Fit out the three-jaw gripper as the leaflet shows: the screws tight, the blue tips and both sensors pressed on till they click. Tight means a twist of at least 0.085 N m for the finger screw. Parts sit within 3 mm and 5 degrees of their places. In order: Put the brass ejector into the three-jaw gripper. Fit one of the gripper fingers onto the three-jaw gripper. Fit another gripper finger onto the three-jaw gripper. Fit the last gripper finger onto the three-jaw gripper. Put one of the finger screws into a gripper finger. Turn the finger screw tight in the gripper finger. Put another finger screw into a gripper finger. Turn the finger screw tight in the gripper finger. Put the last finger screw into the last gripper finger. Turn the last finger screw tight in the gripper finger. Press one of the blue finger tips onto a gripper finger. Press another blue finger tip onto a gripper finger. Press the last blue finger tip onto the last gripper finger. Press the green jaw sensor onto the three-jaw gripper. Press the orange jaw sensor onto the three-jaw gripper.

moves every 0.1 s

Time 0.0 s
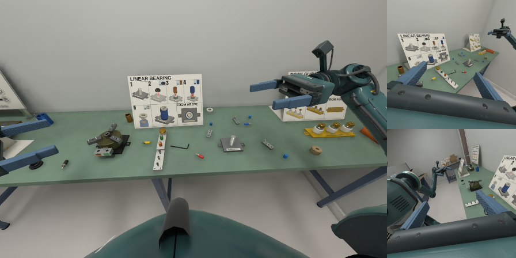C542 R549540324402515491493514599110e628567268 L417557306569518570571505429110e407606228

L500500500500500500460
L502501504500500500460
L506503509499499501460
L512508519497497502460
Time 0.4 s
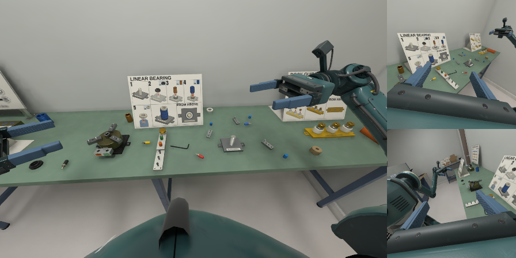C542 R549540324402515491493514599110e628567268 L419558308568519571571505430086e407606229

L517513529495494504466
L522519539492491505500
L527524546490488507500e501499517
L529529549489487507500e503499524
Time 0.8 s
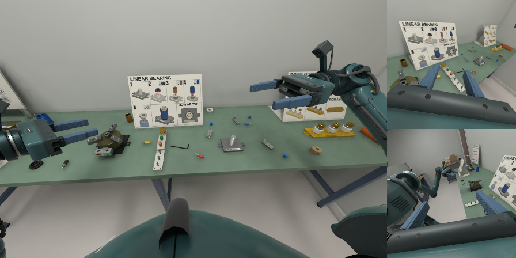C542 R548540324402515491493514599110e628567268 L430568326556534576580504440057e406606234

L530531549488487506500e506499529
L530532548488487506500e511499535
L530532548488487506500e517498539
L530533547487487505500e523498542
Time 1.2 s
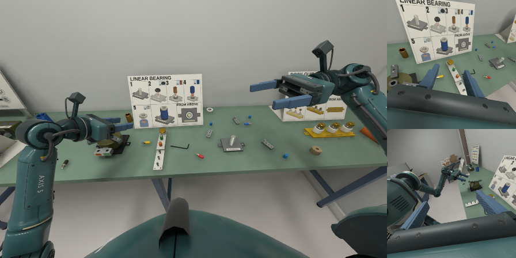C542 R548540324402515491493514599110e628567268 L442582346538552577589502455057e411605248

L530534547486487505500e529496544
L530535546486487504500e533494543
L531534545486488504500e527487542
L530534543486488503500e514478541
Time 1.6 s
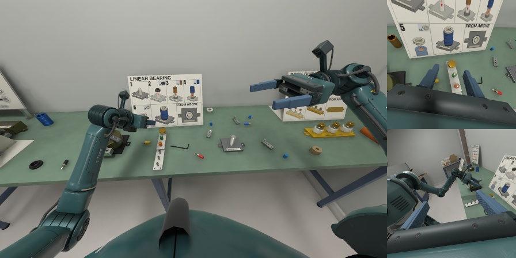C542 R548540324402515491493514599110e628567268 L453595363523567571595501469057e423602266

L526535540486488502500e507472539
L518534532489491502500e503475531
L511529523493494501500e500480521
L506522513496496500500e497486512
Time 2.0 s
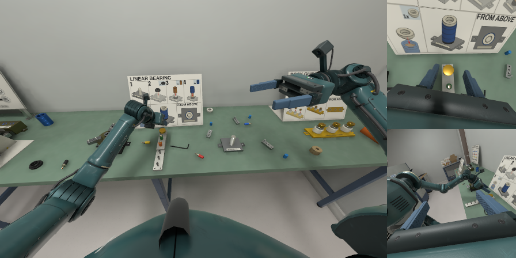C542 R548540324402515491493514599110e628567268 L462610377511578561598500483057e425592279

L502514506498498500500e496492506
L500507503e497497502
Le498499500
L500500500
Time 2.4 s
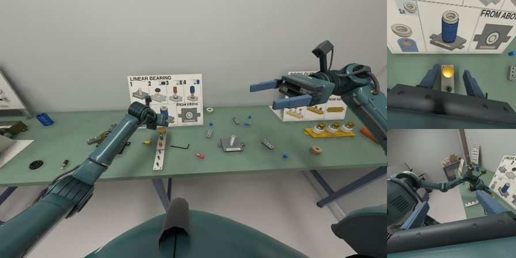C542 R549540324402515491493514599110e628567268 L462613378510579561599500484057e424590281

hold
hold
L500503500
L499508501e497499499
L499516502e494498499
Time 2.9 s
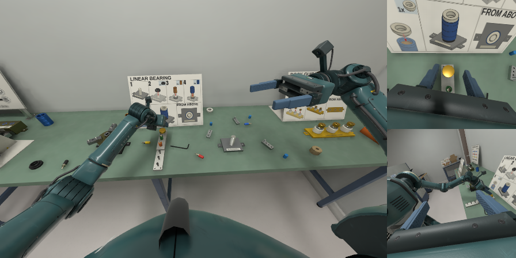C542 R549540324402515491493514599110e628567268 L462614378510579561599500484057e423590281

L498522503e495500498
L499522504
L499518504
L501512504
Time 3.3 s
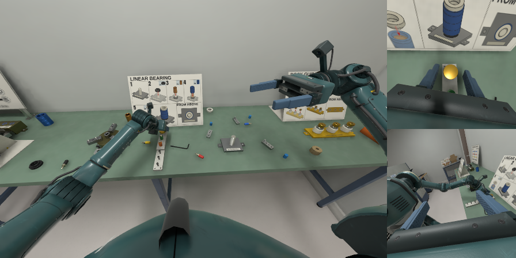C542 R549540324402515491493514599110e628567268 L461623380510579561599500483057e423590280

L501508503
L501505502
L500502501
hold
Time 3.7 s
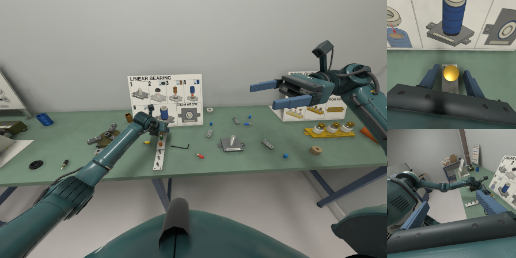C542 R549540324402515491493514599110e628567268 L461625381510579561599500483057e424590281

L500500500500499500467
hold
hold
hold
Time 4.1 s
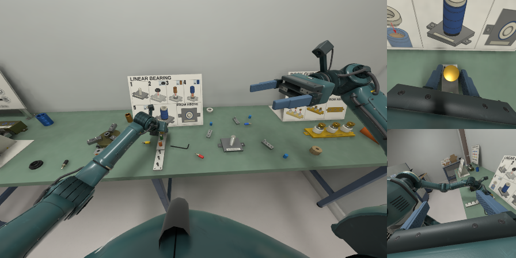C542 R549540324402515491493514599110e628567268 L461625381509579561599500484037e424590281

hold
hold
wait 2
L500494500
L500486500
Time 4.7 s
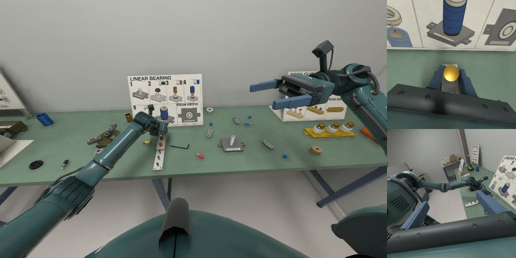C542 R549540324402515491493514599110e628567268 L461625381509579561599500484035e424590281

L499475500
L496467499
L485460495500497500500
L472459492500494500500
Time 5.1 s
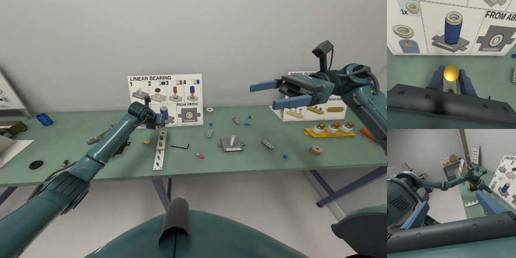C542 R549540324402515491493514599110e628567268 L458612380508579561599500486035e420586282

L458463489500492500500
L449470486500492500500
L445477484500492500500
L442481484500491500500
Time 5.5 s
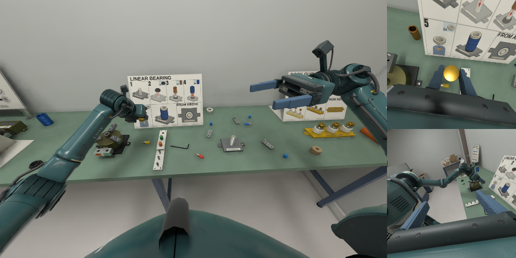C542 R549540324402515491493514599110e628567268 L438598374501579562600500498035e408583278

L441486484500491500500e473496480
L441490483500491500500
L442496484500492500500
L443501484500492500500
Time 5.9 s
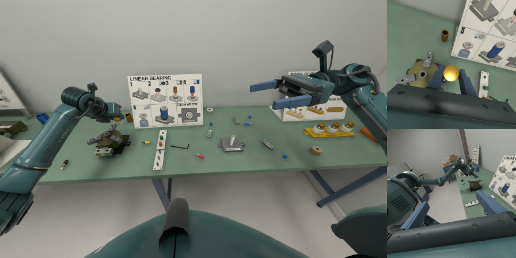C542 R549540324402515491493514599110e628567268 L413594367494579561599500511035e396581268

L454510487500493500500
L468517491500495501500
L482519496500497501500
L493515498
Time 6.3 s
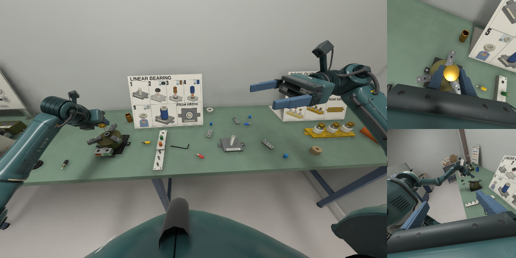C542 R549540324402515491493514599110e628567268 L398600363489579561598500518035e391581261

L498510499
L500505500
L500503500
L500502500
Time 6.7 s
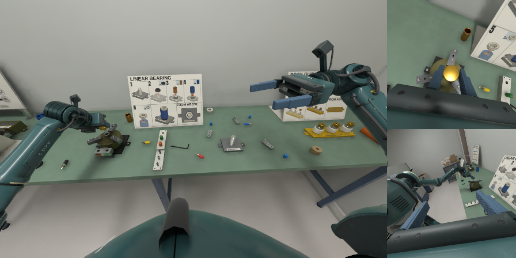C542 R549540324402515491493514599110e628567268 L398603363488579561598500518035e391582260

L500501500
hold
hold
L499500500
L498501500
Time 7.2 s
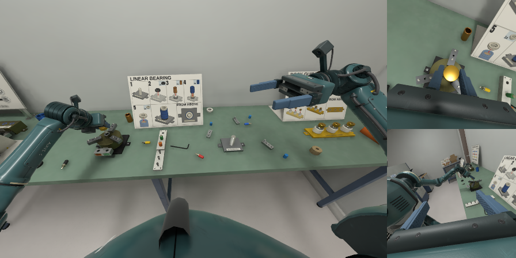C542 R549540324402515491493514599110e628567268 L398603363488579561598500518035e391582259

L497502500
L497502500
L498503500499500500500
L499504500
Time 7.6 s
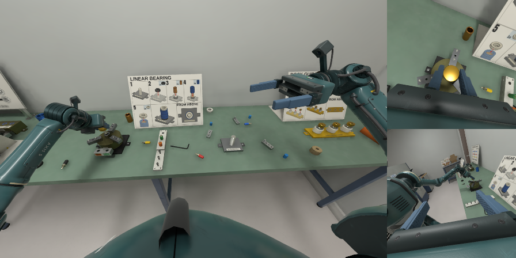C542 R549540324402515491493514599110e628567268 L397604363488579560598501518035e391582259

L500505500
L500505500
L500505500
L500505500
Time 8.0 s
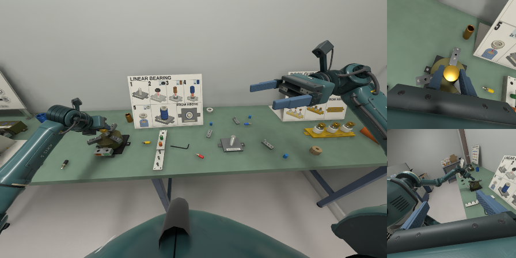C542 R549540324402515491493514599110e628567268 L397607363489579560598500518035e391583259

L500505500
L500505500
L500505500
L500505500
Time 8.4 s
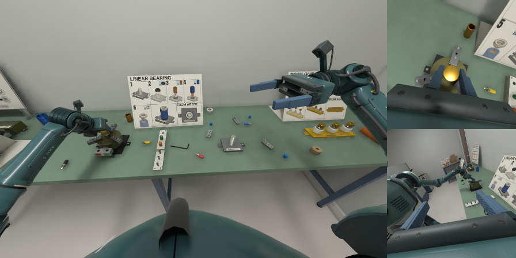C542 R549540324402515491493514599110e628567268 L397609363488579560598501518035e392583259

L500505500
L500505500
L500505499
L500505499
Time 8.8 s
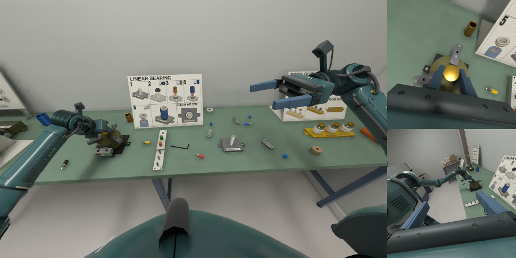C542 R549540324402515491493514599110e628567268 L397611363489579560598500518035e392584258

L500505500
L500505500
L500504500
hold
hold
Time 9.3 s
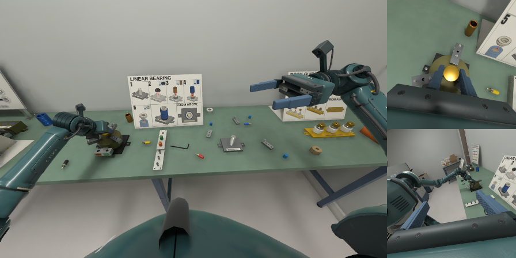C542 R549540324402515491493514599110e628567268 L397613363488579560598500518035e392585258

L500500500500500500500
hold
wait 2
R505504503500501499460 L500500500500500500511
R511510507500502497460
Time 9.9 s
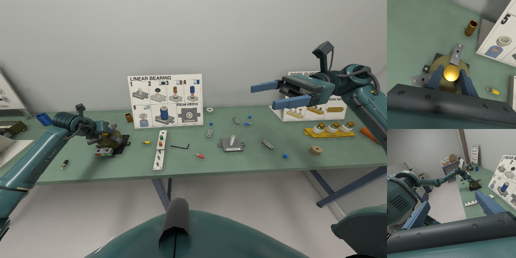C542 R550541325402516492494514599101e628567267 L397613363488579560598500518043e392584258

R519519513501506493460 L500495500
R527527519502510487460 L501489499
R535536523501514482460 L502478495
R540543525500517479463 L503471488499499500500
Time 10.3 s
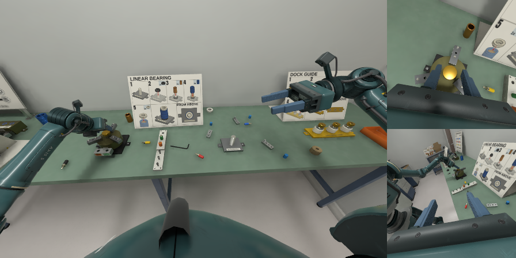C542 R560552332405532505509512599070e632562263 L397608362489579560598500518046e391583258

R543548526499519478500 L506472474
R544549525498520479500 L510479460498498499500
R544549524496520479500 L513489449
R543550523495520479500 L515497445498498500500
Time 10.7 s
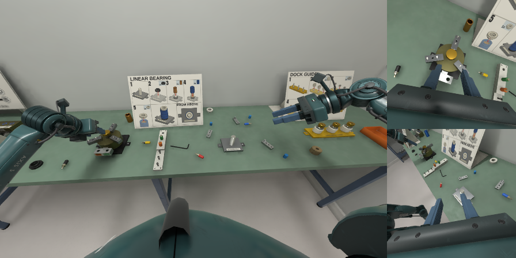C542 R579572343425560528540508591042e636554256 L401598347488580559598500521046e384580248

R540551522493520481500 L515503444498498500500
R539554520492520482500 L515504445498498500500
R535555519490521483500 L514502451498499499500
R530557518489521484500 L511500460498499499500
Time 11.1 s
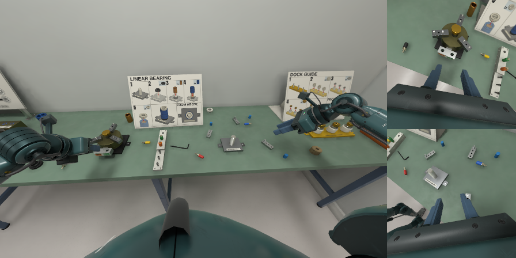C542 R597598353457582537569503572042e635556258 L408599322487581557597500523046e378574231

R522556516489520486500 L507500473
R515553513489518488500 L505500483
R507542509492514492500 L503500491499500500500
R501532506495509495500
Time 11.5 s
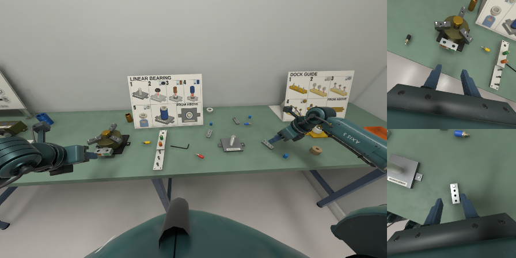C542 R603617357477591533583501556042e629566265 L410598316487582556597500524046e376570225

R499520503497505497500
R498511502
R499505501
hold
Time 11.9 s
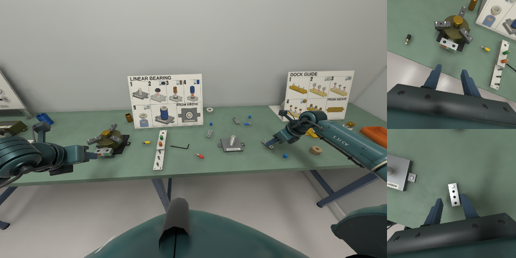C542 R603623359481593532586500552042e627569267 L410598316487582555597500524046e376570225

hold
hold
R501505503500501500500
R502510505500502500500
R501514506500503501500
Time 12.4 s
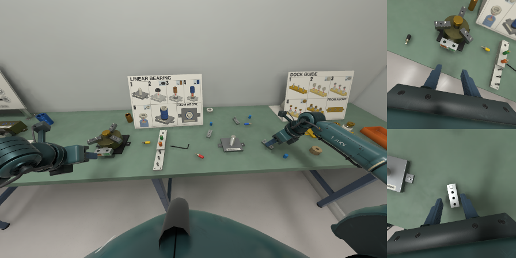C542 R603625360481593532586500551042e626570268 L410598316487582555597500524046e376570225

R500515505
R499513503500501500500
R499509501
hold
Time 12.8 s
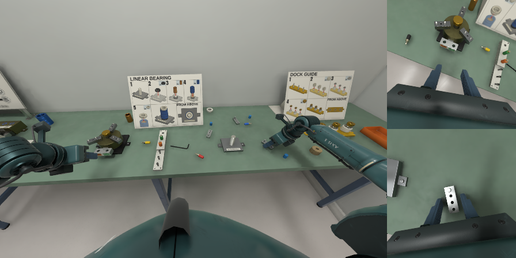C542 R603630361481593533587500549042e625572269 L410598316487582555597500524046e376570225

R500501500
hold
R500500500500500500468
hold
hold
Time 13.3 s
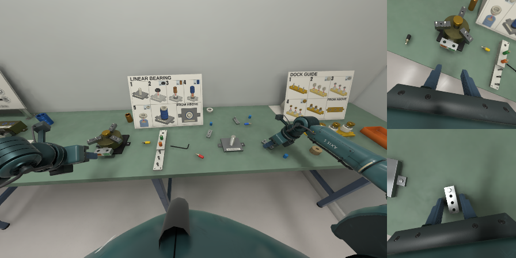C542 R603630361481593533587500549033e624572269 L410598316487582555597500524046e376570225

hold
hold
hold
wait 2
R500494500
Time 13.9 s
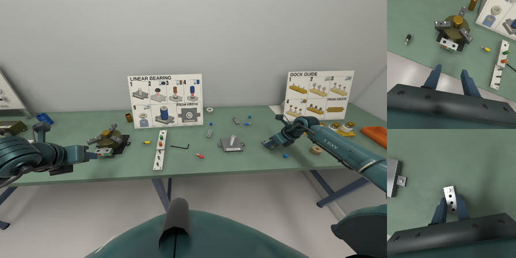C542 R603630361481593533587500549022e624572269 L410598316487582555597500524046e376570225

R499486500
R492476499
R483469496
R470466493
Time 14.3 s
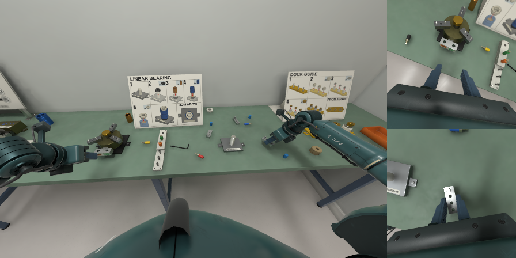C542 R600621360482593533587500549022e626569269 L410598316487582555597500524046e376570225

R458468489
R448474488
R444481487500500501500
R441488488
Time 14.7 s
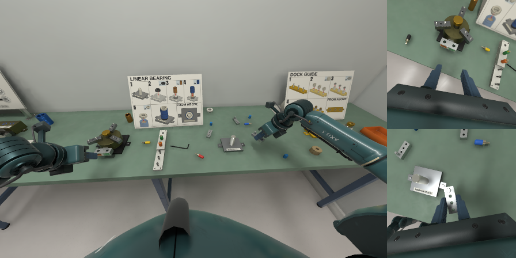C542 R579610355482593533587500549022e625569272 L410598316487582555597500524046e376570225

R441493488
R440496489
R439498489
R440498489
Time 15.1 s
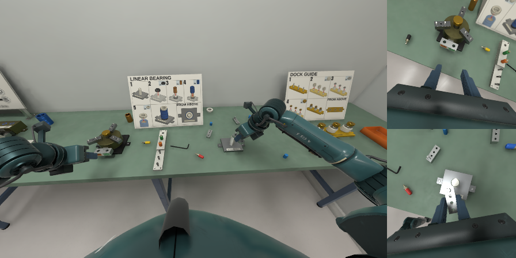C542 R554608350481593533587500549022e615575281 L410598316487582555597500524046e376570225

R443497489
R450496490
R459496491
R471496493
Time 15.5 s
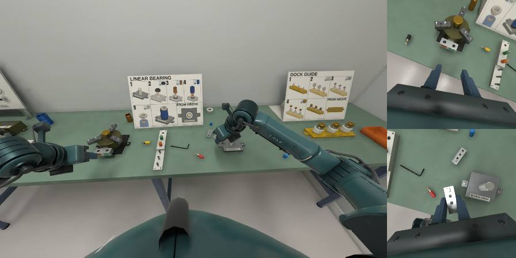C542 R534607346482593533587500549022e602580290 L410598316487582555597500524046e376570225

R482497496
R491499498
hold
R500500500
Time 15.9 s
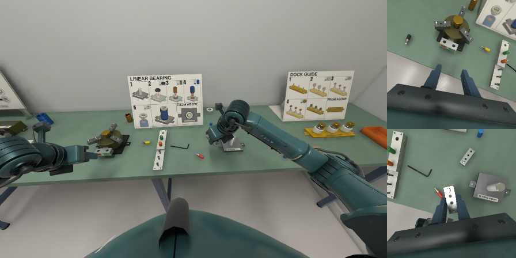C542 R527606345481593532587500549022e599581292 L410598316487582555597500524046e376570225

hold
hold
B500502500
B501505500
B502508499
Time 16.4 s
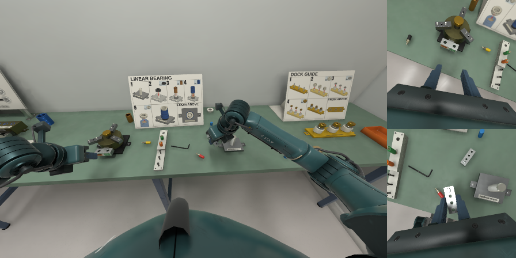C542 R527606345481593533587501549022e599581292 L410598316487582555597500524046e375570225

B504511499
B504514499
B505518499
B506521498
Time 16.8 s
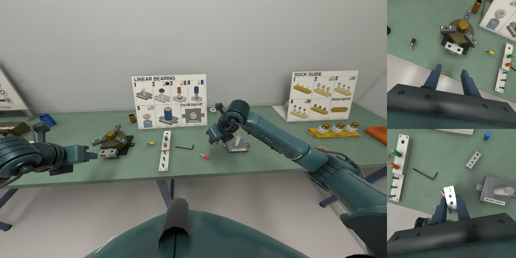C542 R527606345481593533587501549022e600581292 L410598316487582555597500524046e377570225

B506524498
B507526498
B508528498
B509531497
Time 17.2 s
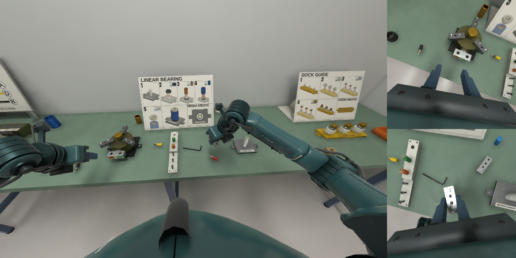C542 R527606345481593533587500549022e600581292 L410598316487582555597500524046e377570225

B509533497
B509535497
B510536497
B510537497
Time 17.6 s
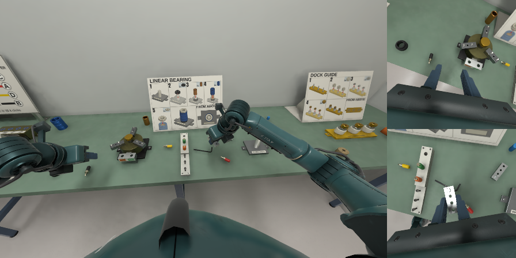C542 R527606345481593533587500549022e601581292 L410598316487582555597500524046e378570225

B511539497
B511539497
B511539497
B510539497
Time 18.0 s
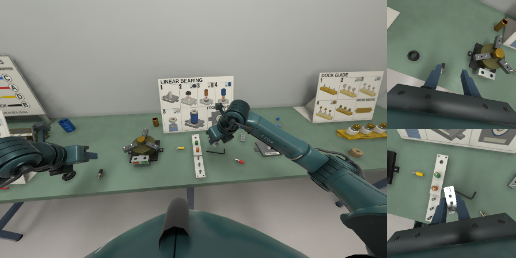C542 R527606345481593532587500549022e599581292 L410598316487582555597500524046e376570225

B511540496
B511540496
B511539497
B510537497
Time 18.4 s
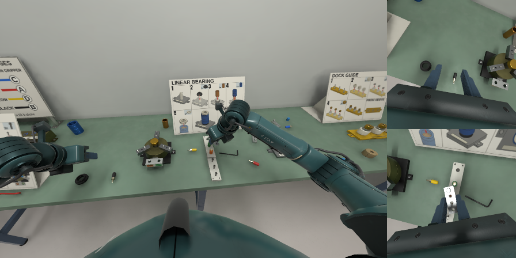C542 R527606345481593532587500549022e599581292 L410598316487582555597500524046e376570225

B509535497
B509534497
B509533498
B509531498
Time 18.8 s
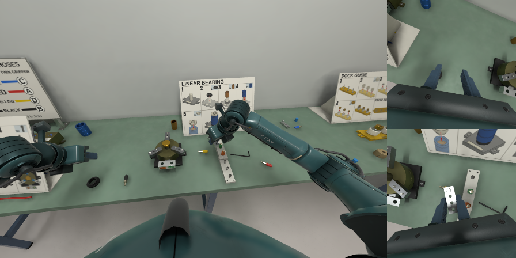C542 R527606345481593532587500549022e601581292 L410598316487582555597500524046e377570225

B508529498
B507526498
B506523498
B505520498
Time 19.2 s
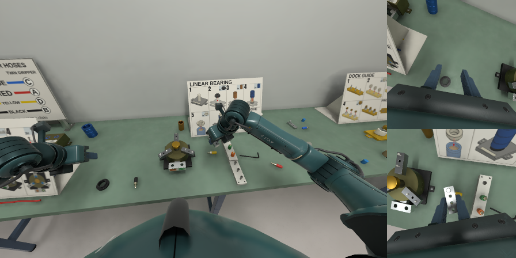C542 R527606345481593532587500549022e600581292 L410599316487582555597500524046e377570225

B505518498
B504515499
B503511499
B502507499
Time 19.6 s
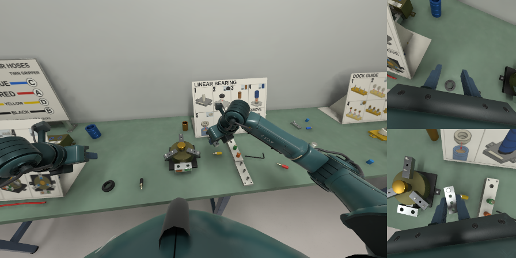C542 R527606345481593532587500549022e599581292 L410599316487582555597500524046e376570225

B501504500
hold
hold
hold
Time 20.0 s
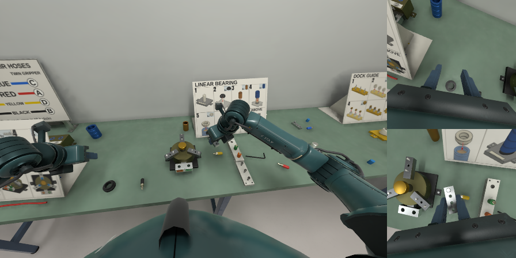C542 R527606345481593532587500549022e599581292 L410598316487582555597500524046e376570225

hold
hold
R500493500
R498485500500503500500
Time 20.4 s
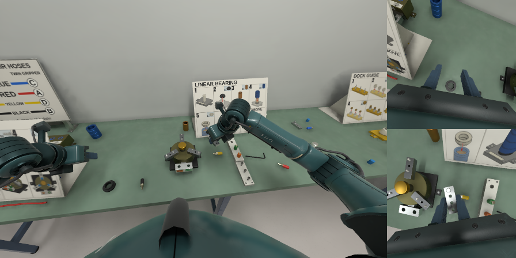C542 R527604345482593533588500548022e599581292 L410598316487582555597500524046e376570225

R488477498500513500500
R475473495500525500500e471486526
R462478492500535500500e459474535
R453485490499541500500e447468536
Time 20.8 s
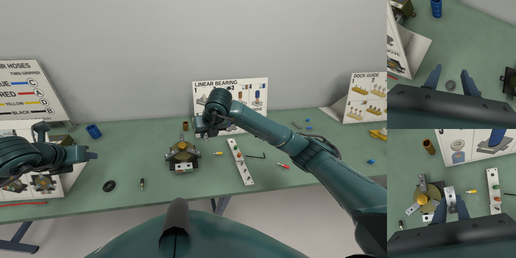C542 R515595342496593537600500510022e587574302 L410598316487582555597500524046e376570225

R448493487499544500500e436467531
R448498486500544500500e432466523
R448505486500544500500e430468514
R450510486500543500500e432470505
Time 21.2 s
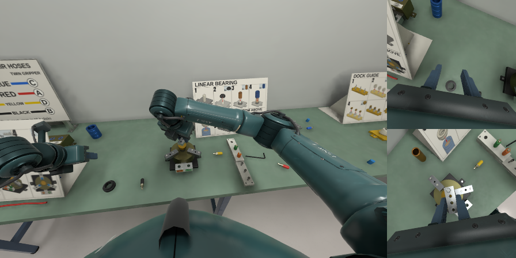C542 R493596337520593531585499448022e559560312 L410598316486582555597500524046e376570225

R457517487501539500500e441478497
R467522490501531501500e455484494
R482522494500518501500e476491495
R493517498500507501500e492495498
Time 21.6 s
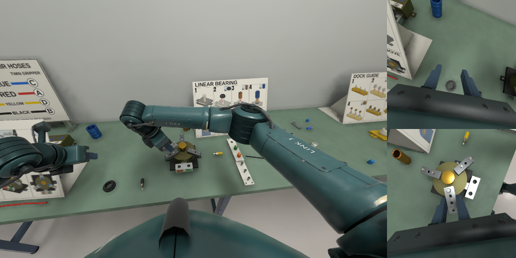C542 R482604333531592523560500420022e539553311 L410599316487582555597500524046e376570225

R499511500e499494501
R500506500500500501500e502496501
R500503500e500497501
R500502500
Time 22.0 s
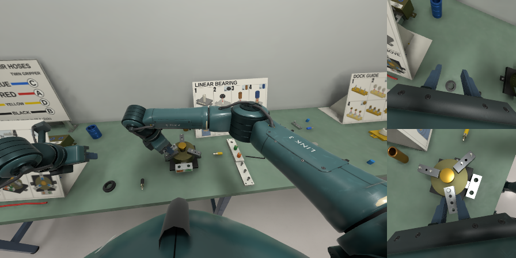C542 R481607333530593523559500419022e539551311 L410599316487582555597500524046e376570225

hold
R500500500
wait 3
R501501500
R502502501500501500500
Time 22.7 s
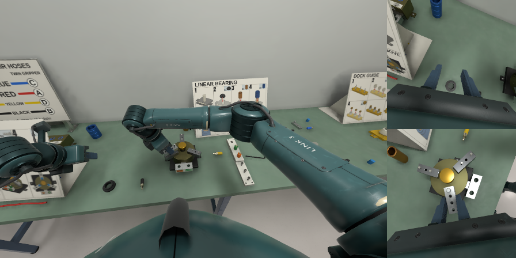C542 R482607333530593523559500419022e539551311 L410598316487582555597500524046e376570225

R502503501
R501504500
R500504499
R500505500
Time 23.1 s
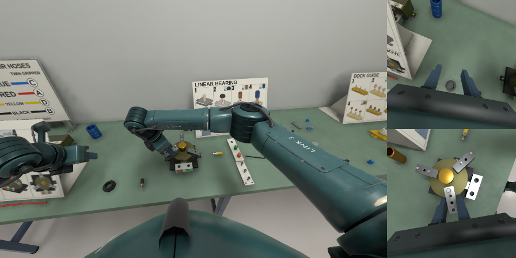C542 R482609333530593522558500419022e539552311 L410598316487582555597500524046e376570225

R500505500
R500505500
R499504500
R500504500
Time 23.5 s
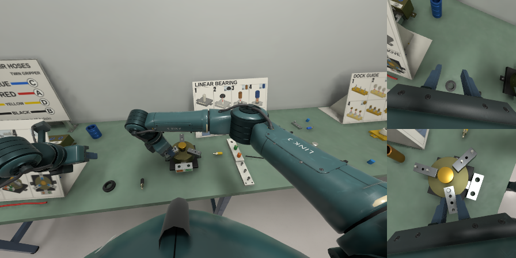C542 R482611334530593522559500419022e539553311 L410598316487582555597500524046e376570225

R500504500
R500504500
hold
hold
R500500500
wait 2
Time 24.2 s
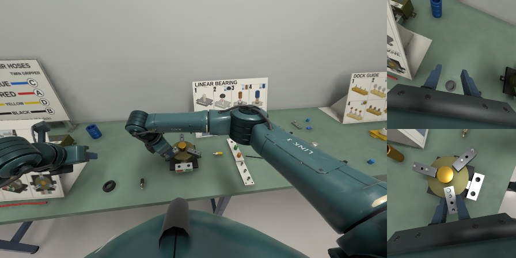C542 R482611333530593522559500419022e539554311 L410598316487582555597500524046e376570225

hold
R500500500500500500511
hold
hold
hold
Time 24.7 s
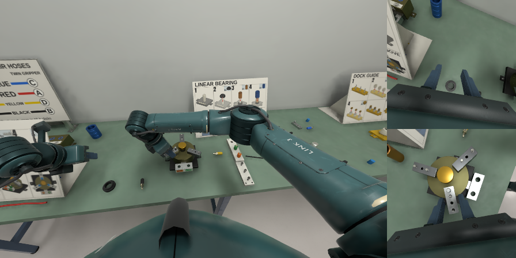C542 R482612333530593522559500419033e539554311 L410598316487582555597500524046e376570225

hold
R500495500
R501489500500500500510
R509484505500499500500
R520483511501497499500e518480508
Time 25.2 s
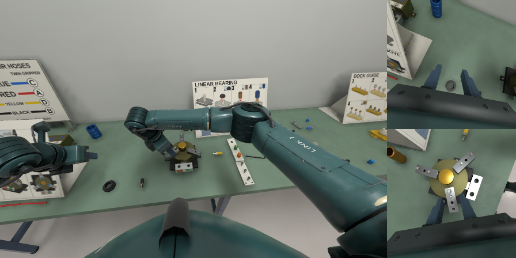C542 R483607334530593523559500419041e541551311 L410598316487582555597500524046e376570225

R535487517501495498500e532478510
R548492520501493498500
R556497521502492498500
R560501520502492497500
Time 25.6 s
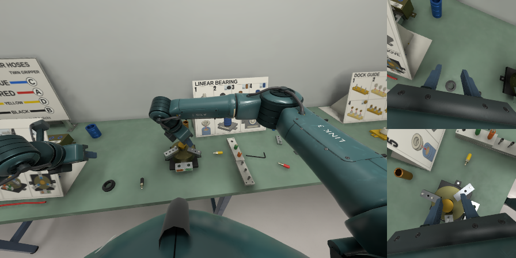C542 R502603342530591528567501425043e559544315 L410597316487582556597500524046e375569225

R561503518502492497500
R561504516502492497500
R561505515502492498500
R561506514502492498500
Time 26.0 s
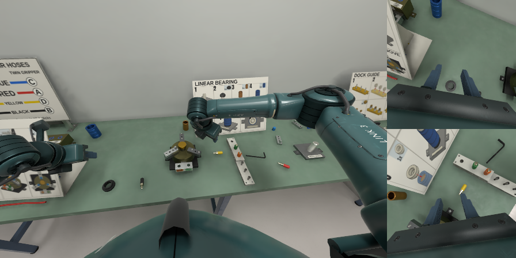C542 R528604349529589534575500434043e583542312 L410597316487582555597500524046e375569225

R562506513503492498500
R562506512503492497500
R562506512502492497500
R561507511502491498500
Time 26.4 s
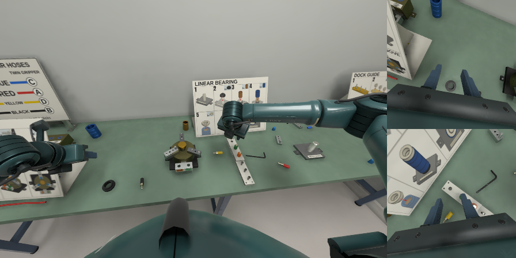C542 R555607354528587541583500444043e605542301 L410597316487582555597500524046e375569225

R561507510503491498500
R562507510503492498500
R561507510503492498500e532498464
R562508510503492498500e529497463
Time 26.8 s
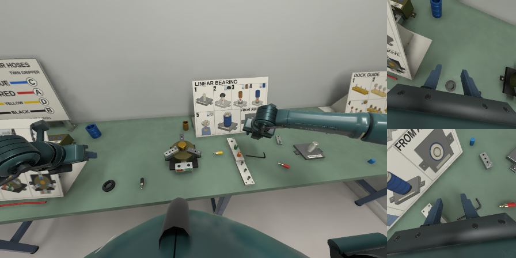C542 R581611358524585548589500455043e622543286 L410598316487582555597500524046e376570225

R562508510503492498500e524500465
R561510509502492499500e519502469
R557510511502492499500e514500475
R553512511503492499500e509502482
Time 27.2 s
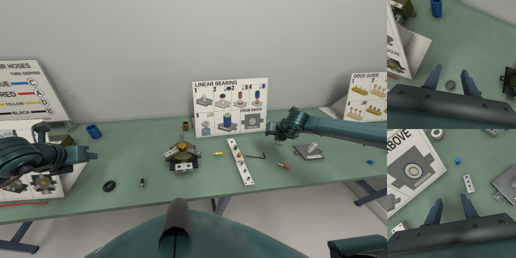C542 R604615362520583552593500465043e630543273 L410599316487582555597500524046e376570225

R540513510502494499500e504502492
R528515508501496499500
R514512507
R506509504
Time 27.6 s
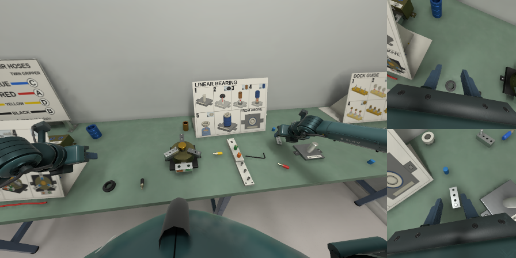C542 R620621367516581556596500472043e631544271 L410598316487582555597500524046e376570225

R501505502
hold
R500500500
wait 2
R502504502
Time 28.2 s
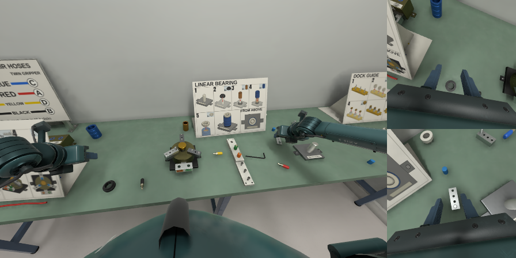C542 R620622367516581556596500472043e631545272 L410598316487582555597500524046e376570225

R504510504501501500500
R505515506
R504517506500501500500
R503514505
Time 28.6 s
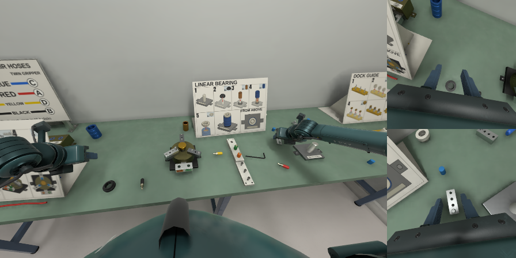C542 R622628369517581556596500471043e629547275 L410598316487582555597500524046e376570225

R501510503
R500505502
hold
hold
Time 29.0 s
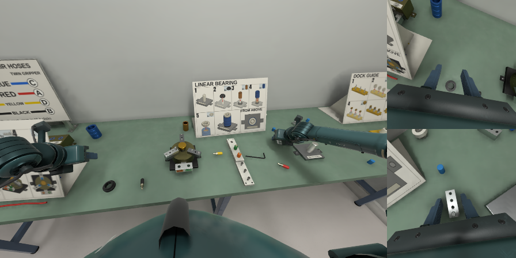C542 R622631370517581556596500471043e628548277 L410598316487582555597500524046e376570225

R501500500500500500467
hold
hold
hold
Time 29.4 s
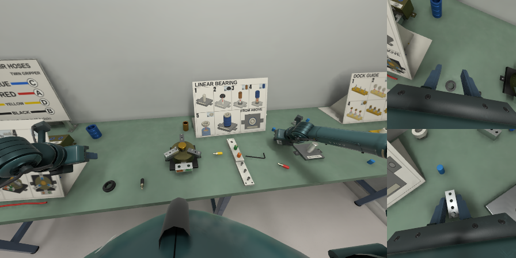C542 R623631370517581556596500471025e628548277 L410598316487582555597500524046e376570225

hold
hold
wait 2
R499493500
R498485499
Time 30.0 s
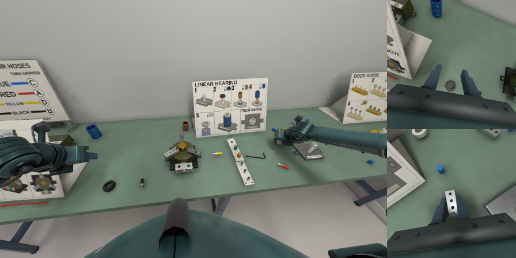C542 R622630370517581556596500471022e628548276 L410598316487582555597500524046e376570225

R490474499500499500500
R479467497500497500500
R463466496500496500500
R450469494500495500500e500489502
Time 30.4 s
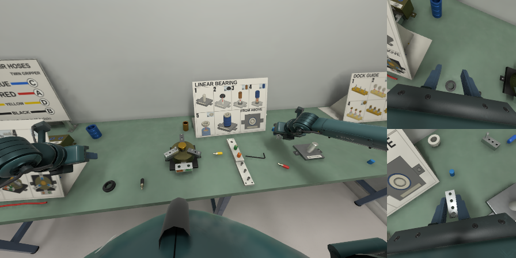C542 R613617369515581557597500474022e630545273 L410598316487582555597500524046e376570225

R443474493500495500500
R441477492500495500500
R439481491500495501500
R437483492500495501500
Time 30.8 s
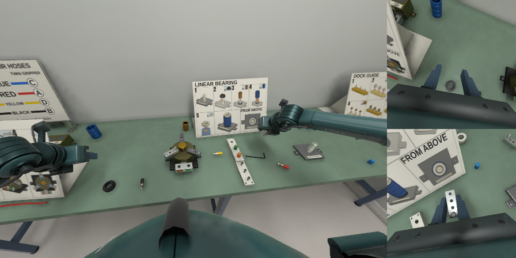C542 R589607365511581558598500481022e628542278 L410598316487582555597500524046e376570225

R437485492500495500500e483495526
R437486491500494500500e479494529
R437488491500494500500e476495529
R436488491500495501500e471496531
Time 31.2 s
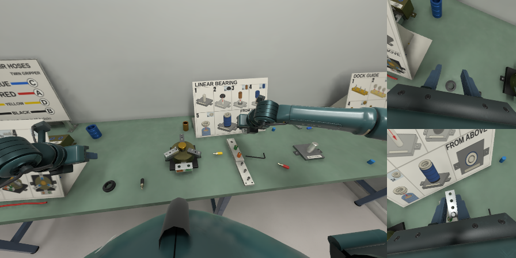C542 R562601362506581559599500489022e619540290 L410598316487582555597500524046e376570225

R436489491500495501500e466496532
R437491491500495500500e463496531
R437492491500494500500e458497530
R436493490500494500500e454498528
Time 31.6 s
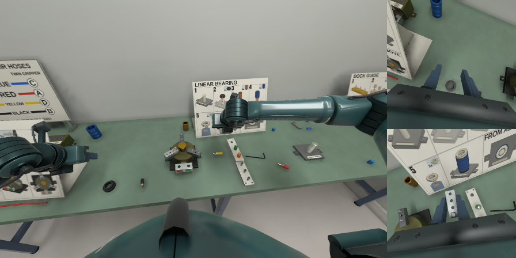C542 R534597358502581559600500497022e603539303 L410599316486582555597500524046e376570225

R435495490500495501500e452500525
R436496490500495501500e448502522
R437499490500494500500e449502517
R438502490500494500500e447503514
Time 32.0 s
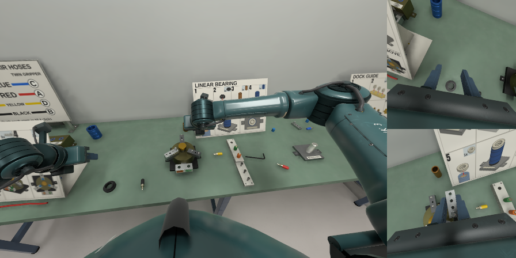C542 R507596354497581559600500505022e581539313 L410599316486582555597500524046e376570225

R447508492500496500500e454507510
R459512494501497501500e464507505
R477516496e479510502 Le500503501
R490513499
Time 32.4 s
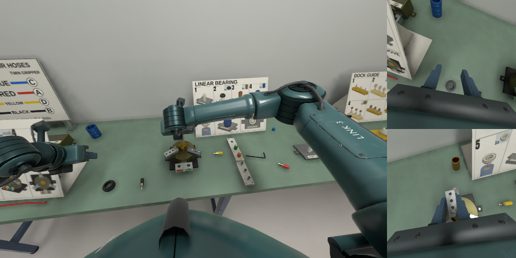C542 R489599351494580559600500510022e565541315 L410598316487582555597500524046e376570225

R498510500
R500506500
R500503500
R500502500
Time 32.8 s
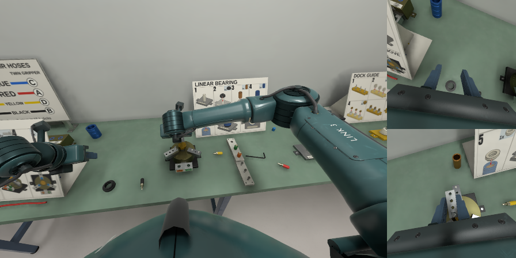C542 R488603351494580559600500510022e564543315 L410598316487582555597500524046e376570225

hold
R500501500
hold
hold
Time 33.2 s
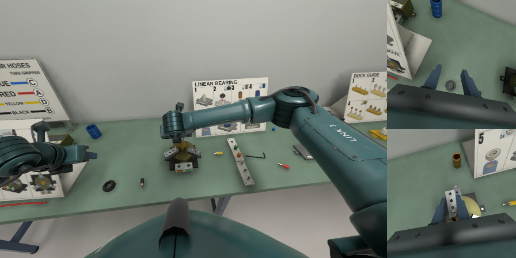C542 R488603351494580559600500510022e564544315 L410598316487582555597500524046e376570225

R503500504
R505501509499500500500
R507503515
R508505517
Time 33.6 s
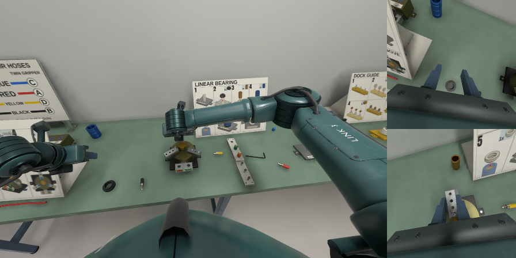C542 R490604354494581559600500510022e566544315 L410598316487582555597500524046e376570225

R506507512
R502508505
R501507501
R500504500
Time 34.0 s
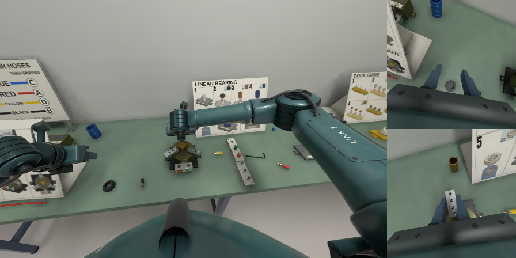C542 R492607358494581559600500510022e567546315 L410598316487582555597500524046e376570225

hold
hold
hold
R500501499
R500503499500500499500
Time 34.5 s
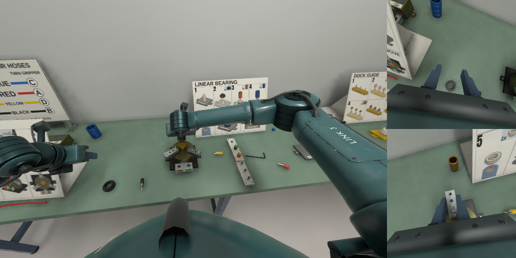C542 R492608358494581559600500510022e567546315 L410598316487582555597500524046e376570225

R500504500
R500504500
R500505500
R500505500
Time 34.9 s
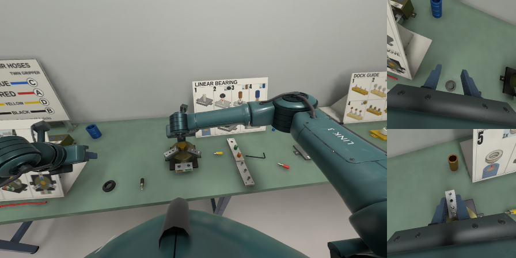C542 R492609358495581559600499510022e566547315 L410598316487582555597500524046e376570225

R500505500
R500506499499500500500
R500504499
hold
hold
R500500500500500500500
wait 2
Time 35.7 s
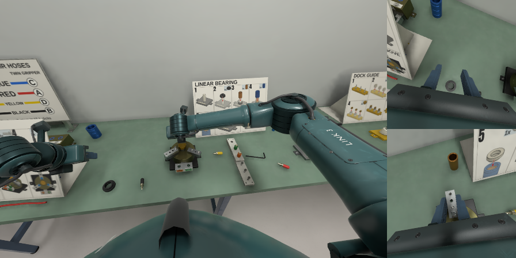C542 R492611358495581559600499510022e566548315 L410598316487582555597500524046e376570225

hold
R500500500500500500511
hold
hold
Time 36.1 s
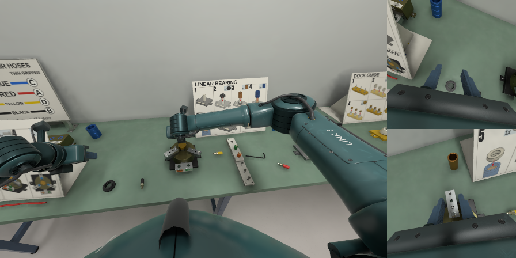C542 R492611358495581559600499510033e566548315 L410598316487582555597500524046e376570225

hold
R500498500
R500494500
R503488500499502500500
R511484502499506500500
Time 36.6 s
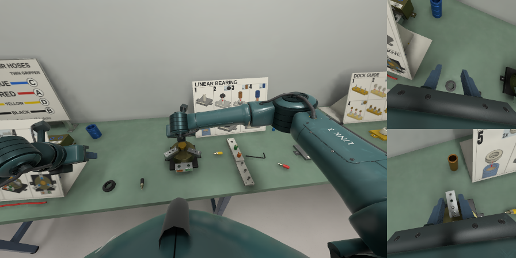C542 R492609358495581559600500510033e566547315 L410598316487582555597500524046e376570225

R521485505500511500500
R533494507499518500500
R541501508499523500500
R542505508499523500500
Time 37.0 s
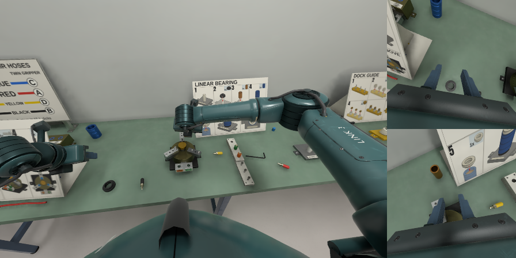C542 R505605361509582557599500484033e571545314 L410598316487582555597500524046e376570225

R535505507499517500500
R526503505499510500500
R516500503e508495499
Re503495500
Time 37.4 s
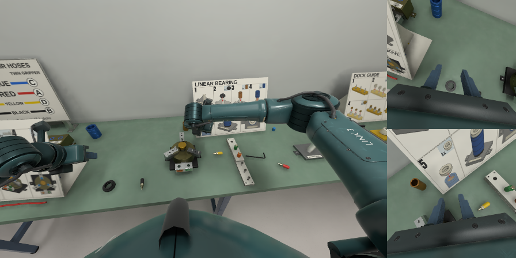C542 R516606363518582554595500468033e576545313 L410598316487582555597500524046e376570225

hold
R500501500
hold
hold
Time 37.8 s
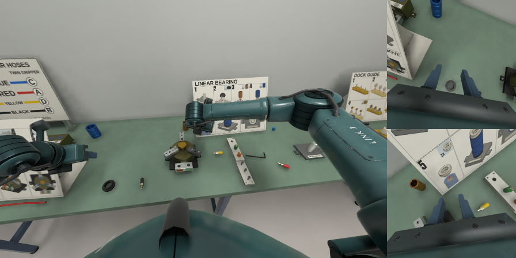C542 R517605363518582554595500468033e577544313 L410597316487582555597500524046e376570225

B501496500
B502491500
B503486500
B504482501
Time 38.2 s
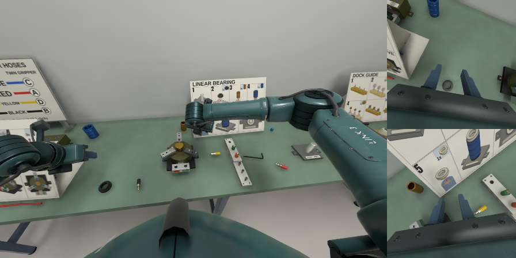C542 R517606363518582554595500468033e576544313 L410597316487582555597500524046e375570225

B505477501
B505473501
B506470501
B507467501
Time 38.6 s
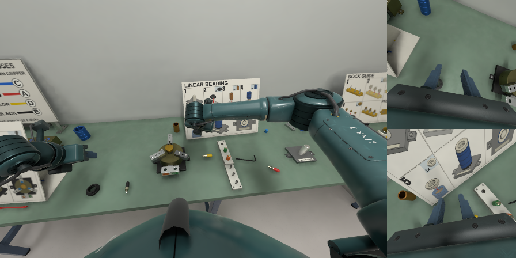C542 R517605363518582554595500468033e575544313 L410597316487582555597500524046e374570225

B508465501
B508463501
B508463501
B508463501
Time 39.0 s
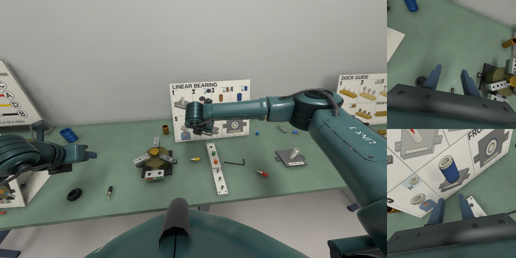C542 R517606363518582554595500468033e577544314 L410597316487582555597500524046e376570225

B508464501
B507464501
B507466501
B506469501
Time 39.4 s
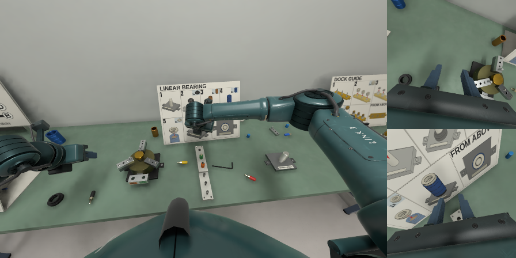C542 R517606363518582554595500468033e577544313 L410597316487582555597500524046e375570225

B506472500
B505475500
B505480501
B503485501
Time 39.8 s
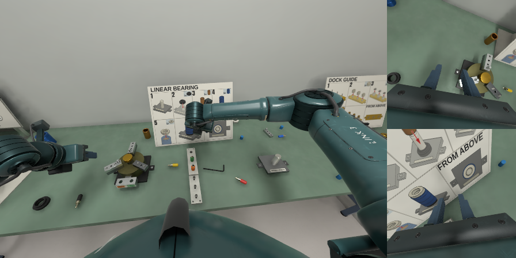C542 R517606363518582554595500468033e576544313 L410597316486582555597500524046e374570225

B502489500
hold
hold
hold
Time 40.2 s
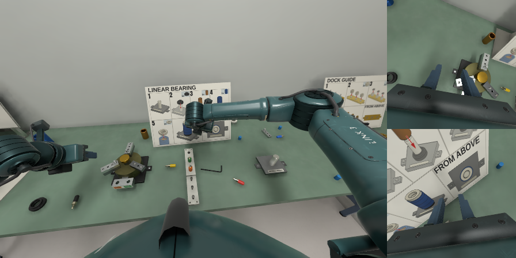C542 R517606363518582554595500468033e576544313 L410597316486582555597500524046e375570225

hold
hold
hold
hold
hold
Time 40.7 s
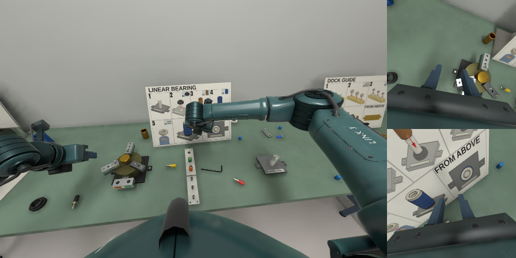C542 R517606363518582554595500468033e577544313 L410597316487582555597500524046e376570225

R507500501500499500510 L494499495500499500500
R516501503 L487499488499497500500
R529502506500496500500 L477498478497491499500
R540502508500493500500 L468498471496485498500
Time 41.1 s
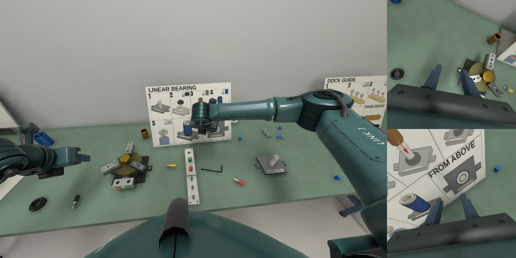C542 R524606364517582554596500471043e583544312 L404597311484583553596500529046e375567219

R552501511501490500500 L464498467495482498500
R559501511501489500500 L465498467495483499500
R563500511500488499500e553494469 L473499474497489499500
R564499511500488499500e549491466 L482500483498494500500
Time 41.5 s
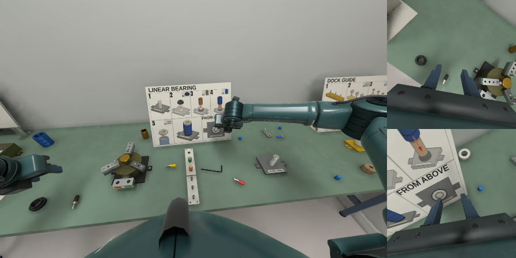C542 R547606368508582557599500486043e605543301 L391596298476586544587499549046e380575208

R563499510500488500500e543495464 L491500491
R563500510500488500500e538497464 L497500497
R564500510501488500500e531497466 L499500500500500500500
R563500510501488500500
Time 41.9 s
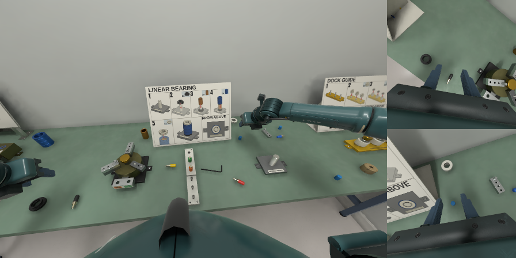C542 R574606373498582558600500504043e622541286 L388596296475587543586500551046e382576206

R563502510500488500500
R562506510500488499500
R558512512501488499500
R550517512500489500500
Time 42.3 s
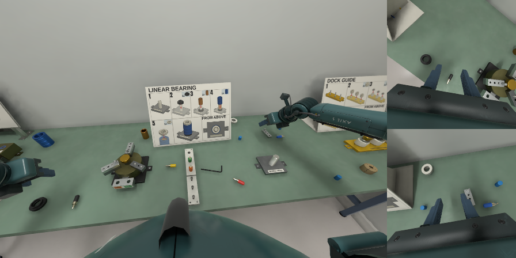C542 R601609377487581557598500521043e628542278 L388596296475587543586500551046e382576206

R536521511500492500500
R521522509501494500500
R508518506
R502511503500499499500
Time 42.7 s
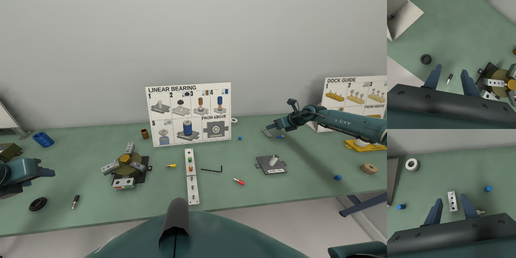C542 R612617381482581556595500530043e626547280 L388596296475587543586500551046e382576206

hold
R499502500
hold
hold
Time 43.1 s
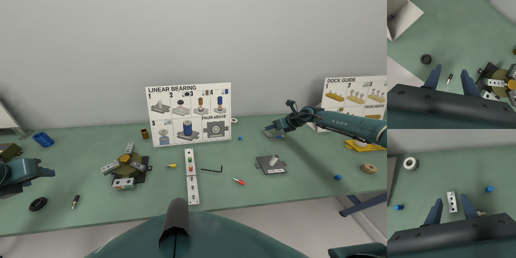C542 R611618382483581556595500530043e625548281 L388596296475587543586500551046e382576206

R499507497500501500500
R499514495500502500500
R499521498500503500500
R498523502500503501500
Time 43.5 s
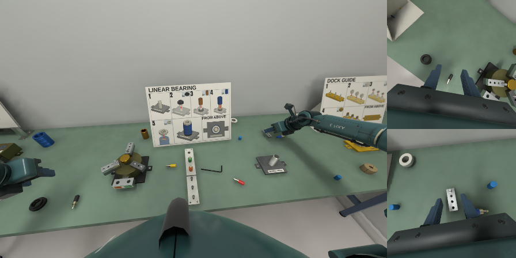C542 R611624381484581557596500527043e625549281 L388596296475587543586500551046e382576206

R498519503
R498512503500501500500
hold
hold
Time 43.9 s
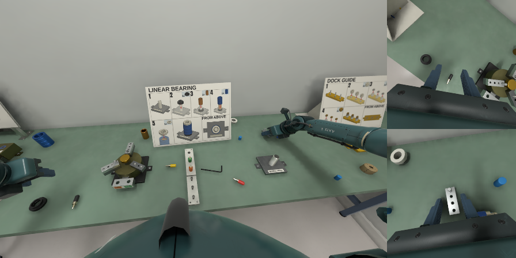C542 R610629382485581557597500525043e623552284 L388596296475587543586500551046e382576206

R501500500
R501500500500500500467
R500500500
hold
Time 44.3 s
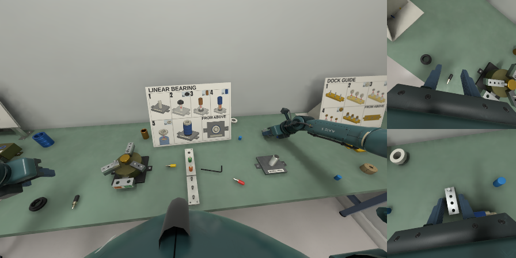C542 R611629382485581557597500525029e623552284 L388596296475587543586500551046e382576206

hold
hold
hold
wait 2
R500493500
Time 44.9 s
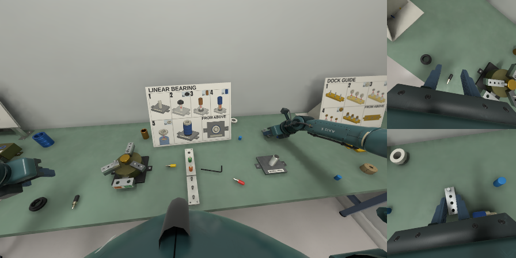C542 R610629382485581557597500525022e623552284 L388596296475587543586500551046e382576206

R498486500500499500500
R490477496500498500500
R479472492500496500500e508481492
R465470487500493500500
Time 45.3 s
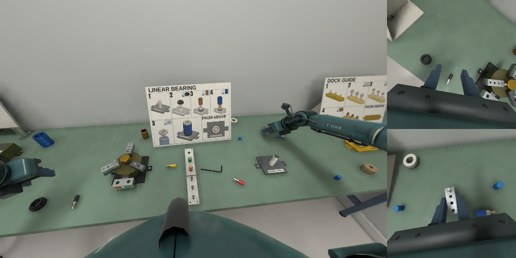C542 R607622381484581557596500527022e625547281 L388596296475587543586500551046e382576206

R454473482500492500500
R447478479500491500500
R444482478499491500500
R442484478499491501500
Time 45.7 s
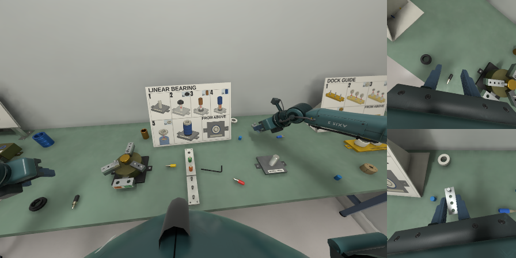C542 R587612373477581554592500539022e627542278 L388596296475587543586500551046e382576206

R442486478500490501500
R442487477500490500500e495495509
R442488477500491500500e490493513
R440489477500491501500
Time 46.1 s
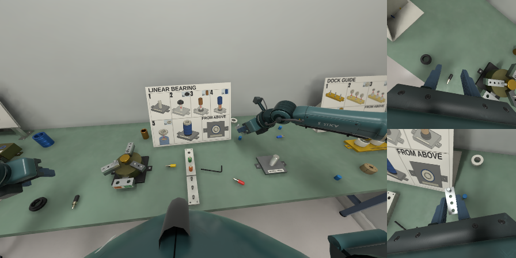C542 R560605362469581550585500552022e625540282 L388596296475587543586500551046e382576206

R441491477500491501500
R442491477500491500500
R442491477500491500500e479496524
R441492476500490501500e476495525
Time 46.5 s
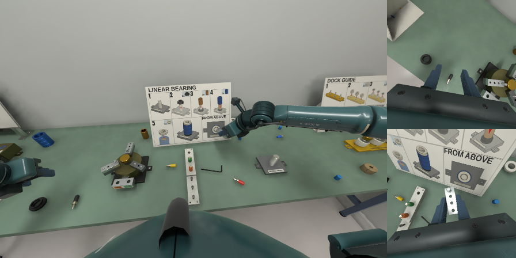C542 R534601352463581546577500563022e618539291 L388596296475587543586500551046e382576206

R442493476500490501500e472495526
R441493476500491500500
R441493477499491500500
R441495477500491501500
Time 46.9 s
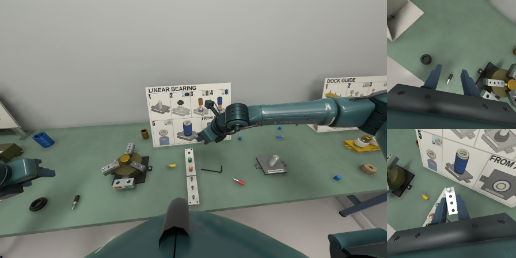C542 R509598342457581540568500574022e604538303 L388596296475587543586500551046e382576206

R442495476500491501500e457500523
R442495476500491501500e454496521
R441496476500491500500
R442498476500491500500 L500500500
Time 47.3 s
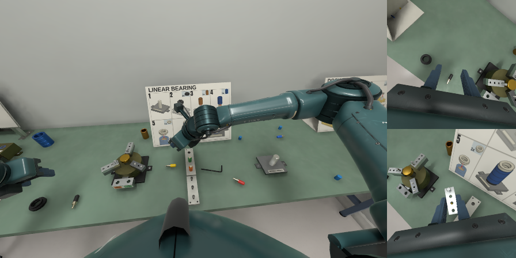C542 R484596332452581534557500582022e584537312 L388596296475587543586500551046e382576206

R442500475500490501500
R443501476500491501500e448503507
R445504476500491501500e448504504
R453509480500493501500e455507500
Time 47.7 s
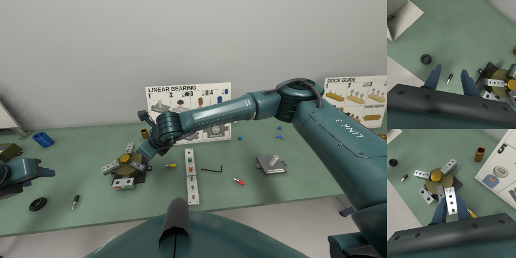C542 R460598322448581526546500589022e561540315 L389596296475587543586500551046e382576206

R465513485500495501500
R479514491500497500500
R491513496
R498509500
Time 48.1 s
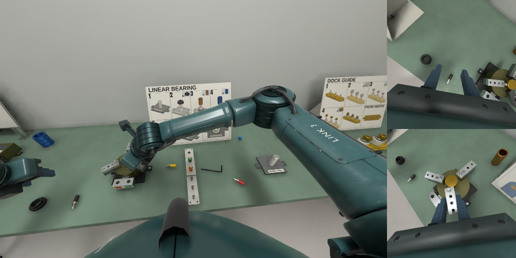C542 R449603317446581524541501591022e551543314 L389596296475587543586500551046e382576206

R500505500
R500503500
R500503500
hold
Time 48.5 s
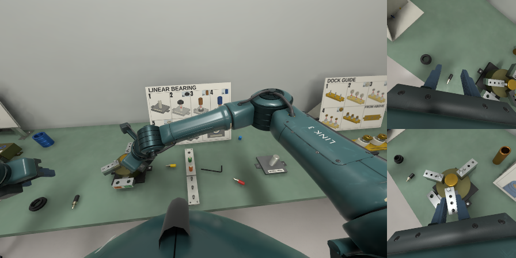C542 R449605317446581524541501591022e551545314 L388596296475587543586500551046e382576206

hold
hold
R501500501
R503501503
R503502504
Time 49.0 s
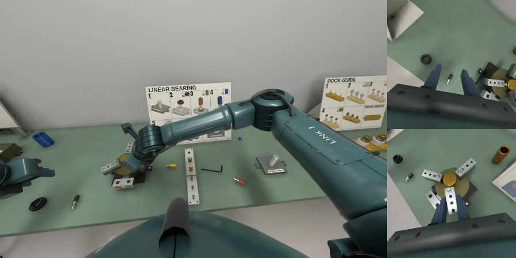C542 R450605318446581524541501591022e551545314 L388596296475587543586500551046e382576206

R502503503501501500500
R501503502
R500504500
R500505500
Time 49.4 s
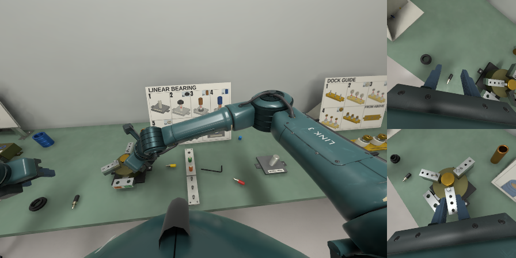C542 R450607319446581525542500591022e552546314 L388596296475587543586500551046e382576206

R500505500
R500504500
R500504500
R500505500
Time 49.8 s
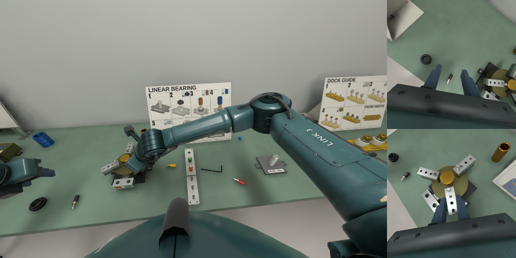C542 R450608319446581525542500591022e551547314 L388596296475587543586500551046e382576206

R500505500
R500505500
R500504500
R500503499
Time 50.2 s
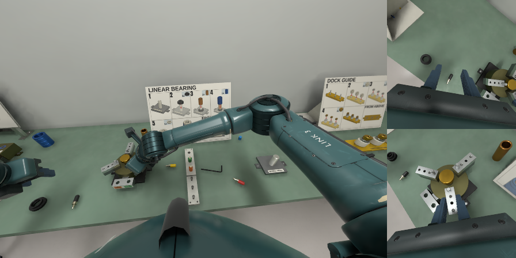C542 R450610319446581525542500591022e551548314 L388596296475587543586500551046e382576206

hold
hold
R500500500
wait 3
R500500500500500500511 L507502500500500500478
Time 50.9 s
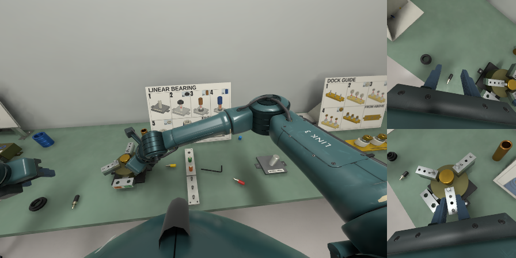C542 R450610319446581525542500591022e551548314 L389596296475587543586500551046e382576206

R500499500 L514507500499501500500
R500494500 L520519499498503499500
R501486500 L524532497496504498500
R504473501500503500500 L529544496495505497500
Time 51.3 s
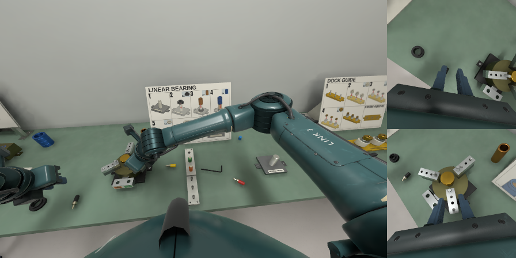C542 R450606319447581525542500591033e552547314 L398606295478589540588501547024e382576206

R510462504500507500500 L533550495494507496500
R522454508499510500500e519471502 L543543495493507496500
R535452512499512499500e529467501 L554530496493507496500e505519526
R546456515500514499500e538470498 L562515497493507497500e514532536
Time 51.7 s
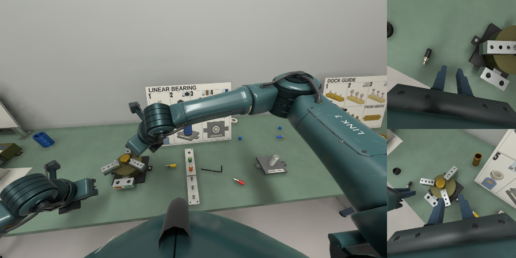C542 R459589322450581531554500584033e560535315 L414621293485593534592500539024e383581211

R552463516500514500500e544476495 L567504498493508497500e519536547
R556469518500514500500 L568495499492508497500e518527560
R559474519499514499500 L567491499492508497500e519517568
R561477520499514499500 L566489499492508497500e524510572
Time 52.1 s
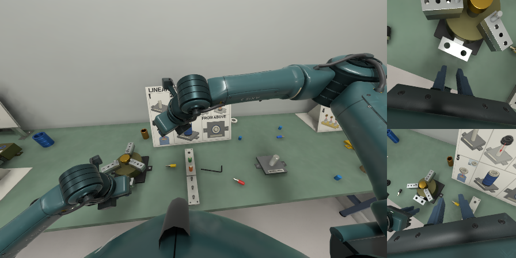C542 R486574330459581542572500570033e580527312 L446620292493597524596500528024e391593236

R562479519500514499500 L565488498492508497500e531505572
R563480519500514499500 L565487499491507497500e534494575
R563481519499514499500 L566487499491507498500e538483575
R563482519499514499500 L566489499491508498500e543478568
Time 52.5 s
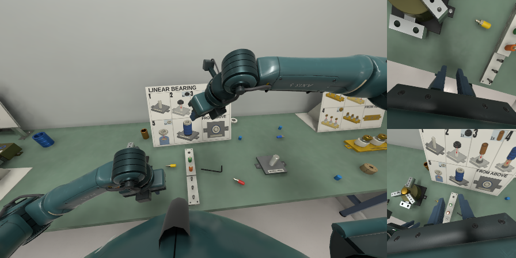C542 R512565337469582549584500554033e601523302 L474615292497599513598501517024e406591268

R561483518500514499500 L566491499492508498500e546475558
R554484516500512500500 L563496499492507498500e546474548
R546486514500509500500 L558502499492506498500e543474538
R533491510499506499500 L545510499493505498500e531481524
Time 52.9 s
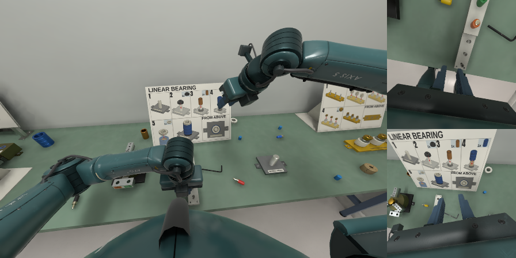C542 R532559343476581553591500541033e615524291 L496614292498600504600501509024e425580289

R520494506 L530514499496503498500e520488513
R509497503 L516513500498501498500e508493506
R503499501 L507510500e501496503
Le499498501
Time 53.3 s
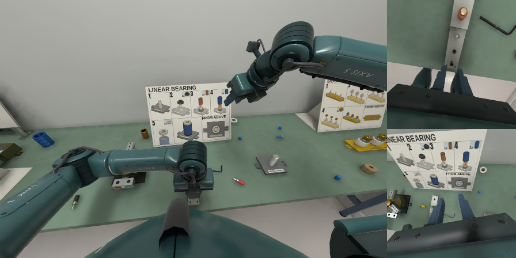C542 R537557345478582553592500539033e618524288 L504619292499600501600501506024e431576293

hold
L500500500
hold
L500501500
L501505501499500500500
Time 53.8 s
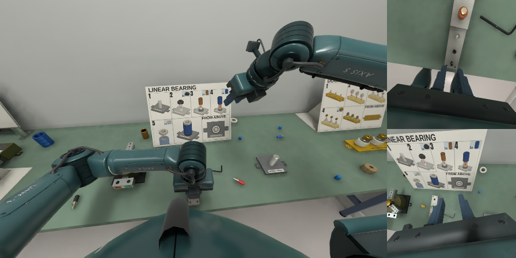C542 R537557345478582553592500539033e618524288 L504620292500600501600500506024e430576293

L500510502
L500514502
L500515501
L500512500
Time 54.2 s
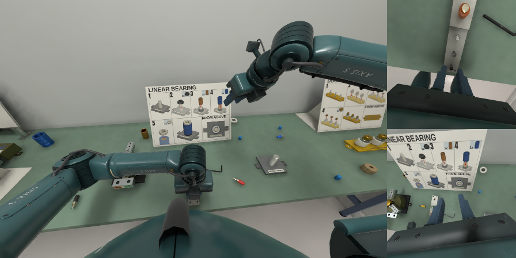C542 R537557345478582553592500539033e618524288 L504625293500600500600500506024e430578292

L500508501
hold
hold
L500500499500500500476
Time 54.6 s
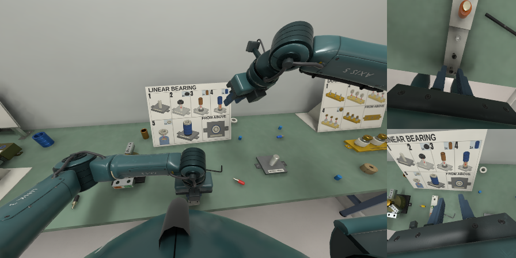C542 R537557345478582553592500539033e618524288 L504627293500600500600500506024e430578291

hold
L500500500
hold
hold
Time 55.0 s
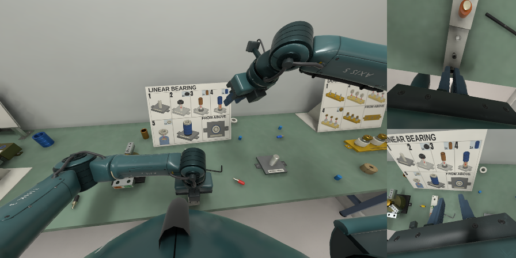C542 R537557345478582553592500539033e618524288 L504627293500600500600500506009e430578292

hold
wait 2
L500494500
L499486500
L496474502500494500500e496480509
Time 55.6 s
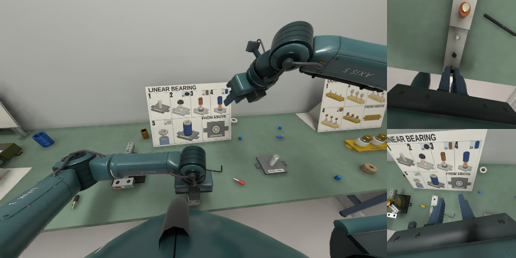C542 R537557345478582553592500539033e618524288 L504625293500600500600500506008e430577292

L491466506500486500500e491465514
L480463514499476500500e479464510
L467464522499466500500e469465503
L458468528499461500500e461470495
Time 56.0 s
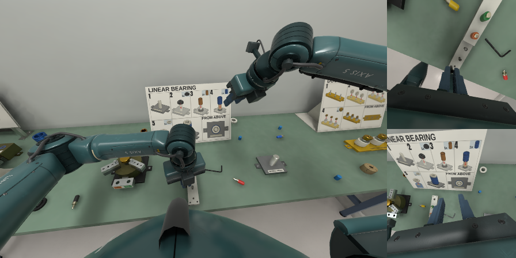C542 R537558345478582553592500539033e618524288 L496609299500600500592500540008e422563296

L455474531499461500500e461477489
L453479533500460500500
L452482534500460501500
L452485534499460501500
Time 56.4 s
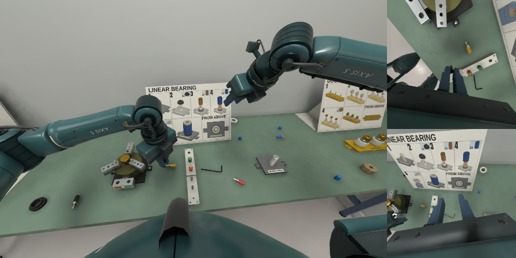C542 R537558345478582553592500539033e618524288 L479600311501600500560500580008e406556290

L452488534499461500500
L451490534500461500500
L450492535500460500500
L451496535500460500500
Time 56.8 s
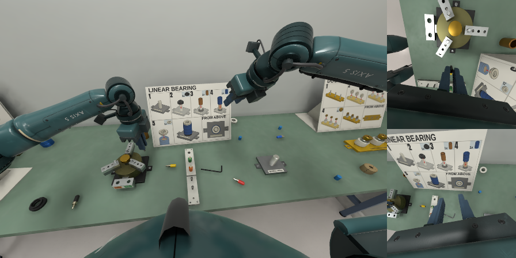C542 R537558345478582553592500539033e618524288 L455595328501600499497501600008e396553283

L454502533500463501500
L462509528500469501500
L471516521500476500500
L484518512501487500500
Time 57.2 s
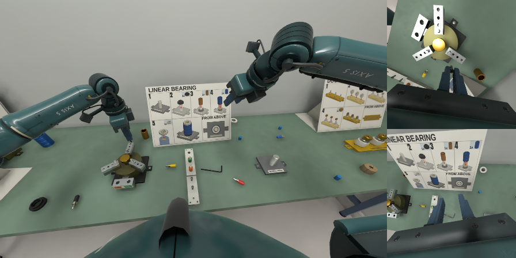C542 R537558345478582553592500539033e618524288 L439597338501600499455501589008e393553280

L494515505
L499509501
L500505500500500500500
L500504500
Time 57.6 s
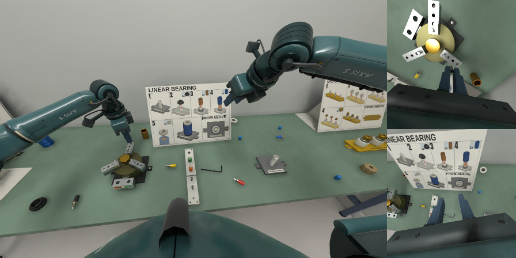C542 R537558345478582553592500539033e618524288 L436603340501600500448501586008e393555280

L500503500
hold
hold
L497498498
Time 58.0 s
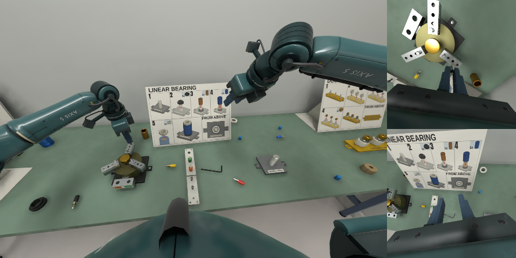C542 R537558345478582553592500539033e618524288 L436604340501600500448501586008e393555280

L494496497
L493499497
L496503498
L498505499500500501500
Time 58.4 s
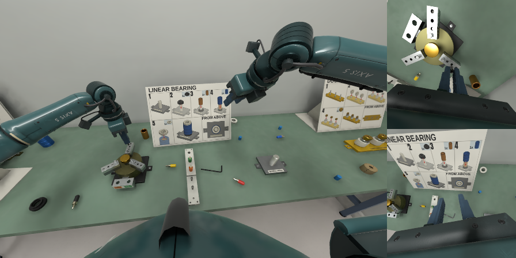C542 R537558345478582553592500539033e618524288 L434604339500600500448501586008e392555278

hold
L500502500
hold
hold
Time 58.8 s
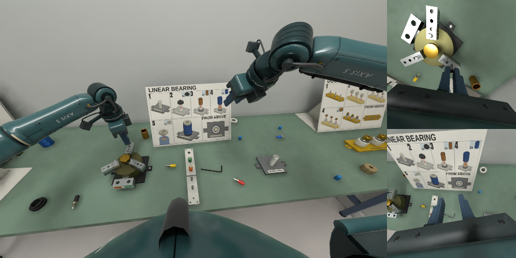C542 R537558345478582553592500539033e618524288 L434605339500600500448500586008e392555278

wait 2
L500500500500500499500
L500502500
L499504500
L499505501
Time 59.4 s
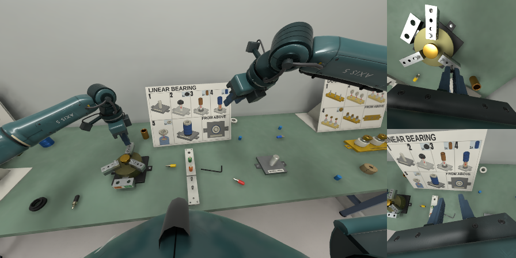C542 R537558345478582553592500539033e618524288 L433606339501600500448501586008e391556278

L500506501
L501506500
L500506499
L500506500
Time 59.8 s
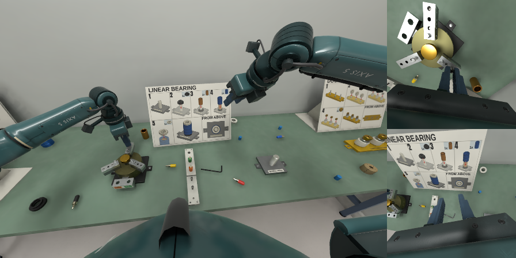C542 R537558345478582553592500539033e618524288 L433608339501600500448501586008e392557278

L500506500
L500505500
L500505500
L500504500
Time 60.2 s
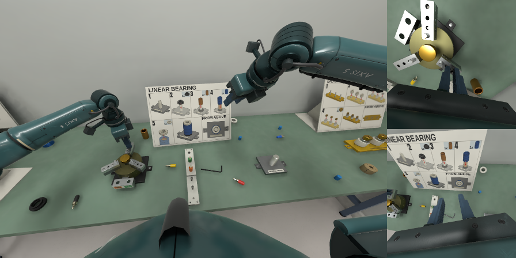C542 R537558345478582553592500539033e618524288 L433610339501600500449501586008e392558277

hold
hold
L500501500501525500500
L500502500501549500500
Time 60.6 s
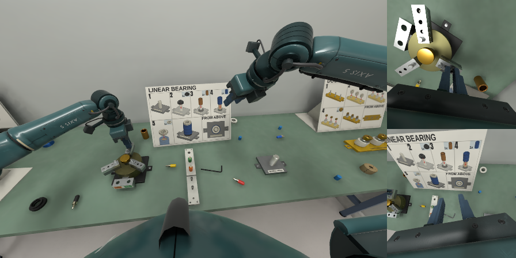C542 R537558345478582553592500539033e618524288 L433610339501600500470500595008e392558277

L500502500501559501500
L500502500501560501500
L500502500501560500500e499494501
L500502500501561500500
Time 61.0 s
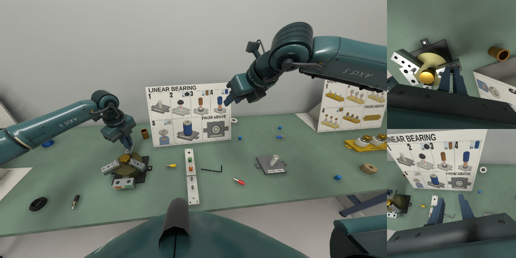C542 R537558345478582553592500539033e618524288 L433610339501600500554500584008e391556278

L500502501501561501500
L500502501501560501500
L500502501501560500500
L500502501501561500500
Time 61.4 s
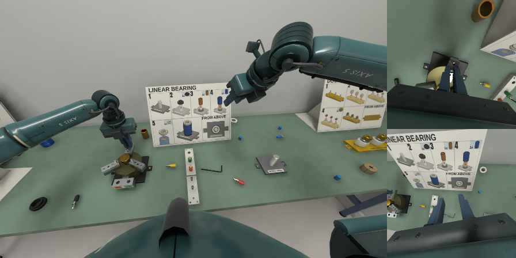C542 R537558345478582553592500539033e618524289 L433610339500600499599500511008e391554278

L500502501501561500500
L501502501501561500500
L501502501501560500500
L501502501501560500500
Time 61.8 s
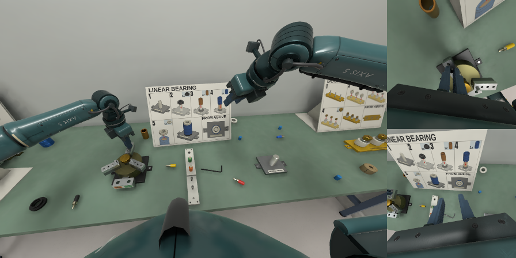C542 R537558345478582553592500539033e618524289 L433610339500600500579500439008e391553278

L501502501501561500500
L501502501501561500500e499495500
L501502501501560500500
L502502501501560500500
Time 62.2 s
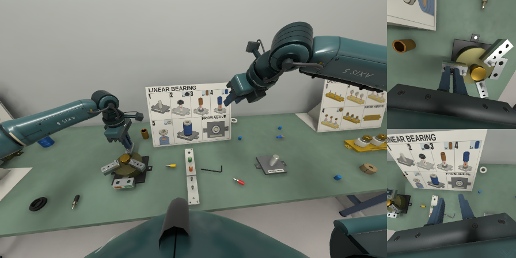C542 R537558345478582553592500539033e618524289 L433611339500600500492500400008e391551278

L502502501501560500500
L502502500501561500500
L502502500501561500500
L502502500500561500500
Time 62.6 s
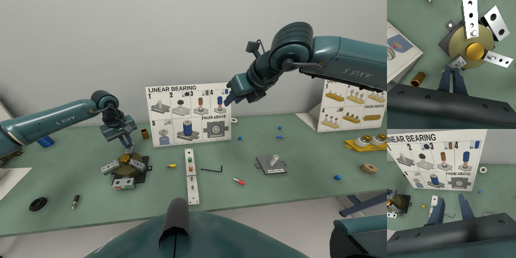C542 R537558345478582553592500539033e618524288 L433611339500600501418500443008e390551278

L502502500500561500500
L502502500501560500500
L501502500501552500500
L501502500500542500500
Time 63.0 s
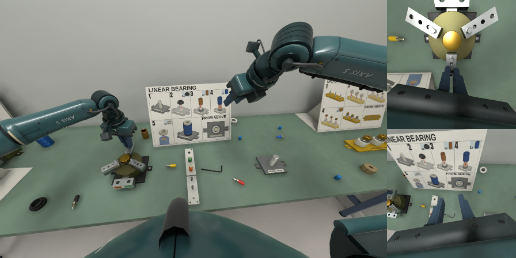C542 R537558345478582553592500539033e618524288 L433611339501600500402501519008e390550278

L501502500500525500500
hold
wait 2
L500500500
hold
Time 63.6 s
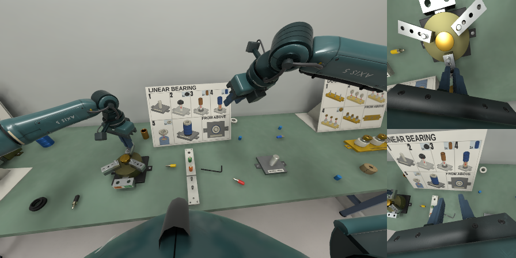C542 R537558345478582553592500539033e618524288 L433611339501600500406501533008e390550278

hold
hold
L500500500500500500510
L500500500500500500506
hold
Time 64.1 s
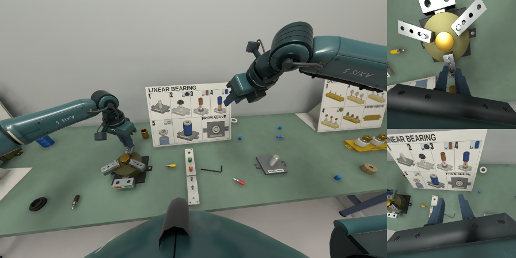C542 R537558345478582553592500539033e618524288 L433611339501600500406501533017e390550278

hold
L500500500500491500500
L500501500499468500500
L501502500499449500500
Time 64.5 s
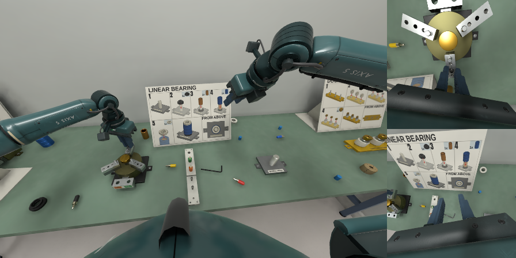C542 R537558345478582553592500539033e618524288 L433611339501600500401501513014e391550278

L501501500499441500500
L500500500500440500500
L500500500500439499500
L500500500499439499500
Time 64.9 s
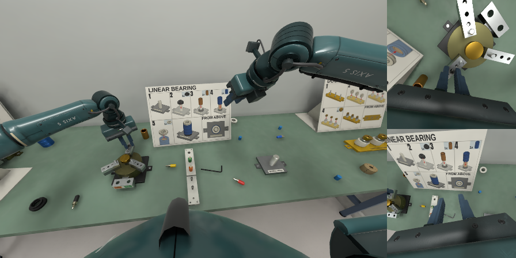C542 R537558345478582553592500539033e618524288 L433611339500600501427501432014e391552278

L500500500499439499500
L500500500499440500500
L500500499499440500500
L500500500499439500500
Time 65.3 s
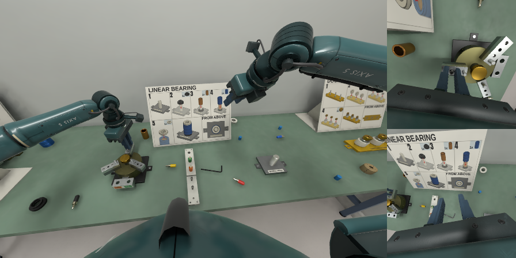C542 R537558345478582553592500539033e618524288 L433611339500600500507500400014e391553278

L500500500500439500500
L500501500500440500500e500500500
L500500500499440499500
L499499500499439499500
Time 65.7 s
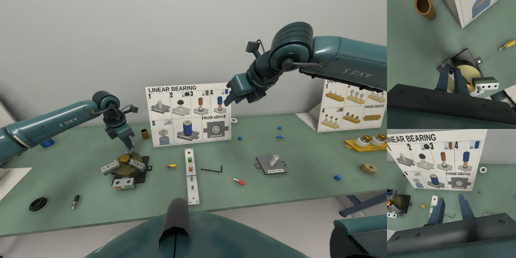C542 R537558345478582553592500539033e618524288 L434611339500600500575500434014e391554278

L500500500499439500500
L500500500500440500500
L500501500499440500500
L499500500499440499500
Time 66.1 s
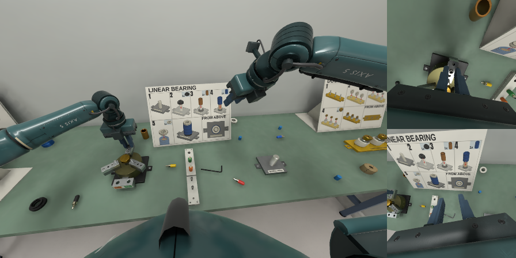C542 R537558345478582553592500539033e618524288 L433611339500600500598500518014e391556278

L500500500499439499500
L500500500499439500500
L500500500499439500500
L500500500499440500500
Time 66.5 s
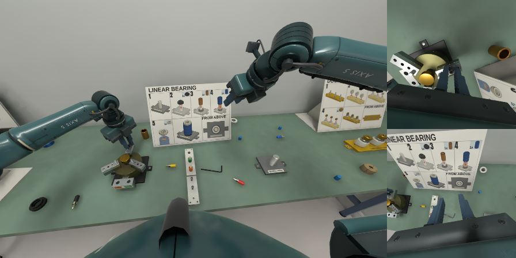C542 R537558345478582553592500539033e618524288 L433611339500600500548500588014e392558277

L500500500499440500500
L500501500499442500500
L500500500500451500500
L500500500500464500486e499498500
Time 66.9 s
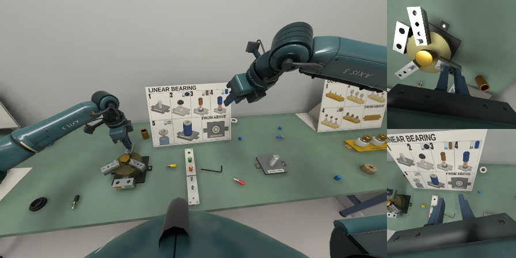C542 R537558345478582553592500539033e618524288 L433611339500600500458500591014e392560277

L500500500500481499500
hold
hold
L500500500500510500500
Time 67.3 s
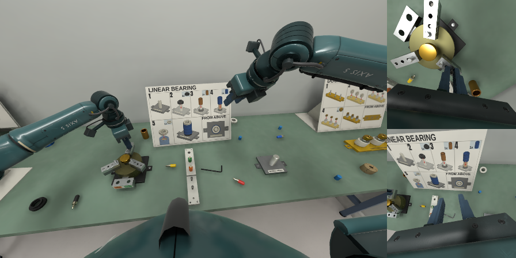C542 R537557345478582553592500539033e618524288 L433611339501600500443500582009e392559277

L500500500500532501500
L500500500501552501500
L500500500501560501500
L500500500501561500500
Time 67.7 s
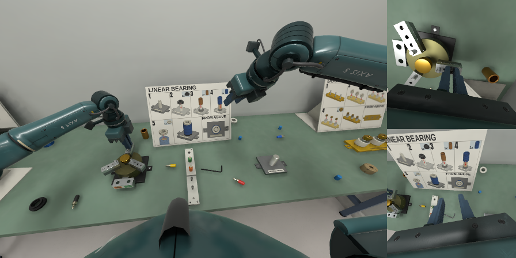C542 R537557345478582553592500539033e618524288 L433611339500600500493500600009e392558277

L500500500501560500500
L500500500501560500500
L500500501501560501500
L500500501501561501500
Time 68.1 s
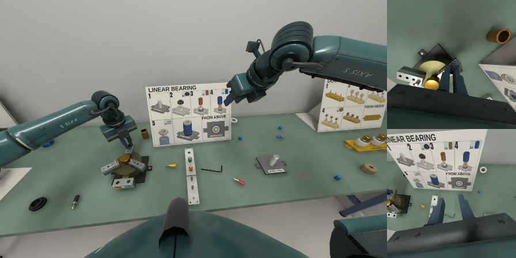C542 R537557345478582553592500539033e618524288 L433611339501600499573500568009e392556278

L500500501501560500500
L500500500501560500500
L501500500501560500500
L501500501501560500500
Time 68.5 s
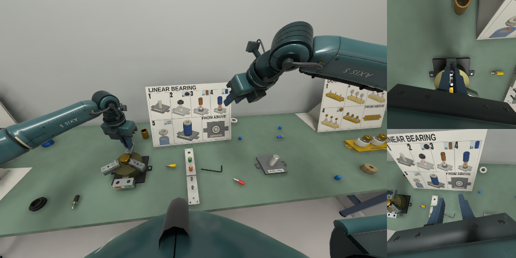C542 R537557345478582553592500539033e618524288 L433611339500600500597500475009e391555278

L501500501501561500500
L501500501501560500500
L501500501501560500500
L501500500501561500500e498494499
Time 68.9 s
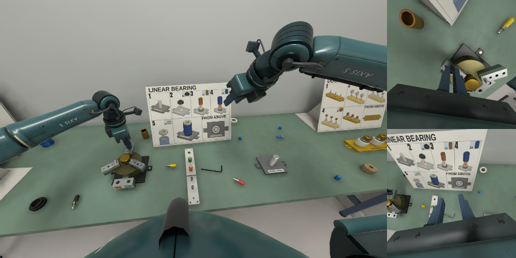C542 R537557345478582553592500539033e618524288 L433611339500600500551500414009e391554278

L501500500501561500500
L501500501501560500500
L501500501501561500500
L501500501501560500500
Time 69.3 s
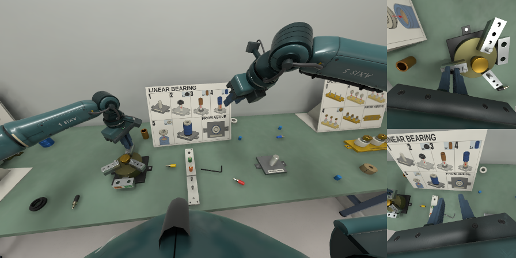C542 R537558345478582553592500539033e618524288 L433611339500600500454500411009e391552278

L501500501501560500500
L501500501501561500500
L501500501501561500500
L501500501501557500500
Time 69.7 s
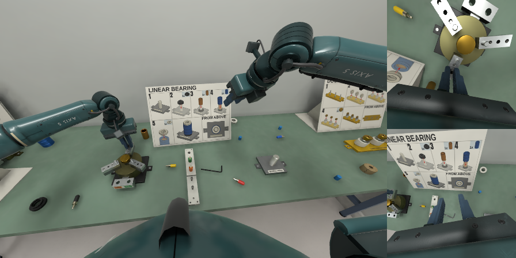C542 R537558345478582553592500539033e618524288 L433611339500600500402500479009e391551278

L501500501501550500500
L501500501501537500500
L501500501501519500500
hold
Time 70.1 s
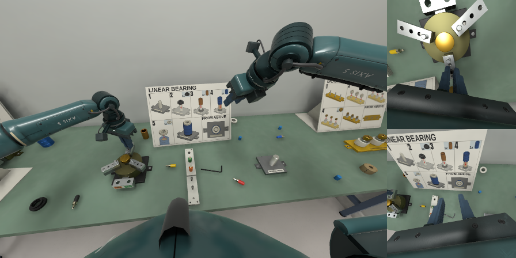C542 R537558345478582553592500539033e618524288 L433611339500600500405500532009e391551278

hold
L501500501500499500510
L501500501500499500506
hold
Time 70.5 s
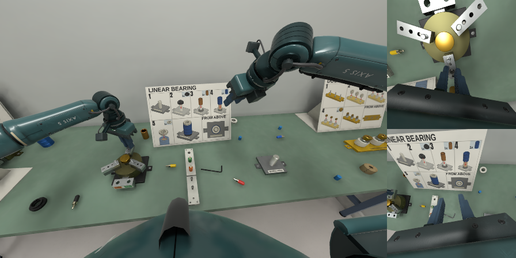C542 R537558345478582553592500539033e618524288 L433611339500600500406500533015e391551278

hold
L500500500500498500500
L500500500500480500500
L500500500500457499500e498498498
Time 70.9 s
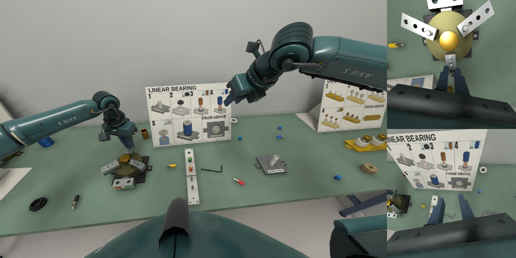C542 R537558345478582553592500539033e618524288 L434611339500600500401500513015e391551278

L500500500500443499500
L500500499499440500500
L500500499499440500500
L500500500499439499500
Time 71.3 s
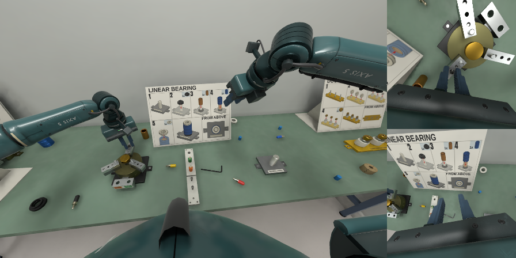C542 R537558345478582553592500539033e618524288 L433611339500600501427500432015e391551278

L500500500499439499500
L500501500499440500500
L500500500499440500500
L500500500500440499500
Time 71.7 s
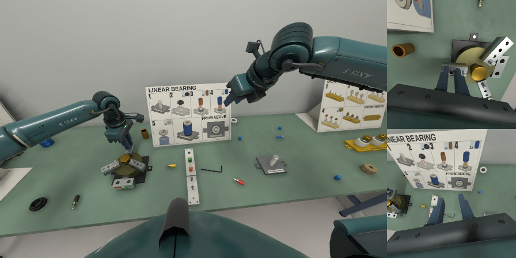C542 R537558345478582553592500539033e618524288 L433611339500600500507500400015e391553278

L499500500500439499500
L500500500499439500500
L500500500499439500500
L500500500499440500500
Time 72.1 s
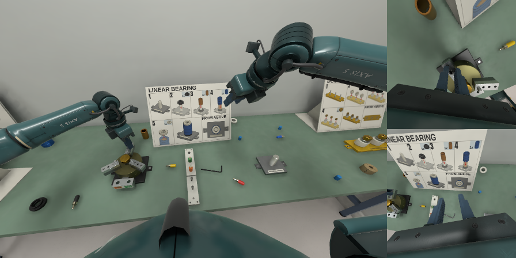C542 R537558345478582553592500539033e618524288 L433611339500600500582500443015e391555278

L499500500499440499500e500501500
L500500500499439499500
L500500500500439500500
L500500500499440500500
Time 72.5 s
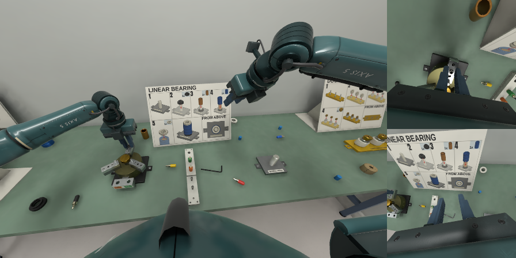C542 R537558345478582553592500539033e618524288 L433611339500600500598500518015e391556278

L500500500499440500500
L500500500499440500500
L500500500499439500500
L500500500499439499500
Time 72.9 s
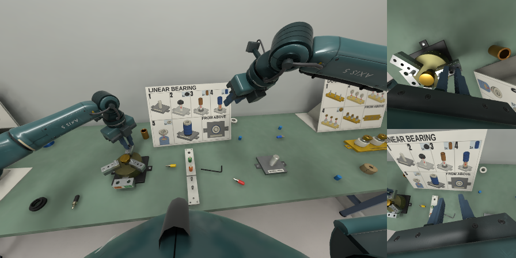C542 R537558345478582553592500539033e618524288 L433611339500600500548500588015e392558277

L500500500500439499500
L500500500499440500500
L500500500499446500500e500500500
L500500500499456500485
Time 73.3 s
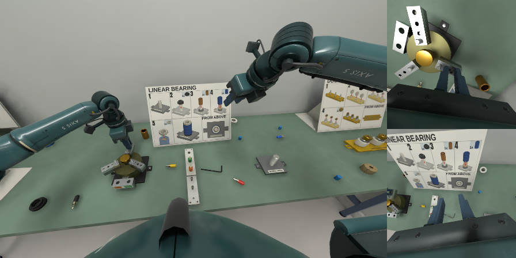C542 R537558345478582553592500539033e618524288 L433611339500600500465500594015e392559277

L500500500500473500500
L500500500500489500500
hold
L500500500500502500500
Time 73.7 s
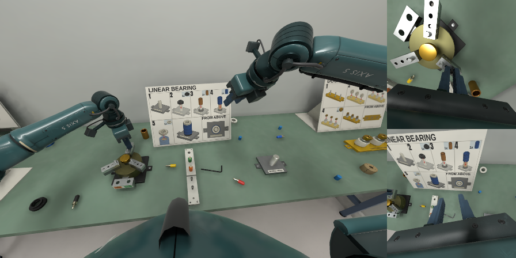C542 R537558345478582553592500539033e618524288 L433611339500600500443500582009e392559277

L500500500500521500500
L500500500500544500500
L500500500501557500500
L500500500501560500500
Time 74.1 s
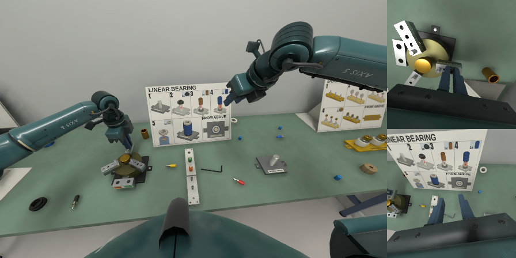C542 R537558345478582553592500539033e618524288 L433611339501600500492500600009e392558277

L500501500501561501500
L500501501501561501500
L500501501501561500500
L500501501501560500500
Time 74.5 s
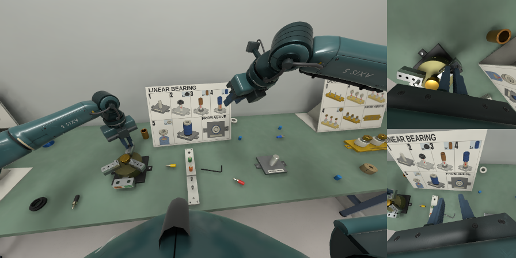C542 R537558345478582553592500539033e618524288 L433611339500600499580500559009e392557278

L500501501501561500500
L500501501501561500500
L500501501501560500500
L501501501502560500500
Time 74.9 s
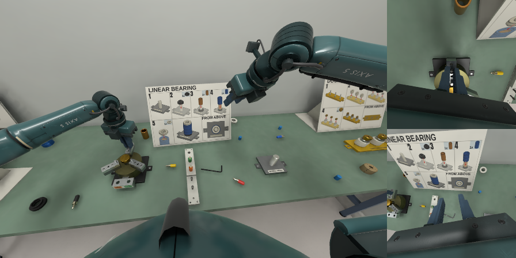C542 R537558345478582553592500539033e618524288 L433611339500600499597500475009e391555278

L501501501502561500500
L501501501501561500500
L501501501501560500500
L501501501501561500500e499492501
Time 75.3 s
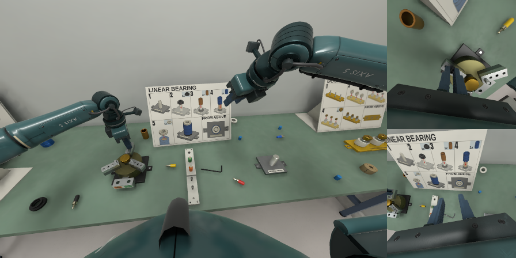C542 R537558345478582553592500539033e618524288 L433611339500600500541500409009e391554278

L501501501501561500500
L501501501501560500500
L501501501501560500500
L501501501501561500500
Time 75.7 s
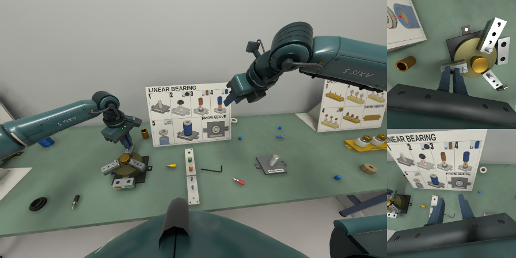C542 R537558345478582553592500539033e618524288 L433611339500600500455500411009e391552278

L501501501501561500500
L501501501502561500500
L501501501502560500500
L501501501501561500500
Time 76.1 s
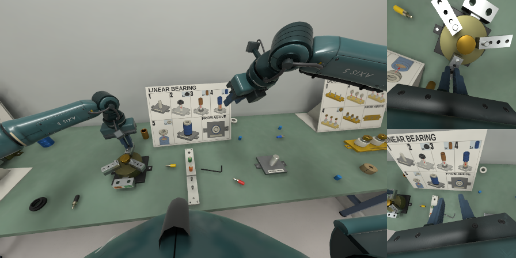C542 R537558345478582553592500539033e618524289 L433611339500600500402500479009e391551278

L501501501501554500500
L501501501501544500500
L501501501501528500500
hold
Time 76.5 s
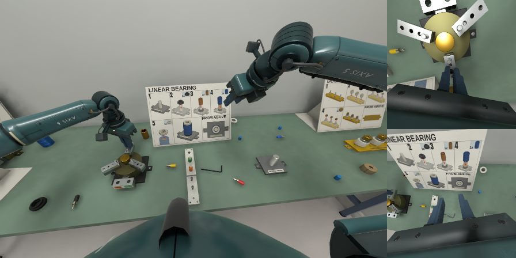C542 R537558345478582553592500539033e618524288 L433611339500600500406500533009e391551278

hold
hold
L500500500500500500500
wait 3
L500500500500500500510
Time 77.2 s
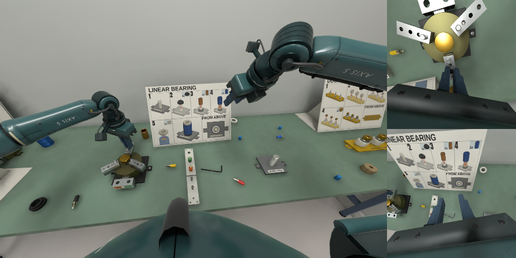C542 R537558345478582553592500539033e618524288 L433611339500600500406500534009e391551278

L500500500500500500506
hold
hold
L500500500500494500500
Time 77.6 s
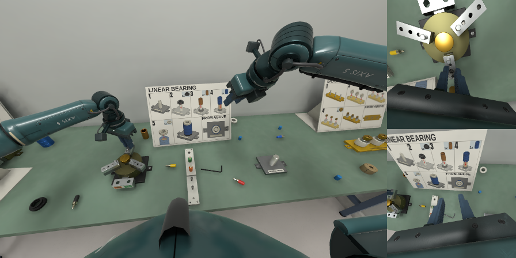C542 R537558345478582553592500539033e618524288 L433611339500600500405500533015e391551278

L501501501500472500500
L501501501500451499500
L501501500499442499500
L500501499499440499500
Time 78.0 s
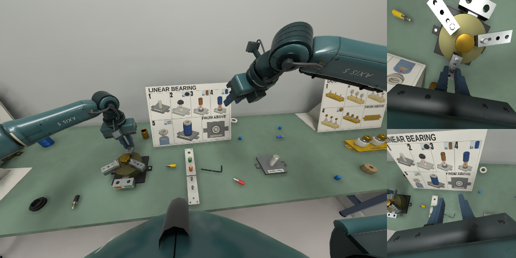C542 R537558345478582553592500539033e618524288 L433611339501600500403501475015e391552278

L500501500499439500500
L500501500499439500500
L501501500499440499500
L500501499499440499500
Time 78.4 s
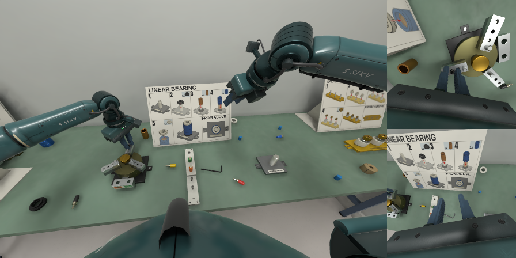C542 R537558345478582553592500539033e618524288 L433611339500600500459500409015e391553278

L500501499499439500500
L500501500500439500500
L501501500500440500500
L500501500499439499500
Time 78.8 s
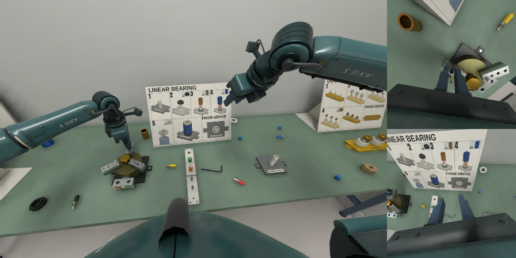C542 R537558345478582553592500539033e618524288 L433611339500600500555500417015e391555278

L501501500499439499500e500500500
L500501500500439500500
L499501500500439500500
L499501500499440499500
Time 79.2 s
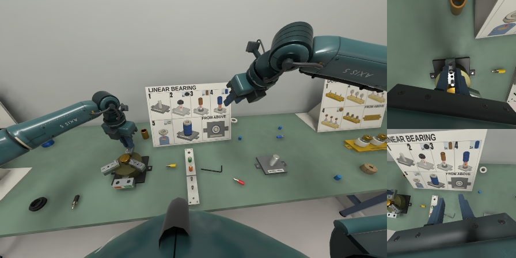C542 R537558345478582553592500539033e618524288 L433611339500600500600500491015e391555278

L500501500499439499500
L500501500499440500500
L500501499499439500500
L500501499499439499500
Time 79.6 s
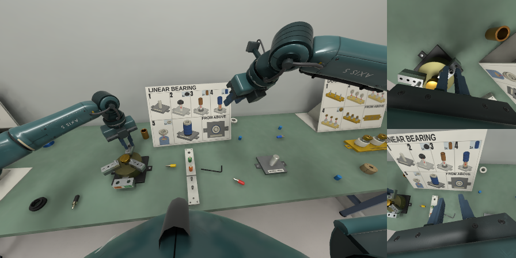C542 R537558345478582553592500539033e618524288 L433611339500600500569500572015e392557278

L500501500499440499500
L501501500499439499500
L501501500499439500500
L501501500499441500500
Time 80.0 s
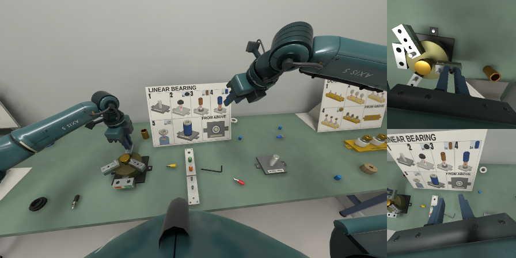C542 R537558345478582553592500539033e618524288 L433611339500600500488500599015e392560277

L501501500500449499500
L500501500500460499485
L500501500499478500500
L500501501499492500500
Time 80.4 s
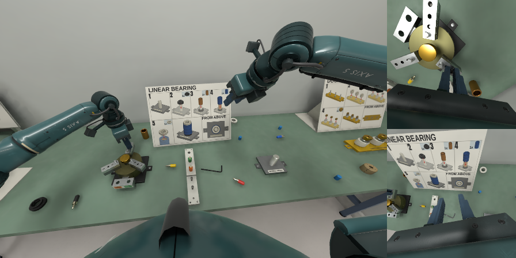C542 R537558345478582553592500539033e618524288 L433611339501600500444500583009e392561277

L500501501500499500500
L500501501501506500500
L500501500501528500500
L500501500501550500500
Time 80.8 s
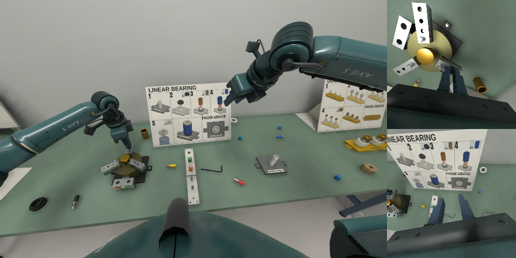C542 R537558345478582553592500539033e618524288 L433611339501600500457500590008e392561277

L500501500501559501500
L500501501501561501500
L500501501501562500500
L500501501501562500500e498492501
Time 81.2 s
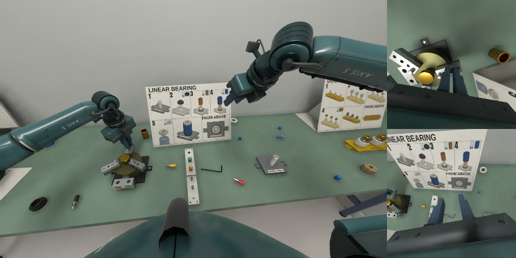C542 R537557345478582553592500539033e618524288 L433611339500600499552500585008e392559277

L500501500501562500500
L500501500501561500500
L500501501501562500500
L501501501501561500500
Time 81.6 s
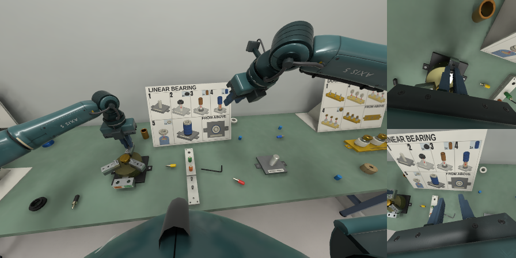C542 R537557345478582553592500539033e618524288 L433611339500600499599500512008e392556278

L501501501501560500500
L501501501501561500500
L501501501501561500500
L501501501501561500500
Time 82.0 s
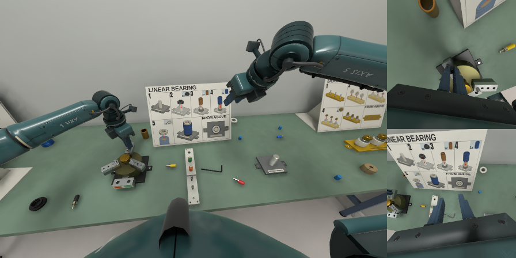C542 R537557345478582553592500539033e618524288 L433611339499600499572500431008e392555278

L501501501501561500500
L501501501501561500500
L501501501501561499500
L501501501501561499500
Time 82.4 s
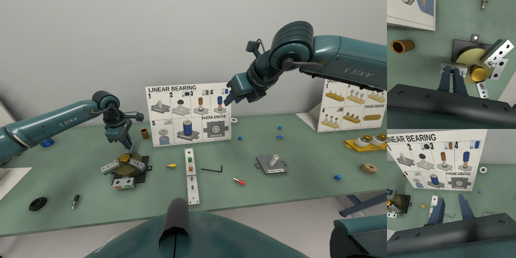C542 R537557345478582553592500539033e618524288 L433611339500600500491500400008e391554278

L501502501501561500500e499494500
L501502501501561500500
L501502501501561500500
L501502501501561500500
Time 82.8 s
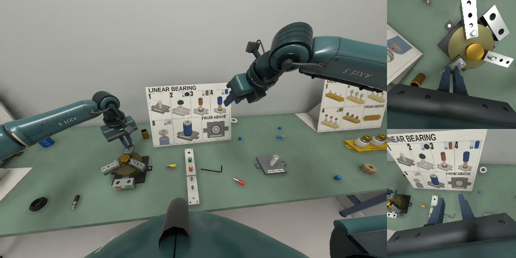C542 R537558345478582553592500539033e618524289 L433611339500600500417500444008e391552278

L501502501501561500500
L501502501501560500500
L501502501501552500500
L501502501501540499500
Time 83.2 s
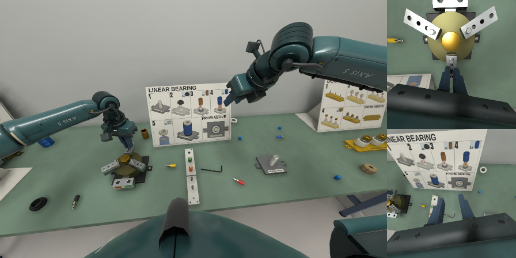C542 R537558345478582553592500539033e618524289 L433611339500600500402500521008e391551278

L501502501501523499500
hold
hold
L500500500500500500500
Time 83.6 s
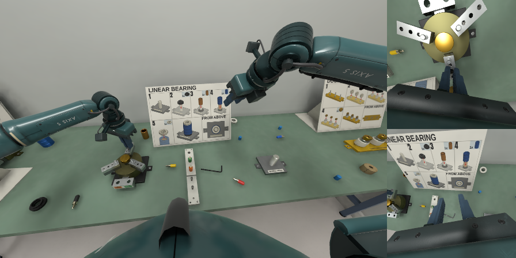C542 R537558345478582553592500539033e618524289 L433611339500600500406500533008e391551278

hold
hold
hold
hold
L500500500500500500510
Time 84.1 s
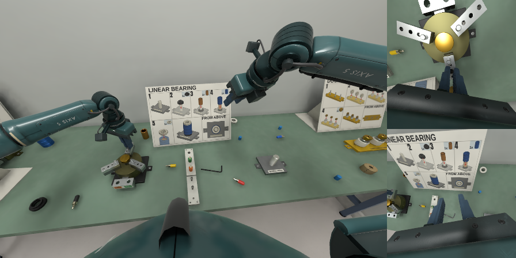C542 R537558345478582553592500539033e618524288 L433611339500600500406500533008e391551278

L500500500500500500506
hold
hold
L500501501500489500500
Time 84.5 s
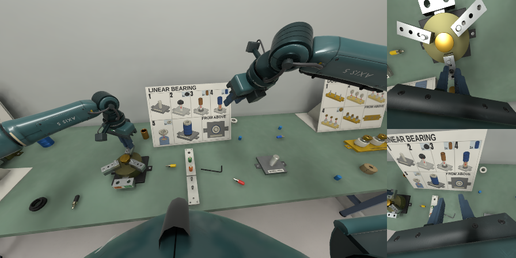C542 R537558345478582553592500539033e618524288 L433611339500600500405500532014e391551278

L501501501500467499500
L501502500500450499500
L500502500499444500500
L501502500499443500500
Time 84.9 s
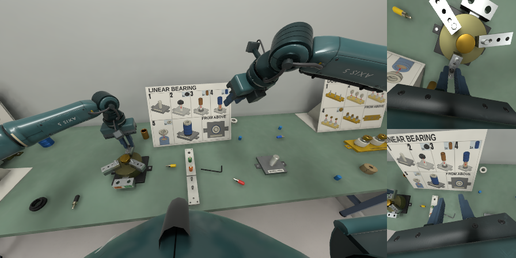C542 R537558345478582553592500539033e618524288 L433611340500600500408500461015e391552278

L501502499499443499500
L501502499499443499500
L500502499499442499500
L501502499499443499500
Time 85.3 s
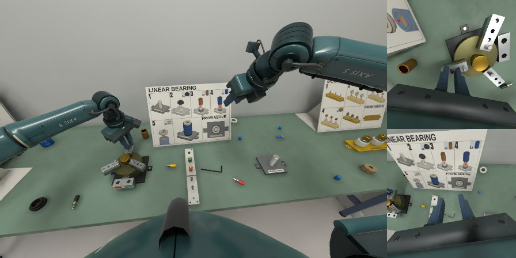C542 R537558345478582553592500539033e618524288 L433611339500600500468500405014e391554278

L501502500499443500500
L501502500499442500500
L501502500500443499500
L500501500500442499500
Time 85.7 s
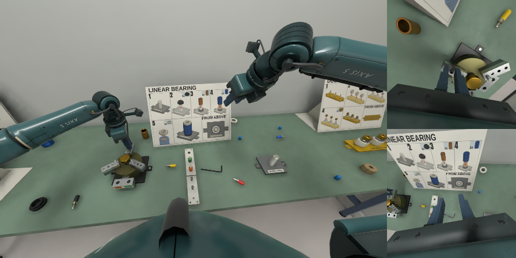C542 R537558345478582553592500539033e618524288 L433611339500600500550500413014e391555278

L500502500499442500500
L500502500499443500500
L500502499499442500500e499502498
L499502499499442499500
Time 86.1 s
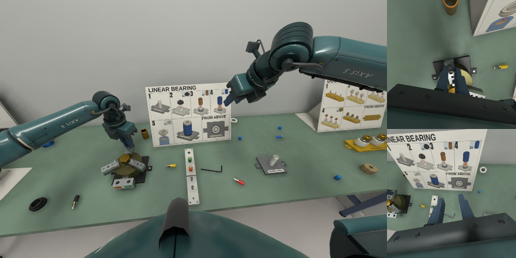C542 R537558345478582553592500539033e618524288 L434611339500600500595500470015e392557278

L499502499499442499500
L499502499499443500500
L500502499499443500500
L501502500499443499500
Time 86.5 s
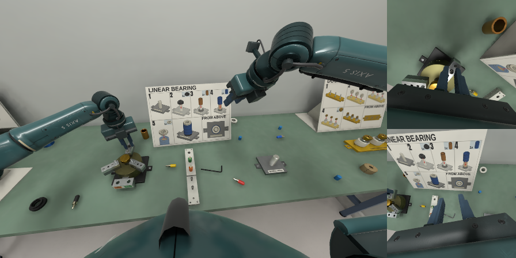C542 R537558345478582553592500539033e618524288 L433611339500600500579500561015e392558277

L501502500499442499500
L501502500499443499500
L501502500499443499500
L501502499499446500500
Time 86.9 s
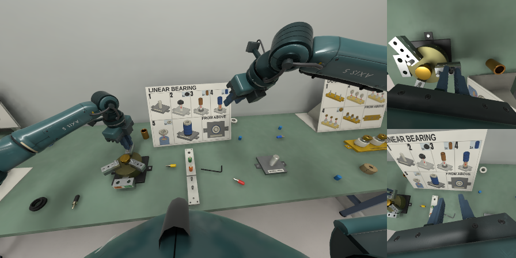C542 R537558345478582553592500539033e618524288 L433611339501600500508500600014e392560277

L501502500499454500500
L502502500500467500486
L501502500500483500500
hold
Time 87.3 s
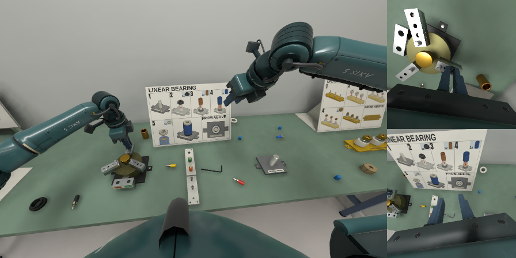C542 R537558345478582553592500539033e618524288 L433611339500600500469500595009e393562277

hold
L500502500500511499500
L500502500501533500500
L500502500501551500500
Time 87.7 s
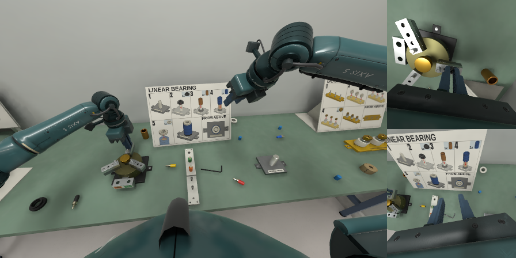C542 R537558345478582553592500539033e618524288 L433611339500600500499500600009e393561277

L500502501501558500500
L500502501501559500500e498492501
L500502501501559500500
L500502501501559500500
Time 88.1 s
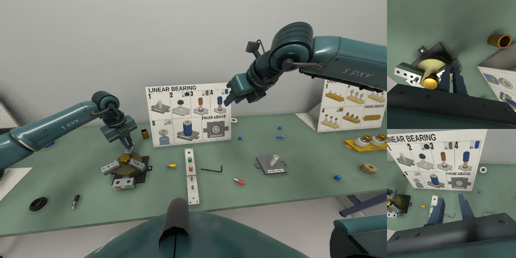C542 R537558345478582553592500539033e618524289 L433611339500600499574500567008e392558278

L500502501501558501500
L500502501501559500500
L500502501501559500500
L500501501501558500500
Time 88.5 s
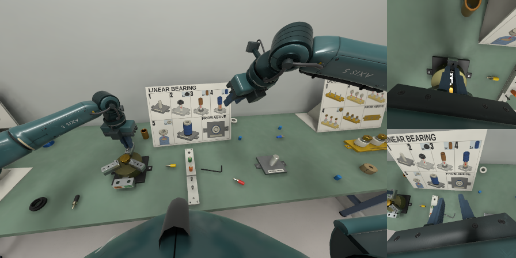C542 R537558345478582553592500539033e618524289 L433611339500600499599500489008e392557278

L501501501501559500500
L501501501501559500500
L501501501501559500500
L501501501501559500500
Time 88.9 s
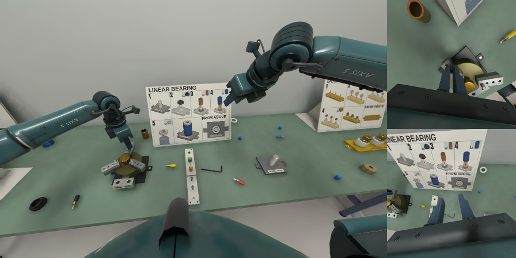C542 R537558345478582553592500539033e618524288 L433611339499600500566500425008e392555278

L501501501501559499500
L501501501501559499500
L500501500501559500500
L500502500501559500500
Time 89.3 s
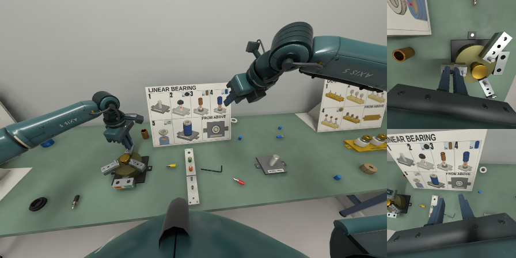C542 R537558345478582553592500539033e618524289 L434611339500600500487500401009e391554278

L499502501501559500500
L499502501501559501500
L499502502502559501500e498494499
L499502502501559500500
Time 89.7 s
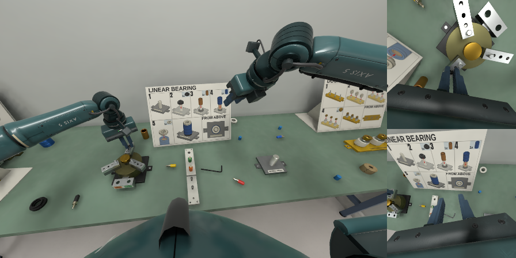C542 R537558345478582553592500539033e618524289 L434611339500600500418500443009e391553278

L499502503501560500500
L500502503501556500500
L501502502502548500500
L501502502501535500500
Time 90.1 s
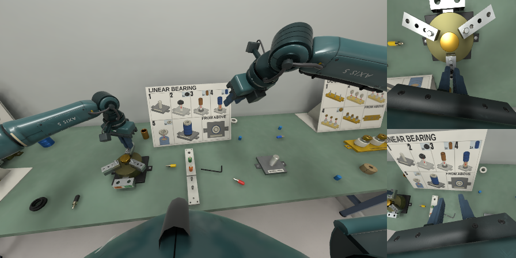C542 R537558345478582553592500539033e618524289 L433611339500600500403500524008e391552278

L501502502501518500500
hold
hold
L500500501500500500500
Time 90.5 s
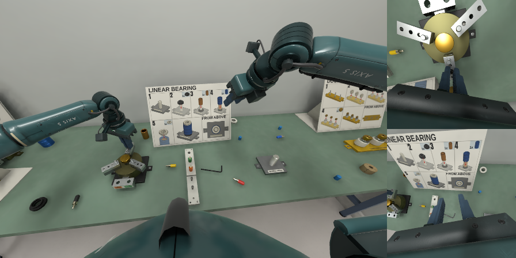C542 R537558345478582553592500539033e618524289 L433611339500600500405500532008e391551278

hold
hold
hold
L500500500500500500500
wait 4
L500500500500500500510
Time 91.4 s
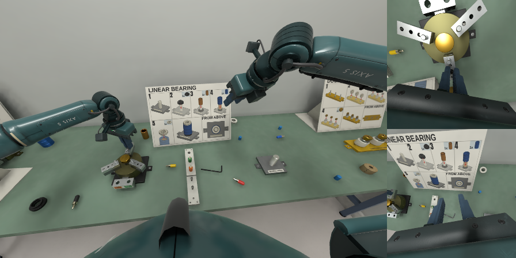C542 R537558345478582553592500539033e618524288 L433611339500600500405500532008e391551278

L500500500500500500508
hold
hold
L500497501500501499500
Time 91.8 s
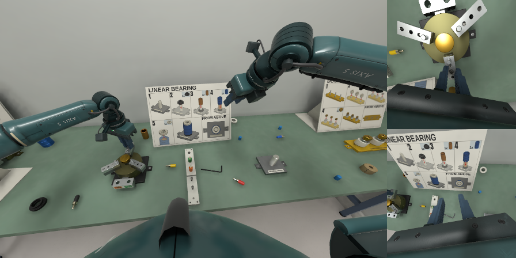C542 R537558345478582553592500539033e618524288 L433611339500600499405500532016e391551278

L501492501501501499500
L505484499501497500508
L512477494500490500500
L524477487499481500500
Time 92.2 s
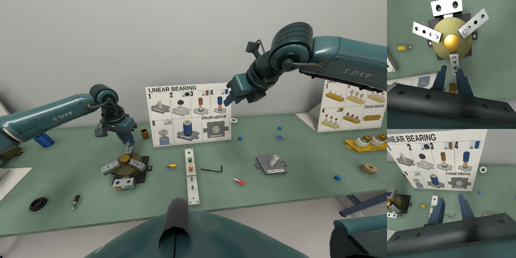C542 R537558345478582553592500539033e618524288 L437604337500600500403500523024e391549278

L537484479499471500500
L547491474500464500500
L551497471500462500500
L552501471499461500500
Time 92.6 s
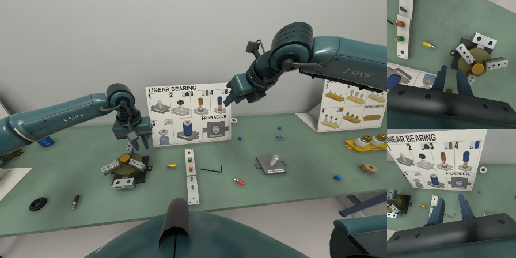C542 R537558345478582553592500539033e618524288 L457600326500600501404500472024e395549283

L552504471499460499500
L553507471499460499500
L552510471499460499500
L552512472499460499500
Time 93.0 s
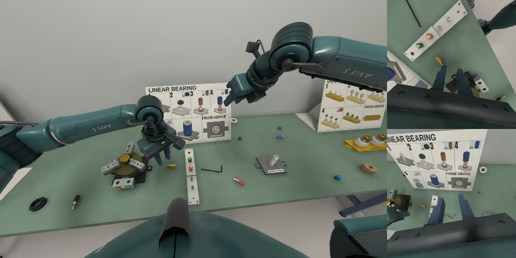C542 R537558345478582553592500539033e618524288 L480604314500600500435500424024e407553291

L551515472500460499500
L548519474500462499500
L542522477499465499500
L532523483499471499500
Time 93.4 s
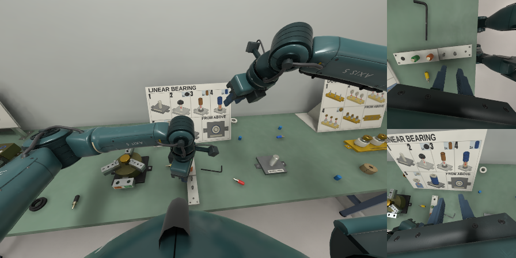C542 R537558345478582553592500539033e618524288 L497611305500600500478500403024e423561297

L520523489500480500500
L510519495500489500500
L504513498
L501507500
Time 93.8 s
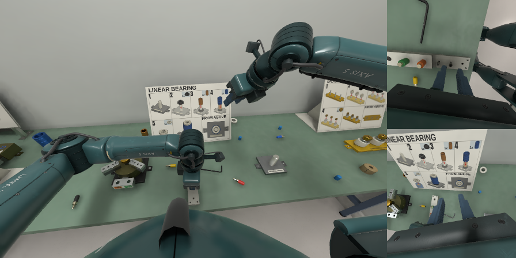C542 R537558345478582553592500539033e618524288 L503619301500600500497500400024e429566297

hold
L500500500
hold
L500500500
L500503500
L500508501
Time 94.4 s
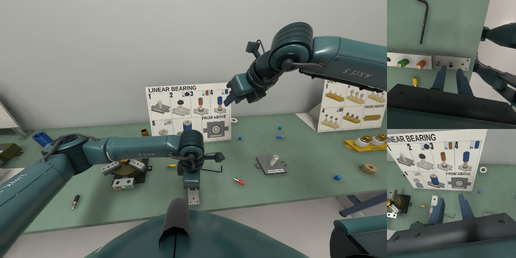C542 R537558345478582553592500539033e618524288 L503620302500600500497500400024e429567297

L499513501
L499516501
L500514501
L500510501
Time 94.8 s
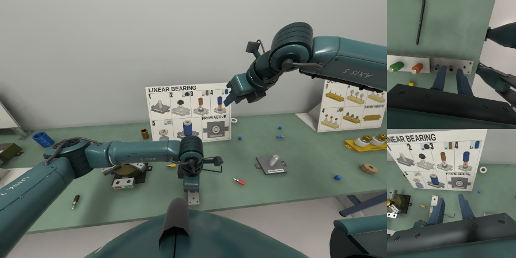C542 R537558345478582553592500539033e618524288 L503626302500600500497500400024e429569296

L500506500
hold
hold
L500500500500500500476
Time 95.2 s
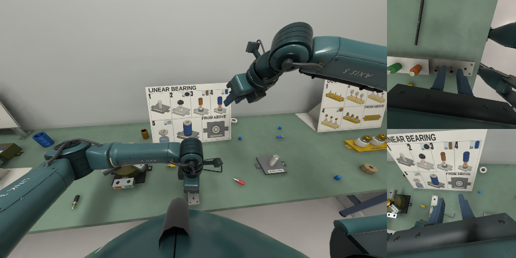C542 R537558345478582553592500539033e618524288 L503627302500600500497500400024e429570295

hold
hold
hold
hold
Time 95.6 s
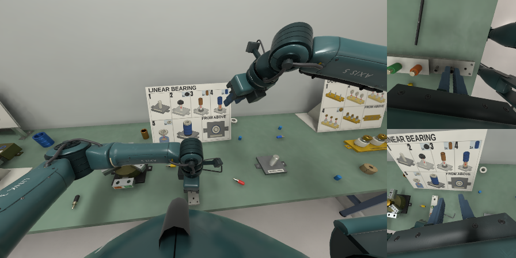C542 R537558345478582553592500539033e618524288 L503627302500600500497500400009e429570295

hold
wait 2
L500493500
L499485500500498500500
L496476500500489500500
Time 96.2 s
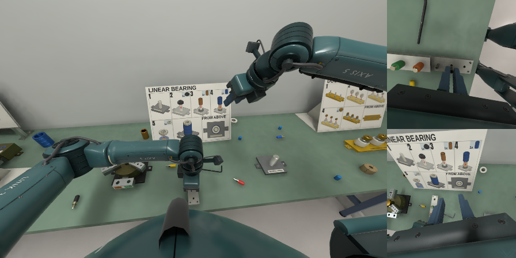C542 R537558345478582553592500539033e618524288 L503623302500600500500500400009e428569296

L492469501500479500500
L484469502500469500500
L477473504499461500500
L472478504499458500500e475488495
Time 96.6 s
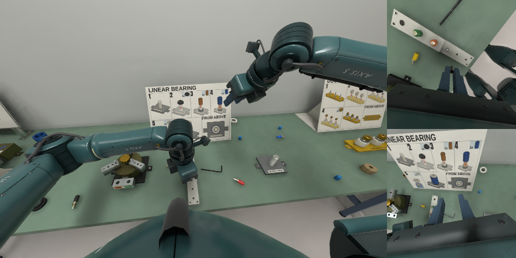C542 R537558345478582553592500539033e618524288 L495610303501600500547499412009e423565295

L470481504500457500500e472484494
L468484505500457500500e472488491
L467486505499457500500e471486489
L467487505499457500500e471482488
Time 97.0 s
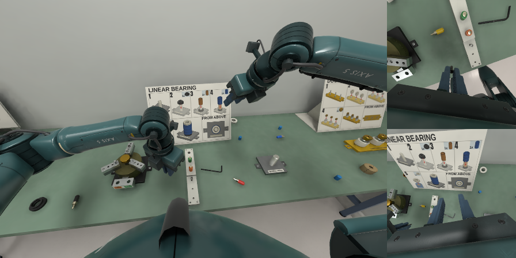C542 R537558345478582553592500539033e618524288 L482603305501600500591499458009e410559292

L466488505500457500500e471486485
L466490505500458500500
L465491506499457500500
L465492505499457500500
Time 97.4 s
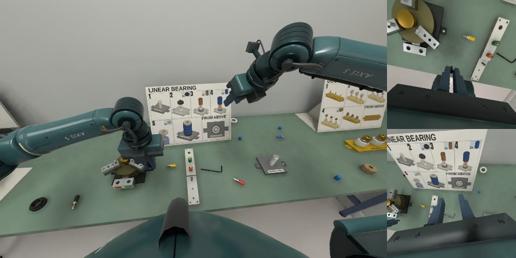C542 R537558345478582553592500539033e618524288 L467599307501600500598499520009e398555284

L466492506500458500500
L466493506500458500500
L465494506499457500500
L464495506499456500500
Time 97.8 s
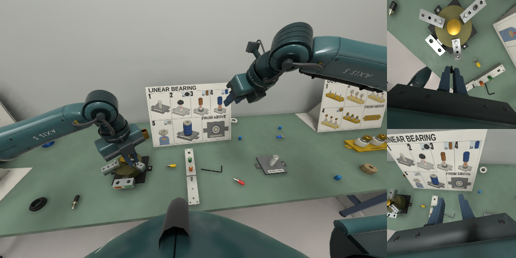C542 R537558345478582553592500539033e618524288 L454596310500600500573500569009e388554275

L464496505500457500500
L464497505500457500500
L465498505500458500500
L465500506500457500500
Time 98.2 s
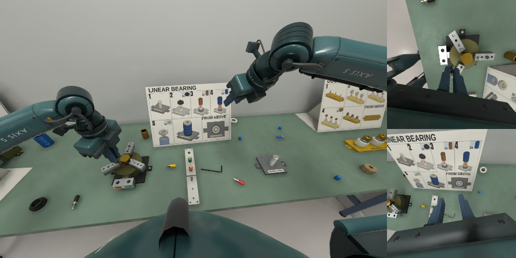C542 R537558345478582553592500539033e618524288 L438595312500600500517500599009e381552265

L465504506500458500500e487494478
L468510506500461500500
L473515505500466500500
L483517503500478499500
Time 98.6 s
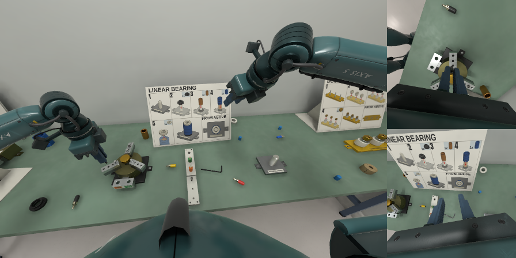C542 R537558345478582553592500539033e618524288 L425599314500600500460500592009e377551257

L492514502
L498510500500499500500
L500505500
L501503500
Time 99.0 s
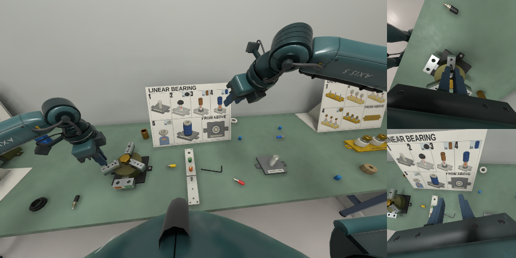C542 R537558345478582553592500539033e618524288 L422604314500600500453500589009e376552255

L500503500500500500500
L500502500
hold
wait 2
L501501500
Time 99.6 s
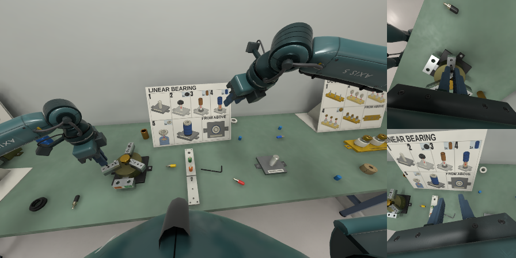C542 R537558345478582553592500539033e618524288 L422604314500600500453500588009e376553255

L501503500
L501505500
L500505500
L500505500
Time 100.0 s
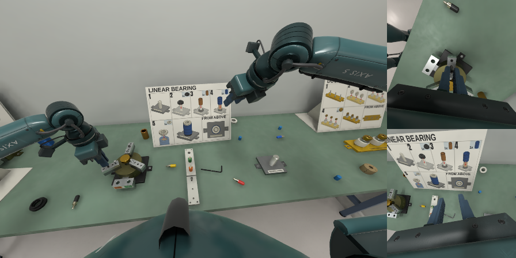C542 R537558345478582553592500539033e618524288 L423606314500600500453500589009e377553255

L500505500
L500506500
L500506500
L500506500
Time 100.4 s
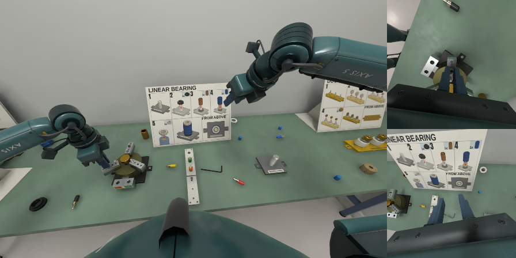C542 R537558345478582553592500539033e618524288 L423609314500600500453500589009e377554255

L500505500
L500505500
L500504500
hold
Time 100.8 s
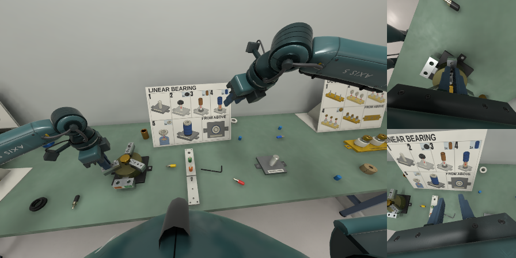C542 R537558345478582553592500539033e618524288 L423610314500600500454500589009e377554255

hold
L500502500500524501500
L500502500500549501500
L500502500500560501500
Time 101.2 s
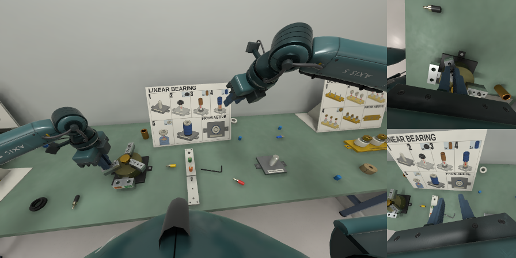C542 R537558345478582553592500539033e618524288 L423610314500600500486500599009e377554255

L500502500500560500500
L500502500500560500500e500497501
L500502500500561500500
L500502500500561501500
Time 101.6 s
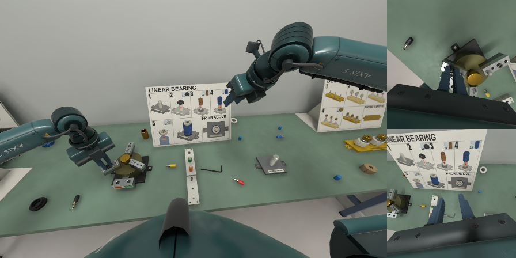C542 R537558345478582553592500539033e618524288 L423610314500600500575500566009e377553256

L500502500500560501500
L500502500500561500500
L501502501500561500500e498495499
L501502501500560500500
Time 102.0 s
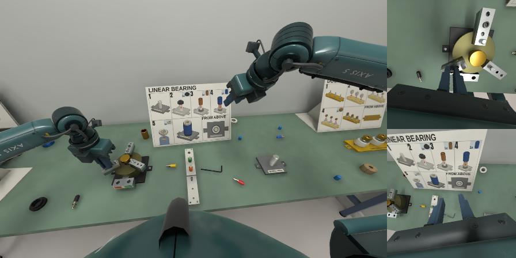C542 R537558345478582553592500539033e618524289 L423610314500600500600500495009e377552256

L501502501500561500500
L501502500501561500500
L501502500501561500500
L501502501500561500500
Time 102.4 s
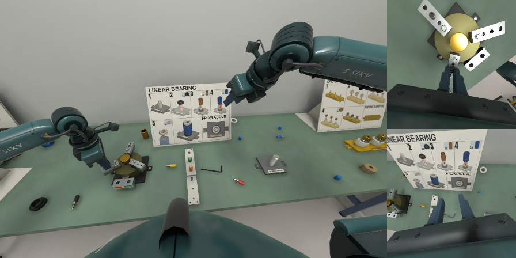C542 R537558345478582553592500539033e618524288 L423610314500600500550500413009e376552256

L501502501500561500500
L501502501500561500500
L501502500500561500500e500496501
L501502500500561500500
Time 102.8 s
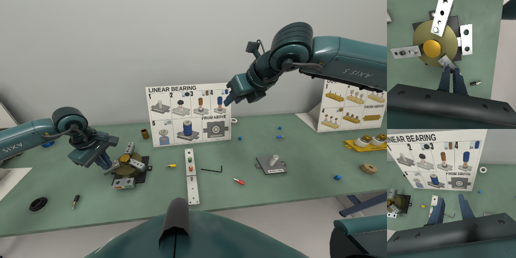C542 R537558345478582553592500539033e618524288 L423610314500600500464500407009e377551256

L501502500500560500500
L501502500500560500500
L501502500500561500500
L501502500500561500500
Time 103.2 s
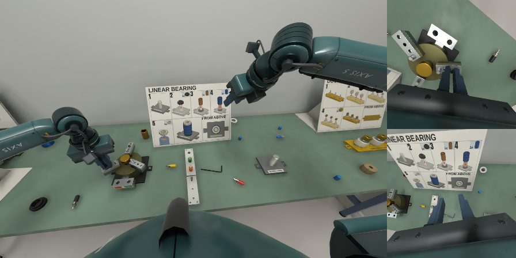C542 R537558345478582553592500539033e618524288 L423611314500600500405500469009e376550256

L501501500500560500500
L501501500500552500500e500497501
L501501500500542500500
L501501500500524500500
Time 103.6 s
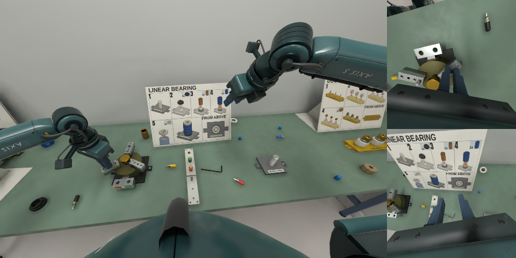C542 R537558345478582553592500539033e618524288 L423610314500600500407500537009e376549256

L501501500500509500500
hold
hold
L501501500500500500510
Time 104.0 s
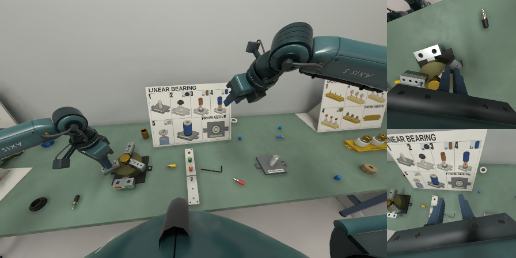C542 R537558345478582553592500539033e618524288 L423610314500600500408500540009e376549256

L501501500500500500506
hold
hold
L500500500500495500500
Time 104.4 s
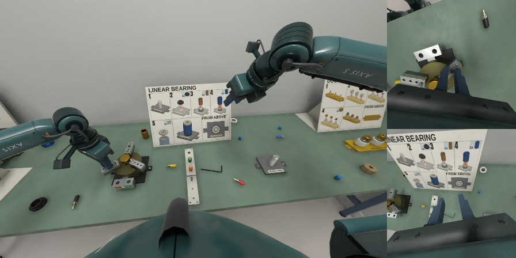C542 R537558345478582553592500539033e618524288 L423611314500600500408500539015e376550256

L500500500500475500500
L500500501500453500500
L500500500500442499500
L499500500500439499500e499500498
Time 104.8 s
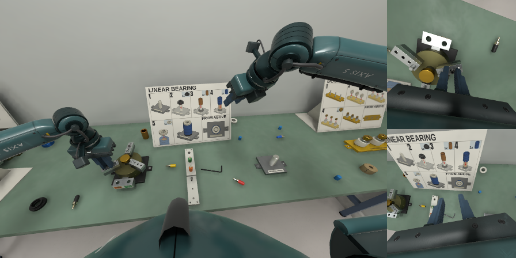C542 R537558345478582553592500539033e618524288 L423611314500600500404500473015e376550256

L499500500500440500500
L500500500500439500500
L501500500500439499500
L500500500500440499500
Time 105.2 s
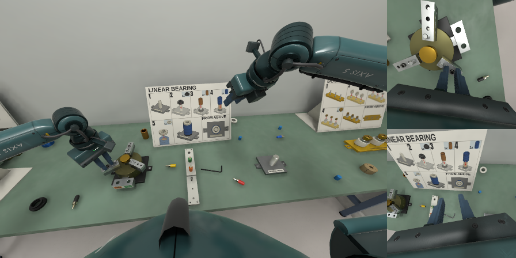C542 R537558345478582553592500539033e618524288 L423611314500600500461500408015e376551256

L499501500499439500500e500498501
L500500500500439500500
L500499500500439500500
L500500499500440499500
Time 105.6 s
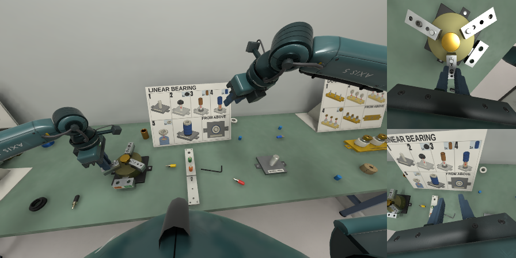C542 R537558345478582553592500539033e618524288 L423611314500600500538500407015e376551256

L500501500500440499500
L500500500500440500500
L500500500500439500500
L500500500500439499500
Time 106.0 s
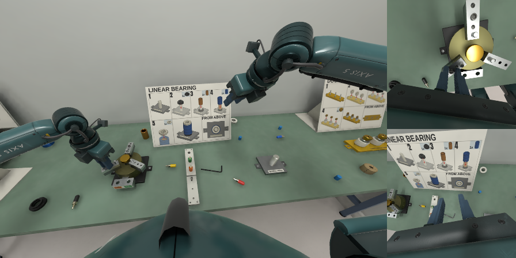C542 R537558345478582553592500539033e618524288 L423611314500600500598500482015e377552256

L500500500500440499500
L500500500499439500500e500499501
L500500500499440500500
L500500501500440500500
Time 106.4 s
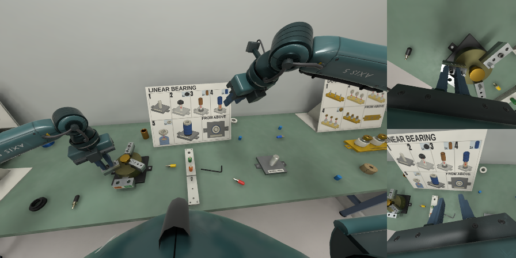C542 R537558345478582553592500539033e618524288 L423611314500600499583500556015e377553256

L500500500500439500500
L500500500500439499500
L500500500500440499500
L500500500500441500500
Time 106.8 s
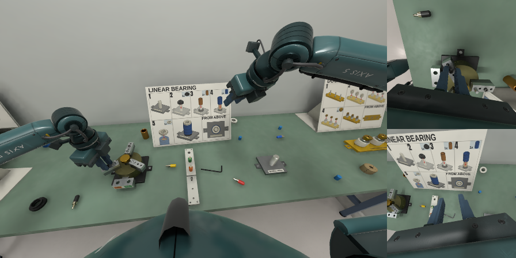C542 R537558345478582553592500539033e618524288 L423611314500600500497500600015e377554255

L500500500499448500500
L500500500500458499485e500499500
L500500500500476500500
L500500500500491500500
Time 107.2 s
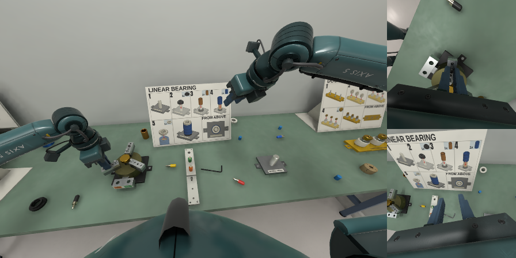C542 R537558345478582553592500539033e618524288 L423611314500600500449500586009e377554255

hold
L500500500500505500500
L500500500500525500500
L500500500500547500500
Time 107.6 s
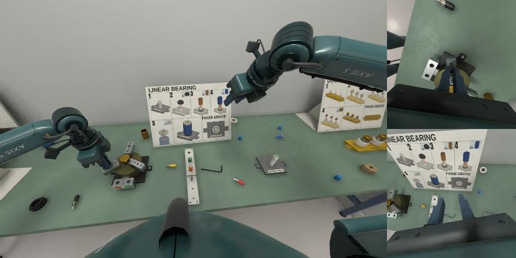C542 R537558345478582553592500539033e618524288 L423611314500600500471500596009e377554255

L500500500500558501500
L500500500500561501500
L500500500501561500500
L500501501501561500500e500495501
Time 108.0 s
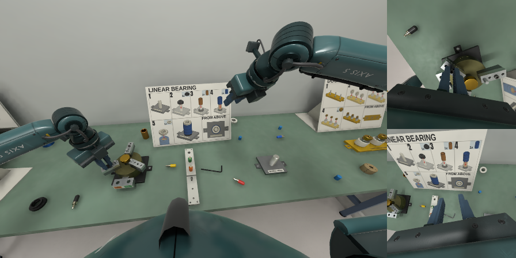C542 R537558345478582553592500539033e618524288 L423611314500600500556500583009e377554255

L500501501500561500500
L500501501500560501500
L500501501501560500500
L500501501501561500500
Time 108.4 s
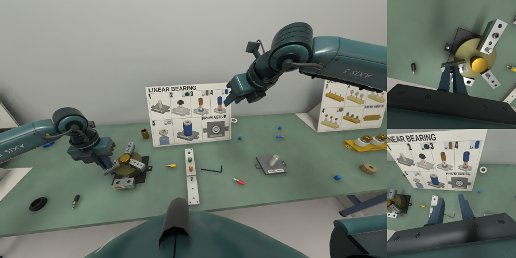C542 R537558345478582553592500539033e618524288 L423611314500600499600500508009e377553256

L501501501501561500500
L501501501501561500500
L501501501501561500500e500496501
L501501501500561500500
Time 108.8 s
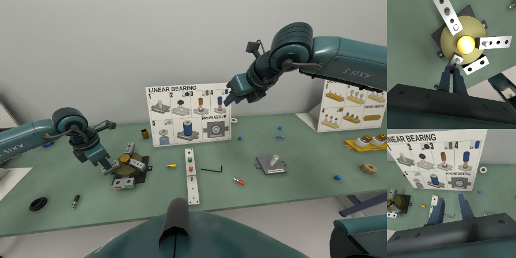C542 R537558345478582553592500539033e618524288 L423611314500600500568500427009e377552256

L501501501500560500500
L501501501501560500500
L501501501501561500500
L501500501500561500500
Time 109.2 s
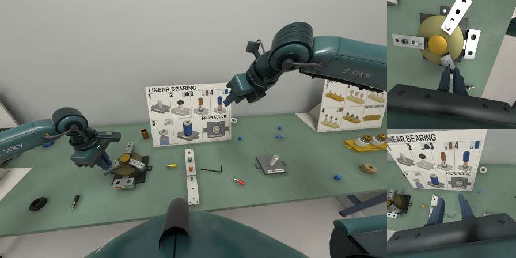C542 R537558345478582553592500539033e618524288 L422611314500600500497500400009e377551256

L501500500500561500500e500496501
L501500500501560500500
L501500500501560500500
L501500500500561500500
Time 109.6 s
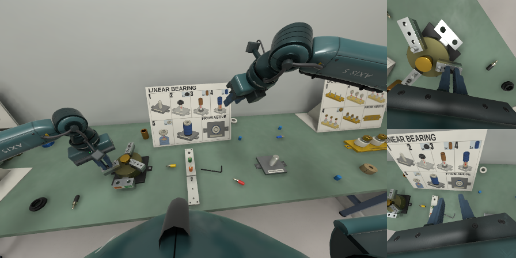C542 R537558345478582553592500539033e618524288 L423611314500600500414500448009e376550256

L501500500500561501500
L501500500500559501500
L501500500500552500500
L501500500500542500500e500496501
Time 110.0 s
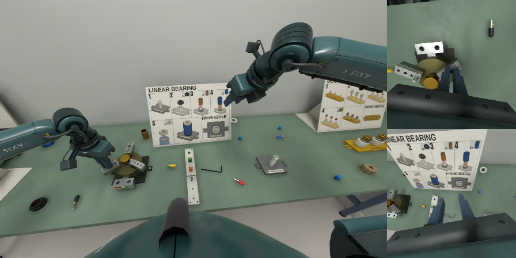C542 R537558345478582553592500539033e618524288 L423611314500600500404500526009e377550256

L501500500500524500500
hold
L501500500500501500500
hold
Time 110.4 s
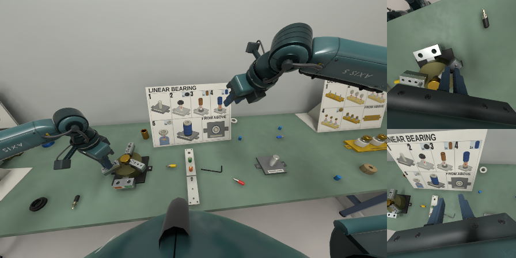C542 R537558345478582553592500539033e618524288 L423611314500600500408500540009e376549256

L501500500500500500510
L501500500500500500506
hold
hold
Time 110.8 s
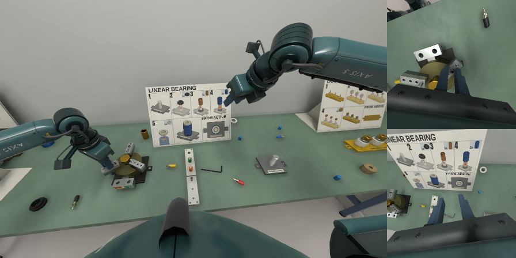C542 R537558345478582553592500539033e618524288 L423611314500600500408500540015e376549256

L499500500500495500500
L499500500500475500500
L500500500500453500500
L500500500500442499500
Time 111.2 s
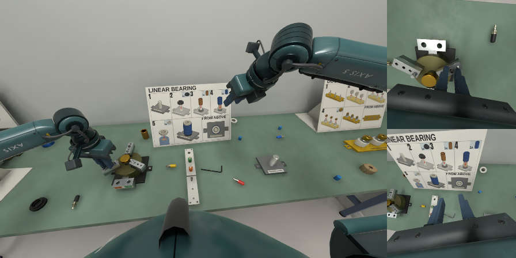C542 R537558345478582553592500539033e618524288 L423611314500600500400500495015e376550256

L500500500500439499500
L500500500500439499500
L500500500500440500500
L500501500499440500500e500499501
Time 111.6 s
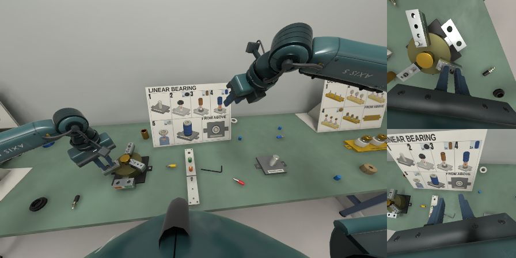C542 R537558345478582553592500539033e618524288 L423611314500600500442500419015e377551256

L500500500500439499500
L500500500500439499500
L500500500500439499500
L500500500500440500500
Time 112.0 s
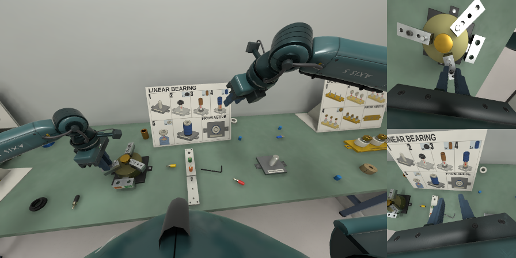C542 R537558345478582553592500539033e618524288 L423611314500600500527500404015e377552256

L500500500500440500500
L500500500499439500500
L500500500500439499500e500499500
L500500500500440499500
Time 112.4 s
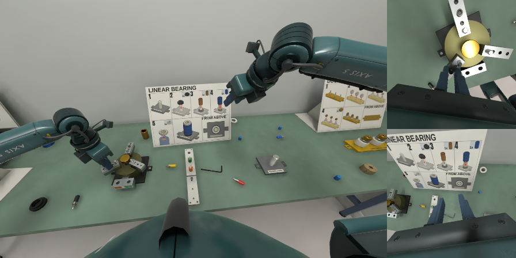C542 R537558345478582553592500539033e618524288 L423611314500600500587500451015e377552256

L500500500500440500500
L500500500500440500500
L500500500500439500500
L500500500500440499500
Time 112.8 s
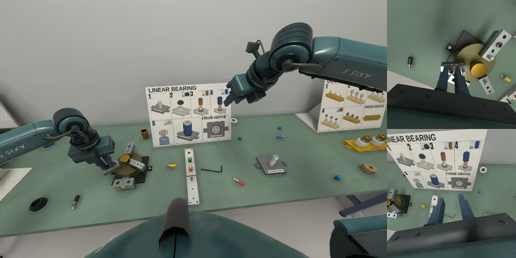C542 R537558345478582553592500539033e618524288 L423611314500600500588500547015e377553256

L500500500500439499500
L500500500499439499500e500498501
L500500500499440500500
L500500500500440500500
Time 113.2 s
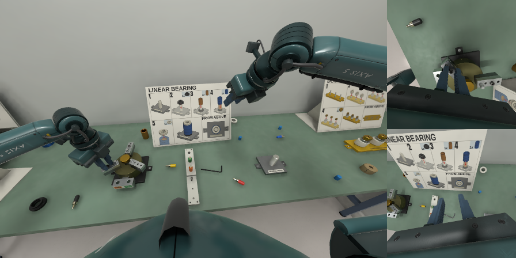C542 R537558345478582553592500539033e618524288 L423611314500600500519500598015e377553256

L500500500500441500500
L499500500500448499500
L500500500500458499485
L500500500500476500500
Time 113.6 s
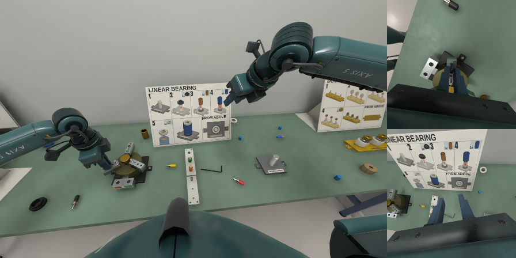C542 R537558345478582553592500539033e618524288 L423611314500600500451500587009e377555255

hold
L500500500500499500500
L500500500500504500500
L500500500500525500500
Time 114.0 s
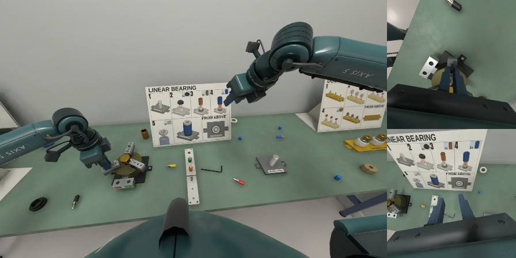C542 R537558345478582553592500539033e618524288 L423611314500600500451500587008e377555255

L500500500500547500500
L500500500500558500500
L500500500500560501500
L500500500501560501500e499495500
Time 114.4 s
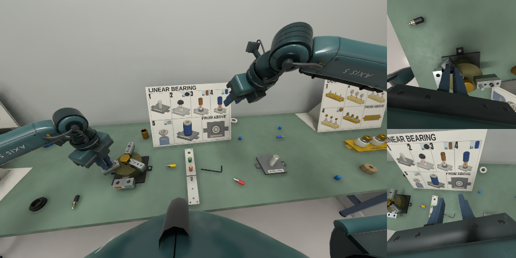C542 R537558345478582553592500539033e618524288 L423611314500600500536501593008e377554255

L500500501501561500500
L500500501500561500500
L500500501500561501500
L500500501501561501500
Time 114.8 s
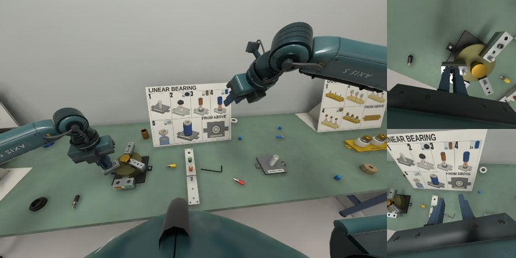C542 R537558345478582553592500539033e618524288 L423611314500600499596501530008e377553256

L501500501501560500500
L501500501501560500500e499495500
L501500501500561500500
L501500501500561500500
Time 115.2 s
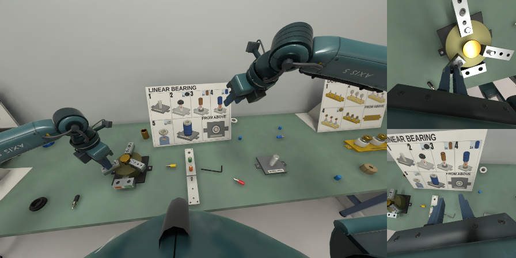C542 R537558345478582553592500539033e618524288 L423611314500600499589500454008e377552256

L501500501501561500500
L501500501501561500500
L501500501501560500500
L501500501500560500500
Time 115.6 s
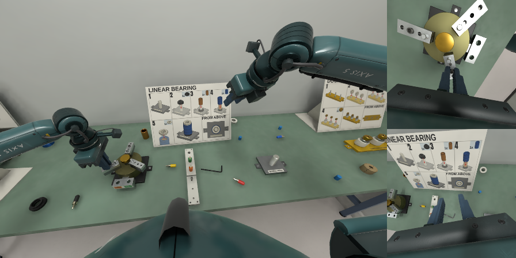C542 R537558345478582553592500539033e618524288 L423611314500600500520500402008e377552256

L501500501500561500500
L501500500500561500500e499495500
L501500500501561500500
L501500500501560500500
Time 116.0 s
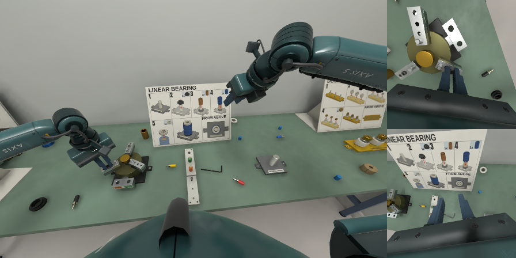C542 R537558345478582553592500539033e618524288 L422611314500600500436500423008e376550256

L501500500500561500500
L501500500500561501500
L501500500500559501500
L501500500500552500500
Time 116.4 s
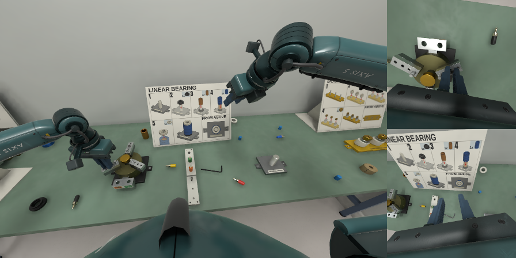C542 R537558345478582553592500539033e618524288 L423611314500600500401500511008e376550256

L501500500500541500500
L501500500500524500500
hold
hold
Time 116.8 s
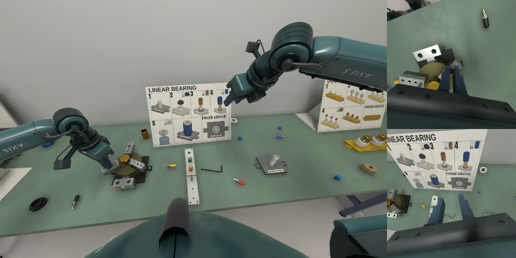C542 R537558345478582553592500539033e618524288 L423611314500600500408500540008e377550256

hold
L501500500500500500510
L501500500500500500506
hold
hold
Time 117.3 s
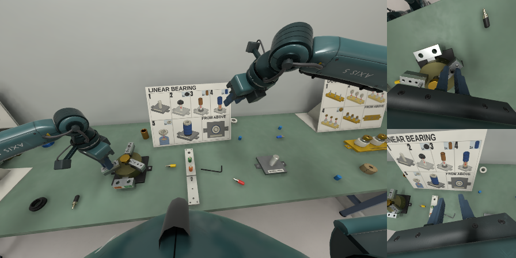C542 R537558345478582553592500539033e618524288 L423611314500600500408500540014e376550256

L499500500500486500500e499498499
L499500500500462500500
L500500500500446500500
L500500500500441499500
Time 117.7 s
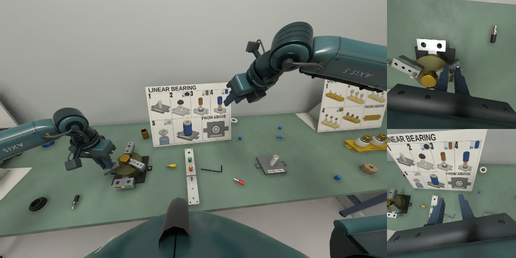C542 R537558345478582553592500539033e618524288 L423611314500600500400500505014e376550256

L500500500500439499500e500499500
L500500500500439499500
L500500500500440500500
L500500500500440500500
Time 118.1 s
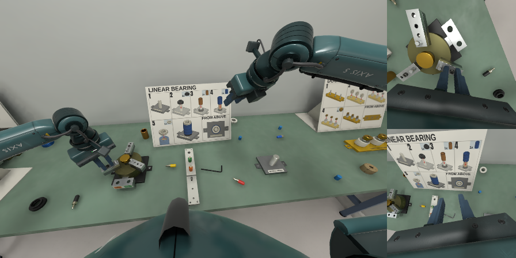C542 R537557345478582553592500539033e618524288 L423611314500600500442500419014e376550256

L500500500500439499500
L500500500500439499500
L500500500499440499500
L500500500500440500500e500500500
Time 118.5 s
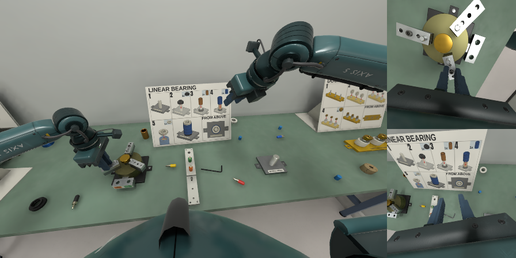C542 R537557345478582553592500539033e618524288 L423611314500600500527500404014e377552256

L500500500500439500500
L500500500500440500500
L500500500500439499500
L500501500500439499500
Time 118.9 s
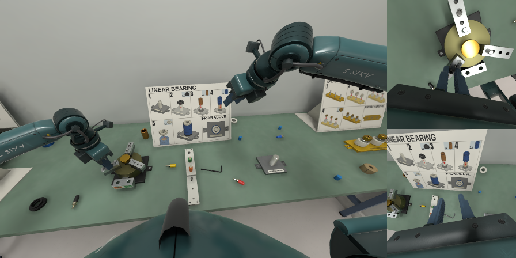C542 R537558345478582553592500539033e618524288 L423611314500600500592500461014e377552256

L500500500500440500500
L500500500499440500500e500499501
L500500500500439499500
L500500500500439499500
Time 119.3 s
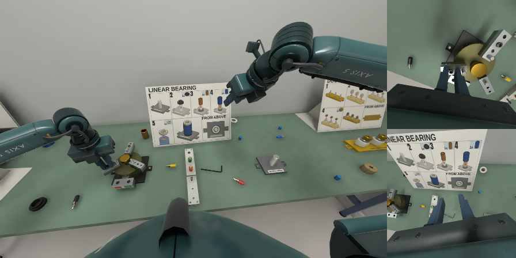C542 R537558345478582553592500539033e618524288 L423611314500600500588500547014e377553256

L500500500500439499500
L500500500499440500500
L500500500499440500500
L500500500500439500500
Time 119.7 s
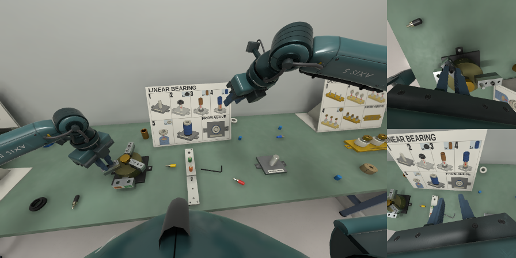C542 R537558345478582553592500539033e618524288 L423611314500600500519500598014e377554256

L500500500500443500500e500500500
L500500500500452499500
L500500500500467499486
L500500500500485500500
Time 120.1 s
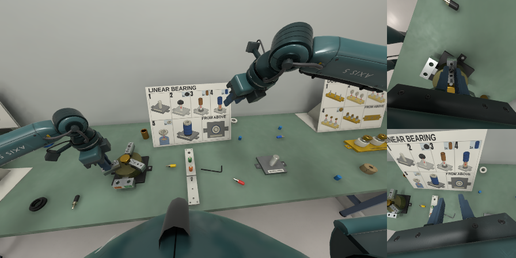C542 R537558345478582553592500539033e618524288 L423611314500600500455500589014e377555255

L500500500
hold
L500500500500514500500
L500500500500537500500
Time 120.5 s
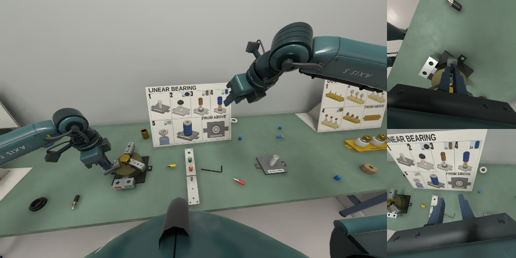C542 R537558345478582553592500539033e618524288 L423611314500600500455500590009e377555255

L500500500500554500500
L500500500500560501500
L500500500500561501500e499494501
L500500500500561500500
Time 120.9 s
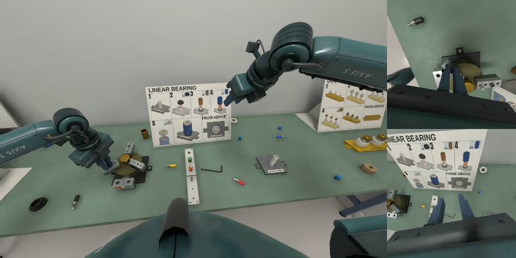C542 R537558345478582553592500539033e618524288 L423611314500600499537501593009e377554256

L500500501500560500500
L500501501501560500500
L500501501501561500500
L500501501501561500500
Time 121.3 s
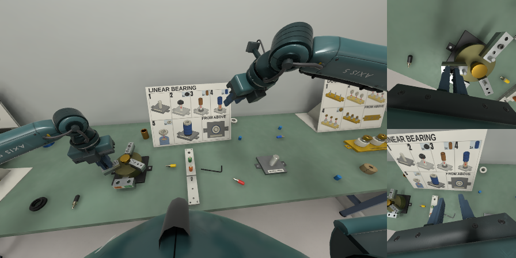C542 R537558345478582553592500539033e618524288 L423611314500600499596500530009e377553256

L501501501501560500500
L501501501501560500500
L501501501501561500500
L501501501500561500500e500495502
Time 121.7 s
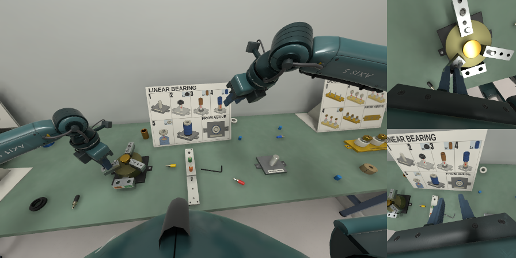C542 R537558345478582553592500539033e618524288 L423611314500600500583500444009e377553256

L501501501500561500500
L501501501501561500500
L501501501501561500500
L501501501500561500500
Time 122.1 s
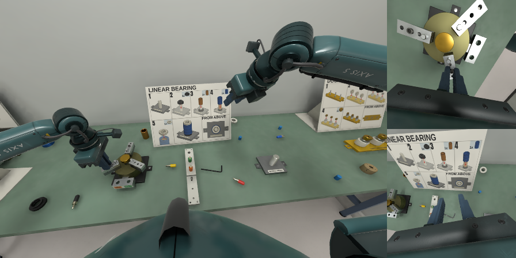C542 R537557345478582553592500539033e618524288 L423611314500600500508500400009e377551256

L501501500500560500500
L501501500500560500500
L501501500500560500500e500496501
L501501500501561500500
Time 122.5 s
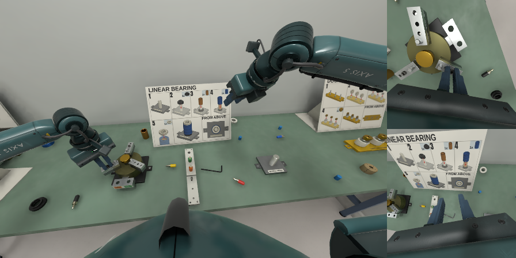C542 R537558345478582553592500539033e618524288 L423611314500600499428499431009e377550256

L501501500501561500500
L501501501500561500500
L501501501500556500500
L501501501500547500500
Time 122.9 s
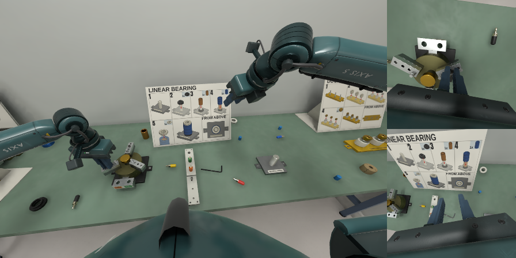C542 R537558345478582553592500539033e618524288 L423611314500600499401500511009e376550256

L501501500500533500500
L501501501501516500500
hold
hold
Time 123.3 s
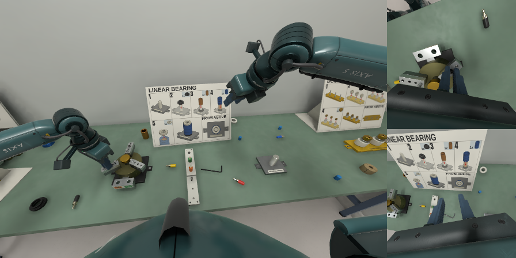C542 R537558345478582553592500539033e618524288 L423611314500600500408500540009e376550256

hold
L500500500500500500500
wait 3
L500500501500500500510
L500500501500500500506
hold
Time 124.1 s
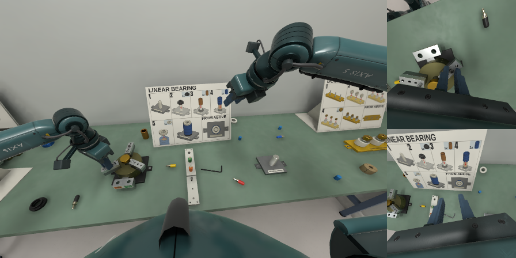C542 R537558345478582553592500539033e618524288 L423611314500600500409500540015e376550256

hold
L500500499500491500500
L501501500500469500500
L501501500500451500500
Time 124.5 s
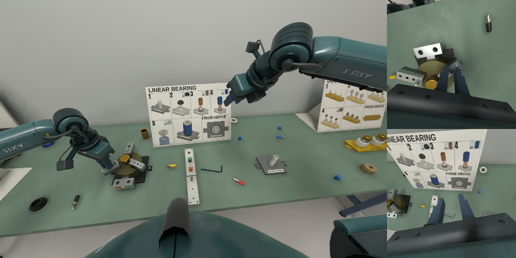C542 R537558345478582553592500539033e618524288 L423611314500600500402500521015e376550256

L501501500500444499500
L500501500500442499500
L500501500500442499500
L500501500499443499500
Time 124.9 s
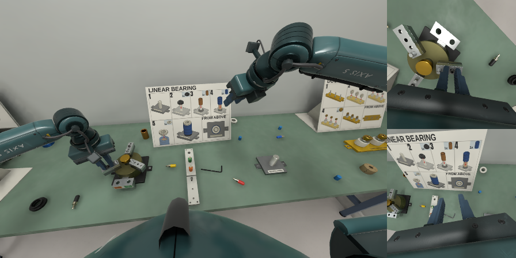C542 R537558345478582553592500539033e618524288 L423611314500600500419500441015e377552256

L500501499499443499500e500499500
L500501500500443500500
L500501499500443500500
L501501499500442499500
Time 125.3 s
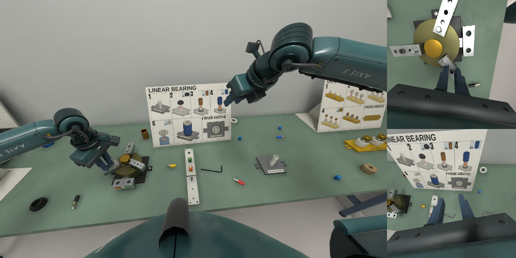C542 R537558345478582553592500539033e618524288 L423611314500600500479500402015e377552256

L500501500500442499500
L500501500500442500500
L500501501500443500500
L501501500500443499500
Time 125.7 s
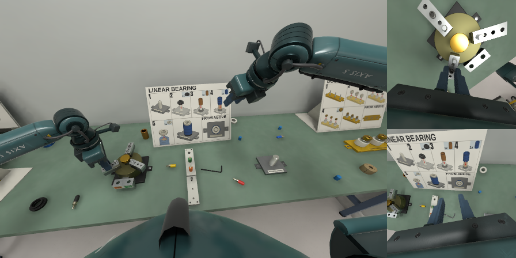C542 R537558345478582553592500539033e618524288 L423611314499600500560500420015e377553256

L501501500500443499500e500499500
L500501500500443500500
L500501500500443500500
L500501500500443499500
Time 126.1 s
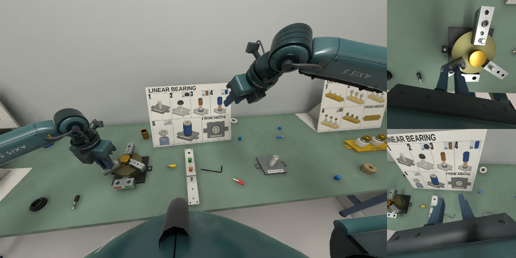C542 R537558345478582553592500539033e618524288 L423612314499600500600501502015e377554256

L500501500500443499500
L500501500500442499500
L500501500500442500500
L500501500499443500500
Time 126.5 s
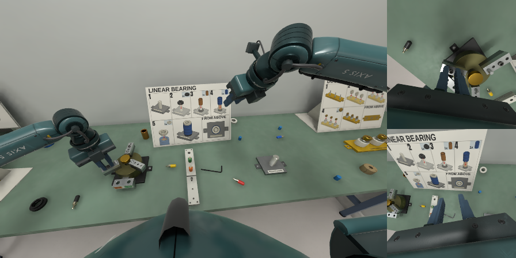C542 R537558345478582553592500539033e618524288 L423611314500600500572500569015e377555255

L501501500499443499500e500499501
L501501500500446499500
L500501500500453500500
L500501500500465500486
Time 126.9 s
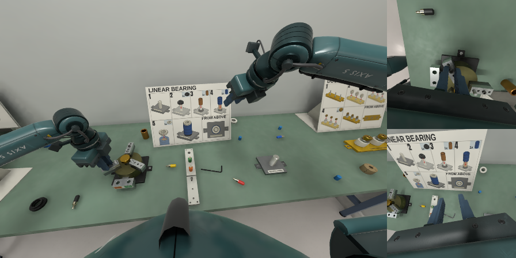C542 R537558345478582553592500539033e618524288 L423611314500600500500500600014e377555255

L501501500500482500500
hold
hold
L500501500500509499500
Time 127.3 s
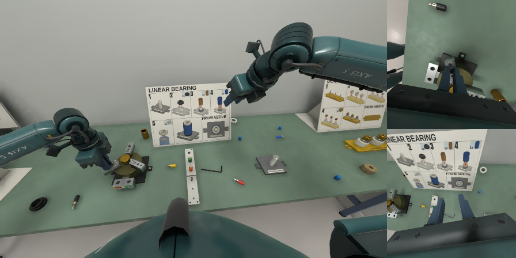C542 R537558345478582553592500539033e618524288 L423611314499600499477500597009e377555256

L501501500500530500500
L501501501501549500500
L501501501501558500500
L501501501500559500500
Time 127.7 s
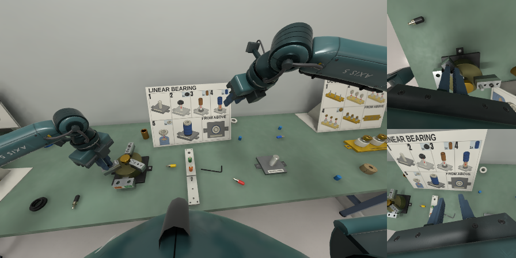C542 R537558345478582553592500539033e618524288 L423611314500600500535500594009e377555256

L500501501500559500500
L501501501501558500500
L501501501501558500500e499495500
L501501501501559500500
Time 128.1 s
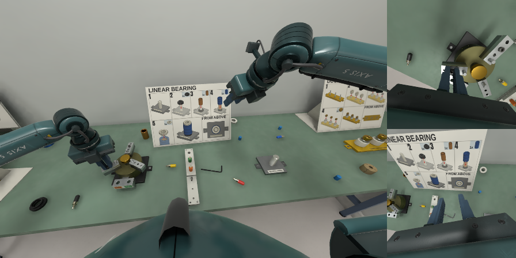C542 R537558345478582553592500539033e618524288 L423611314499600499589501545009e377554256

L501501501500559500500
L501501501500559500500
L501501501501559500500
L501501501501559500500
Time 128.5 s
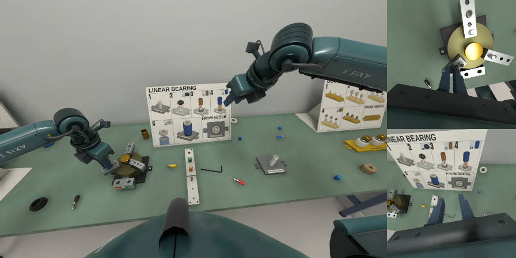C542 R537558345478582553592500539033e618524288 L423611314499600500588500453009e377553256

L501501501500558500500
L501501501500559500500
L501501501500559500500e498495499
L501501501500559500500
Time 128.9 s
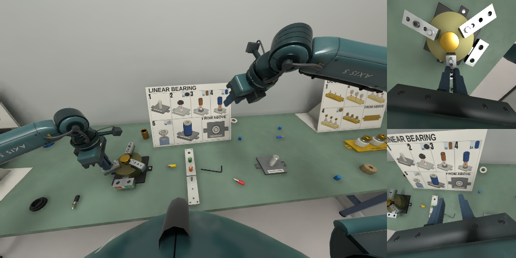C542 R537558345478582553592500539033e618524288 L423611314499600499524500403009e377552256

L501501501500559500500
L501501501501559500500
L500501501501559500500
L499501501500559500500
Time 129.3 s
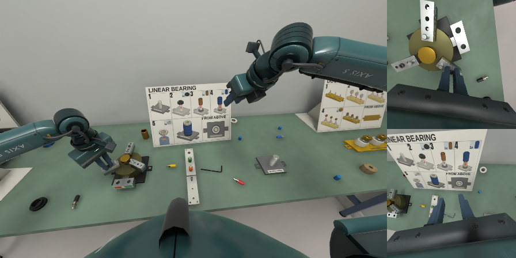C542 R537558345478582553592500539033e618524289 L423611314500600500443500418009e377552256

L499501502500559500500
L500501502501558500500
L500501502501559500500
L501501502501555500500e499495500
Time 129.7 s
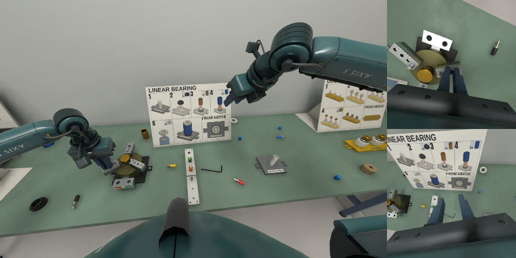C542 R537558345478582553592500539033e618524289 L423611314500600499401500488009e377551256

L501501502501548500500
L501501501501536500500
L501501501500520500500
hold
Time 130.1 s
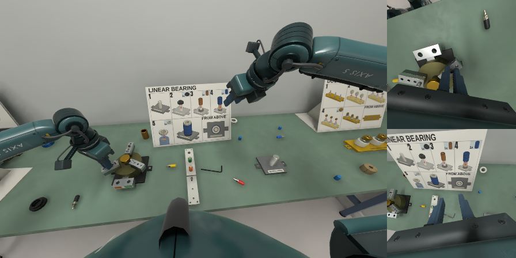C542 R537558345478582553592500539033e618524288 L423611314500600500408500538009e376550256

hold
L500500500500500500500
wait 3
L500500500500500500510
L500500500500500500506
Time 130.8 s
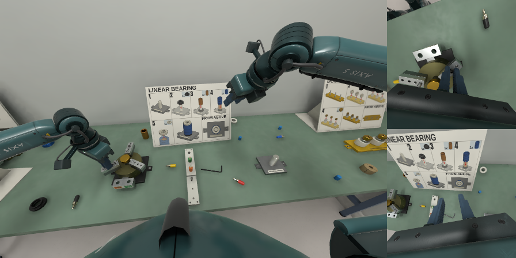C542 R537558345478582553592500539033e618524288 L423611314499600500408500539009e377550256

hold
L500500500500486500500
L501501500500464499500
L501501500500449499500
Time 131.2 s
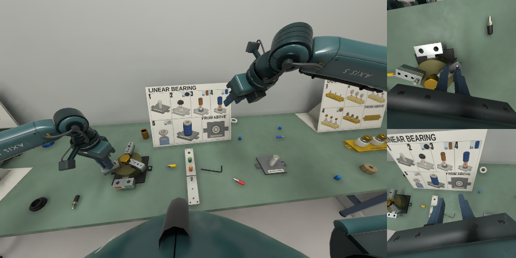C542 R537558345478582553592500539033e618524288 L423611314500600499403500525015e376550256

L500501500500444500500
L500501500500443500500
L500501500500443499500
L500501499500447499500
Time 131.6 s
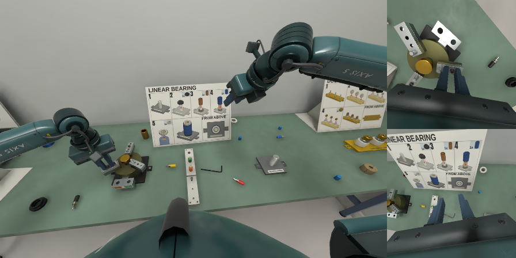C542 R537558345478582553592500539033e618524288 L423611314500600500416500446015e377552256

L500501499500453499485
L500501500500467500500e500497501
L501501500500485500500
hold
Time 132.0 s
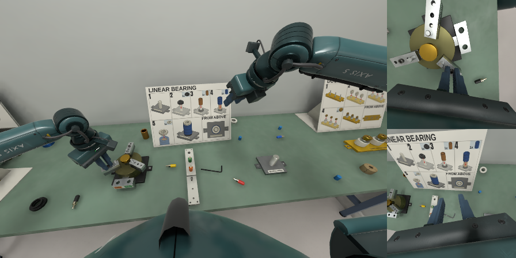C542 R537558345478582553592500539033e618524288 L423611314499600500460500408009e377551256

hold
hold
L501501500500506499500
L501501501500513499500
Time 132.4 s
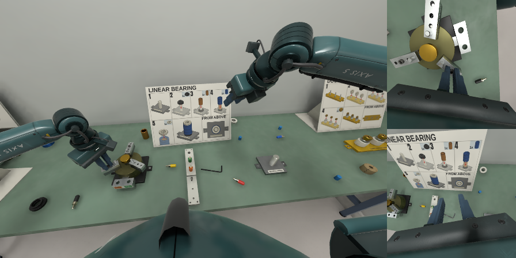C542 R537558345478582553592500539033e618524288 L423611314500600500456500410009e377551256

L501501501500517500500
L500500500500497500500
hold
hold
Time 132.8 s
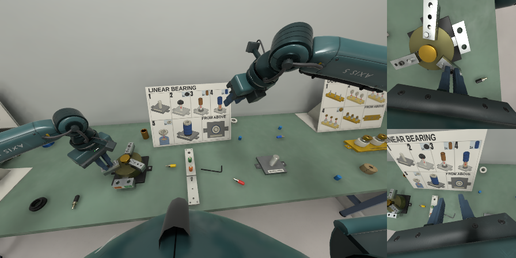C542 R537558345478582553592500539033e618524288 L423611314500600499456500410009e376551256

hold
hold
L500501501501521500500
L499501501501542501500
L499501501501552501500
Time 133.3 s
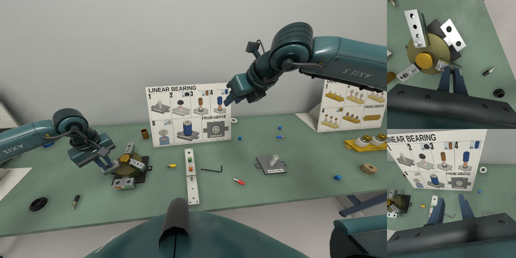C542 R537558345478582553592500539033e618524289 L423611314500600500425500434009e376551256

L500501501500553501500
L500501501500551500500
L500501501500552500500
L500501500500552500500e500496501
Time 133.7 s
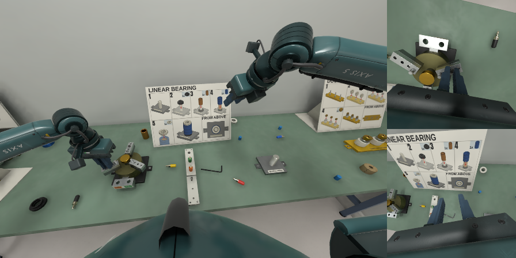C542 R537558345478582553592500539033e618524288 L423611314500600500400500504009e376551256

L500501500500549501500
L500501500501531501500
hold
L500501500500502500500
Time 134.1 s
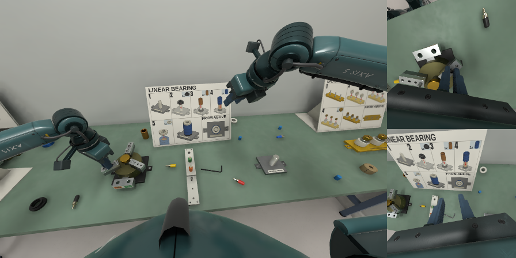C542 R537558345478582553592500539033e618524288 L423611314500600501408499540009e376550256

hold
hold
L500501500500500500510
L500501500500500500507
hold
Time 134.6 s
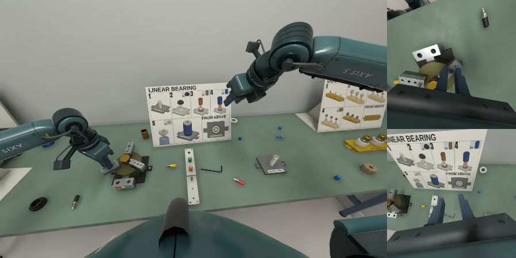C542 R537558345478582553592500539033e618524288 L422611314500600501408499540016e376550256

hold
L501500499
L501495499
L501487500500498500508
L509479499500491500500
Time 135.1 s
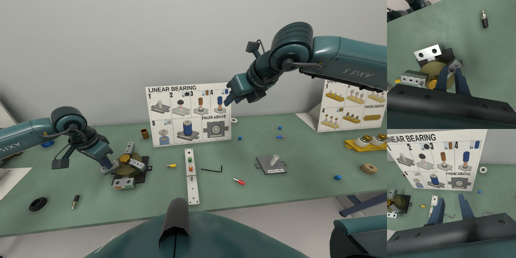C542 R537558345478582553592500539033e618524288 L423609314500600500408499539022e376549256

L521475498500482500500
L537480498500471499500
L550488498500462499500
L557495498499458499500
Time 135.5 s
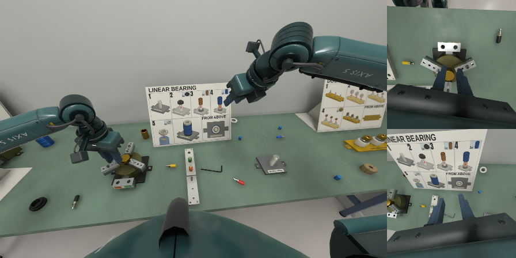C542 R537558345478582553592500539033e618524288 L434601314500600501400500508024e381549265

L558499497500457499500
L558503497500457499500e533507539
L558506497500456499500e537508538
L558508497500456499500e542510536
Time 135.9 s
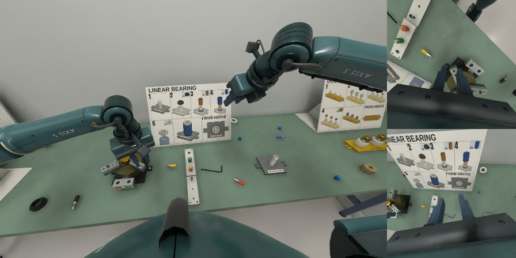C542 R537558345478582553592500539033e618524288 L459601313500600501414500448024e395552282

L558511497499456499500
L557513497500457499500
L556515497500458499500
L552520497500459499500
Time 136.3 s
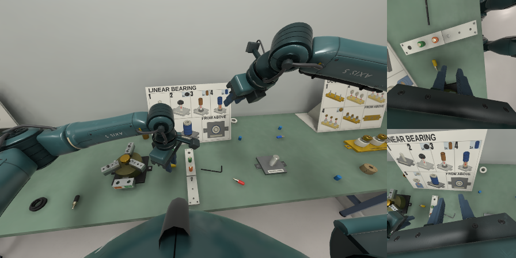C542 R537558345478582553592500539033e618524288 L484606311499600500462500407024e415558294

L545524498500462499500
L532525499500471499500
L518523500500481499500
L508517501
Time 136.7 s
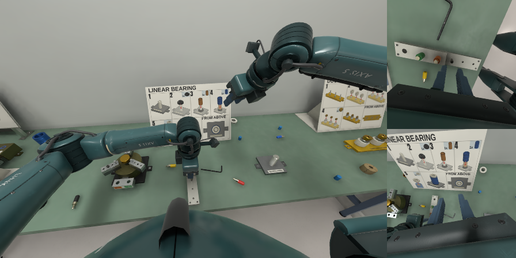C542 R537558345478582553592500539033e618524288 L501616311499600500509500400024e428566297

L502510501501497499500
L500505500
L499502500500500500500
L500500500
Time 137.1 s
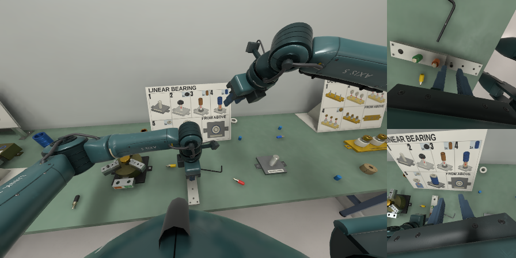C542 R537558345478582553592500539033e618524288 L502620311500600500515500401024e429567297

hold
L500501500
L500505500
L500510500
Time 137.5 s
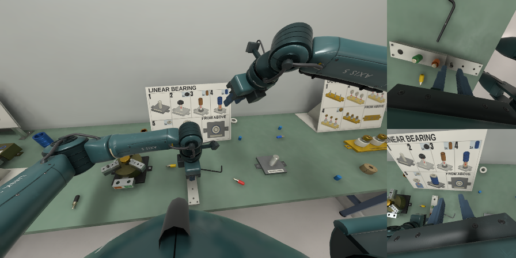C542 R537558345478582553592500539033e618524288 L502621311500600500514500401024e429568296

L500513501
L500514501
L500511500
L500508500
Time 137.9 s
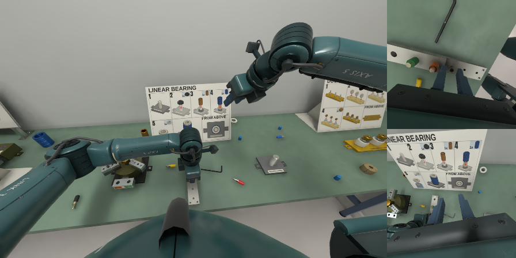C542 R537558345478582553592500539033e618524288 L502626311500600500514500401024e429570296

L500504500
hold
hold
L500500500500500500476
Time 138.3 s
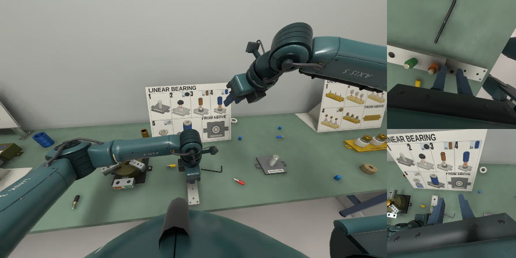C542 R537558345478582553592500539033e618524288 L502627311500600500514500401024e429570295

hold
hold
hold
hold
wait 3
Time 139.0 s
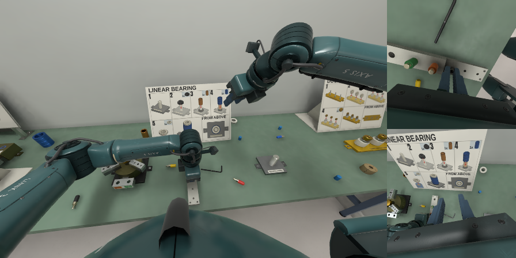C542 R537558345478582553592500539033e618524288 L502627311500600500514500401009e429570295

L500493500
L500484500500498500500
L497475500500488500500
L494470500499476500500
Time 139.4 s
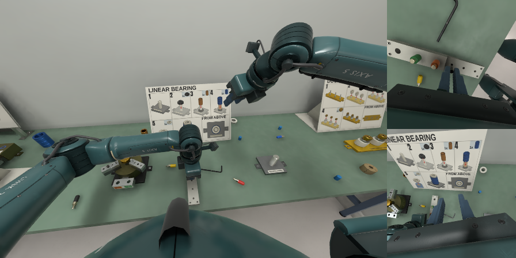C542 R537558345478582553592500539033e618524288 L502623311500600500518500402009e428568296

L489470501499466500500
L485474501499459500500
L480478502500456500500e483488499
L478480503500455500500e481483499
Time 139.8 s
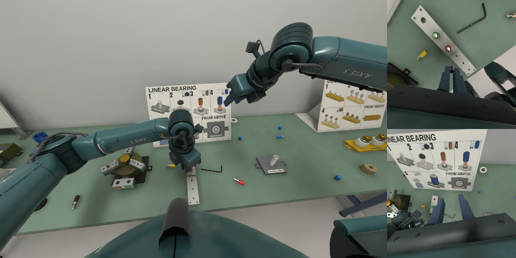C542 R537558345478582553592500539033e618524288 L497611311500600500565500424009e423564296

L476482503500455500500e476480497
L475484503499455500500e478485495
L473486503499455500500e478491492
L473488503499456500500e478486492
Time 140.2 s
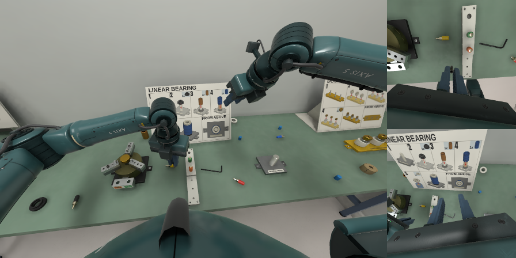C542 R537558345478582553592500539033e618524288 L485602313500600500599500489009e413558294

L472488504499455500500e477483491
L472489504499455500500
L471490504500455500500
L471493503500456500500
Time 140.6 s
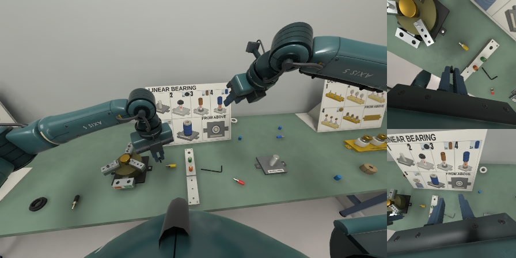C542 R537558345478582553592500539033e618524288 L473597314501600500585500553009e403553289

L471494503499455500500
L471495504499455500500
L470497505500455500500
L470501504500456500500
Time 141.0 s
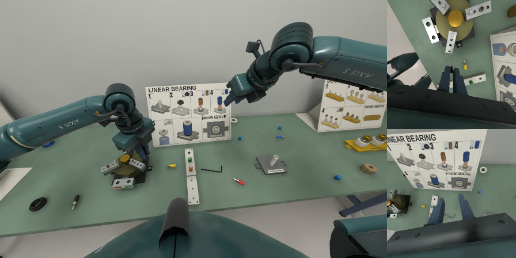C542 R537558345478582553592500539033e618524288 L460595316501600500534500594009e395553282

L472507504499458500500
L476514503499462500500
L485517502500475500500
L494516501500490500500
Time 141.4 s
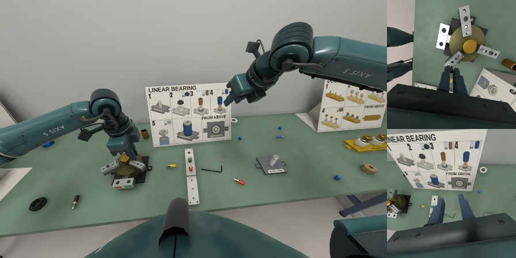C542 R537558345478582553592500539033e618524288 L450600317501600500482501598009e389555275

L499510501500498501500
L500505500
L500503500500500500500
L500503500
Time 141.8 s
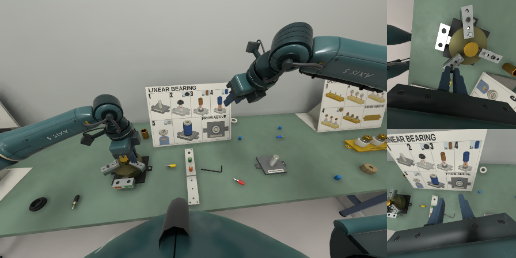C542 R537558345478582553592500539033e618524288 L450603317500600499480501598009e389557275

hold
hold
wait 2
L501502500
L501504501
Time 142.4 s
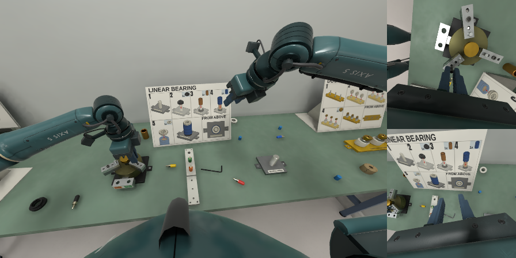C542 R537558345478582553592500539033e618524288 L450604317500600500480501598009e389557275

L500505500
L500505500
L500505500
L500506500
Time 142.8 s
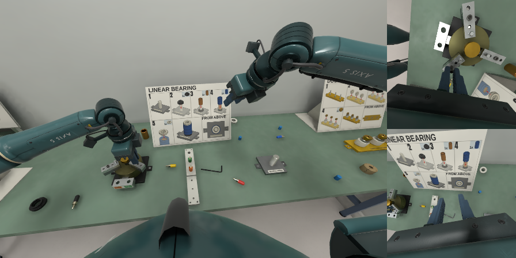C542 R537558345478582553592500539033e618524288 L450606317500600499480501598009e389558275

L500506500
L500506500
L500505500
L500505500
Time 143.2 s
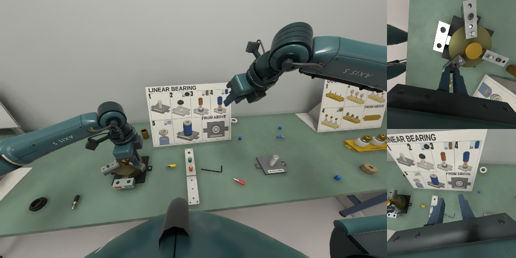C542 R537558345478582553592500539033e618524288 L450608317500600499480501598009e389559274

L500506501
L500505501
hold
L500500500
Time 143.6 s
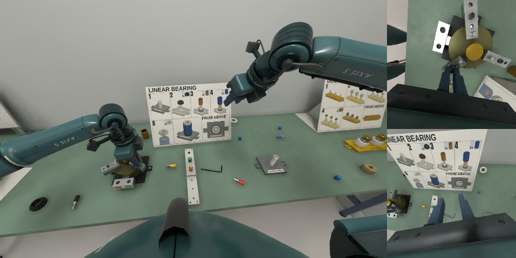C542 R537558345478582553592500539033e618524289 L450610317500600499480501598009e389559274

hold
hold
hold
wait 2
L501500501501524500500
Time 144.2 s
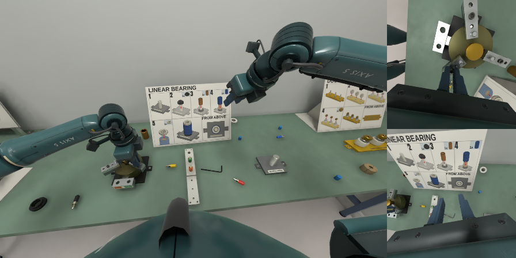C542 R537558345478582553592500539033e618524288 L450610317500600499484501599009e389559274

L501500501501549500500
L501501501501560500500
L501501501501560500500
L501501501501560500500
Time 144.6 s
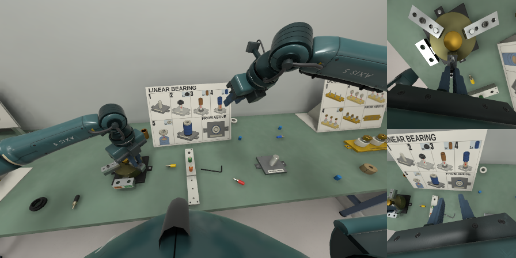C542 R537558345478582553592500539033e618524289 L450610317500600499564500577009e389558274

L501501501501560501500
L501501501501561501500e499494501
L501501501501560500500
L501501501501560500500
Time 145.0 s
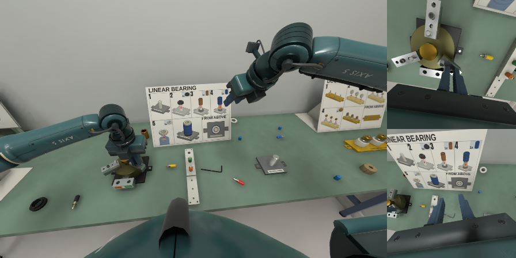C542 R537558345478582553592500539033e618524289 L450610317500600500600500498009e389556275

L501502501501560500500
L501502500501560500500
L501502500501560501500e499493501
L501502500501560501500
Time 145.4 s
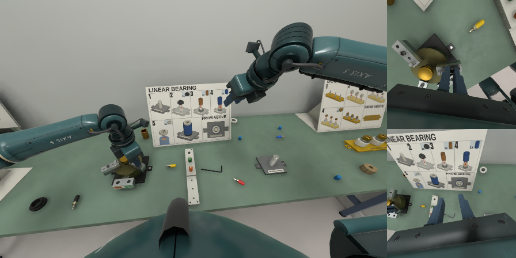C542 R537558345478582553592500539033e618524288 L450610317500600501570501429009e388554275

L501502500501560500500
L501502500500560500500
L501502500500561501500
L501502500501560501500
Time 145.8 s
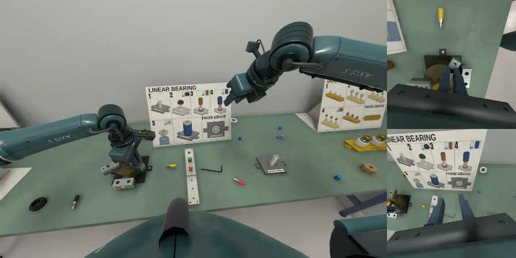C542 R537558345478582553592500539033e618524288 L450610317500600501478501402009e388552275

L501502500501560500500
L501502500500560500500e500494501
L501502500500560501500
L501502500501560501500
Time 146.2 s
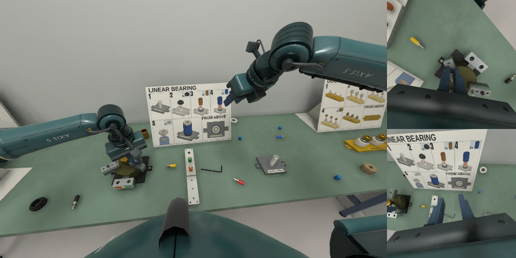C542 R537558345478582553592500539033e618524289 L450610317501600501411501455009e388550275

L501502500501560501500
L501502500500560501500
L501502500500559501500
L501501500500552501500
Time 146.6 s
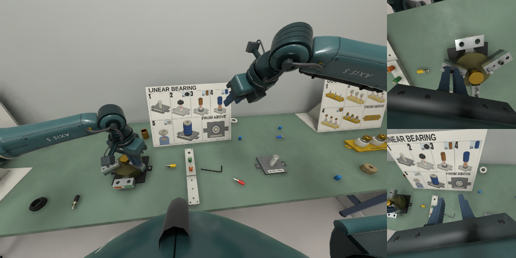C542 R537558345478582553592500539033e618524288 L450610317501600500404501529009e388549275

L501501500500542500500
L501501500500524500500
hold
hold
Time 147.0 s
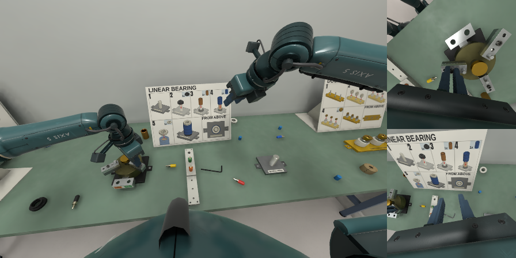C542 R537558345478582553592500539033e618524288 L450610317501600500424501564009e388549275

hold
L500500500500500500500
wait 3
L500500500500500500510
L500500500500500500506
hold
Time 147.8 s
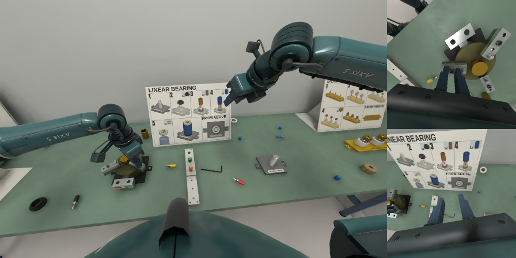C542 R537558345478582553592500539033e618524288 L450610317501600500424501565015e388549275

hold
L500500500500490500500
L501501500500467500500
L501501500500448499500
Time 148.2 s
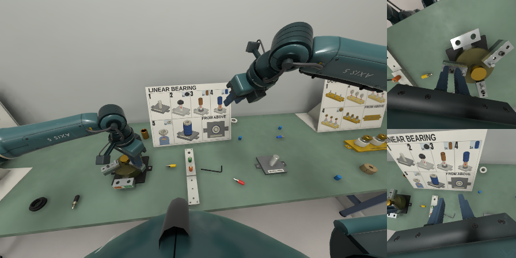C542 R537558345478582553592500539033e618524288 L450610317501600500412501547015e388549275

L501501500500441499500
L500501500499439499500
L500500500499439499500
L500500500500439499500
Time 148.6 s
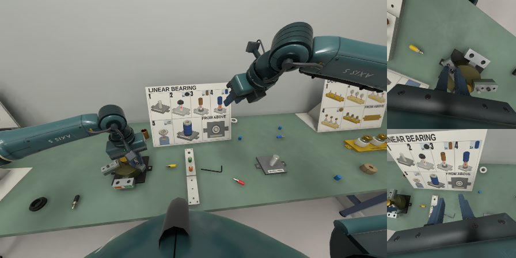C542 R537558345478582553592500539033e618524288 L450611317501600501413501451015e388551275

L500500500500440499500e501502500
L500500500499439499500
L500500500499439499500
L500500500499440499500
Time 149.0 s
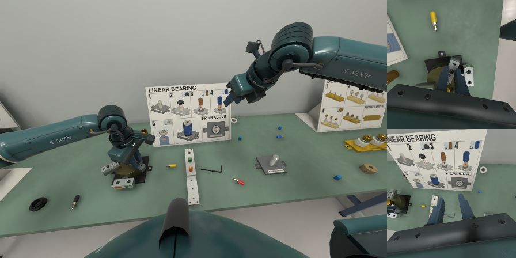C542 R537558345478582553592500539033e618524288 L450611317501600501483501401015e388553275

L500500500500440499500
L500500500500439500500
L500500500499439500500e501502501
L500500500499439499500
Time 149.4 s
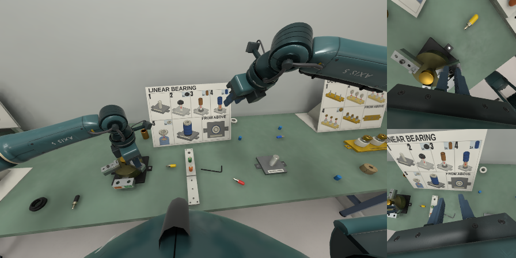C542 R537558345478582553592500539033e618524288 L450611317500600501566501425015e389555275

L500500500500439499500
L500500500500440499500
L500500500500440499500
L500501500499440499500
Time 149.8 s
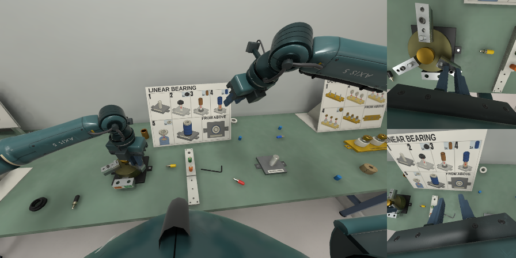C542 R537558345478582553592500539033e618524288 L450611317500600501600500504015e389557274

L500500500499440499500e502503501
L500500500499439500500
L500500500499439500500
L500500500500439499500
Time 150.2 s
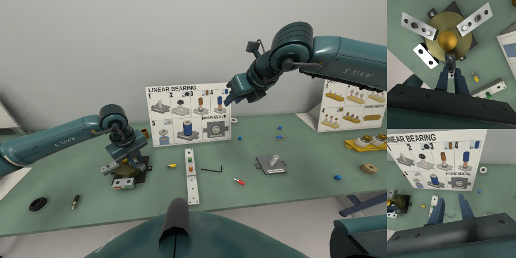C542 R537558345478582553592500539033e618524288 L450611317500600500567500574015e389559274

L499500500500440499500
L499500500499443499500
L500500500499450499500
L501500500499463500485e500501500
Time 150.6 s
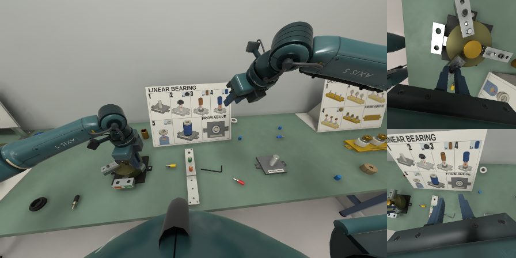C542 R537558345478582553592500539033e618524288 L450611317501600500485500599015e390562273

L500500500500481500500
hold
L500500500
L500500500500510500500
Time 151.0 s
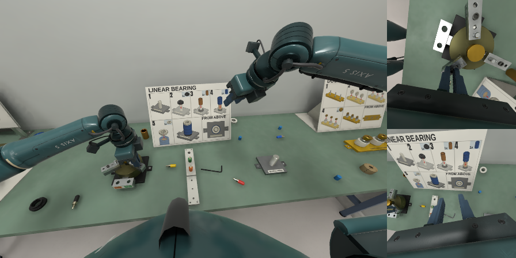C542 R537558345478582553592500539033e618524288 L450611317501600500476500597008e390561273

L500500500500532501500
L500500500501552501500
L500500500501560501500
L500500500501560501500
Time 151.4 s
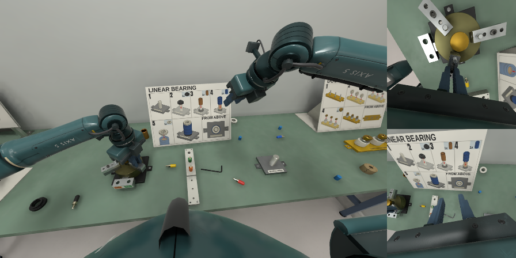C542 R537558345478582553592500539033e618524288 L450611317500600500549500587008e389560274

L500500501501560501500
L500500501500560501500
L500500501501561501500e498491501
L500500501501561500500
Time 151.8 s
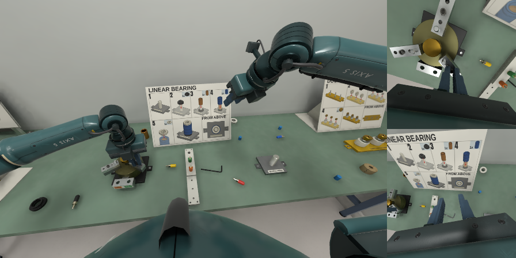C542 R537558345478582553592500539033e618524288 L450611317499600500599500517008e389557274

L501500501501560500500
L501500501501560501500
L501500501501560501500
L501500501501561501500
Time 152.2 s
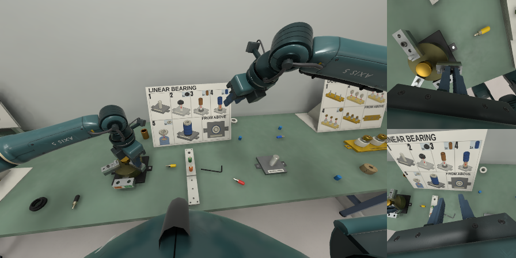C542 R537558345478582553592500539033e618524288 L450611317499600501582501443008e389555275

L501500501501561500500
L502500501501560500500
L502500501501560500500
L502500501501561500500e499492501
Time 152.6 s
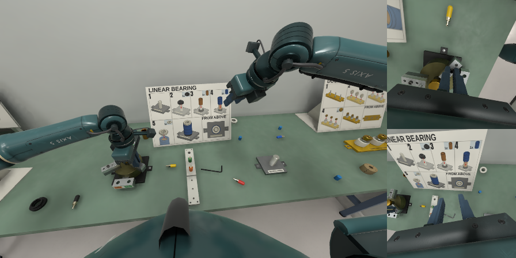C542 R537558345478582553592500539033e618524288 L450611317500600501507501400008e388554274

L502500501501561500500
L502500500501561501500
L502500500501561501500
L502500500500561500500
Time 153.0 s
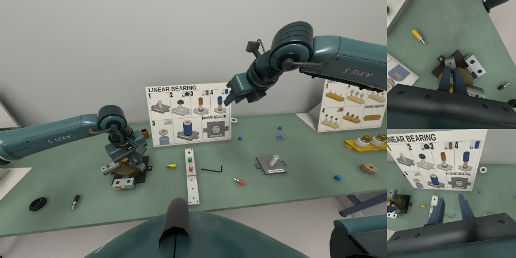C542 R537557345478582553592500539033e618524288 L450611317500600501419501441008e388551275

L502500500500561500500
L502500500500561501500
L502500500501561501500
L502500500500558500500e501494502
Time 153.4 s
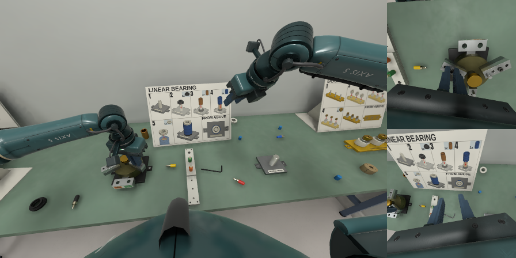C542 R537558345478582553592500539033e618524288 L450611317501600500403500526008e388550275

L502500500500549500500
L501500500500536500500
L501500500500519500500
hold
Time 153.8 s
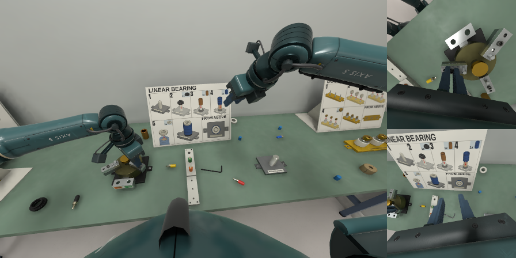C542 R537558345478582553592500539033e618524288 L450611317501600500423501564008e388549275

hold
L501500500501499500510
L501500500501499500506
hold
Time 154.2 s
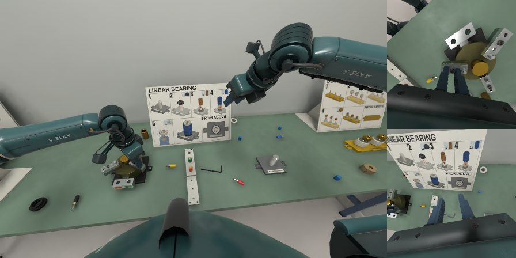C542 R537558345478582553592500539033e618524288 L450611317501600500423500564015e388549275

hold
L500500500499499500500
L500500500499480499500
L500500500500456499500
L500500500500443499500
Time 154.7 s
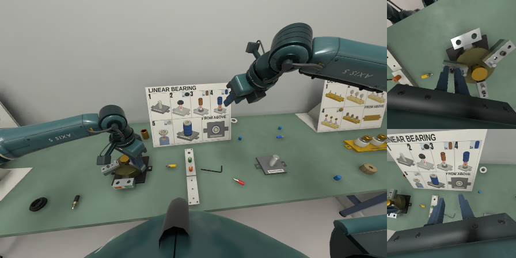C542 R537558345478582553592500539033e618524288 L450611317501600500407501537014e388550275

L500500499499440499500
L500500500499439499500
L500500500499439500500e500502500
L500500500500440500500
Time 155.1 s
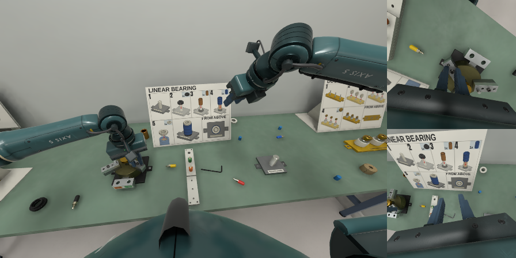C542 R537558345478582553592500539033e618524288 L450611317501600501408501461014e388552275

L500500500500440499500
L500500500500439499500
L499500500499439499500
L500500500499440499500e500502500
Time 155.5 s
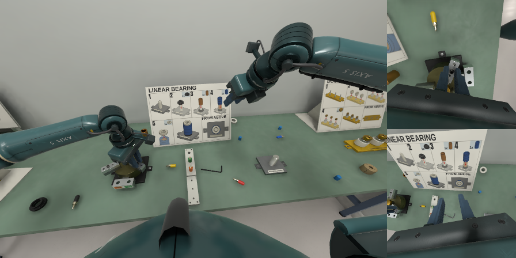C542 R537558345478582553592500539033e618524288 L450611317500600501483501401014e388554275

L500501500500439499500
L500500500500440499500
L500500500499440499500
L500500500499439499500
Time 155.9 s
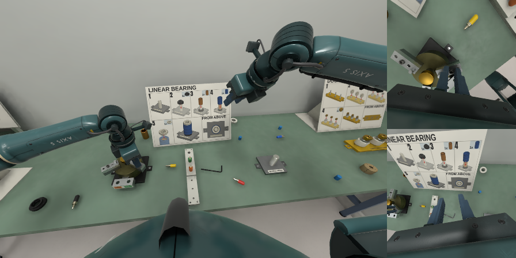C542 R537557345478582553592500539033e618524288 L450611317500600501566501425014e388555274

L500500500499439500500
L500500500500440500500
L500500500500439499500e501502500
L500500500500439499500
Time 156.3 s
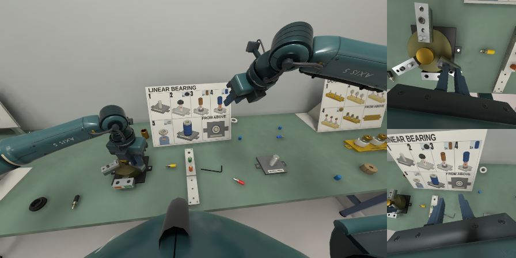C542 R537558345478582553592500539033e618524288 L450611317500600501600500505014e389557274

L500500500499439499500
L500500500499440499500
L500500500499440499500
L500500500499439499500
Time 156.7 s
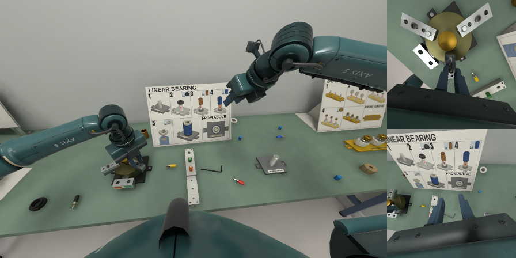C542 R537558345478582553592500539033e618524288 L450611317500600500568500574014e389559274

L500500500499440500500
L500500500499447500500
L500500500500456500486e500500500
L500501500500472500500
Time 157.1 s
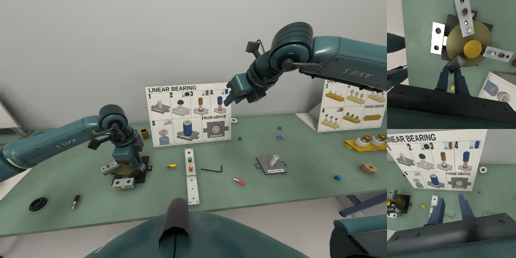C542 R537558345478582553592500539033e618524288 L450611317500600500485500599014e390561274

L500500500
L500500500500498499500
L500500500500501500500
L500500500500520500500
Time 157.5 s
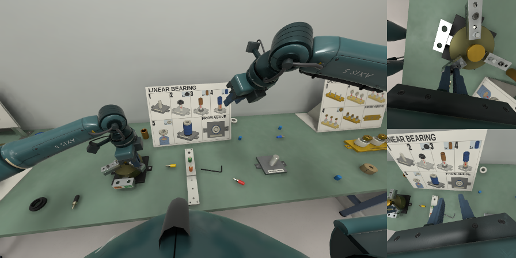C542 R537558345478582553592500539033e618524288 L450611317500600500476500597009e390561274

L500500500500544501500
L500500500501557501500
L500500500501561501500
L500500501501561500500
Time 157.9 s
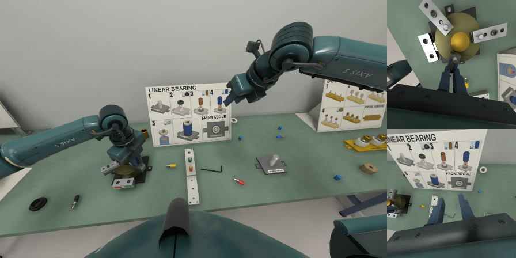C542 R537558345478582553592500539033e618524288 L450611317500600500548500588009e389559274

L500500501501561500500
L500500501501561501500
L500501501501561501500
L501501501501560501500e499491502
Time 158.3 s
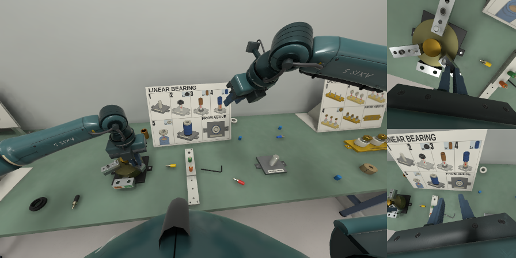C542 R537558345478582553592500539033e618524288 L450611317500600500599500517009e389558274

L501501501501560501500
L501501501501560500500
L501501501500561500500
L501501501501561500500
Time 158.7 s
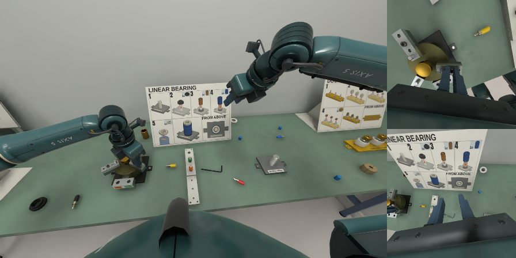C542 R537558345478582553592500539033e618524288 L450611317500600500575501434009e389555275

L502501501501561500500
L502501501501560501500
L502501501501561501500
L502501501501561500500
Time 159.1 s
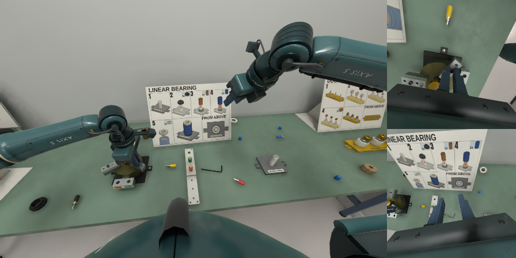C542 R537558345478582553592500539033e618524288 L450611317500600501507501400009e388553275

L502501500500560500500
L502501500500561500500e499492501
L502501500500561500500
L502500500501561500500
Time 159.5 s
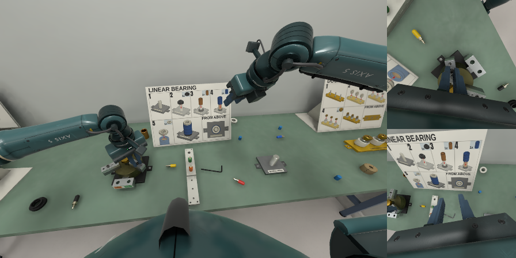C542 R537558345478582553592500539033e618524288 L450611317501600501419501441009e388551275

L502500500501561500500
L502500500501561500500
L502500500500561501500
L502500500500554501500
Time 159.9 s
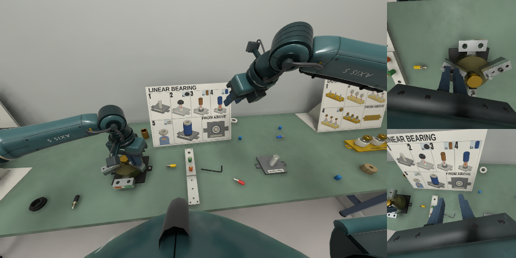C542 R537558345478582553592500539033e618524288 L450611317501600501401501515009e388550275

L502500500500545500500
L501500500500527500500
L501500500500511500500
hold
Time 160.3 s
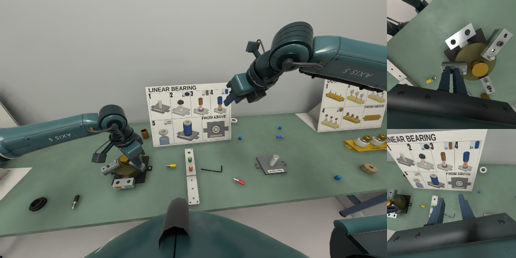C542 R537558345478582553592500539033e618524288 L450611317501600500423501564009e388549275

hold
L501500500500499500510
L501500500501499500506
hold
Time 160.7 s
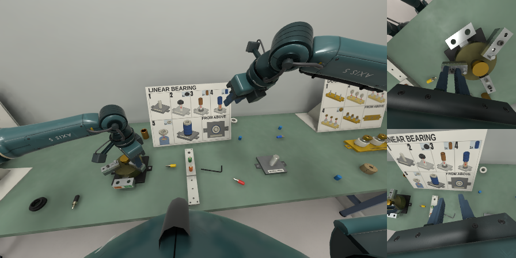C542 R537558345478582553592500539033e618524288 L450611317500600500423501564016e388549276

hold
L500500500499498499500
L500500500499480499500
L500500500500457500500e500500500
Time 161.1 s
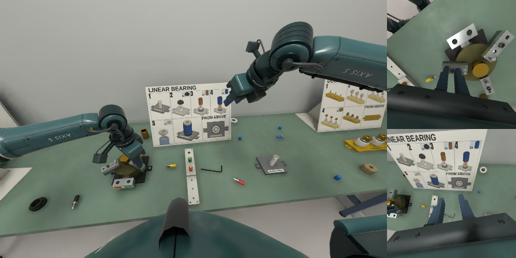C542 R537558345478582553592500539033e618524288 L450611317501600500416501555015e388550275

L500501500500443500500
L500500500499440499500
L500500500499440499500
L500500500500439499500
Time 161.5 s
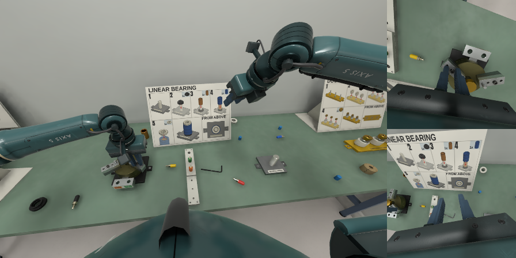C542 R537558345478582553592500539033e618524288 L450611317501600500401501483015e388551275

L500500500500440499500
L500500500500439499500e499501499
L500500500499439499500
L500500500499440499500
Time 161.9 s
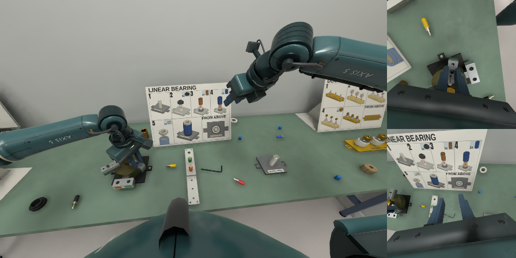C542 R537558345478582553592500539033e618524288 L450611317501600501462501408015e388552275

L500500500499440499500
L500500500500439499500
L500500500500440500500
L500500500499440500500
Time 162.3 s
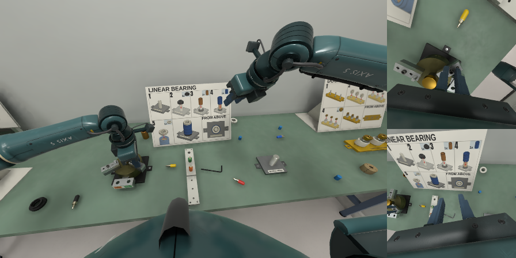C542 R537557345478582553592500539033e618524288 L450611317500600501548501412015e388554275

L500500500499440499500
L500501500500439499500e500503499
L499500500500439499500
L500500500499440499500
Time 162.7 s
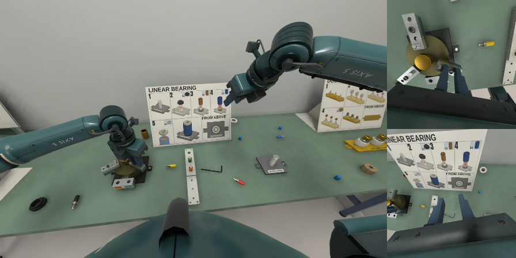C542 R537558345478582553592500539033e618524288 L450611317500600501599500483015e389556274

L500500499499440499500
L500500500499440500500
L500500500499440500500
L500500500500439499500e501502500
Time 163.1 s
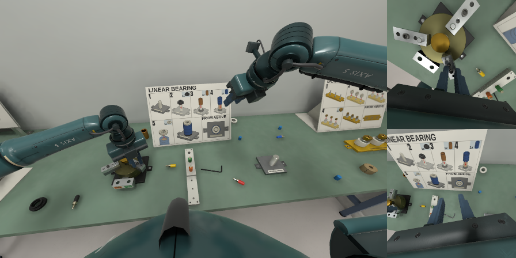C542 R537558345478582553592500539033e618524288 L450611317500600500575500566015e389559274

L500500500500439499500
L500500500499440499500
L500500500499447499500
L500500500499456500485
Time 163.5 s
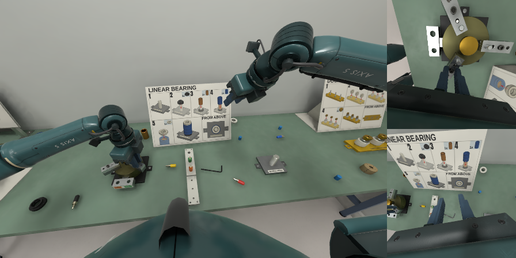C542 R537558345478582553592500539033e618524288 L450611317501600500500500600015e389561274

L500500500500472500500
L500500500500489500500
hold
L500500500500502500500
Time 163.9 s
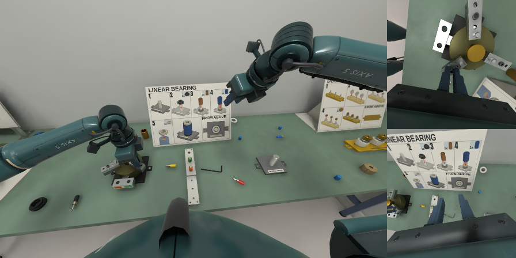C542 R537558345478582553592500539033e618524288 L450611317501600500475500597009e390562273

L500500500500520500500
L500501500500544501500
L500501500501557501500
L500501500501560501500
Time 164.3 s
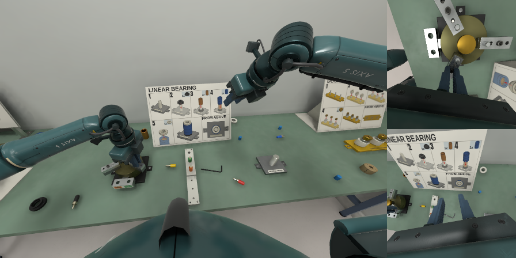C542 R537558345478582553592500539033e618524288 L450611317500600500517500599009e389560274

L500501501501561501500
L500501501501561501500e499491502
L500501501501560501500
L500501501501560501500
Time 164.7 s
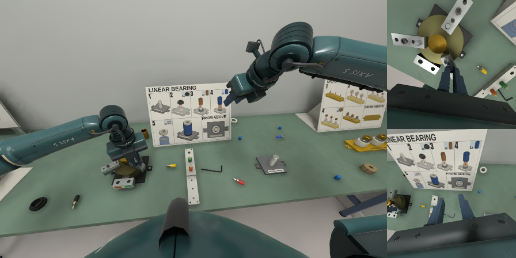C542 R537558345478582553592500539033e618524289 L450611317500600500592500538009e389557274

L500501501500560501500
L501501501500561501500
L501501501501561500500
L501501501501561500500
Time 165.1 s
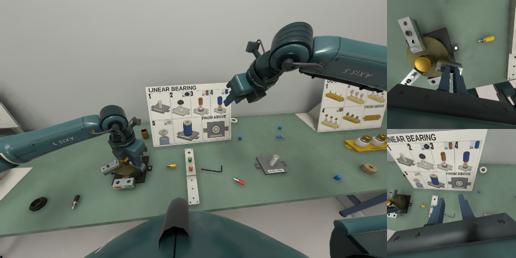C542 R537558345478582553592500539033e618524288 L450611317499600500588501452009e389556275

L501501501501560500500
L502501501501561500500
L502501501501561500500e499492501
L502501501501561501500
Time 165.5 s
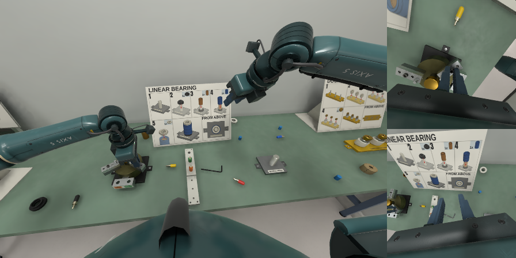C542 R537558345478582553592500539033e618524288 L450611317500600501529501404009e388553275

L502501501501560501500
L502501500500561500500
L502501500500561500500
L502501500500560500500
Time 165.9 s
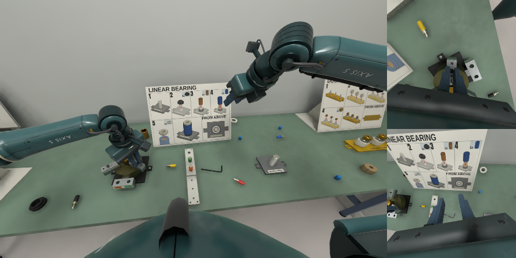C542 R537558345478582553592500539033e618524288 L450611317500600501434501425009e388552275

L502501500501560500500
L502501500501561500500
L502501500500561501500e500493502
L502501500500560501500
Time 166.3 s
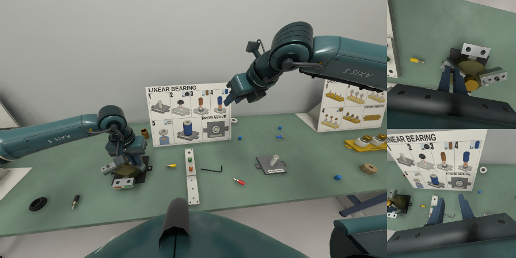C542 R537558345478582553592500539033e618524288 L450611317501600501400501504009e388550275

L502501500500554500500
L502500500500545500500
L501500500500528500500
hold
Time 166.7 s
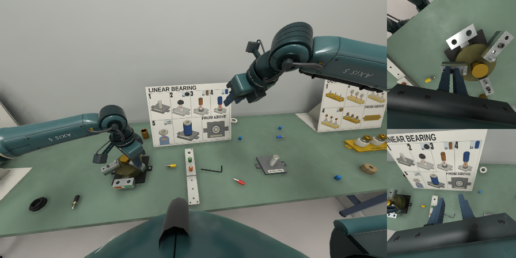C542 R537558345478582553592500539033e618524288 L450611317501600500422501563009e388549276

hold
hold
L501500500500500500510
L501500500500500500506
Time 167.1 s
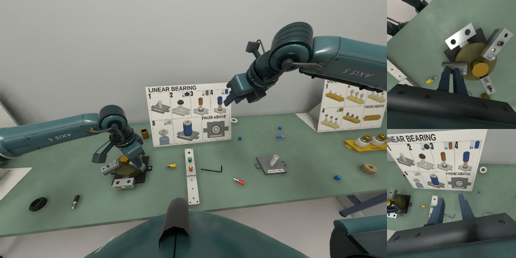C542 R537558345478582553592500539033e618524288 L450611317501600500423501564010e388549276

hold
hold
L500500500500491500500
L500500500500470499500
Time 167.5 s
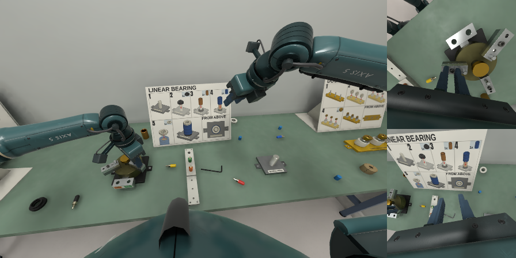C542 R537558345478582553592500539033e618524288 L450611317501600500420501560015e388549276

L500500500500452499500
L500500500500444499500
L500501500499443500500
L500501500499442499500
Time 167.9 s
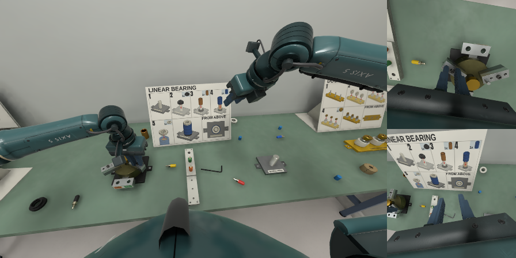C542 R537558345478582553592500539033e618524288 L450611317501600500401501488015e388551275

L500500500500442499500e499500499
L500500500500443499500
L500500500499443499500
L500500500499443499500
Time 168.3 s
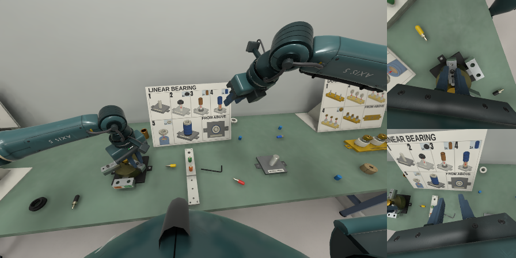C542 R537557345478582553592500539033e618524288 L450611317501600501444501417015e388551275

L500500500500443500500
L500500500500442500500
L500500500500443499500
L500500500500443499500
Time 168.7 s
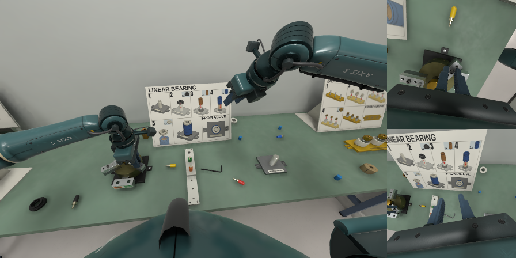C542 R537557345478582553592500539033e618524288 L450611317500600501525501403015e388554275

L499500500499443499500
L500500500499443499500
L500501500500443499500e501502500
L500500500500443499500
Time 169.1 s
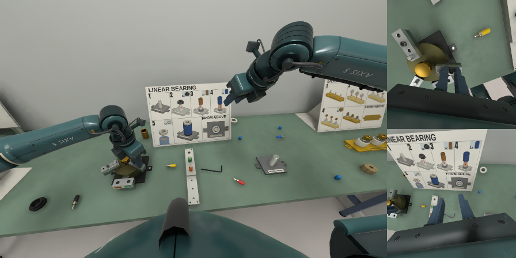C542 R537557345478582553592500539033e618524288 L450611317500600501584500445015e389556274

L500500500499443499500
L500500500499442499500
L500501499499443500500
L500500500499443500500
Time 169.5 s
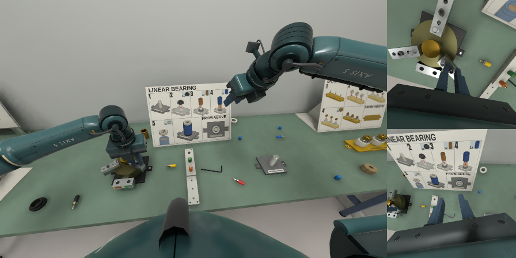C542 R537558345478582553592500539033e618524288 L450611317500600500593500536015e389558274

L500500500500443499500
L500500500500443499500e500502499
L500500500499445499500
L500500500499453500500
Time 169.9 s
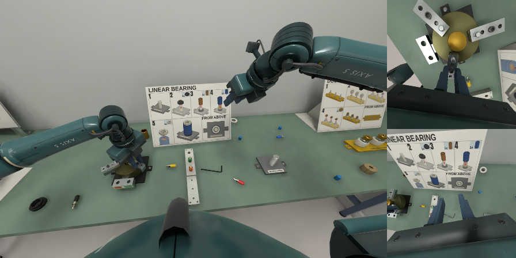C542 R537558345478582553592500539033e618524288 L450611317500600500536500593015e389560274

L500501500499466500485
L500500500500483500500
L500500500500495500500
hold
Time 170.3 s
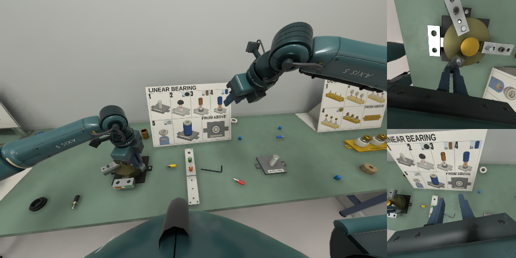C542 R537558345478582553592500539033e618524288 L450611317500600500505500600009e390561274

L500500500500509500500
L500500500500530500500
L500500500501549500500
L500500501501557501500
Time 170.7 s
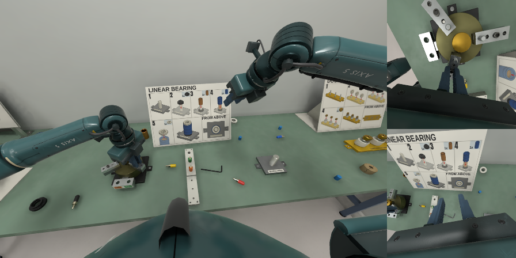C542 R537558345478582553592500539033e618524288 L450611317500600499533501594009e389560274

L500500501501557501500
L500500501501556501500
L500500501501557500500
L501500501501557500500e498491501
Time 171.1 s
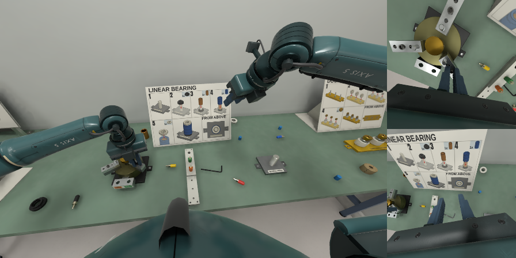C542 R537558345478582553592500539033e618524288 L450611317500600500596500528009e389558274

L501500501501558501500
L501500501501558501500
L501500501501558500500
L501500501501558500500
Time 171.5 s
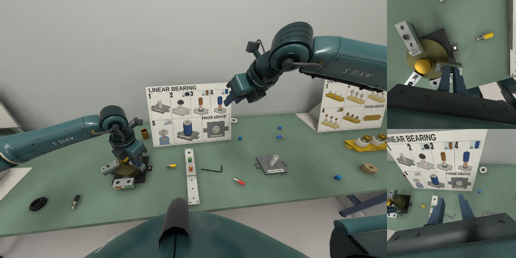C542 R537558345478582553592500539033e618524288 L450611317499600500589501455009e389555275

L501500501501557500500
L501500501501557500500
L502500501501557500500
L502500501501558500500
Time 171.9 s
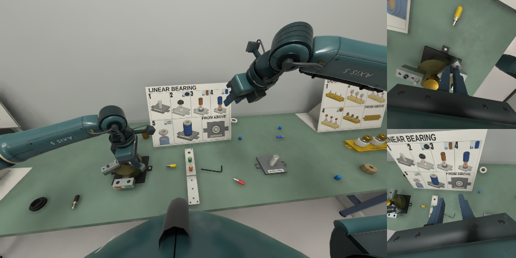C542 R537558345478582553592500539033e618524288 L450611317500600501516501401009e388554275

L501500501501558501500e499493501
L501500500501557501500
L500500501501557500500
L500500501501557500500
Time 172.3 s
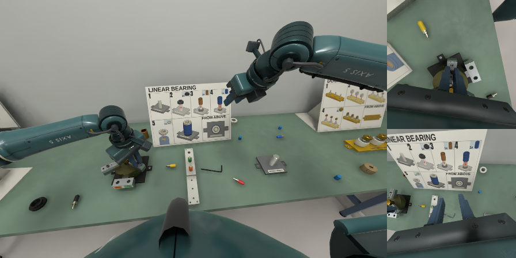C542 R537557345478582553592500539033e618524288 L450611317500600501445501417009e388551275

L500500502501558501500
L501500502501558501500
L501500501501558500500
L502500500500558500500e501494502
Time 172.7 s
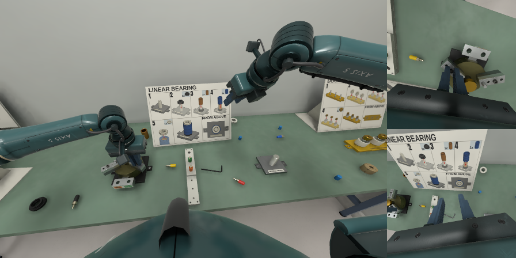C542 R537557345478582553592500539033e618524288 L450611317501600500401501486009e388550275

L502500500500555501500
L502500500500547500500
L501500499500535500500
L501500499500518500500
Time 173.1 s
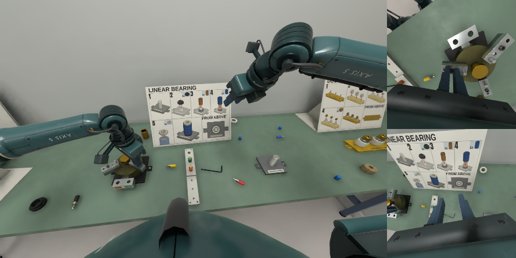C542 R537558345478582553592500539033e618524288 L450611317501600500420501560009e388549275

hold
hold
R507502498500500500504 L501500500500500499510
R515504496500501500500 L501499499500500499507
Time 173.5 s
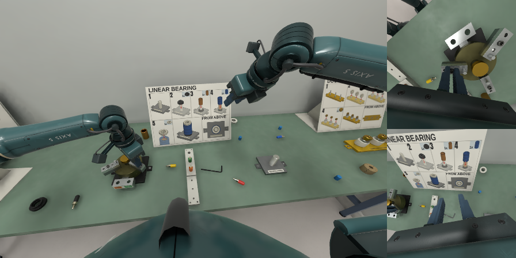C542 R538558344478582553592500539034e619525288 L450611317501600500423501564010e388549275

R526508494500504500500 L501494499500500500500
R537511492500506500500 L500486500500498501500
R547518490500508500500 L498478499499486501500
R553524489500510500500 L497473497497473501500
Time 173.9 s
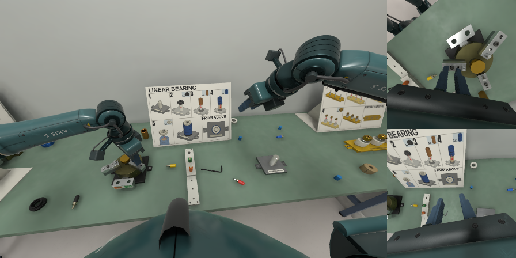C542 R553563341482582554595500531037e628530276 L450606317500600500418501557016e388547276

R555528489500510500500 L494472496495464502500
R555531489500510500500 L492473495494460502500
R554534489500510499500 L491475494494459501500e495488495
R553535489500511499500 L489476494495458500500e493487491
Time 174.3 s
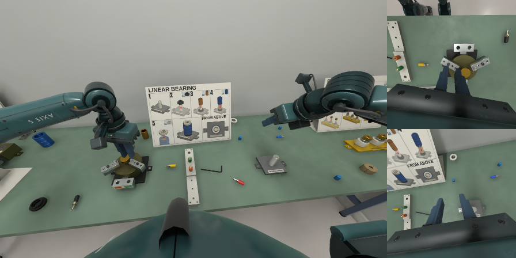C542 R576576336490582557599500516037e637538256 L447594315501600492400501504016e387542275

R553535488500511499500 L487477493495457499500
R553535488500511500500 L486479493494457498500
R552534488501510500500e500507459 L485480493494458497500
R553534487500510500500e499507462 L484481492495458497500
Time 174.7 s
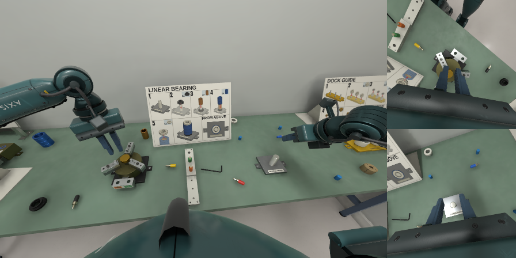C542 R596589332498582558600500502037e639542237 L442585313508599488413501451016e382539268

R554531485500511500500 L483483492496458496500
R556529484500511499500 L482484492497457496500
R556526483500510499500 L481485493497458496500
R557523482500510500500 L480485494498458495500
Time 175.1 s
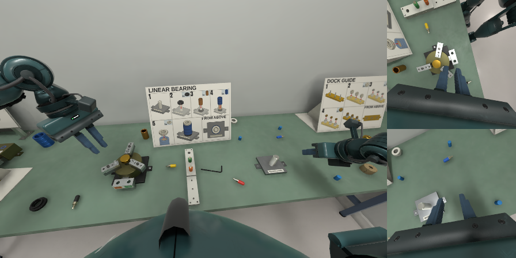C542 R622604325509581558599500485037e638543223 L434577309522597493467501406016e376538256

R558520481500511500500e495502478 L480487493499458494500
R558517480500511499500e495504480 L479487493500458495500
R555515481500510499500 L478488494500458495500
R550514484501509500500 L477488495501458495500
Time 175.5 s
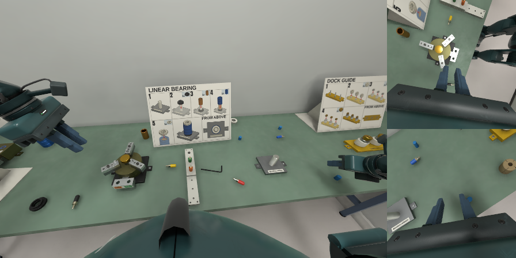C542 R647612317518581556595500470037e636544216 L425572306529595509528500404016e371538240

R538516491500507500500 L476489495502457495500
R524517497500504499500 L476489494503458495500
R511514500 L475489494503458496500
R504509501 L474489494504458497500
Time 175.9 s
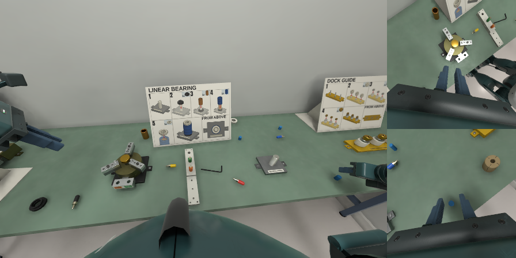C542 R658619314522581555593500463037e636543217 L414567304523593530579500439016e370538223

R501504501 L473489494505457498500
L472489493505457498500
L472489492505457498500e501504485
L472490492505458499500e500503492
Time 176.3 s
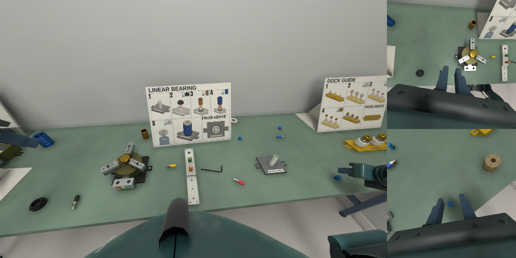C542 R659619315522581555593500463037e636543218 L402561301501589545600500498016e371539213

L471489491505458500500e500501498
L471489490504462501500e500500501
L476491491503474501500
L484493494501488500500
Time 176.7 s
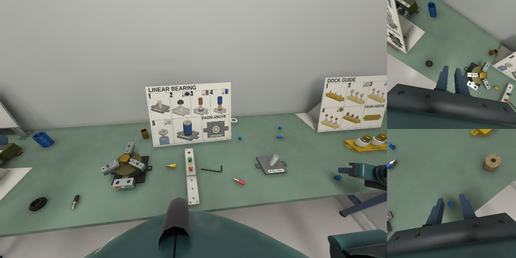C542 R659619315522581555593500463037e636543218 L392557297478587545589499546016e371540212

R500500500 L491496497500496500500
L497499499
hold
hold
hold
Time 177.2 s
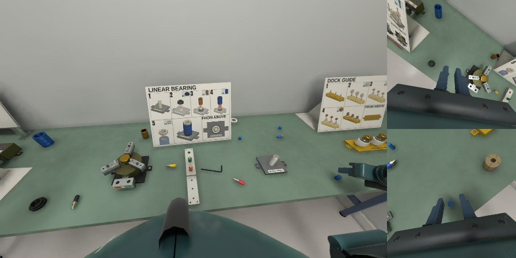C542 R659619315522581555593500463037e636543218 L388556296475586543586499551016e371540212

R495505497500500501500
R491511495
R494516498
R498519504
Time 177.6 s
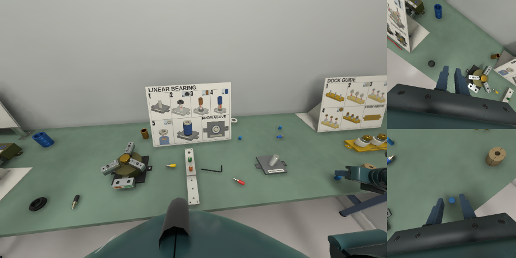C542 R656623314521581555593500463037e637544218 L389556296475586543586499551016e371540212

R500516505 L500500500
R501511503500501500500
hold
R501501500
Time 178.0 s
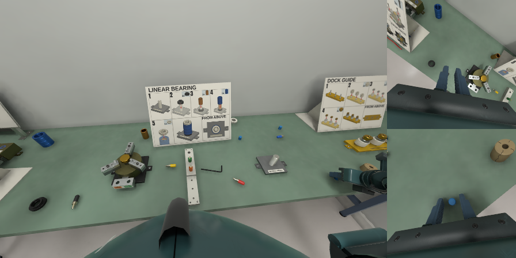C542 R656629315522581554593500463037e637545222 L389556296475587543586499551016e371540212

hold
R500500500500500500470
hold
hold
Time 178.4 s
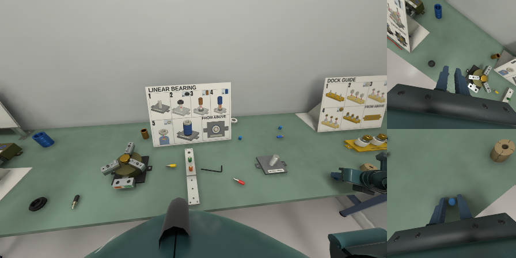C542 R657629315522581555593500463022e637545222 L389556296475587543586499551016e371540212

hold
hold
hold
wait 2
R500493501
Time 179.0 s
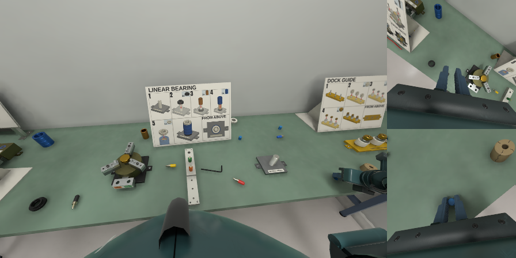C542 R657628315522581555593500463015e637545222 L389556296475587543586499551016e371540212

R497486501500499500500
R485481503500497500500
R470479507500494500500e498501492
R454481510500491500500e499502497
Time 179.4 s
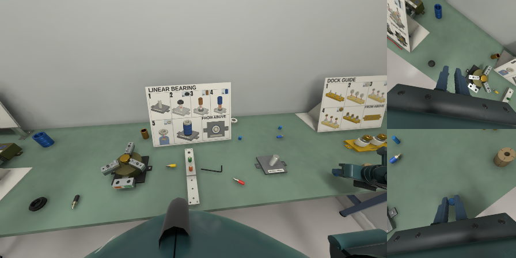C542 R652622316520581555594500465015e637544219 L388556296475586543586499551016e371540212

R443484511500490500500e500503502
R437488510500489500500e501503507
R435489509500488501500
R435490508500488501500
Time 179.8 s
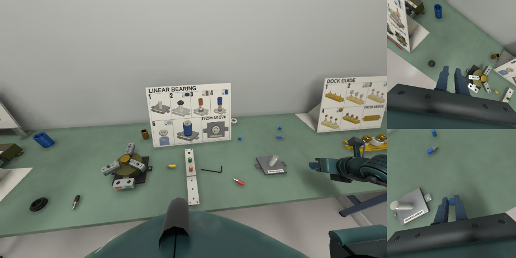C542 R628616320512581558598500480015e637546221 L389557296475587543586499551016e371540211

R435492507500488500500
R435491506500488500500
R435491504500489501500e503499534
R435491504500489501500e501499541
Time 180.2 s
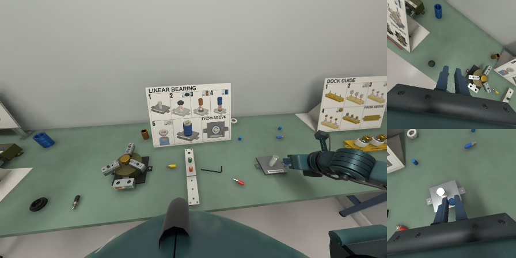C542 R597612323500581559600500499015e639544234 L389557296475587543586499551016e371540211

R434490504500488500500
R434489503500488500500
R434490502500488501500
R434491501500488501500
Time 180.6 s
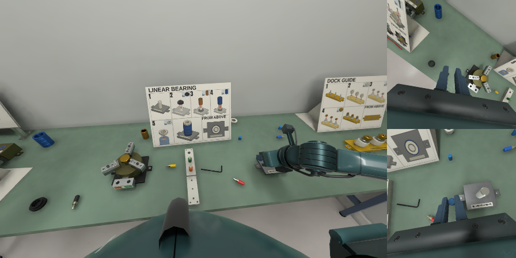C542 R569607324490581558599500517015e636541257 L389556296475586543586499551016e371540212

R434490501500488501500e473488566
R433490500500488501500
R434489500500489500500
R434490499499488500500e454491557
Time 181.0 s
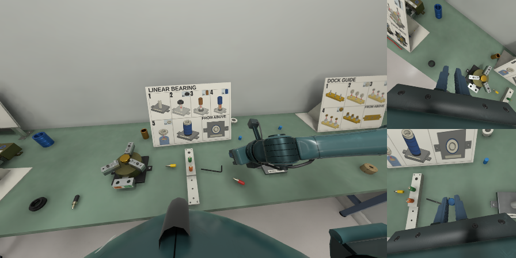C542 R541602325480581555594500533015e622537285 L389556296475587543586499551016e371540212

R435490499500488501500e450490549
R434490499500488501500e449491543
R434490498500488501500e444491537
R434490498500488501500 Le500501500
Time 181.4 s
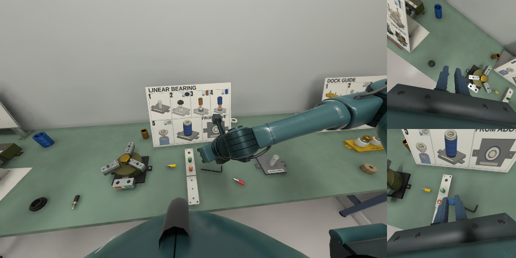C542 R513599324471581551587500549015e600533305 L389557296475587543586499551016e371540211

R434490498500488501500
R435491497500488500500
R436492497500488500500e446496514
R435493497500488501500e445496509
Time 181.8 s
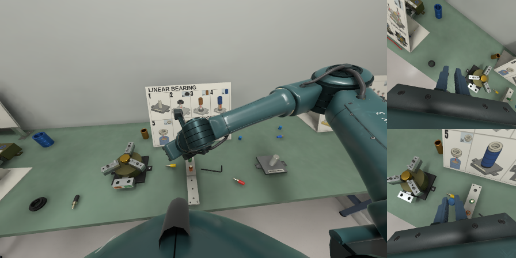C542 R485595324463581545577500563015e576531313 L389556296475587543586499551016e371540212

R435494498501488501500e446497505
R436496498501489501500
R438499498500489501500
R446505498500490501500
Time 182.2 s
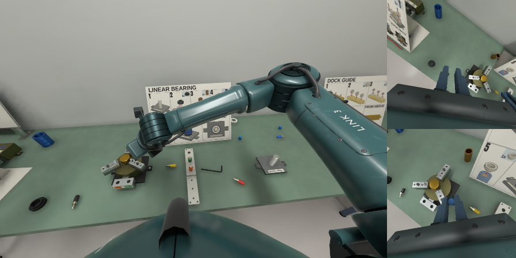C542 R461593323456581539567501574015e553531314 L389556296475586543586499551016e371540212

R457510499500492500500
R474512500
R489513501
R498510502501500501500
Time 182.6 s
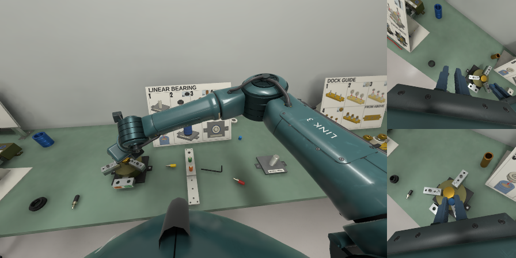C542 R444598322453581535560501580015e542536313 L389556296475587543586499551016e371540212

R500506501
R501504501
R501503500
hold
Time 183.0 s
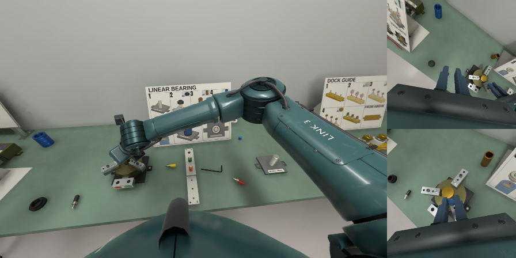C542 R444600322452581535560501580015e542538313 L389556296475587543586499551016e371540212

hold
hold
hold
R499501500500500499500
R499502499
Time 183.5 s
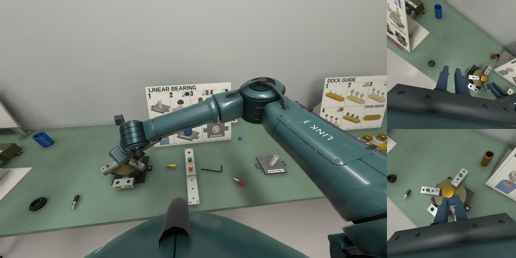C542 R444600322453581535560500580015e542538313 L388556296475587543586499551016e371540212

R499503499
R500504499
R500505499
R500505499e499500500
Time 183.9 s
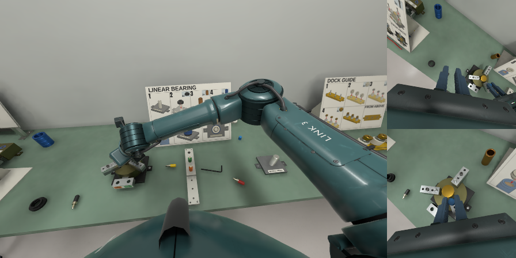C542 R444602322453581535560500580015e541538313 L389556296475587543586499551016e371540212

R500505500e498499500 Le500500500
R500505500
R500506500
R500505500
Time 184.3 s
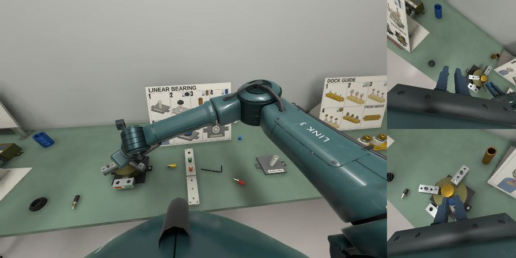C542 R444604322453581535560500580015e541539312 L389556296475587543586499551016e371540212

R500506500
R500507500
R500508500
R500508500
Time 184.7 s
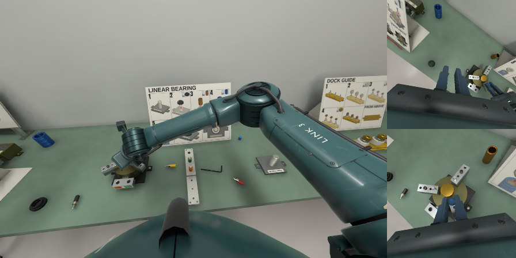C542 R444605322453581536560500580015e541540313 L388556296475586543586499551016e371540212

R500509500
R500511500
R500513500
R500510500
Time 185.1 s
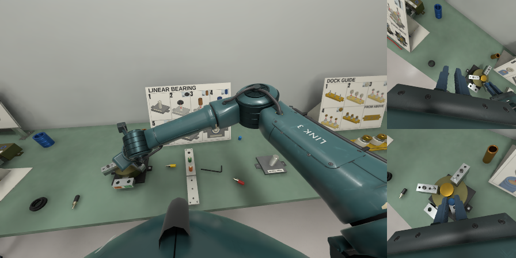C542 R444606322452580536560500580015e541541313 L388556296475586543586499551016e371540212

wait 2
R500505500
R500501500
R500499500
R500498500
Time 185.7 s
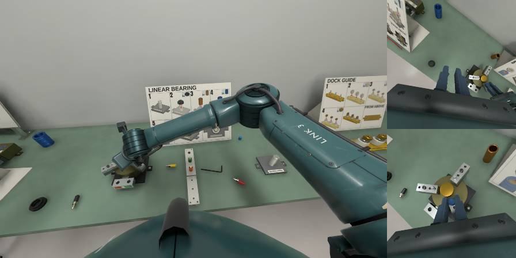C542 R444606322453581535560500580015e541541312 L389556296475587543586499551016e371540212

hold
hold
hold
R500500500
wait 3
R500500500500500500511
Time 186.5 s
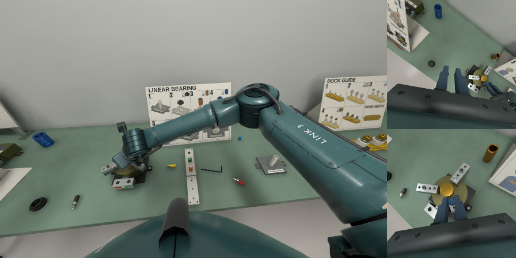C542 R444606322453581535560500580015e541541312 L389556296475587543586499551016e371540212

hold
hold
hold
R500497500
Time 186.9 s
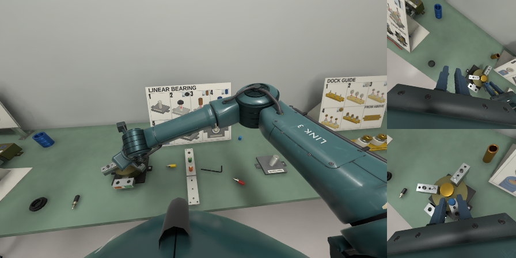C542 R444606322453581535560500580026e541541312 L389556296475587543586499551016e371540212

R501490500
R505483502500501500510
R516480506500503500500
R529482511500505500500
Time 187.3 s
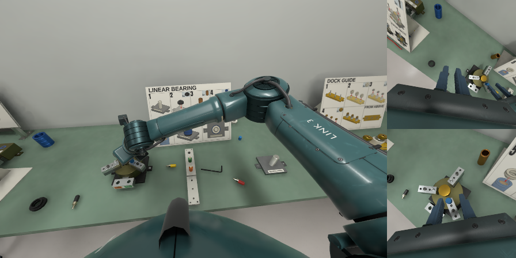C542 R449599324454581536562500578036e544537313 L389556296475587543586499551016e371540212

R544487517500508501500
R555492521501510501500e548489504
R560495522501511501500e552490501
R561497522501511500500e552493497
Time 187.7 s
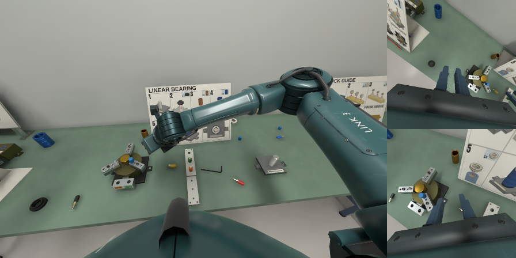C542 R472596332459580544573501568036e564533315 L389557296475587543586499551016e371540211

R562500523501511500500e552497493
R561501523501511500500e552501490
R562502522501511500500e552500486
R563504522501512500500e548502483
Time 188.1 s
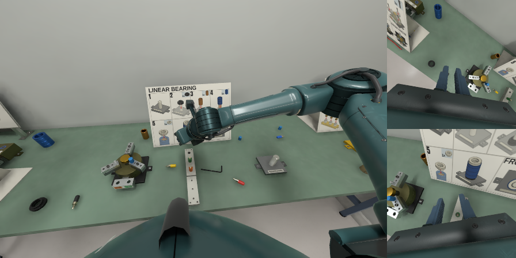C542 R499596341466579551583500555036e586532311 L389556296475586543586499551016e371540212

R562504522501512500500e546502480
R562504522501512500500e544502477
R562504522501511500500e543503474
R562505521501511500500e538504473
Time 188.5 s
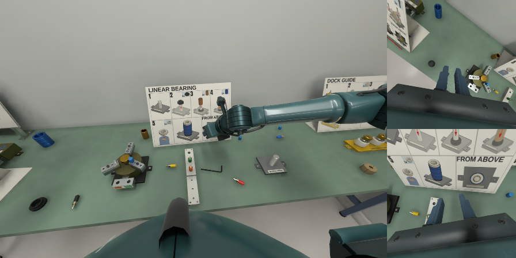C542 R525597350474578557591500540036e606534301 L389556296475587543586499551016e371540212

R562505522502511500500e535503472
R562505521502511500500
R563506522501512500500
R563507521501512500500
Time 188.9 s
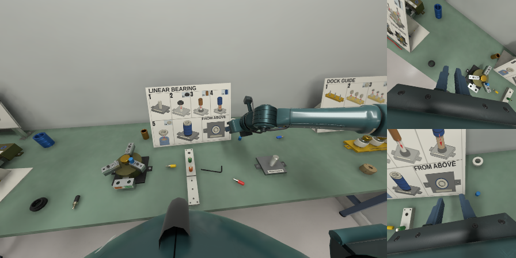C542 R552600360484576562597500524036e620536289 L389557296475587543586499551016e371540211

R562507521501511500500e519503476
R562507521502511500500e515501479
R562507521502512499500
R562508521501512499500
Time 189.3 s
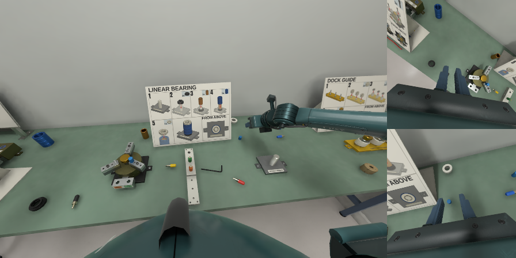C542 R579603368495575566600500508036e627537279 L389556296475587543586499551016e371540212

R561509521501511500500
R561509521502511500500e504502493
R561510521502511500500
R560511522501512500500
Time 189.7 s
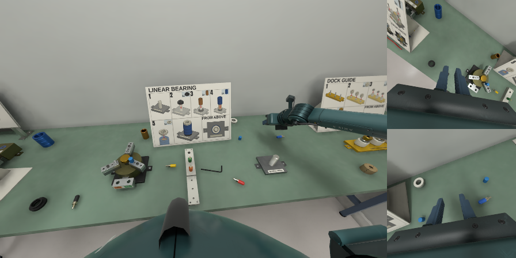C542 R602606377504574568600500493036e629539276 L389556296475586543586499551016e371540212

R560514521501512499500
R557516521501511499500
R551517520501510499500e489506516
R541518518501508500500e486506520
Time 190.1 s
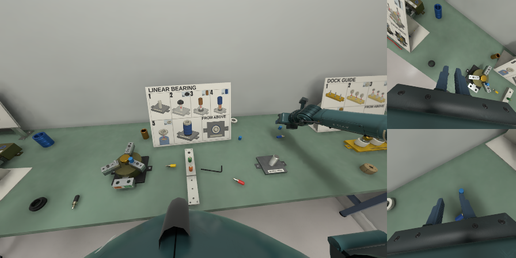C542 R628614386517573567597500476036e625542281 L389556296475587543586499551016e371540212

R528517515501506500500e487510516
R516516510501503499500e489510513
R506512506
R502507503
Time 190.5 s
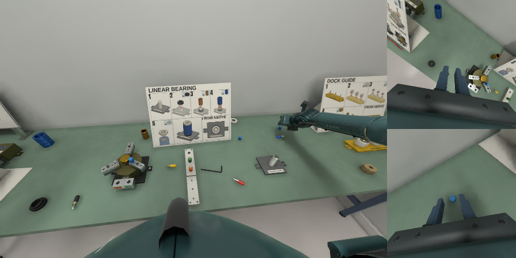C542 R635620390520572567596499472036e621546287 L389557296475587543586499551016e371540212

hold
R500500501
hold
hold
R501506503500501501500
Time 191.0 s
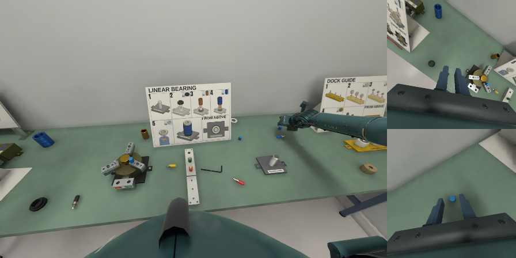C542 R635620390520572567596499472036e620546288 L389557296475587543586499551016e371540212

R502512506
R502517507
R502517508
R501514506
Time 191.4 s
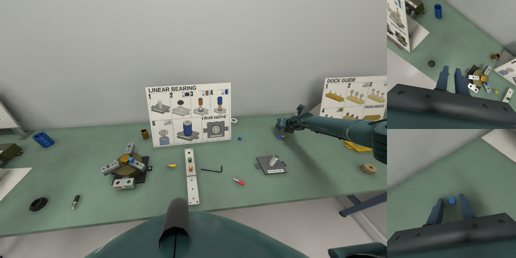C542 R636627394520572566596500471036e616551292 L389557296475587543586499551016e371540212

R501510504
hold
hold
hold
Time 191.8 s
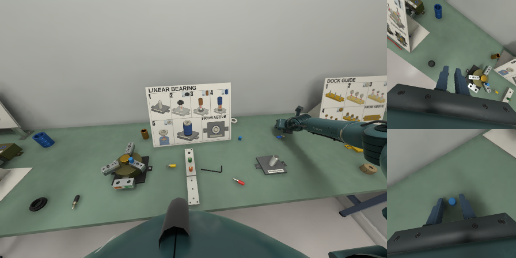C542 R636629395520572567596500471036e614554293 L389557296475587543586499551016e371540212

R501500500500500500471
hold
hold
hold
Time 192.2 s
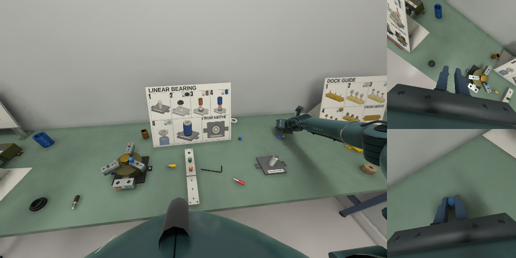C542 R636629395520572567596500471016e614554293 L389557296475587543586499551016e371540212

hold
hold
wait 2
R500493500
R498485499
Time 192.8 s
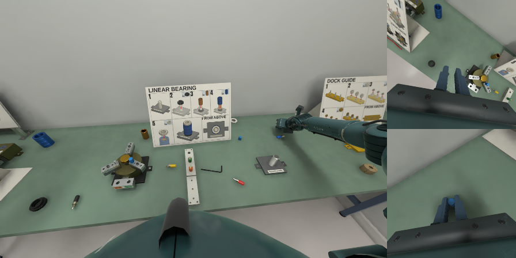C542 R636627394520572567596500471015e614553293 L389557296475587543586499551016e371540211

R489477496500497500500
R476472493500494500500
R462472488500491500500
R450474484500489500500
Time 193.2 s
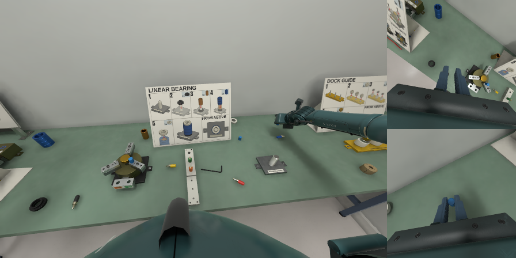C542 R624616391514572568598500481015e621544287 L389557296475587543586499551016e371540212

R444478482500488500500
R440481481500487501500e509488488 Le500501500
R440484481499487501500
R439486480499487500500
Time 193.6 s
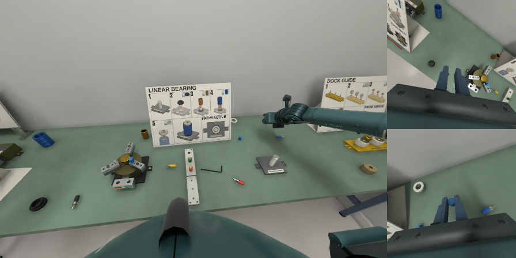C542 R599608382501572569600500499015e625539281 L389557296475587543586499551016e371540212

R438488480500487500500
R439489480500488501500e498494502
R439490479500488501500
R439490479500487500500
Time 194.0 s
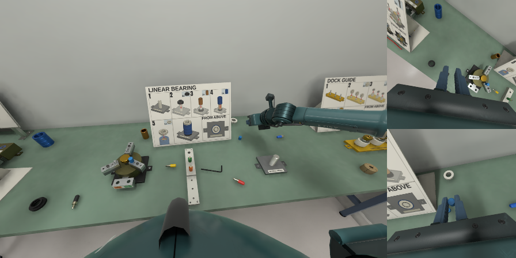C542 R573603373488572569599500517015e625537282 L389556296475587543586499551016e371540212

R438491479499487500500
R439491479499488500500e488495516
R439492479500488501500e485494518
R439492479500487501500e482494520
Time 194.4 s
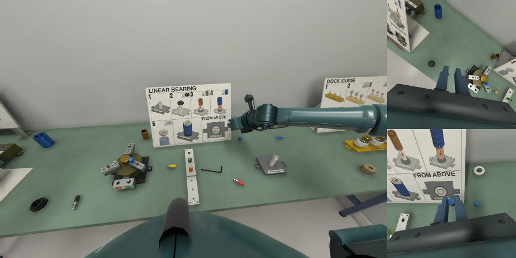C542 R547600364476572565594500535015e620536289 L389557296475587543586499551016e371540212

R439493479500487500500e480497521
R438491479500487500500e476496523
R439493478500488500500e472496524
R439493478500488501500e468496524
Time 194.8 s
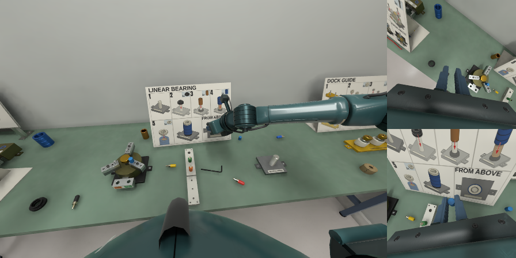C542 R521596355464572559586500551015e609534298 L389556296475587543586499551016e371540212

R439494478500487501500e466497523
R439494478500487500500e463496522
R440495478500488500500e459497521
R439495477500488501500e456499519
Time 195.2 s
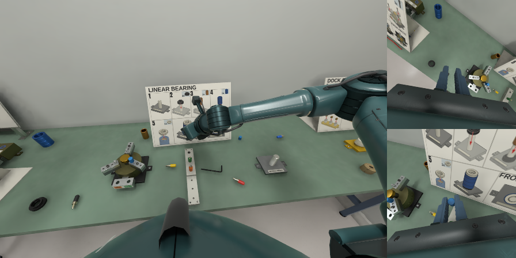C542 R494594346454572552575500566015e593533308 L389556296475587543586499551016e371541212

R439495477500488501500e456498516
R440496477500487500500e454499513
R440496478500487500500e453500510
R440497478500488501500e452501507
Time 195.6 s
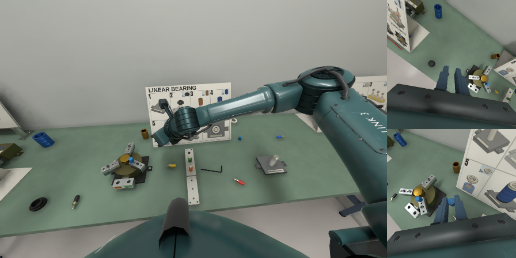C542 R472592338446572544563500578015e573532314 L389556296475587543586499551016e371540212

R440499477500488501500e451502504
R441500477500488500500e449501500
R441502477500488500500e451504497
R443504478500488501500e452508494
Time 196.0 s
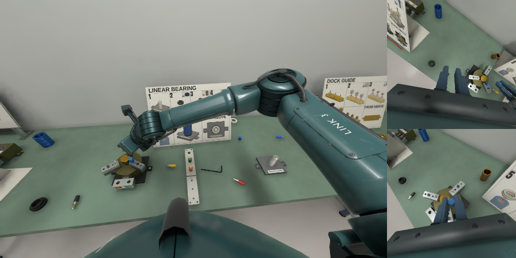C542 R443593327438572532546501589015e551534314 L389557296475586543586499551016e371541212

R451507481500490501500e458508492
R462512485500492500500
R477513492
R490513497
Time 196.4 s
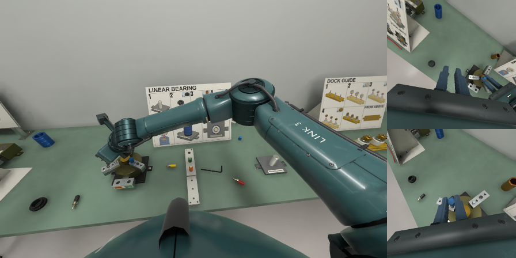C542 R429598321436572526538501593015e536537311 L389557296475587543586499551016e371540212

R498509499
R500505501
R501504501
hold
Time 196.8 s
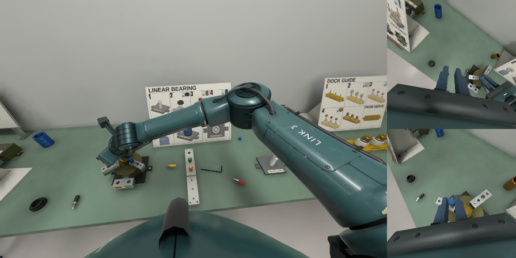C542 R428600321436572526538501593015e535540311 L389557296475587543586499551016e371540212

R500502500
R500501500
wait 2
R501500499
R501500497501499500500
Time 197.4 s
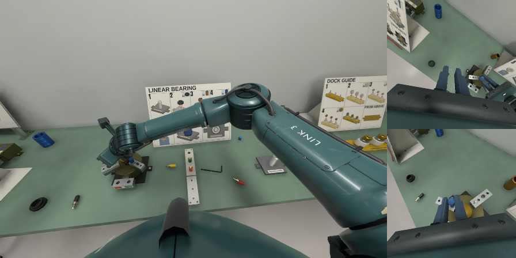C542 R428600321436572526538501593015e535540311 L389557296475587543586499551016e371540212

R501501497
R501503498
R501505498
R500505499
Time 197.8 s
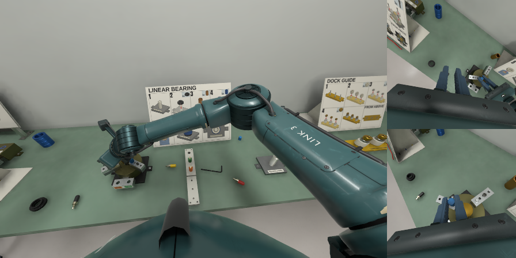C542 R429602320435572526537500593015e536541311 L389557296475587543586499551016e371540212

R500505500
R500506500
R500506500
R500505500
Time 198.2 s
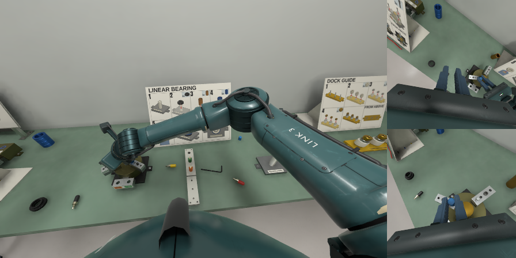C542 R429604320435572526537500593015e535542311 L389557296475587543586499551016e371540212

R500505500
R500507501
R500508501
R500508501
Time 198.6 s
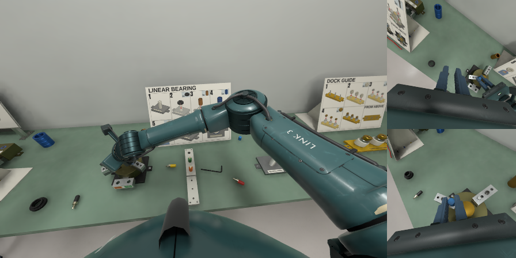C542 R429606320435571526537500593015e535544311 L389556296475586543586499551016e371540212

R500509501
R500510501
R500511501
hold
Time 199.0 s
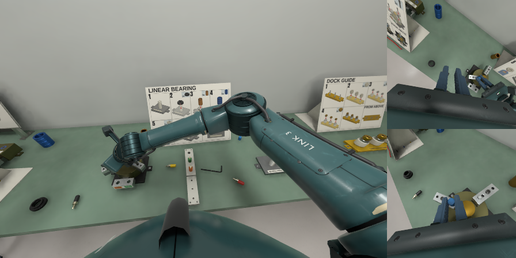C542 R429607320435571526537500593015e535545311 L388556296475586543586499551016e371540212

hold
R500504501
R500501501e499497500
R500499500e499495500 Le500500500
R500498500e500497500
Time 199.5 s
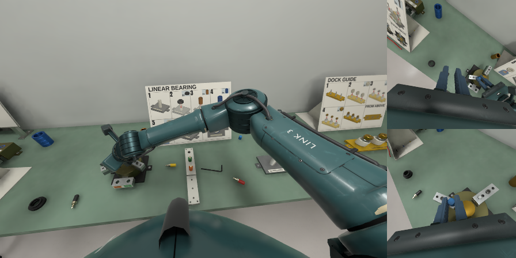C542 R429606320435572526537500593015e535543311 L389556296475587543586499551016e371540212

Re500498500
Le500499499
hold
hold
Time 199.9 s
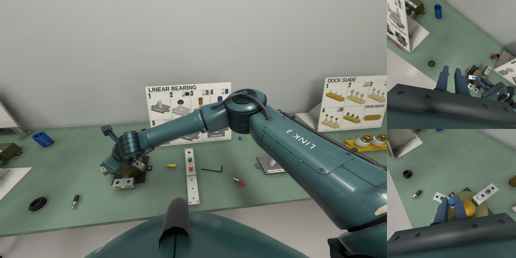C542 R429607320436572526537500593015e535543310 L389556296475587543586499551016e371540212

hold
hold
R500500500500500500500
hold
hold
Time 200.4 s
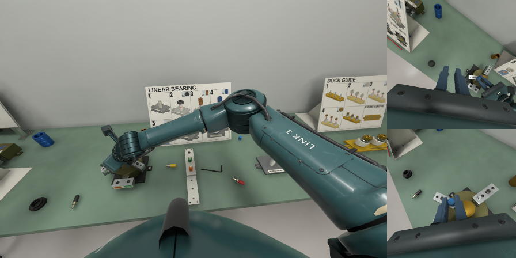C542 R429607320436572526537500593015e535543310 L389556296475587543586499551016e371540212

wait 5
R500500500500500500511
hold
hold
hold
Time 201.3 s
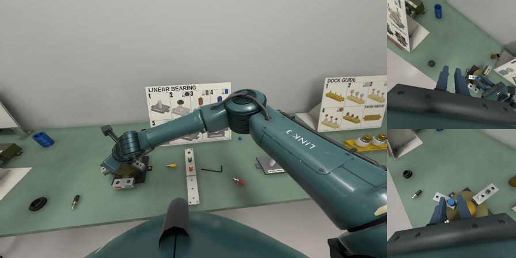C542 R429607320436572526537500593026e535543310 L389556296475587543586499551016e371540212

R500498500
R500491500
R504484501501501501510
R514480505501503500500
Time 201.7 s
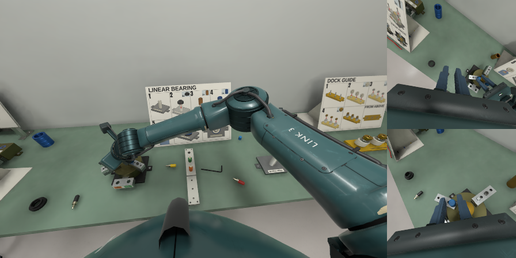C542 R429603320435572526537500593028e536541311 L389556296475587543586499551016e371540212

R527480510500505499500
R542484516499507499500e538484509
R555491519499509499500e549488509
R561496521499511499500e553491506
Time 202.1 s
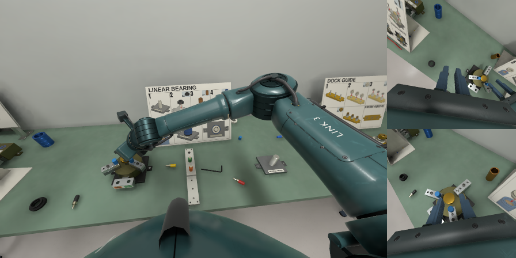C542 R446596326439572532547500588036e551536314 L389556296475587543586499551016e371540212

R562499521499511499500e552494502
R563502521499511499500e552495498
R563504521499511498500e552498495
R564505522499511498500e553498491
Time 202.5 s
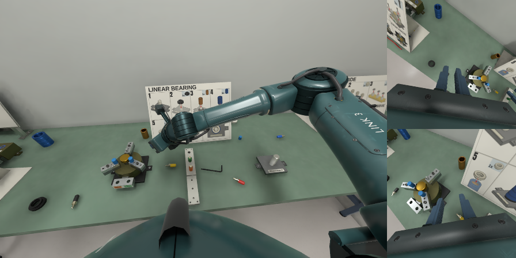C542 R473596335446574541560500580036e574533314 L389556296475587543586499551016e371540212

R564507521499511498500e549499488
R564508521499511499500e548500484
R563507521499511499500e546501481
R563508521499511499500e545503478
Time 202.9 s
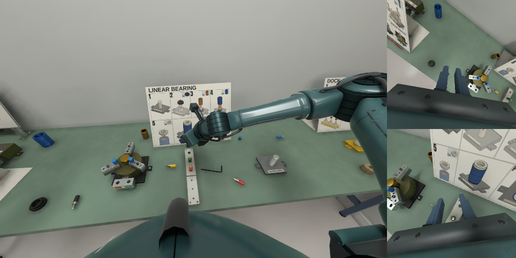C542 R497599342453575547571500570036e595534307 L389557296475587543586499551016e371540212

R563508520499511498500e542501476
R562510520499511498500e536501476
R562511521499511499500e533502475
R562511521499511499500e531503474
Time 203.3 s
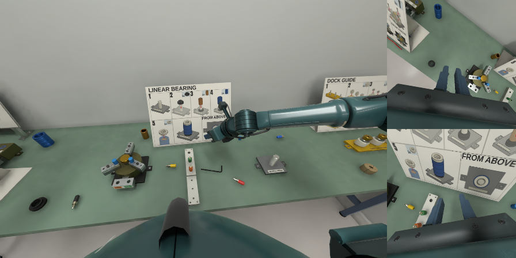C542 R527603352464576554583500556036e611535297 L389556296475586543586499551016e371540212

R562512521499511499500e525505476
R562515521498511499500e520504479
R560517522498511499500e516504482
R555519521499510499500e512505487 Le500499500
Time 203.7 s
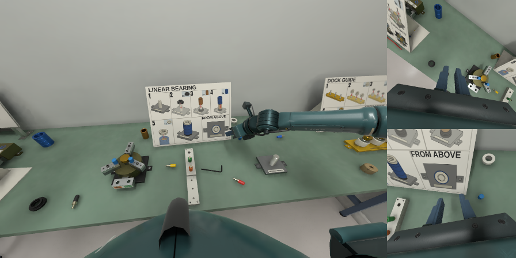C542 R553608361473578557591500542036e621535287 L388556296475586543586499551016e371540212

R548521519499509499500e507507492
R534521516500507499500e501507499
R520521512500505500500
R509515508500502500500
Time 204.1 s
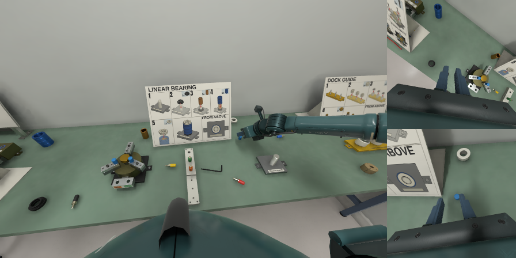C542 R568617368480578559595500532036e622539286 L389556296475587543586499551016e371540212

R503509505
hold
hold
hold
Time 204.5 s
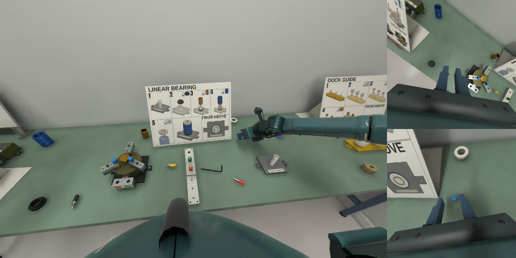C542 R569620369480578559595500532036e621540287 L389556296475587543586499551016e371540212

hold
R501505503
R502512505499501500500
R501517506
R500516507
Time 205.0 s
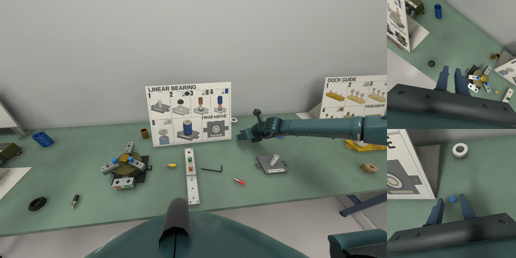C542 R570623371481579558595500531036e620542289 L389556296475587543586499551016e371540212

R499513505
R499509503
hold
R500501501
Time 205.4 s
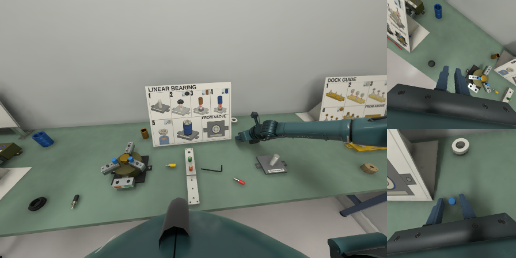C542 R569628373480579558595500531036e618544291 L389556296475587543586499551016e371540212

hold
R500500500500500500470
hold
hold
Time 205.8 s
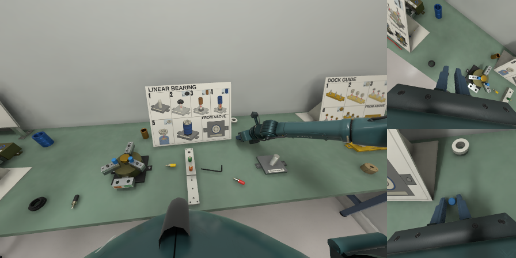C542 R569628373480579558595500531020e618544291 L389556296475587543586499551016e371540212

hold
hold
hold
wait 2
R500493500
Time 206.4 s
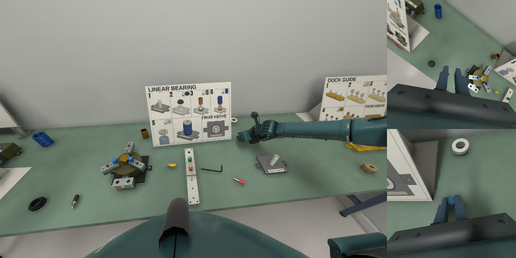C542 R569628373480579558595500531015e618544291 L389556296475587543586499551016e371540212

R498484500e501488500
R489474498500497500500e502485499
R478468494500494499500e501484499 Le500498500
R463467490500492499500e497485503
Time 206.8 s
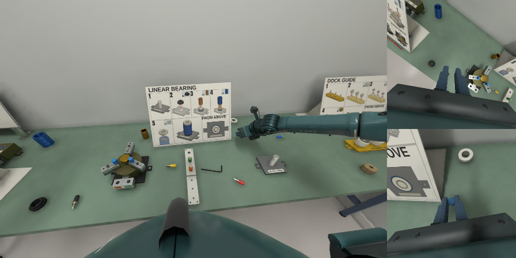C542 R566620372479579558594500534015e619539290 L389556296475587543586499551016e371540212

R450469486500491500500e490485509
R442473484500490500500 Le500501501
R440478483499490500500
R438480483499490501500
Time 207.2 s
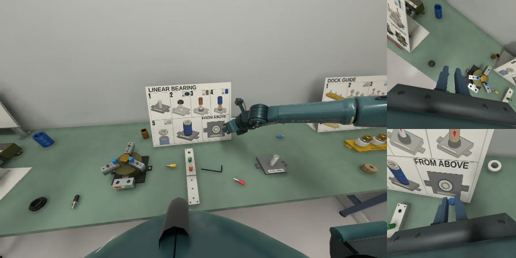C542 R541606365471579554588500548015e613533295 L389556296475587543586499551016e371540212

R438484482500490501500
R437485482500489500500e469493521
R437486481500489500500e465490521
R437486482500490501500e462492520
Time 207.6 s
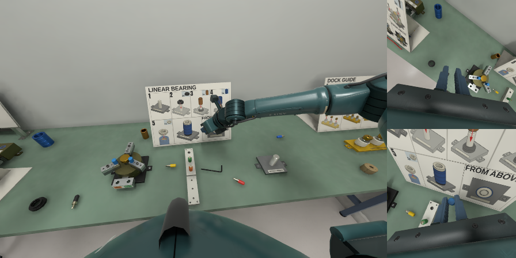C542 R518601358464579549580500560015e599530304 L389556296475587543586499551016e371540212

R437488482500490501500e461493518
R437489482500490500500
R437490481500489500500
R437491481500489501500e454496511
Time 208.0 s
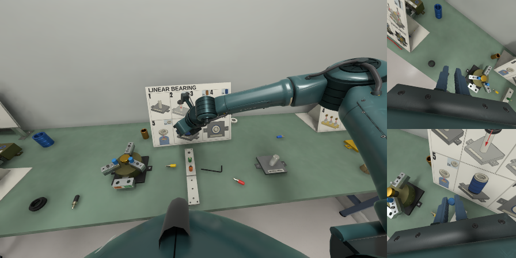C542 R487595350456579542569500573015e581528312 L389556296475587543586499551016e371540212

R438492481500490501500
R437493481500490500500
R437496481500490500500
R437499481500490501500e447506499
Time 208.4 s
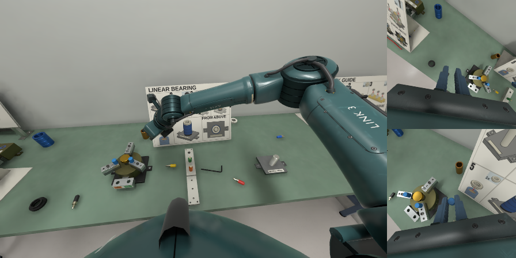C542 R461593342450579535557500582015e559528314 L389556296475587543586499551016e371540212

R439502481500490501500
R448507484500491500500
R459512488500493500500
R476515493
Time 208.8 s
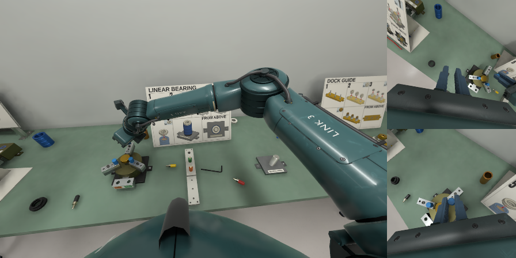C542 R438596335446580527546501589015e539534312 L389556296475587543586499551016e371540212

R490515498501499501500
R498510500
R500505501
R501503500
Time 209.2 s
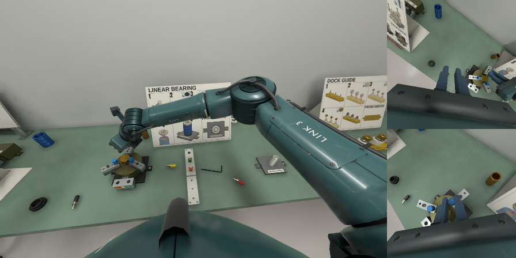C542 R435600334445579528545500589015e537537311 L389556296475587543586499551016e371540212

R501503500
hold
hold
hold
R500501500
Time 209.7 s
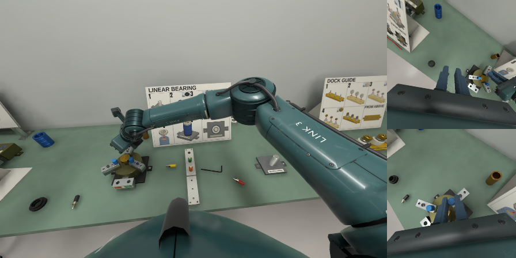C542 R435601334445579528545500589015e537537311 L389556296475587543586499551016e371540212

R500502500
R500503500
R500504500
R500505500
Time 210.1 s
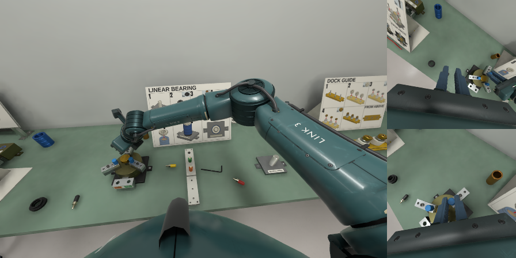C542 R435602334445579528545500589015e537538311 L389556296475587543586499551016e371540212

R500506500
R500506500
R500506500
R501507500
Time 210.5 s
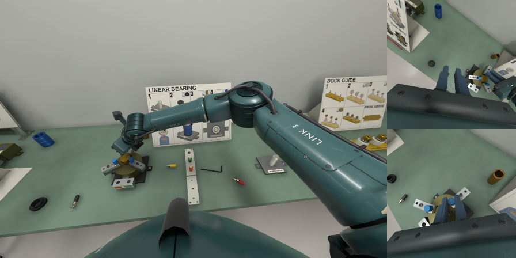C542 R435604334445579528545500589015e536539311 L389556296475586543586499551016e371540212

R501508500
R501509500
R501508500
R501510500
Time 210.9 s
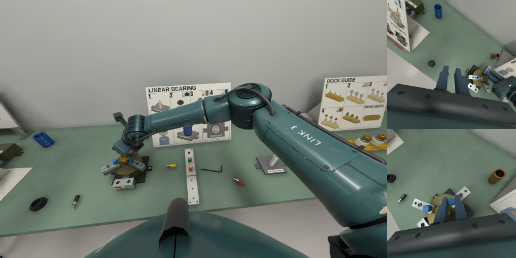C542 R435606334444578528545500589015e536540311 L388556296475586544586499551016e371540212

R501512500499500499500
R501512500
hold
hold
R501505500
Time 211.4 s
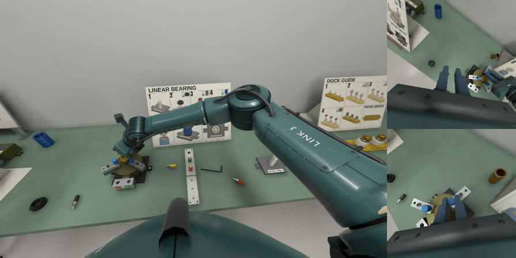C542 R435607334444578528545500589015e536541311 L388556296475586543586499551016e371540212

R501502500
R501500500
R501498500
hold
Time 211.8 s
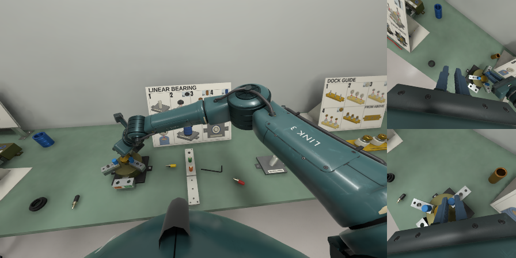C542 R435606334445579527545500589015e536541311 L389556296475587543586499551016e371540212

hold
hold
R500500500
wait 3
R501500500500500500511
hold
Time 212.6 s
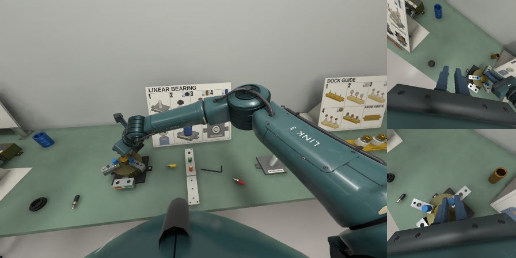C542 R435606334445579527545500589017e536541311 L389556296475587543586499551016e371540212

hold
hold
R500497500
R500490500
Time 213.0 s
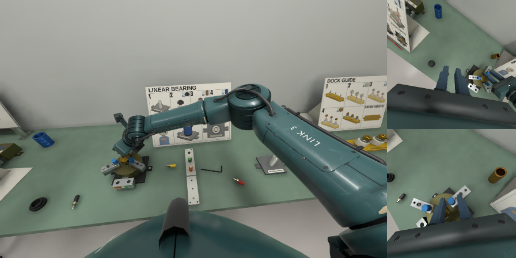C542 R435606334445579527545500589026e536540311 L389556296475587543586499551016e371540212

R504483500500501500511
R511477500500502500500
R523477499499504499500
R539482498499506499500
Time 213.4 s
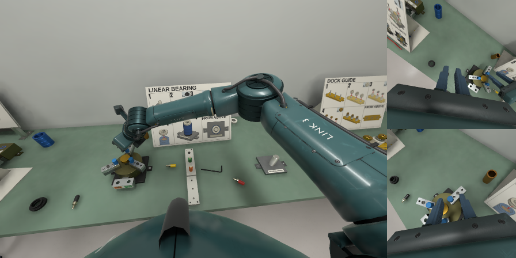C542 R440597334446579529548500588037e542534312 L389556296475587543586499551016e371540212

R552490496499507499500
R559498496499508498500e548484504
R561504496499508498500e549489501
R562509495499509498500e548494498
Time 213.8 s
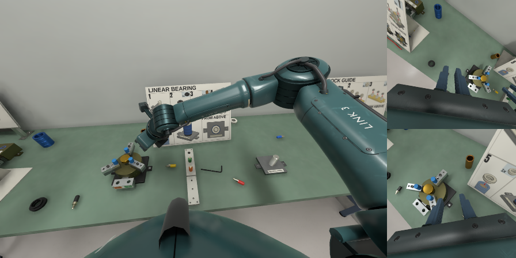C542 R460595332450580533556500583037e561528314 L389556296475587543586499551016e371540212

R562513495499509498500e549500496
R560516496498509498500e548505494
R557520497498508498500e545509492
R551525498499507498500e537513491
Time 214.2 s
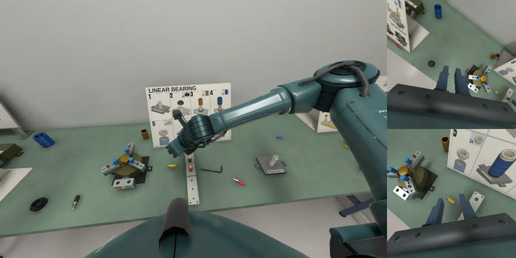C542 R486601330457582538567501575037e582530312 L389557296475586543586499551016e371540212

R539527499499506499500e527514492
R524527501499505499500e514515496
R511522503499503499500e505515499
R503515503e499510501
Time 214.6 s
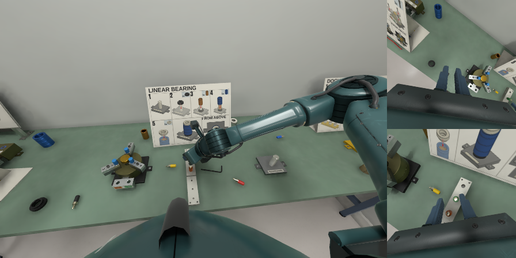C542 R501611330461583540572500569037e590536309 L389557296475587543586499551016e371540212

R500508502
R499503500
hold
hold
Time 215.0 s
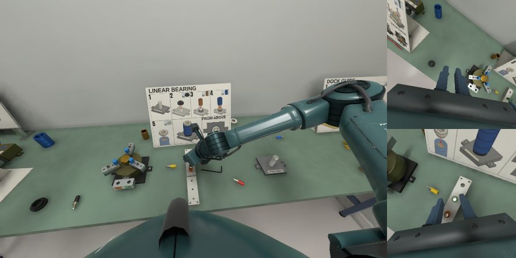C542 R501615331462583540573500569037e590538310 L389557296475587543586499551016e371540211

R502506502
R503512504
R501517505
R499517505501500500500
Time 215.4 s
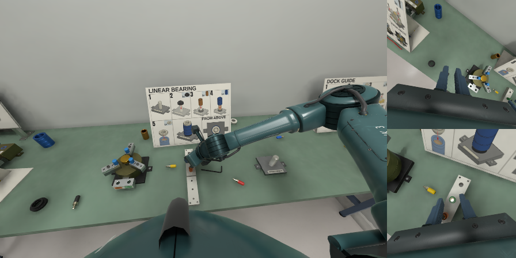C542 R502618332462583540573500569037e590541310 L389557296475587543586499551016e371540211

R498514503
R498509502
R499504501
hold
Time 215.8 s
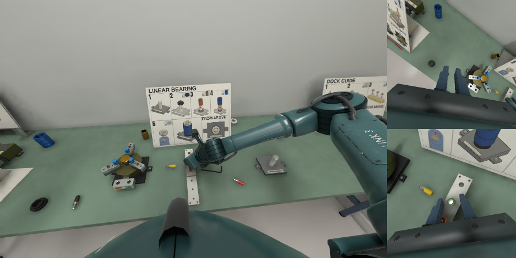C542 R501624333462583541573500569037e588545310 L389557296475587543586499551016e371540211

R500500500
R500500500500500500470
hold
hold
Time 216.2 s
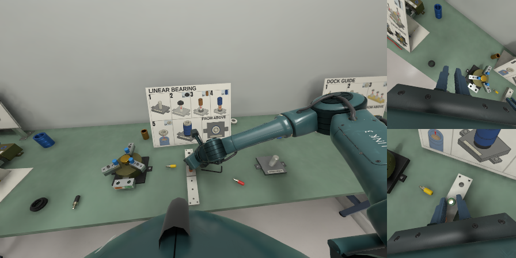C542 R501624333462583541573500569020e588545310 L389557296475587543586499551016e371540211

hold
hold
hold
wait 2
R500494500
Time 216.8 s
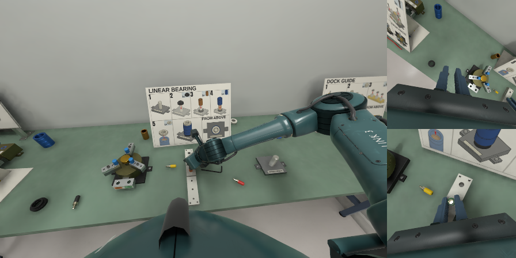C542 R501624333462583541573500569016e588545310 L389557296475587543586499551016e371540211

R500486500e500487501
R499478500
R496473498
R487475490500498500500
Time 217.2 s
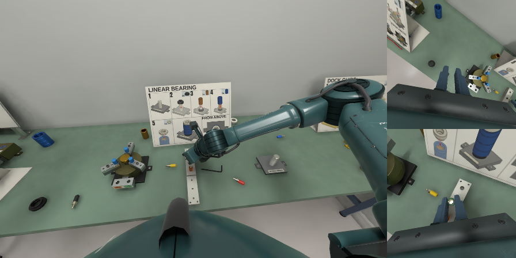C542 R500613332461583541572500569016e589537310 L389556296475587543586499551016e371540212

R476483482500495500500e481488506
R462490474500493500500
R453494469500491500500
R449496467500491500500e454503509
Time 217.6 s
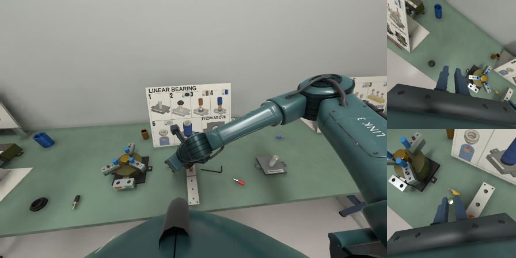C542 R483610321457583536564499577016e577536314 L389557296475587543586499551016e371540212

R447495469500490501500e451499506
R445493471500490501500
R444491474500490500500
R447491479500491500500e451499495
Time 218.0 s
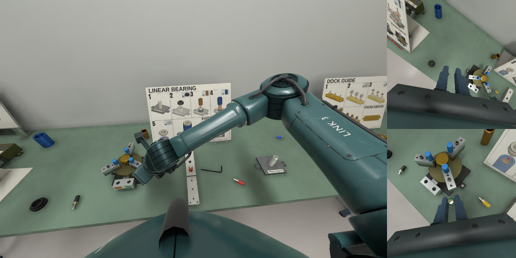C542 R459607309453583530552499585016e555536315 L389557296475587543586499551016e371540212

R450491484500492501500e457497493
R459495491500494501500
R469501497500495500500
R483507500
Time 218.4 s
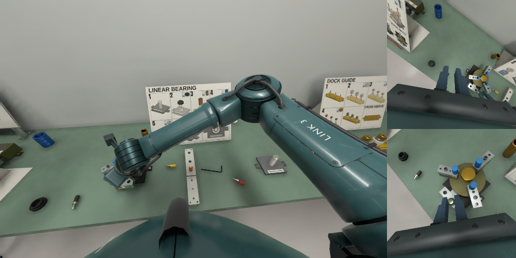C542 R443605306450583526545499589016e539536312 L389556296475587543586499551016e371540212

R493511501
R499509500500500501500
R500505500
R501503501
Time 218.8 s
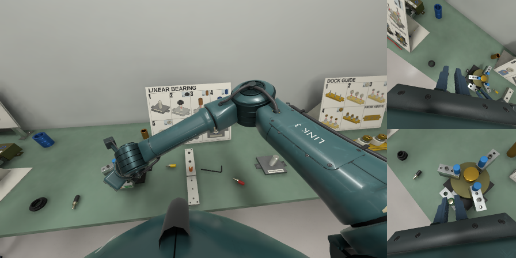C542 R442608306450582526545500589016e538539311 L389556296475587543586499551016e371540212

R500503501
R500502500
hold
hold
hold
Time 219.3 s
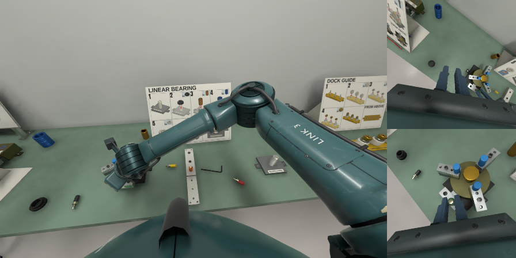C542 R442609306450583526545500589016e538539311 L389556296475587543586499551016e371540212

R501500500
R502501500
R502502501
R502503501
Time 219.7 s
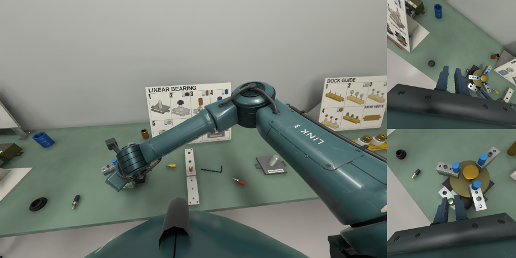C542 R443610306450583526545500589016e538540312 L389556296475587543586499551016e371540212

R501504501
R501505500
R500505500
R500505500
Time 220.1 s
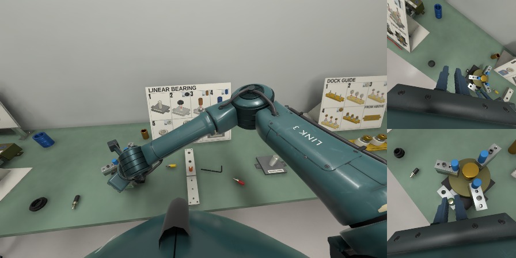C542 R443612306450583526545500589016e538541312 L389556296475587543586499551016e371540212

R500505500
R500506500500500499500
R500506500
R500506500
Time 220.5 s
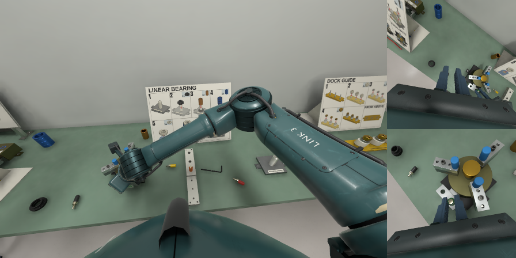C542 R443614306450583526545500589016e538542311 L389557296475587543586499551016e371540212

R501506500
R501505500
R501504500
hold
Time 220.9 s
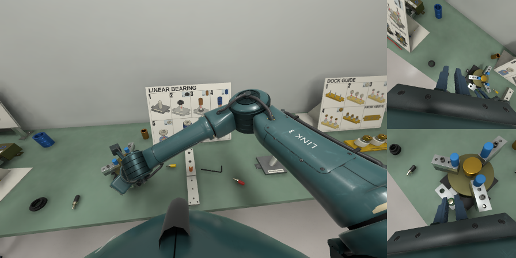C542 R443616306450583526545500589016e538544311 L389557296475587543586499551016e371540212

hold
hold
R500504500
R500508500
R501509500e497502499
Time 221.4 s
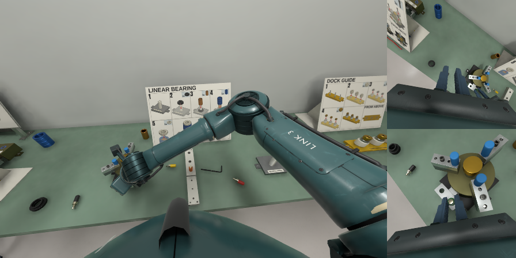C542 R443617307449582526545500589016e537545311 L388556296475586543586499551016e371540212

R501512500
R501515500
R501516500
R501516500
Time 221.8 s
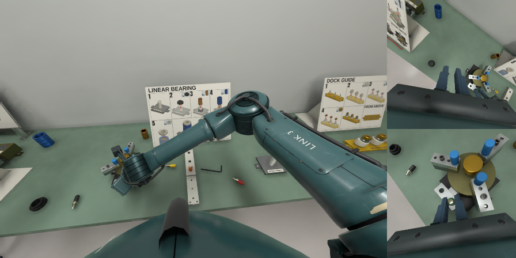C542 R443618307448582526545500589016e537545312 L388556296475586544586499551016e371540212

hold
hold
R501507500
R501502500
R501499500
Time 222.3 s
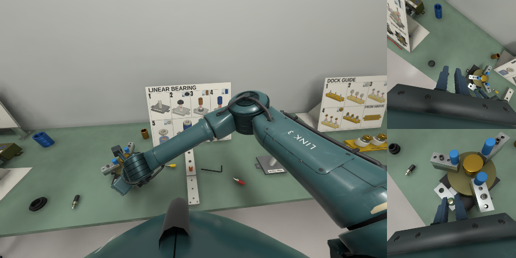C542 R443618306449582525545500589016e538545311 L389556296475587543586499551016e371540212

R501498500
hold
R501497500
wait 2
R500500500500500500500
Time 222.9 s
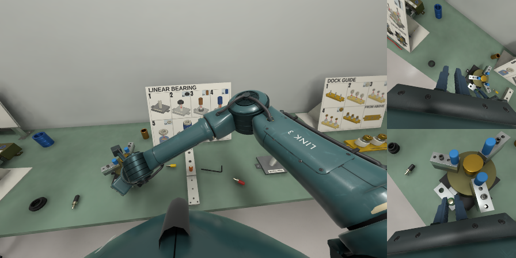C542 R443618306450583525545500589016e538545311 L389556296475587543586499551016e371540212

hold
hold
hold
R500500500500500500512
hold
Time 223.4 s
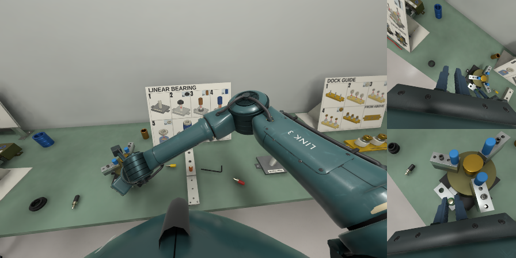C542 R443618306450583525545500589018e537545311 L389556296475587543586499551016e371540212

hold
hold
R500497500
R501490500
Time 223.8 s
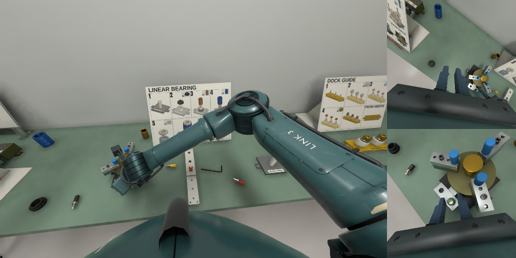C542 R443617306450583525545500589028e537544311 L389556296475587543586499551016e371540212

R502482500501500500510
R506473501501502500500
R513468503500503500500
R526469506500504500500e524476505
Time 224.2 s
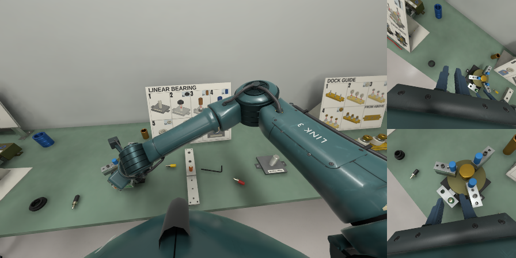C542 R446607307450582527547499588038e541538312 L389556296475587543586499551016e371540212

R539478508500505500500e535480506
R549491510500506501500e546488506
R555505511500507501500
R557514511500507500500
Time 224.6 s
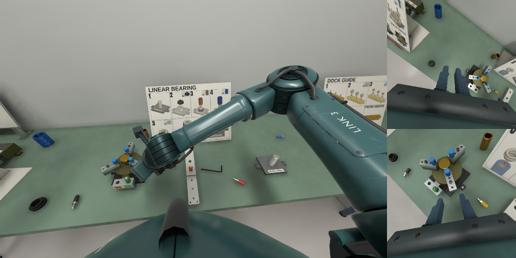C542 R463601310451582531553500585038e559533315 L389556296475587543586499551016e371540212

R556518510500506500500e552510498
R555519511501506500500e550510494
R554518511501506500500e549510490
R551514511500506500500e549506487
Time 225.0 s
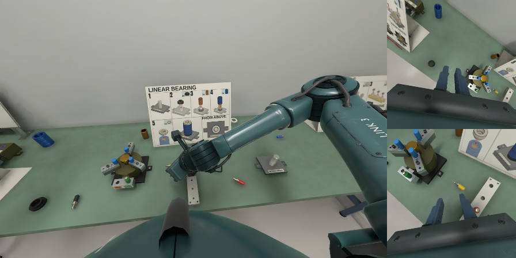C542 R490609315454581537562499578038e582537312 L389556296475587543586499551016e371540212

R543510510500505500500e541503486
R532508509500503500500e530503487
R520507508500502500500e519502491 Le500501501
R509505506
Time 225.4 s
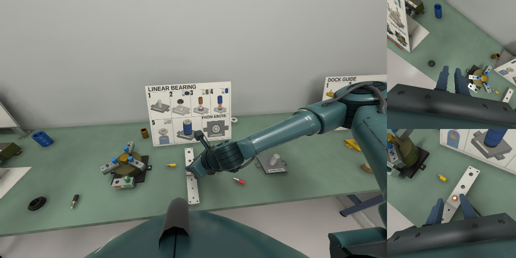C542 R504612319456581539566500575038e596538307 L389555296475587543586499551016e371540212

R502505503
hold
hold
hold
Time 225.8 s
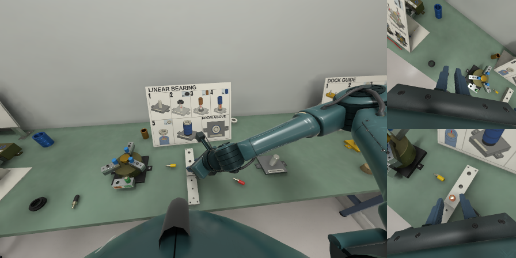C542 R504614320456581539566500575038e596539307 L389556296475587543586499551016e371540212

R498505502
R496512504
R495516504
R495517504
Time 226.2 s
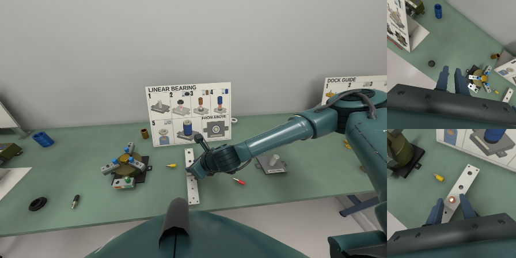C542 R503617321456581539566500575038e594542308 L389556296475587543586499551016e371540212

R496513503
R498509502
R499505501
hold
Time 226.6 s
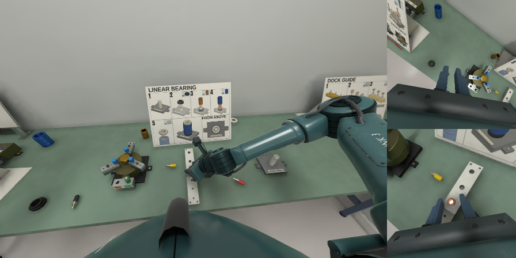C542 R502622322456581539566500575038e593546308 L389556296475587543586499551016e371540212

hold
R500499500500500500470
hold
hold
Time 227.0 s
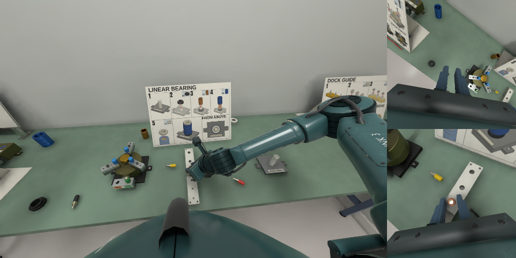C542 R502622322456581539566500575025e593546308 L389556296475587543586499551016e371540212

hold
hold
hold
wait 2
R500494500e499492501
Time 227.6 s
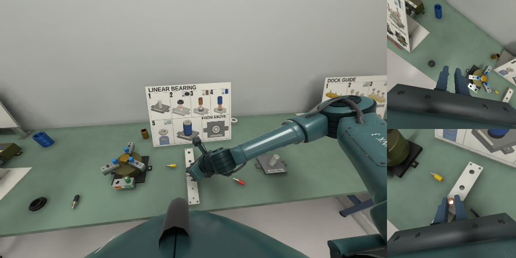C542 R502622322456581539566500575016e593546308 L389556296475587543586499551016e371540212

R500486500
R498477499
R495471498500499500500
R482472492500496500500e486479505
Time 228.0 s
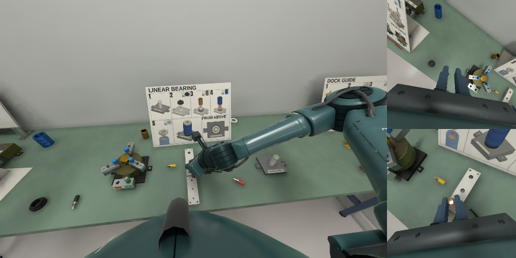C542 R501614321456581539566500575016e593540308 L389556296475587543586499551016e371540212

R467476485500493500500e471482510
R453481481500491500500e457486513
R444484482500490500500e450489513
R440487483500489500500e446492510
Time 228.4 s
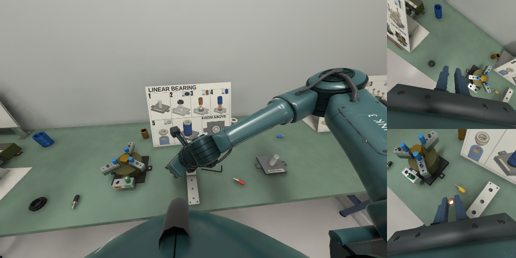C542 R486606316452581534558500582016e576532313 L389556296475586543586499551016e371540212

R439488484500489500500e445494505
R438489486500489500500e446496501
R438491488500489501500e448498497
R438494490500489501500e447499493
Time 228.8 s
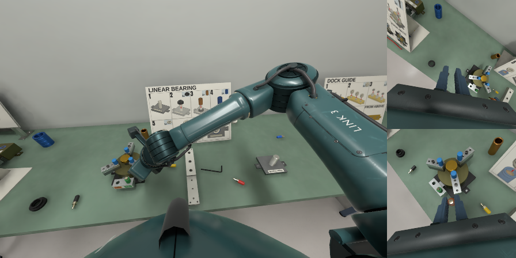C542 R456601309447581525542500591016e553531314 L389556296475587543586499551016e371540212

R441499491500490500500
R451508493500491500500
R464517495500493501500
R481519498
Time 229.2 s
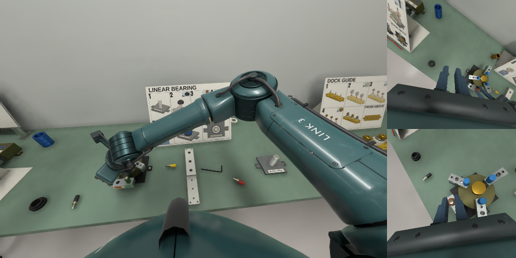C542 R435604306444581517530500595016e535535310 L389556296475587543586499551016e371540212

R493516500
R500511501
R501506500
R501503500
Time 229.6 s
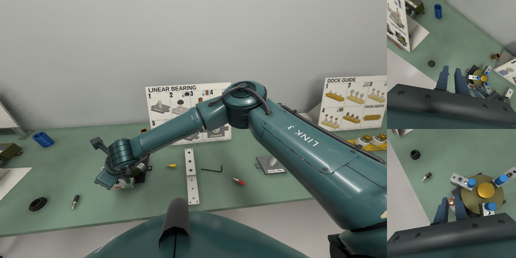C542 R433608305444581517529500596016e532539310 L389556296475587543586499551016e371540212

R500503500
hold
hold
hold
R501501500
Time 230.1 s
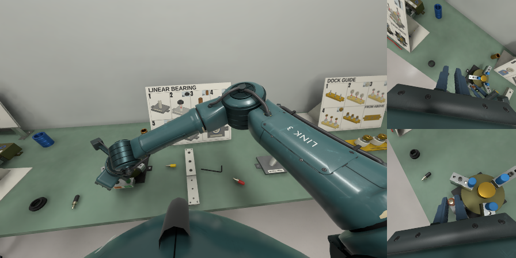C542 R433609305444581517529500596016e532539309 L389556296475587543586499551016e371540212

R501503500
R501504500
R500505500
R500505500
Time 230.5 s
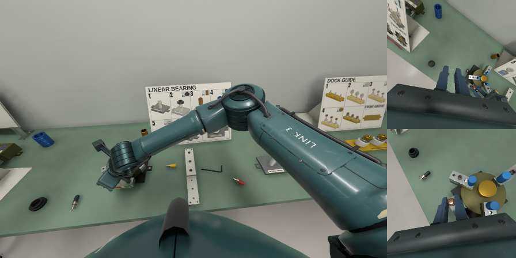C542 R433611305444581517529500596016e532540310 L389556296475587543586499551016e371540212

R500505500
R500505500
R501506500
R500506500
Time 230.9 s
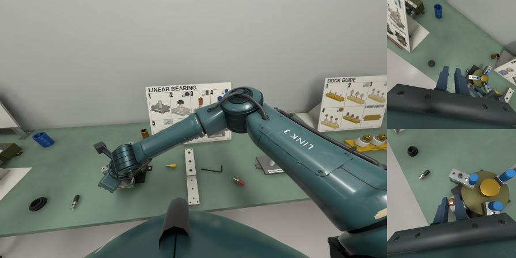C542 R433613305444581517529500596016e532542309 L389556296475587543586499551016e371540212

R500505500
R501505500
R501505500
R501505500
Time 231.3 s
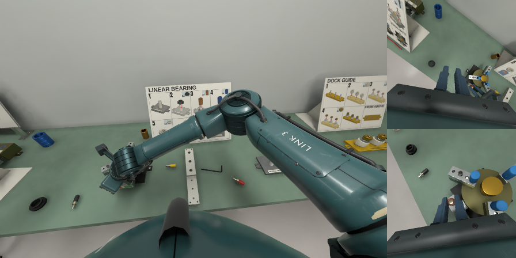C542 R433616305444581517529500596016e532543309 L389556296475587543586499551016e371540212

Re497496499
hold
hold
hold
R501503500
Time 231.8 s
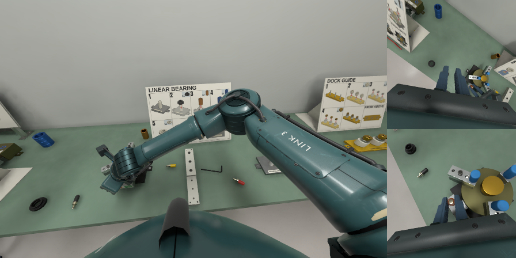C542 R433616305444581517529500596016e531543309 L389556296475587543586499551016e371540212

R501507500
R501509500
R501513500
R501515500
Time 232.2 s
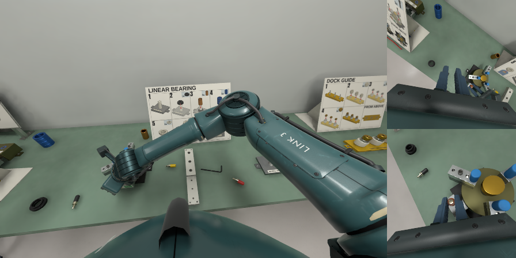C542 R433617306443580518529500596016e531544309 L388556296475586544586499551016e371540212

R501516500
R501517500
hold
R501517500499500497500
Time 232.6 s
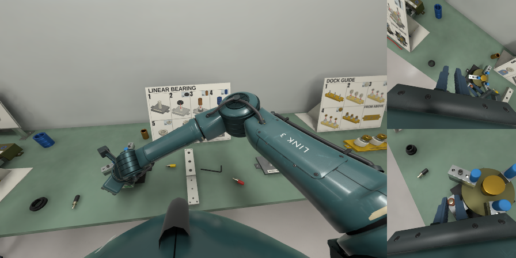C542 R432617306442579518529500596016e531545310 L388556296475586544586499551016e371540212

hold
hold
R501509500
R501502500
R501500500
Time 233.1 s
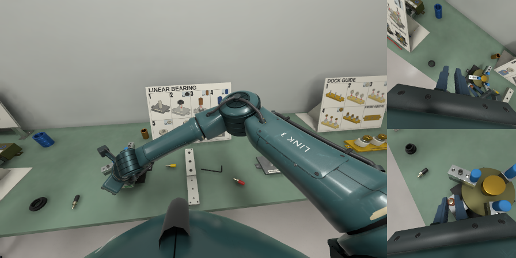C542 R433617305443580517529500596016e532544309 L389556296475587543586499551016e371540212

R501498500
hold
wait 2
R500500500500500500500
hold
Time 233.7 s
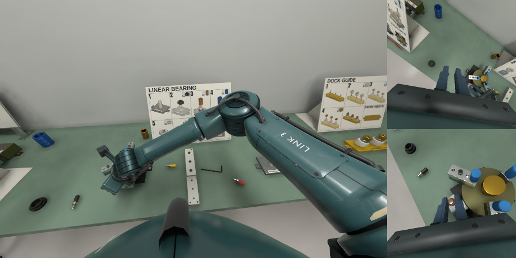C542 R433617305443581517529500596016e532544309 L389556296475586543586499551016e371540212

hold
hold
R500500500500500500511
hold
hold
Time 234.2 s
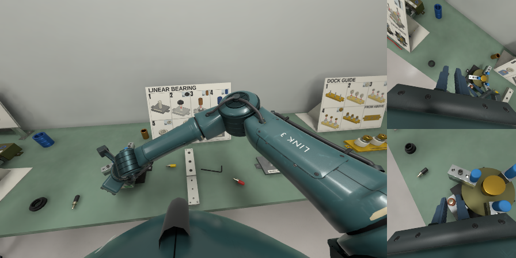C542 R433617305443581517529500596025e531544309 L389556296475587543586499551016e371540212

hold
R501497500
R501491500500500499500
R502482501500501499533
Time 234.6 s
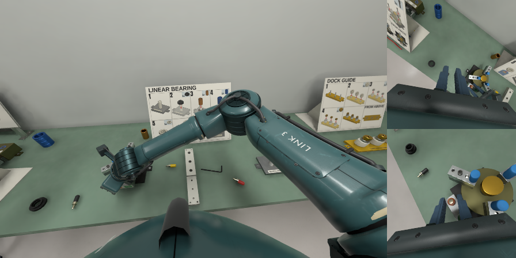C542 R433615305444581517529500596027e532543309 L389556296475587543586499551016e371540212

R504472501500504500500
R511464503501508501500
R524460506501512502500e522473506
R534461509500515502500e528471506
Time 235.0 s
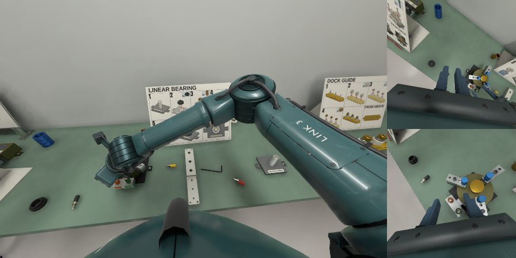C542 R439601307445580524539499592059e537534311 L389556296475587543586499551016e371540212

R539466510500515501500
R537474509501512501500
R530481508501509501500
R521488505500505500500
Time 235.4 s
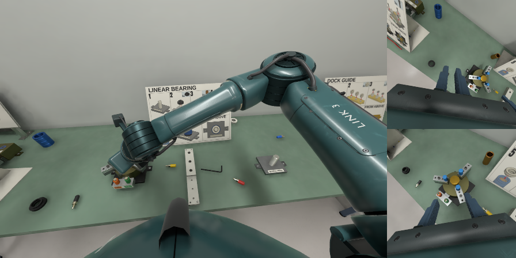C542 R454589310448578534555500583060e550525313 L388556296475587543586499551016e371540212

R513493503
R507497501
R503499501
hold
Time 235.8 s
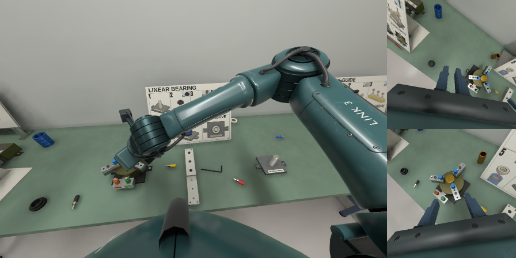C542 R458587311449579535557500582060e554524313 L389556296475587543586499551016e371540212

R500501500500501500500
hold
hold
hold
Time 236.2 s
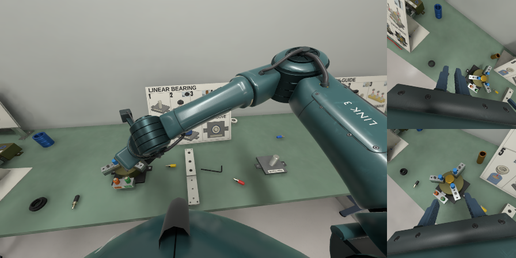C542 R458587311450579536557500582060e554524313 L389556296475587543586499551016e371540212

hold
hold
hold
hold
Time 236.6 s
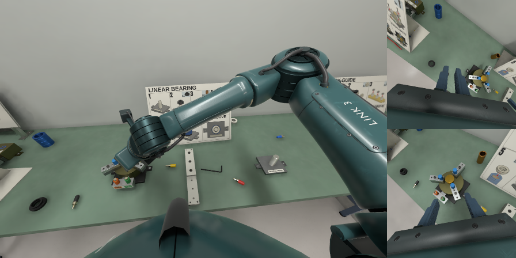C542 R458587311450579535557500582060e554524313 L389556296475587543586499551016e371540212

hold
hold
hold
hold
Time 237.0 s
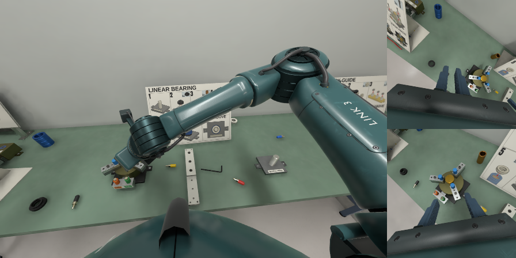C542 R458587311450579535557500582060e554524313 L389556296475587543586499551016e371540212

done
